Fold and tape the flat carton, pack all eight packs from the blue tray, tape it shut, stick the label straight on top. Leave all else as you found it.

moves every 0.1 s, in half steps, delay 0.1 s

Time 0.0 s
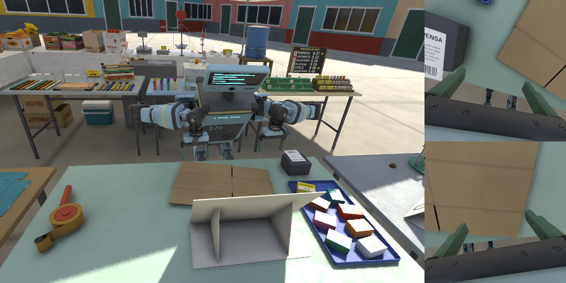C529 R489658486500600499403500475110e417616514 L585659511500600500403500475110e646617557

hold
R500496500 L500496500
R500488500e502508496 L500488500e500506496
R500476500e502508494 L500476500e498506494
R500466500e504496494 L500466500e496494496
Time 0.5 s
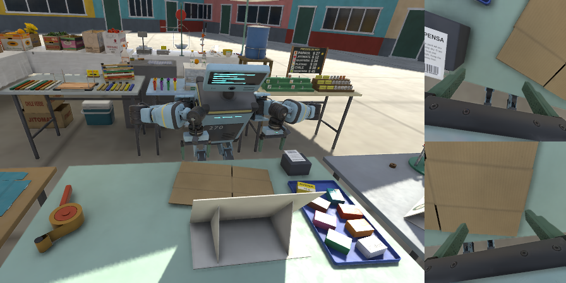C529 R489656486500600499403500475110e418617513 L585657512500600500403500475110e646617556

R500458500e504484498 L500458500498500500500e496480498
R500448500498500500500e508482496 L500448500e492478496
R500454502e506482498 L500452500e494478496
R500462500e506478498 L498460500e494478498
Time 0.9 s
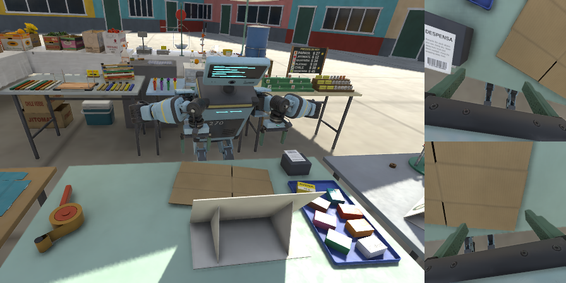C529 R489646486500600498403500475110e419614513 L585647512500600500403499475110e645614556

R500462500e504474498 L500462500e496474498
R500458500e506470500 L500460500e494468502
R500454500e506468500 L500456500e494466502
R500454500e506466502 L500454500e494466502
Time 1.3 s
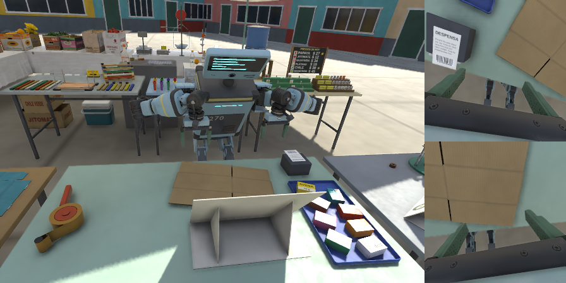C529 R489638486500600498403500475110e420609513 L585638512500600500403500475110e644609556

R500452500e506464502 L500452500e494462502
R500460500e504468502 L500458500e494466502
R500464500e504472502 L500464500e494472502
R500462500e504470504 L500462500498500500500e494468504
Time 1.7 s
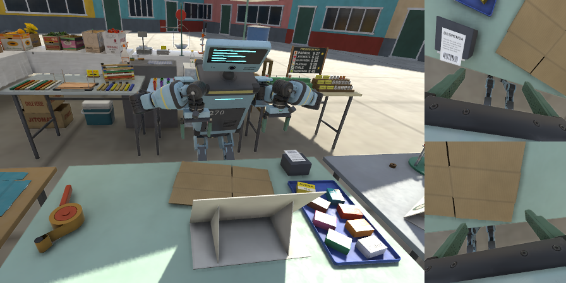C529 R489628486501600498403500475110e421602513 L585628512500600500403500475110e642601556

R500454500498500500500e504462506 L500454500e494460506
R500454500e504460506 L500454500e492458506
R500458500e504462506 L500458500e492460506
R500462500e506468506 L500462502e492466506
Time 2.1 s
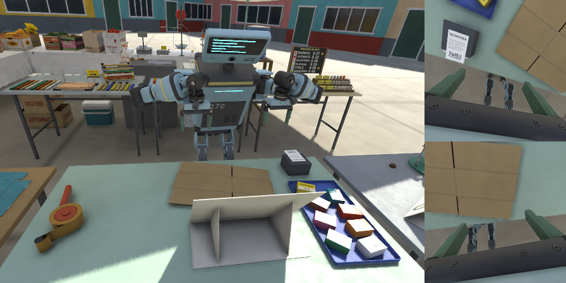C529 R489619486501600497403500475110e422594514 L585620512500600499403499475110e641593557

R500460500e506466508 L500460500e490466508
R500460502e506464510 L500460500e490462510
R500464500e506468512 L500464500e488466510
R500472500e508472512 L500472500e486470512
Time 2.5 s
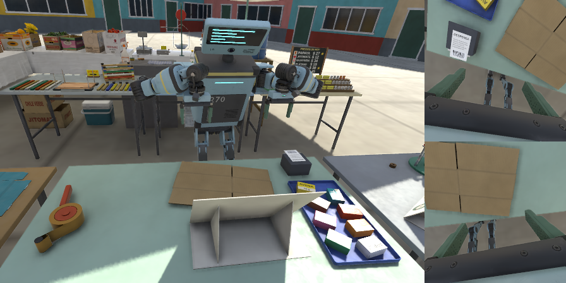C529 R488610486500600498403500475110e423586516 L585610512500600499403499475110e639585559

R500482498502500500500e508476514 L500480498502500500500e486474514
Re508494508 Le488494508
R500504498502500500500 L500506498502500500500
R500506500
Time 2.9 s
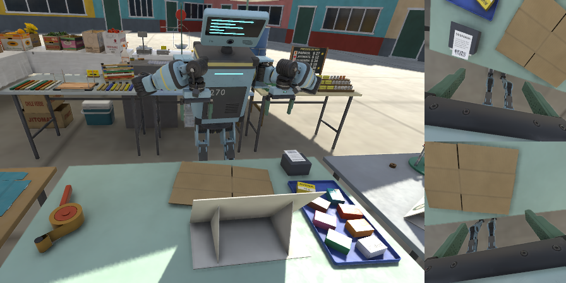C529 R489607486501600499403500475110e425582518 L585607512499600500403500475110e637581561

hold
hold
hold
R498528492498466498470e486490506 L524532501508468514470e529498527
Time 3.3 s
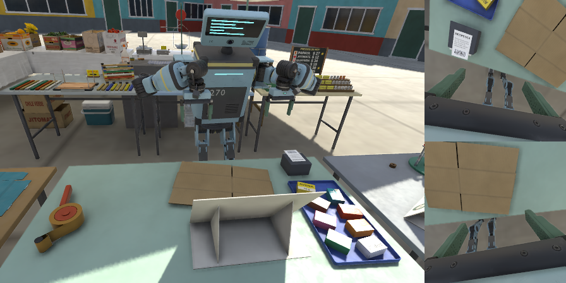C529 R489608486500600499403500475110e425583518 L585608511500600501403500475110e636582561

R497558484498430496500e476492511 L548564502517434529500e554508552
R495572480498416496500e480510511 L562580500521418537500e560532562
R497568480498416496500e486524508 L558576500521418537500
R495570482498416496500e490530508 L556576498521420537500
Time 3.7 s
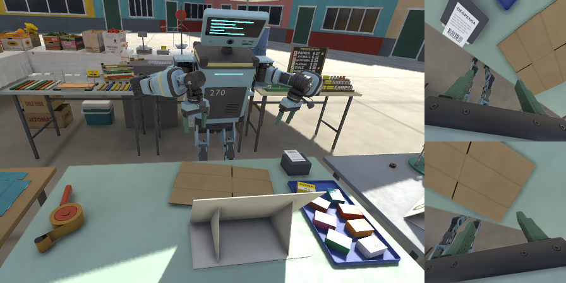C529 R488618483503600499421501438080e421583520 L593619511481598507421489439080e645585569

R493572482496416494500e490532508 L554576496521420537500
R493570482496416494500e492528508 L556572494521420535500
R495572484498416496500 L558576494521420535500e526554563
R497570482496414496500 L560574490519420535500e522550565
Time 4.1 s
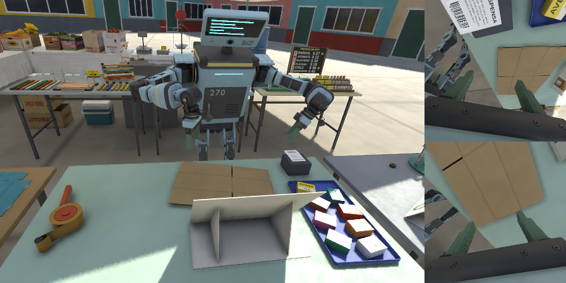C529 R486635478507600500479502402080e419590521 L607638511450587500481489402080e653596583

R497566484496420496500 L556570490519426533500e518538559
R496542490498450496500 L536544493511454520500
L512514498504484508500
hold
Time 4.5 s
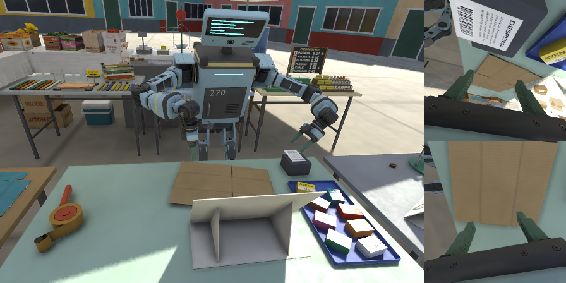C529 R486646476508600502524500403080e420595522 L616650509438577485524500403080e657604594

L500498500
R500500500 B500500499
B504503490
B511507475
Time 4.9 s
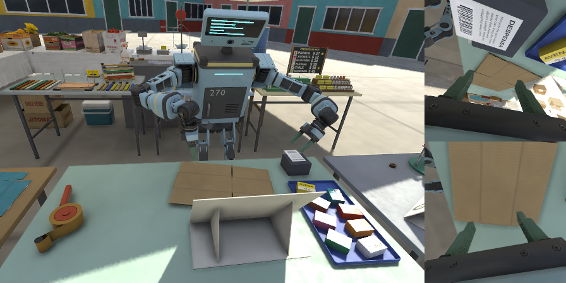C529 R486646476509600502524500403080e420595522 L616649509437576484525500403080e657604594

B518511457
B523514444
B527517436
B528517434
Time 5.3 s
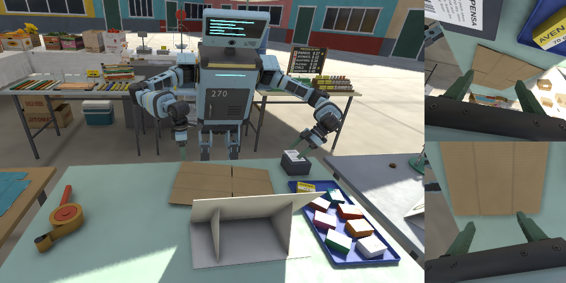C529 R474646475509600501511500401080e415595528 L608649490436576493511500401080e659604574

L500500500 B526516438
R500500500500498500500 B521513449
B515509464
B507504482
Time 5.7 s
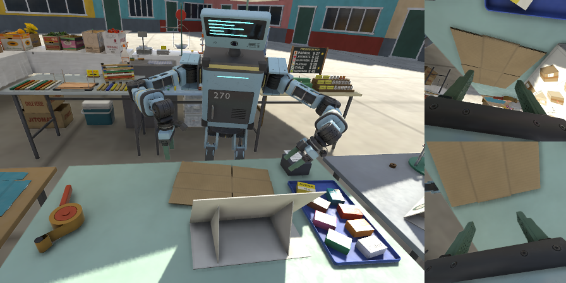C529 R460646475509600500496500400080e410595539 L595650469435576503495501400080e658604539

hold
hold
hold
R500500498
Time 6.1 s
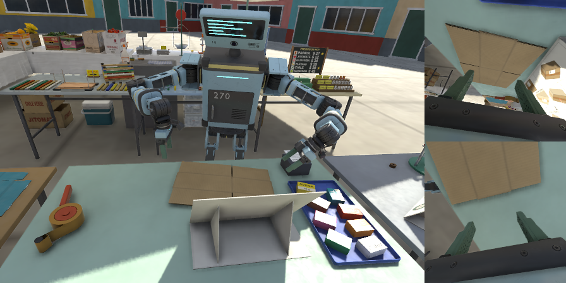C529 R457646477509600499493500400080e409595541 L591649466436576505492500400080e657604534

hold
hold
hold
R508548496500498500500 L508548502500498500500
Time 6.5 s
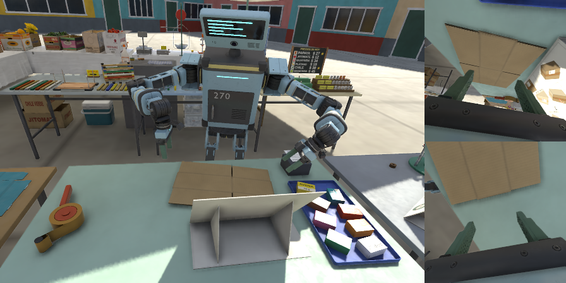C529 R457646476509600499493500400080e409595541 L591649466436576505492500400080e657604534

R514588492 L514590504
R512572494 L512574504
R504522496 L506522500
hold
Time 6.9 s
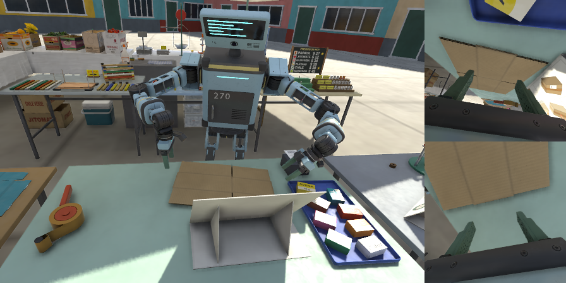C529 R459659475509600500494501400080e412600540 L593662467436576505493501400080e656609535

hold
hold
hold
R502534500498500488500 L494534500499498480500
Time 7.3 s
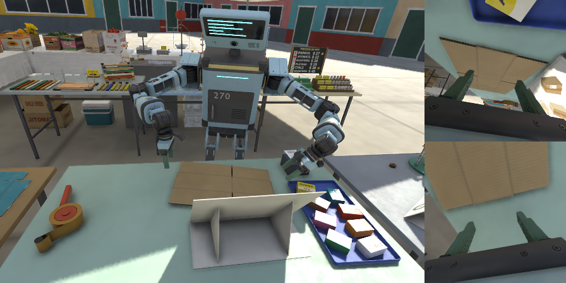C529 R459659475509600499494500400080e411600540 L593662467436576505493500400080e656609535

R504570500499498476500 L490568504497498458500
R502590502499500470500 L486582506498500450500
R502584500497500470500 L490576502496500450500
R502578502497500474500e501536518 L492568502495500458500e465504469
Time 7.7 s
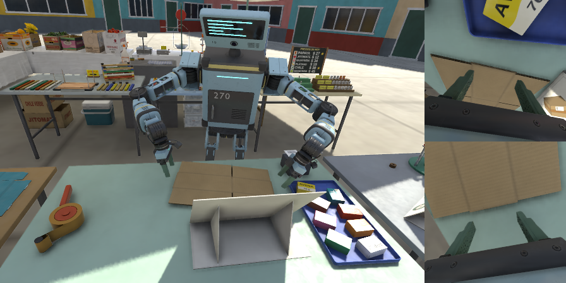C529 R459673475526597499494500400080e411607543 L591676467460592503494501400080e653610532

R504566502499500480500 L494558502497500468500
R506554502498500488500 L496546500499500482500
R504540500 L496534502
R502520500 L498516500
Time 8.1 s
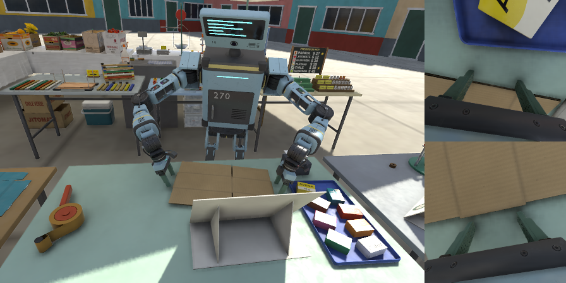C529 R460685475538593498495500400080e412614546 L590687468479598502494501400080e646612527

L498506500500500500500
hold
hold
R506504500 L494502502
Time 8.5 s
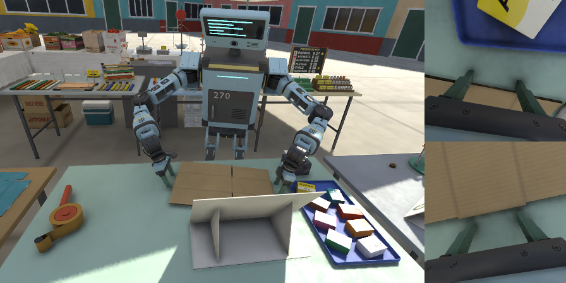C529 R460686475538592497494499400079e413615546 L590688468479598502494500400080e645613526

R510496500 L488500502
R518494501 L484500501
R520494499 L482500501
R512496498
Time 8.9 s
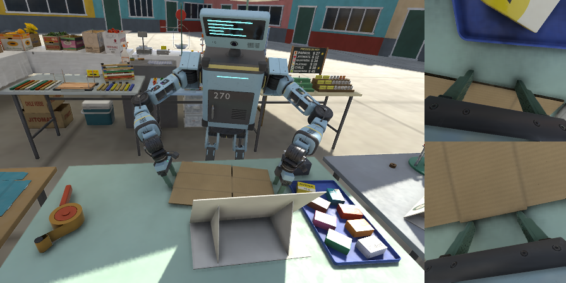C529 R463686475538593498495500400080e413615546 L588688468479598502494500400080e645613526

hold
hold
R506500500
R508500500
hold
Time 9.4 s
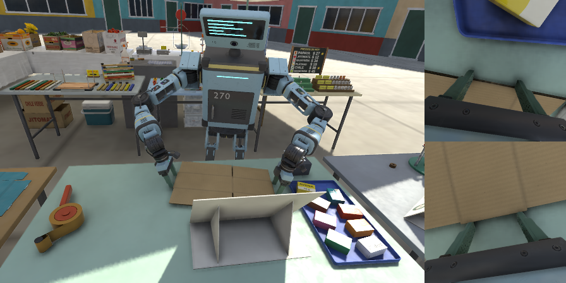C529 R463686475537593497494500400080e413615545 L588688468479598502494500400080e644613526

R508500500
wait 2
R510494500
R514490498
R520482499500500494500
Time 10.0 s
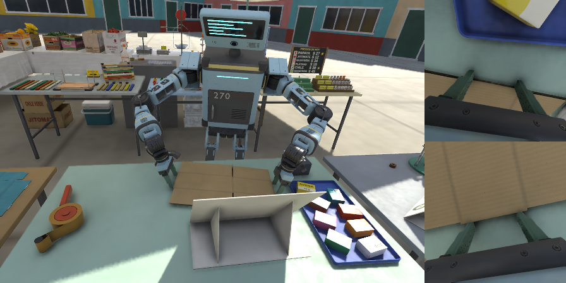C529 R464686475537593498494500400080e413615545 L588688468480598502495500400080e644613526

R522478499500500488500
R522470499499498480500
R522464499497498472500
R520458499497500464500
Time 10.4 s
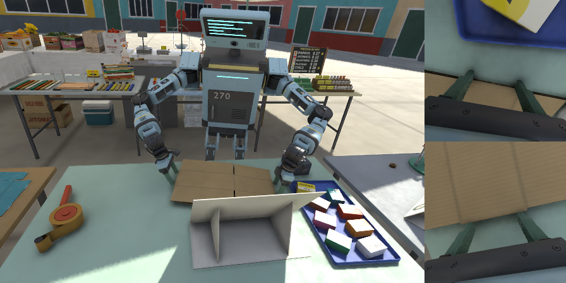C529 R465682475540591498494500400080e412614546 L589688468480598502495500400080e644613526

R518456501499500460500
R516458499499500462500
R514464498499500466500
R512476500499500478500e496502506
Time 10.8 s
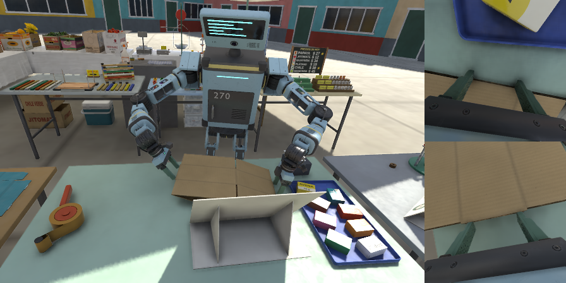C529 R467673475561579496494500400080e410616550 L589688468480598502495500400080e644613526

R508492500500500490500
hold
R508500500
R510496500500500496500
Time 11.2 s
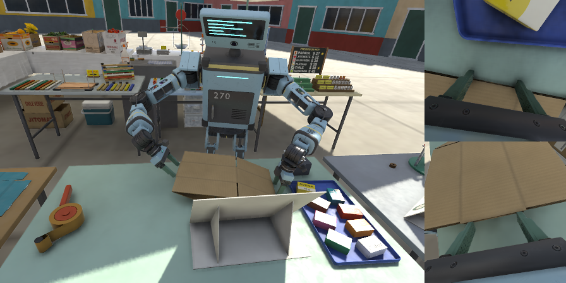C529 R467670475570571496494499400080e409616551 L588688468480598502495500400080e644613526

R518476501501500484500
R530454499499500474500 L490498500
R542440499499500468500
R548436498499500468500 L488498502500500508500
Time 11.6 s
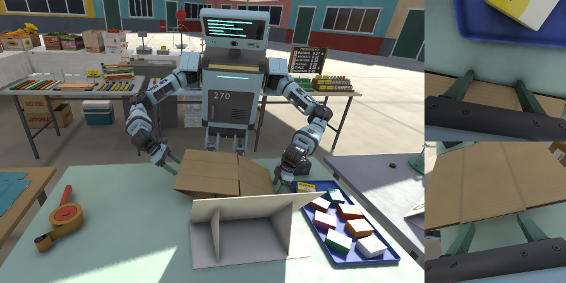C529 R470665475577564495494499400080e409616551 L588688468480598502494500400080e644613526

R548436498499500468500 L480496501501500518500
R548436498499498466500 L470496503501500528500
R552442498499498464500e512516496 L462496503503500534500
R558450498497500462500e516522497 L460496503503500538500
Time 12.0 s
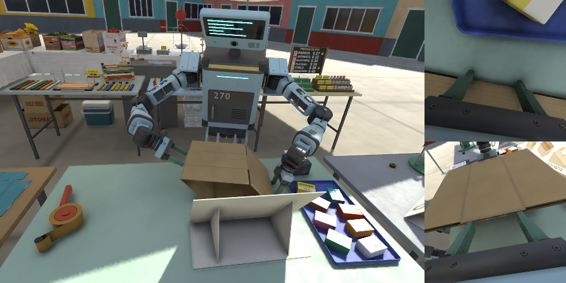C529 R479651474589545495494500400080e410619552 L586688468470596502495500400080e645614527

R562462498497500464500 L458496503503502540500
R562474498499500466500 L464496501503502538500
R564492498499500470500 L466496503503500536500
R564506496499500476500 L466496503503500536500
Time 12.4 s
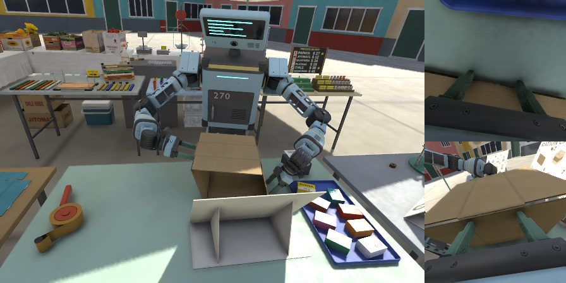C529 R491642474598520494494500400080e415625551 L578687469446584504494500400080e645619530

R558514496499500484500 L468496501503500536500
R554518498500500490500 L472494501503500536500
R558524498e532516487 L492490500503500536500
R566526498e535512481 L518482501503500534500
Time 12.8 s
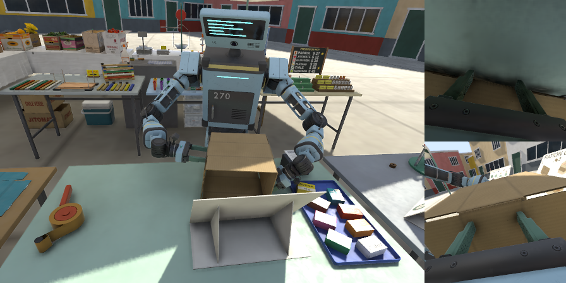C529 R503644473600507494494500400080e424632549 L572686469427568505494500400080e643626533

R570530496e539516481 L540472497501500532500
R568534496e543520483 L552466496501500526500
R560536498e543518485 L556464498501500516500
R550534498 L556464496
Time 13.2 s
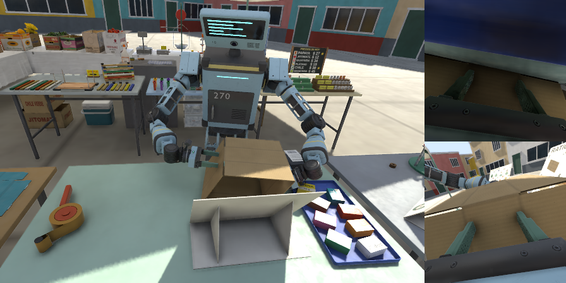C529 R518651472600506494494500400080e432636546 L578681469413549505494500400080e644628536

R534526499 L534478497
R512512500 L510492500
R468496501500500498500 L496494502500500498500
R428484504498500496496 L492490502500500496500
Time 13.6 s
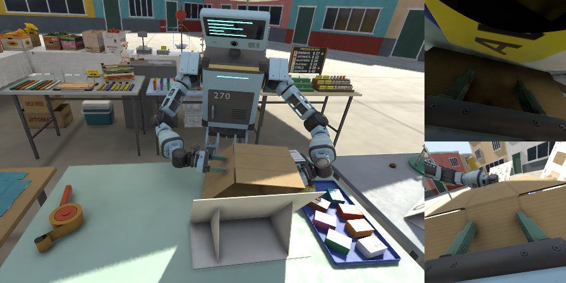C529 R525656472600506494494500400080e438638544 L586675468412546505494500400080e647626537

R408480505498500494500 L490486500
R410484505500500494500e457486519 L490484500500500498500
R416492503500500494500e463486515 L492486502500500496500
R424498503500500494500 L492482502494500498500
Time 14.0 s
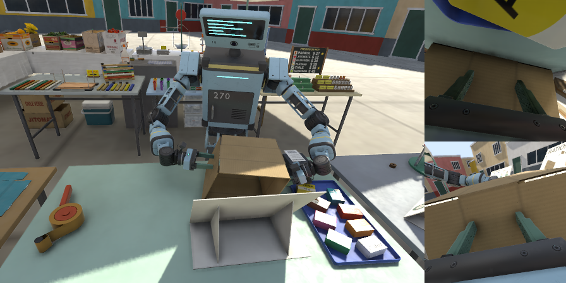C529 R508652473600503494494500400076e429637549 L584673468413548505494500400080e648625537

R452502504 L488466500464508511500e518496515
R484500501500498498500 L484448499433518524500
R500500500 L484446499419524527500
L484450501415524529510
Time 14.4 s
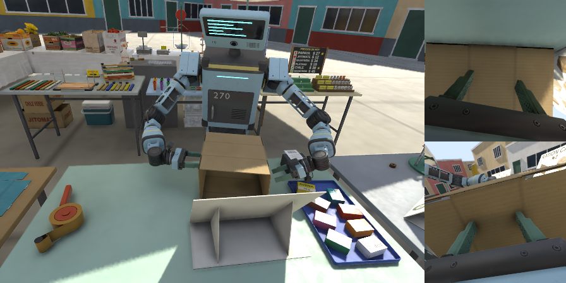C529 R497652473600500494494500400076e426635550 L582665468410543499489474404080e652624541

L480458501415524529500
L476466501413524529500
L474476499413524531500e460540497
L476484501415522529500e452536486
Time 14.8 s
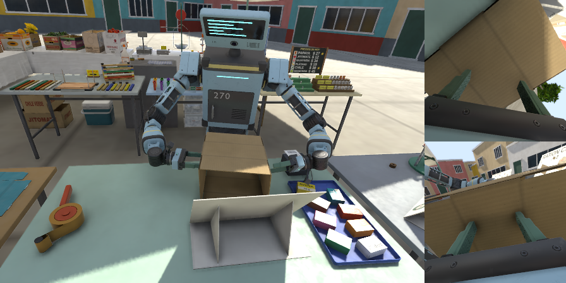C529 R497652473600500495495500400076e426635550 L578657468403524495485426435090e648632545

L474490501423520525500e449530482
L470490503437516522500
L464496503464510513500
L462498503
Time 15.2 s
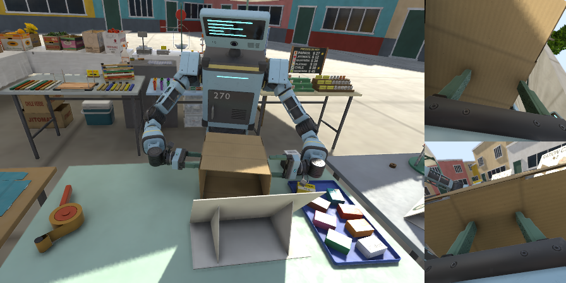C529 R497652473600500495495500400076e426636550 L572654469400501504498400494090e638638541

L474498503
hold
hold
R512500500500500500500
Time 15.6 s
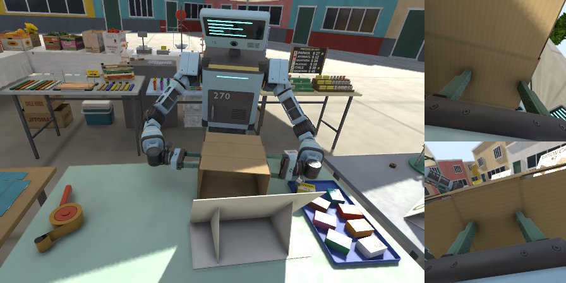C529 R496652473600500494494500400076e426635550 L568653469400500505500400500091e636639541

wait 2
R508484500 L488482502
R502466502504500500500 L488466502504502500500
R502454502516500499500 L486454502516502499500
R502454500532500497500e488490502 L486452504530500499500
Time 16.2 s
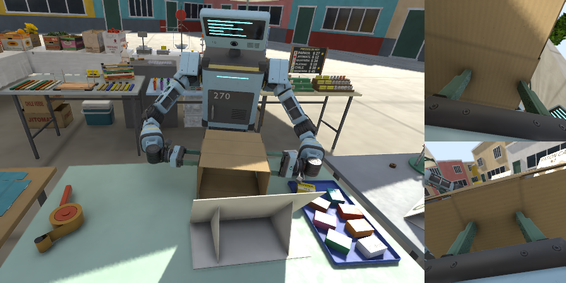C529 R495648473600500494494502400076e424634551 L567649469400500506500400497091e637639541

R500448498542498497500e486486500 L486448504542500497500
R500446498548500498500e486486500 L484446503548500498500
R498446500554500496500e486486502 L484448503556500498500
R496452500560500496500 L482452503560502498500
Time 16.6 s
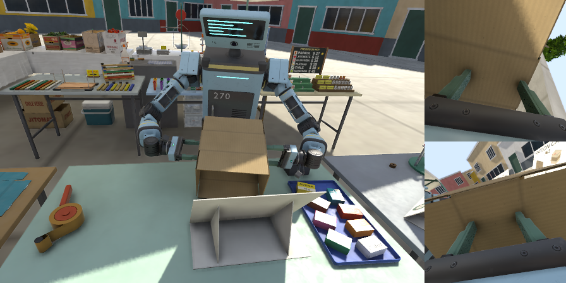C529 R494639473600500495495529404076e420631551 L566639469400500505498404471091e641635540

R496464498562500496500e488486500 L482462503564502496500
R496476498564500496500e494492500 L482472503564500496500
R496490498566502496500e496496502 L482488503564500496500
R496500500566502496500e500502502 L482498503566502496500
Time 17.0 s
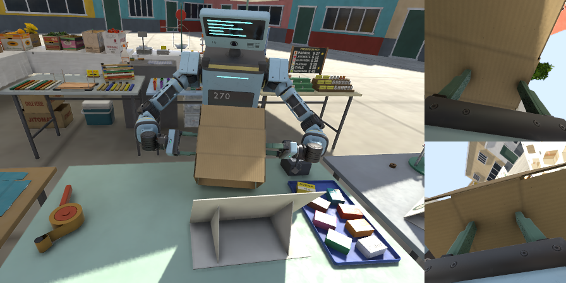C529 R491631473600499495497572430076e418629551 L563631469400500505496430428091e644631539

R496518500564500498500 L482514503564502496500
R498530500560500498500e508510500 L484526501560500498500e490510498
R500538500556500498500e512516502 L484534501558500498500e486514500
R500544500552500498500e512516500 L486540504552500498500
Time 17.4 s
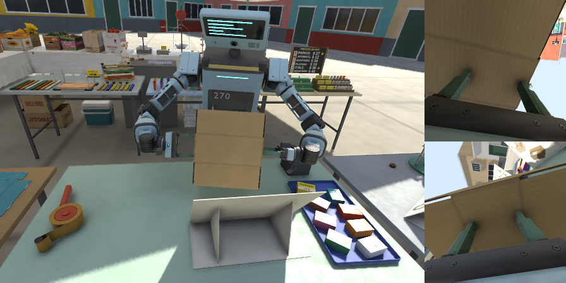C529 R489633473600499495499593464076e418629551 L561634469400500506495464407090e644629538

R502544500544500500500e510508498 L488538502544500498500e484514499
R504542500536500501500 L490540502538500497500e480520503
R506540500522500501500 L492536502524500499500
R508538502 L492536502
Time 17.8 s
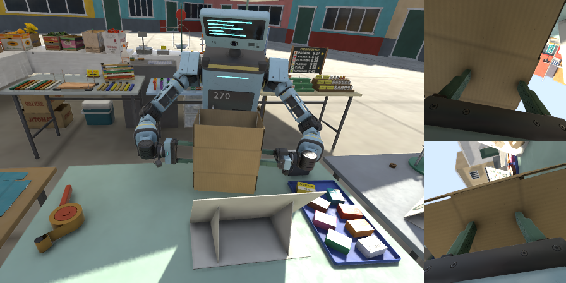C529 R488643473600499494501600498076e420631551 L560643469400500506494498400090e641632538

R510524502 L494520502
L494506502
hold
hold
R498500502 L514492500500500500510
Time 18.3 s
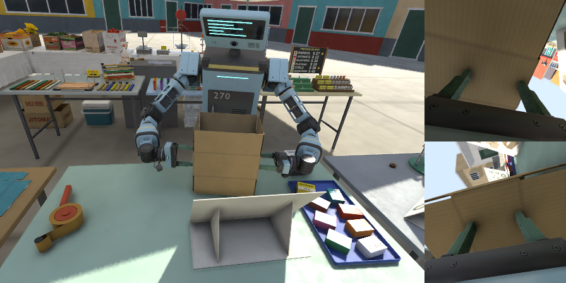C529 R488647473600499494501600500076e422633551 L560647469400500506494500400090e640634538

R486498502 L534478499496504498500
R478494501e496500506 L542444495480512489500
R476490501500500502460e496502508 L536410495465524479500
R480478499502502506460 L530390495455530472500
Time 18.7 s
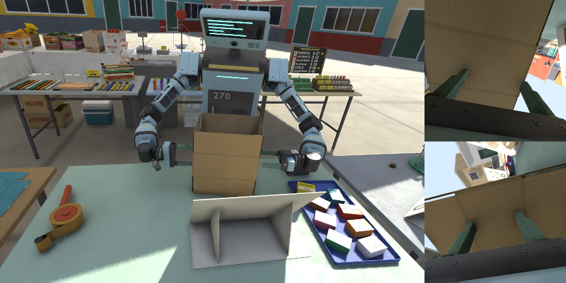C529 R486646473600499495501600500076e421633552 L566642469401504510490494401100e643631537

R482464497502504510460 L528392495455530472510
R484452497502506512460 L516394497451532470500
R486448498502506512460 L502402500447534468500
R486446496502506512468 L486408502443536466500
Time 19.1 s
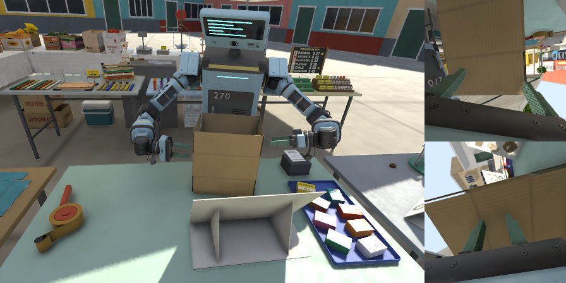C529 R482641473600505493495600500039e417630554 L571621468406526524468469410110e645614527

R486446494502506512500 L476414501439538464500
R486448496502506512500 L470418501439540464500
R486448496502506512500 L470426501439540464500e459412461
R486446496502508512500 L464452505441538464500
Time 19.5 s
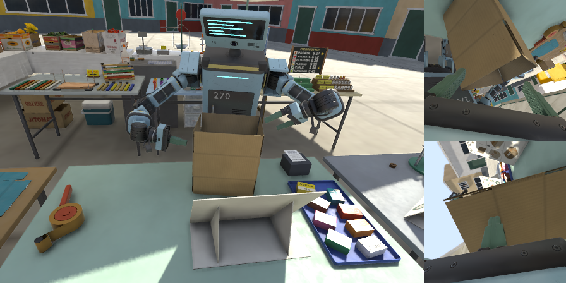C529 R479628472598515488485599502000e411623555 L567600468429564528433448447110e637596516

R486446498502506512500 L456480508443536466500
R486448496502506512500 L448506512445536468500
R486450496502506512500e480460499 L448514510449532472500
R492468498e486472500 L464514507469520483500
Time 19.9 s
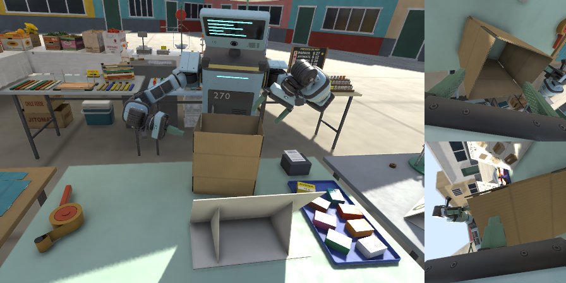C529 R476618471596523484477597504000e406615555 L559593470452586514413453486110e630585510

hold
R500502500500500500500 L500502500500502500500
R500498498 L502498500500500500500
hold
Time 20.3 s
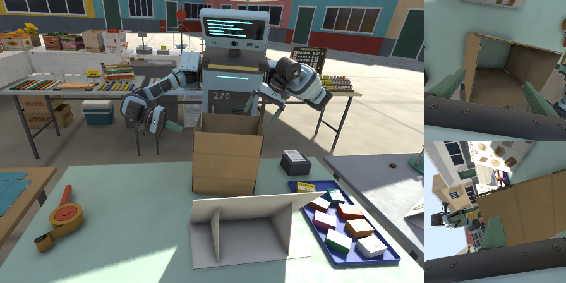C529 R475613471594527481473596506000e404612555 L553596471462593502408462506110e627583509

hold
hold
hold
hold
R518496493498506494500 L498524506500498500500
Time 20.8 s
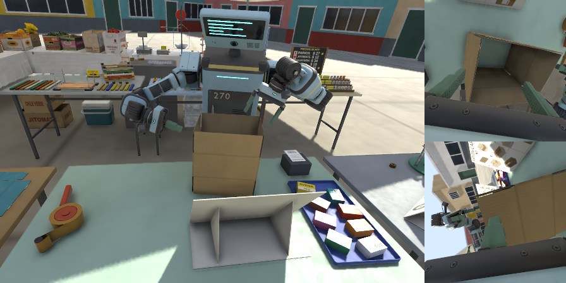C529 R475613471594527481473596505000e404612555 L553595471463593502407462505110e627583509

R537492485496512486500 L494546510
R545492484495512482500 L494554510500496500500
R543490483495512484500 L492546508
R536492489496508490500 L482530505
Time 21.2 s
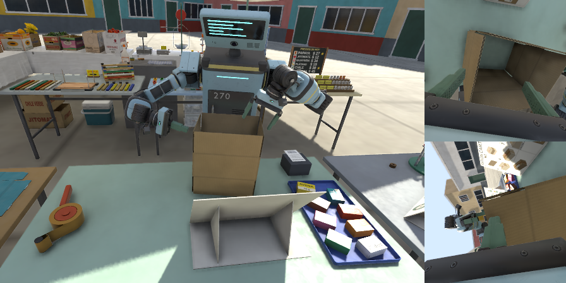C529 R482611468595517474483599504000e406615555 L552604473463593501407463503110e629588510

R532494495500504496500 L472512503
R534498497504502508500 L462502503
R540502497505500518500 L458502503e472492489
R548506498507500526500 L456506500
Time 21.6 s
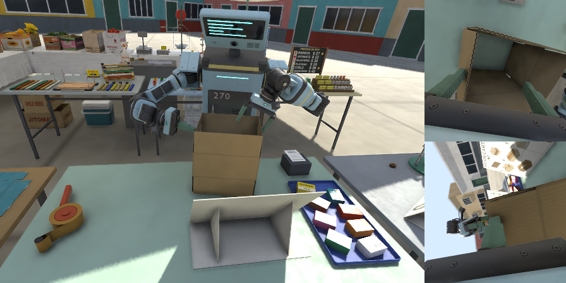C529 R490610467594519471482598506000e408616553 L545607474463593501407463503110e626590509

R552510498509500528500 L454512500
R552518498507500524500 L452518502
R550526500505500518500e517478469 L452524502500500502500
R546534500505500516500 L456532502
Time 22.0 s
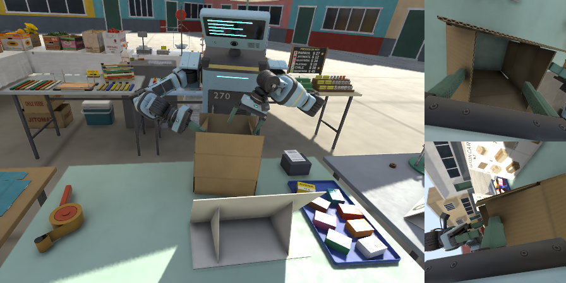C529 R500613466589537472465593510000e410610546 L536610474463593501407463503110e619590507

R542538499505498516500 L460538501
R538542499505498516500 L466542501
R532546499506500514500 L474542501
R526546499506500512500 L482540501
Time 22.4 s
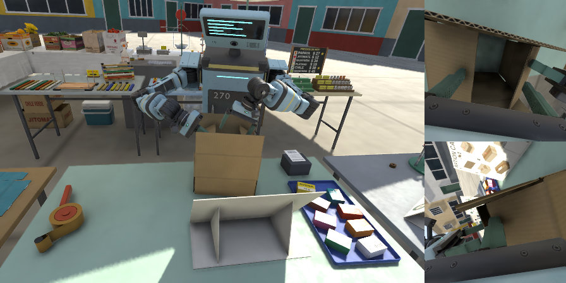C529 R508620466584548474454588513000e414607540 L529618474463593501407463503110e614593506

R520544499506500512500 L486542502500500498500
R512538500504500512500 L488546502501500480500
R508532500504500510500 L488550500499500460500
R502522500 L492548500498500450500
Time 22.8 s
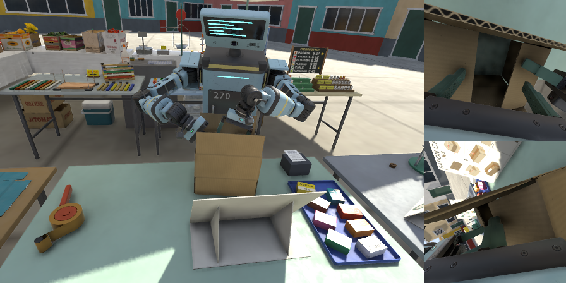C529 R511628466579556475447583516000e417608538 L526627474473596501404473503110e609596505

R494512502 L494542500498500454500
R460498507498496494500 L498526498499500472500
R421482515496490488500 L500510498
R403474531497486482500e448506558
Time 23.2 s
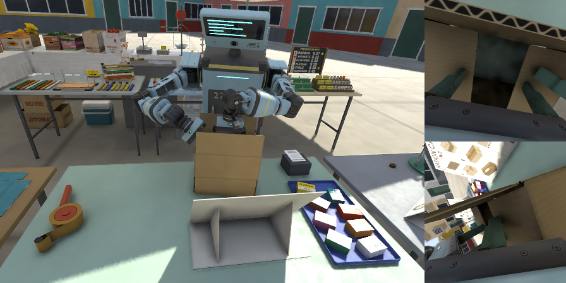C529 R506629467581554477448584515000e416608539 L525633474500600500400500503110e594591504

R408474545497480476500e452510560
R414478559495472470500e462518561 L502504500
R424480567491468470540
R446482564467472477500
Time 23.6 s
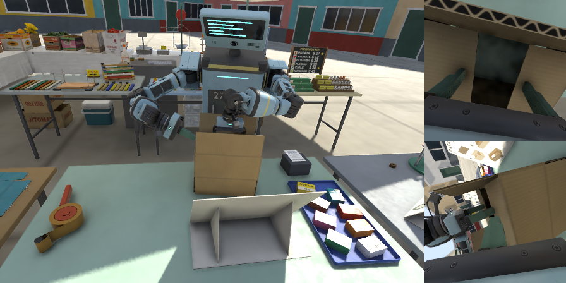C529 R487624477592538490462593504000e406611552 L525633474500600500400500503110e594592504

R470486555439478484500
R488486550422482487500
R496486548416484489500
R500488548414486489500e490522554
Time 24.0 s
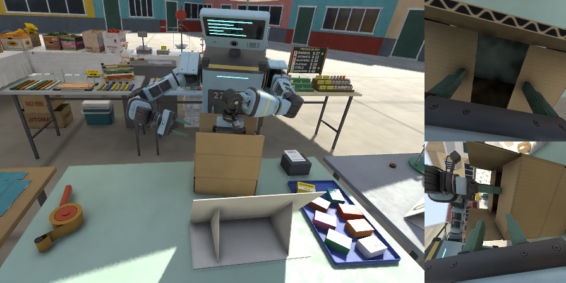C529 R481621489597523491475587457040e401616565 L525633474500600500400500503110e595591504

R500488548414486489500e494524548
R500486548412486489500e500530546
R498488550412484489500e509536542
R498486550412484489500e513538536
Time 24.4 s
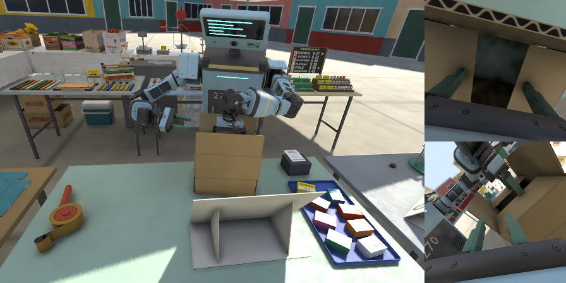C529 R480618500599509491488545411040e400621576 L525633474500600500400500503110e595592504

R498488546418486491500
R501494530448492494500
hold
hold
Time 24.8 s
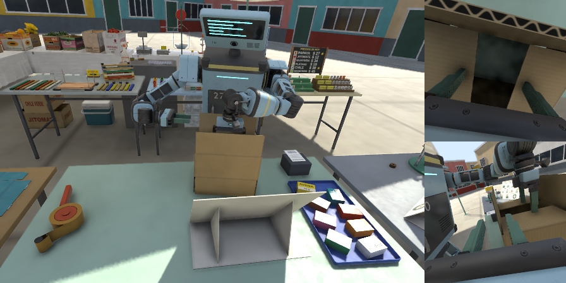C529 R480616508600500496496500400040e402628582 L525633474500600500400500503110e595592504

hold
R526500497500500500482
R550500496500498500500
R562500496
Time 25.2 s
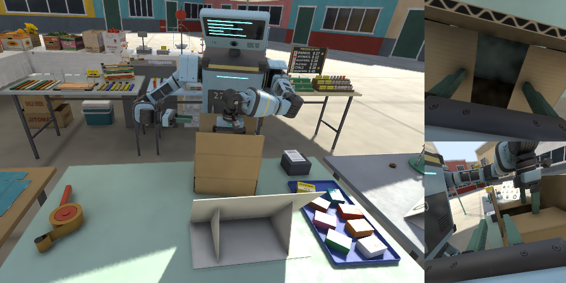C529 R482616507600500496496500400032e403629582 L525633474500600500400500503110e595592504

R562500496
R560500496500498500500e519512473
R556500496500498500478e517510473
R536500497
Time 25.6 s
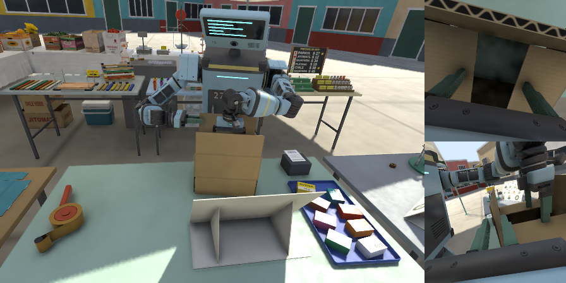C529 R497616507600500498498500400015e408633576 L525633474500600500400500503110e595592504

hold
R500502500
R500502498506500500500
R499506482532500499500
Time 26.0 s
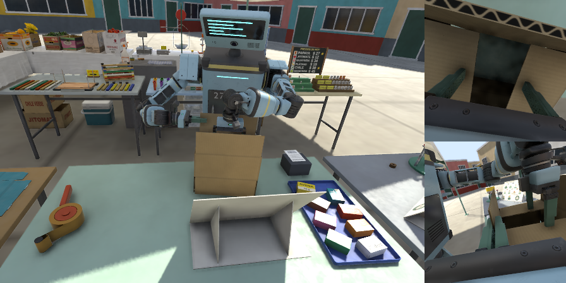C529 R500616506600500498498500400002e409634574 L525633474500600500400500503110e595592504

R499508466560500498500
R497516458576500499500
R497522458580500499500e499480466
R497528460582500499500e499480470
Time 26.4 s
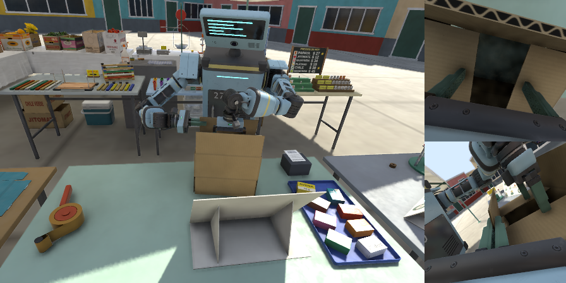C529 R500617500600500498498541409002e409632569 L525633474500600500400500503110e595592504

R499534464582500499500e503486472
R499538470580500499500e505490478
R499538476576500499500e505492482 L500498500
R498526486548500500500 L500462496500498500500
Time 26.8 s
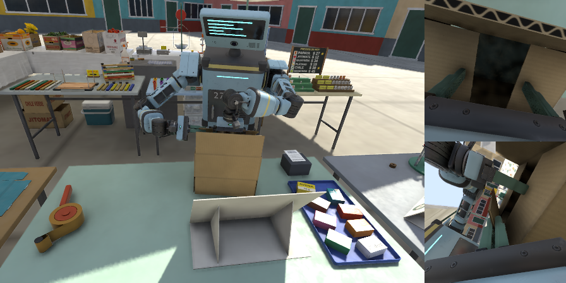C529 R500623493600500498499584446002e410628563 L525633474500600500400500503110e595592504

R498512494520500501500 L502422494500500502490e502446496
L506394492498522510500e518432497
L510392490495546518485e530444499
R500504500 L512398488495562524500
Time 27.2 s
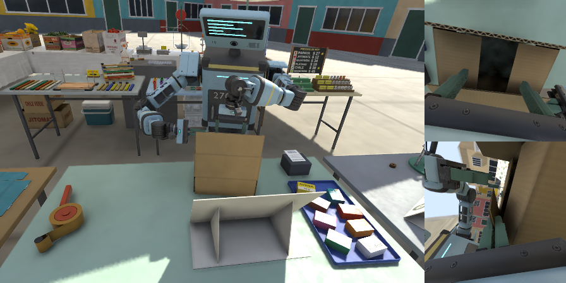C529 R499625492600500498500591459002e410628562 L525619473497600500400497509100e596583503

L516412487493570526500
L521446481485574522500
L527478477479576517500
L529494475477578515500
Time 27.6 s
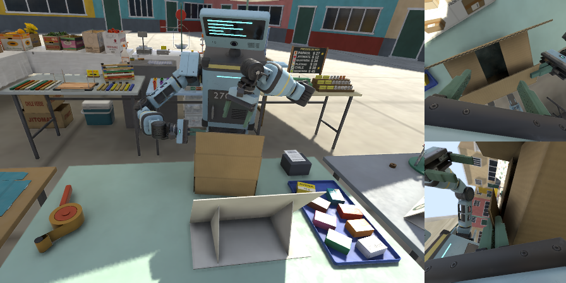C529 R500625492600500498499591459002e410628562 L530601470478597498423484561090e603577504

L531498475475578517500
L531498475475576517500
L529502479477574515500e536516507
L523512483480566513500
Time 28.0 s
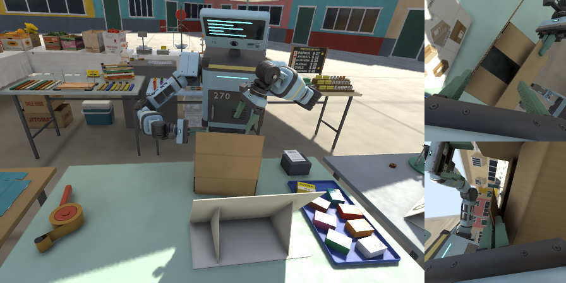C529 R500625492600500498499591459002e410628562 L536600464464593498470491595090e612582505

L518526489484552511500
L510546496490528506500
L506558506
L501544526500502500500
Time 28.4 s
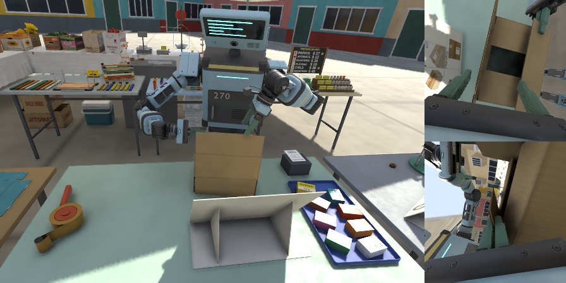C529 R500625492600500498499591459002e410628562 L540607463458591500501500600090e618587506

L502520544
L500510554
L500516556
L500526554502500500500
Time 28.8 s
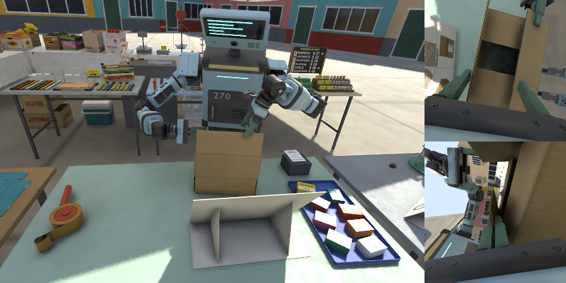C529 R500625492600500500500591459002e410628562 L540612472458591500501501600091e623592508

R498502494500504500500 L500536552e526520513
L500548544e522522513
R498502494500504500513 L499552532
L499538518
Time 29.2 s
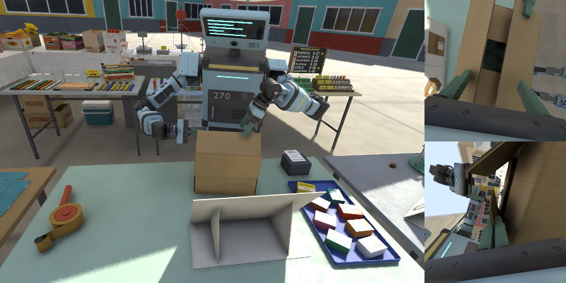C529 R500625492600500500500591459002e410628561 L540617481457590499501502600090e628596511

L500518506
hold
R494502498
R474500497498502500500
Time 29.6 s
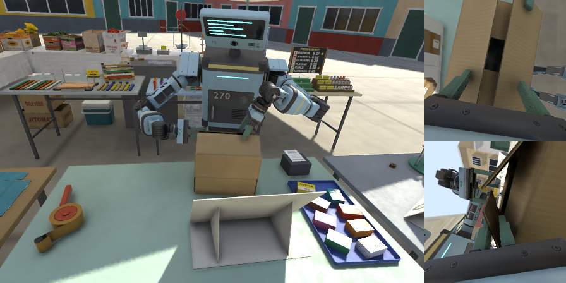C529 R500625492600500499500591459016e410628562 L540621483457590499501501600090e630598512

R450500498494502500500
R438498500494500500500
R436498502494500502500e487498522 L500508498504500498490
R430500502 L502524496
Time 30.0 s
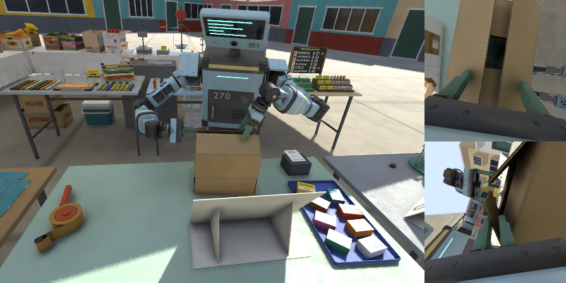C529 R490625492600499499500590456016e408627564 L540622483457590500502501600089e630599512

R426502501 L500540496
R424498499e491498518 L500554492
R430500500e496504514 L500556488
R456500498 L500542490
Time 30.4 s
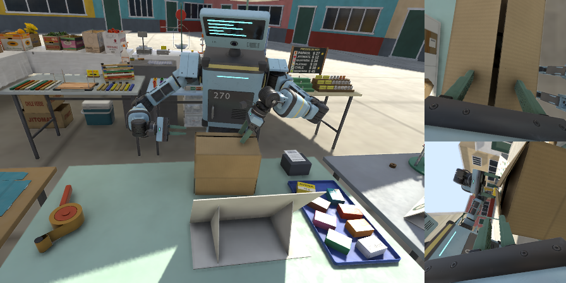C529 R474625492600500498499589455015e405626569 L540627482457590501502500600079e630601513

hold
R500498498
hold
hold
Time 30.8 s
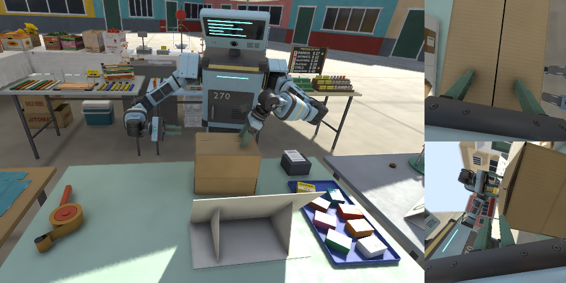C529 R471625492600500498499589455015e405626570 L540630481457590501502500600079e630603513

hold
hold
R500502496
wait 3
R492474496521506527532 L500496498
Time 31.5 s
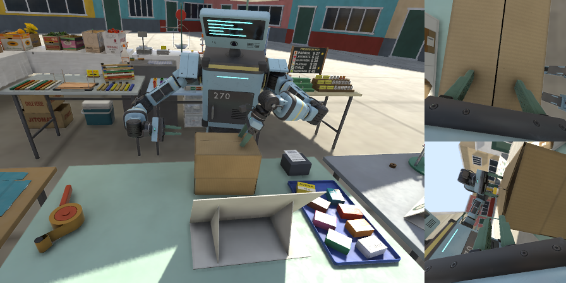C529 R471625492600500498499589455015e405626570 L540630481457590501502500600079e630603513

R486448494544514556500 L500480498
R478434495554516568500 L500466498
R476440497552516568500 L500466498
R472436491540514571500 L500466496
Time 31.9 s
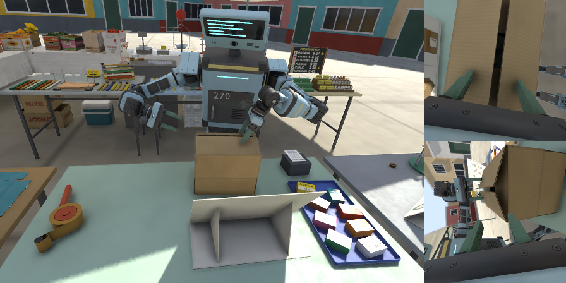C529 R468615491592539496461591484047e398611568 L540624481458591501502500600081e629601512

R466434487525512577500 L500464496
R461432483513506581500 L498462496
R457428479505502584500 L492462496
R461436481501500574500 L488470496500500504500
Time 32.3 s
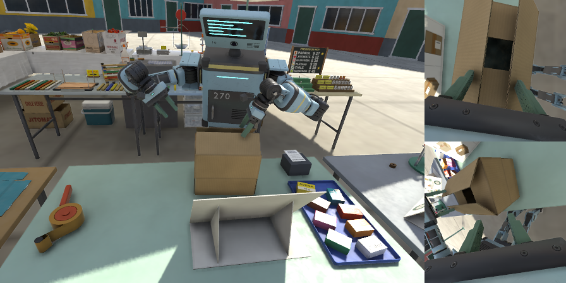C529 R461603489562578499422562501047e400594553 L540618481458591501502499600080e628597511

R468448485500500558500 L484478493500500510500
R472458487502500548500e529428467 L484482493500500512500
R464462489500498546500e516410491 L480480493500502514500
R438478492499494538500e497424516 L470474489501502518500
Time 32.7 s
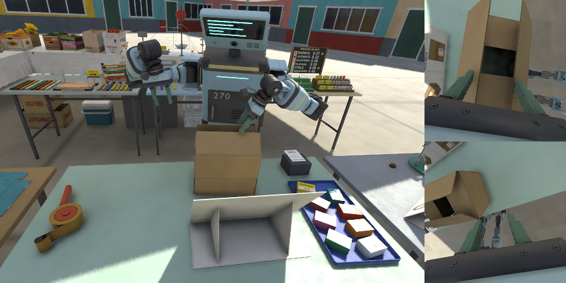C529 R454591485520598500402520502047e408578541 L537612480453588501502500600080e626595510

R412502495499490524500e481454533 L461470485501502522500
R392526498502488512500e466472551 L453468482501502524500
R386540502500486504500e460484561 L455468482501504524500
R386546504500486500500e464506551 L457468485501504524500
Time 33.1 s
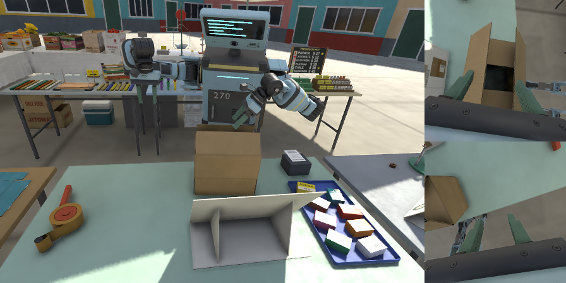C529 R434591484500600500400500495047e405566547 L528605476438579503504499600080e622596509

R386542504500486498500e471518543 L459464483501502524500
R386544504500486500500 L457466483501502524500
R386546504500486500500 L457468483501502524500
R386544502498486500500 L457466483501502524500
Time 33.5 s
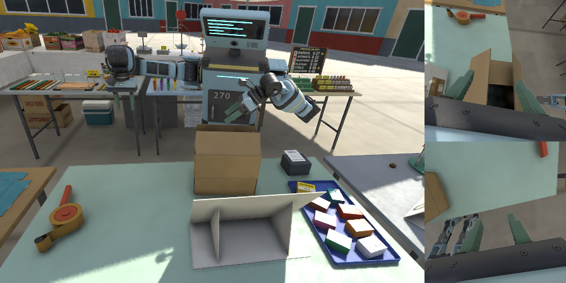C529 R409600485500600500401500484047e398569557 L519598473426567505506499600080e617598507

R400538503498488502500 L464470487501502520500
R444522502500492502500 L480484493500502512500
L494496498
R502498498
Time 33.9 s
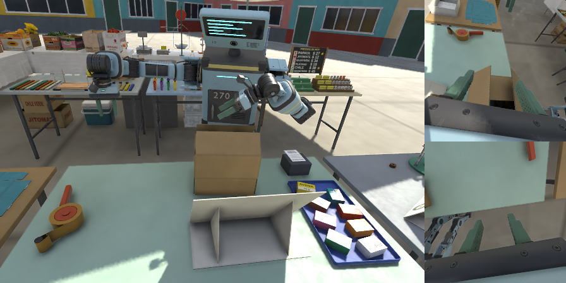C529 R392607486501600500403501477047e396572560 L513593470419558507508500600080e611599507

hold
hold
hold
hold
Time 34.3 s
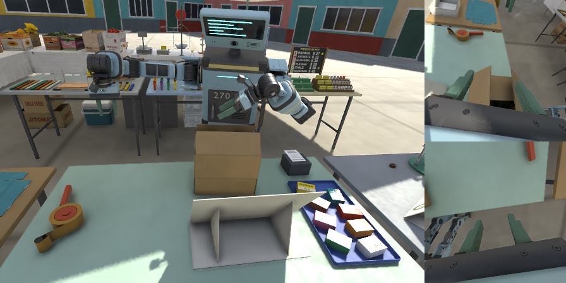C529 R393607485500600500403500477047e396572560 L513593470418557506508500600080e611599507

R502500500
L502502498
hold
hold
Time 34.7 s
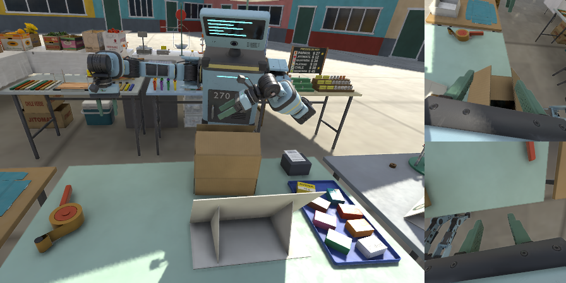C529 R393607485500600500403500477047e396572560 L513593470418557506508500600080e611599507

hold
B500499500
B503496502
L498500500 B508491504
B513486507
B518480509
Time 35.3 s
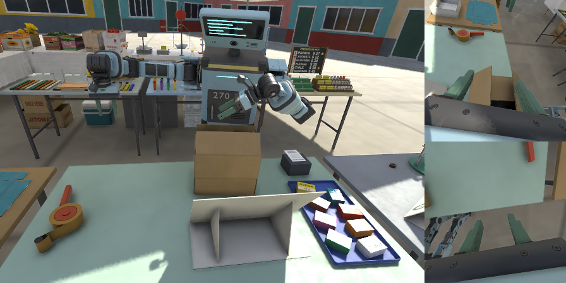C529 R392606484500600500403500477047e394572558 L512593469418557506507500600080e610599506

B522475511
B525472512
B528469514
B531466515
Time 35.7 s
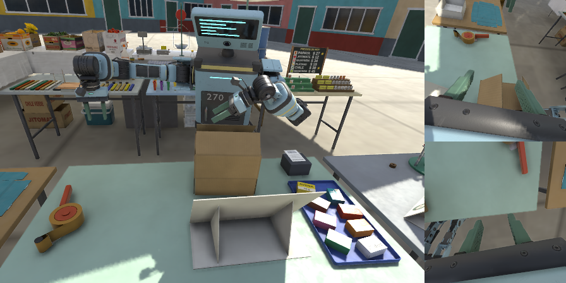C529 R385607471500600500404500474047e385572545 L505593460418557503504500600080e602599500

B532465516
B533464517
B533464517
B532465516
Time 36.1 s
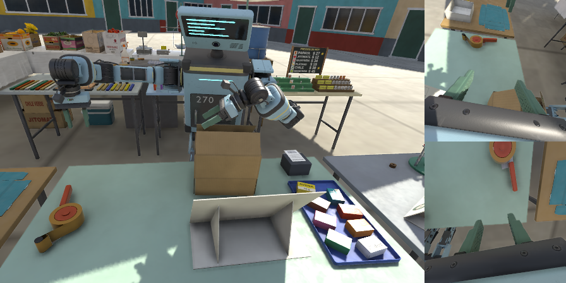C529 R375607451500600500405500469047e372572526 L496593446418557499499500600080e591599491

B529467514
B526470513
B524473512
B520478511
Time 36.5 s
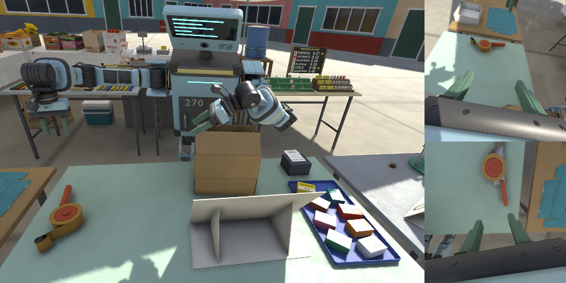C529 R367607434500600500406500465047e361572507 L488593434418557496495500600080e581599482

B516483508
B511488505
B506493503
L502498504
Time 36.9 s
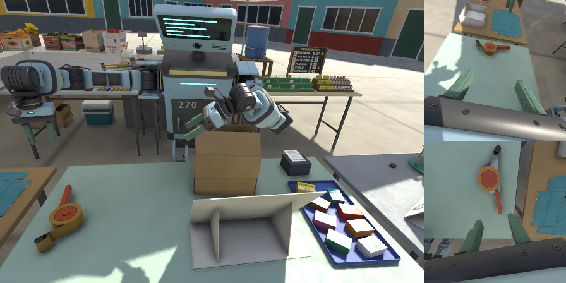C529 R362607421500600500407500462047e355572496 L483593424418557494492500600080e575599476

hold
hold
hold
hold
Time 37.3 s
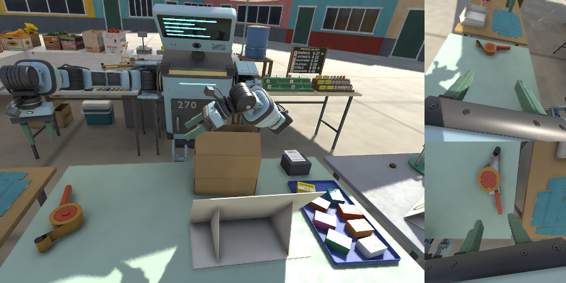C529 R362607421500600500407500462047e354572495 L483593425418557494492500600080e575599476

hold
hold
hold
R498546500
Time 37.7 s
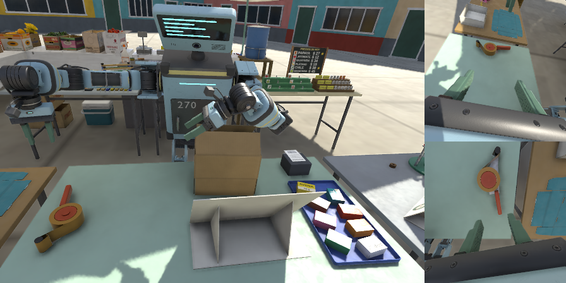C529 R362607421500600500407500462047e354572495 L483593424418557494492500600080e575599476

R494592498
R492614500
R494610498
R496610500
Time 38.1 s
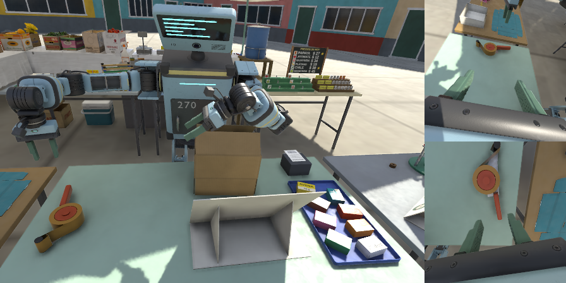C529 R361625421500600500407500462047e352578497 L483593424418557494492500600080e575600476

R496608500e498526502
R494608500
R494600498
R496564500
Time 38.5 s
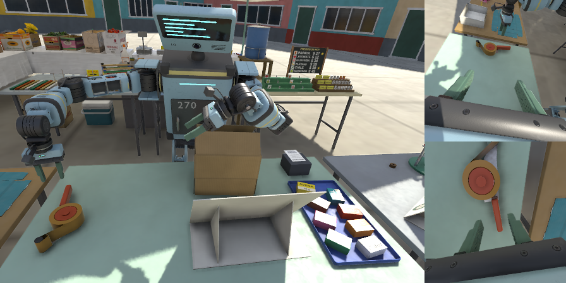C529 R360649420500600500407500462047e352584497 L483593424418557494492500600080e575600476

R498524500
R500500500
hold
R500500500500502500500
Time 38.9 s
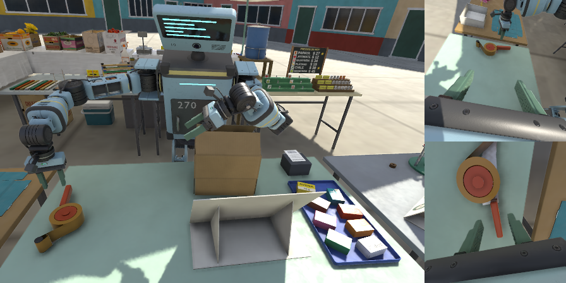C529 R360654420500600500407500462047e353587496 L483593424418557494492500600080e575600476

hold
R500520502500502500494
R500556508500504500500
R500582512500508502500
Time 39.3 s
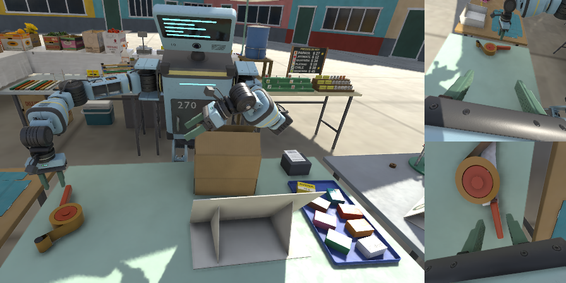C529 R360655420500600500407500463041e353588496 L483593424418557494492500600080e575600476

R500586512500508502500
R500578508500506500500
R500564504e510518490
R500554502
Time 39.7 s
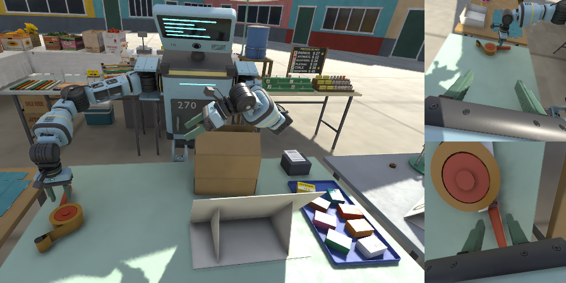C529 R360673423500600500405500468041e354594496 L483593424418557494492500600080e575600476

R500548500
R500538500500500500460
R500518500500500500460
R500504500498500500460
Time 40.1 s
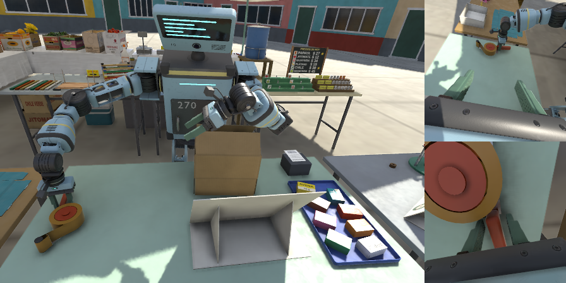C529 R360684423500600500405500469035e356598493 L483593424418557494492500600080e575600476

R500500500500500500472
R500500500500500500500
R500500500
R500496500
R500486500
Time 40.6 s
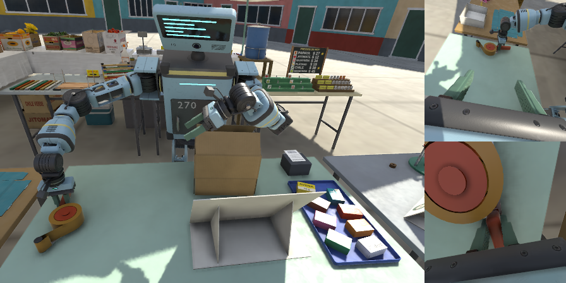C529 R360684423500600500405500468022e356598493 L483593424418557494492500600080e575600476

R500472500
R500458498
R500438498
R502416498
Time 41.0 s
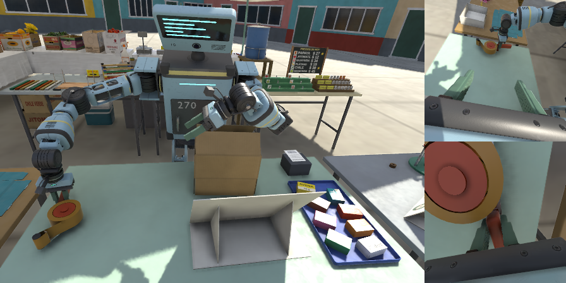C529 R360679423499600501405500468022e355596494 L483593424418557494492500600080e575600476

R504408498
R504410498
R508416494498484498500e492468508
R512422490498458498500e498470500
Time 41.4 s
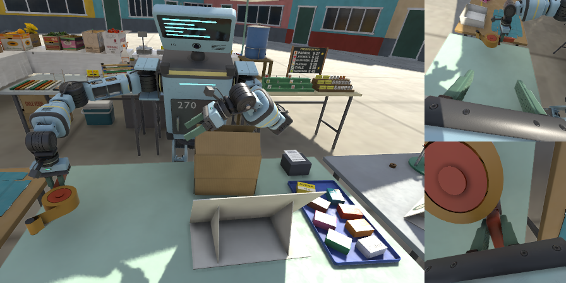C529 R360659422499600500406500467022e352590498 L483593424418557494492500600080e575600476

R516428489500438498500e502476494
R519432485500430498500e506480490
R521438485498430498500e506482488
R521432483498430498500
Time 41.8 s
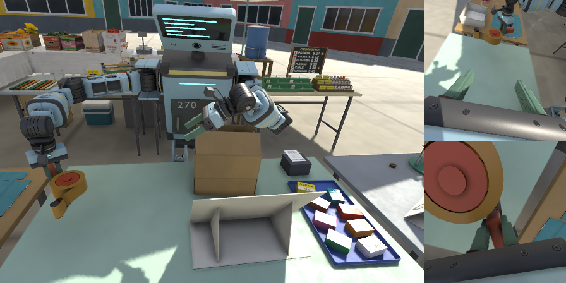C529 R364644420500600501430500428022e353585496 L483593424418557494492500600080e575600476

R520436487498430498500
R523434485498430498500
R523436485500430498500
R521434485500430498500
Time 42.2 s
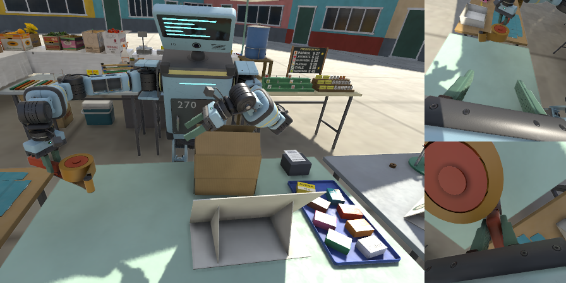C529 R368630417500600500476500403022e354581494 L483593424418557494492500600080e575599476

R521436485500430498500
R521434485500430498500e519472479
R521436485500430498500e521470477
R520436487500430498500e521472481
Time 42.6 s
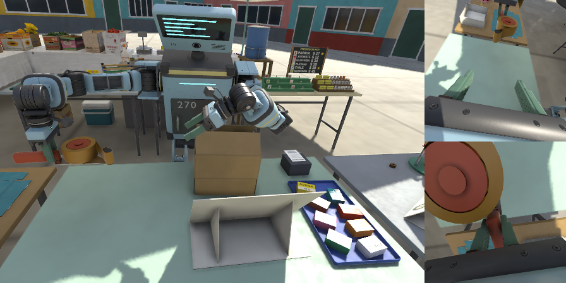C529 R372617414499600500528500404022e358576489 L483593424418557494492500600080e575599476

R522436487500430498500e523472479
R522434487500430498500
R520436487502430498500
R521434485500430498500
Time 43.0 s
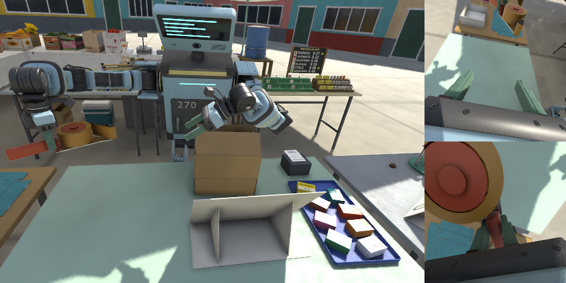C529 R377604411500600499573500431022e363570485 L483593424418557494492500600080e575600476

R516448489500446500500
R508474496502474500500
hold
hold
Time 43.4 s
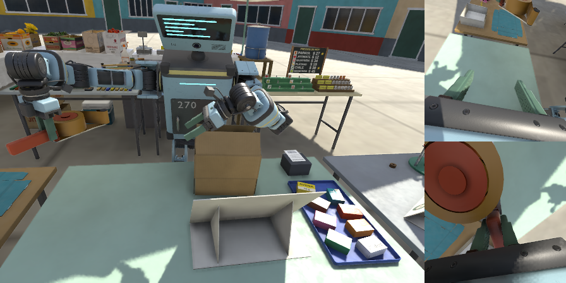C529 R379595409500600499590500457022e368566481 L483593424418557494492500600080e575599476

hold
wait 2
R502496502
R502496504504500500500
hold
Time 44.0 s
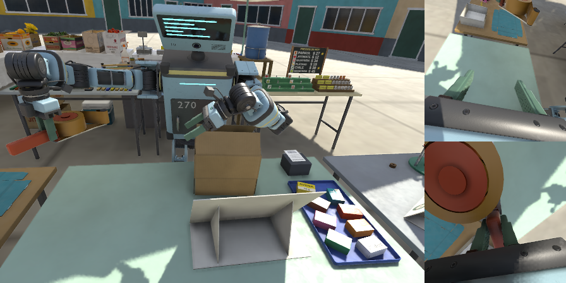C529 R379595409500600499590500457022e368566481 L483593424418557494492500600080e575599476

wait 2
B499501500
B498504500
B496507500
B493511499
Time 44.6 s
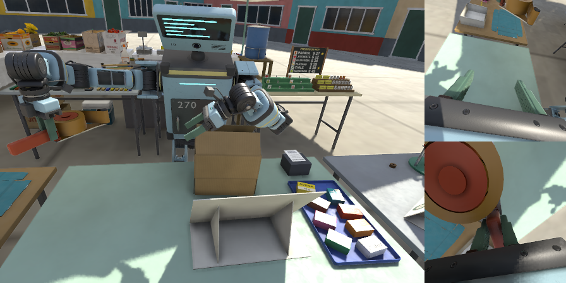C529 R380595409500600500590500457022e368566482 L484593425418558494492500600080e575599476

B490515499
B488519499
B486522500
B483525499
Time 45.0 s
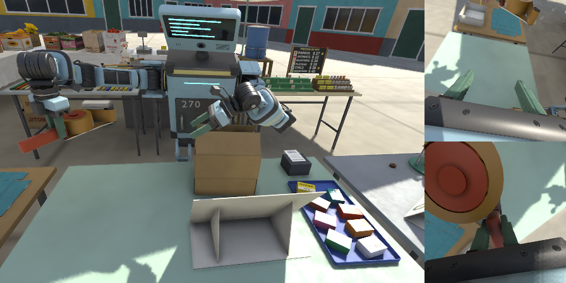C529 R384595413500600500590500457022e374566486 L488593428418558494492500600080e581599480

B482528499
B480531499
R502496502 B479533499
B478535499
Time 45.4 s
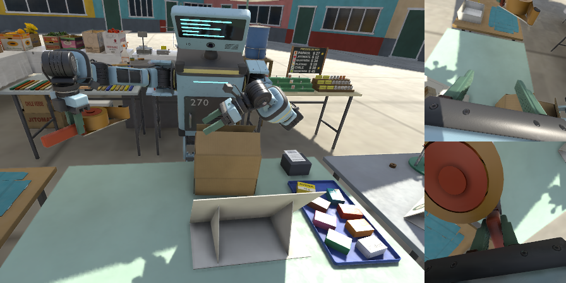C529 R396595423500600500590500457022e385566495 L500593438418558494493500600080e592599489

B477536498
B476537498
B475538499
B475539499
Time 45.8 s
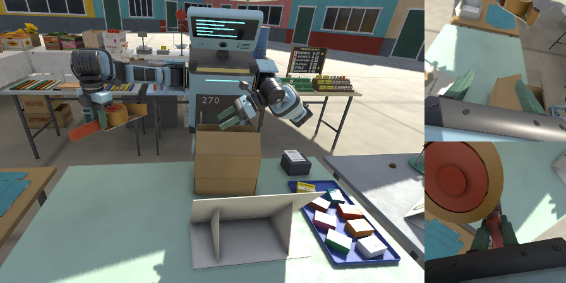C529 R408595433500600500590500456022e399566507 L512593447418557494493500600080e606599499

B475540499
B475539498
B475538498
B476537498
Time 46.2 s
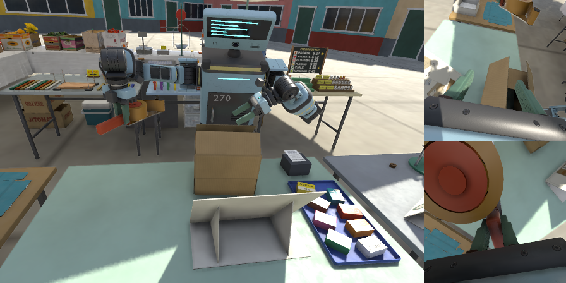C529 R426595447500600500590500456022e415566519 L530593461418557495493500600080e622599511

B477536499
B478534499
B479532499
B481530499
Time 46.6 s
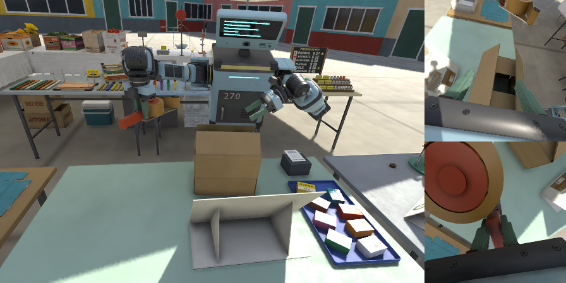C529 R438595457500600500590500456022e429566530 L542593471418557495494500600080e636599522

B483527499
B485524499
B487520499
B489517500
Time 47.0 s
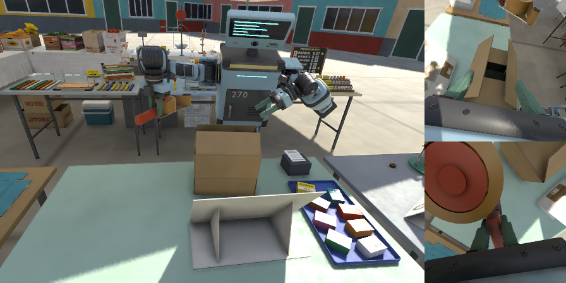C529 R451595467500600500589500455022e441566539 L555593480418557495494500600080e647599529

B492513500
B494509500
B496505499
hold
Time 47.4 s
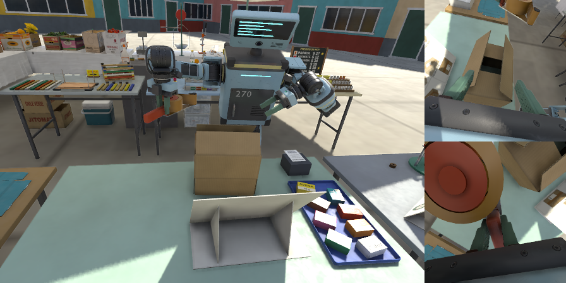C529 R457595471500600500589500455022e446566543 L561593484418557495494500600080e653599534

hold
hold
hold
hold
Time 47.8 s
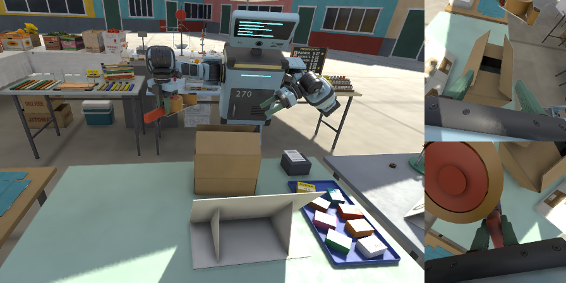C529 R456595472500600500589500455022e446566544 L561593484418557495494500600080e653599534

hold
hold
hold
R500488498478496503500 L490508498500500498500
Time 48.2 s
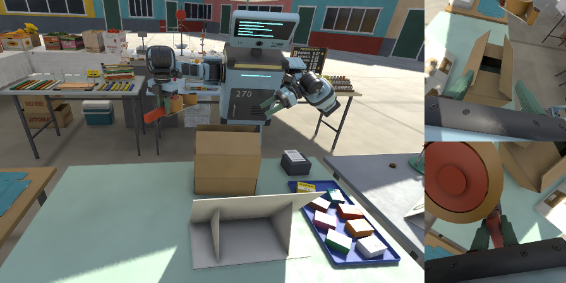C529 R456595472500600500589500455022e447566544 L561593485418557495494500600080e653599534

R500476496452490506500 L480514497500500494500
R498466500442488508500 L474516499500500492500
R498464500442488506500 L474516499500500492500
R500466498444488506500 L476520495500500494500
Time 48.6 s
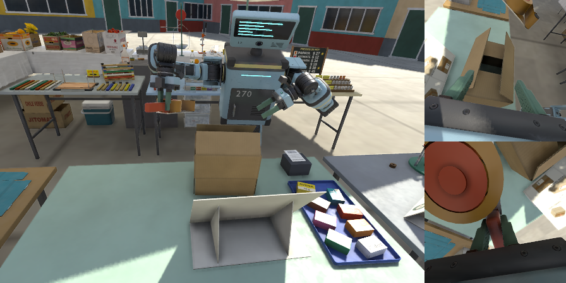C529 R456591471496596471592492461022e436569555 L557595484420560496494500600080e650599533

R502466496444488508500 L476520495500500494500
R502464498442488508500 L476518495500500494500
R502460500442488508500 L474516497500500494500
R502460502442488508500 L474518497500500494500
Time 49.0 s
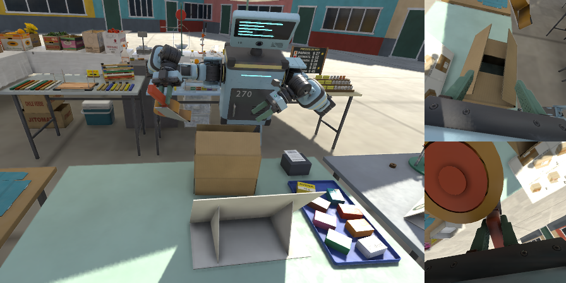C529 R457583470496570428596483477022e426574570 L551600483424564496495500600080e645598531

R502460504442488508500 L476518497500500492500
R502458504442488508500 L476518495500500492500
R502456506444490508500 L476516497500500494500
R504462506448490506500 L478516497500500494500
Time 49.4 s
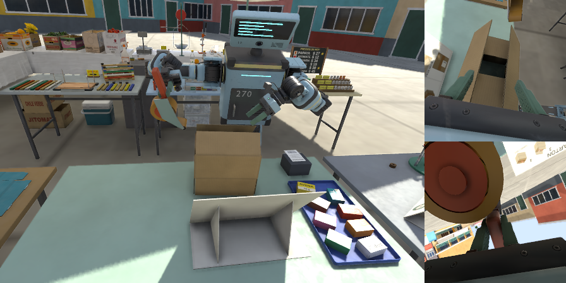C529 R457575471500532405598482494022e421579586 L546604482427568497495500600080e640597530

R504466506454490506500 L482514497
R506488506464492507500 L486524498500500496500
R508534506480496503500 L492552498
R510574504 L498572500
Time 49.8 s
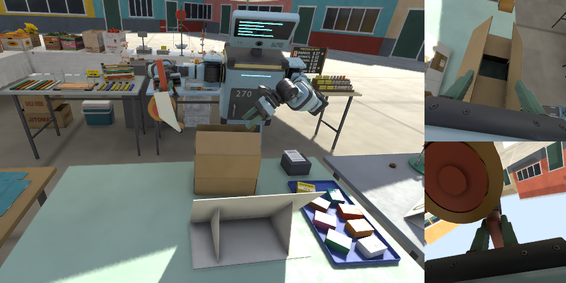C529 R458571472506502400599486505022e419580594 L542609482429571497495500600080e636597530

R510588500 L502570500
R512586500500500502500 L502562500e508528508
R512584502 L500560500
R516572503 L500558500
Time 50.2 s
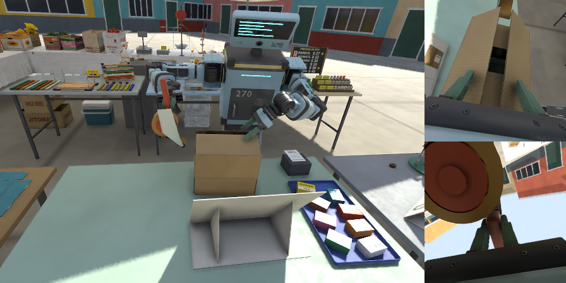C529 R460588472506501400599486506022e419582594 L542621482429570497495500600080e637604532

R528552501 L500558500
R536528501 L502550500
R536510501 L502534500
R534500501
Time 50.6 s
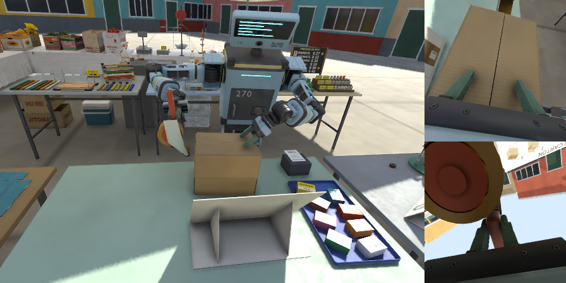C529 R467600473506501400599486505022e420584590 L542631482429570496495500600080e637610533

R532498499498500500500
R526498499
R516498499
hold
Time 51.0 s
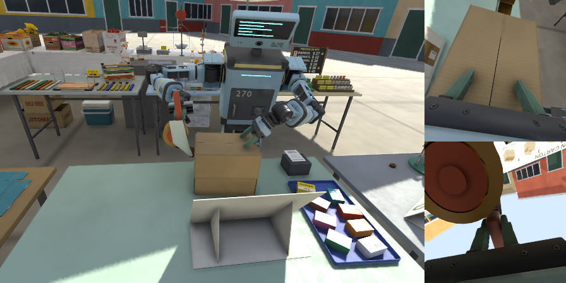C529 R472600473505501400599488505022e421585586 L542631482428570497495500600080e637610533

hold
R520482501500498502500
R534468501500498512500
R542458499497498516500
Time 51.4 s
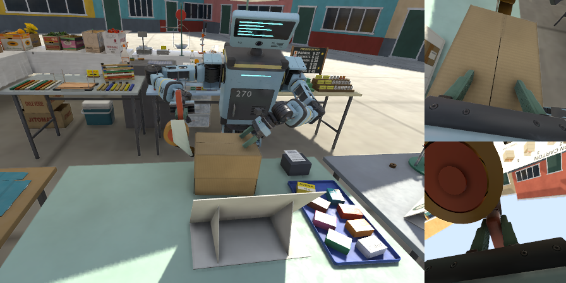C529 R474598473505501400600493505022e421585586 L542631482428570497495500600080e637610533

R542462499498498514500
R544464500497498516500 L502516500
R548468502499498518500
R550470502499500518500
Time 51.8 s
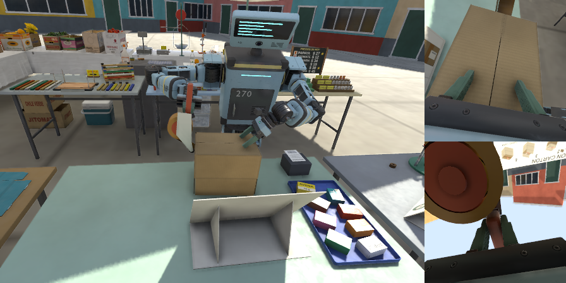C529 R482591474506500400599510506022e422585581 L542631482428570497495500600080e637610533

R550472500497498520500
R548478500497498518500
R548482502497498516500
R548484502499498516500
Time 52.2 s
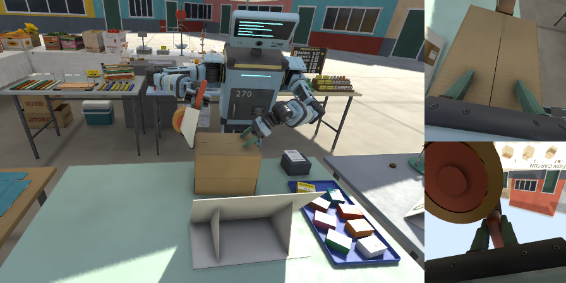C529 R490587474505501400596526505022e424584574 L542631482428570496495500600080e637610533

R546486500499498516500
R546490500498498510500
R544498502500498506500e521496463
R540504501502498504500e519494467
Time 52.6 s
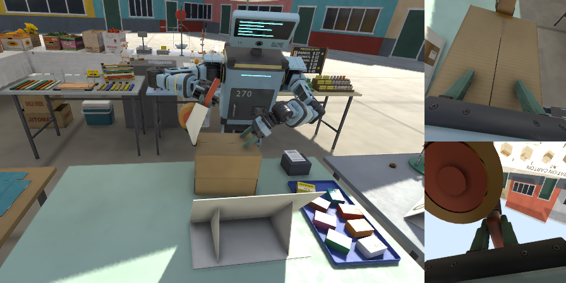C529 R500584475505500400591541505022e428584566 L542631482428570496495500600080e637610533

R540504501500498498500
R530506501500498496500
hold
hold
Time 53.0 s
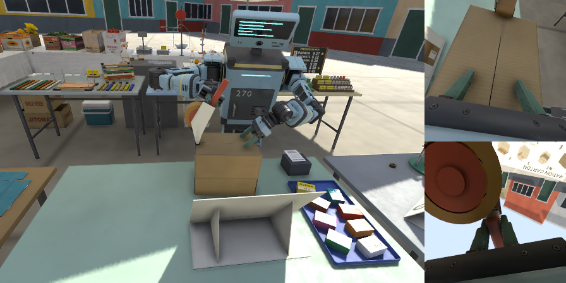C529 R506584475505499400589545504022e431583560 L542631482428570496495500600080e637610534

R498510496
R502510496
R524508497504500494500
R548506500504500490500
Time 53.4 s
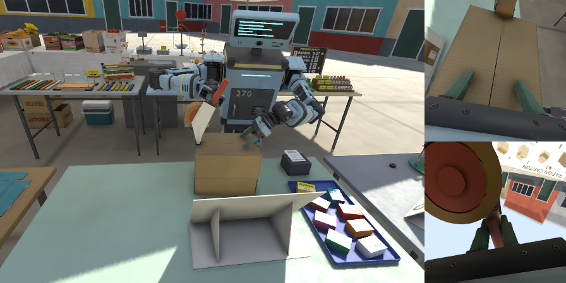C529 R507584475505499400590544504022e432583559 L542631482428570496495500600080e637610534

R560504500504500488500
R556504500504498488500 L502510498
R534504499502498488500 L506486500
R510504498502500488500 L510460508498500498530
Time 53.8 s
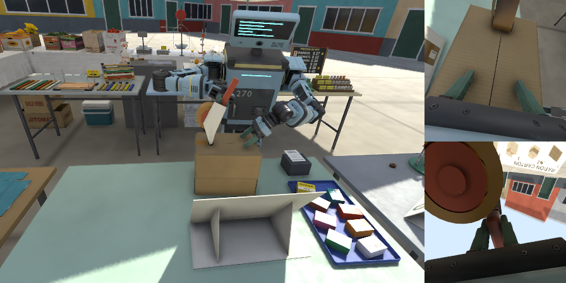C529 R518583476506499400592538505022e439584550 L542631482429570497495499600080e637610533

R498506498504500488500 L503460534484498501500
R496506500502500490500 L494484562470494505500
R498506500502500492500 L487506584464492509500
L485508594460492511500
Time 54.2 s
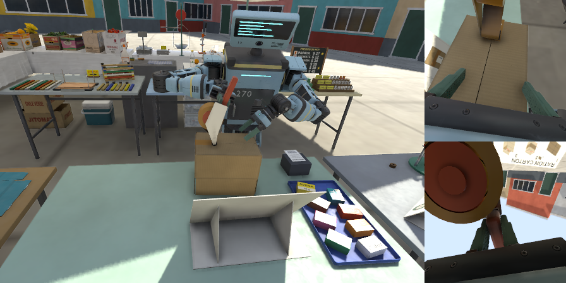C529 R518582476506499400594533505022e440584549 L542626491428568484491514599110e644611535

R502508498 L479512591456492510500
R516510499502500502500 L462520561450492512500
R532510501504500504500 L449528528448490512500
R540510499504500504500e531496467 L441530514446490512500e450596552
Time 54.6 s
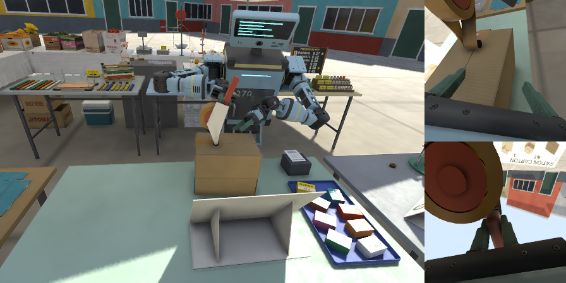C529 R520582476506499400594533505022e441585548 L536629506425552458483546587110e650622542

R540510499502500502500e533496467 L442528512441490514500e433620584
R540510501502500502500 L444528512441488514500e422630613
R544510502502500504500 L450532506452488510500e426606616
R550510502502498504500 L456538500462490507500e439570596
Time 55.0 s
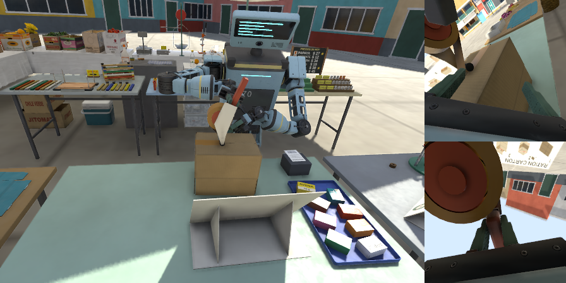C529 R529582476505499400593536505022e448584541 L523636509426523437472574561110e637646558

R554510500502498504500 L466542495478494505500
R554510500502500506500 L476544491492498502500
R558514500502500510500 L488528492
R564518502502500512500 L498512496
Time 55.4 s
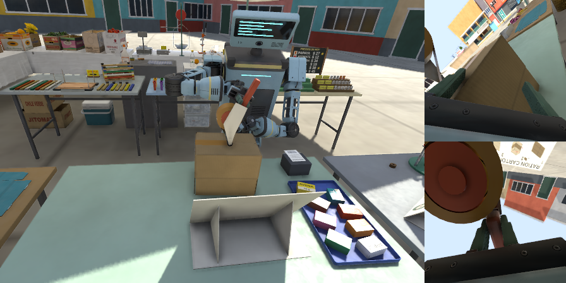C529 R540583477506499400591541505022e458584533 L517643508427511432468581548110e627655572

R568520502502500514500
R570522502502500514500
R570524500502498514500
R570524500502498514500
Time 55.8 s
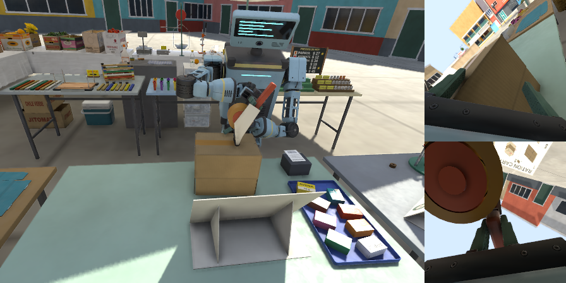C529 R554585478505499400585553504022e472583526 L517643508427511432467582548110e626656573

R568524502504500510500
R568522502502500510500
R568522502502500510500
R568522500502498510500e572498490
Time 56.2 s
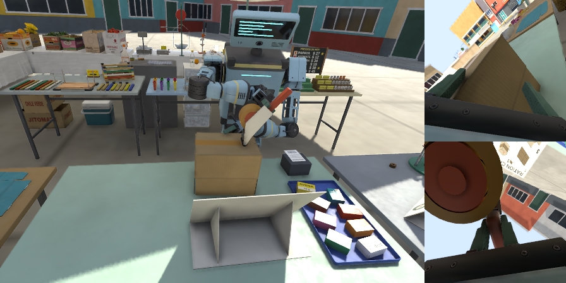C529 R569588479505499400577564503022e487582522 L517643508427511432467582548110e626656573

R568522502502498510500
R568520502502500510500
R568520502502500510500
R568518500502500512500
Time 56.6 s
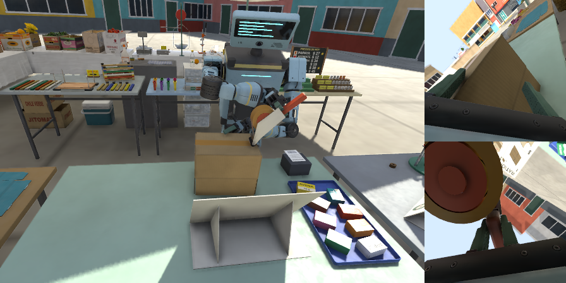C529 R583591480505499400569573503022e503581521 L517643508427511432467582548110e626656573

R552516500502498510500
R534512501500498506500
R522508501500500506500
R522508501500500508500
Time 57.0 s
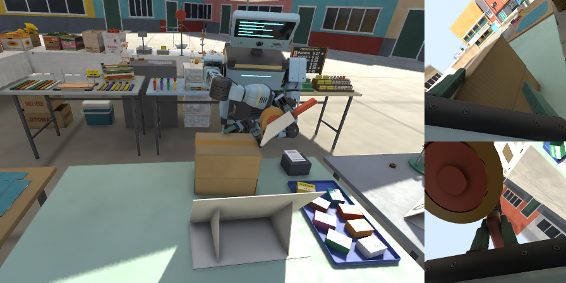C529 R593594480506500400564577504022e514582521 L517643508427511432468582548110e626656573

R514510500500500508500
R500514498
R486512498
R478506497
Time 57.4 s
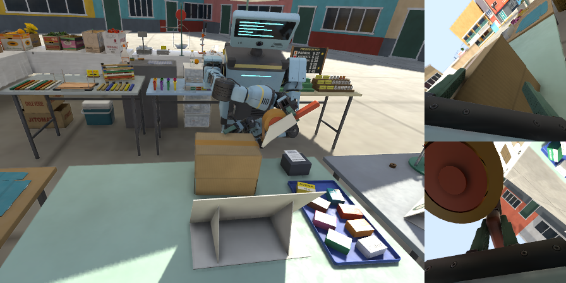C529 R596596480506501400562579504022e517583522 L517643508427511432468582548110e626656573

R482514499
R488530498
R492538498
R494536498498502504500
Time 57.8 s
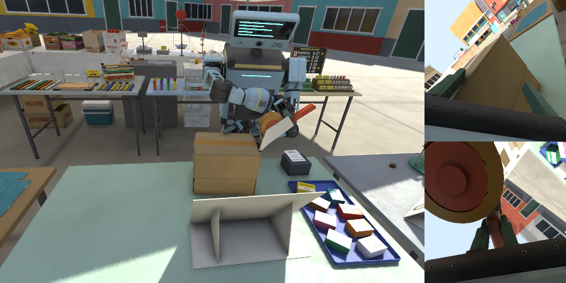C529 R593601480506500400563577504022e514585522 L516643509427511433468582548110e626656573

R492536500
R494536500
R494524498
R496510498
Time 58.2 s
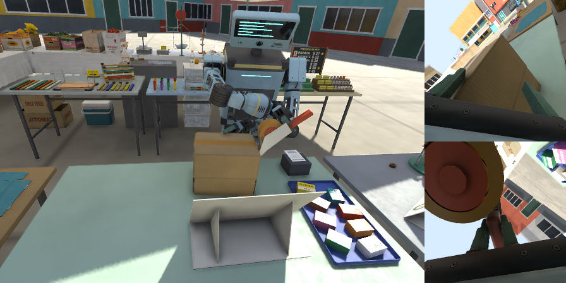C529 R592608480506500400564576504022e515590522 L516643509427511433468582548110e626656573

hold
hold
R478490497500500494500
R460480497503500482500
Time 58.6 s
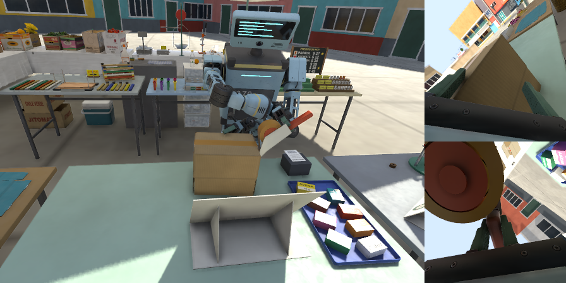C529 R592609480506500400565576504022e515590522 L516643509427511433468582548110e626656573

R452474496503500478500
R452476494501502480500
R452476494501502480500
R454478496501502482500
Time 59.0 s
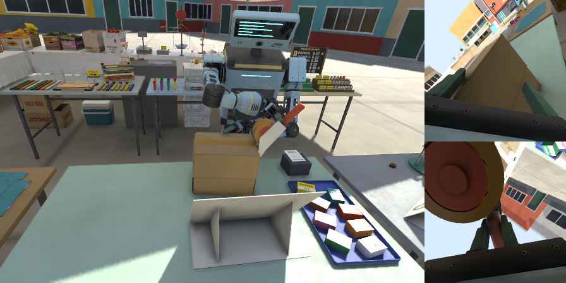C529 R583603479507500400580560505022e506591521 L516643509426511433468582548110e626656572

R466484497500502490500
R482492497500502500500
R510488498500502504500
R530476499500502502500
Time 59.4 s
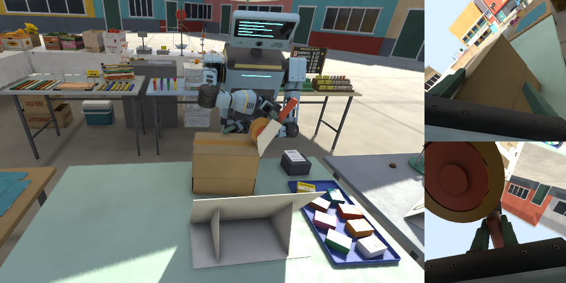C529 R579600479506500400586551505022e499591521 L516643509426511433469582548110e626656572

R526456501500500494500
R498446500500500486500
R466432497501500480500
R444422496501500476500
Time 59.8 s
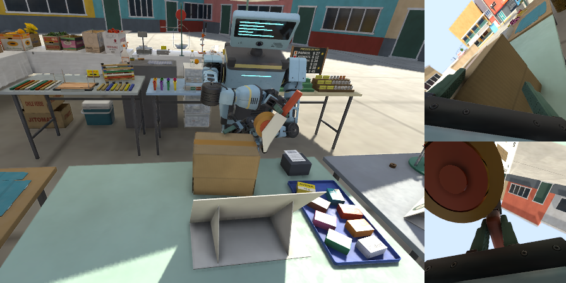C529 R581591479505500400589545505022e503589521 L516643509427511433468582548110e626656572

R436416496501500476500
R434416496499500476500
R434416494499500474500
R440422494501500476500
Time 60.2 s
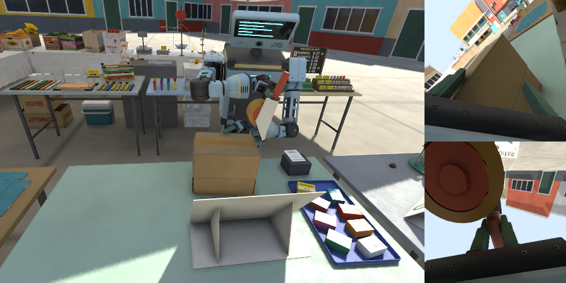C529 R567573479506500400596527506022e490584522 L516643509427511433468582548110e626656573

R462450497500500486500
R486482500
hold
hold
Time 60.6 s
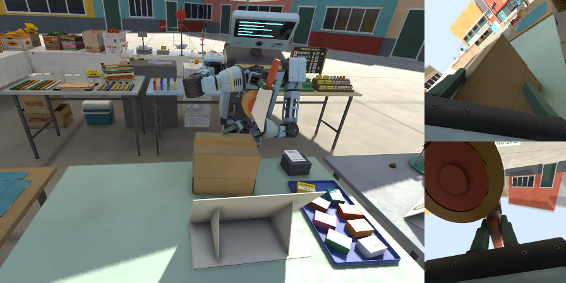C529 R560565478506500400598518506022e482581523 L516643509427511433468582548110e626656573

hold
hold
R500500496
hold
hold
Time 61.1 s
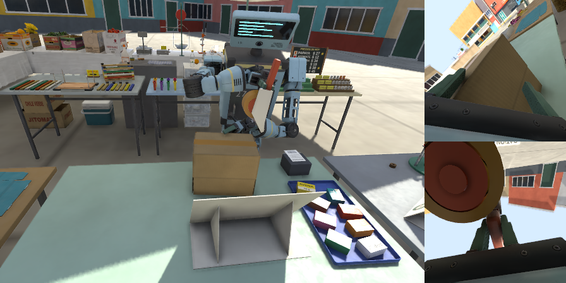C529 R561565478506500400598518506022e482581523 L516643509427511433468582548110e626656573

hold
R452490498500500496500 L506502498
R406480495500500492500e407498531 L510496500
R382476492500500492500e386496544 L508490502
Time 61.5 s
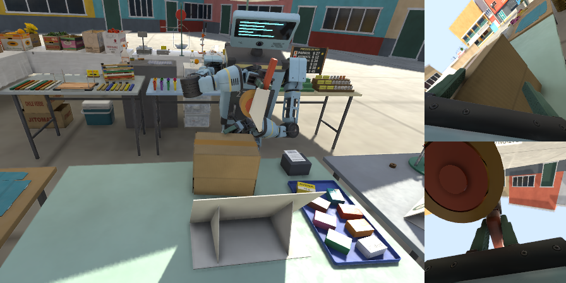C529 R555564477506501400599516506022e479581524 L517643508427511433468581548110e626656573

R384474494498500492500e390500552 L506484504
R386478494500502492500e394506560 L510484506
R390476496500502492500e402502569 L510484504
R388476494498500492500e405498579 L508484504
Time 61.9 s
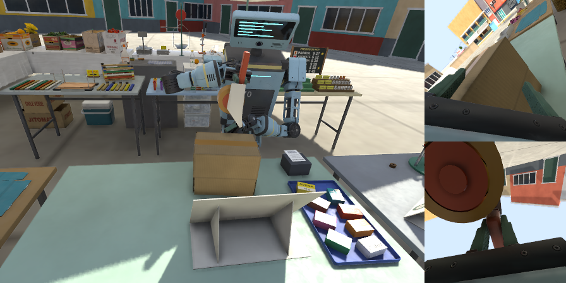C529 R533560476506500400599510506022e455582535 L518641509427512432468581549110e628655571

R386478494500500492500 L510484504502500500500
R384482494500502494500 L520484499514502496500
R384482494500502496500 L532478491528506495500
R384488492500500496500 L538480489534508493500
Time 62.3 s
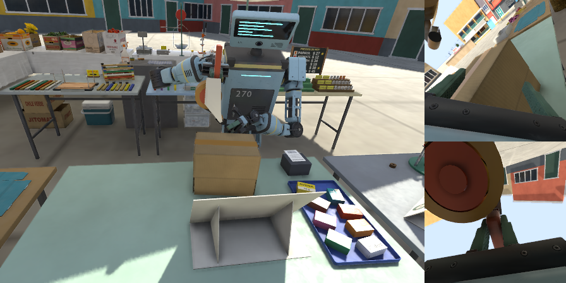C529 R505555475505500400600503505022e436581553 L522636510427518434470578555110e631653568

R384490492500500496500 L538480489536508491500
R394502492506502496500 L538480491536508491500
R412518487518504497500 L538480493536508491500
R445554476538506493500 L538480493536508491500
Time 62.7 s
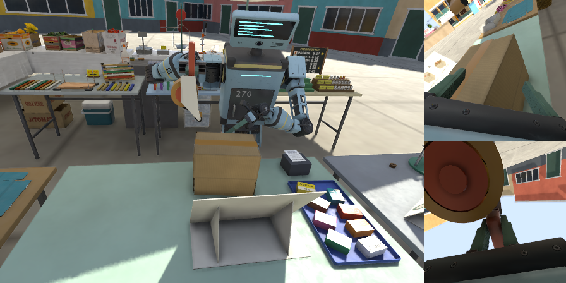C529 R484554473505502400600500505022e425581572 L529632507425536444476564573110e639643556

R473580467552508490500 L538480489536506491500
R487596466560508490500 L538482487536506491500
R489596468562508490500 L536480487534508491470
R489594472562508490500e530492443 L531478483528506491500
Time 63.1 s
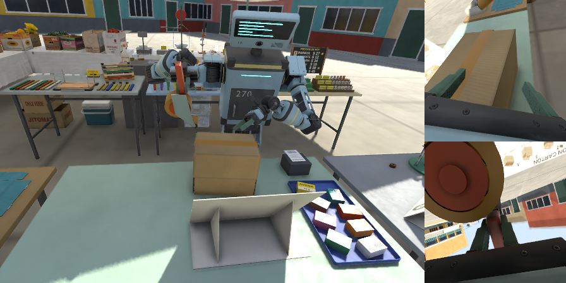C529 R475572466501542409600492498022e426580569 L539627505426555462484541590110e644633548

R489594474562508490500e534492441 L529476475522504491500
R487588478562508490500e540494437 L527478471518502489500
R485582483562510490500e546496434 L527480467516502489500
R474554503560516492500e544488443 L525478465514502488500
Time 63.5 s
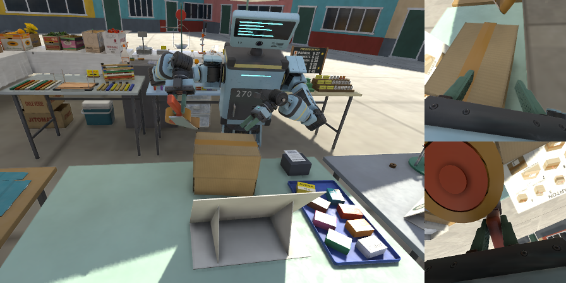C529 R472592460502578438598488487022e433579557 L545622500429566474489526596080e646624542

R461526523560522494500e542478453 L525478465514500490500
R451502538558528494500e539470459 L525476469516502491500
R448492546556530496500e537470465 L525480469516502489500
R455488542548538496500e533466473 L525478465514502488500
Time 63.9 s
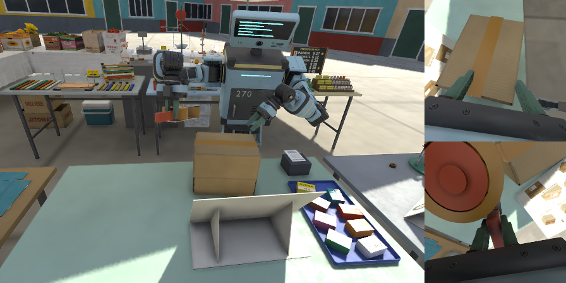C529 R464597465500597477594492466022e442576546 L550617493434573483492515599080e645615537

R465488533538548495500e529458481 L525478465516502489500
R479490521522564497500e516464491 L527476469516500489500
R490494510508576500500e506482498 L529480473514500488500
R496500504504580500500e502496500 L535484479511500484500
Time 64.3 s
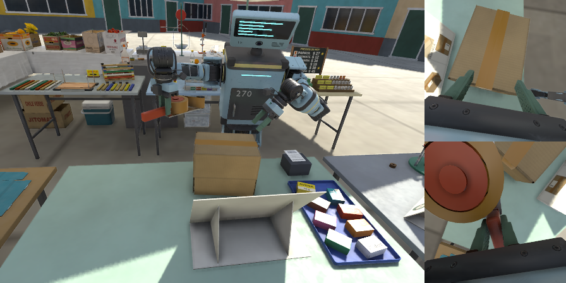C529 R458595471499600499572500431022e447568543 L556613486440580493494504600080e642606533

R500496502502580500500 L541482483507500478500
R500498502502582500500 L548488492505500474500
R502496502500580500500 L552488498503500472500
R502498502502582498500 L556490502501500470500
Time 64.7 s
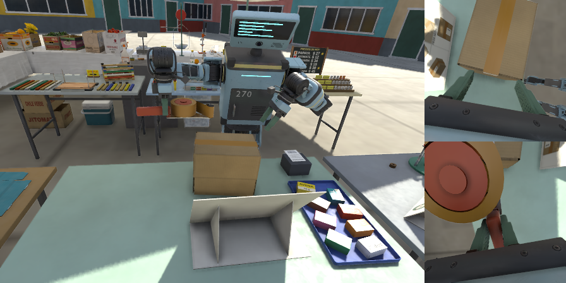C529 R457595471499600500520500402022e447568543 L565609483454589498495500600080e641597530

R500498502500582498500 L552490502501500470500
R500498500500582498500e500496502 L534494501501500480500
R500498500500574498500
R502496500500548498500 L502500502
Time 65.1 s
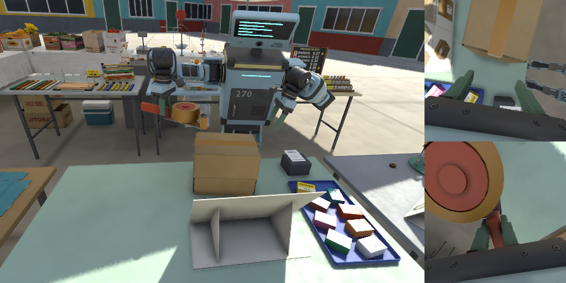C529 R457596471499600500461500408022e447569542 L574608483469595499495500600080e642590530

hold
hold
L500500500
hold
hold
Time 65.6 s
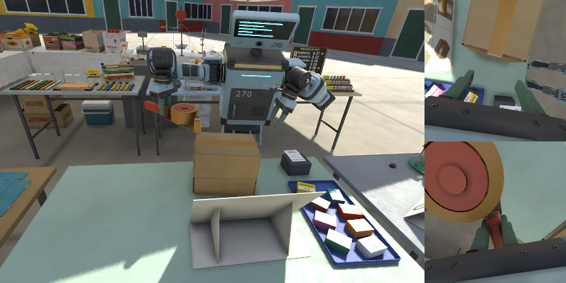C529 R457596471499600501448500415022e448568542 L574608483469595499495500600080e642590530

R500496502
hold
hold
R502496500498502496500
hold
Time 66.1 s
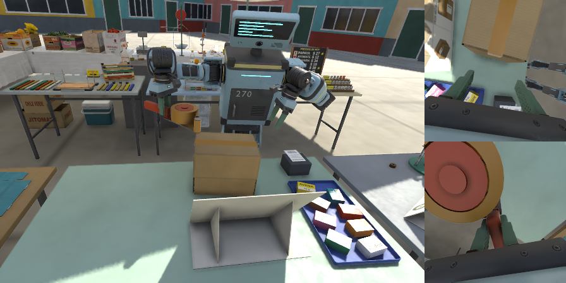C529 R457595471499600500448500415022e448568542 L574608483469595499495500600080e642590530

R500498500500500498500
R496502506500510500500e494496508 L520500511500500502520e532496507
R490508514500528498500e481494519 L557500528500500506500e577502519
R483512521500542498500e473500525 L587498539500498510500e601516531
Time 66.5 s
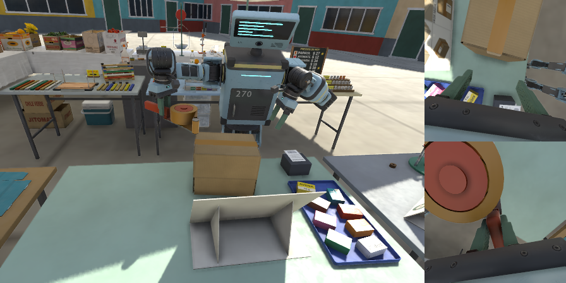C529 R456596472500600500443500418022e447568543 L577608484468595499495500600093e644590530

R481514525500546498500 L597500545500498510500e603528540
R481514523498544498500 L595498543500500510500e595526545
R479516523500544498500 L593500543502500510500
R479516521500544498500 L593500543502500508500
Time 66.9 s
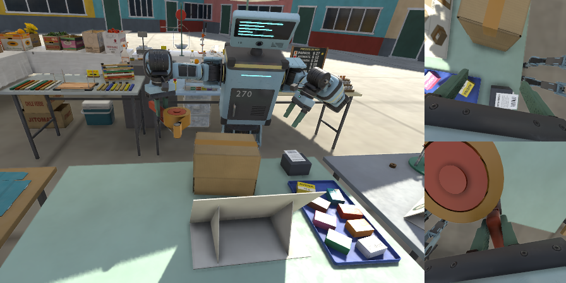C529 R452600477500600500419500441022e441569548 L597607494462592497494500600100e665594538

R479516521500546498500 L595500543500500508500
R481514523498546500500 L593498543500500510500
R481514523498546500500 L593498543500500510500
R485512518498534498500 L571500534
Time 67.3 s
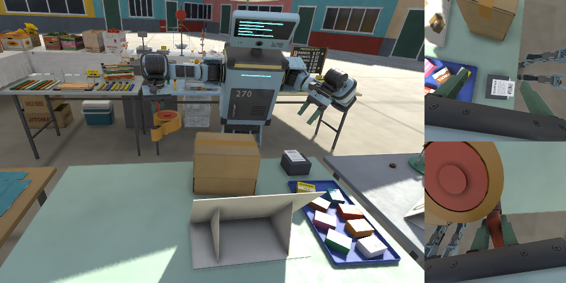C529 R448604481500600500404500473022e437572553 L616607503455589497494500600100e683599551

R492504508498516498500 L535500517502500502500
hold
hold
hold
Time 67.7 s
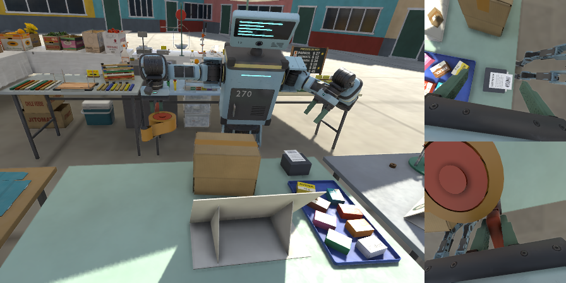C529 R446605483501600500401501484022e435574556 L623607506453588497494500600100e690599559

R502496500498500500500
hold
R500498500
L502500500
hold
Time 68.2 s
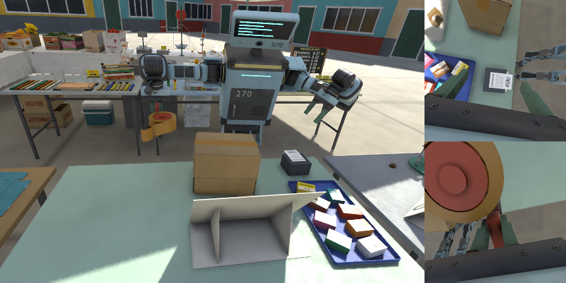C529 R446605483500600500401500484022e435573556 L623607506453588498494500600100e690599558

hold
hold
B501499500
B502495500
B504489500
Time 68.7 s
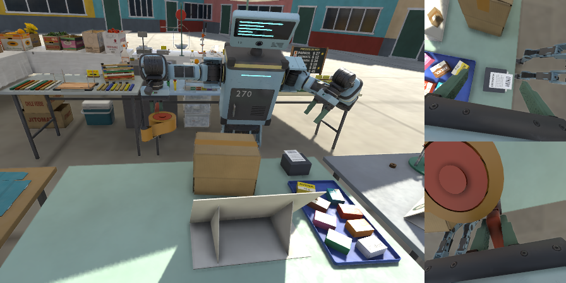C529 R446605483500600500401500484022e434574556 L623607506453588497494500600100e690599558

B506484500
B508479500
B510474500
B512470500
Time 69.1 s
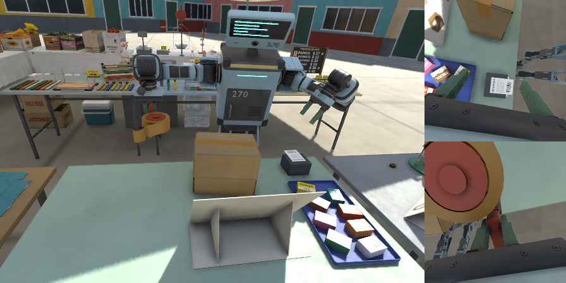C529 R440605480500600500401500484022e428574553 L617607504453588497494500600100e684599556

B512467499
B513465499
B514464500
B514464500
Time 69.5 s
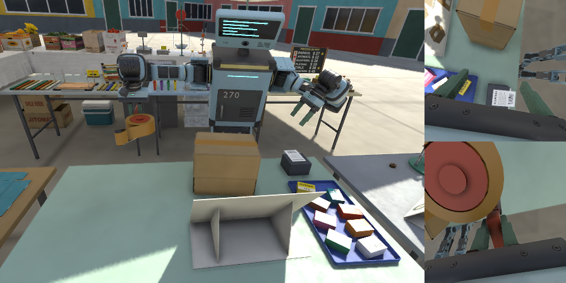C529 R424605473500600500401500484022e415574547 L602607496453588498494500600100e670599549

B514464500
B513465499
B512467499
B511470500
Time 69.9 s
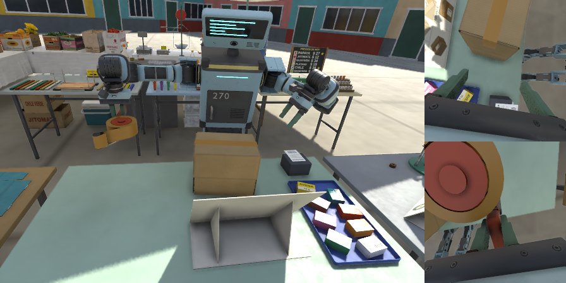C529 R409606467500600500401500484022e400574540 L586607489453588498494499600100e655599543

B510474500
B509478500
B507483500
B504489500
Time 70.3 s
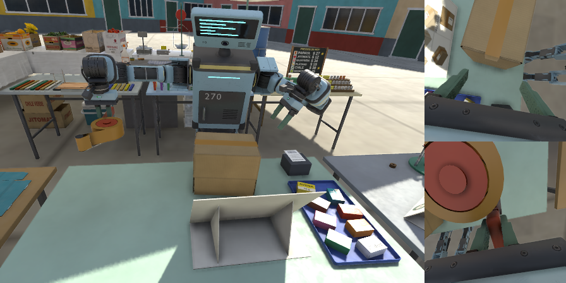C529 R398605462500600500401500484022e388574535 L576607485454589498494499600100e644599537

B502494500
hold
hold
hold
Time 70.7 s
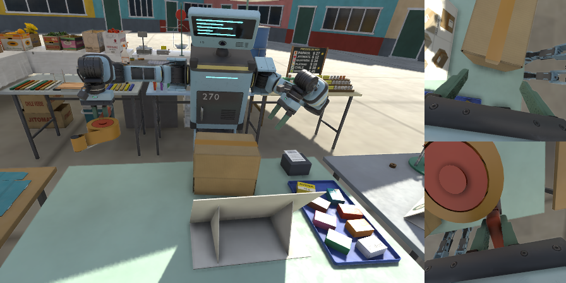C529 R396605461500600500401500484022e385574534 L574607484453588498494500600100e640599536

hold
hold
R500540500
R500582500
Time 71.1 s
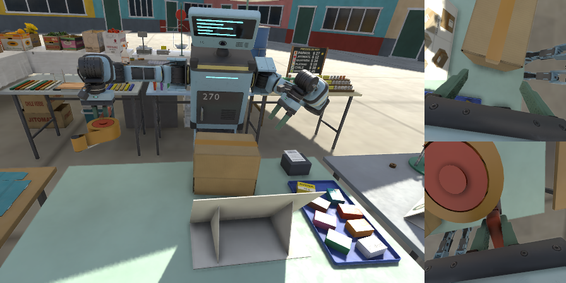C529 R397606461500600500401500484022e385574534 L574607484453588498494500600100e641599536

R496602502
R496596500
R498598500
R500598500e496526506
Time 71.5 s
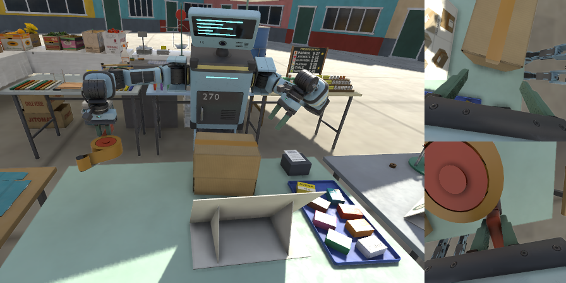C529 R396628461500600500401500484022e383581537 L574607484453588498494500600100e641599536

R500596500e498524502
R498596500e500526502
R498598502
R498596500
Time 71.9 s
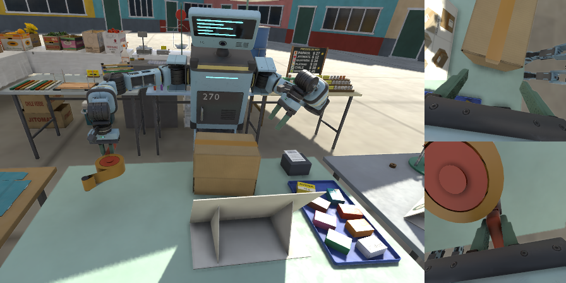C529 R396647461500600501401500484022e383587537 L574607484453588498494499600100e641599536

R500592500
R500584500
R498574500
R500564500
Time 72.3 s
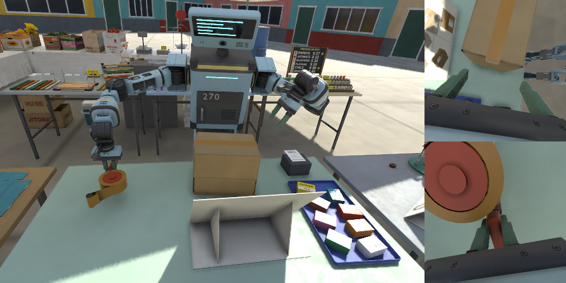C529 R395668461501600501401501484022e385594535 L574607484453588498494500600100e641599536

R500552500
R502544500
R500532500
R500526500500500502522e506504492
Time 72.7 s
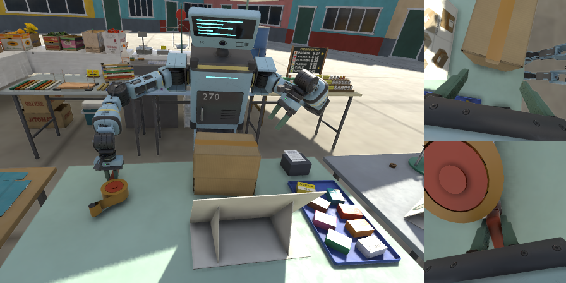C529 R395681461501600500401501484022e387600533 L574607484453588498494500600100e641599536

R500512500
hold
hold
hold
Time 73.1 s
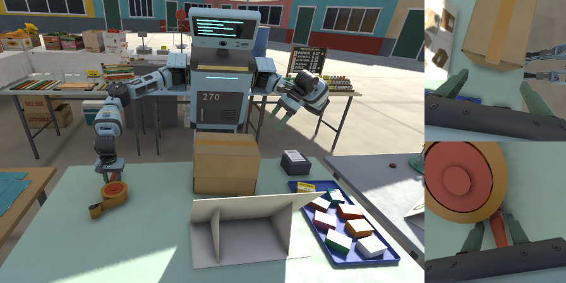C529 R395684461500600500401500484044e388600532 L574607484453588498494500600100e641599536

R500502500
hold
hold
hold
R500450500 L502502498
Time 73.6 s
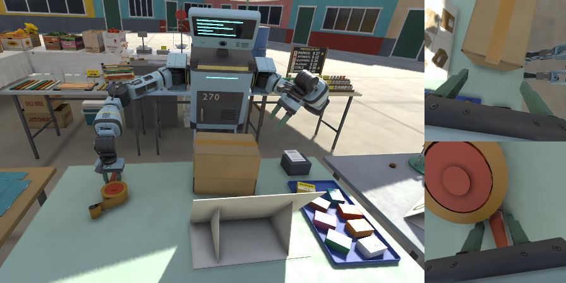C529 R395684461500600500401500484044e388600532 L574607484453588498494500600100e641600536

R500400498 L502506498
R500376498 L504506498500502500500
R502382500 L504508498
R500380500500500498500e486454514 L502508496
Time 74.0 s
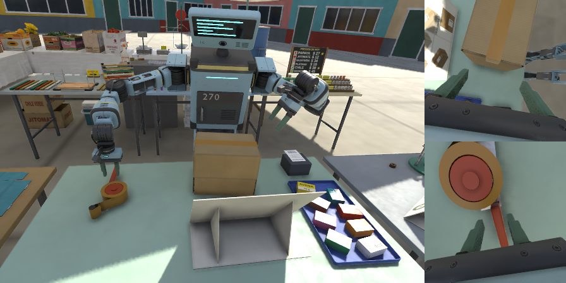C529 R395670461500600500401500484044e385594535 L574608484453588498494500600100e641600536

R502378500 L502508496
R504376500 L504506496500502500500
R512384500502498500540 L504508498
R532404505498484496540 L502508498
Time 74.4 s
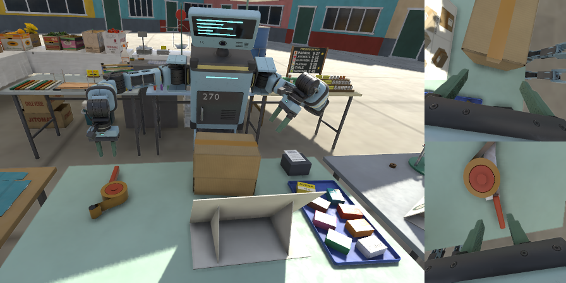C529 R396644461500600500401500484044e382585537 L575610483453588498495499600100e641600536

R558426512492468490540 L502508496
R583452521488450486538 L504506498500502500500
R605468524485438481500e492492514 L502506498
R617480526485434479500e494496512 L504506496
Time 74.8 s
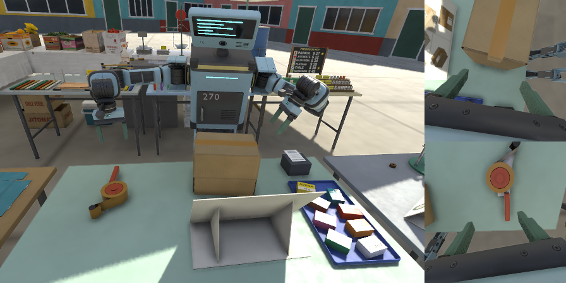C529 R407624464507600495407504462091e381581539 L576611482453588499497499600100e641601537

R621482528485434477500e498500504 L504506496
R623484530485432477500e502504496 L504508498500502500500
R623482530483432477500 L502508498
R623480530483432479500 L502506496
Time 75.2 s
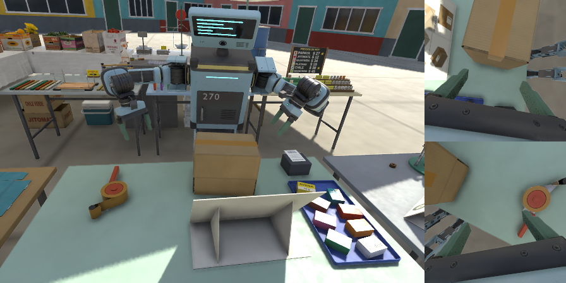C529 R429620469522597492432509427100e381581540 L576613482453588499497499600100e641602537

R621482530485434479500 L502506496
R619482532485434479500 L502506498500502500500
R611482532485438479500e525504465
R569490520490462486500
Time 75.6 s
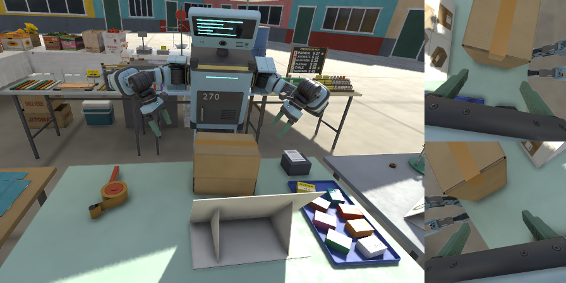C529 R458616477541591497484504401100e384583534 L577614481453588500498499600100e641602537

R524496507496486494500
hold
hold
hold
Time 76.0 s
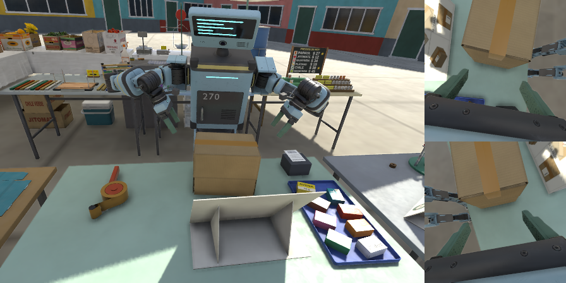C529 R467614480547588501502500400100e387583531 L577614481453588500499499600100e641602537

hold
R512542500501502474500 L492540500499500526500
R522582501502500448500 L484582501498500554500
R526604501502500436500 L482604501500500566500
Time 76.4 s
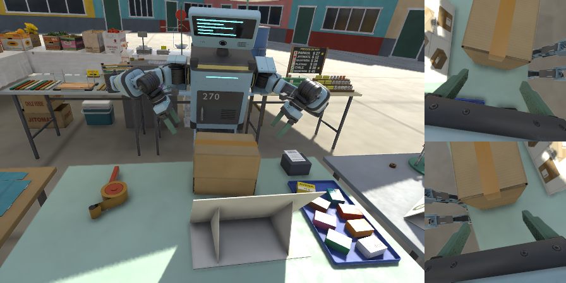C529 R468614479549587500502500400100e385585533 L577615481452587500499500600100e642604540

R526594499500502434500 L484594499498498564500
R524594501500502434500 L486594500500498564500
R522592501500502436500e513586520 L482592501500500564500
R530588501500502436500e532598509 L472588501498500564500
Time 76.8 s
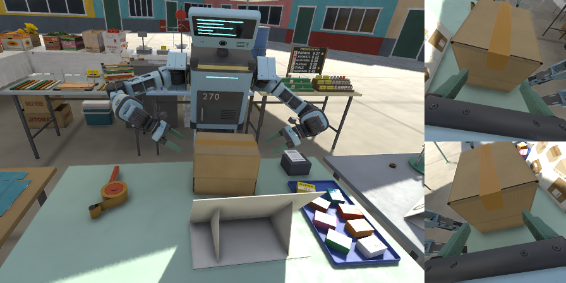C529 R474638480586551502502501400100e383602542 L573638481414551499498500600100e642623554

R540578499498502438500 L462578499498500562500
R544562502498502448500e562612506 L456560498498500552500
R544544502499502462500e562598510 L456544500499500538500
R544522502501500480500e550568508 L458522501499500520500
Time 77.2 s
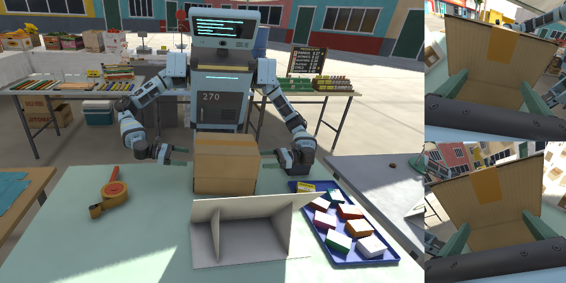C529 R481654480600509501501500400100e392624544 L566655481400509498498500600100e628641558

R540508503500500494500e532538503 L462508501
R524500501e516516501 L476500499
R512500502500500500500
hold
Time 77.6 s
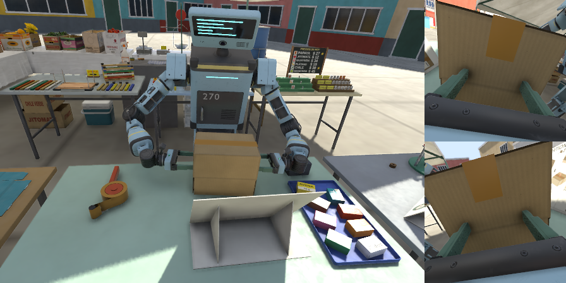C529 R487657480600500501501500400100e399634545 L559657481400500498498500600100e623645558

L486500502
hold
hold
R506486502 L488486500
R502470502504500500500e494502508 L488470500504500500500
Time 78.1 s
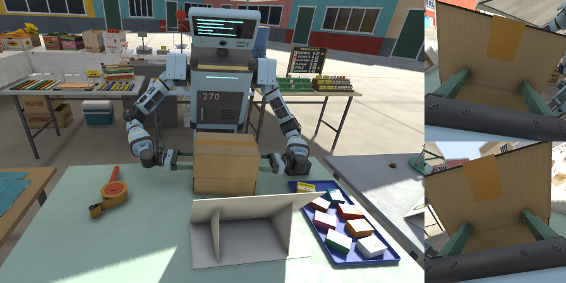C529 R487657480600500501501500400100e399634545 L559657481400500498498500600100e623645558

R502456500520500501500e496504510 L488458502520500501500
R506456500540500501500e498504510 L492456502540500499500
R508454500560500500500e500502508 L494454502560500500500
R508460500578500501500e500504506 L494458502578500501500e532470495
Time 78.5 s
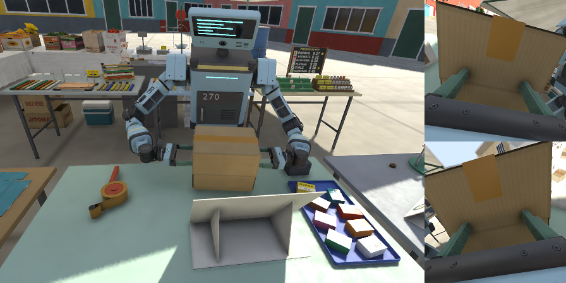C529 R487650480600500501501515401100e398634547 L559650481400500498498486599100e626643558

R508472498590502501500e498498500 L494472502590500501500e530472493
R510486498596502501500 L494484502598500501500e524474493
R510498498600502501500e500496494 L494496502600500501500e518478491
R510508498604502504500e508508500 L496504500602502501500
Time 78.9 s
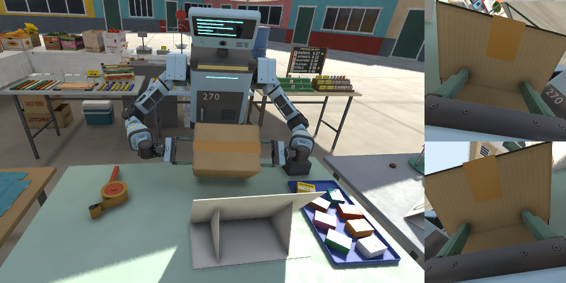C529 R487644479600499502502570429100e397633547 L559644481400500498498430571100e632637557

R510510498606502504500e510512502 L496506500604502502500
R510510498604502504500e504502496 L496504500604502502500
R510512498604502504500e504502496 L496506502604502502500e502494494
R510512500606500504500e506506498 L496506500604500502500e492508498
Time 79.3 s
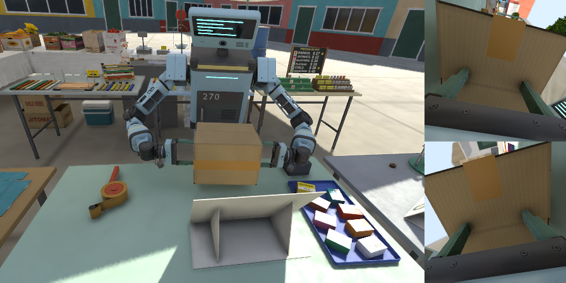C529 R488646479600499501501600506100e399635547 L560646480400501498500400494100e635633555

R510514502606500504500e506504496 L496510500604500502500
R510518502604500504500e506504496 L496514500604500504500e490506496
R510524500600500501500e508504496 L496520498598500503500e486510496
R510532502592500501500e512510496 L494528498592502503500e484516495
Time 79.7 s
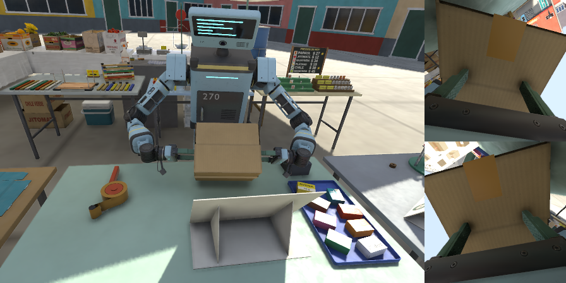C529 R488649479600500501500574567100e400636547 L560648480400501498501426433100e634633554

R508536502582500503500e514516500 L494534500582500503500e484514493
R508540502572500502500e520520501 L492540500572500502500e480520497
R508538502556500500500 L494538500556500502500e478518495
R508542502542500501500 L492540502544500502500
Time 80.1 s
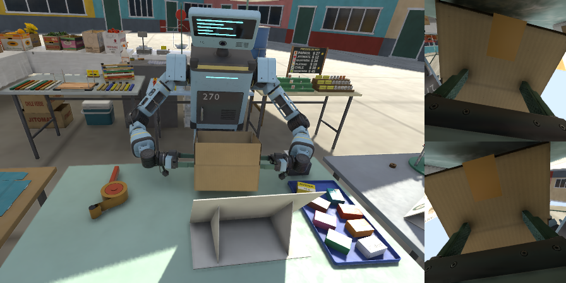C529 R488657479600500501499517599100e403639547 L561657480400500498502483402100e631636553

R508534500526500501500 L492532502528500501500
R508526502512500502500 L492522502512500500500
R508520502 L492520502
R506516498 L492520502
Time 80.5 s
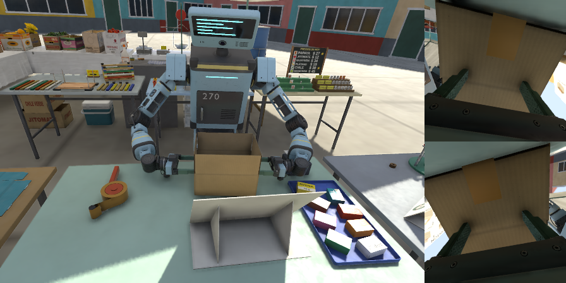C529 R489662479600499502498501600100e405640546 L561661479400501498502498400100e628637552

R506512496
R502500494500500500500 L502504494502500500500
hold
L502504496502500500500
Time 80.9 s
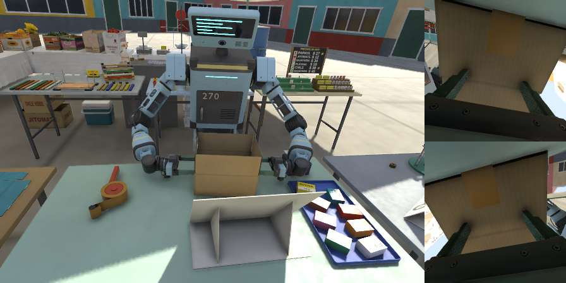C529 R489664480600498502498500600100e406641546 L561662479400501497503497400100e628637552

hold
hold
L504502494
L504494496
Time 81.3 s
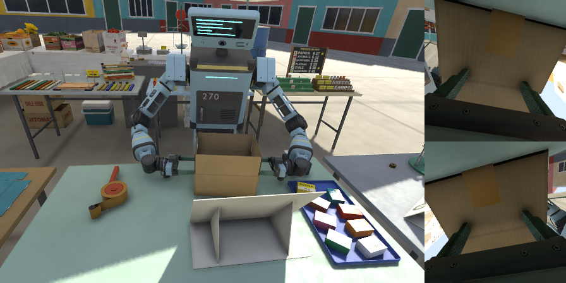C529 R488664480600499502498500600100e406641546 L561661479400501498502497400100e628638552

L502488496500500500500
L502482498
R500500502
hold
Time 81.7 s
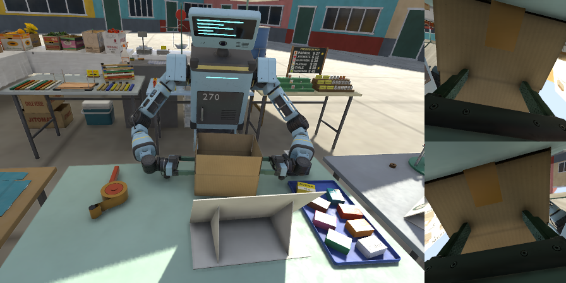C529 R489664479600499502498501600100e406641546 L561659478400501498502497400100e629637552

hold
hold
R484498499e498502506 L516484501
R468490501e492502512 L534464501498502498500
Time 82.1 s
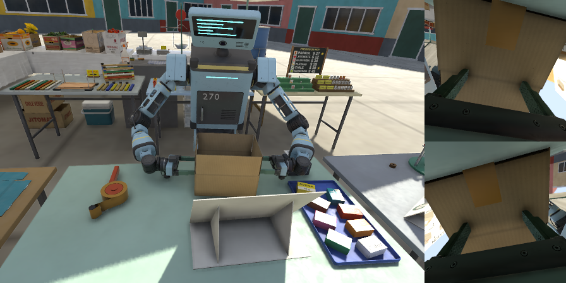C529 R489664479600499502498500600100e406641546 L562659478400501498502497400100e630637552

R462472503492494506500e480486505 L544442504490508486500
R464452503482486513500 L544428506485518471500
R466432501471482517500 L548414506477524459500
R468430503469480517500 L550412508474528453472
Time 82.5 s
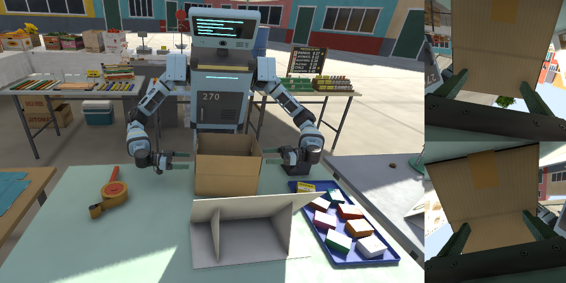C529 R482657479600504506494507600100e402637547 L570647479401512504495491401100e637628552

R468424503467478519500 L557416516472530451500
R466422503467478519500 L565428528474528451500
R464428505467478519500 L573448543477524457500
R460432507467478519460 L580462557479522461500
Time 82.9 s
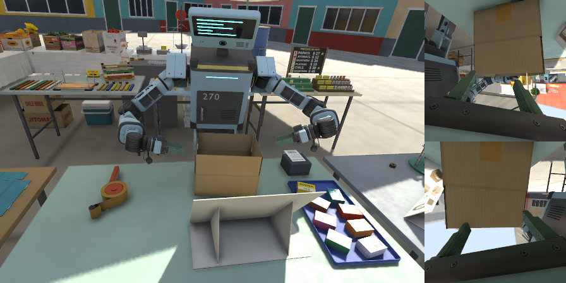C529 R474640480596523519474531592100e395627542 L584628484416551518467477408072e645611548

R454438508465476521460 L586476571479522465500
R448444510461474523460 L591484579479522465500
R440450510459474525460 L593490583481522465500
R434454512457472527460 L595490583481522465500
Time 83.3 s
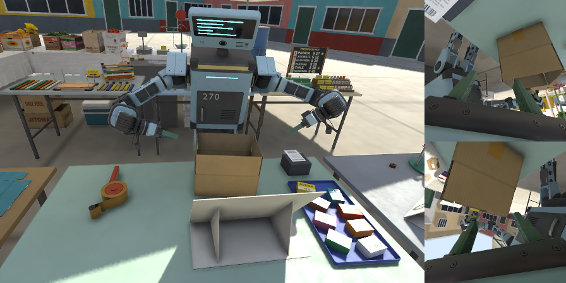C529 R463627482586544526453548574063e390616539 L602623499436574520447476419072e654600559

R429458514457472527460 L595490583481522465500
R427460514457470525460 L595490581481522465500
R425462513457470525460 L595488581481522465500
R426462511457472527464 L595486581481520465500
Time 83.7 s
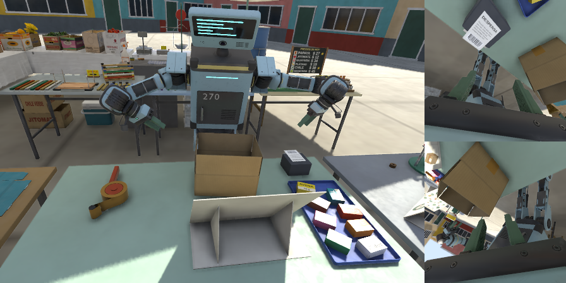C529 R450619484572565525433556549036e385606540 L620621515457589517431480430072e661586579

R428462512457472527500e475454521 L593486579481520465500e490418614
R428460510457472525500 L593486579481520463500
R426458509457472525500 L595484579481520463500
R432460508461474525500 L590484573483520467500
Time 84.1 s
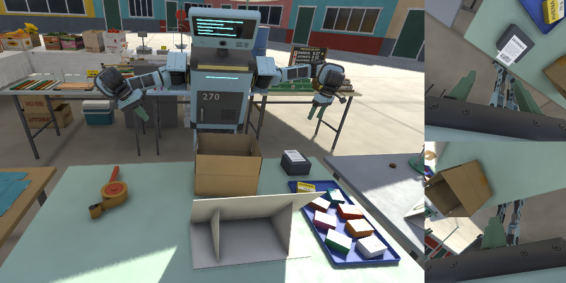C529 R432609487551585511414550510000e380597545 L643617534488599506416493446072e660568604

R458476505477484515500 L555490544491512480500
R486492500492494506500 L520496515
L502500496500502500500
L500500496
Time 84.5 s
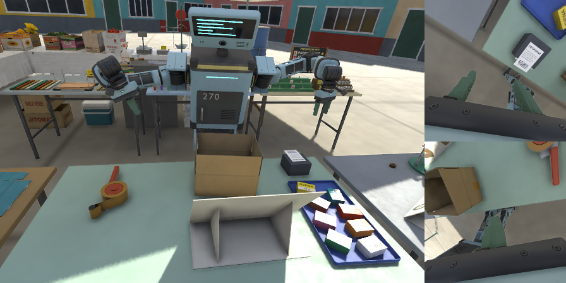C529 R424605488542591503409542495000e377593549 L652615542500600500412500453072e654560619

hold
hold
hold
hold
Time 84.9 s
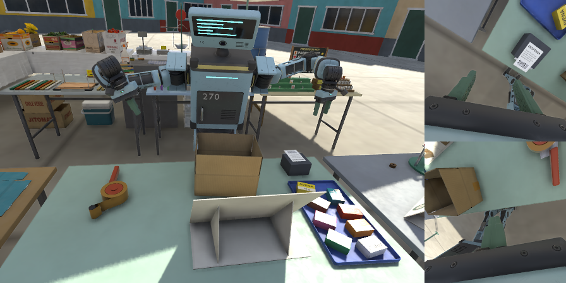C529 R425605488542591503409542495000e377593549 L653615542500600500412500453072e653560619

L498502498
hold
hold
hold
B500501498
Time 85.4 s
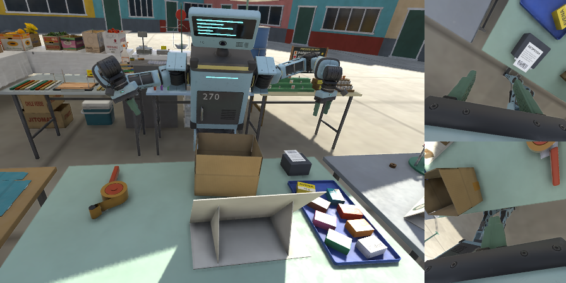C529 R425605487542591503409542495000e377593549 L652616542500600500412500453072e654560619

B499504494
R500500500 B498508488
B497513481
B497517474
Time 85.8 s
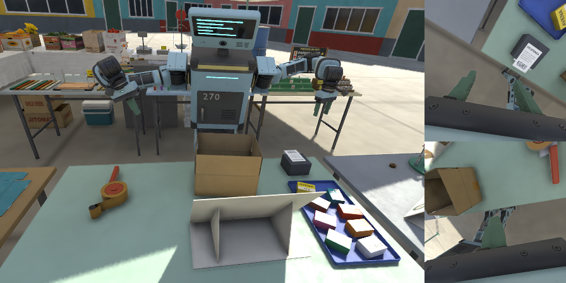C529 R424605489542591502409542497000e378593552 L653615540500600500411500454072e656560617

B496521468
B496525462
B495528457
B494531453
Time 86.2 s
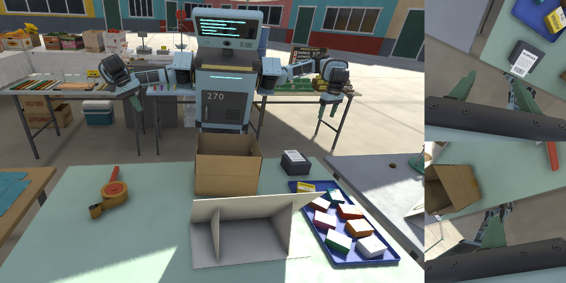C529 R423605500542591498410542505000e383593566 L656615529500600500407500463072e666560606

B494533450
L502500500 B494535447
B494537444
B494538442
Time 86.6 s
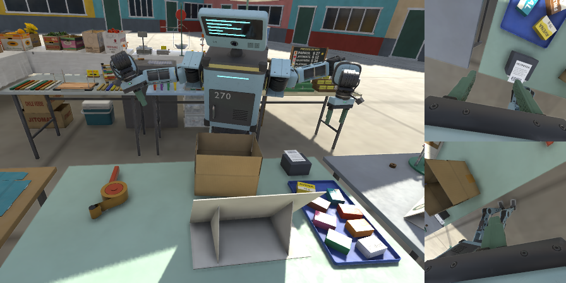C529 R424605516542591493411542516000e395593589 L659615515500600500403500475072e680560586

B494539441
B494538441
B493539441
B493538443
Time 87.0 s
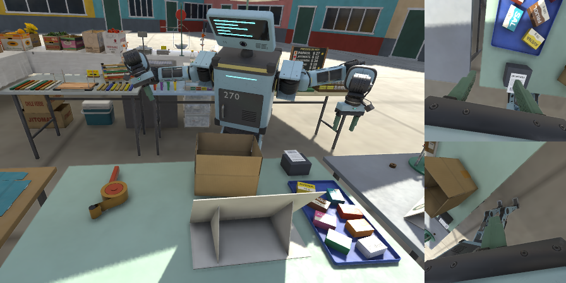C529 R429605538539591485416542533000e412593613 L659615491500600500400500494072e693560560

B494536445
B495534447
B495532451
B495529455
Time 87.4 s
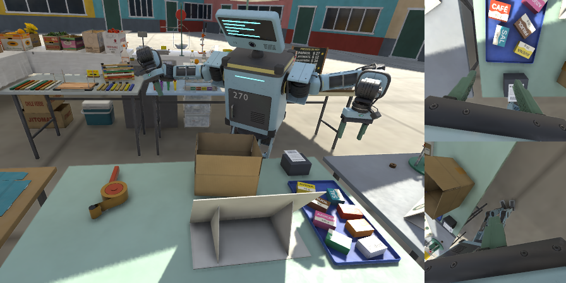C529 R437604556536591478422542547000e432593633 L656616472500600500401500511072e700560535

B495525461
B495522466
B496519472
B497515478
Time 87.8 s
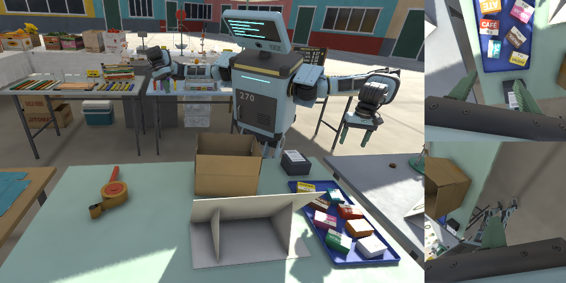C529 R444605568533591474429542556000e449593646 L651616458500600500403500523072e703560515

B498510485
B499506491
hold
hold
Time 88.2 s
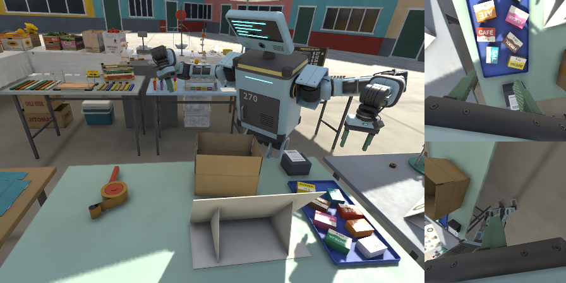C529 R448605572532591473432542560000e457593650 L649616452500600500404500528072e704560507

hold
hold
hold
L506548502500496500500
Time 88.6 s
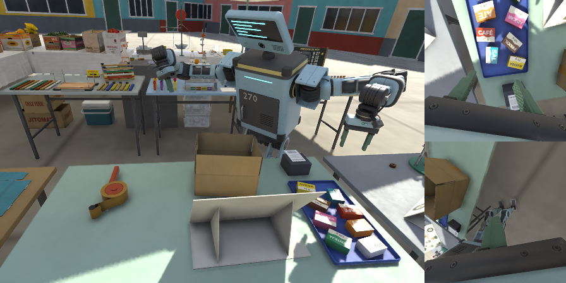C529 R448605573532591473432542560000e457593650 L649615453500600500404500528072e704560507

L510596504500492500500
L512618506500490500500
L512614506500490500500
L512616508500490500500e497516480
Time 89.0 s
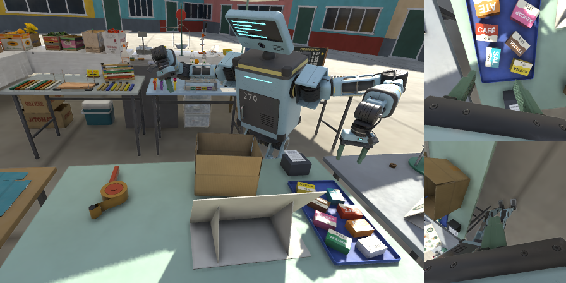C529 R448605573532591473432542560000e457593650 L651635453500600500403500522072e703560506

L512618508500490500500e493524472
L512620506500488502500e489526466
L512614506500490502500e487528464
L508568502498494500500
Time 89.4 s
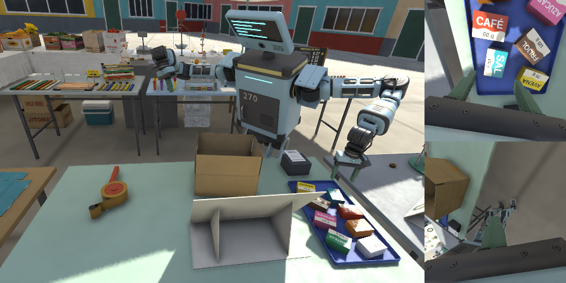C529 R448605573532591473432542560000e457593650 L654661455499600501401499514072e702564500

L502524502
hold
hold
hold
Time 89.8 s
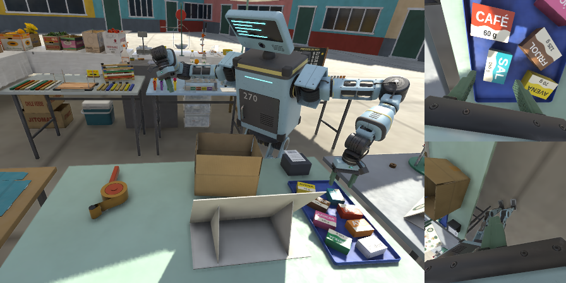C529 R448605573532591473432542560000e457592650 L654667455500600500401500512072e701567497

hold
hold
L500500498
hold
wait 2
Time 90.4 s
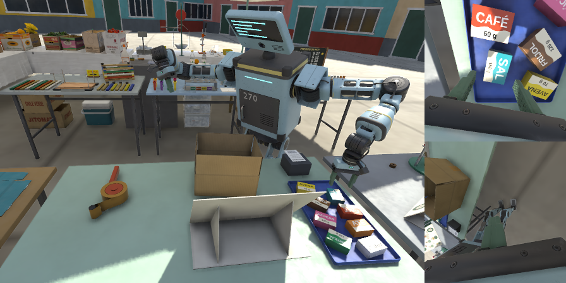C529 R448605573532591473432542560000e457592650 L654667455500600500401500513072e701567497

L496542502
L494582502
L494584502
L498558500
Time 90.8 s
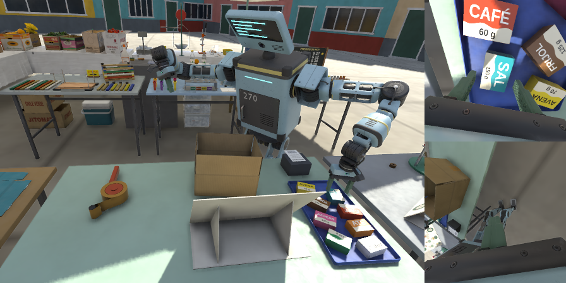C529 R448605573532591473432542560000e457592650 L654675455500600500401500513072e699571493

L500530502
L500510502500500500481
hold
hold
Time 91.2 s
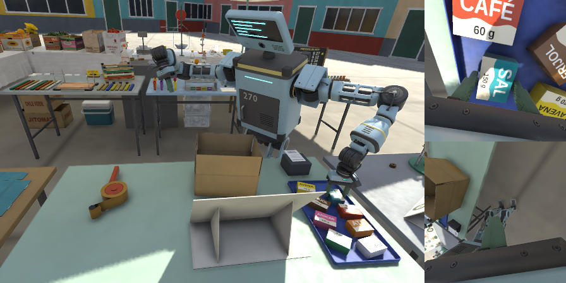C529 R448605573532591473432542560000e457592650 L653683455500600500401500513058e697574489

hold
L500492500
L500450498
L494406498
L470390503500498500500
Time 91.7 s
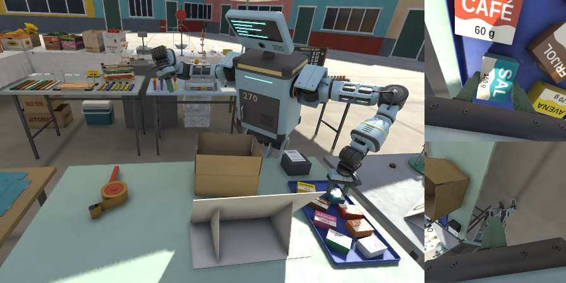C529 R448605573532591473432542560000e457593650 L653682455500600500401500513056e697572491

L440404510e509492516
L410418511500496500500
L392424510500496500500
L386428512500496500500
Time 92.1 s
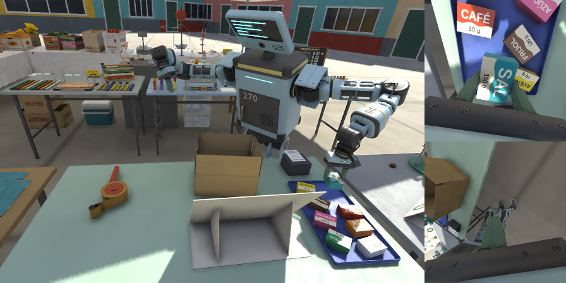C529 R448605573532591473432542560000e457592650 L642658457500600500401500511056e699569494

L383428514500496500500
L383428514500496500500
L383428514500496500500
L383428514500496500500
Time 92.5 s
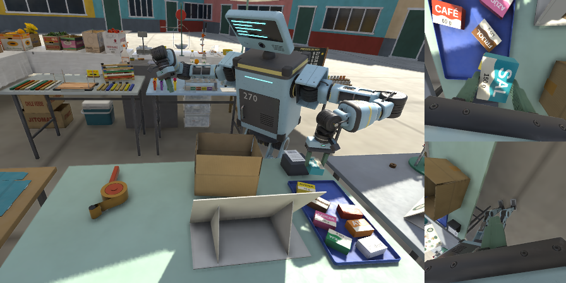C529 R448605573532591473432542560000e457592650 L617643460500600500400500508056e690579481

L385430514500496500500
L381436514500496500500e374536426
L377448514500496502500e364518437
L371466516500496502500e364494449
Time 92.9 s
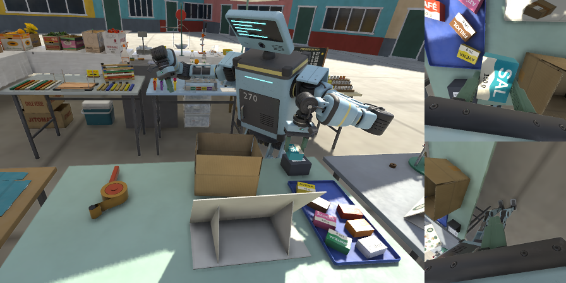C529 R448605573532591473432542560000e457592650 L592628463500600500400500505056e666591464

L369482518500496500500e367474461
L365492517500496500500e369464474
L363498517500494500500e366476487
L363500517e366490501
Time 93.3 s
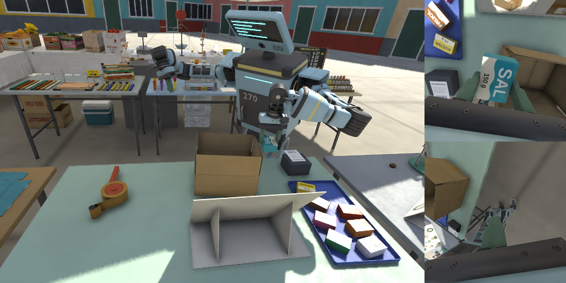C529 R448605573532591473432542560000e457593650 L567623465500600500400500502056e637587455

L373504516500496502500e378498510
L422504509
L472502503
hold
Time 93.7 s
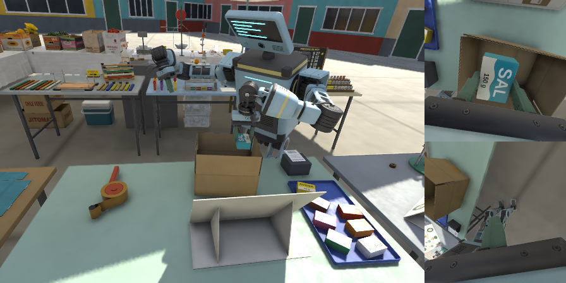C529 R447605573532591473432542560000e457593650 L539623469501600500400501498056e613585456

hold
hold
hold
L498500500
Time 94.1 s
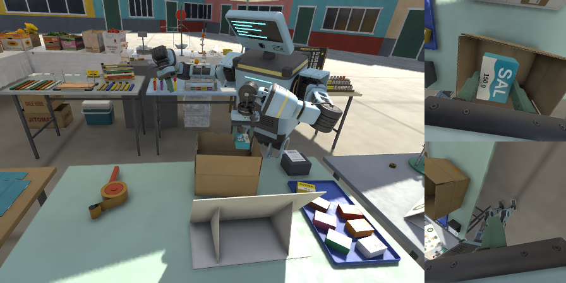C529 R448605573532591473432542560000e457593650 L539623469500600500400500498056e613585456

hold
L500500502
hold
hold
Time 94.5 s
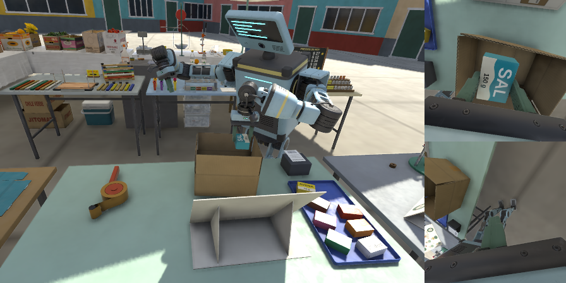C529 R448605573532591473432542560000e457593650 L539623469500600500400500498056e613585456

L500500500
Le502488500
Le506468498
Le508452498
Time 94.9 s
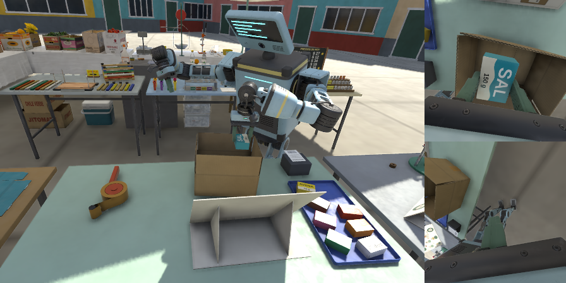C529 R448605573532591473432542560000e457593650 L538623469500600500400500498056e613585456

Le506450500
Le506448502
Le504450504
Le502452506
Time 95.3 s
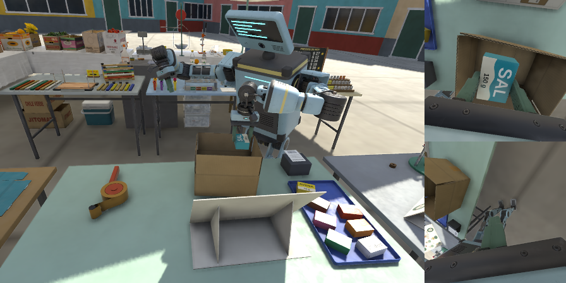C529 R448605573532591473432542560000e457593650 L538623469500600500400500498056e614574456

L500498500e502450508
Le500458508
hold
hold
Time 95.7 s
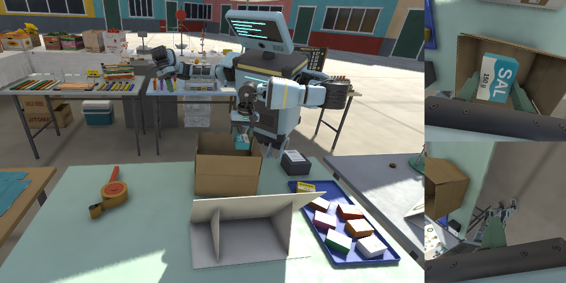C529 R448605573532591473432542560000e457593650 L538623469499600500400499498056e615565458

hold
L496548498e492516498
L490598500e484540495
L492624500e478556495
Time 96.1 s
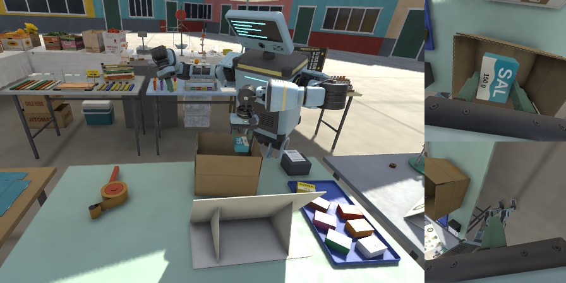C529 R448605573532591473432542560000e457593650 L538630469500600500400500498056e614565458

L492618500e480556497
L496624502e480562499
L500624502e480564501
L500622500e480562505
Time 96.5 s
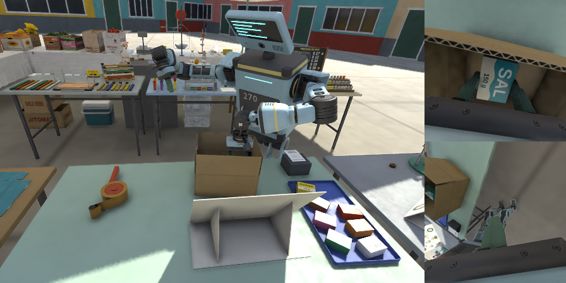C529 R448605573532591473432542560000e457593650 L536657469500600500400500498056e610578457

L500620500e480564509
L500594502e484552509
L500564502e488536508
L500532500
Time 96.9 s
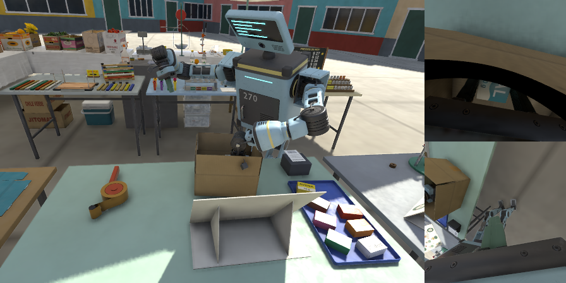C529 R448605573532591473432542560000e457592650 L537680469500600500400500498056e606590458

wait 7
L500498500
hold
hold
L500500500500500500513
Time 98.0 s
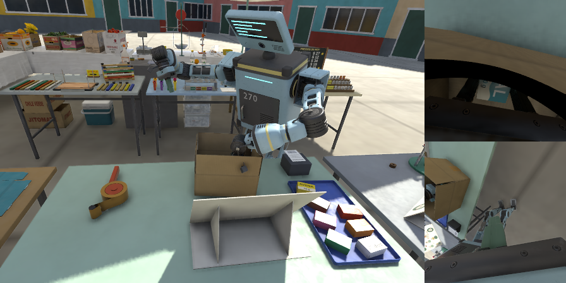C529 R448605573532591473432542560000e457592650 L537682469500600500400500498056e605593459

hold
hold
hold
L502470500
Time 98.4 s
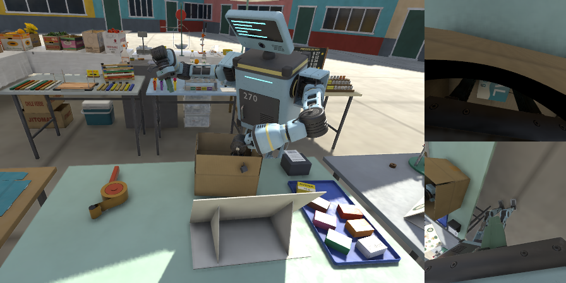C529 R448605573532591473432542560000e457592650 L536682469500600500400500498069e605593459

L502420500
L500380500e520434489
L500370500e518428493
L500372500e516432497
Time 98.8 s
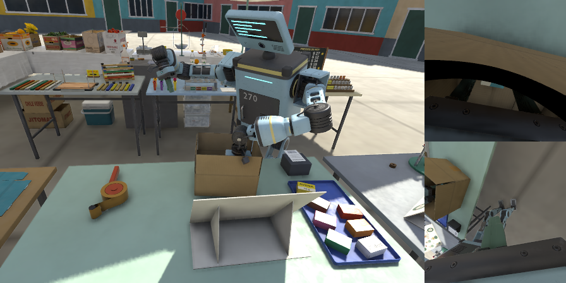C529 R448605573532591473432542560000e457593650 L537667469499600500400499498069e608585457

L500372498e516436501
L506378498e516440503
L516386495
L540412487500492498500
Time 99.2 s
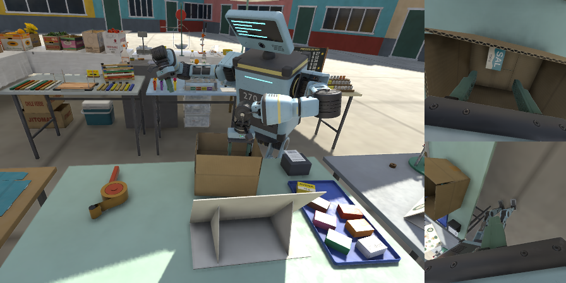C529 R448605573532591473432542560000e457592650 L537640469499600500400499498069e612571457

L573444476500478498500
L601474469500468500500
L617488464500466500500e618498500
L623496462500466500500
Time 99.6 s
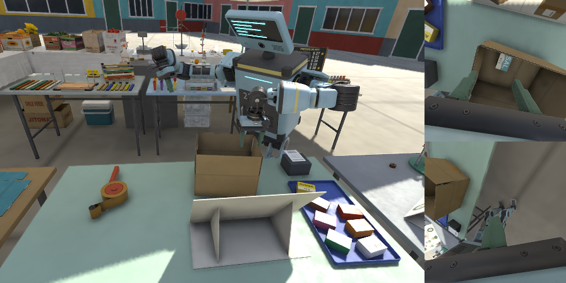C529 R448605573532591473432542560000e457593650 L551626465499600500401499485069e628565456

L621504464502466500500
L617516466502468498504
L613532466500470498500
L607550468500472498500
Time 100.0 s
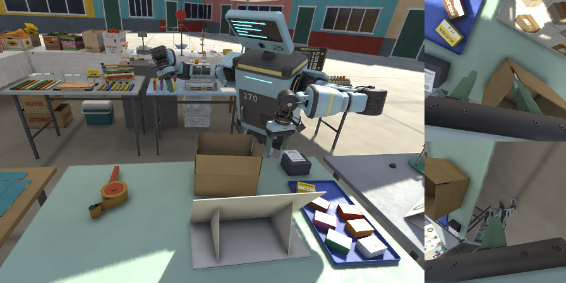C529 R448605573532591473432542560000e457593650 L577627457499600501408500461073e654569459

L601568469500474500500
L595578471500474500500
L595584471500474498500
L593582471500474498500
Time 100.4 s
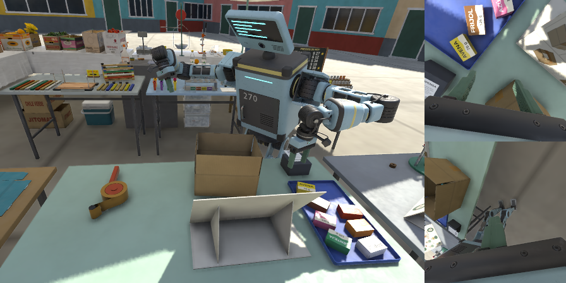C529 R448605573532591473432542560000e457593650 L599641450499600500418500443073e674578468

L593582471500474500500
L593582471500474500500
L593582471498476500500
L573562478498482500500
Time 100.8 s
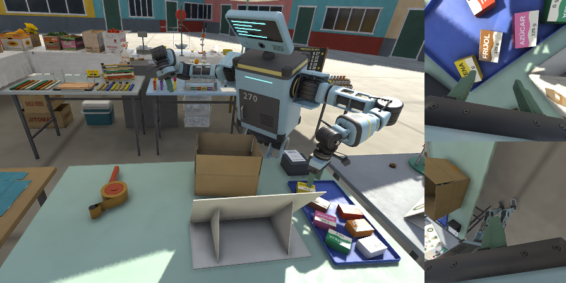C529 R448605573532591473432542560000e457593650 L620659444500600501431501428073e686584477

L536530489500490500500
hold
hold
hold
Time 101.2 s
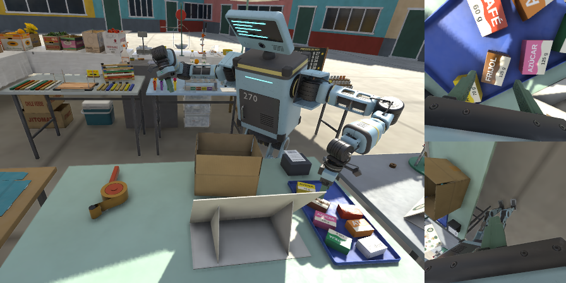C529 R448605573532591473432542560000e457593650 L629667441500600501437500422073e690585480

hold
L496544504500504500500
L494584506500506500500
L496588504500506500500
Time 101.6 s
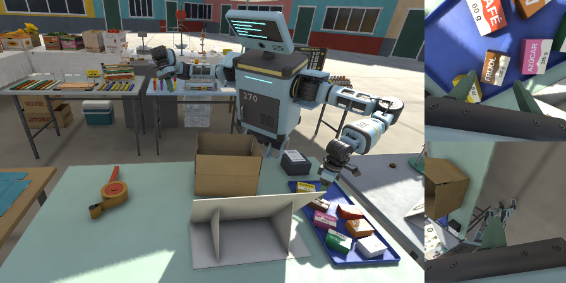C529 R448605573532591473432542560000e457593650 L629670442500600500436500423073e689585479

L498560500
L500532502
L502510502500500500481
hold
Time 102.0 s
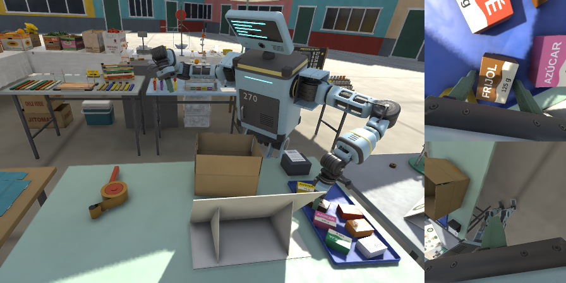C529 R448605572532591473432542560000e457593650 L628684442500600500434500425073e684587475

L500500500
hold
L500492500
L500452500
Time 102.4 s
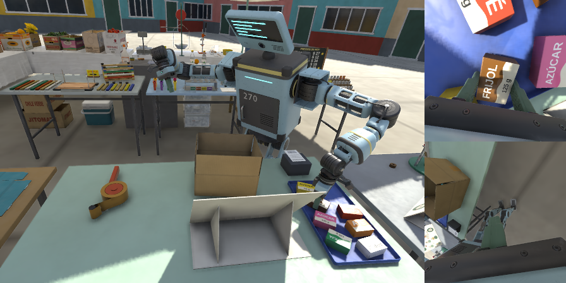C529 R448605573532591473432542560000e457593650 L628684442500600501434500425056e684587475

L496410500
L476390503498504500500
L456396510500510500500
L429404516500516500500
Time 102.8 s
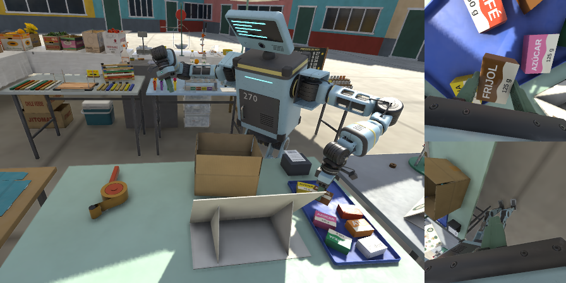C529 R448605573532591473432542560000e457593650 L627668443500600500434500425056e688585479

L411410519500518500500
L405412521500518498500e446478452
L405410521500520498500e440468452
L405408521500520500500
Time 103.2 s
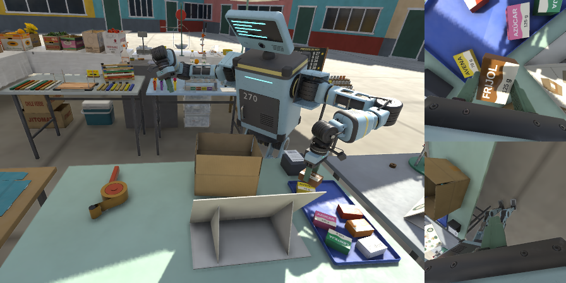C529 R448605573532591473432542560000e457593650 L612651446500600500426500433056e681582472

L405414523500520500500
L401422523500520500500
L397434522500520500500
L391454524500522500500e399462467
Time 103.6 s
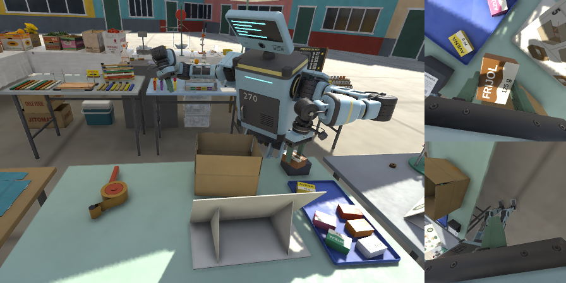C529 R448605573532591473432542560000e457593650 L589630451500600500416500446056e665574463

L383472526500524500500e387464472
L377488528500526500500e379472480
L373496530502528502500
L371502528502528502500
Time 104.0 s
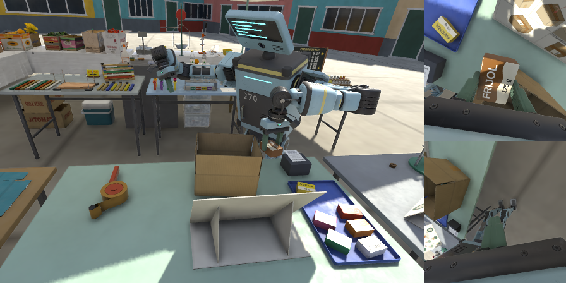C529 R448605573532591473432542560000e457592650 L564623456501600500408500462056e640567457

L371502528500526500500
L371500530498526500500
L371500530498526502500e375498528
L371502528500526502500e377500538
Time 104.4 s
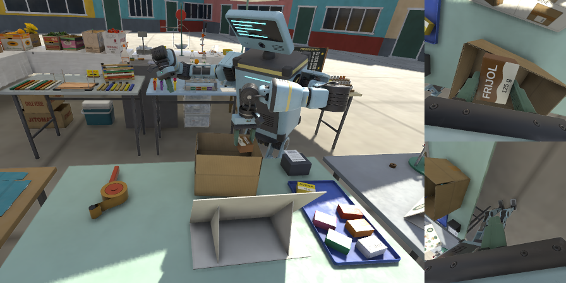C529 R448605573532591473432542560000e457592650 L536623463501600500402501481056e613566458

L381502524500526502500e384504546
L425502515e429506532
L476498503498506502500
L502502496
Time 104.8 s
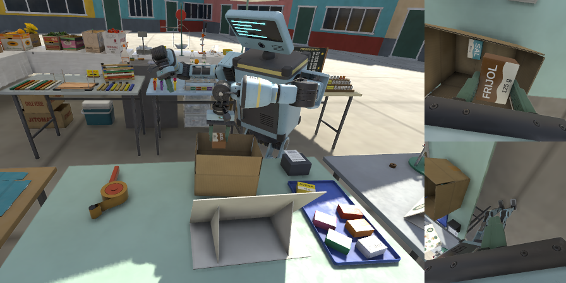C529 R448605573532591473432542560000e457592650 L514623468500600501400500498056e590567466

hold
hold
hold
hold
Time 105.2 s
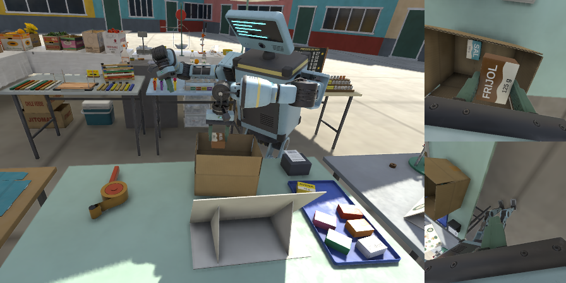C529 R448605573532591473432542560000e457593650 L513623468500600500400500499056e590567466

L500500498
hold
hold
hold
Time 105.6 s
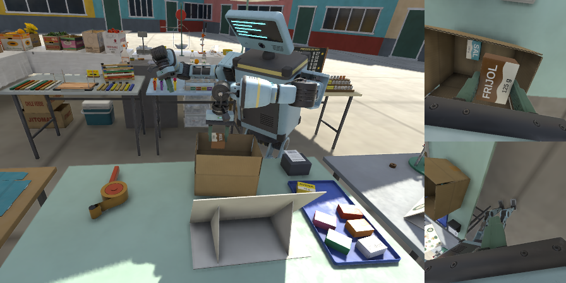C529 R448605573532591473432542560000e457593650 L513623468500600500400500498056e590567466

L500550502
L500600502
L502626502
L500620500e492558500
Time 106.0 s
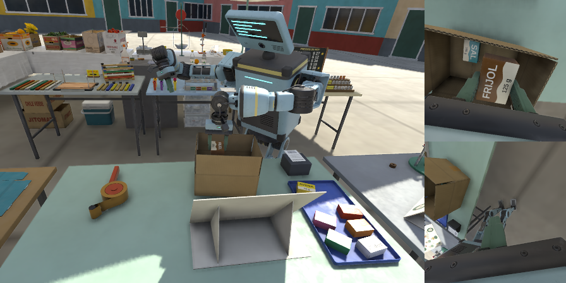C529 R448605573532591473432542560000e457593650 L513637468500600500400500498056e589573465

L500626502500502500500e488560506
L500626502e486564510
L500628502e486570514
L500620500e485568518
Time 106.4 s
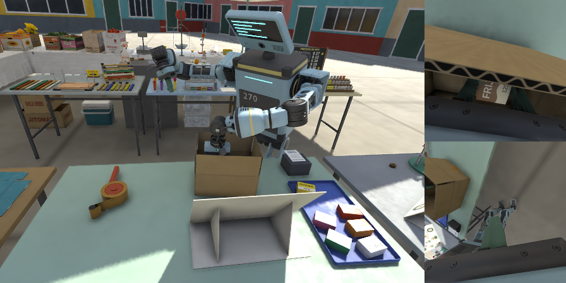C529 R448605573532591473432542560000e457593650 L513664468500600500400500499056e587586466

L500594500e487554518
L500566500e490538514
L498532500e496518508
hold
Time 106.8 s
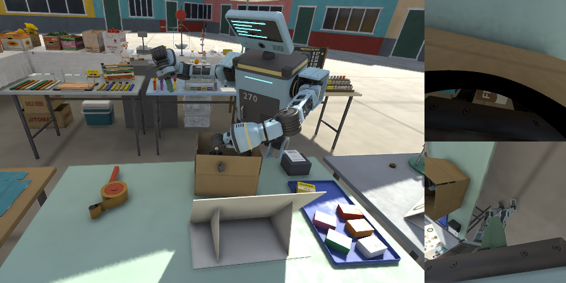C529 R448605573532591473432542560000e457593650 L513683468500600500400500499056e584598470

hold
hold
L502500500500500500513
hold
hold
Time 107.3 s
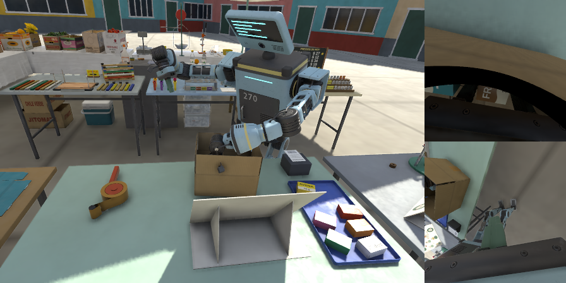C529 R448605573532591473432542560000e457593650 L513683468500600500400500499062e584599470

hold
L498490500
L498446500
L500396500
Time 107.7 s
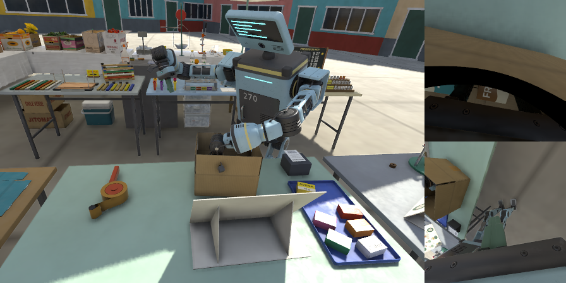C529 R448605573532591473432542560000e457593650 L513681468500600500400500499069e584599470

L500370498e519424479
L502372500e515424484
L500370500e512428490
L502370498e512432494
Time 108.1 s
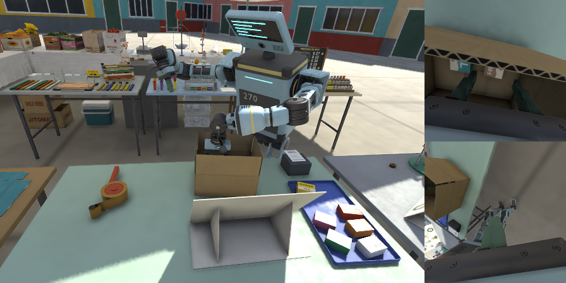C529 R448605573532591473432542560000e457593650 L513658468499600500400499499069e588585466

L510378496e518438495
L526398493500496498500e530446491
L559430484500484500500e559460478
L591460473500474500500e591474467
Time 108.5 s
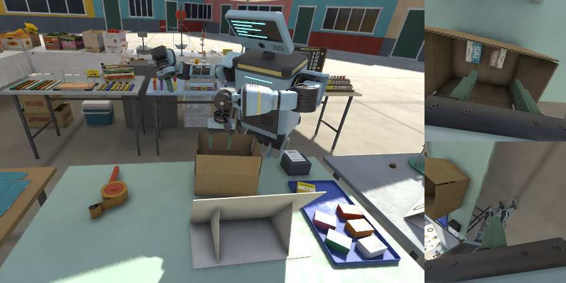C529 R448605573532591473432542560000e457593650 L515632468500600500400500498069e592571464

L613482466502468500500e609484466
L621492464502466500500
L625496462500466500500
L625498462500468498500
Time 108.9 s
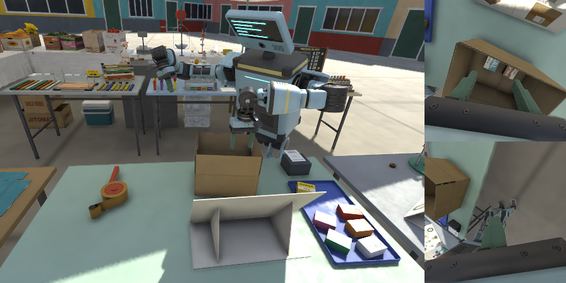C529 R448605573532591473432542560000e457592650 L541626460499600500404499473069e615567457

L627500462502468498500
L625502464502468498500e622508508
L623506462500466500500e619510518
L621510462500466500504e617518526
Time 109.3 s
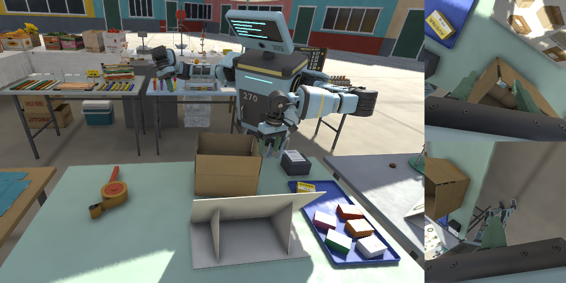C529 R448605573532591473432542560000e457593650 L568626452499600500413500451069e642569456

L614522458500468498500e603524530
L606538452500470498500
L594556445500472498500
L584570443500474500500
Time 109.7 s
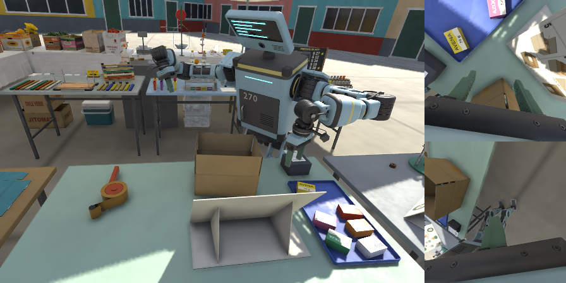C529 R448605573532591473432542560000e457593650 L592632443499600500427500432073e664574462

L580580441500476500500
L578582439500476500500
L576584437500476500500
L576586437500474500500
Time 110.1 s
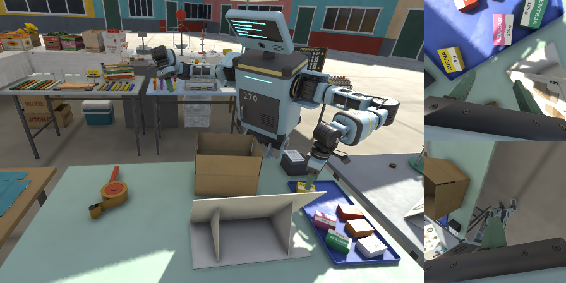C529 R448605573532591473432542560000e457593650 L609650430499600501441500420073e674580468

L576586439498474498500
L572580442498476498500
L545548464e496502498
hold
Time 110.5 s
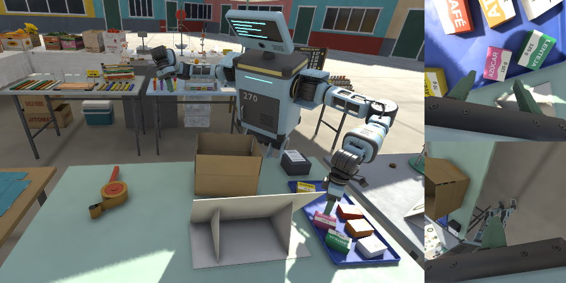C529 R448605573532591473432542560000e457593650 L625667418500600500456501410073e675584468

hold
L498500502500500500500
L498500500
L498506500
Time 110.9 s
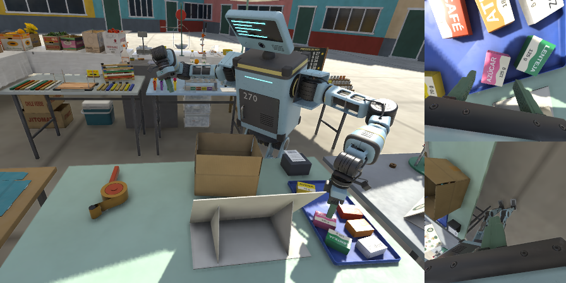C529 R448605573532591473432542560000e457592650 L625668417500600500456500410073e675584468

L496540502
L494576504500498500500
L496580504
L498558502
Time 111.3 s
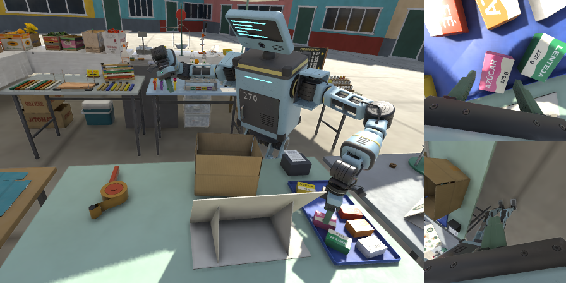C529 R448605573532591473432542560000e457592650 L624678417500600500457500410073e672586466

L500532500
L500510500500500500481
hold
hold
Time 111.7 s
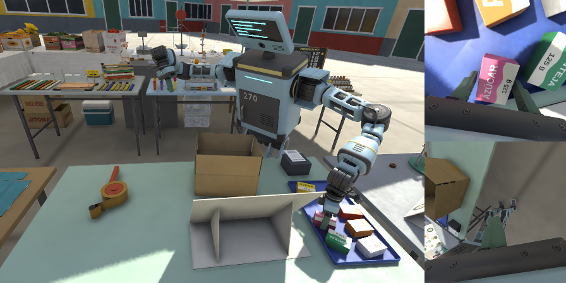C529 R448605573532591473432542560000e457592650 L625684417500600500457500410060e669588465

hold
L500492500
L500452500
L498410502500502500500
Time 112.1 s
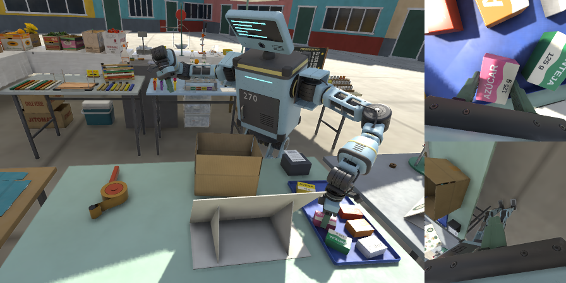C529 R448605573532591473432542560000e457592650 L624682418500600500457500410056e669588465

L486392514500508500500
L467396529500514500500
L446400546500520500500
L436406558500526500500e502478500
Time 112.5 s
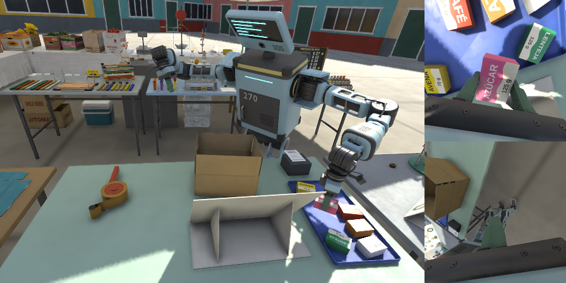C529 R448605573532591473432542560000e457592650 L620660422500600500450500413056e676584469

L432410562500528500500e490476494
L428408564500530500500
L428408564500530500500
L428414564502530500500
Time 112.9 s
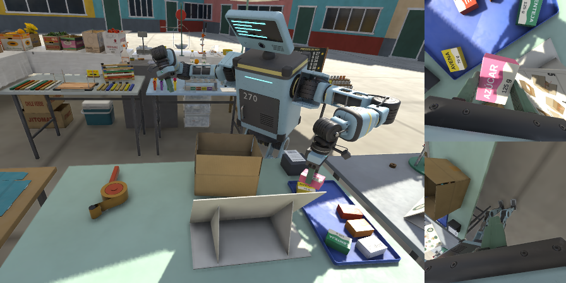C529 R448605573532591473432542560000e457592650 L605641435500600499433499426056e675579468

L422420559502530500500
L416434557502530500500e439462472
L404456555500534500500
L392474552500538500500
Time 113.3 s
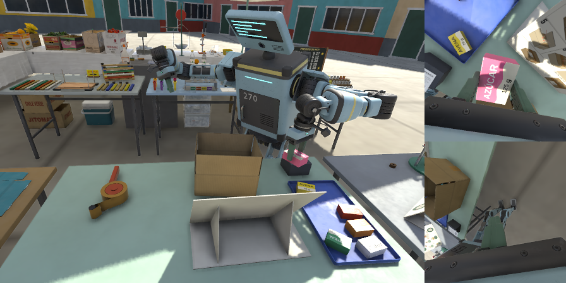C529 R448605573532591473432542560000e457593650 L588625447500600500418500443056e665573463

L384490552500542500500
L380498548500540500500
L378502546500540500500e380484484
L376500548500540500500e376484494
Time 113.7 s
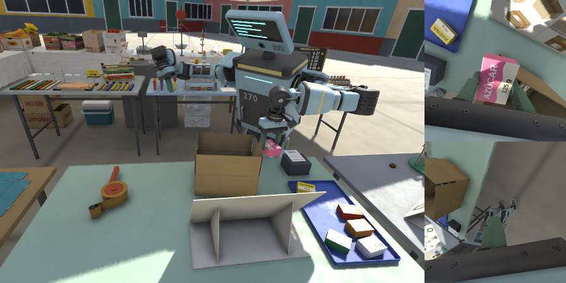C529 R448605573532591473432542560000e457593650 L566623457500600500406500466056e643568457

L380500546500540500500e378488504
L386500544500538500500e384494512
L427500528500524502500e430500510
L476498509e476496505
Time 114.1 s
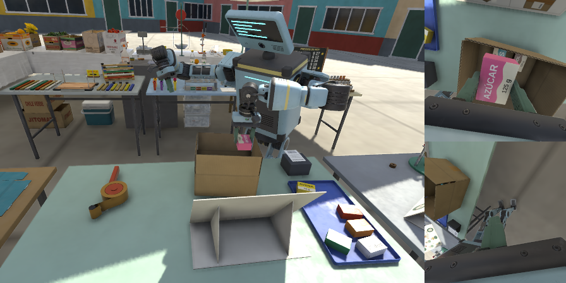C529 R448605573532591473432542560000e457593650 L538623468501600500400501498056e616565457

L502500498e502500500
Le502500500
hold
L500508500
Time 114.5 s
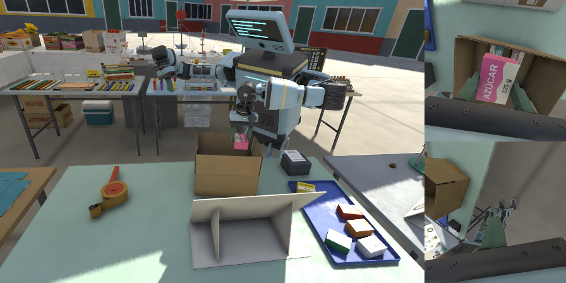C529 R448605573532591473432542560000e457592650 L537623468500600500400500499056e613565458

L498542500
L500582500
L500604500
L498604500e488546498
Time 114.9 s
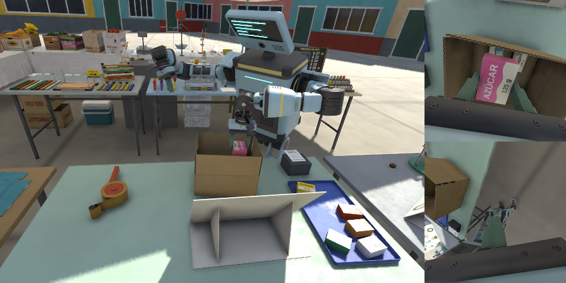C529 R448605573532591473432542560000e457592650 L537632468500600500400500498056e613570457

L498608500e486546500
L500610500e486552500
L502608502e486554502
L500600502e486552506
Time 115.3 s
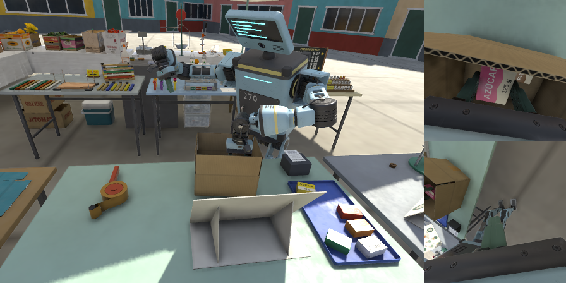C529 R448605573532591473432542560000e457593650 L537659468500600500400500498056e610581457

L498576500e488540508
L502554500e492528506
L502528500
L500508500
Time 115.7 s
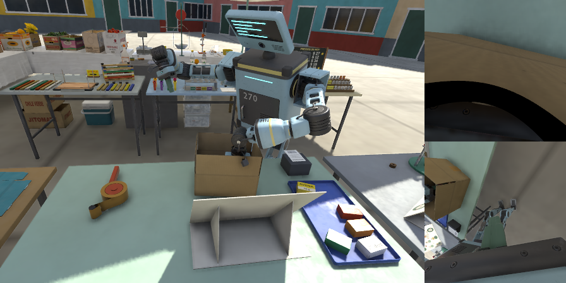C529 R448605573532591473432542560000e457592650 L537674468500600500400500498056e607590458

hold
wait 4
L500496502
hold
L500498500
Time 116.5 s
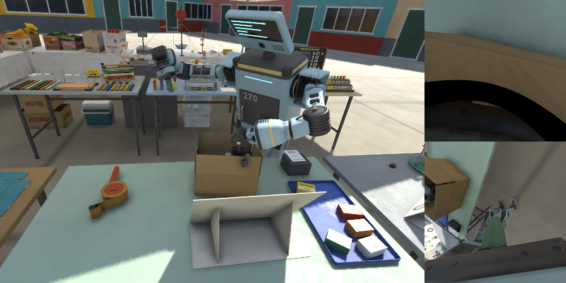C529 R448605573532591473432542560000e457592650 L537674468500600500400500498056e607590458

hold
hold
L500500500502500500513
hold
hold
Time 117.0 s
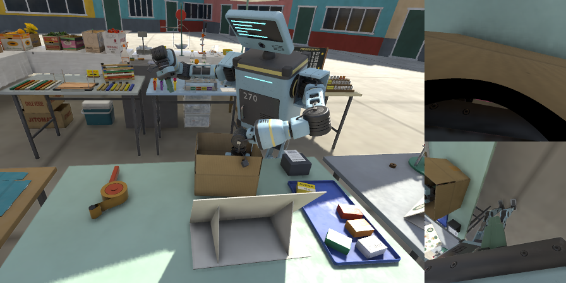C529 R448605573532591473432542560000e457592650 L537674468500600500400500498056e607590458

hold
L500470500
L500414500
L500370500e518430493
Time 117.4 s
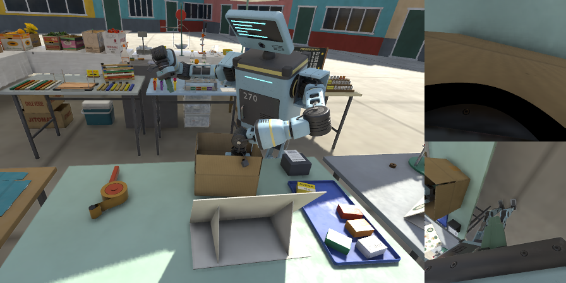C529 R448605573532591473432542560000e457593650 L537672468500600500400500498069e608590458

L502360500e516424495
L504364500500500498500e516430499
L510370498e520438501
L534388497500488500500
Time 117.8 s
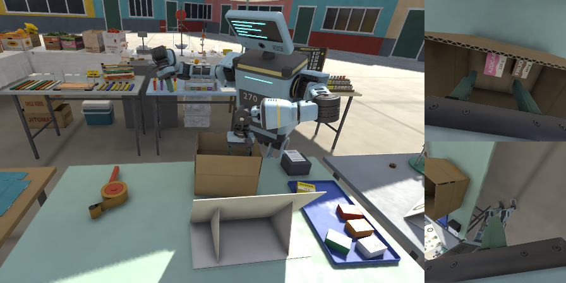C529 R448605573532591473432542560000e457593650 L537644468500600500400500498069e612575456

L572430498500468500500
L606462496500452500500
L628484494500444498500
L636500495502440498500e632502511
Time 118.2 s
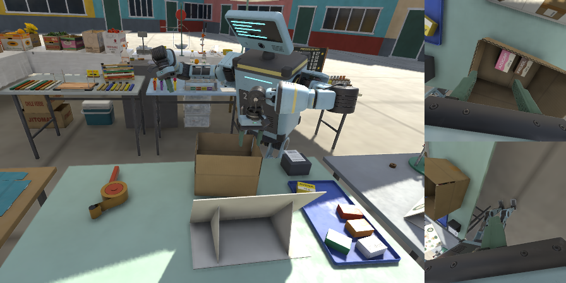C529 R448605573532591473432542560000e457593650 L550626468499600500402499478069e627567456

L636512497502440500500
L628532496500444500504
L620560496500450498500
L610580496502454498500
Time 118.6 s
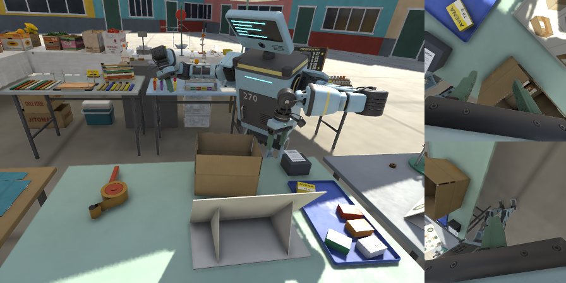C529 R448605573532591473432542560000e457592650 L576627467499600500417499444069e656570460

L602588495502456500500
L602594497500456500500
L602596497500458500500
L602596497500458500500
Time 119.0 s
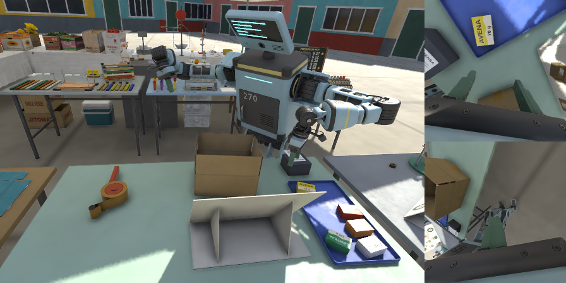C529 R448605573532591473432542560000e457593650 L602647466499600500445500417073e678581470

L600596497500458500500
L576572499500468498500
L538536499500484498500
hold
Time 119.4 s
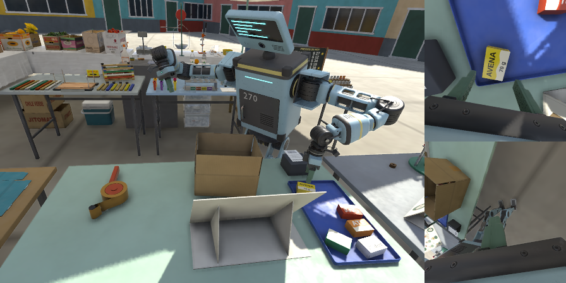C529 R448605573532591473432542560000e457593650 L621665466500600500469500405073e692585483

hold
L500500500500500500500
L498522500
L494562500500502500500
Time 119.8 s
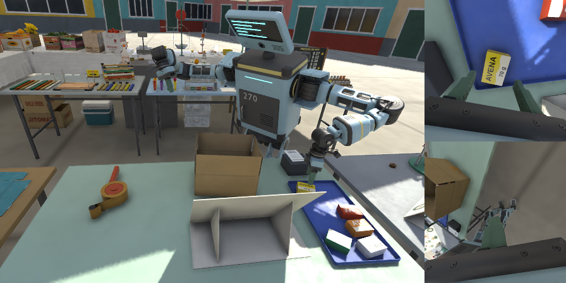C529 R448605573532591473432542560000e457593650 L623667465500600500473500404073e693585484

L492582500
L496570500500502500500
L500544502
L500518502
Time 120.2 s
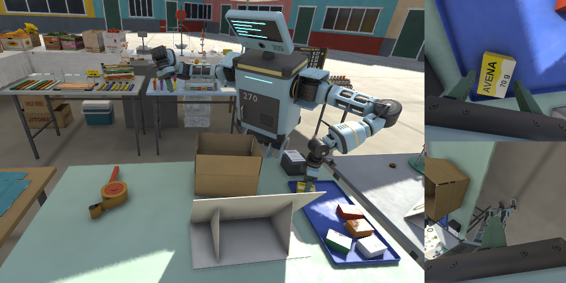C529 R448605572532591473432542560000e457593650 L622681465500600500472500404073e687586477

L500504502500500500481
hold
hold
hold
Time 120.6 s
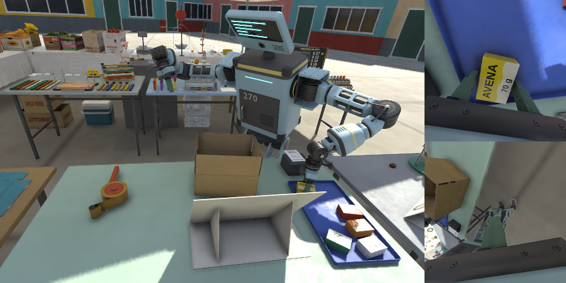C529 R448605573532591473432542560000e457592650 L622684466500600500471500404059e686587476

L500472498
L500426498
L486394500500504500500
L462388503500512500500
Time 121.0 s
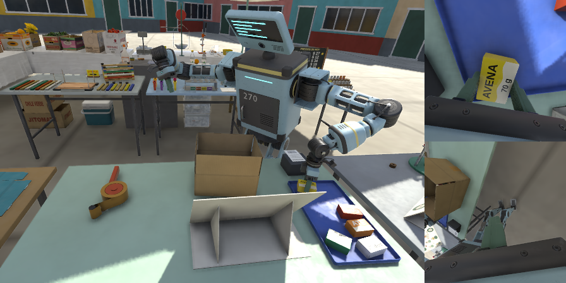C529 R448605572532591473432542560000e457593650 L622677465500600500472500404055e689586479

L436396502500522500500
L416400501500530500500
L406404501500532500500
L402404501500532500500e416468437
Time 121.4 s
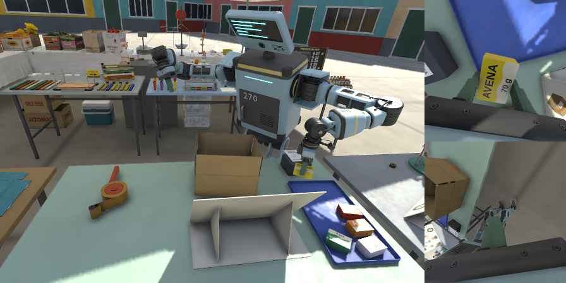C529 R448605573532591473432542560000e457593650 L610654466500600500458500409055e685584476

L402406501500532500500e408456441
L402406501500532498500
L398418503500534498500
L390432502500536500500
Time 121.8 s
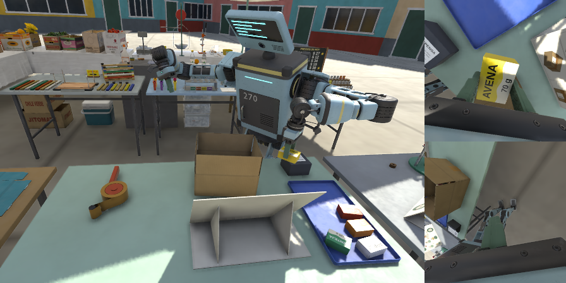C529 R448605573532591473432542560000e457593650 L591636466500600500440500420055e665576463

L382456502500538500500
L372478504500542502500
L364494503500546502500e366482487
L364500501500546500500e366486499
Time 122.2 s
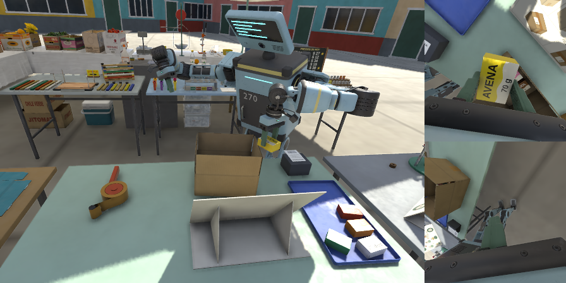C529 R448605573532591473432542560000e457593650 L563623466500600500418500443055e639569456

L362502501498546500500e368496509
L362502501498546502500e367502521
L364504501500544502500e369506532
L362502501500544502500e368508546
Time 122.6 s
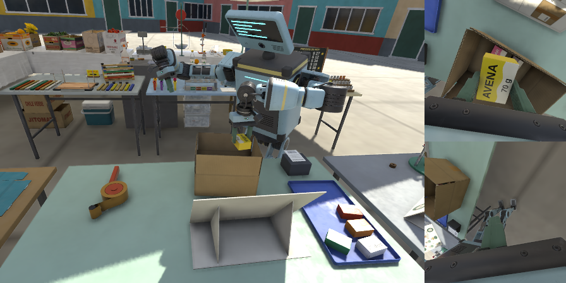C529 R448605573532591473432542560000e457593650 L534623467501600500403501474055e610567458

L394504500498536502500
L446500498498518502500
hold
L504500496
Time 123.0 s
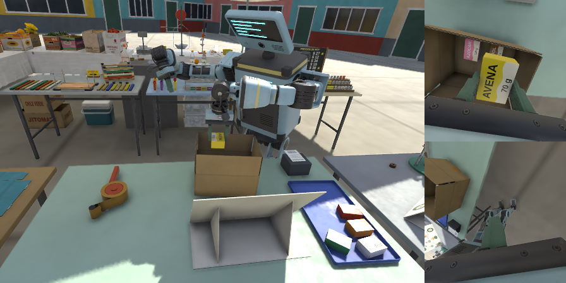C529 R447605573532591473432542560000e457592650 L513623468500600500400500498055e589569466

hold
L500522500
L500564502
L502598504
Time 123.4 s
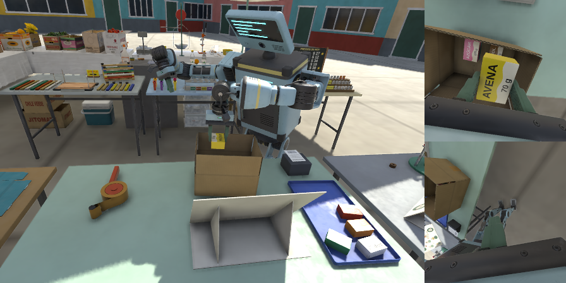C529 R448605573532591473432542560000e457592650 L513624468500600500400500498055e590569466

L502606504e498550496
L502608504e496548500
L500610504e492554504
L500608500e492556506
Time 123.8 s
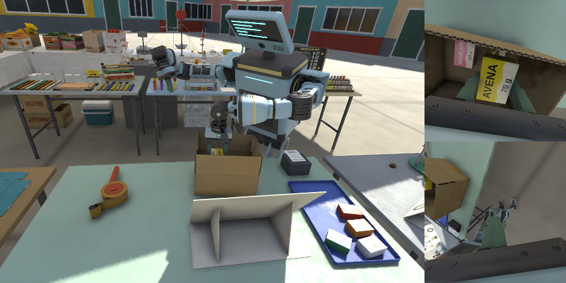C529 R448605572532591473432542560000e457593650 L513644468500600500400500498055e589580465

L500606500e490558510
L500590500e490550512
L500566500e492536510
L500540500
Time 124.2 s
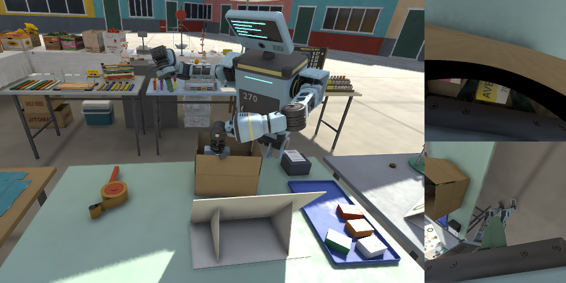C529 R448605573532591473432542560000e457593650 L513669469500600500400500498055e587592467

hold
hold
hold
L500500500
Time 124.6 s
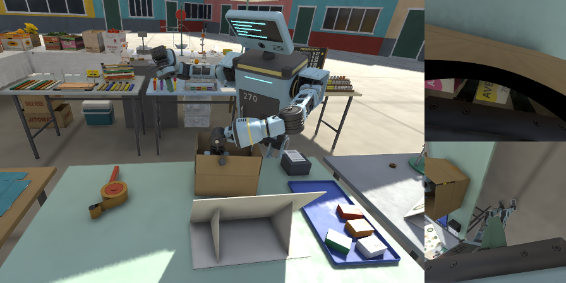C529 R448605573532591473432542560000e457593650 L513674468500600500400500498055e586595468

L500500500500502500513
hold
L500500500500500500500
hold
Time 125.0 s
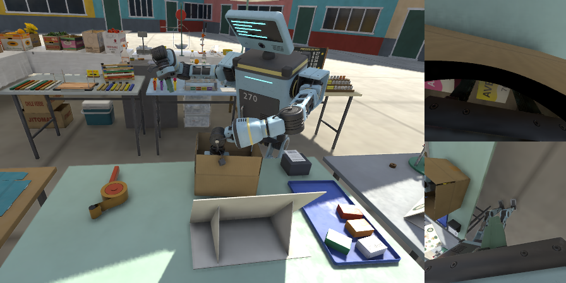C529 R448605573532591473432542560000e457593650 L513674468500600500400500499068e586595468

L500470500
L500414500
L500372500e515428484
L502362500e512422488
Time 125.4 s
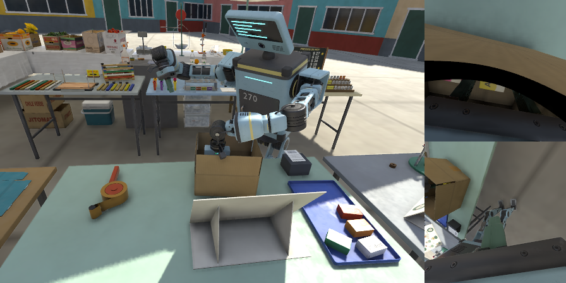C529 R448605573532591473432542560000e457593650 L513662468500600500400500498068e587591466

L504366500e512428492
L508372496e514436494
L530392491500508500500e534446487
L567426482500522498500e567462474
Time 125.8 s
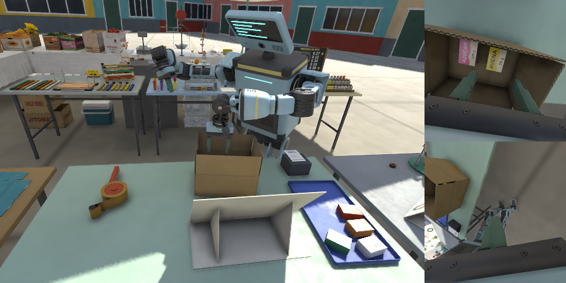C529 R448605573532591473432542560000e457593650 L514634468499600500400499499068e591575464

L601462473500534498500e597480465
L623486468500542500500e619494464
L633492465500544500500e633500471
L635498465502544498500e633506481
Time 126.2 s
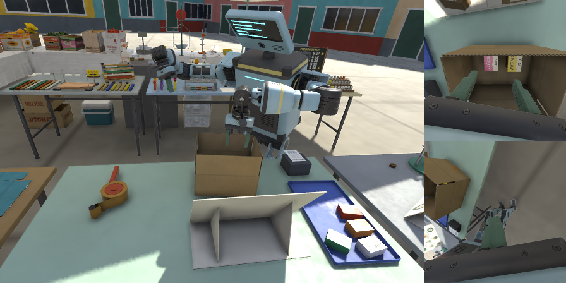C529 R448605573532591473432542559000e457592650 L537626462499600499403499525068e610570458

L633500465502544498500e632510493
L633504467500544498500e630512504
L635506465500544498500
L633510467500544498500
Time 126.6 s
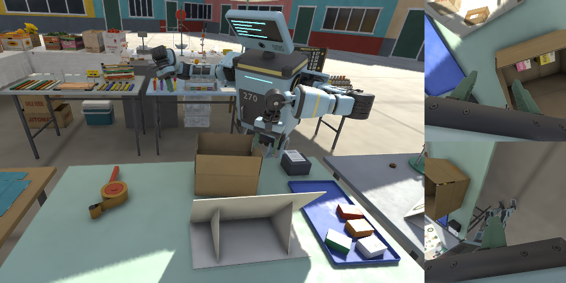C529 R448605573532591473432542560000e457592650 L565626455499600500416500555068e639572456

L631518466500544500504
L625532468500542498500
L621546468500540498500
L619556468500538498500
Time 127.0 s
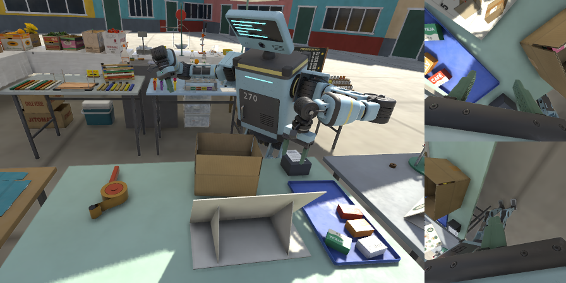C529 R448605573532591473432542560000e457592650 L593631448500600500438500578072e666577463

L617562468500538500500
L615566470500538500500
L615566470500538498500
L617568470500540498500
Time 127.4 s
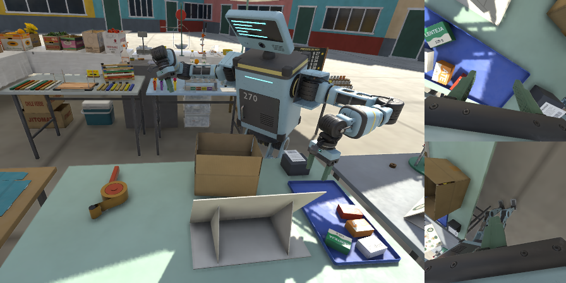C529 R448605573532591473432542560000e457592650 L618645442499600500462499592072e685582475

L617566470498540500500e548510552
L617566470498540500500e542510547
L615566470500540500500e531510537
L615564468500538500500
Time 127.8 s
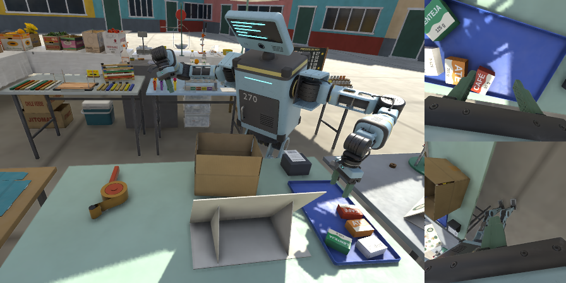C529 R448605573532591473432542560000e456593650 L643659435499600500490500599072e695584487

L593554477500530498500
L544524490498516498500
L508504496
hold
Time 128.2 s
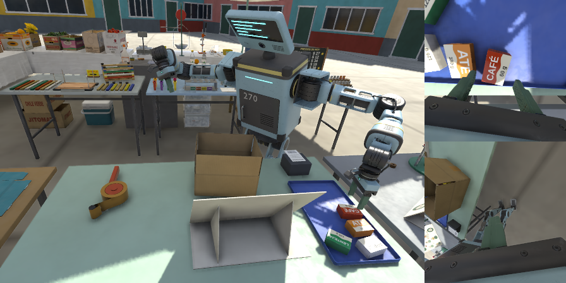C529 R448605573532591473432542560000e457593650 L659668431500600500507500600072e698584491

hold
hold
L502540500500502500500
L502578502
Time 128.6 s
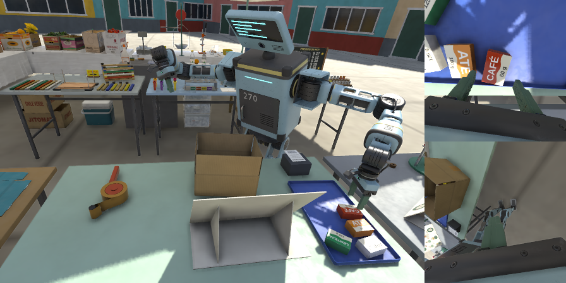C529 R448605573532591473432542560000e457593650 L659668431500600500507500600072e698584491

L502580504
L500556502
L500530500
L500510500500500500481
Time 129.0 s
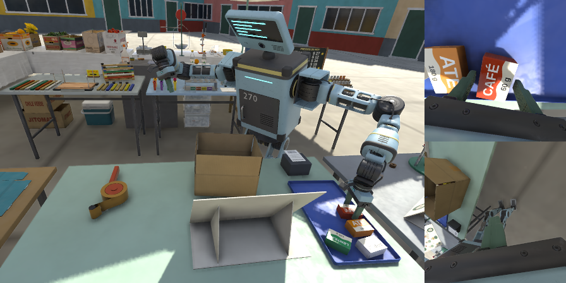C529 R448605573532591473432542560000e457593650 L659683432500600500508500600072e694585486

hold
hold
hold
L500492500
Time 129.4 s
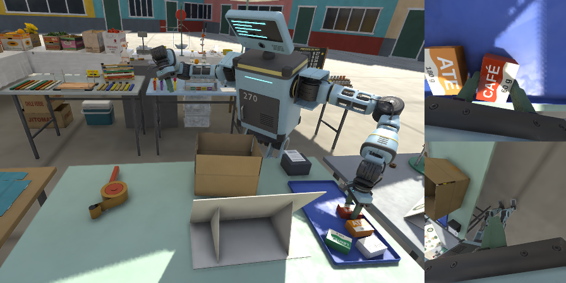C529 R448605573532591473432542560000e457593650 L659684432500600500508500600056e694585485

L500454500
L496412502500502500500
L478400511500508500500e525502533
L451410520500516500500
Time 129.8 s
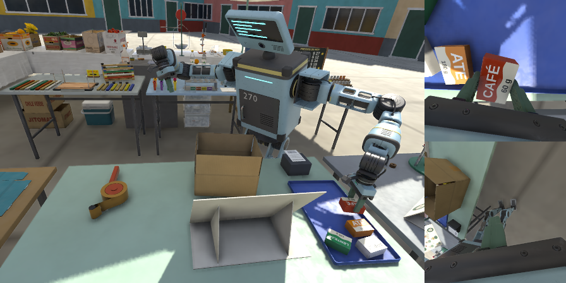C529 R448605573532591473432542560000e457593650 L658671432500600500509500600055e697584489

L423426529500526500500
L405436539502532500500
L394442544502536500500
L394442544500536500500
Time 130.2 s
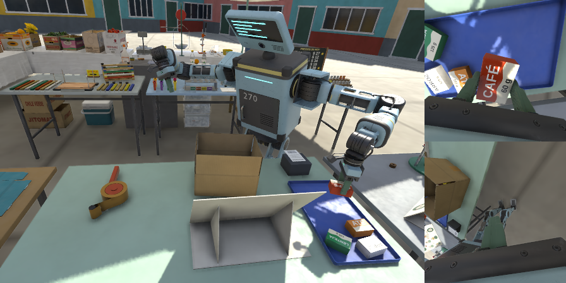C529 R448605573532591473432542560000e457593650 L641656439500600500529500596055e698584490

L394442544500536500500
L394442544500536500500
L392440544502536500500
L394440544502536500500
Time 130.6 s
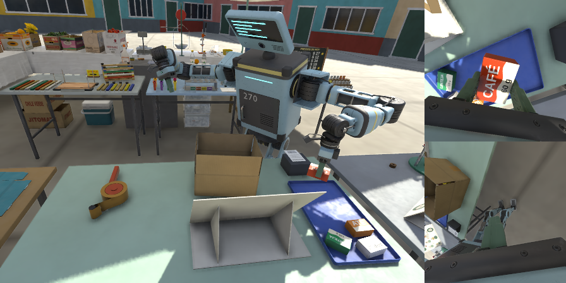C529 R448605573532591473432542560000e457593650 L618643448500600499553500585055e690583481

L392440544500536502500e426480439
L394442542500534502500e416474441
L394444544500534500500e406472443
L394452546502536500500e398470448
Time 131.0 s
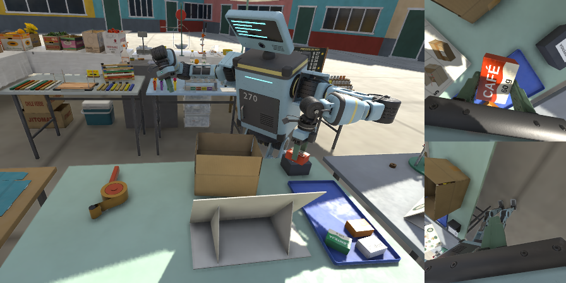C529 R448605573532591473432542560000e457592650 L596630458500600500574500568055e675579468

L392460550500538500500e393466456
L392474554500538500500
L390488558500538500500
L390498562502540502500
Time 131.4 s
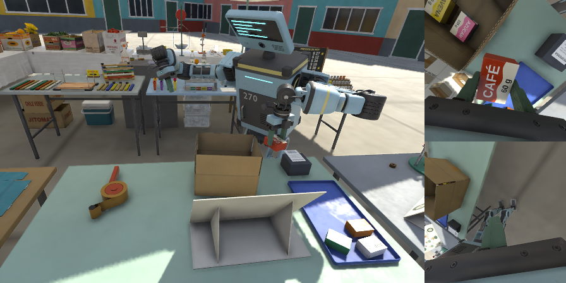C529 R448605573532591473432542560000e457592650 L572623469500600500589500545055e651572458

L388500564500540502500e374486490
L388500564500540502500e372486502
L388500564500540500500e370490512
L394500558500538500500e381494520
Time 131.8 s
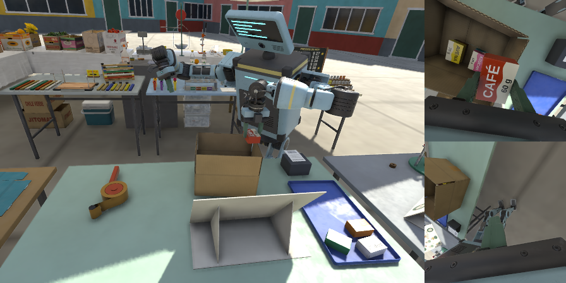C529 R448605573532591473432542560000e457593650 L551623481500600500598500520055e624570455

L435504538500524500500
hold
hold
hold
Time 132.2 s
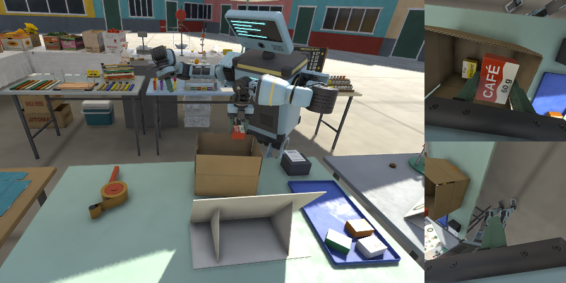C529 R448605573532591473432542560000e457593650 L537623489501600500600499502055e607569459

L500498500
hold
L498526500
L500574500
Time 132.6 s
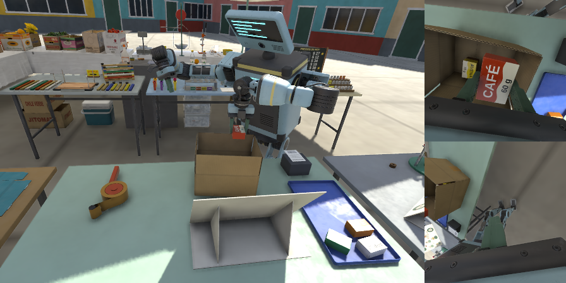C529 R448605573532591473432542560000e457593650 L537623489500600500600500502055e607569458

L500610500
L500622500e496560498
L498624500500500502500e494560500
L500624500e494562504
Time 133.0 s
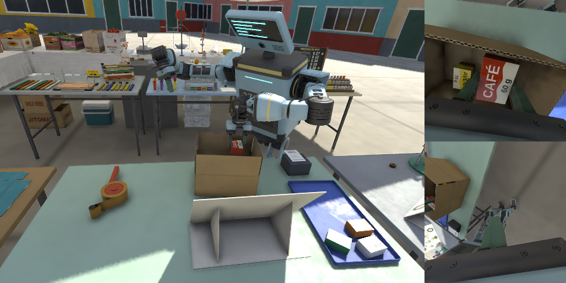C529 R448605573532591473432542560000e457592650 L537643489500600500600500502055e606580458

L502628500e492566506
L498624500e490564512
L500612502502500500500e490560512
L500578500
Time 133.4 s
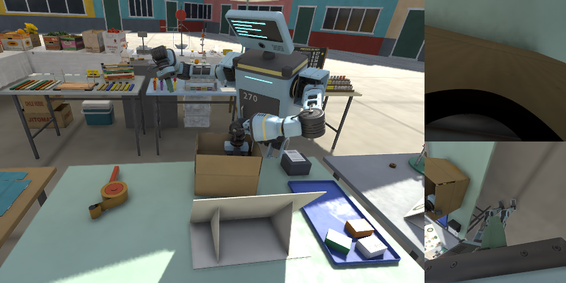C529 R448605573532591473432542560000e457593650 L537671489500600500600500502055e604594459

L502548502
L500520502
hold
hold
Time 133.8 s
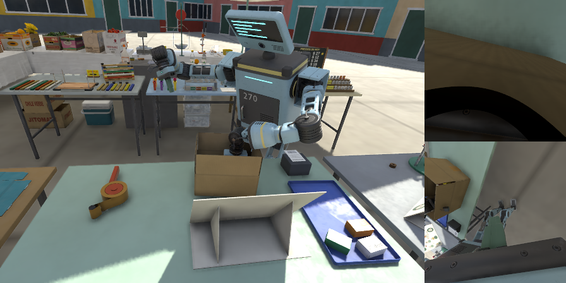C529 R448605573532591473432542560000e457593650 L537683489500600500600500502055e603600461

hold
L500500498500500500513
hold
hold
hold
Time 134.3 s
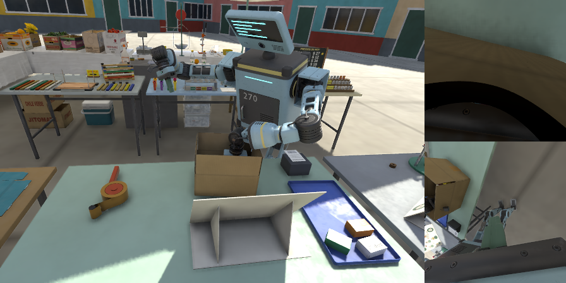C529 R448605573532591473432542560000e457593650 L536683489500600500600500502068e603600461

L500468500
L500412500
L500370500
L502362500e510422488
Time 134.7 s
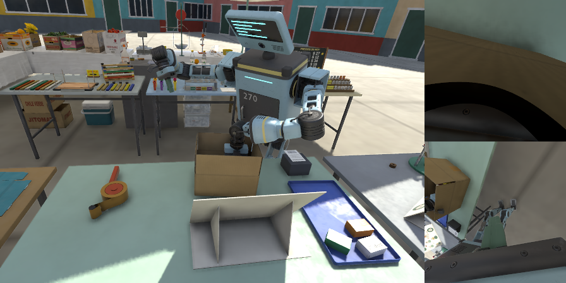C529 R448605573532591473432542560000e457593650 L536670489499600500600501502068e604596460

L502362500
L500360500
L510374494500498498500
L525390481500492498500e530440495
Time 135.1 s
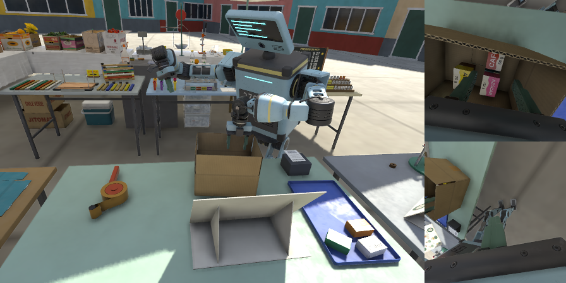C529 R448605573532591473432542560000e457592650 L537641489499600500600501502068e607580458

L549420462500480500500
L578456437500464500500
L601482419500454500500
L609494416500452498500e628502498
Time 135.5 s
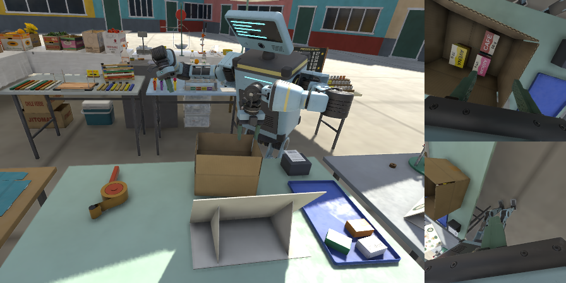C529 R448605573532591473432542560000e457593650 L547627481499600500599501517068e620572456

L611496414500452498500e628504508
L609500416500452500500e623510518
L609510418500452500500e613520524
L609512418500452500500e605518532
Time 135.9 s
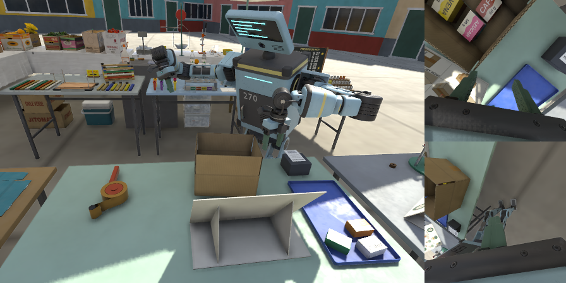C529 R448605573532591473432542560000e457593650 L573626461499600500584501554068e647573457

L609524422500452498504e597520535
L609534428500456498500e587520539
L608552434500458498500e577526541
L606556436498458500500e569522542
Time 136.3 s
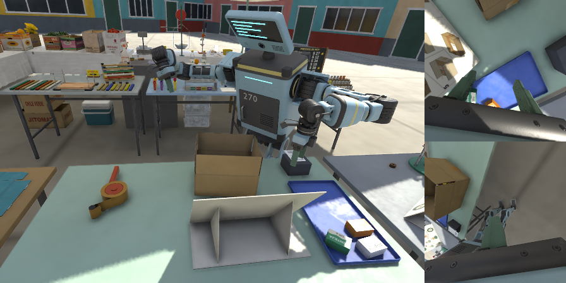C529 R448605573532591473432542560000e457593650 L597632445500600501561500579072e669578464

L608562438498456500500
L608564440500458500500
L606564440500458500500
L608564438500458500500
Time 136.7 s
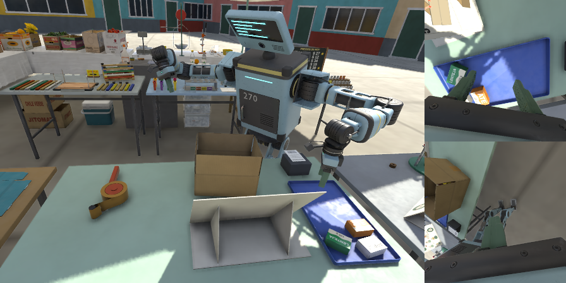C529 R448605573532591473432542560000e457593650 L620645431499600501533500594072e682582473

L608564438500458500500
L608564438500456500500
L606564440498456498500
L606564440498458498500
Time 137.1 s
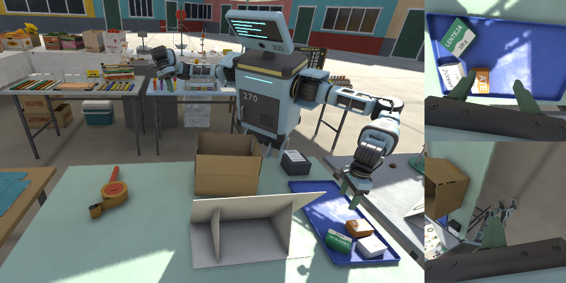C529 R448605573532591473432542560000e457593650 L640657420499600501505499600072e687584478

L580548453498468500500
L541524475500484500500
hold
hold
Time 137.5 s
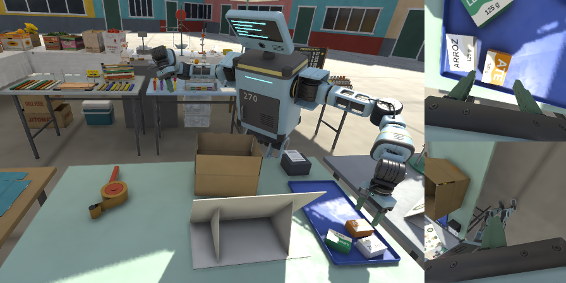C529 R448605572532591473432542560000e457593650 L658668410500600500482500598072e686585476

hold
hold
hold
L498502500
hold
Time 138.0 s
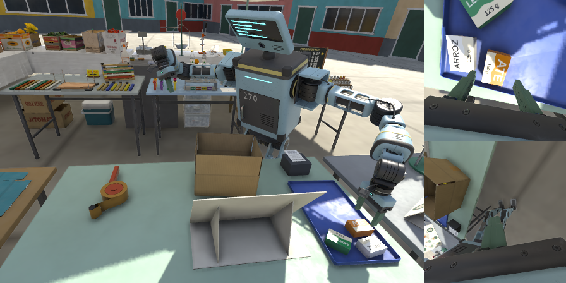C529 R448605573532591473432542560000e457593650 L657667410500600500482500598072e686585476

hold
hold
L504540502500500500494
L506578504500502500500
L506582504
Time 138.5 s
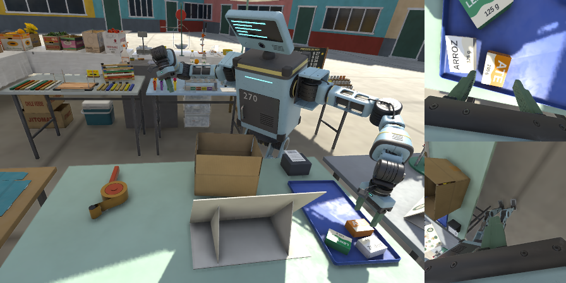C529 R448605573532591473432542560000e457592650 L657668410500600500482500598072e685585476

L502558500
L502530500
L500508502500500500487e494498494
L500500500e498490500
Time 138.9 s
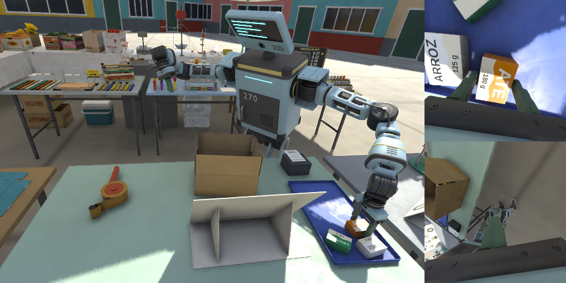C529 R448605573532591473432542560000e457593650 L658683411500600500483500599066e681589473

hold
hold
L500492500
L500452500
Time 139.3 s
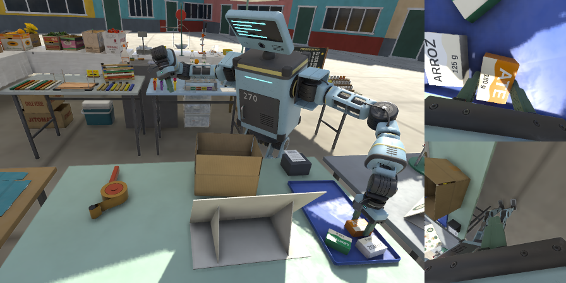C529 R448605573532591473432542560000e457593650 L658684411500600500483500599055e680588472

L496410502
L478396513498508500500
L453408526500516500500
L427424540500524500500
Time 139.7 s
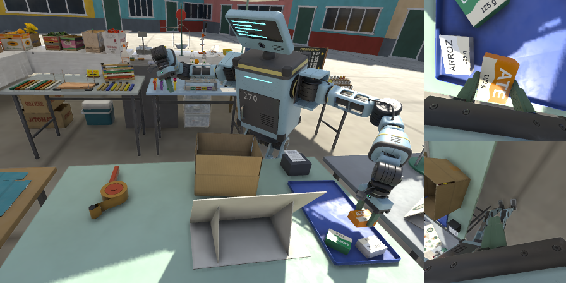C529 R448605573532591473432542560000e457593650 L656669412500600500485500599055e686585477

L406434549500532500500
L400438555500534500500
L398436557500536500500
L398438557502534500500
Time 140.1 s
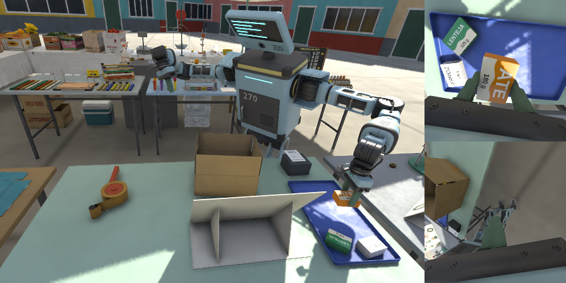C529 R448605573532591473432542560000e457593650 L638654422500600499507501600055e688583479

L398438555502534500500
L398438555500534500500
L398438557500536500500
L398438557502536500500e447478460
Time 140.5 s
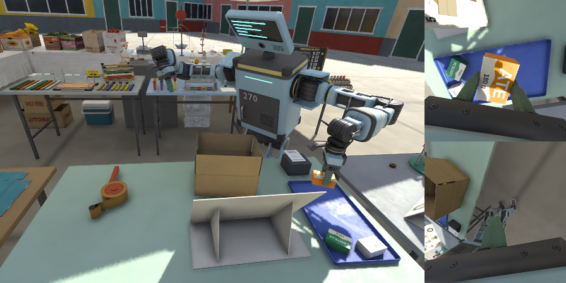C529 R448605573532591473432542560000e457593650 L616640433500600499532500595055e682582473

L400438555502534500500e435472458
L398444555500534500500e431470460
L396454558500534502500
L392466558502536502500
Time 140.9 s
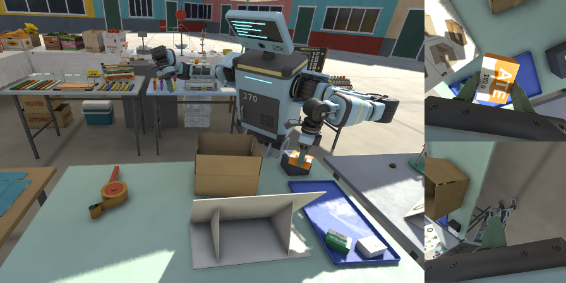C529 R448605573532591473432542560000e457593650 L597629444500600500552500585055e669577465

L390482560502538500500
L386492560500540500500
L386496560500540500500e385482478
L386500562500538500500e382484486
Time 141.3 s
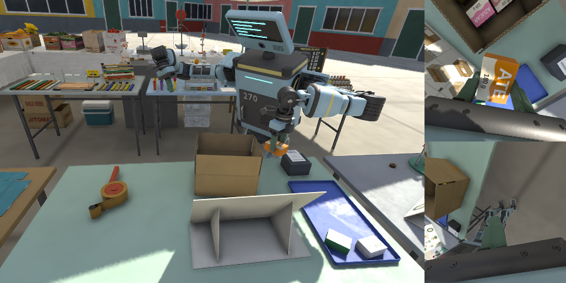C529 R448605573532591473432542560000e457593650 L574623457500600500574500568055e648573457

L386500562500538502500e378486496
L386502560500538502500
L386500560500538500500
L386500560500540500500
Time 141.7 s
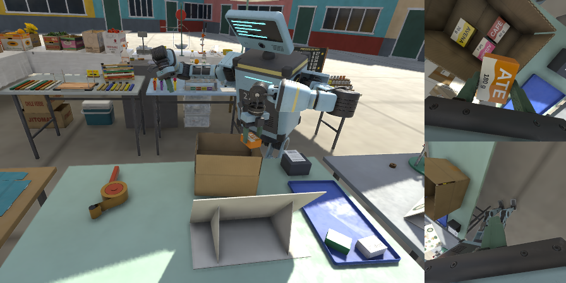C529 R448605573532591473432542560000e457593650 L546623471500600500591500540055e621570456

L386498560500540502500e383496534
L386498560500538502500e384496544
L394500556500536500500e392498550
L433500536500522500500
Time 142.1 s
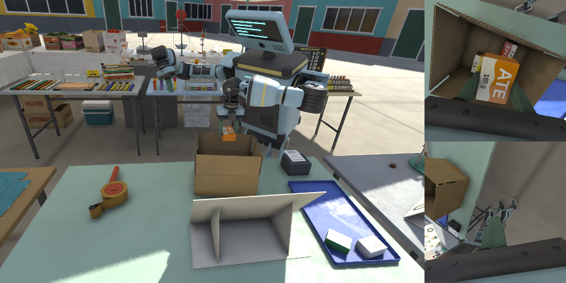C529 R448605573532591473432542560000e457592650 L522623484500600500599500512055e595570463

L476498511500508502500
L500498496
hold
hold
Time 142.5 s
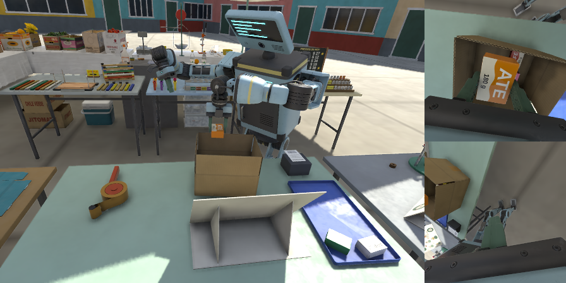C529 R448605573532591473432542560000e457592650 L513623489500600500600500502055e587570467

hold
L498548502
L500598502
L502624502500502500500e494562496
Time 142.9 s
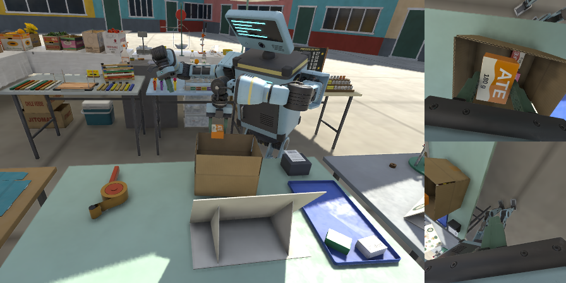C529 R448605573532591473432542560000e457592650 L513624489499600500600501502055e587572467

L500618500e494556500
L500624502e492564506
L498622502e492566512
L500626502e489568516
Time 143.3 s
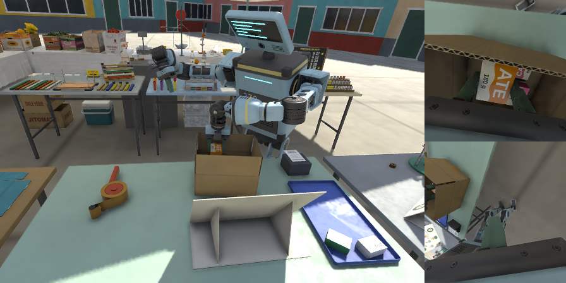C529 R448605573532591473432542560000e457593650 L513650489500600500600500501055e585586467

L500622500e489566518
L500596500e491552516
L500564500e494536512
L500530500e498516506
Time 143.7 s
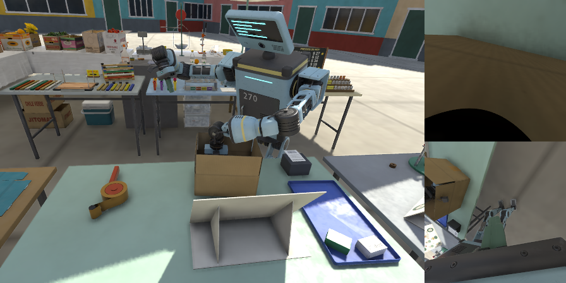C529 R448605573532591473432542560000e457593650 L513679489500600500600500501055e583599471

hold
hold
L500498500
L500500500500500500513
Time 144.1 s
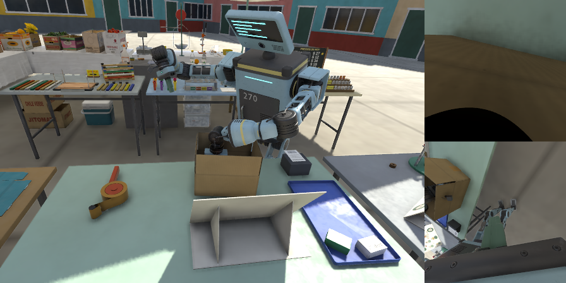C529 R448605573532591473432542560000e457593650 L513683489500600500600500501055e583601471

hold
hold
hold
L500490500
L500446500
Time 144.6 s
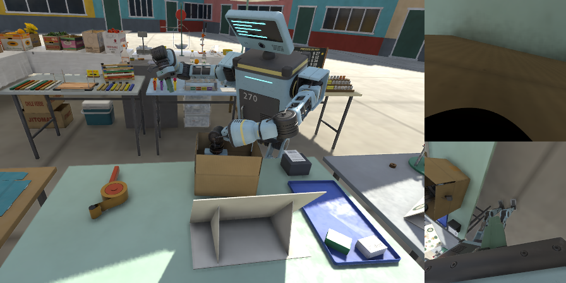C529 R448605573532591473432542560000e457593650 L513683489500600500600500501068e583601471

L500396498
L500370498e511428480
L502368500e509426484
L500368500e506428490
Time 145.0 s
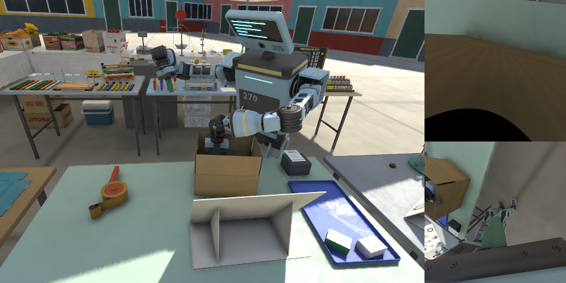C529 R448605573532591473432542560000e457593650 L513664489499600500600501501068e585592468

L502372500e508434494
L512380494e514436492
L526396487500496498500
L559432474500488498500
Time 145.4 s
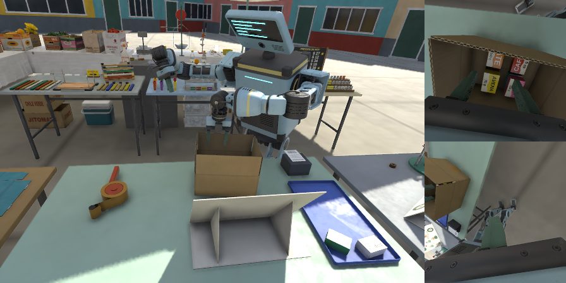C529 R448605573532591473432542560000e457592650 L513640489499600500600501501068e587577466

L587462461500482500500
L612486450502478500500e612490458
L620492446502478500500e623494464
L622496446500478500500e627500474
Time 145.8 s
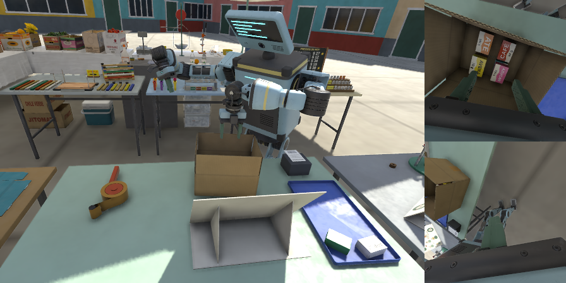C529 R448605573532591473432542560000e457593650 L527627483499600500599501511068e604572459

L620498446500478498500e629504484
L620500446500476498500e628506494
L620502446500476498500e628508504
L620502446500478498500e628512514
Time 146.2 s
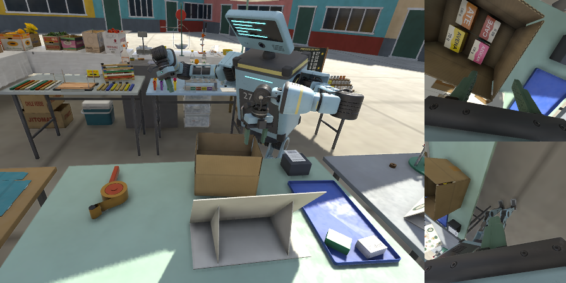C529 R448605573532591473432542560000e457592650 L556626470499600500596501530068e632572455

L618502446500478500500e623514526
L618504446500478500500e619516536
L614506444500478498504
L602520437502478498500
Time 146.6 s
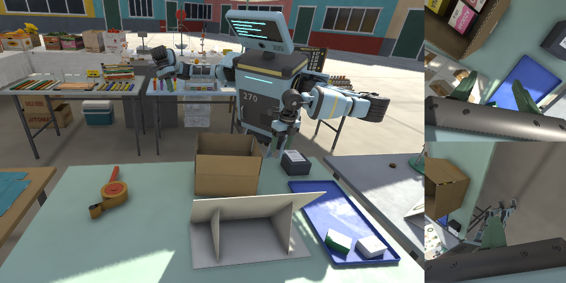C529 R448604573532591472432542559000e457592650 L582626458499600500589501545068e660575460

L591530427500478500500
L575544417500480500500
L561556408500480498500
L553566402500480498500
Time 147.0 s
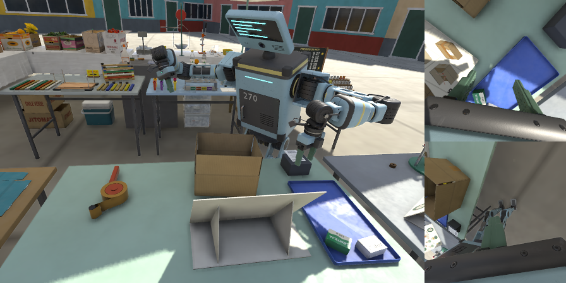C529 R448605573532591473432542560000e457592650 L601631446499600500582501557072e675580468

L549568400498482500500
L548570398498482500500
L548570398498480500500e475510483
L545570399498480500500e463508477
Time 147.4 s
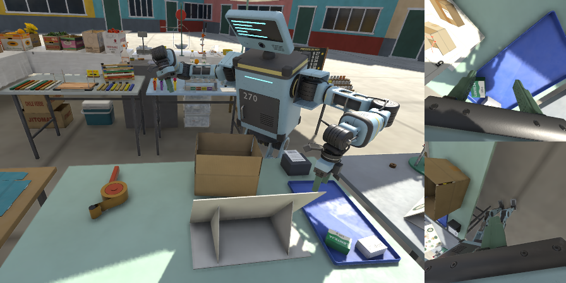C529 R448605573532591473432542560000e457592650 L614647422500600501572500570072e675583468

L545568399498482500500
L543562405498484500500
L541562411500484500500
L526544435498488500500
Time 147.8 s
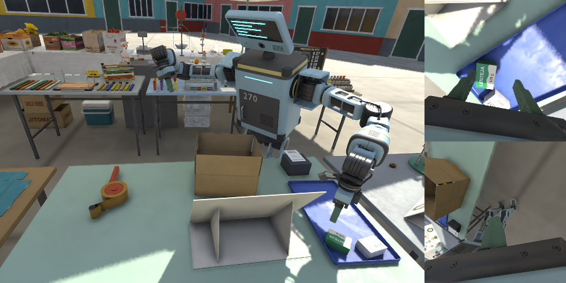C529 R448605573532591473432542560000e457593650 L624661401500600501561500579072e666586463

L507520472498494500500
L498504494
hold
hold
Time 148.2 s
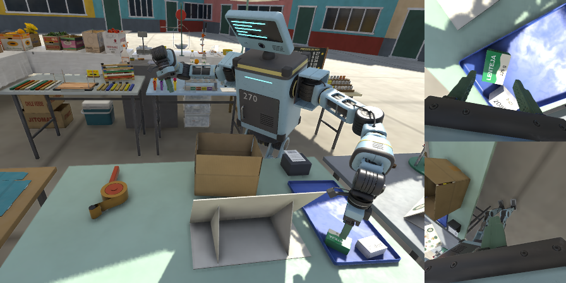C529 R448605573532591473432542560000e457593650 L628667393500600500557500582072e658589460

L500526498
L506566496
L508584496500498500500
L504572498
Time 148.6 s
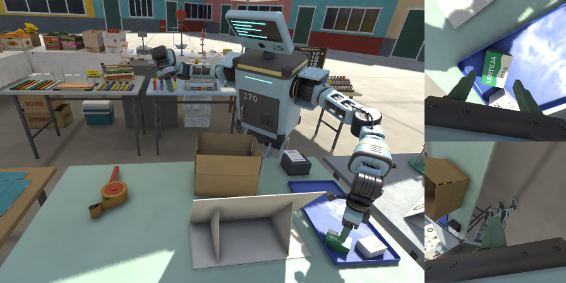C529 R448605573532591473432542560000e457593650 L629673393500600500557500582072e656592460

L500542500
L500516500500500500481
hold
L500500500
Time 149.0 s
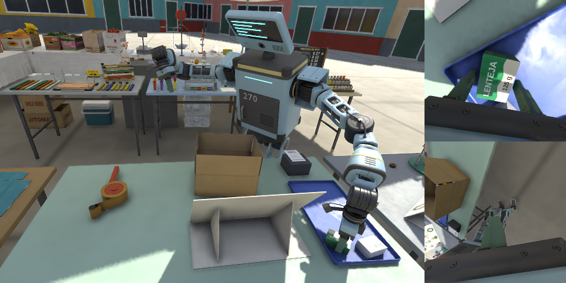C529 R448605573532591473432542560000e457593650 L629684392500600500556500583072e652598459

hold
hold
L500470500
L500424500e530454503
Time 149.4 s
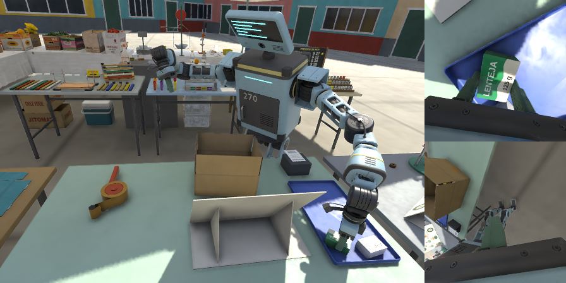C529 R448605573532591473432542560000e457593650 L629683392500600500556500583056e652598459

L492396514498504500500e550438510
L481398539500510500500
L468412567502514498500
L455418585500518500500
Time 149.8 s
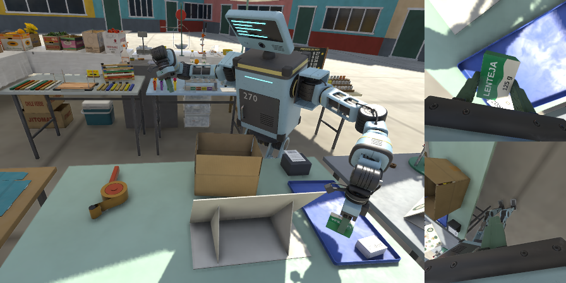C529 R448605573532591473432542560000e457592650 L627663398500600500560500580056e662588461

L449426596500522500500
L446426602502524500500
L447426600502522500500
L447426598502522500500
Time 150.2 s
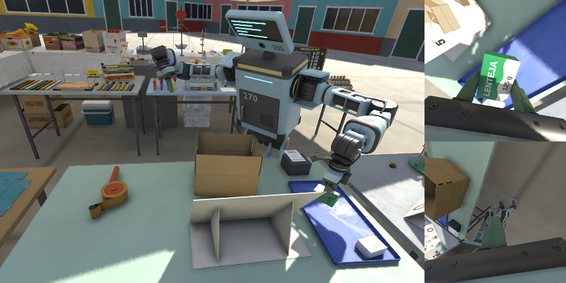C529 R448605573532591473432542560000e457593650 L617649416500600499570500571056e673583467

L449428600502522500500
L446426602502522500500
L443432598502522500500e488480492
L435438596502524500500e473476483
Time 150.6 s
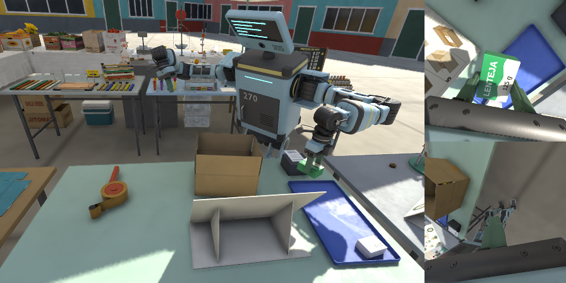C529 R448605573532591473432542560000e457593650 L606633437500600499581500559056e676580469

L423454589502526500500e453478472
L407470583502526500500e431476464
L395488576502526500500e405482457
L387494572502526500500e393482458
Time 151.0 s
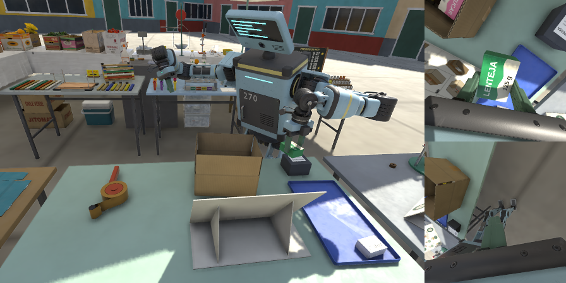C529 R448605573532591473432542560000e457592650 L588623457500600499591500541056e666575463

L388502570502528500500e381482466
L386498568500528502500e377480476
L386500570500526502500e370484486
L386504570502526500500e368490495
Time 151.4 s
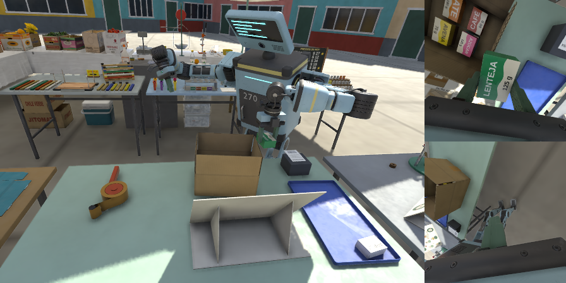C529 R448605573532591473432542560000e457592650 L563623472500600499597500522056e641571456

L386498570500526500500e366488507
L388502568500526500500e369492518
L416502553500520502500
L461498523
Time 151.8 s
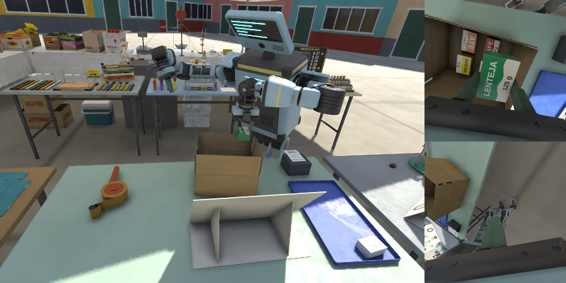C529 R448605573532591473432542560000e457593650 L542624485501600500600499505056e612569457

L494498502502502502500
hold
hold
L498526500
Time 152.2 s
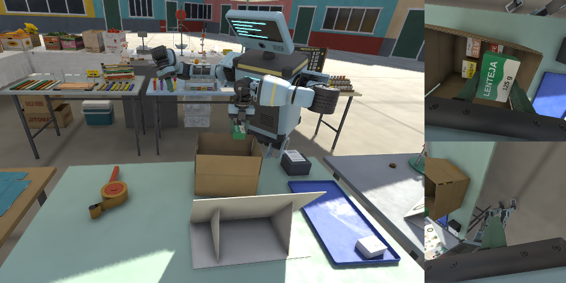C529 R448605572532591473432542560000e457593650 L537623488500600500600500501056e608569458

L498568498
L500598498
L500606496e494550498
L498606498e494548500
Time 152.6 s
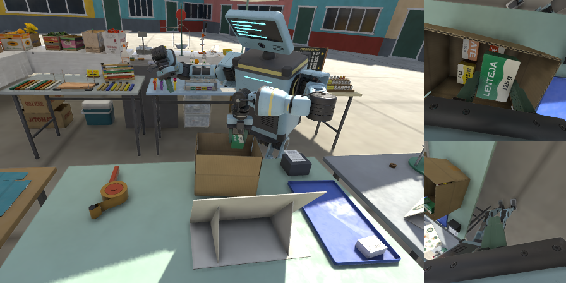C529 R448605573532591473432542560000e457593650 L536639488500600500600500501056e607576458

L498606500e492554502
L500608502e492556504
L502606500e492556508
L500586500e494546508
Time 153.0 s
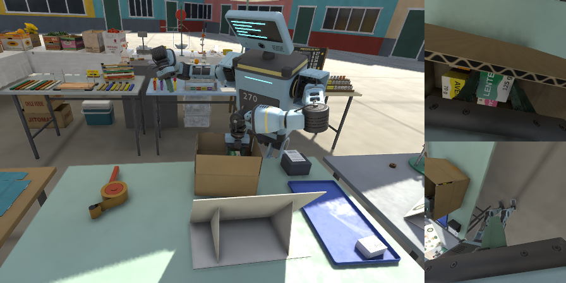C529 R448605573532591473432542560000e457593650 L536662488500600500600500501056e605587458

L500564500e494534506
L500536500e496518504
L500514500
hold
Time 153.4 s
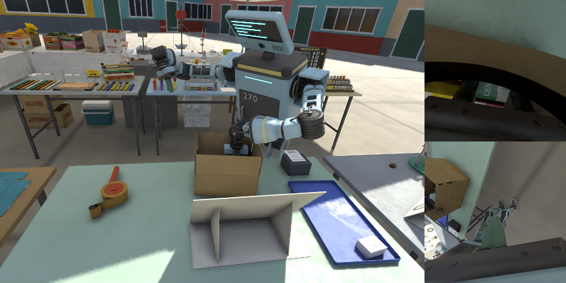C529 R448605573532591473432542560000e457593650 L536674488500600500600500501056e604595459

hold
hold
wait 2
L502496500
hold
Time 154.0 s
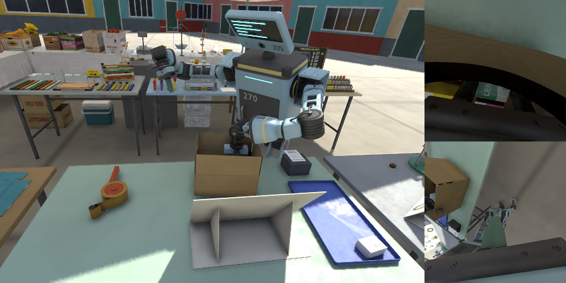C529 R448605573532591473432542560000e457593650 L536674488500600500600500501056e604595460

hold
hold
L500500500500500500513
hold
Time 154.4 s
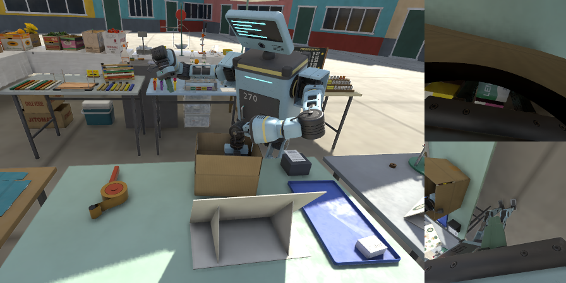C529 R448605573532591473432542560000e457593650 L537674488500600500600500501056e604595459

hold
hold
L500488500
L500442500
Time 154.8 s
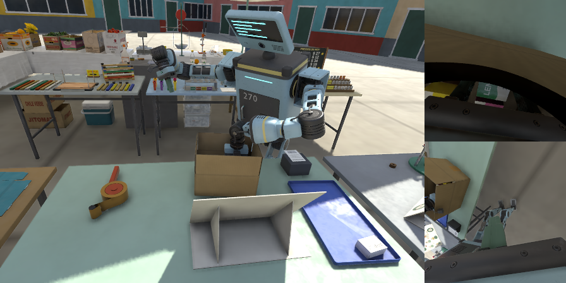C529 R448605573532591473432542560000e457593650 L537674488500600500600500501069e604595459

L500394498
L500372498
L502372500e508430494
L502374498e508428498
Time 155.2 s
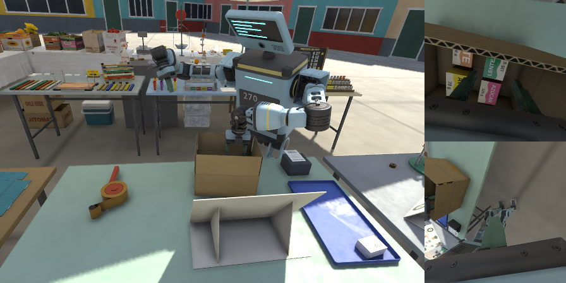C529 R448605573532591473432542560000e457593650 L537651488500600500600500501069e606586458

L510382492500496500500
L531408477500486500500
L557440458500474498500
L582468437500464498500
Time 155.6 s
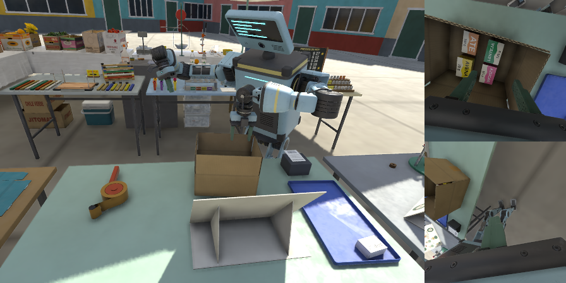C529 R448605573532591473432542560000e457593650 L540631486499600500600501506069e611573457

L597486423500456500500e614494492
L605496420500454500500
L605496422500454500500
L603502423500456500500
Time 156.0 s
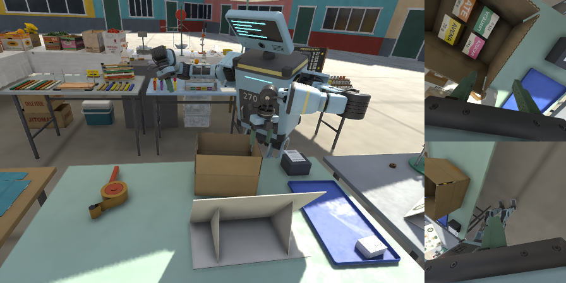C529 R448605573532591473432542560000e457593650 L562626468500600500592500539069e635571455

L601504421500456500504
L601510419500454498500e595512527
L599518421500456498500e587512531
L595530421500458500500e577518533
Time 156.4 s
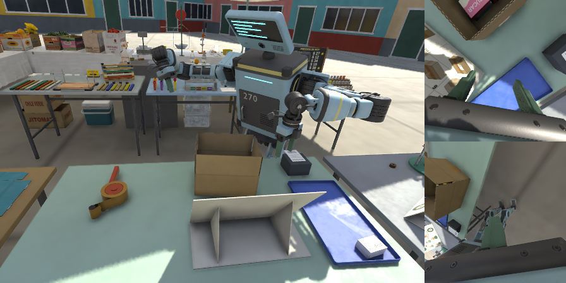C529 R448605573532591473432542560000e457593650 L581627454500600500577500564073e658575460

L593538421500458500500
L591546421500458498500
L591552421500458498500
L589554421498458500500
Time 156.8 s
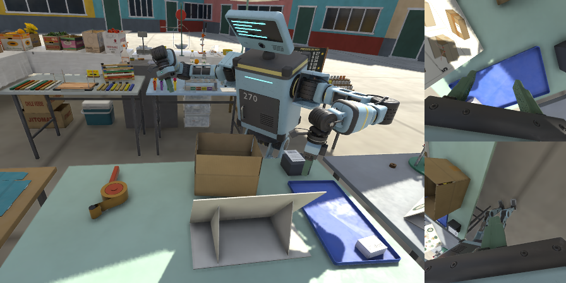C529 R448605573532591473432542560000e457593650 L604636435500600501549499587073e672579467

L589552421498460500500
L589552421498460500500
L589552421500458500500
L589552421500458500500
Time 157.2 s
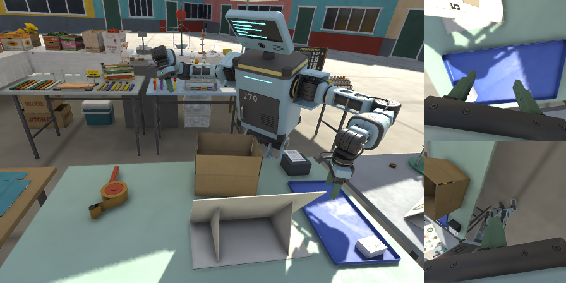C529 R448605573532591473432542560000e457593650 L621646420500600500524500597073e678582470

L589552421498460500500
L589554421498460500500e477506483
L585552425500460500500e465508477
L574544431498464498500e457514473
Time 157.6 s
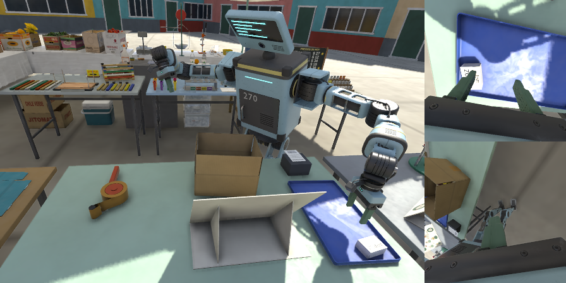C529 R448605573532591473432542560000e457593650 L643659401499600500490499599073e676584469

L564540440498470498500e451522472
L550530452498476500500
L527518473498486500500
L506506492500496500500
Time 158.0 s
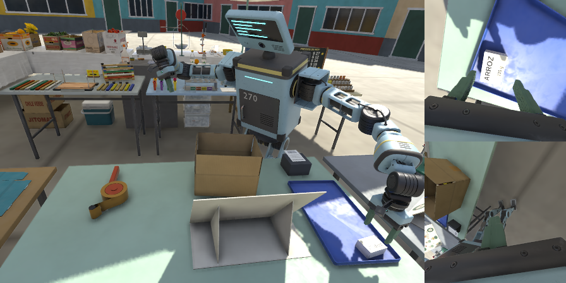C529 R448605573532591473432542560000e457592650 L656666390500600500469500595073e666588463

hold
L498500500
hold
hold
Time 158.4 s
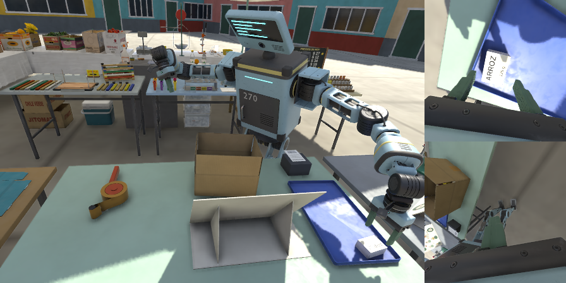C529 R448605573532591473432542560000e457592650 L656667389500600500469500595073e665589463

hold
L502542502
L506582502500502500500
L504586502
L500560500
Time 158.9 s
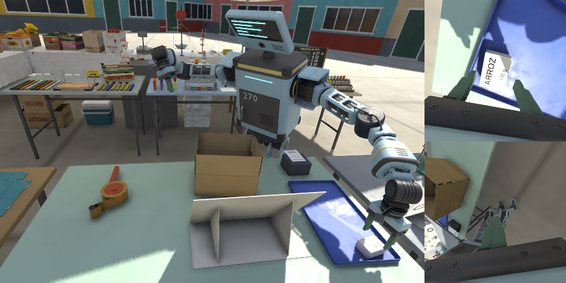C529 R448605573532591473432542560000e457592650 L657675390500600500469500595073e661594462

L500530502
L500510502500500500481
hold
hold
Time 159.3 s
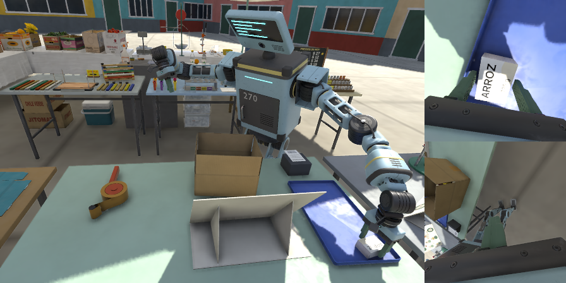C529 R448605573532591473432542560000e457592650 L657683390500600500470500595063e657599461

hold
L500492500
L500452498
L498408502
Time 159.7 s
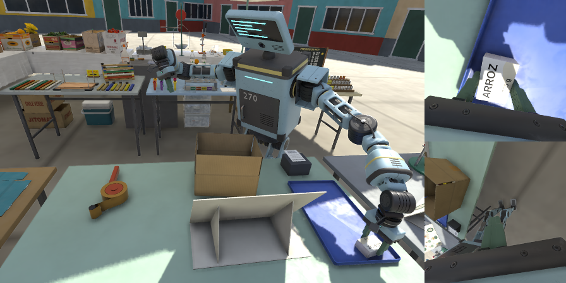C529 R448605573532591473432542560000e457592650 L657683390500600500470500595056e658599461

L479400517500508500500e561432518
L461418535500516500500
L440434552500524500500
L426440564500530500500
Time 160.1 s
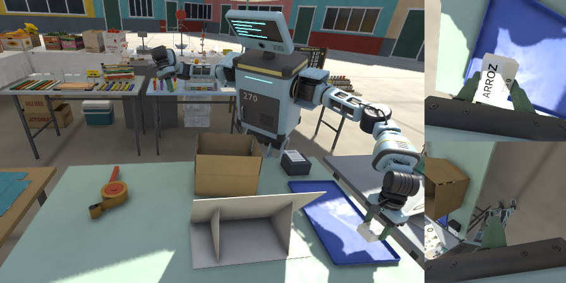C529 R448605573532591473432542560000e457593650 L653665394500600500475500597056e669587465

L411442575500536500500
L405442581500538500500
L405442583502538500500
L405442581502538500500
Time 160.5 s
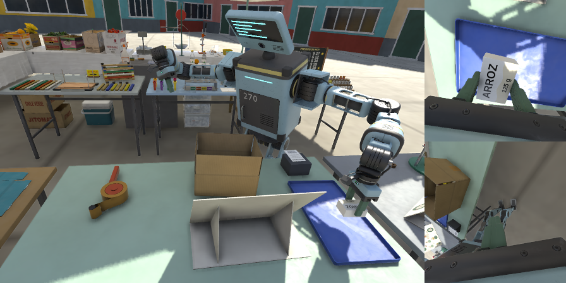C529 R448605573532591473432542560000e457593650 L635652409500600499500501600056e679583471

L403440583502538502500
L403442583502538500500
L403442583502538500500e471482479
L403442581502538500500e461478475
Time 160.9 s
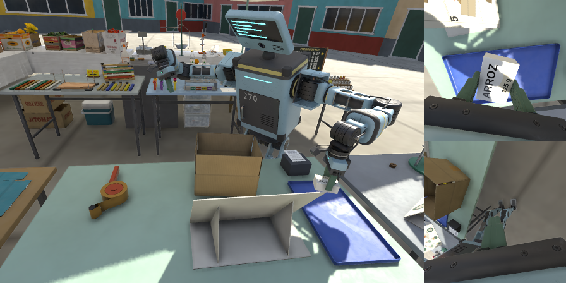C529 R448605573532591473432542560000e457593650 L618641424500600499524501597056e678581470

L403442581502538500500e451480470
L401446581502540500500e443476468
L399458579502540500500e429474466
L391468574502540500500e411474463
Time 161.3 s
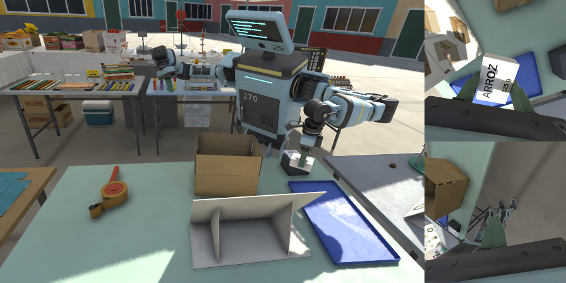C529 R448605573532591473432542560000e457593650 L597629441500600499550500587056e668577464

L388482570502540500500e401480465
L382492568500542502500e389482470
L380496564500542502500e381484478
L380500564502542500500e374486486
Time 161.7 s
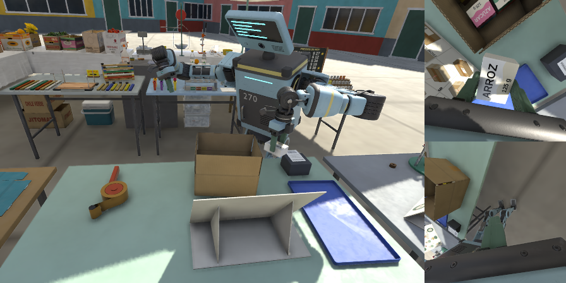C529 R448605573532591473432542560000e457593650 L571623458500600499576500565056e647572457

L380504564502540500500e372492496
L378500566500542500500e370492508
L380500564500542502500e371494518
L380502564500540502500e375498528
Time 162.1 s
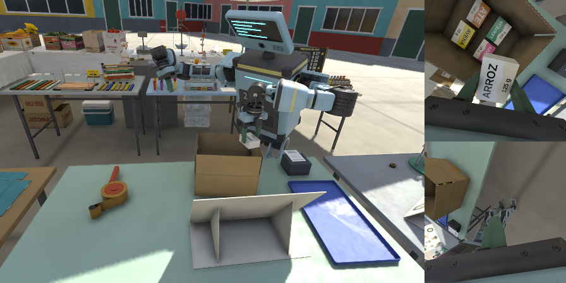C529 R448605573532591473432542560000e457592650 L548623470501600500591499542056e619569456

L380502564500540502500e375502538
L380496564500542502500e378500550
L408502549500532500500e406504545
L453498524
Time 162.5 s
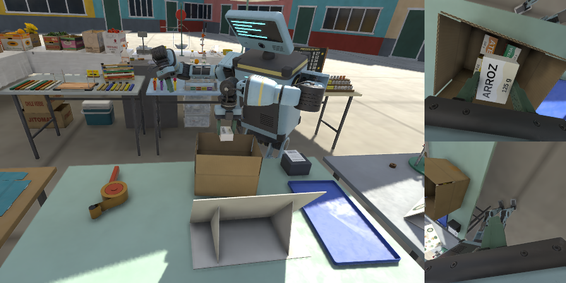C529 R448605573532591473432542560000e457593650 L522623484500600500599500513056e592569464

L490498502500504502500
L502498494500500502500
L502500496
hold
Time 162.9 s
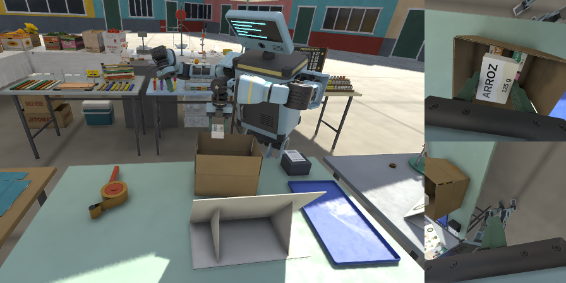C529 R448605573532591473432542560000e457593650 L513623489500600500600500501056e586570467

hold
L500500500
hold
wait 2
L498542500
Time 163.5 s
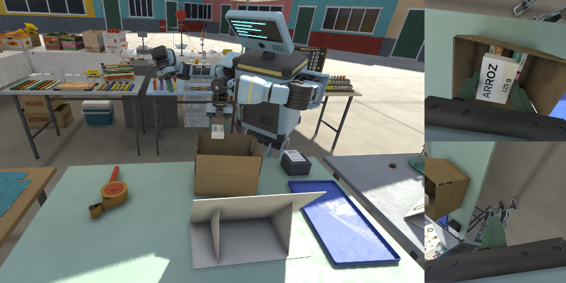C529 R448605573532591473432542560000e457593650 L513624489500600500600500502056e587570467

L498586502
L500610502e494554498
L498604502e494548502
L500606502e494554504
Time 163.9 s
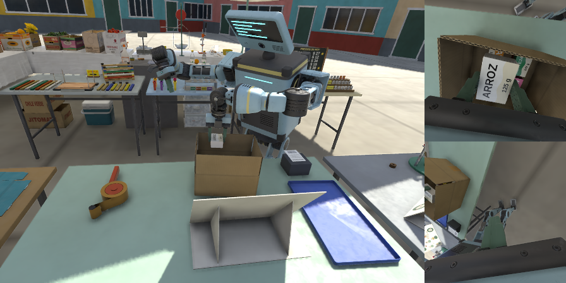C529 R448605573532591473432542560000e457593650 L512638489500600500600500502056e586577467

L500608502e494558506
L500606500e494558508
L500598500e494554510
L500578500e496542510
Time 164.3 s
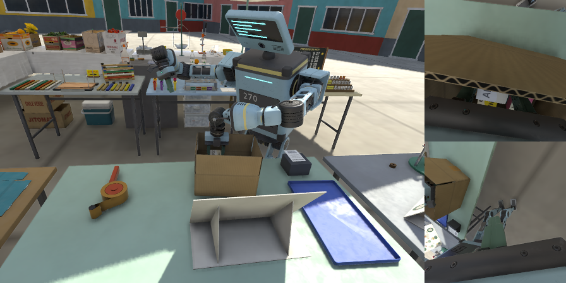C529 R448605573532591473432542560000e457593650 L512659489500600500600500502056e584590468

L500554500e496528508
L500526500
hold
hold
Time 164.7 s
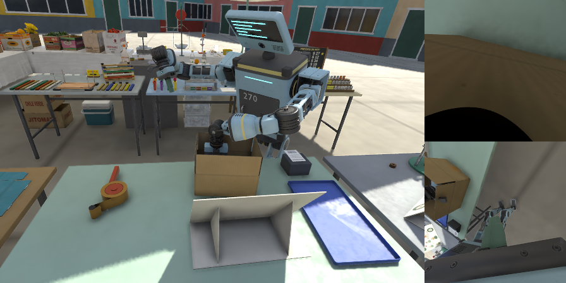C529 R448605573532591473432542560000e457593650 L512674489500600500600500502056e583596470

L500500500500500500513
hold
hold
hold
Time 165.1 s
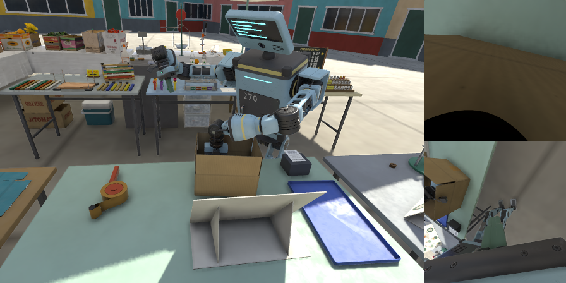C529 R448605573532591473432542560000e457593650 L512674489500600500600500502069e583596470

L500492500
L500448498
L500400498
L500376500e510430486
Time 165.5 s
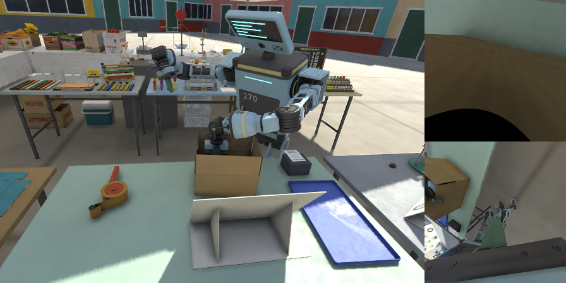C529 R448605573532591473432542560000e457593650 L512667489500600500600500502069e584594469

L502378502e508430490
L500376500e506434494
L500378500e506438498
L500376500e504436504
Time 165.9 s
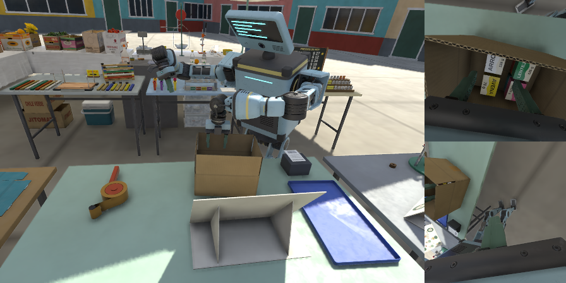C529 R448605573532591473432542560000e457593650 L512640489500600500600500502069e586580467

L500384500e504440506
L500428500
hold
L498498500
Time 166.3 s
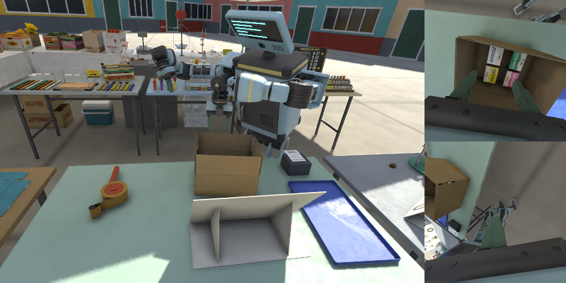C529 R448605573532591473432542560000e457593650 L513621489500600500600500502069e586568468

hold
hold
B500497504
B501493510
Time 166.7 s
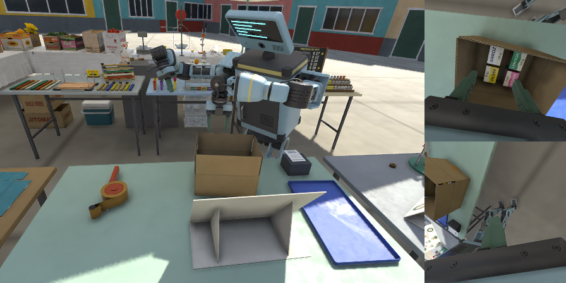C529 R448605573532591473432542560000e457593650 L513621489500600500600500502069e586568468

B502489517
B503485524
B503480531
B504476537
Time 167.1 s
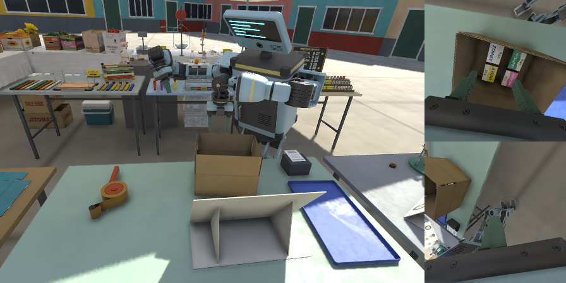C529 R444605567534591475428542556000e450593646 L514621488500600500600500508069e588568470

B505473543
B505470548
B506467552
B506465555
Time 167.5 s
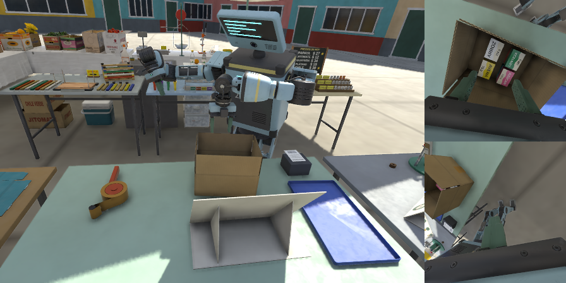C529 R437605555537591479422542546000e434593634 L517621485500600500598500521069e592568477

B507464558
B507463559
B507462560
B507462560
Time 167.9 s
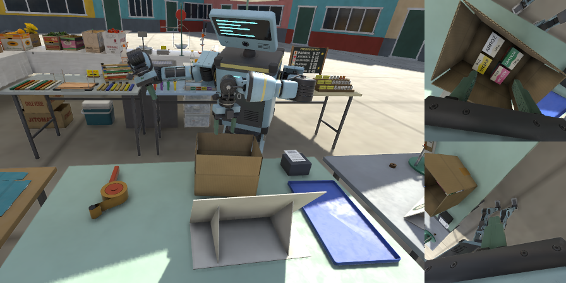C529 R431605537540591486415542531000e414593615 L521621482500600500593500537069e597568487

B507463560
B507464557
B507466554
B506468550
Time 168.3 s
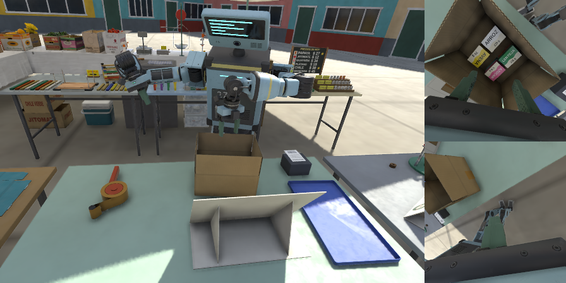C529 R427605518542591493411542516000e397593592 L526621480500600500585500553069e600568498

B505471546
B504474541
B504478535
B503482529
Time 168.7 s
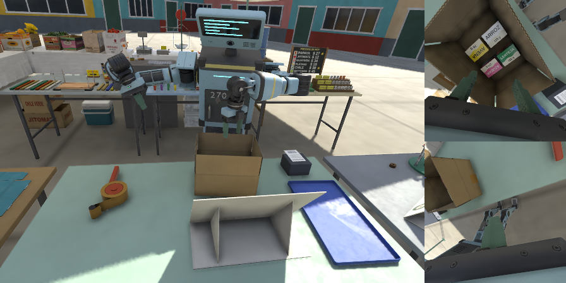C529 R427605504542591499409542504000e387593571 L529621479500600500577500564069e601568507

B502486523
B501490516
B501495508
hold
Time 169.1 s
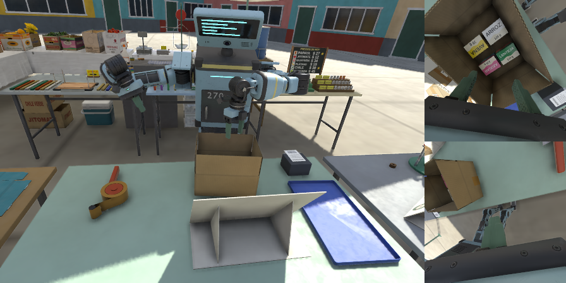C529 R427605497542591502409542498000e383593560 L531621478500600500573500568069e601568512

hold
hold
hold
hold
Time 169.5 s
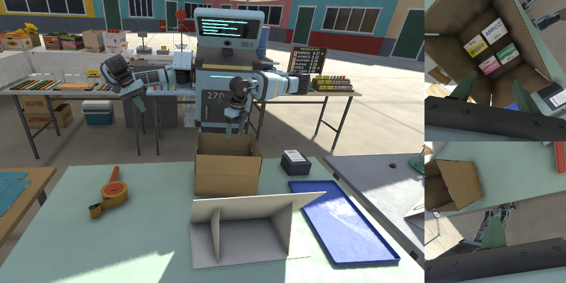C529 R428605497542591501409542498000e383593560 L532621478500600500573500568069e601568512

R527520483498502486500 L516500497502462506540
R555540468499504474500 L532500493506424510540
R567548460499506468500 L540502489508408514535e552504512
R565544458497506466500 L538500489506408514500e553498516
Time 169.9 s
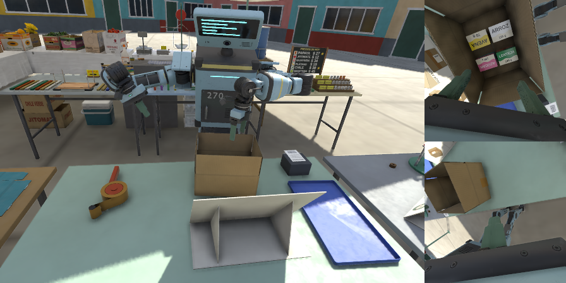C529 R433609494551586500414551499000e383596559 L535621478496600501552501586090e605569513

R561544460497506466500 L538500489508408512500e549500516
R561546462497506468500 L536498491512408512500e545506516
R563546460499506468500 L538500489516408513500e545506518
R563544458499506468500 L538500489518408513500e543504519
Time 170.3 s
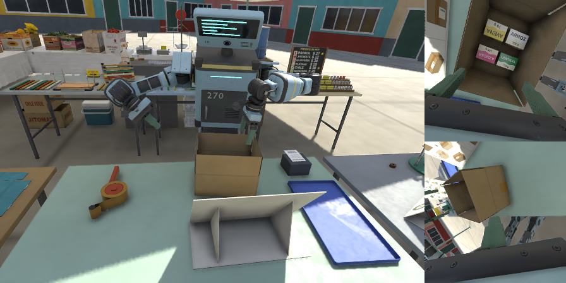C529 R449620484572569497431572502000e387605557 L544621475484599501478495597110e616570516

R563544460497506468500 L536500491518410513500e541504519
R561544462497508468500 L532500493520410513500e539504519
R559544462497508466500 L524500495522410515500e535504517
R559542460497506468500 L514498494526412515500e528504515
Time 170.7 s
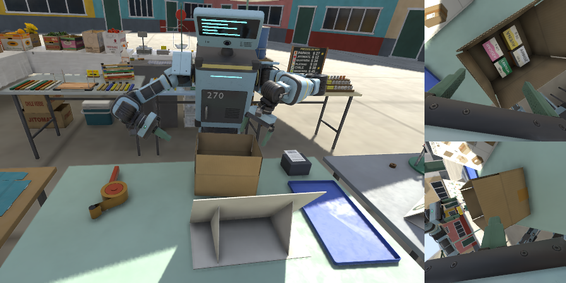C529 R460628476585552493448585504000e393616553 L551621474475597501429481567110e625571520

R561542460497506468500 L504498498527412517500e522504513
R555540462499506470500 L498498498528418515500
R535528477499504482500 L498502500518450511500
R512510492498502494500 L500502500506482504500
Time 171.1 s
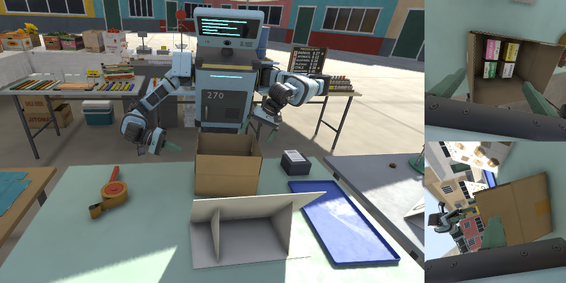C529 R474638467595529489472596505000e404628549 L552621473463593500407463502110e630571523

hold
hold
R518494495500506494500 L500522498
R538488489498512486500 L500544498
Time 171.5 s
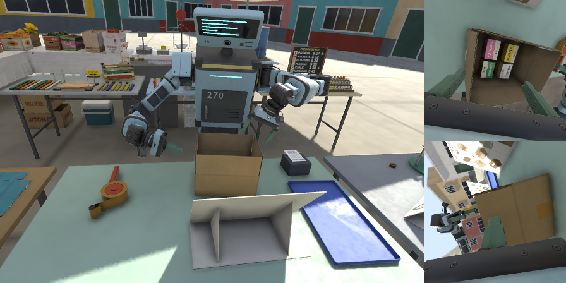C529 R475638467595528488473596504000e406630549 L552621473462593499407462498110e631572524

R547486486497514482500 L500552498500498500500
R542484487497514484500 L498544500
R538488493498510488500 L486526500e492506494
R534492497498504496500 L474510499e482496487
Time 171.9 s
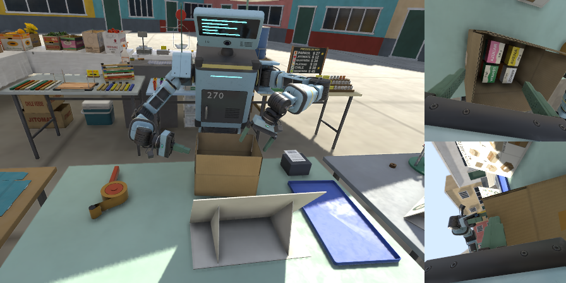C529 R484635464596516478485599504000e409635550 L552631473462593499407462497110e631576523

R536498499502500508500 L464502499
R542500499505500520500 L458502499
R546506500505500526500 L454506498
R548512500507500528500 L452512498
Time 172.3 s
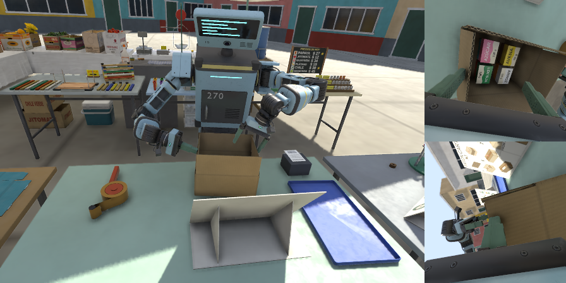C529 R493634464594524477477597506000e411635548 L544632472463593499407463498110e626576520

R548520500507500524500 L452520500
R548526502505500518500 L452526500
R546534502503500516500e517492477 L456532498
R540540503503498516500 L460538499
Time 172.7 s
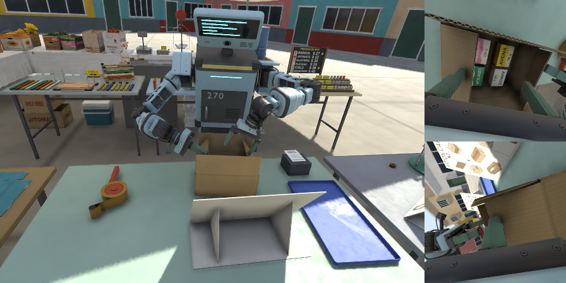C529 R501638464590539478463592510000e412631541 L536636472463593499407463498110e619578516

R534544503505498516500 L466542499
R528548503506498514500 L472544499e476518491
R520546503506500514500 L480542499e482516495
R514546502504500514500 L486540500500500498500e480516493
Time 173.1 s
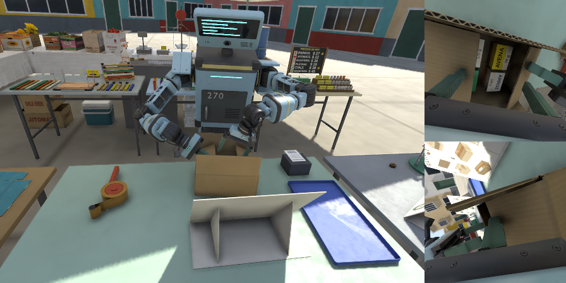C529 R509647464584550479452587512000e416630537 L528645472463593499407463497110e613582514

R508542502504498512500 L488546500501500478500e452504486
R504536502504498510500 L490552500501500458500e417492479
R500522502 L492548500502500450500e399488481
R492512502 L496542500500500454500
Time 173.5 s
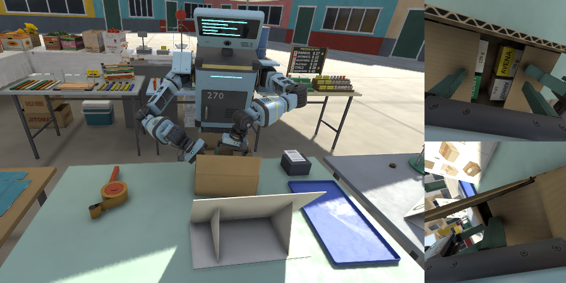C529 R511654464580557480445582513000e419630536 L526654472483599500401483497110e602582511

R456496506500496496500 L498528500499500472500
R418480511498492488500
R403472525499486480500
R407476539499478476500
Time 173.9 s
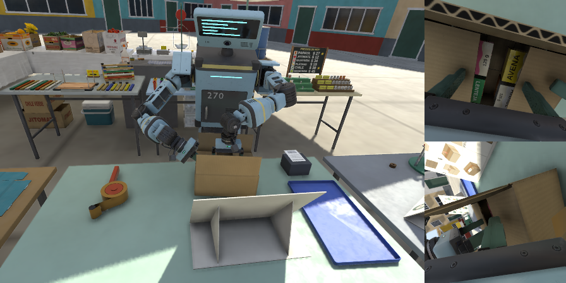C529 R500652466584552483449585511000e414630539 L525658472501600500400501497110e589581509

R410478551497472470500
R420478561491470468540
R442482560467472473500
R468484555441478480500
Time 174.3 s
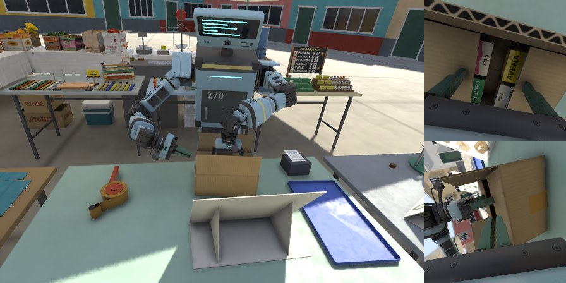C529 R482647478594533498467594497013e405631550 L525658472500600500400500497110e589582509

R486486550425482483500
R494486548417484483500
R496486546415484483500e500528558
R496488546414486485500e504528554
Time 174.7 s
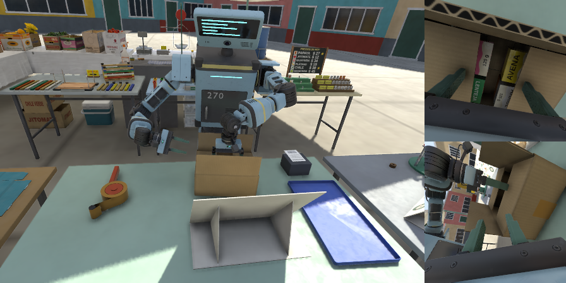C529 R479644489598519496482580442040e403637563 L525658472500600500400500497110e589582509

R496486548414486485500e514532551
R496488550415486483500e522534547
R496486550413486483500e525532541
R496488546420486485500
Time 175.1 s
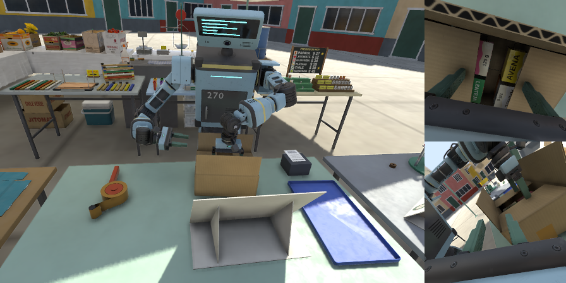C529 R478641499600505498496531405040e405643574 L525658472500600500400500497110e589581509

R497494530450492490500
R500498510480496495500
hold
R500500498
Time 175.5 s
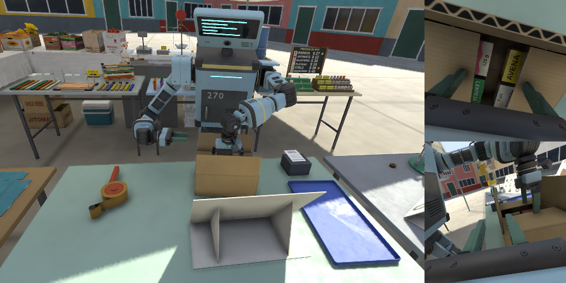C529 R477640504600500502502500400040e409647579 L525658472500600500400500497110e589582509

hold
hold
R526502497500500500482
R552502496
R564500496
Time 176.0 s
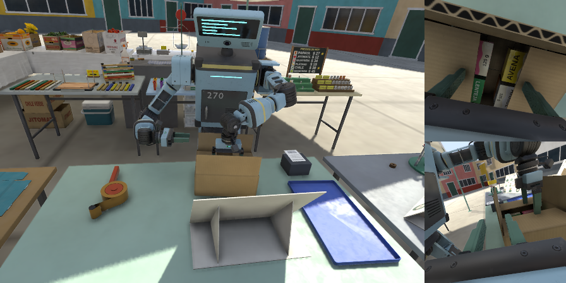C529 R479640504600500502502500400038e409648578 L525658472500600500400500497110e589582509

R560500496
R560500496
R558500496500500502478
R536500497
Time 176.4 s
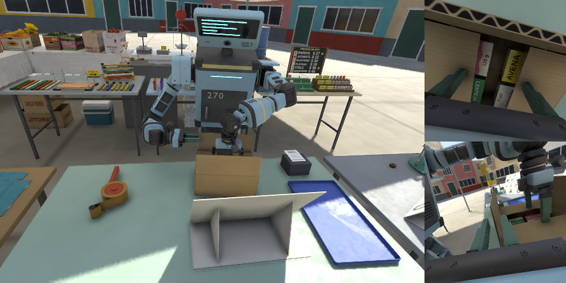C529 R493640503600499503503500400022e415651575 L525658472500600500400500497110e589582509

hold
hold
R502500496504500500500
R503504480532500499500
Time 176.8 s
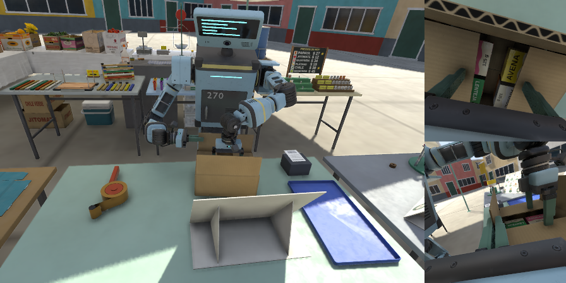C529 R497640503600500502502501400003e417652574 L526658472501600500400501497110e589582509

R503508464560500500500e491486466
R503514458574500501500
R503520458578500501500
R503526460582500503500
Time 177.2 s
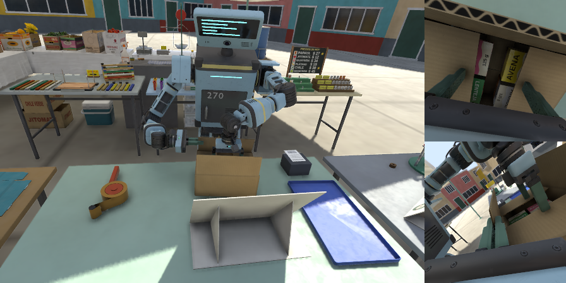C529 R497641496600500502502542409003e416650568 L526658472501600500400501497110e589582509

R503530466580500503500
R503536470580500503500
R503536476576500503500 L500496498
R502526486550500502500 L500462492
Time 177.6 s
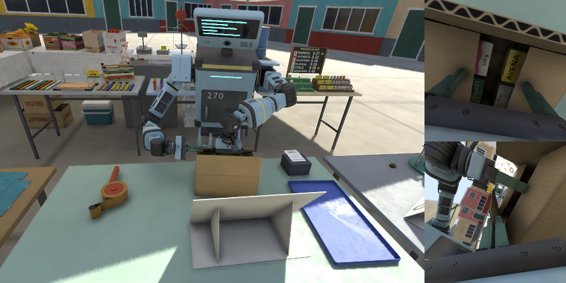C529 R497647489600500502501584446003e416648562 L526658472501600500400501497110e589582509

R502510496520500501500 L501422484500504502490
L505396482498524510500e526450505
L508392486495546518484e546452508
L514396488493562524500e558464510
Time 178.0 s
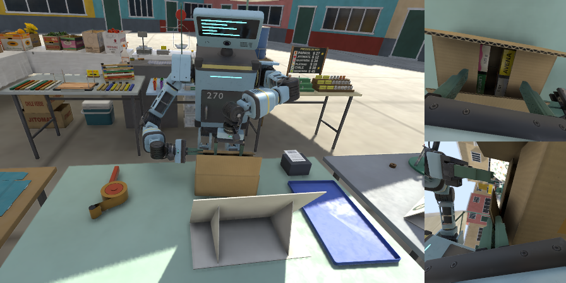C529 R497649488600500502501591458003e417647560 L525645469498600499400498504100e591575510

L516412489493570524500e558480512
L523444483485574522500e556498512
L527478479479576517500e550514510
L531494475477578515500e548522510
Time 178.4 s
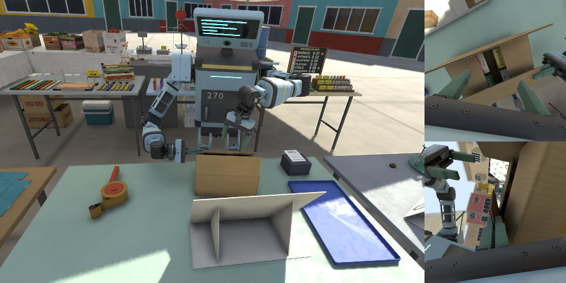C529 R497649488600500502501591458003e417647560 L530626466478598497420484558091e603570512

L531500477477578515500e544528509
L531498477475578517500e540530509
L531498479475574515500e532528509
L527514483480564513500e524532507
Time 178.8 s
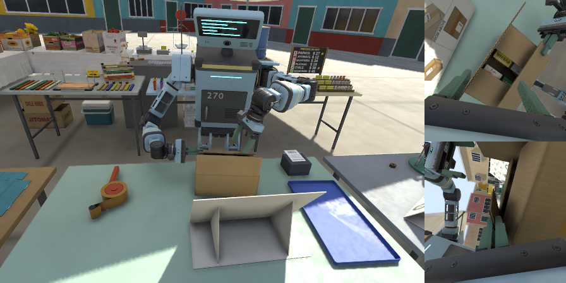C529 R497649488600500502501591458003e417647560 L536625461464593496467491594091e612576514

L520528489484552511500
L512546496490530506500
L506556506
L501544528500502500500
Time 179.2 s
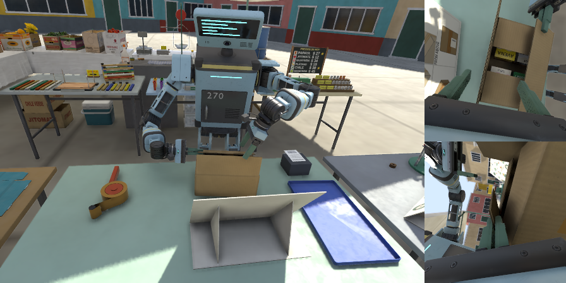C529 R497650488600500502501591459003e417647560 L540630459458591499497500600091e617583515

L498520546
L498510554e532498515
L500516556e531498517
L500526554e528506515
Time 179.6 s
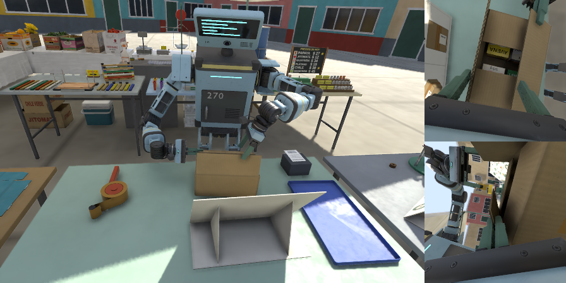C529 R497650488600500502501591459003e417647560 L540636467458591499498500600091e622585518

L500536554
L498548546
R502500500502500500513 L499552534
L499538520
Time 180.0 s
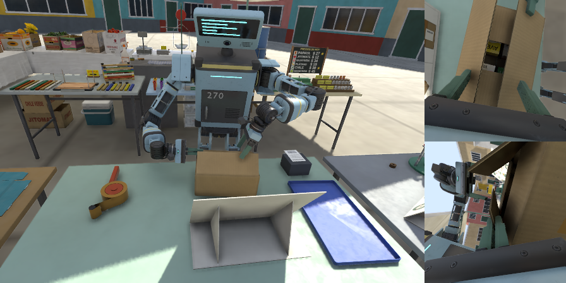C529 R497649488600500502501591459005e417647560 L540643478458591497497502600091e627587521

hold
L500508502
R496504498
R476502499498500500500
R452500498496500502500e474486507
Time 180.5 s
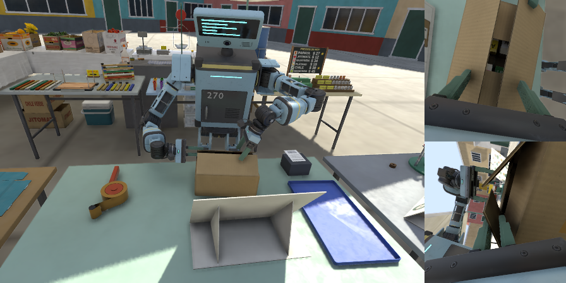C529 R498649488600500502501591459016e417647560 L540646479458591498497501600091e628589521

R436498498494500502500e468482509
R432498496494502500500e472484509 L500510500502500500490
R428500498 L500526498
R426498497498500500500 L500544496
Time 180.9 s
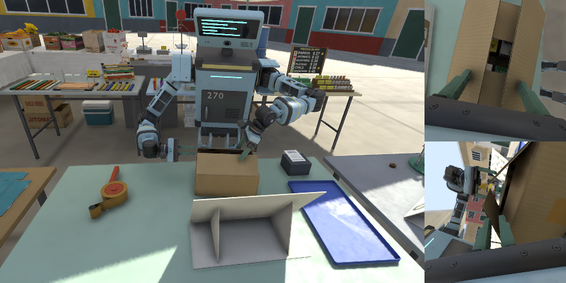C529 R486649488600500502501590456016e412644562 L540646479457590498498501600091e628590521

R424498497 L500552494
R430500496 L500556490
R456500496 L500542492
R482500497
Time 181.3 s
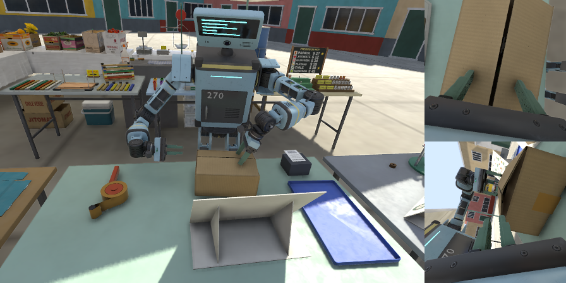C529 R471649488600500502501589455016e407641563 L540653478457590498498501600080e627594521

L502514498
hold
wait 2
R502500498
R502502496
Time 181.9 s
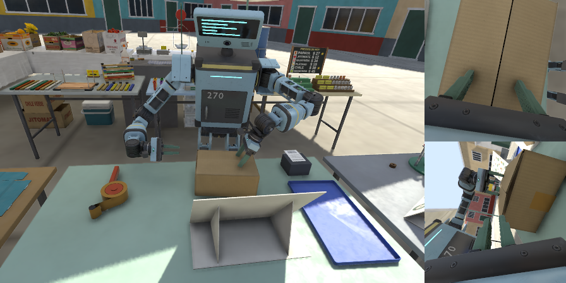C529 R469649488600500502501589455016e406640563 L540655478457590498498501600080e626594521

hold
hold
hold
R494472496523506531532 L502494498e496488496
R486446492544514560500 L502478498
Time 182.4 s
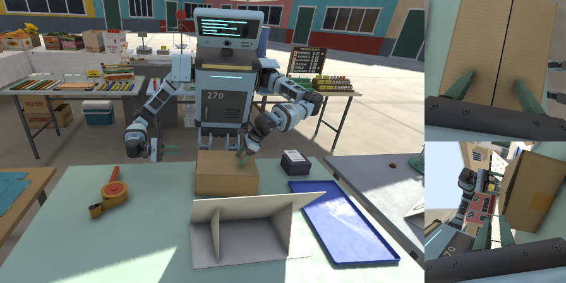C529 R469649488600500502501589455016e407641563 L540655478457590498498501600080e626594521

R476430493552518574500 L502464498
R476436495552516574500 L502466500
R470432489535514577500 L500462498
R464434485519510579500 L500462496
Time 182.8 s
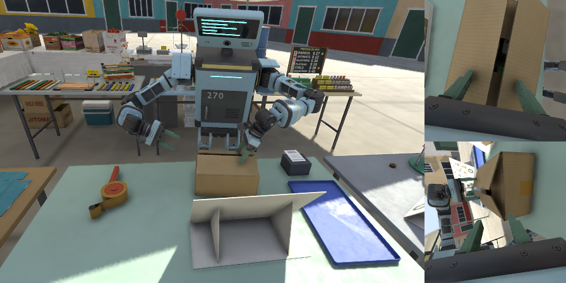C529 R466638487591541499460590484048e392620559 L540649478457590499498500600081e627590521

R461434481507504580500 L496464496
R457430477501502582500 L490462496500500502500
R459434477499500576500 L484466495500500506500
R463446481500500562500 L482474493500500510500
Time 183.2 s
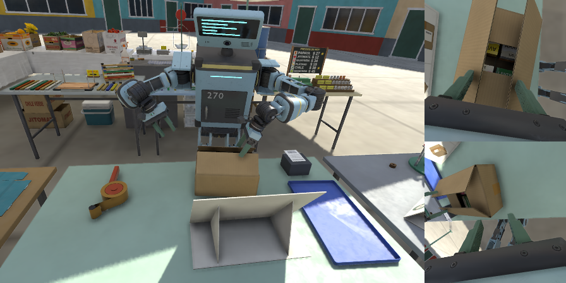C529 R457622483547588501412547498048e394603543 L539640477457590499498500600081e627587520

R466456485500500552500 L480480493502500514500e500498500
R466460487498498546500e521440465 L478480495501500516500
R440466486499494534500e492422498 L470474493499500520500
R406476485499492516500e465424533 L460468489499500524500
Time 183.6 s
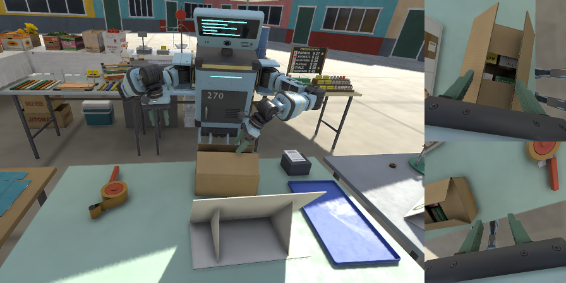C529 R450613479511599501401511498048e401591532 L535635476450587499498500600081e626587520

R380486486500490502500e454436550 L450462488499500526500
R374494486500488498500e458454553 L450462488499500526500
R372496486500488500500e471474539 L452462486499500528500
R374494486500488500500e479490531 L455460484499500528500
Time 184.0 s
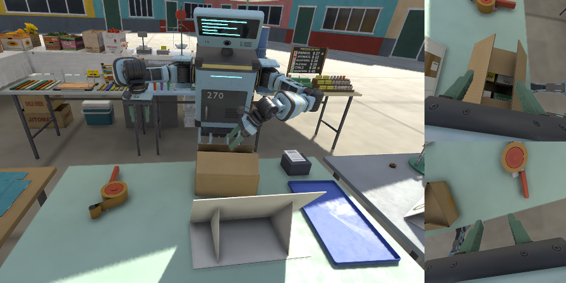C529 R430608476500600501400500492048e393578541 L527628474436577499498500600081e624589519

R374496484500486500500e487496520 L454462486499500528500
R374496484500488500500e496496508 L454462488501500528500
R414496491500492500500e498496506 L470474491501500520500
R468498497 L488490498500500508500
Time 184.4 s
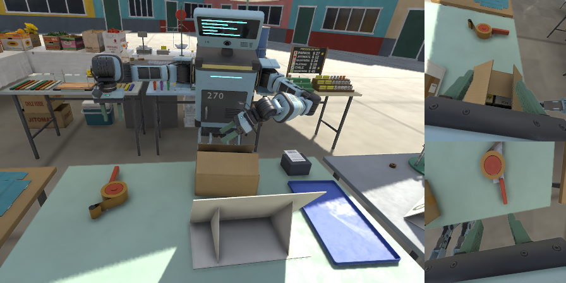C529 R399607472501600501402501482048e390576545 L516619471420560498498500600081e620594518

L502502500
hold
hold
hold
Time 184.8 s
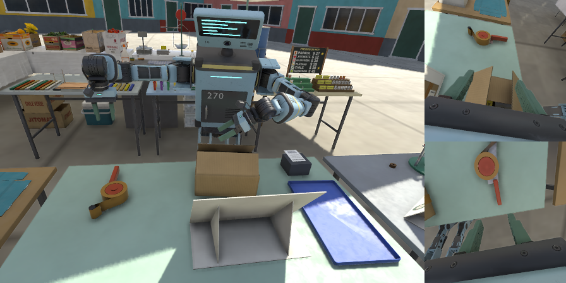C529 R395606472500600501402501480048e390575545 L514617470418557498498500600081e620595518

hold
R500502500 L500500500
hold
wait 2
B507501498
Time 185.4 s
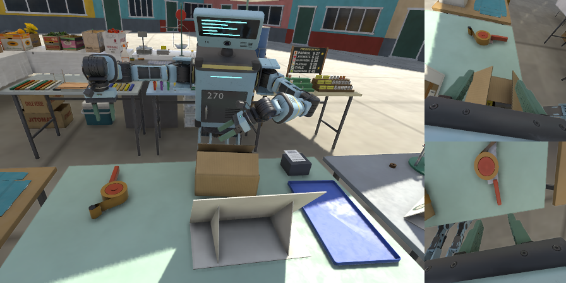C529 R395607472500600501402500480048e390576545 L514617470418557498498500600081e620595518

B521503495
B535505491
B541506490
B536506491
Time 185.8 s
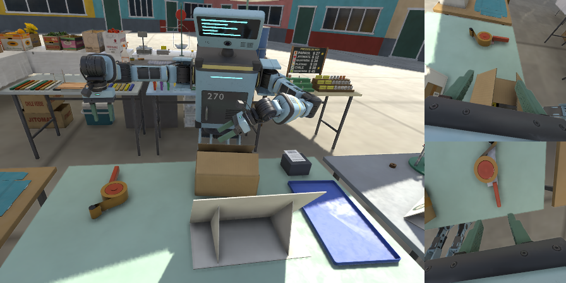C529 R394606470500600500402500481048e390575540 L514616466418557499499500600081e620594509

B521503495
hold
hold
hold
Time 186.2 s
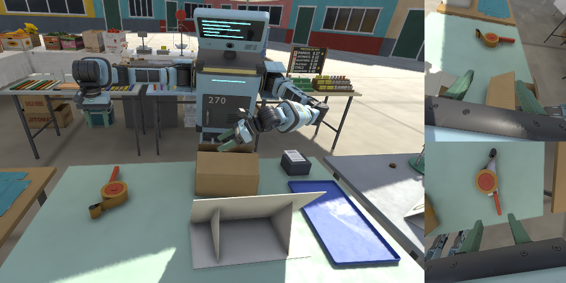C529 R394607457500600501401500483048e391576531 L513618451418557501501499600081e620595496

hold
hold
hold
hold
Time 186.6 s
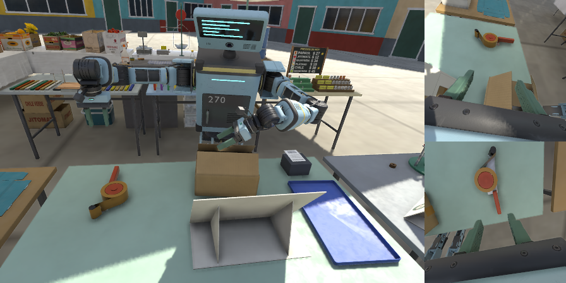C529 R394607458500600501401500483048e391576532 L513617453418557501501500600081e620595497

hold
hold
R500508498
R500546500
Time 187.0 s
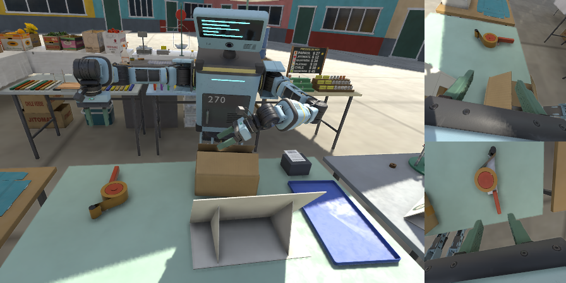C529 R394607459500600501401500483048e391576532 L513617453418557501501500600081e620595497

R500588502
R500608502
R500612502
R502610500
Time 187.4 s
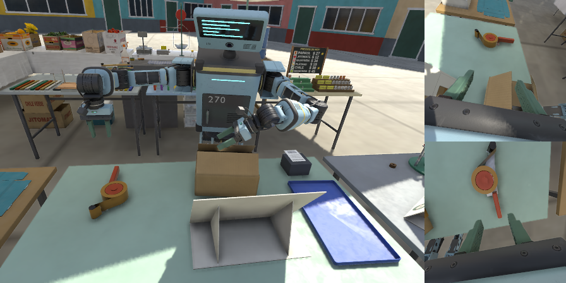C529 R394622459500600501401500483048e389581534 L513617453418557501501500600081e620595497

R502608502e498528506
R502608502e500526504
R500604502
R500566500
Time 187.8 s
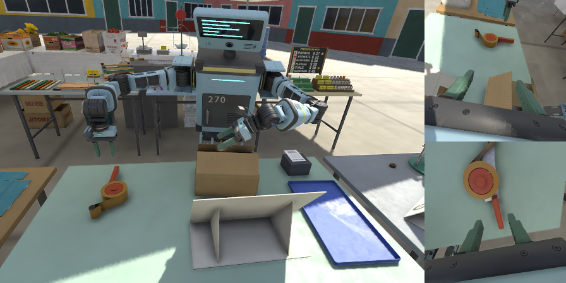C529 R394646459500600501401501483048e389588535 L513617453418557501501500600081e620594497

hold
hold
hold
hold
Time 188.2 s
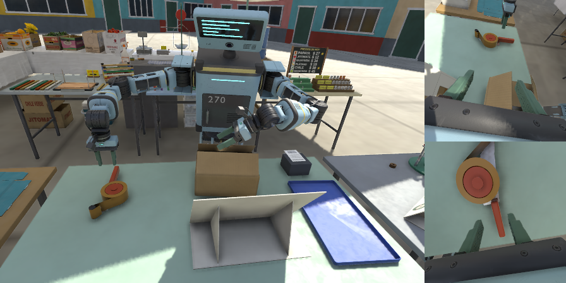C529 R394654459501600501401501483048e389591535 L513617453418557501501500600081e620594497

hold
hold
R500498502
hold
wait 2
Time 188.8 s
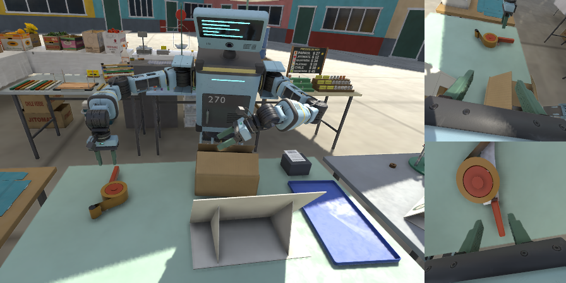C529 R394654459501600501401501483048e389591535 L513617453418557501501500600081e620595497

R500538504500500500494
R498576508
R498594512500502502500
R500586508
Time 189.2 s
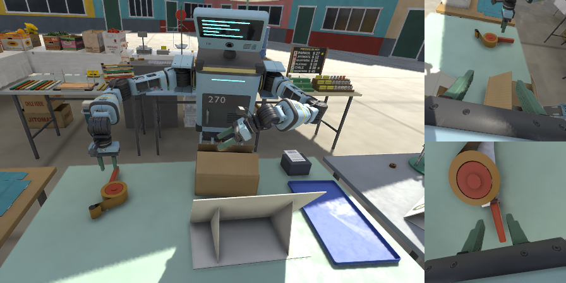C529 R394664460501600501401501484042e389593535 L513617453418557501501500600081e620595497

R500572506
R500558504
R500550502e508514490
R500548500500500500460
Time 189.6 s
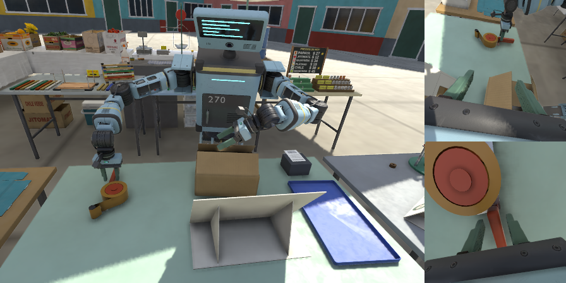C529 R394679461500600501401500484042e391599534 L513617453418557501501500600081e620595497

R500530500500500500460
R500510500500500500460
hold
hold
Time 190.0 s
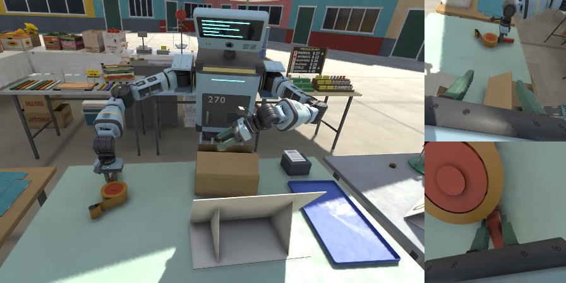C529 R394684461500600501401500484022e392601533 L513617453418557501501500600081e620595497

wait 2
R500490500
R500480500
R500464498
R502450498
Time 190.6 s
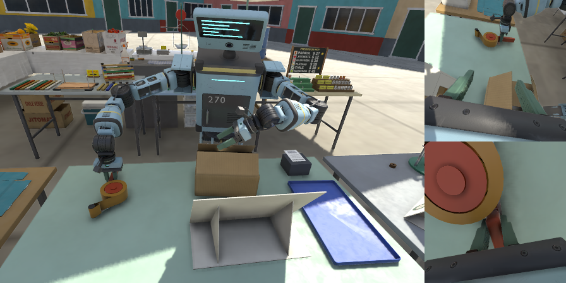C529 R394682461499600502401500484022e392601533 L513617453418557501501500600081e620595497

R502426498
R502408498
R502406496
R504412494498494498500
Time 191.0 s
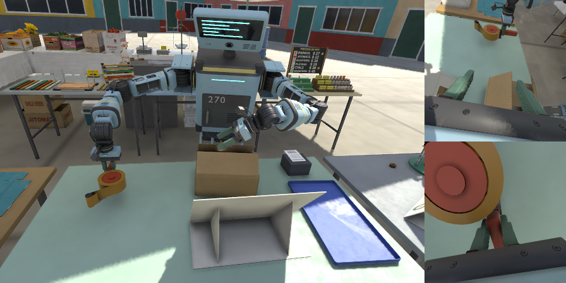C529 R394666461499600501401500484022e389596536 L513617453418557501501500600081e620595497

R506418492498468498500e494470502
R508424488498442498500e498472498
R510430486498430498500e502478492
R515434484498428498500e504480488
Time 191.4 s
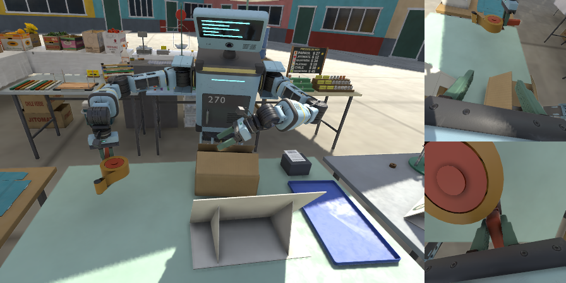C529 R395649459500600501410500456022e388590536 L513617453418557501501500600081e620595497

R515436484498428498500e504480488
R515436484500428498500e509480482
R513434484500428498500
R513434484498428498500
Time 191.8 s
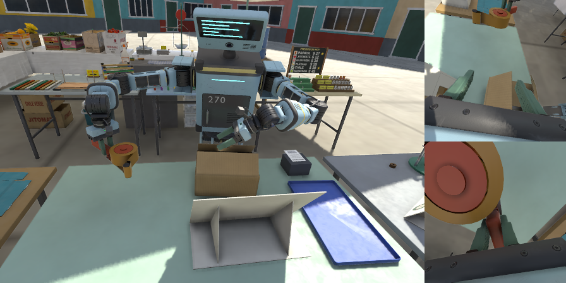C529 R398638457499600501440501420022e390586533 L513617453418557501501500600081e620595497

R513436484498428498500
R515434484500428498500
R515434484500428496500
R515436484500428496500
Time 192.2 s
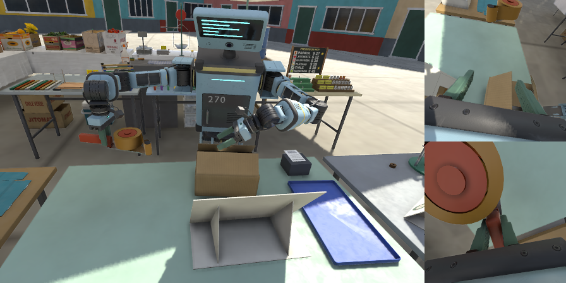C529 R400624453499600500490500401022e392581529 L513617453418557501501500600081e620594497

R512436486500430498500e517470479
R513436484500430498500e519468479
R515434484500428498500e521468477
R514436486502428498500e525470475
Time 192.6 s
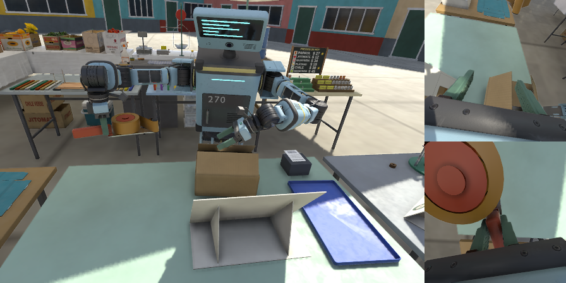C529 R403610450500600500542500409022e396576524 L513617453418557501501500600081e620594497

R512434486500428498500e525468477
R512440486500434498500
R508464492502460500500
R504484496502486500500
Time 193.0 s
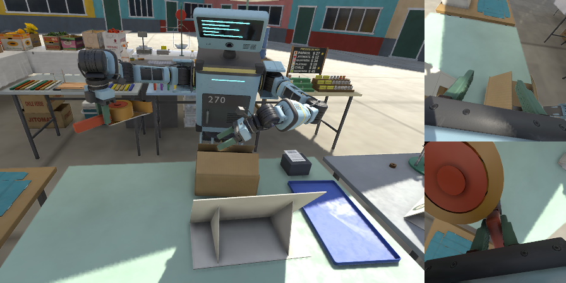C529 R406596447500600500585500447022e401569519 L513617453418557501501500600081e620595497

hold
hold
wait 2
R502498502
R502498504
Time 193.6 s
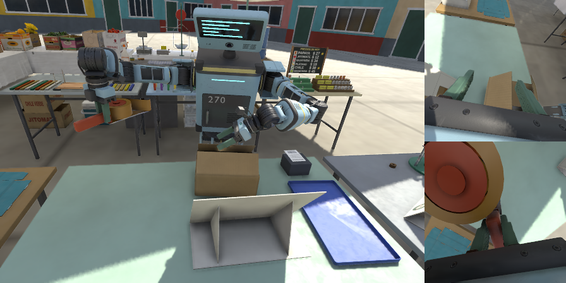C529 R406595446500600500586500448022e402569519 L513617453418557501501500600081e620595497

hold
hold
hold
B499501500
B497505501
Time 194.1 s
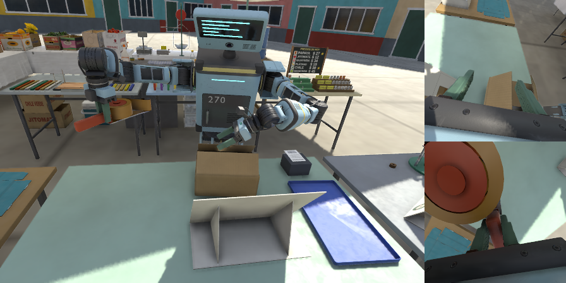C529 R406596447500600500586500448022e401569519 L513617453418557501501500600081e620595497

R502496502 B494511502
B490517503
R508492502502498500500 B487522503
R504494504 B484526504
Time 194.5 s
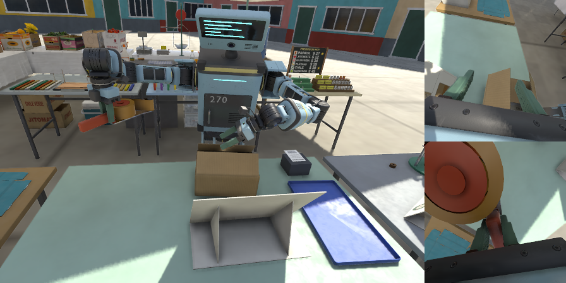C529 R411596448500600500586500449022e406569521 L517617455418557501500500600081e624595500

B482530504
R500498502 B480533505
B479535505
B478536506
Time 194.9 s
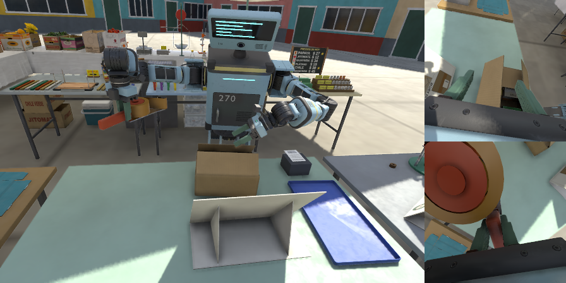C529 R425596454500600500587500450022e419569526 L531617462418557500499500600081e638595509

B478536506
B479535506
B480534505
B481531505
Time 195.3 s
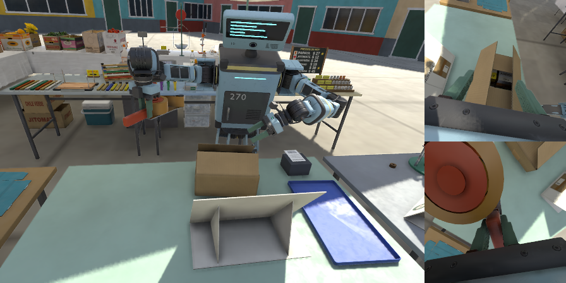C529 R443595462500600500588500452022e436569534 L549617472418557498497500600081e655595520

B483528504
B486524504
B489519503
B492514502
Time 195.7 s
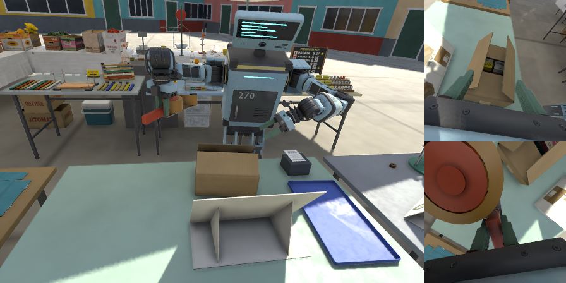C529 R457595468500600500588500453022e449569540 L563617480418557497496500600081e668595529

B495509501
hold
hold
hold
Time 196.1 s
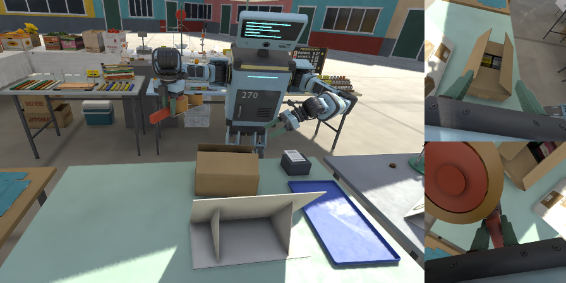C529 R462595470500600500588500453022e453569542 L568617482418557497496500600081e673595532

hold
hold
R500498500480496503500 L490506500500500498500
R496502498458492507500 L476514497500500496500
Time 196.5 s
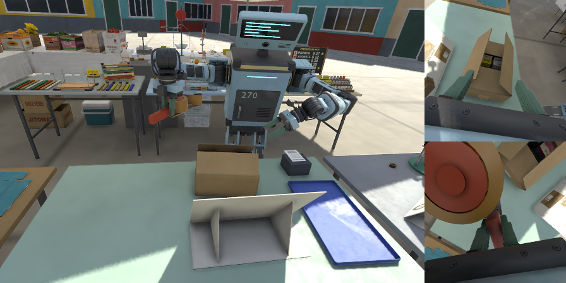C529 R461596470500600500588500453022e453569542 L568617482418557497496500600081e672595532

R490504500446490508500 L468518499500502494500
R492500502444488508500 L466516501500502492500
R496498500444488508500 L468518497500500492500
R498496500442488510500 L470518497500500494500
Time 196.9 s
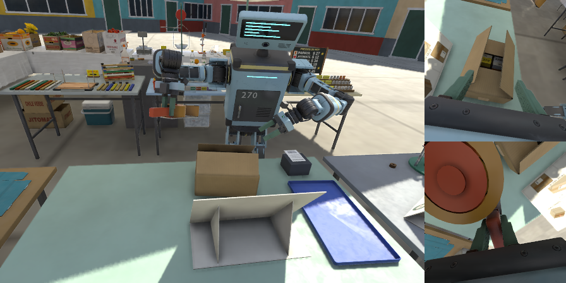C529 R460596469495595468591491460022e440575557 L563620481420560498496499600081e667595529

R498496502442488510500 L470520497500500494500
R498494504442488508500 L468518497498500494500
R496492504442488508500 L468518497498500494500
R498490504442488510500 L470518497500502492500
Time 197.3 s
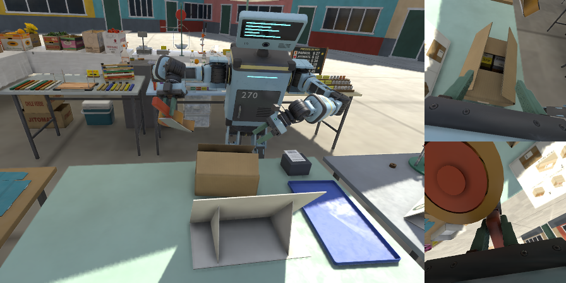C529 R460596469494572431595483474022e431580577 L556624481423564498497500600081e660594527

R500490506448490510500 L474516497e466490491
R500492506456490508500 L476512497500500496500e472490493
R500492506460492507500 L478512497500500496500
R500494508464492507500 L480512497500500494500
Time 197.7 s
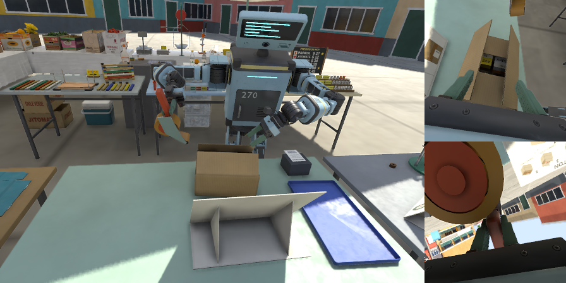C529 R459594470497534406598482490022e428581591 L549628480426568498498500600081e653593525

R500494508470494507500 L484510497
R500494506472494505500 L486506500498500498500
R502498506472494505500 L486512500500500496500
R504526504482496503500 L490534498
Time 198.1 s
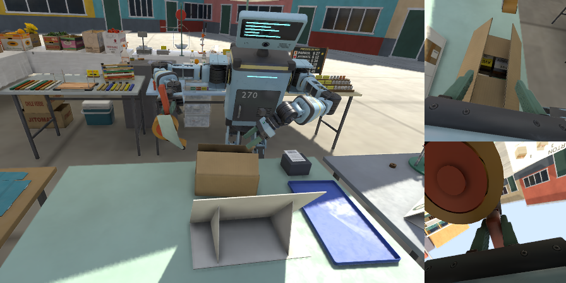C529 R460593471501510400599484500022e427581596 L545630479428570498498500600081e648593524

R508562502492498502500 L496564500
R512586500 L500576500
R512586500 L500564500
R510584502 L502560500e496528506
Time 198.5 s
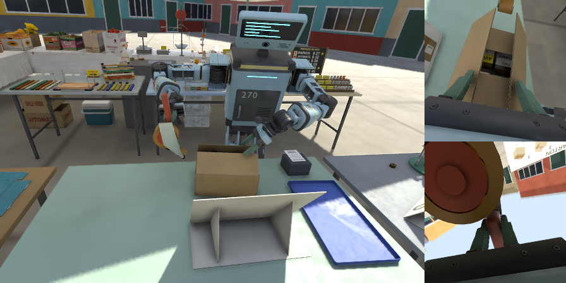C529 R461605472503501400599486503022e427583594 L544641479429571499498500600081e645599525

R512580502 L502558502e496524504
R522564501 L500556502e494526506
R534540501 L502556500e490530508
R538518501 L502544500e492522506
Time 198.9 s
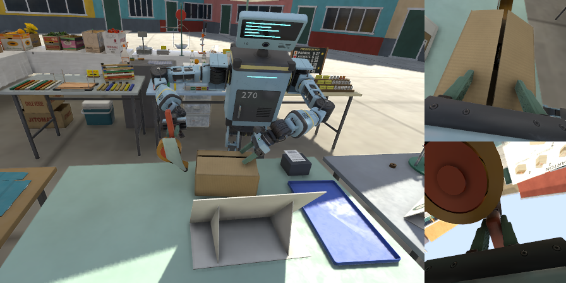C529 R463621472503501400599486503022e428587587 L544651479429570498498500600081e644605526

R536504499 Le496510504
R534500499
R532498499498500502500
R522498499
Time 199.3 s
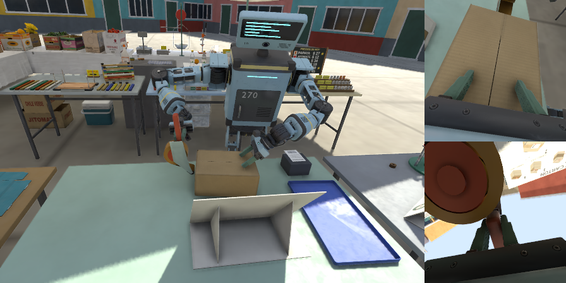C529 R472625472503501400599486503022e429589583 L544656479428570498498500600081e643607527

L504516500
hold
hold
R520482499500498502500e500492494
R534468499500498510500
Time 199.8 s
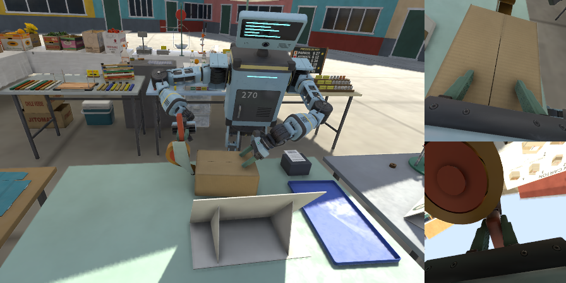C529 R474625473502500400599489502022e430590582 L544656479428570498498500600081e643607527

R540460499500498514500 L504514500
R542462499500498514500
R544464498497498516500
R548468498497498518500
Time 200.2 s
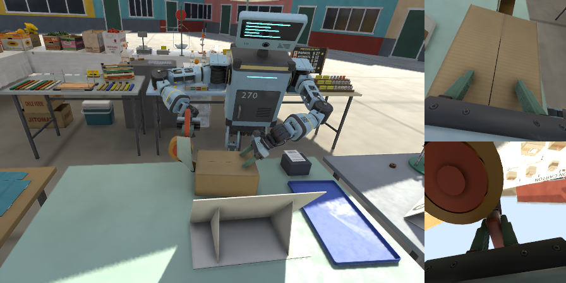C529 R481618473503501400600503503022e430589580 L544656479428570498498500600081e644607526

R550470500499498518500
R550472500499498518500
R548476500497498518500
R546480500497498516500
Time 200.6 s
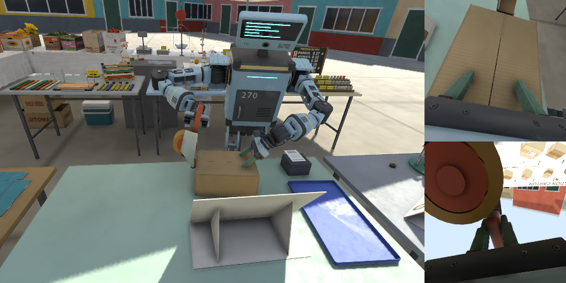C529 R490613473503501400597522503022e431589575 L544656479428570498498500600081e643607526

R546484500500498514500
R546486500500498514500
R548492500500498510500
R544498500500498504500e521500461
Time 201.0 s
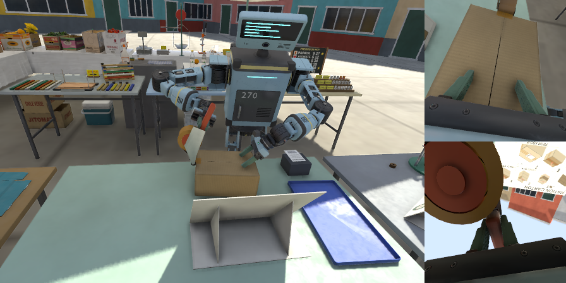C529 R497610473502501400593536502022e434589568 L544656479429570498498500600081e643607526

R542504499500498502500
R542504499500498498500
R530506499502498496500
hold
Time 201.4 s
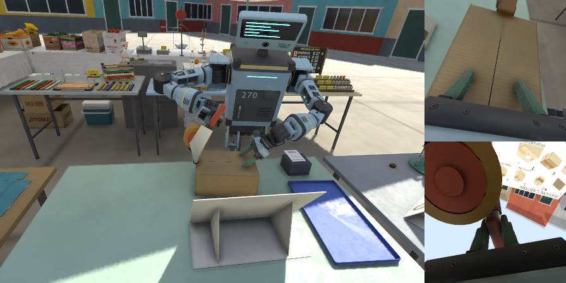C529 R506609473502499400589545501022e438589561 L543656479429570499498500600081e643607526

R502508498
hold
R504510498502498494500
R526506499502498492500
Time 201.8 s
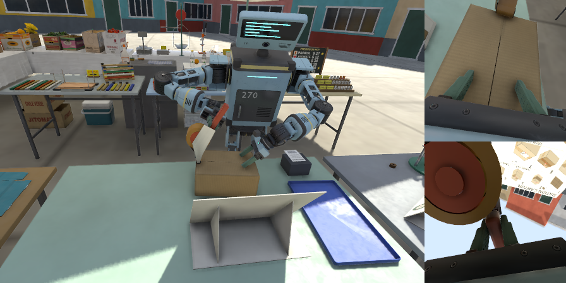C529 R508608474502499400590544502022e438589559 L544656479428570498498500600081e643607527

R548504500504500490500
R560502500504500488500
R556502498502498488500 L504510498
R534502499502498488500 L508484502
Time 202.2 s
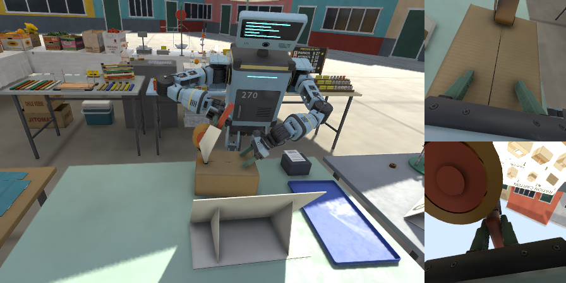C529 R516608474502499400591541502022e443591553 L544656479428570498498500600081e643607526

R510504498502500488500 L512458508498500498530
R498504500502500488500 L505460528486498502500
R498504500502500490500 L496486554474494505500e554468502
R498506500502500492500 L492504570470494509500e548466502
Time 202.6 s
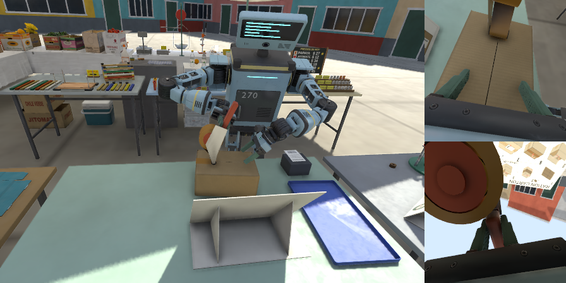C529 R520607474503499400594535502022e446592549 L545650482429570495497504600103e649603526

L492504568472496509500
L492506562478498507500
L490506556478496507500e521560521
R500508500 L490506554476494507500e517594535
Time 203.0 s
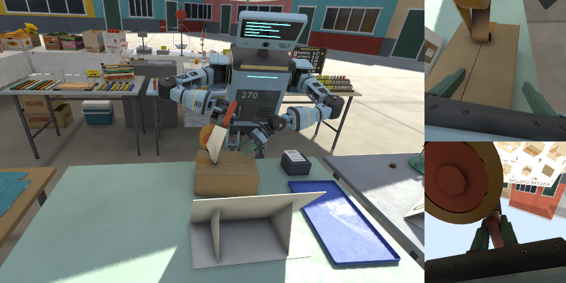C529 R520607474503499400595532502022e445592550 L543651496426563478493524597110e657600527

R510508500 L479510537468494509500e498622548
R524508501502498500500 L461518519460492511500e474642565
R532508501504498502500 L454528508454490512500e455644579
R534508499504500502500 L452526506452488512500
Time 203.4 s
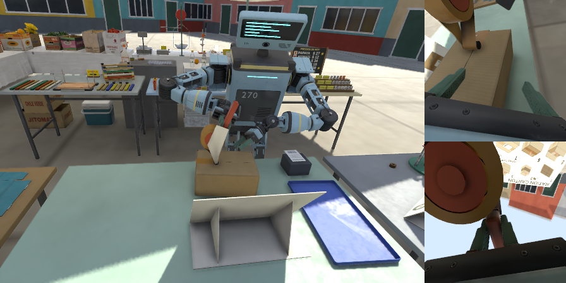C529 R521607474503499400595532502022e447593548 L540652504424554465488542590110e657625537

R536508499502500502500e531502467 L450526508450488512500
R538508501502500502500e531502469 L448526512447488514500e434604608
R542508501502500504500e535506467 L450532510454490512500e428596624
R548508502502500504500e541508465 L454538506462492509500e424576619
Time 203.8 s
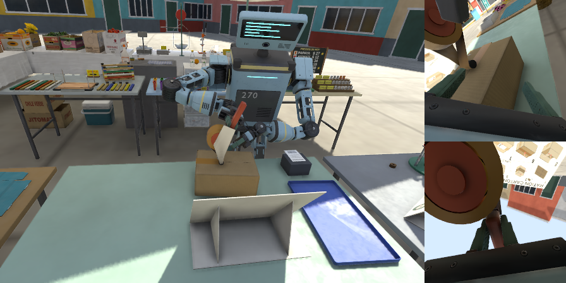C529 R529607474503499400593536502022e453593541 L528659507424527441475571565110e645648556

R552508500502498504500e545508464 L464546499476494505500e433546590
R554508500502498504500e547508466 L474546493
R558512500502500508500e555510464 L484532493
R564516500502500512500e563510462
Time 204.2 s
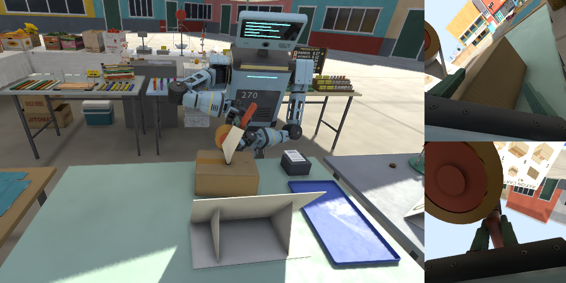C529 R540607474503499400592540502022e462594534 L520667507425512434469581550110e631659574

R570520500502500514500e569510462
R570522500504498514500
R570522502504498512500
R568522502502500510500
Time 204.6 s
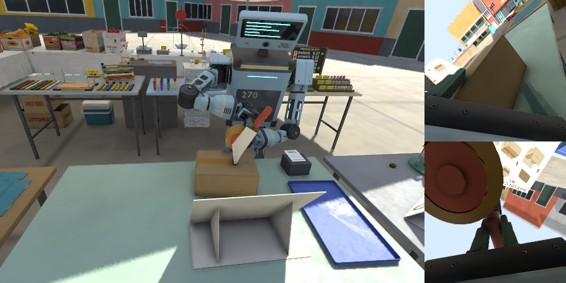C529 R554609475503499400586552502022e477595526 L520668507426511434468581549110e630659576

R568522500502500510500
R568522500504498510500
R568520500502498510500
R570520502502500508500
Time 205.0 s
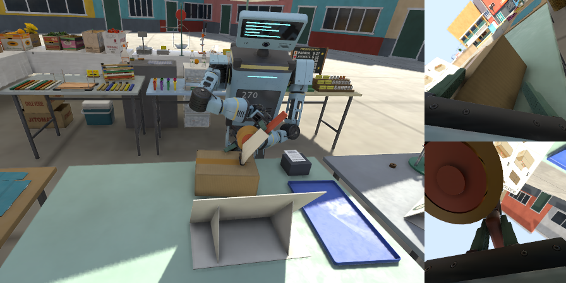C529 R568612475503499400578563502022e492597521 L520668507426511434468581549110e630660576

R568520502502500508500
R568518500502498510500
R568518500502498510500
R568516502502500510500
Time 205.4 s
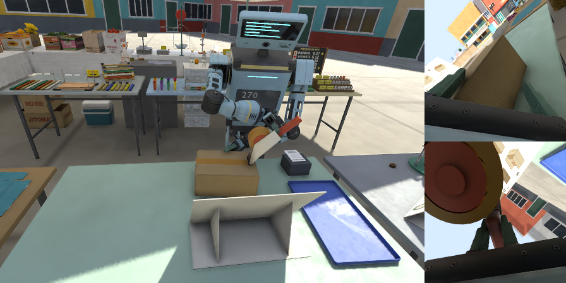C529 R581615476503499400571571501022e507598519 L520668507426511434468581549110e630660576

R554514502502500510500e558500502
R536512499502500506500
R522504499500500508500
R522506501498498508500
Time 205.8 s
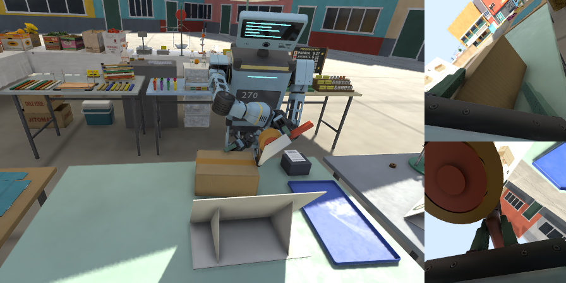C529 R594619476503501400565576502022e519599520 L520668507426511434468581549110e630660576

R514510500498498506500
R502514500500500506500
R488510500
R478506499
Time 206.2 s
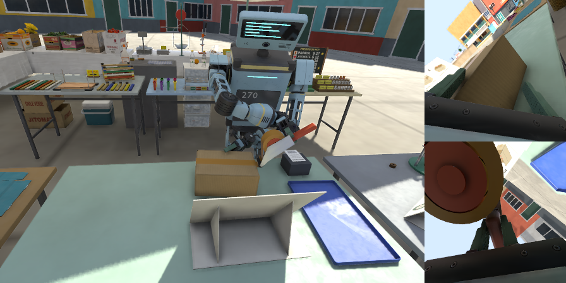C529 R597621476503500400562579502022e522600520 L520668507426511434468581549110e630660576

R480514499
R486528498500502502500
R488540498
R492538498 L500508500502500498500
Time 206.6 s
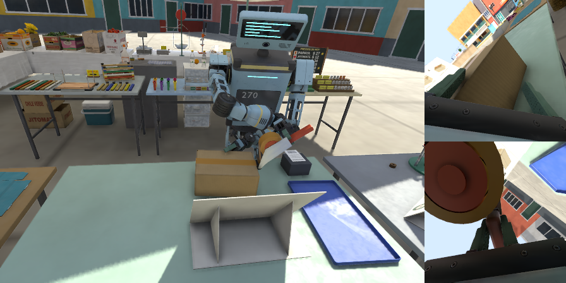C529 R595624476503500400564577502022e520602520 L520668507425511434468581549110e630660576

R492538500500500506500
R492536500
R492524498
R494512498500502508500
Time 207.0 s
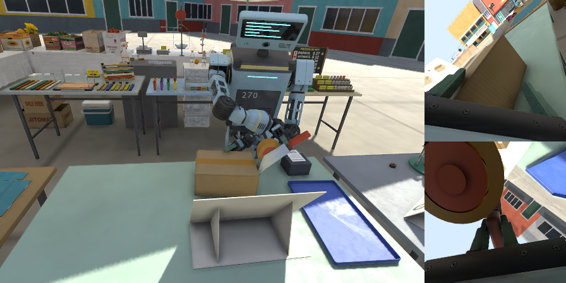C529 R594632476504500400565576503022e520606522 L520668507426511434469581549110e630660576

hold
hold
R476490497500502496500
R460480499501502484500
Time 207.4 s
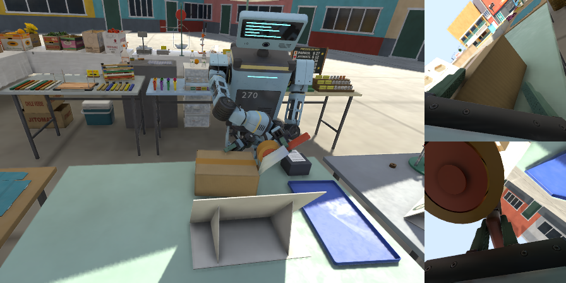C529 R594633476504500400565576502022e520607522 L520668507426511434469581549110e630660576

R454476498501500480500
R454476496501500480500
R454474496499502480500
R454478496499502482500
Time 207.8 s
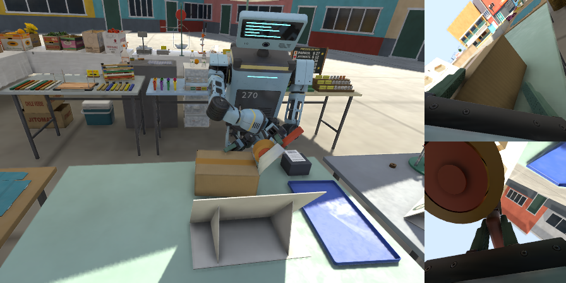C529 R588629476504501400576564503022e511607521 L519668507425511434469581549110e630660575

R466486497500502492500
R482492497500500500500
R510488498500500504500
R530476499500502502500
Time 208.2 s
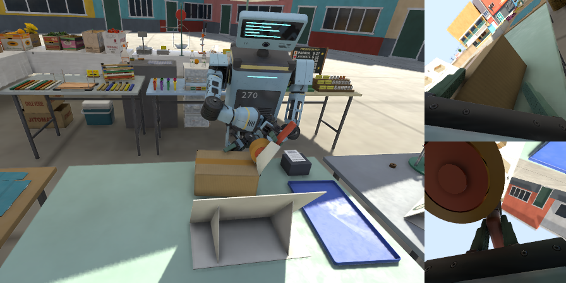C529 R582625476503500400586551503022e505607522 L519668507425511434469581549110e630659575

R524456501498500492500
R498444500499500484500
R466430499501500480500e460468495
R444422498501500478500e440464496
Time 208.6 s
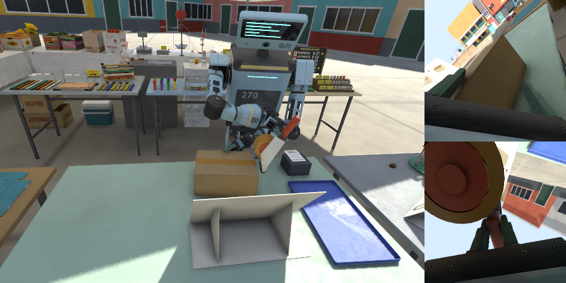C529 R585619476503500400588548503022e507605521 L519668507425511434469581549110e630660575

R436416496499500476500e430466500
R434418496499500476500e430472506
R436414498499500474500e434470510
R440420498499500476500e440472512
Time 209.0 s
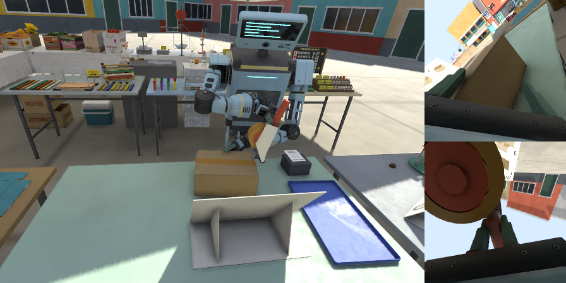C529 R572600475503501400596529503022e493598521 L519668507425511434469581549110e630660575

R462450499498500486500e464482507
R486482500e488494504
Re502500500
hold
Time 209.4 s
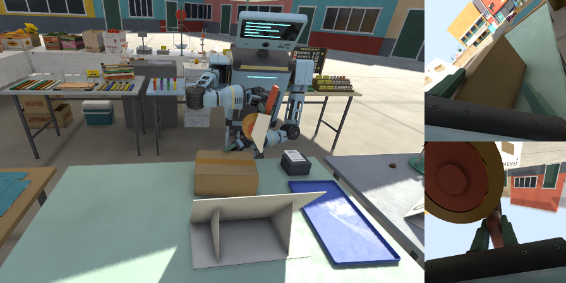C529 R563590475503500400598518503022e484595522 L519668507425511434469581549110e630660575

R494500500 L502506500
R452488498500500496500 L504500502
R408480497500500492500 L508494504
R384476496500502492500 L510488504
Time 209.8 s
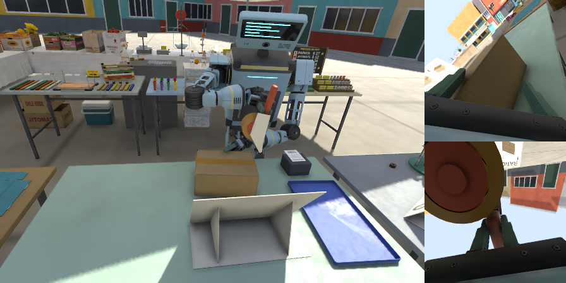C529 R560589475503500400599516503022e481594524 L520668507425511434469581550110e630660575

R384476498500502492500 L508484506
R384476498500500492500 L510484504
R386478496498500492500e397478587 L508484504
R386478496498502492500e407476593 L506482504
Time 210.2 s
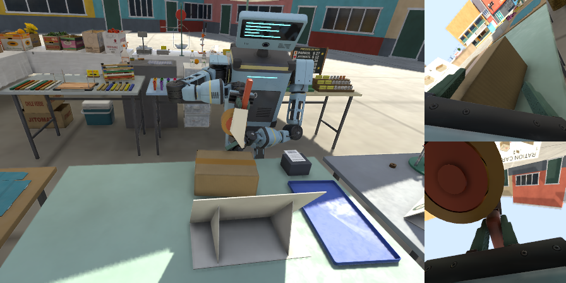C529 R535584474503500400599510503022e457592538 L522665508426512434469581550110e634659573

R386478498500502492500 L510484504502502500500
R382480498500500494500 L522482497514504496500
R384486498500500496500 L532482491528506493500
R382486496 L536480489534506491500
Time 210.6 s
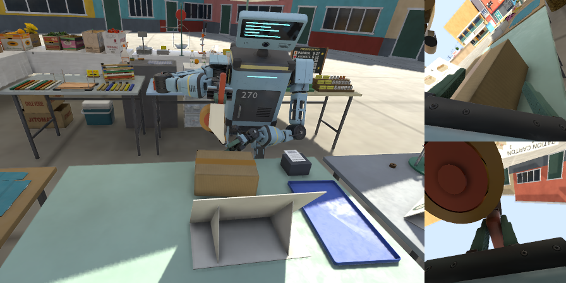C529 R511580473503500400600503503022e438587559 L524661508425516436470579554110e638656568

R384488496502502498500 L536482491536508491500
R396494492508502496500 L538480491536508491500
R414502487516502495500 L538480491534508489500
R447518476532506493500 L536482491534508489500
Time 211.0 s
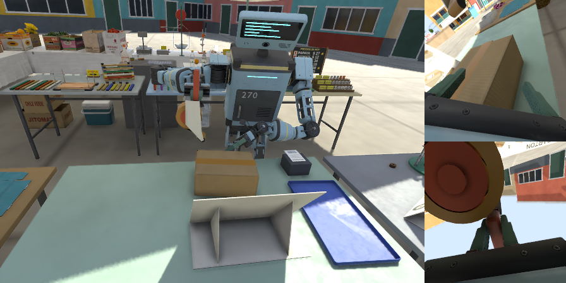C529 R489578472502501400600501502022e430583581 L531657506424533445477566571110e649644552

R475532469546508492500 L534482491534508491500
R495540466556508490500 L534482489534508493500
R497544466558508488500 L534480487534508491470
R497544468563508486500e529482425 L533478483530506489500
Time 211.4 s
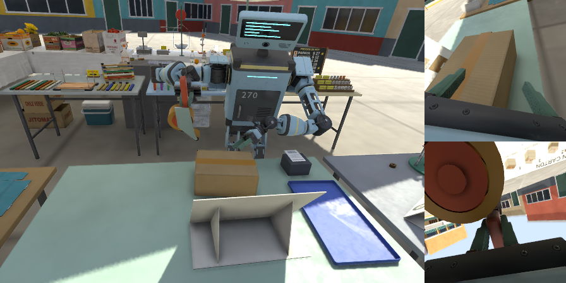C529 R478584466499533406600494497022e431582576 L540653504424552461486545588110e657630541

R495544470562508488500e537478419 L531478477522504489500
R495538474562508488500e541480421 L529480471518502489500
R493538480562508488500e547482422 L527480469516502489500
R482524495560512488500e548476430 L523476465516502489500
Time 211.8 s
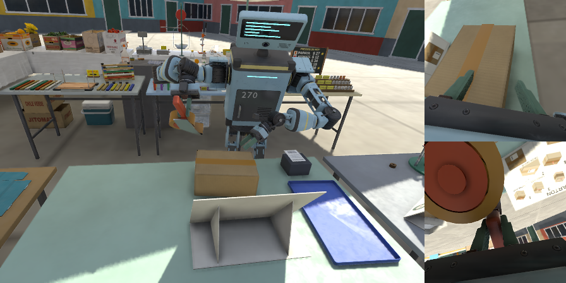C529 R477594459499572431598489487022e438578559 L547648499427564474491529595080e661616534

R467512515558520490500e544474443 L523478465516502489500
R457500533556526494500e542472451 L523478467514502488500
R450494544558528496500e539470461 L523480467514502488500
R452486544552536494500 L523476465516502489500
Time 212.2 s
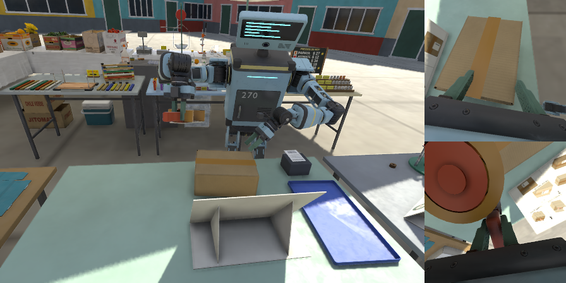C529 R471597461499595468595490469022e448573547 L552643491433572483495518598080e660607530

R461490537542544493500 L525480467516500489500
R475492523526558497500e523478485 L525478467514500488500
R488496512512574500500e510482496 L527478469514502488500
R496496506502582500500e500490500 L533480475512502486500
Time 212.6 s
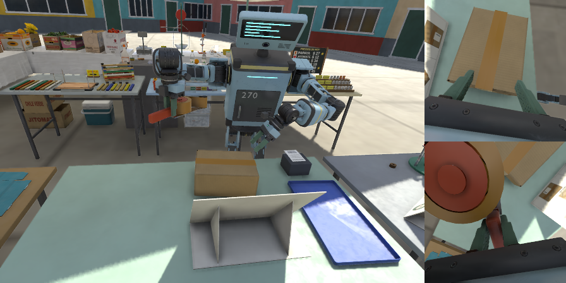C529 R463595469500600498579499439022e454568541 L557638484439579493497507600080e657601527

R498500502502582500500 L539484483509500480500
R498496502502582500500 L546484488505500474500
R502496502502580498500 L552488494503500470500
R502500502502580498500 L556492500501500470500
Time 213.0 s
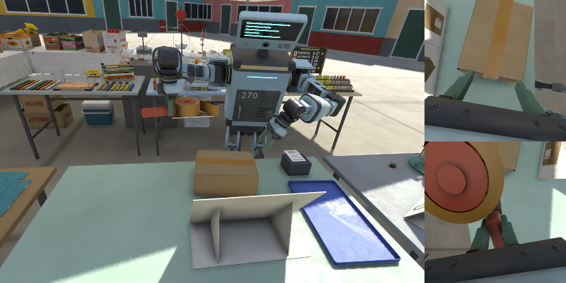C529 R462595469499600500530500404022e454567541 L565634480450587499498500600080e655594525

R500498500502582498500e502496504 L556492502499500470500
R500498500500582500500 L540494501499500478500
R500496502500582500500 L518496501
R502496502500556498500
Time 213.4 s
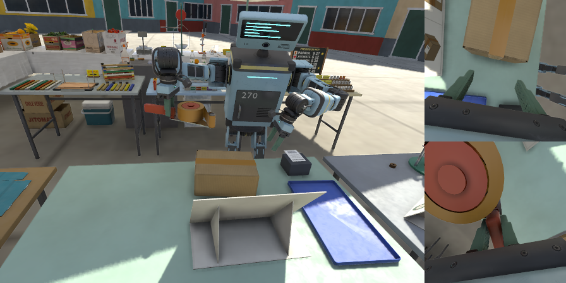C529 R462595469499600501477500403022e454567541 L575633480467594499498500600080e656588525

R502498500500524496500
hold
R500496500
R500496502498500498500 L500500500500500500460
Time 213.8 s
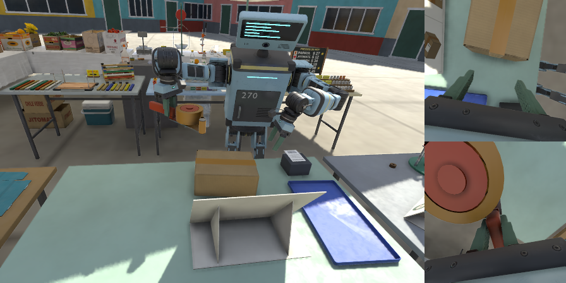C529 R463595469500600501446501416022e454567541 L576632480469595499498500600080e656588525

R494500506498508498500 L534494503492498496460e534488509
R484506513498516498500 L584486507480496493460e581478525
R479508519500522498500 L616476510472494491465
R479508519500522498500 L622476512472496489500
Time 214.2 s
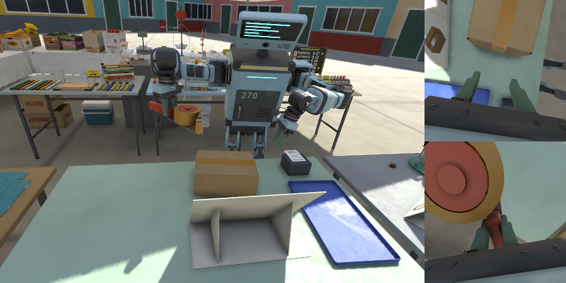C529 R460596470500600500441500419022e453568543 L584631480472596492497507600051e664585527

R477510517500522498500 L622478512472496489500
R475508517498522498500 L618476510472496489500
R477508517498524498500 L618474510472494489500e592484569
R479508519498524498500 L618474510472494489500e587486577
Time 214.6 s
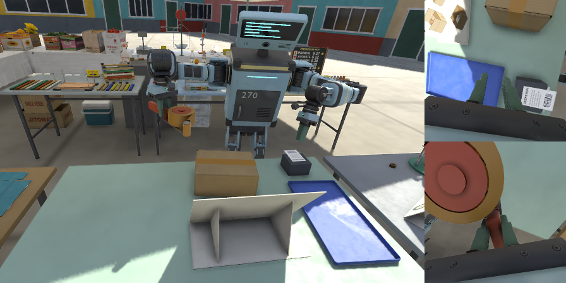C529 R456599474500600500428500430022e448570547 L610626483480594471495529596030e686583539

R479508519500522500500 L620474512472496489500e581492585
R477506517500522500500 L620474510472496489500e575496591
R477508517500522498500 L618474510472494489500e569500596
R477510517498522498500 L620474512472494489500e563502602
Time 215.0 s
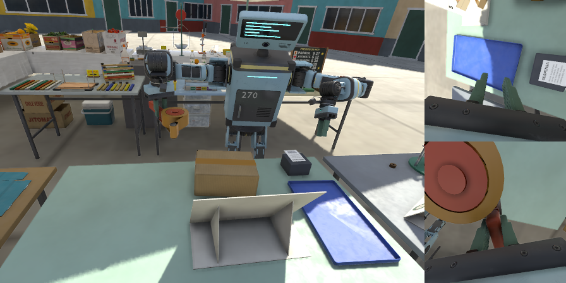C529 R451601478500600500417500444022e445571551 L636620485488586451494549587030e704580557

R477508519498522498500 L618472512470496489500e552502606
R475510519498524498500 L620474512472496489500
R477506517498522498500 L618470512470494491500
R477508517498522500500 L618474512472494491500
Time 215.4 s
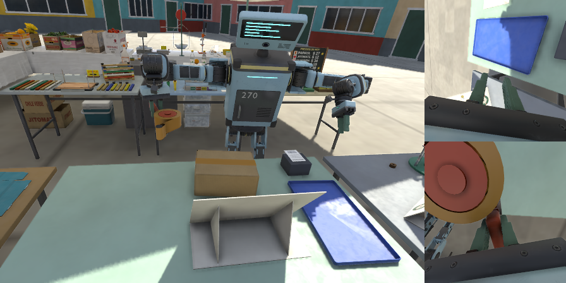C529 R446603481500600501410500457022e441573555 L658615487496576436496564576030e716581580

R484506511498516500500 L584480509480496491500
L536490503
hold
R500498498
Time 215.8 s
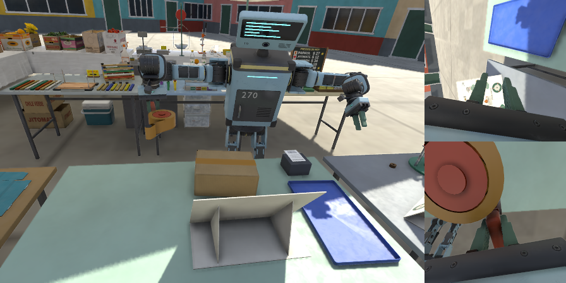C529 R442605484500600500405500469022e439574558 L678610490503564424498576564030e719582595

hold
hold
hold
R500496500 L500500502
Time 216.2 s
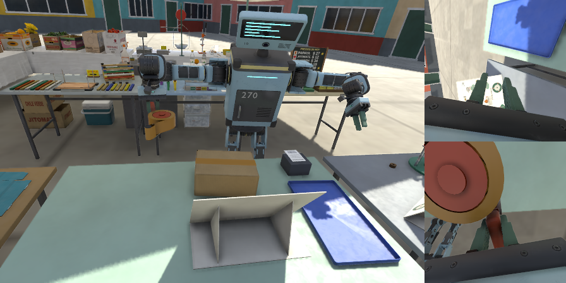C529 R442605484500600500405500469022e439574558 L678610489503565424498576565030e719582595

hold
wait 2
R502496500 B501498500
B502496500
L500500500 B504493500
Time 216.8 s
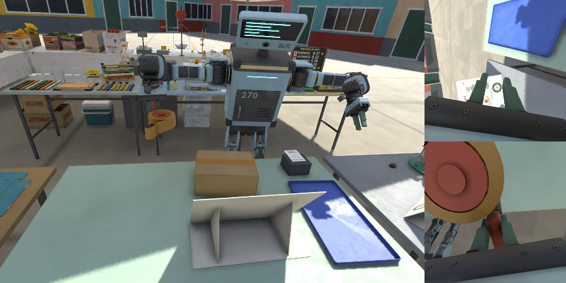C529 R442605484500600500405500469022e439574558 L678610490503565424498576565030e719582595

B506489501
R498498498 B509485501
B511482501
B512479501
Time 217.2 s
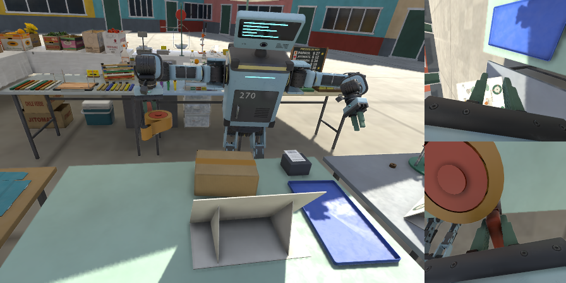C529 R439605482500600500405500469022e435574555 L675610488503565424498576565030e715582593

B513476501
B515473502
B517471502
B518469502
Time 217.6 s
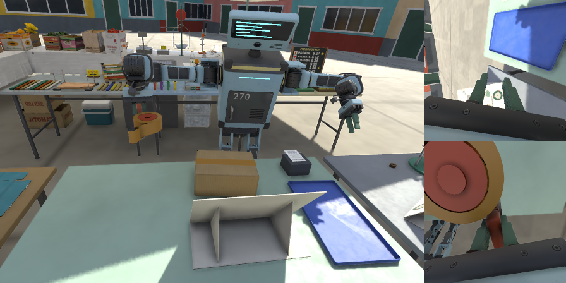C529 R429605475500600500405500469022e425574548 L665610482503565424497576565030e705582587

B519467502
B520464502
B521463502
B522462502
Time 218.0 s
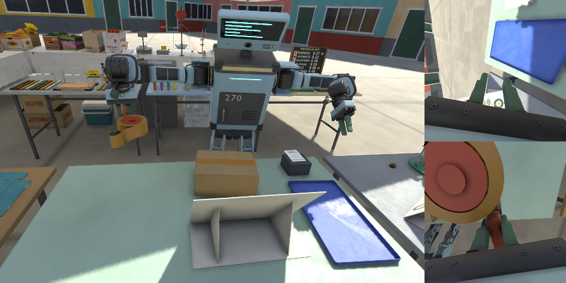C529 R416605465500600500405500468022e412574539 L652610473504565424497576565030e691582580

B522461502
B522461502
B523460502
B523460502
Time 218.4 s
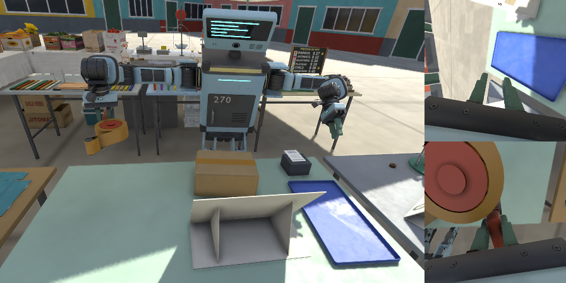C529 R400605454500600500405500467022e396574527 L636610464504565424497576565030e675582570

B522462502
B521462503
B521463503
B520465502
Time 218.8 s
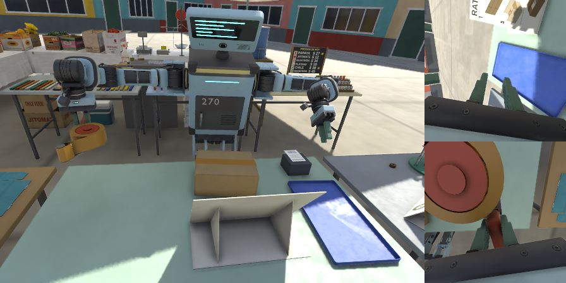C529 R385605442500600500406500467022e380574516 L621610454505565424496576565030e659582561

B519467501
B518468502
B517470502
B516473502
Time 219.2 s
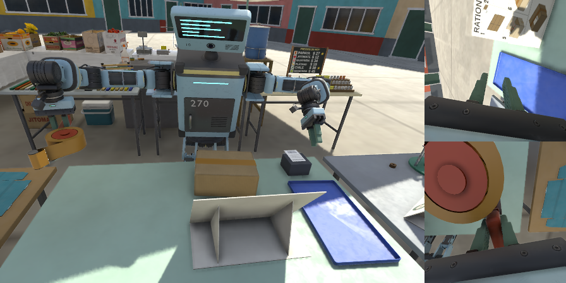C529 R373605434500600500406500466022e367574506 L609610446505565424496576565030e645582552

B514476501
B512479501
B510482501
B508486501
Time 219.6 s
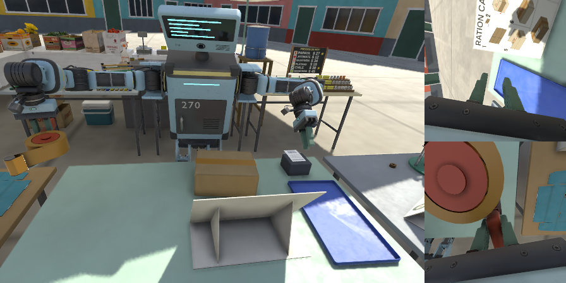C529 R363605425500600500406500466022e357574499 L599610439506565424496576565030e635582546

B506489500
B504492500
hold
hold
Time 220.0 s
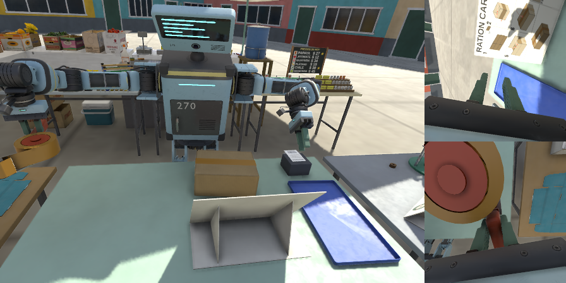C529 R357605422500600500406500466022e352574495 L593610436506565424495576565030e630582543

hold
hold
hold
hold
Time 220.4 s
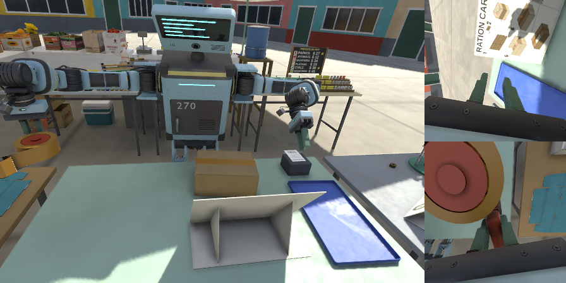C529 R357605422500600500406500466022e352574495 L593610436506565424495576565030e630582543

R500540500
R500580500500500500500
R498604502
R500598500
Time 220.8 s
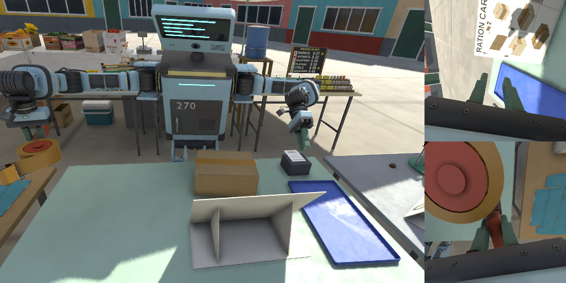C529 R357611422500600500406500466022e351577496 L593610436506565424495576565030e630582543

R498598502500500500500
R500598500
R500598500e500522496
R500598500500500500500
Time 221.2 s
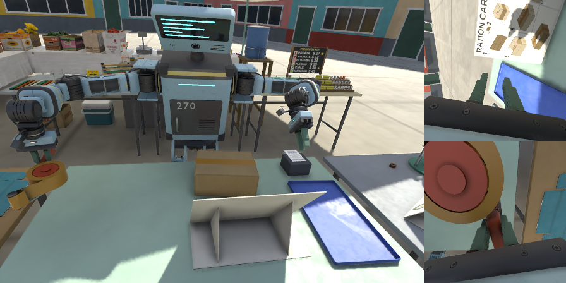C529 R357633422499600502406500466022e350584498 L593610436506565424495576565030e630582543

R498598500
R500598500500498498500
R498592500
R500584500500500500500
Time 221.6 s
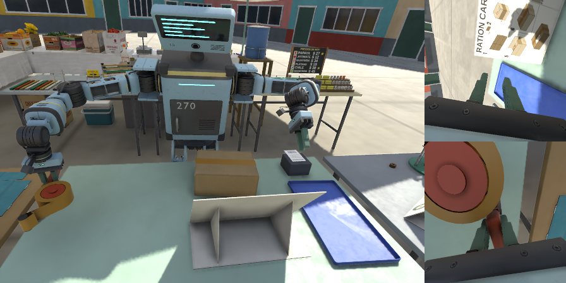C529 R357658421499600503406500465022e351590496 L593610436506565424495576565030e630582543

R500576500
R502564500
R500554500e510516488
R500544500
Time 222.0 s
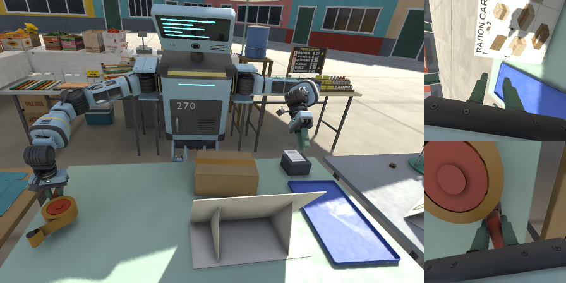C529 R357673421499600504406500465022e354597493 L593610436506565424495576565030e630581543

R500532498
R500526500500500500522
hold
R500508504
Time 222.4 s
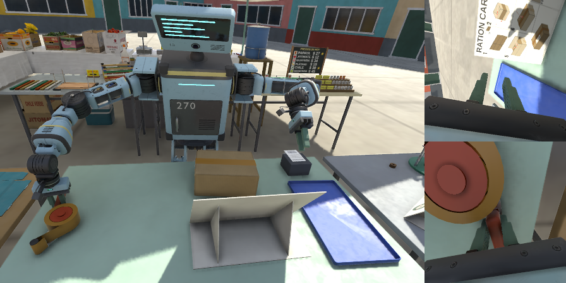C529 R357683421499600503406500465022e357600491 L593610436506565424495576565030e630581543

hold
hold
hold
R500454500 L500516502
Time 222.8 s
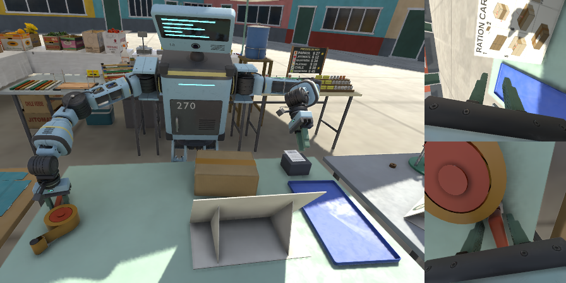C529 R357684421499600504406500465044e357600491 L593610436506565424495576565030e630581543

R500410498 L500532502
R500388500 L500538502
R504394502500498500540 L498540502
R512398504498494496540 L498540502
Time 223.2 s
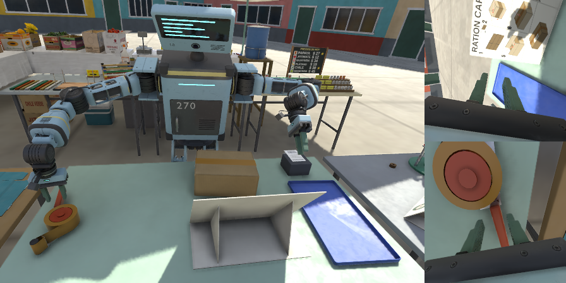C529 R357669421498600504406500465044e353594494 L593616436506565424495576565030e630582543

R528406507496486492540 L498540502
R553416516489468480540e475468537 L500538504
R579424523481448469538 L500538504
R593430531477438463500 L500538504
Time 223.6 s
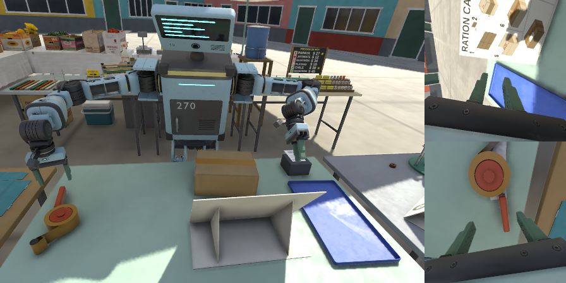C529 R363648423505600499411504454086e349587500 L593624436506565424495576565030e630584544

R599432531477436463500 L498538502
R599434531477436463500 L498538500
R601434533477436461500 L500540502
R601432535477436461500 L500540502
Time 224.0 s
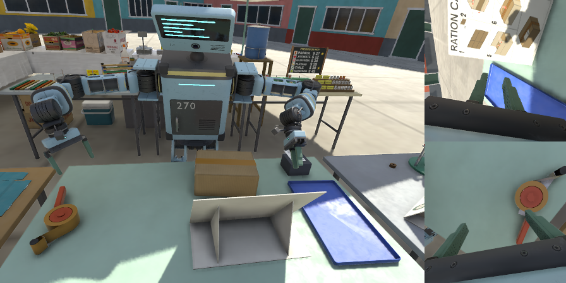C529 R383634430533594492444512418110e344585509 L593632437506565424496576565030e630585543

R601430537477436461500 L498538502
R601430539477436461500 L498538502
R593434537479440465500 L498536502
R557458522487462478500e504494488 L500524502
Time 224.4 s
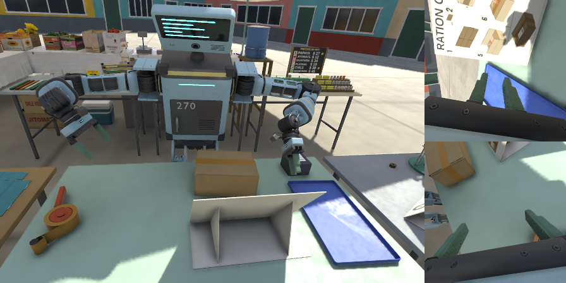C529 R404619438559581499491505401110e343584510 L593641437506565424496576564030e630587542

hold
R500498500
hold
hold
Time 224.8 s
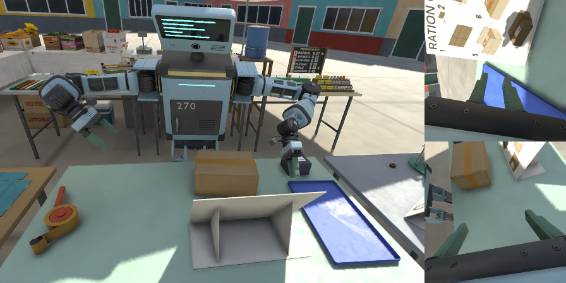C529 R412613441566575505508499400110e344584509 L593644438506565424496576565030e630587541

hold
R500502500 L502500498
R500504498
hold
hold
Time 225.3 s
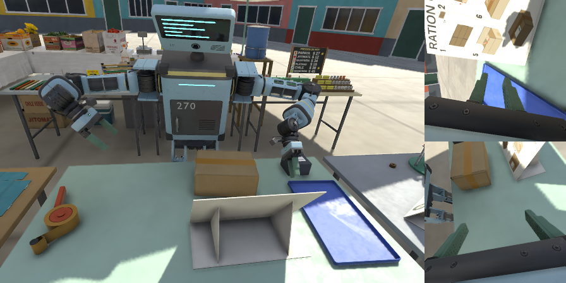C529 R411614441566575505508500400110e344584509 L593644437506565424496576565030e630587541

hold
B498501500
B492502501
B483503502
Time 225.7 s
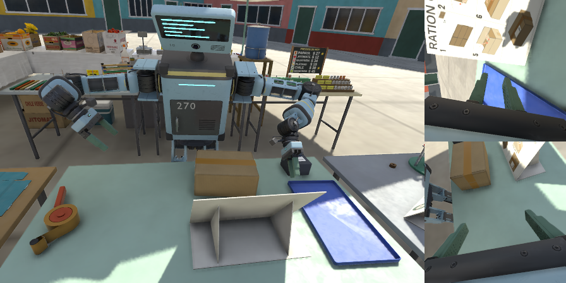C529 R412614441567574505508500400110e344584509 L593644438506565424496576565030e630587542

B473505504
B464507505
B456509505
R502498504 B450510506
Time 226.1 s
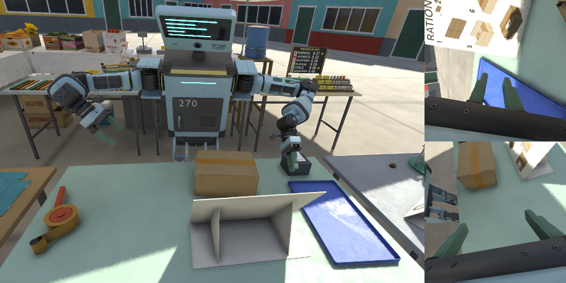C529 R414614453566574506509500400110e346584518 L596644452507565424495576565030e631587554

B444511507
B439512508
B435513508
B432514509
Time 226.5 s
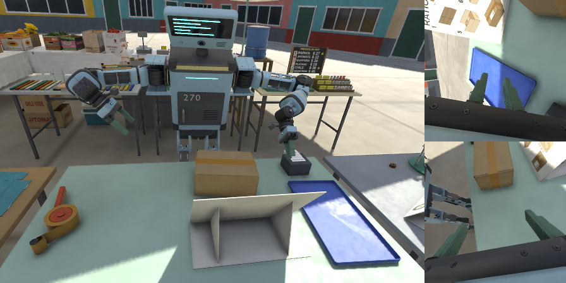C529 R419614473566574507511500401110e349584539 L600644475508565424494576564030e634587580

B431514509
B431514509
L500500500 B433513508
B435513508
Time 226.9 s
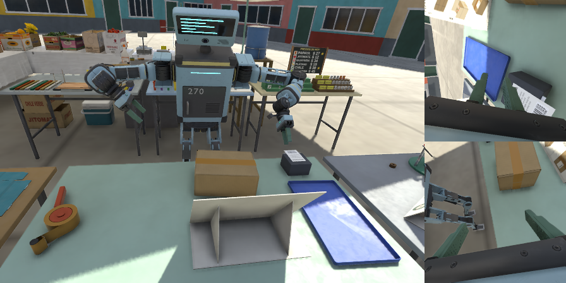C529 R425614506566575509514500401110e354584565 L606644513510565424492576564030e637587614

B438512508
B444511507
B450510507
B457509506
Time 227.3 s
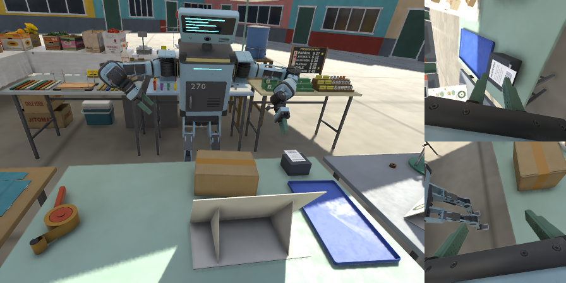C529 R429614531566575510516499401110e356584589 L610644542512564425490576564030e638587645

B464507505
B473505503
B482504502
B490502501
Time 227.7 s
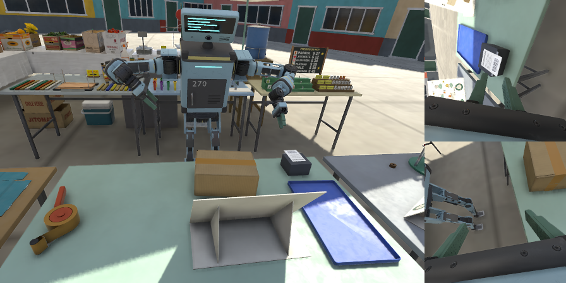C529 R431613545566575511517499402110e358584604 L612644558513564425489576564030e639587663

hold
hold
hold
hold
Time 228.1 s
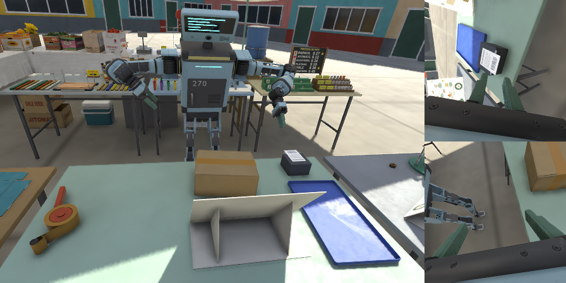C529 R432614545566575511518500402110e358584606 L612644559513565425489576564030e639587666

hold
L508520488486500498500
L515542476472500495500
L515554474466500495500
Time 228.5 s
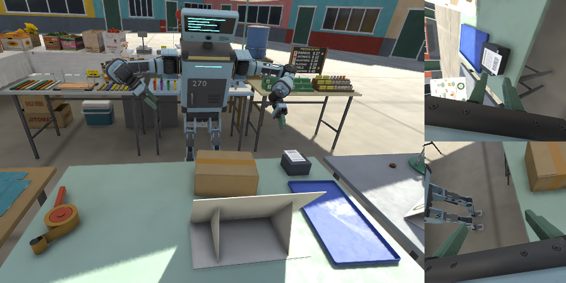C529 R431614545566575511518500402110e358584606 L613645558514562422490579561030e639588666

L513550476466502495500
L515548476466502495500e490554486
L515548474464500495500e486570488
L517554475462500495500e481578483
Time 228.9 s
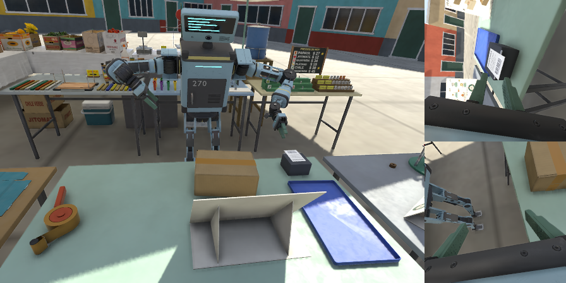C529 R432614545566575511518500402110e358584606 L617657552516538409494593537030e638596662

L517556475462500495500
L515538466468500495500
L509530462476502497500
L509514456484500497500
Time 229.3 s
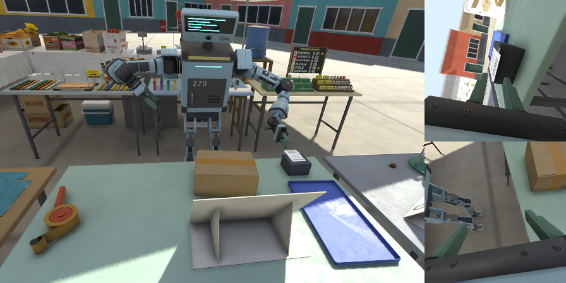C529 R432614545566575511518500402110e358584606 L620667545516514402498599513030e633612657

L508508454492500498500
L508502454494500498500
L508502456496500500470
L505500470498500500500
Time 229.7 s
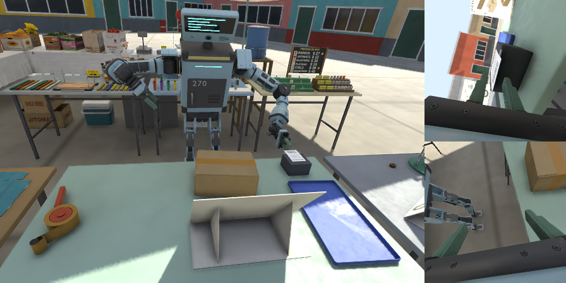C529 R432614545566575511518500402110e358584606 L622669536516506401499600506030e629619651

hold
L500500500
hold
hold
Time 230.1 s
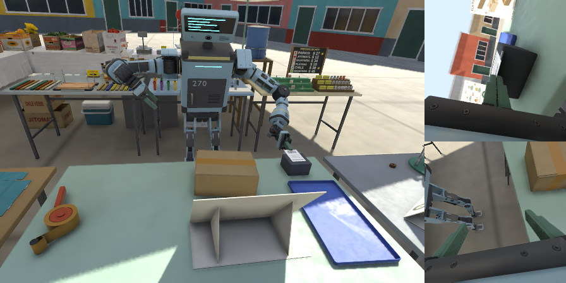C529 R432614545566575511518500402110e358584606 L623669533516506401499600506000e627621648

R514506492 L498494514
R528510487 L495484526
R535512485 L495470534504500500500
R533512485 L495454536510500502500
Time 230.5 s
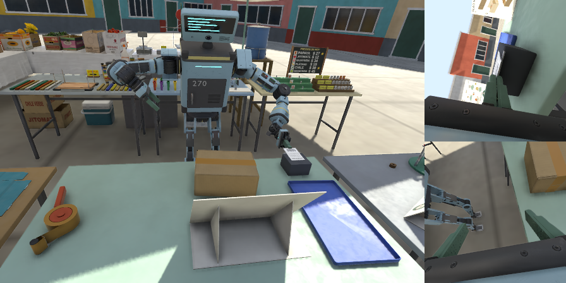C529 R435615543566574512518500402110e359584603 L622667536516506402499600506000e629619650

R533512483 L495440538516500503500
R533512483 L487432536520502503500
R533512483 L455438522518516501500
R533512483 L422452505514534498500
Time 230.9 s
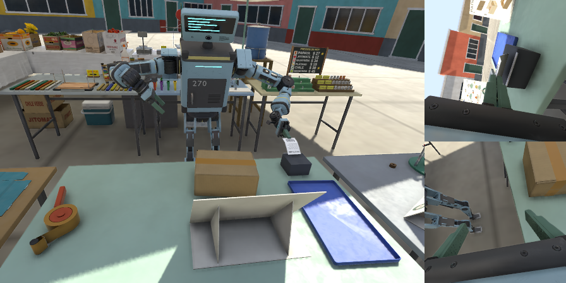C529 R442617540566574512518500402110e363586598 L620656543516517403498599517000e635607659

R535512483 L398466491510546496500e506476492
R535512483 L385470482508552494500
R533512483 L379474482506554494500
R533510483 L376474484506554496500
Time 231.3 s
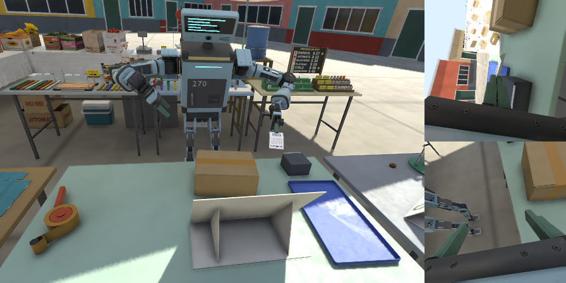C529 R450620536566574512518500402110e367587592 L597646542482526405508596525000e637601658

R533512483e521498477 L376476486506554496500
R533512483 L376472486506554494500
R533510483 L378474488508554494500
R533512485 L380474488508554494500
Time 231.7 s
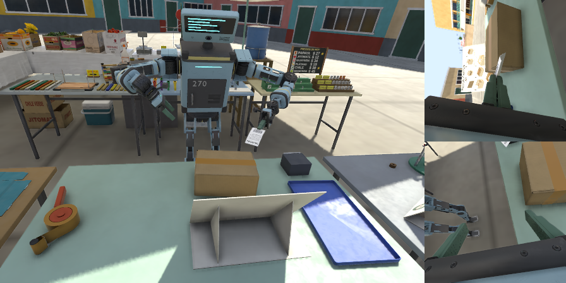C529 R457623533566574512518500402110e372588587 L570641539448531421522595523000e635598647

R533514483 L382474488508554494500
R533512483 L384474490508554494500
R535512483 L384476492508554494500
R535512483 L384476492508554494500
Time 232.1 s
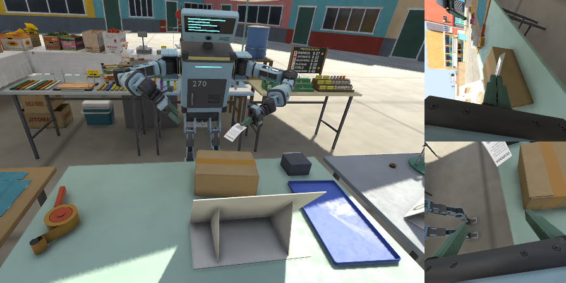C529 R464625529566574512518500402110e377589582 L545635536423538449534592518000e629590627

R533512483 L386474492506554494500
R531510485 L394474492506550496500
R518506491 L434484496504532498500
R506502498
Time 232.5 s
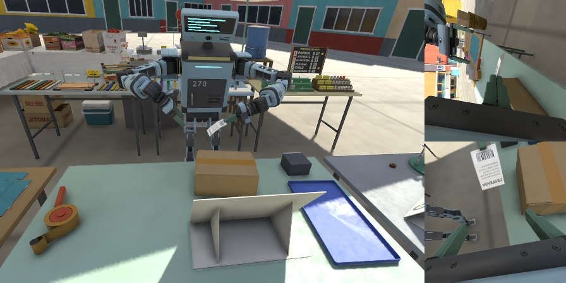C529 R471628526566574512518500402110e383591578 L521630534411542483542591508000e614588607

L500498502
hold
hold
L500502500
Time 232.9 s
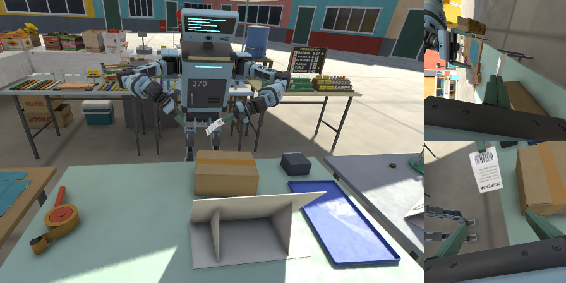C529 R471628526566574512518500402110e383591577 L520630534411542484542591507000e611588605

R498500498
R498500498
hold
hold
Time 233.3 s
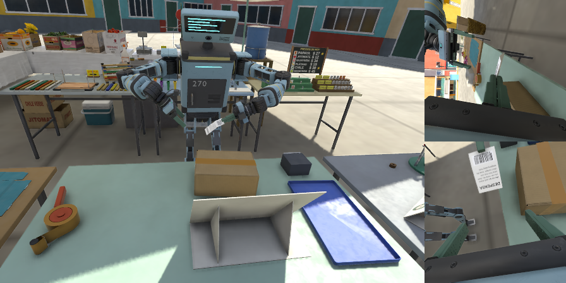C529 R471628526566574511518500402110e383591577 L520630534411542484542591507000e611588605

B501500500
B507502498
B517505494
B529509490
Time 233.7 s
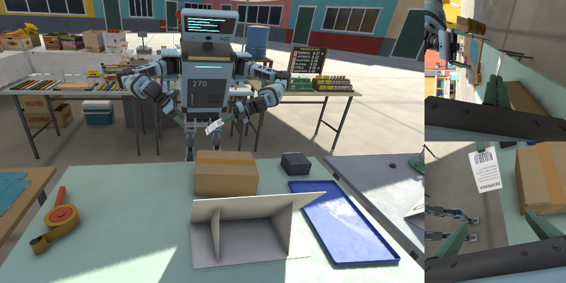C529 R471627525566574511517499402110e384591577 L520630534411542484542591507000e612588603

B540513486
B549516483
B557518480
B561519479
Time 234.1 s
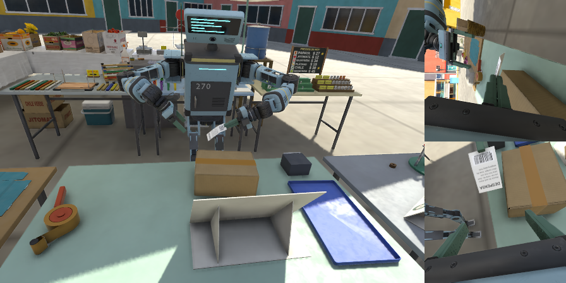C529 R473628511566574509514500401110e388591566 L523630518410542488542591506000e617588584

B562519479
B561518479
B558518480
B551516482
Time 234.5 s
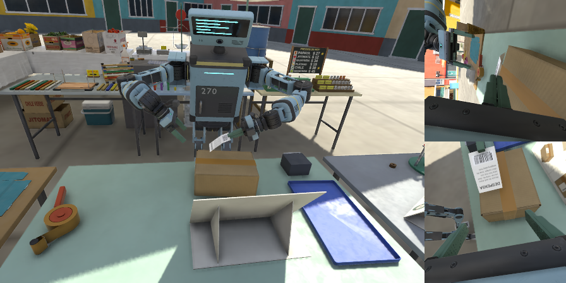C529 R476628485567574504507500400110e394591548 L526630488410542494542591503000e624588552

B543514485
B533510488
B521506493
B509503497
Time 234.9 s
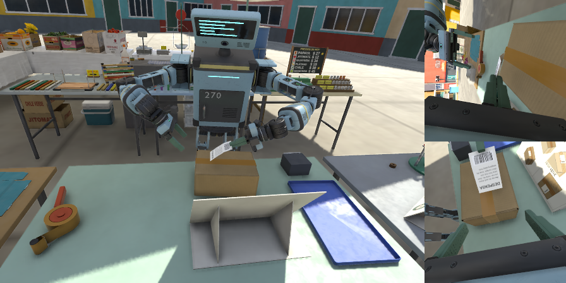C529 R477628470567574502503500400110e398591535 L527630471409542498542591501000e627588528

hold
hold
hold
hold
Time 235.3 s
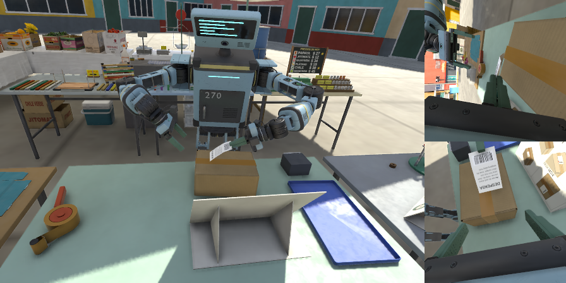C529 R477627469567574501502500400110e398591533 L527630470409542498542591501000e628588525

hold
hold
hold
hold
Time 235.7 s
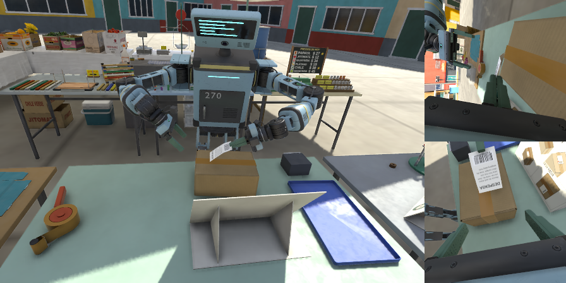C529 R477628469567574501502500400110e398591533 L527630470409542498542591501000e628588525

hold
R524512497500500506460 L502512490501500484500
R546524496500500512460 L507522480501500468500
R558528496500500514460 L509524476501500462500
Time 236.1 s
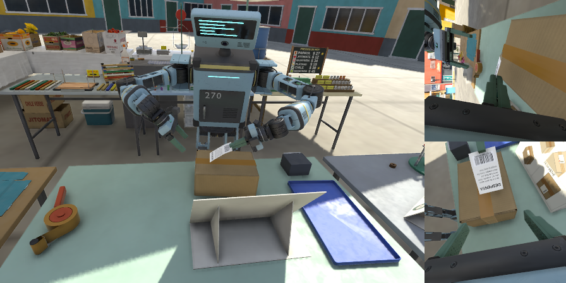C529 R480629469565576501502500400099e399591532 L527631469413549499549587501000e627586524

R556528496500500512460 L513528478501500464500
R558528496500498512460 L521530485501500474500
R554528496500500514473e545494468 L528532493
R558528496500500514500e547492468 L530536499
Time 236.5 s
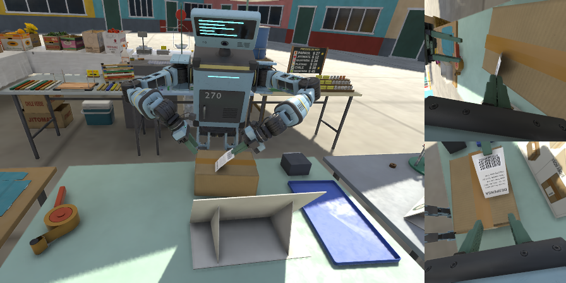C529 R492636468557582502503500400041e408592526 L531637465425567499566575502000e620577520

R558526496500500514500e549494470 L528538501
R556528496500500514500e553498470 L522540501500500498500
R554526496498500514500e555498472 L518536499
R554528496500498512500e557500474 L512536500
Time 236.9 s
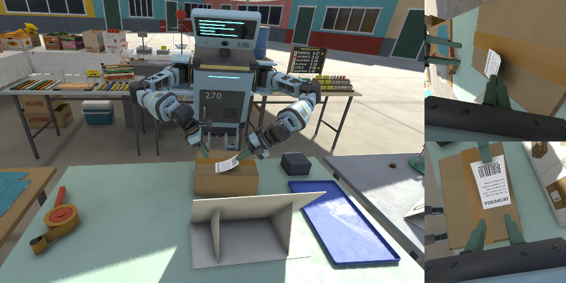C529 R505641467548588501503500400036e419591519 L536646465426567499567574502000e622581521

R550526496500500512500 L508532502
R534516497500500508500 L504520500
hold
hold
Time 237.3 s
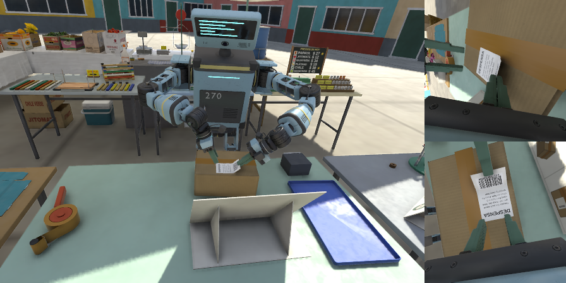C529 R513646466542591501503500400036e430591514 L538651465426567499567574502000e622585521

hold
hold
hold
R502500502
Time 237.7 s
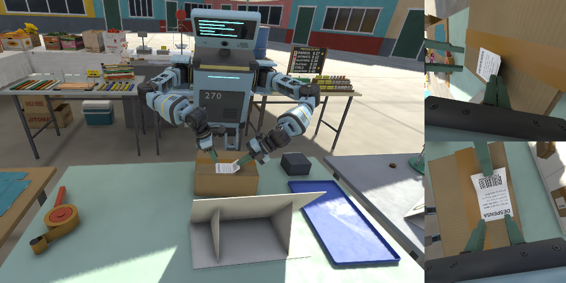C529 R513646466542591501503500400036e430591514 L538651465426567499567574502000e622585521

hold
R502500502
hold
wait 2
R518526501
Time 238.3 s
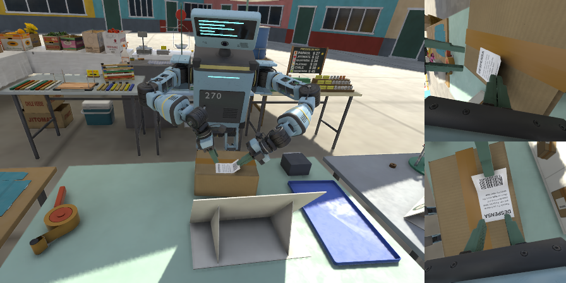C529 R513646467542591501503500400036e430591514 L538651465426567499567574502000e622585521

R534552501
R532558501
R516544499
R504524500
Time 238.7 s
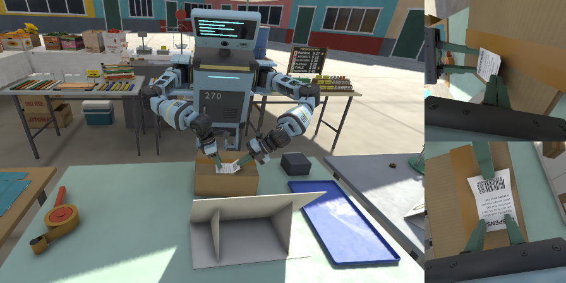C529 R518653467542591502503500400036e435595513 L538651465426567499567574502000e622585521

R502514500
R508500500
R518486501
R538484501e528486493
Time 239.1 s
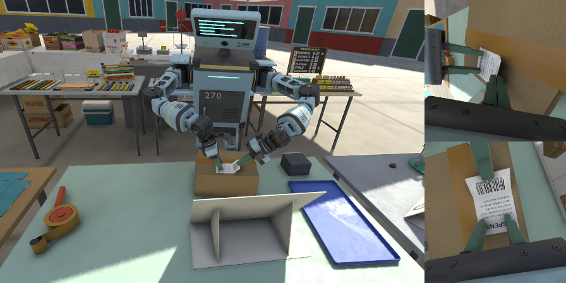C529 R519655467542591501503500400036e436596513 L538651465426568499567574502000e622585521

R548492502
R538514503
R518530501 L502504500500500500514
R504522498
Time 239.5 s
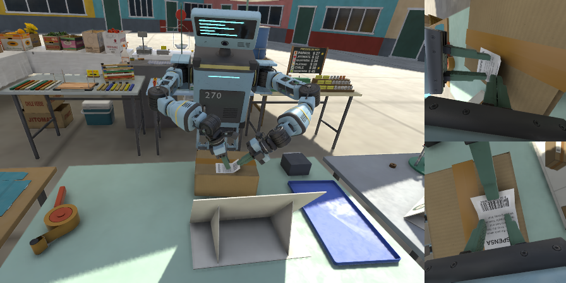C529 R527653467542591501503500400036e442595512 L538651465426567499567574502000e622585522

L500500500
hold
L504496500
L518482499
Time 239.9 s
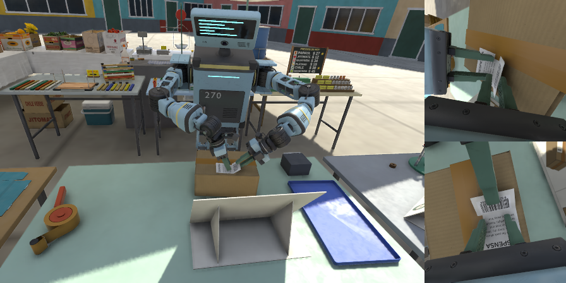C529 R528655467543590501503499400035e443596512 L538651465426567499567574502014e622585522

L532468497
L540462497
R502512500 L540462497502500500540
R506498500 L536464499502500500540
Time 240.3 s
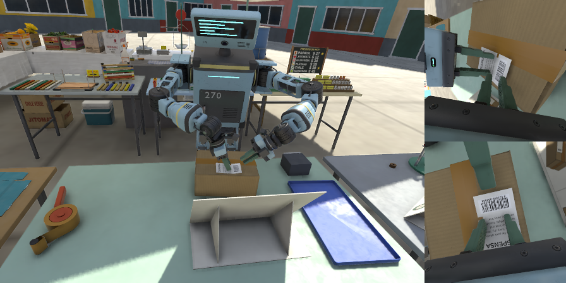C529 R528655467543590501503499400035e443596512 L542647465426567499567574502014e626582524

R514484500 L534468499500500500540
R528478499 L534470499500500500540
R536484501 L532472501500500500540
R540498503 L532472501
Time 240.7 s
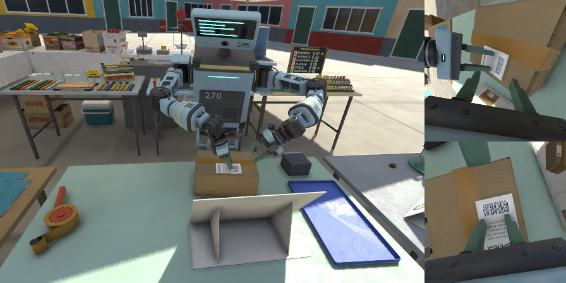C529 R530653467542591501503500400036e445595511 L550639465426567499567574502057e631579527

R536508501 L532474501
R522522501e524504499 L532472499
R508532500 L532474501
R500522498 L532474501
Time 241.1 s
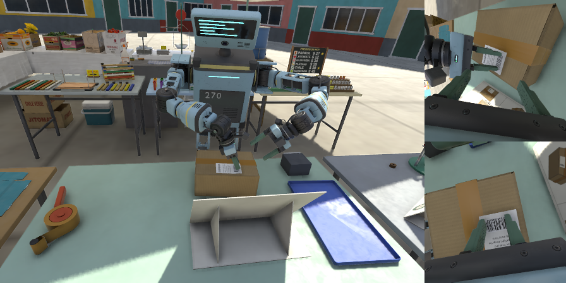C529 R538654467542591502503500400036e452595511 L558632465426567499567574502090e635576531

L530476501
R500516500 L520486497
hold
hold
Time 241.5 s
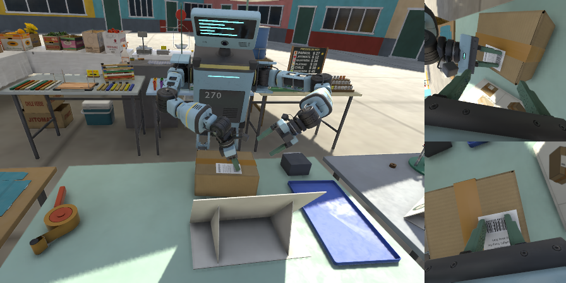C529 R538655467543590501503499400035e452596511 L563627466426567499567574502090e638574533

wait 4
L500502496
hold
hold
hold
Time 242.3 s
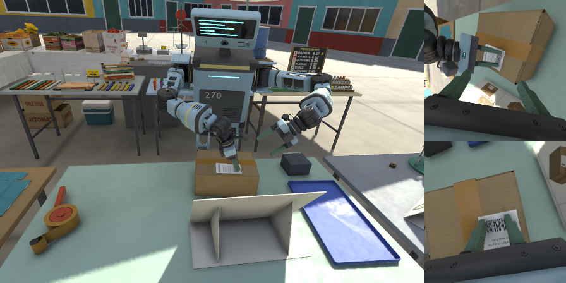C529 R538655467543590501503499400035e452596511 L563627465426567499567574502090e638574533

R490480500
R478444499500500502540
R456418496500500500540
R432422500500500500540
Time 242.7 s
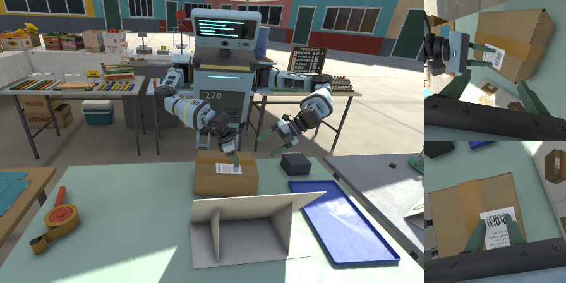C529 R535647467542591501503499400044e449593510 L564628465426567499567574502090e638574533

R418426499500500500540e426458509
R414428497502500500534e427458514 Le498494500
R412428497e429464520
R420434497e439470520
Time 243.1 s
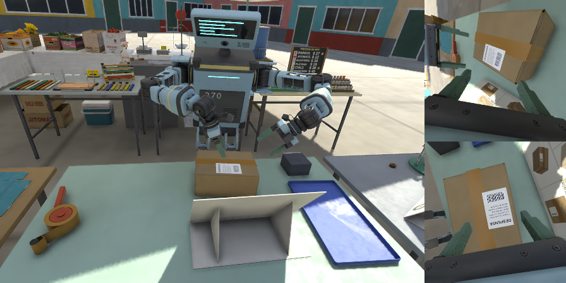C529 R518631467542591501503500400099e435584512 L564628465426567499567574502090e638574533

R450460498
R484488499
R500500500
hold
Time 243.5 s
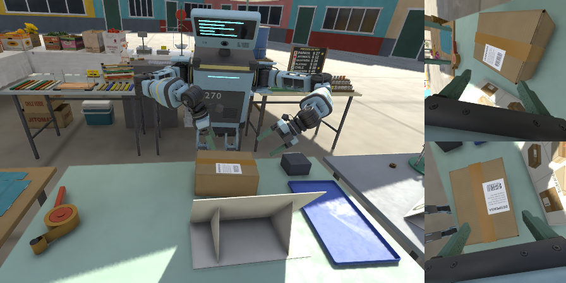C529 R509624466542591501503500400099e426580515 L563627465426567499567574502090e638574533

hold
hold
hold
hold
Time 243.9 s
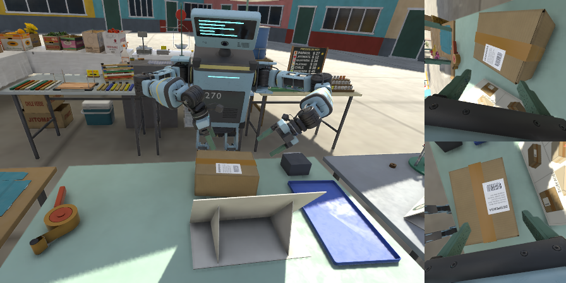C529 R509624467542591501503500400099e426580515 L563627465426567499567574502090e638573533

hold
hold
hold
hold
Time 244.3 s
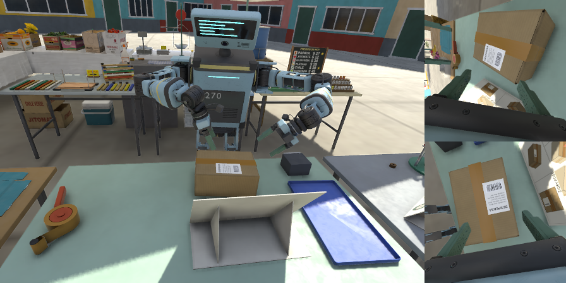C529 R509624467542591501503500400099e426580515 L564627465426567499567574502090e638574533

hold
hold
hold
hold
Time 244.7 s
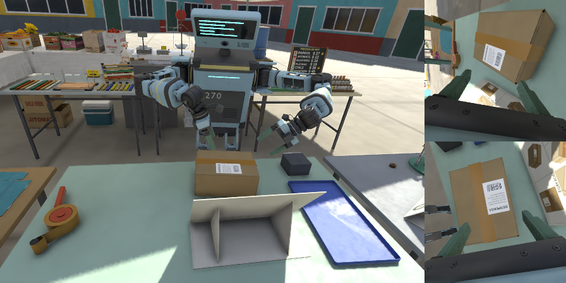C529 R509624467542591501503500400099e426580515 L564627465426567499567574502090e638574533

done
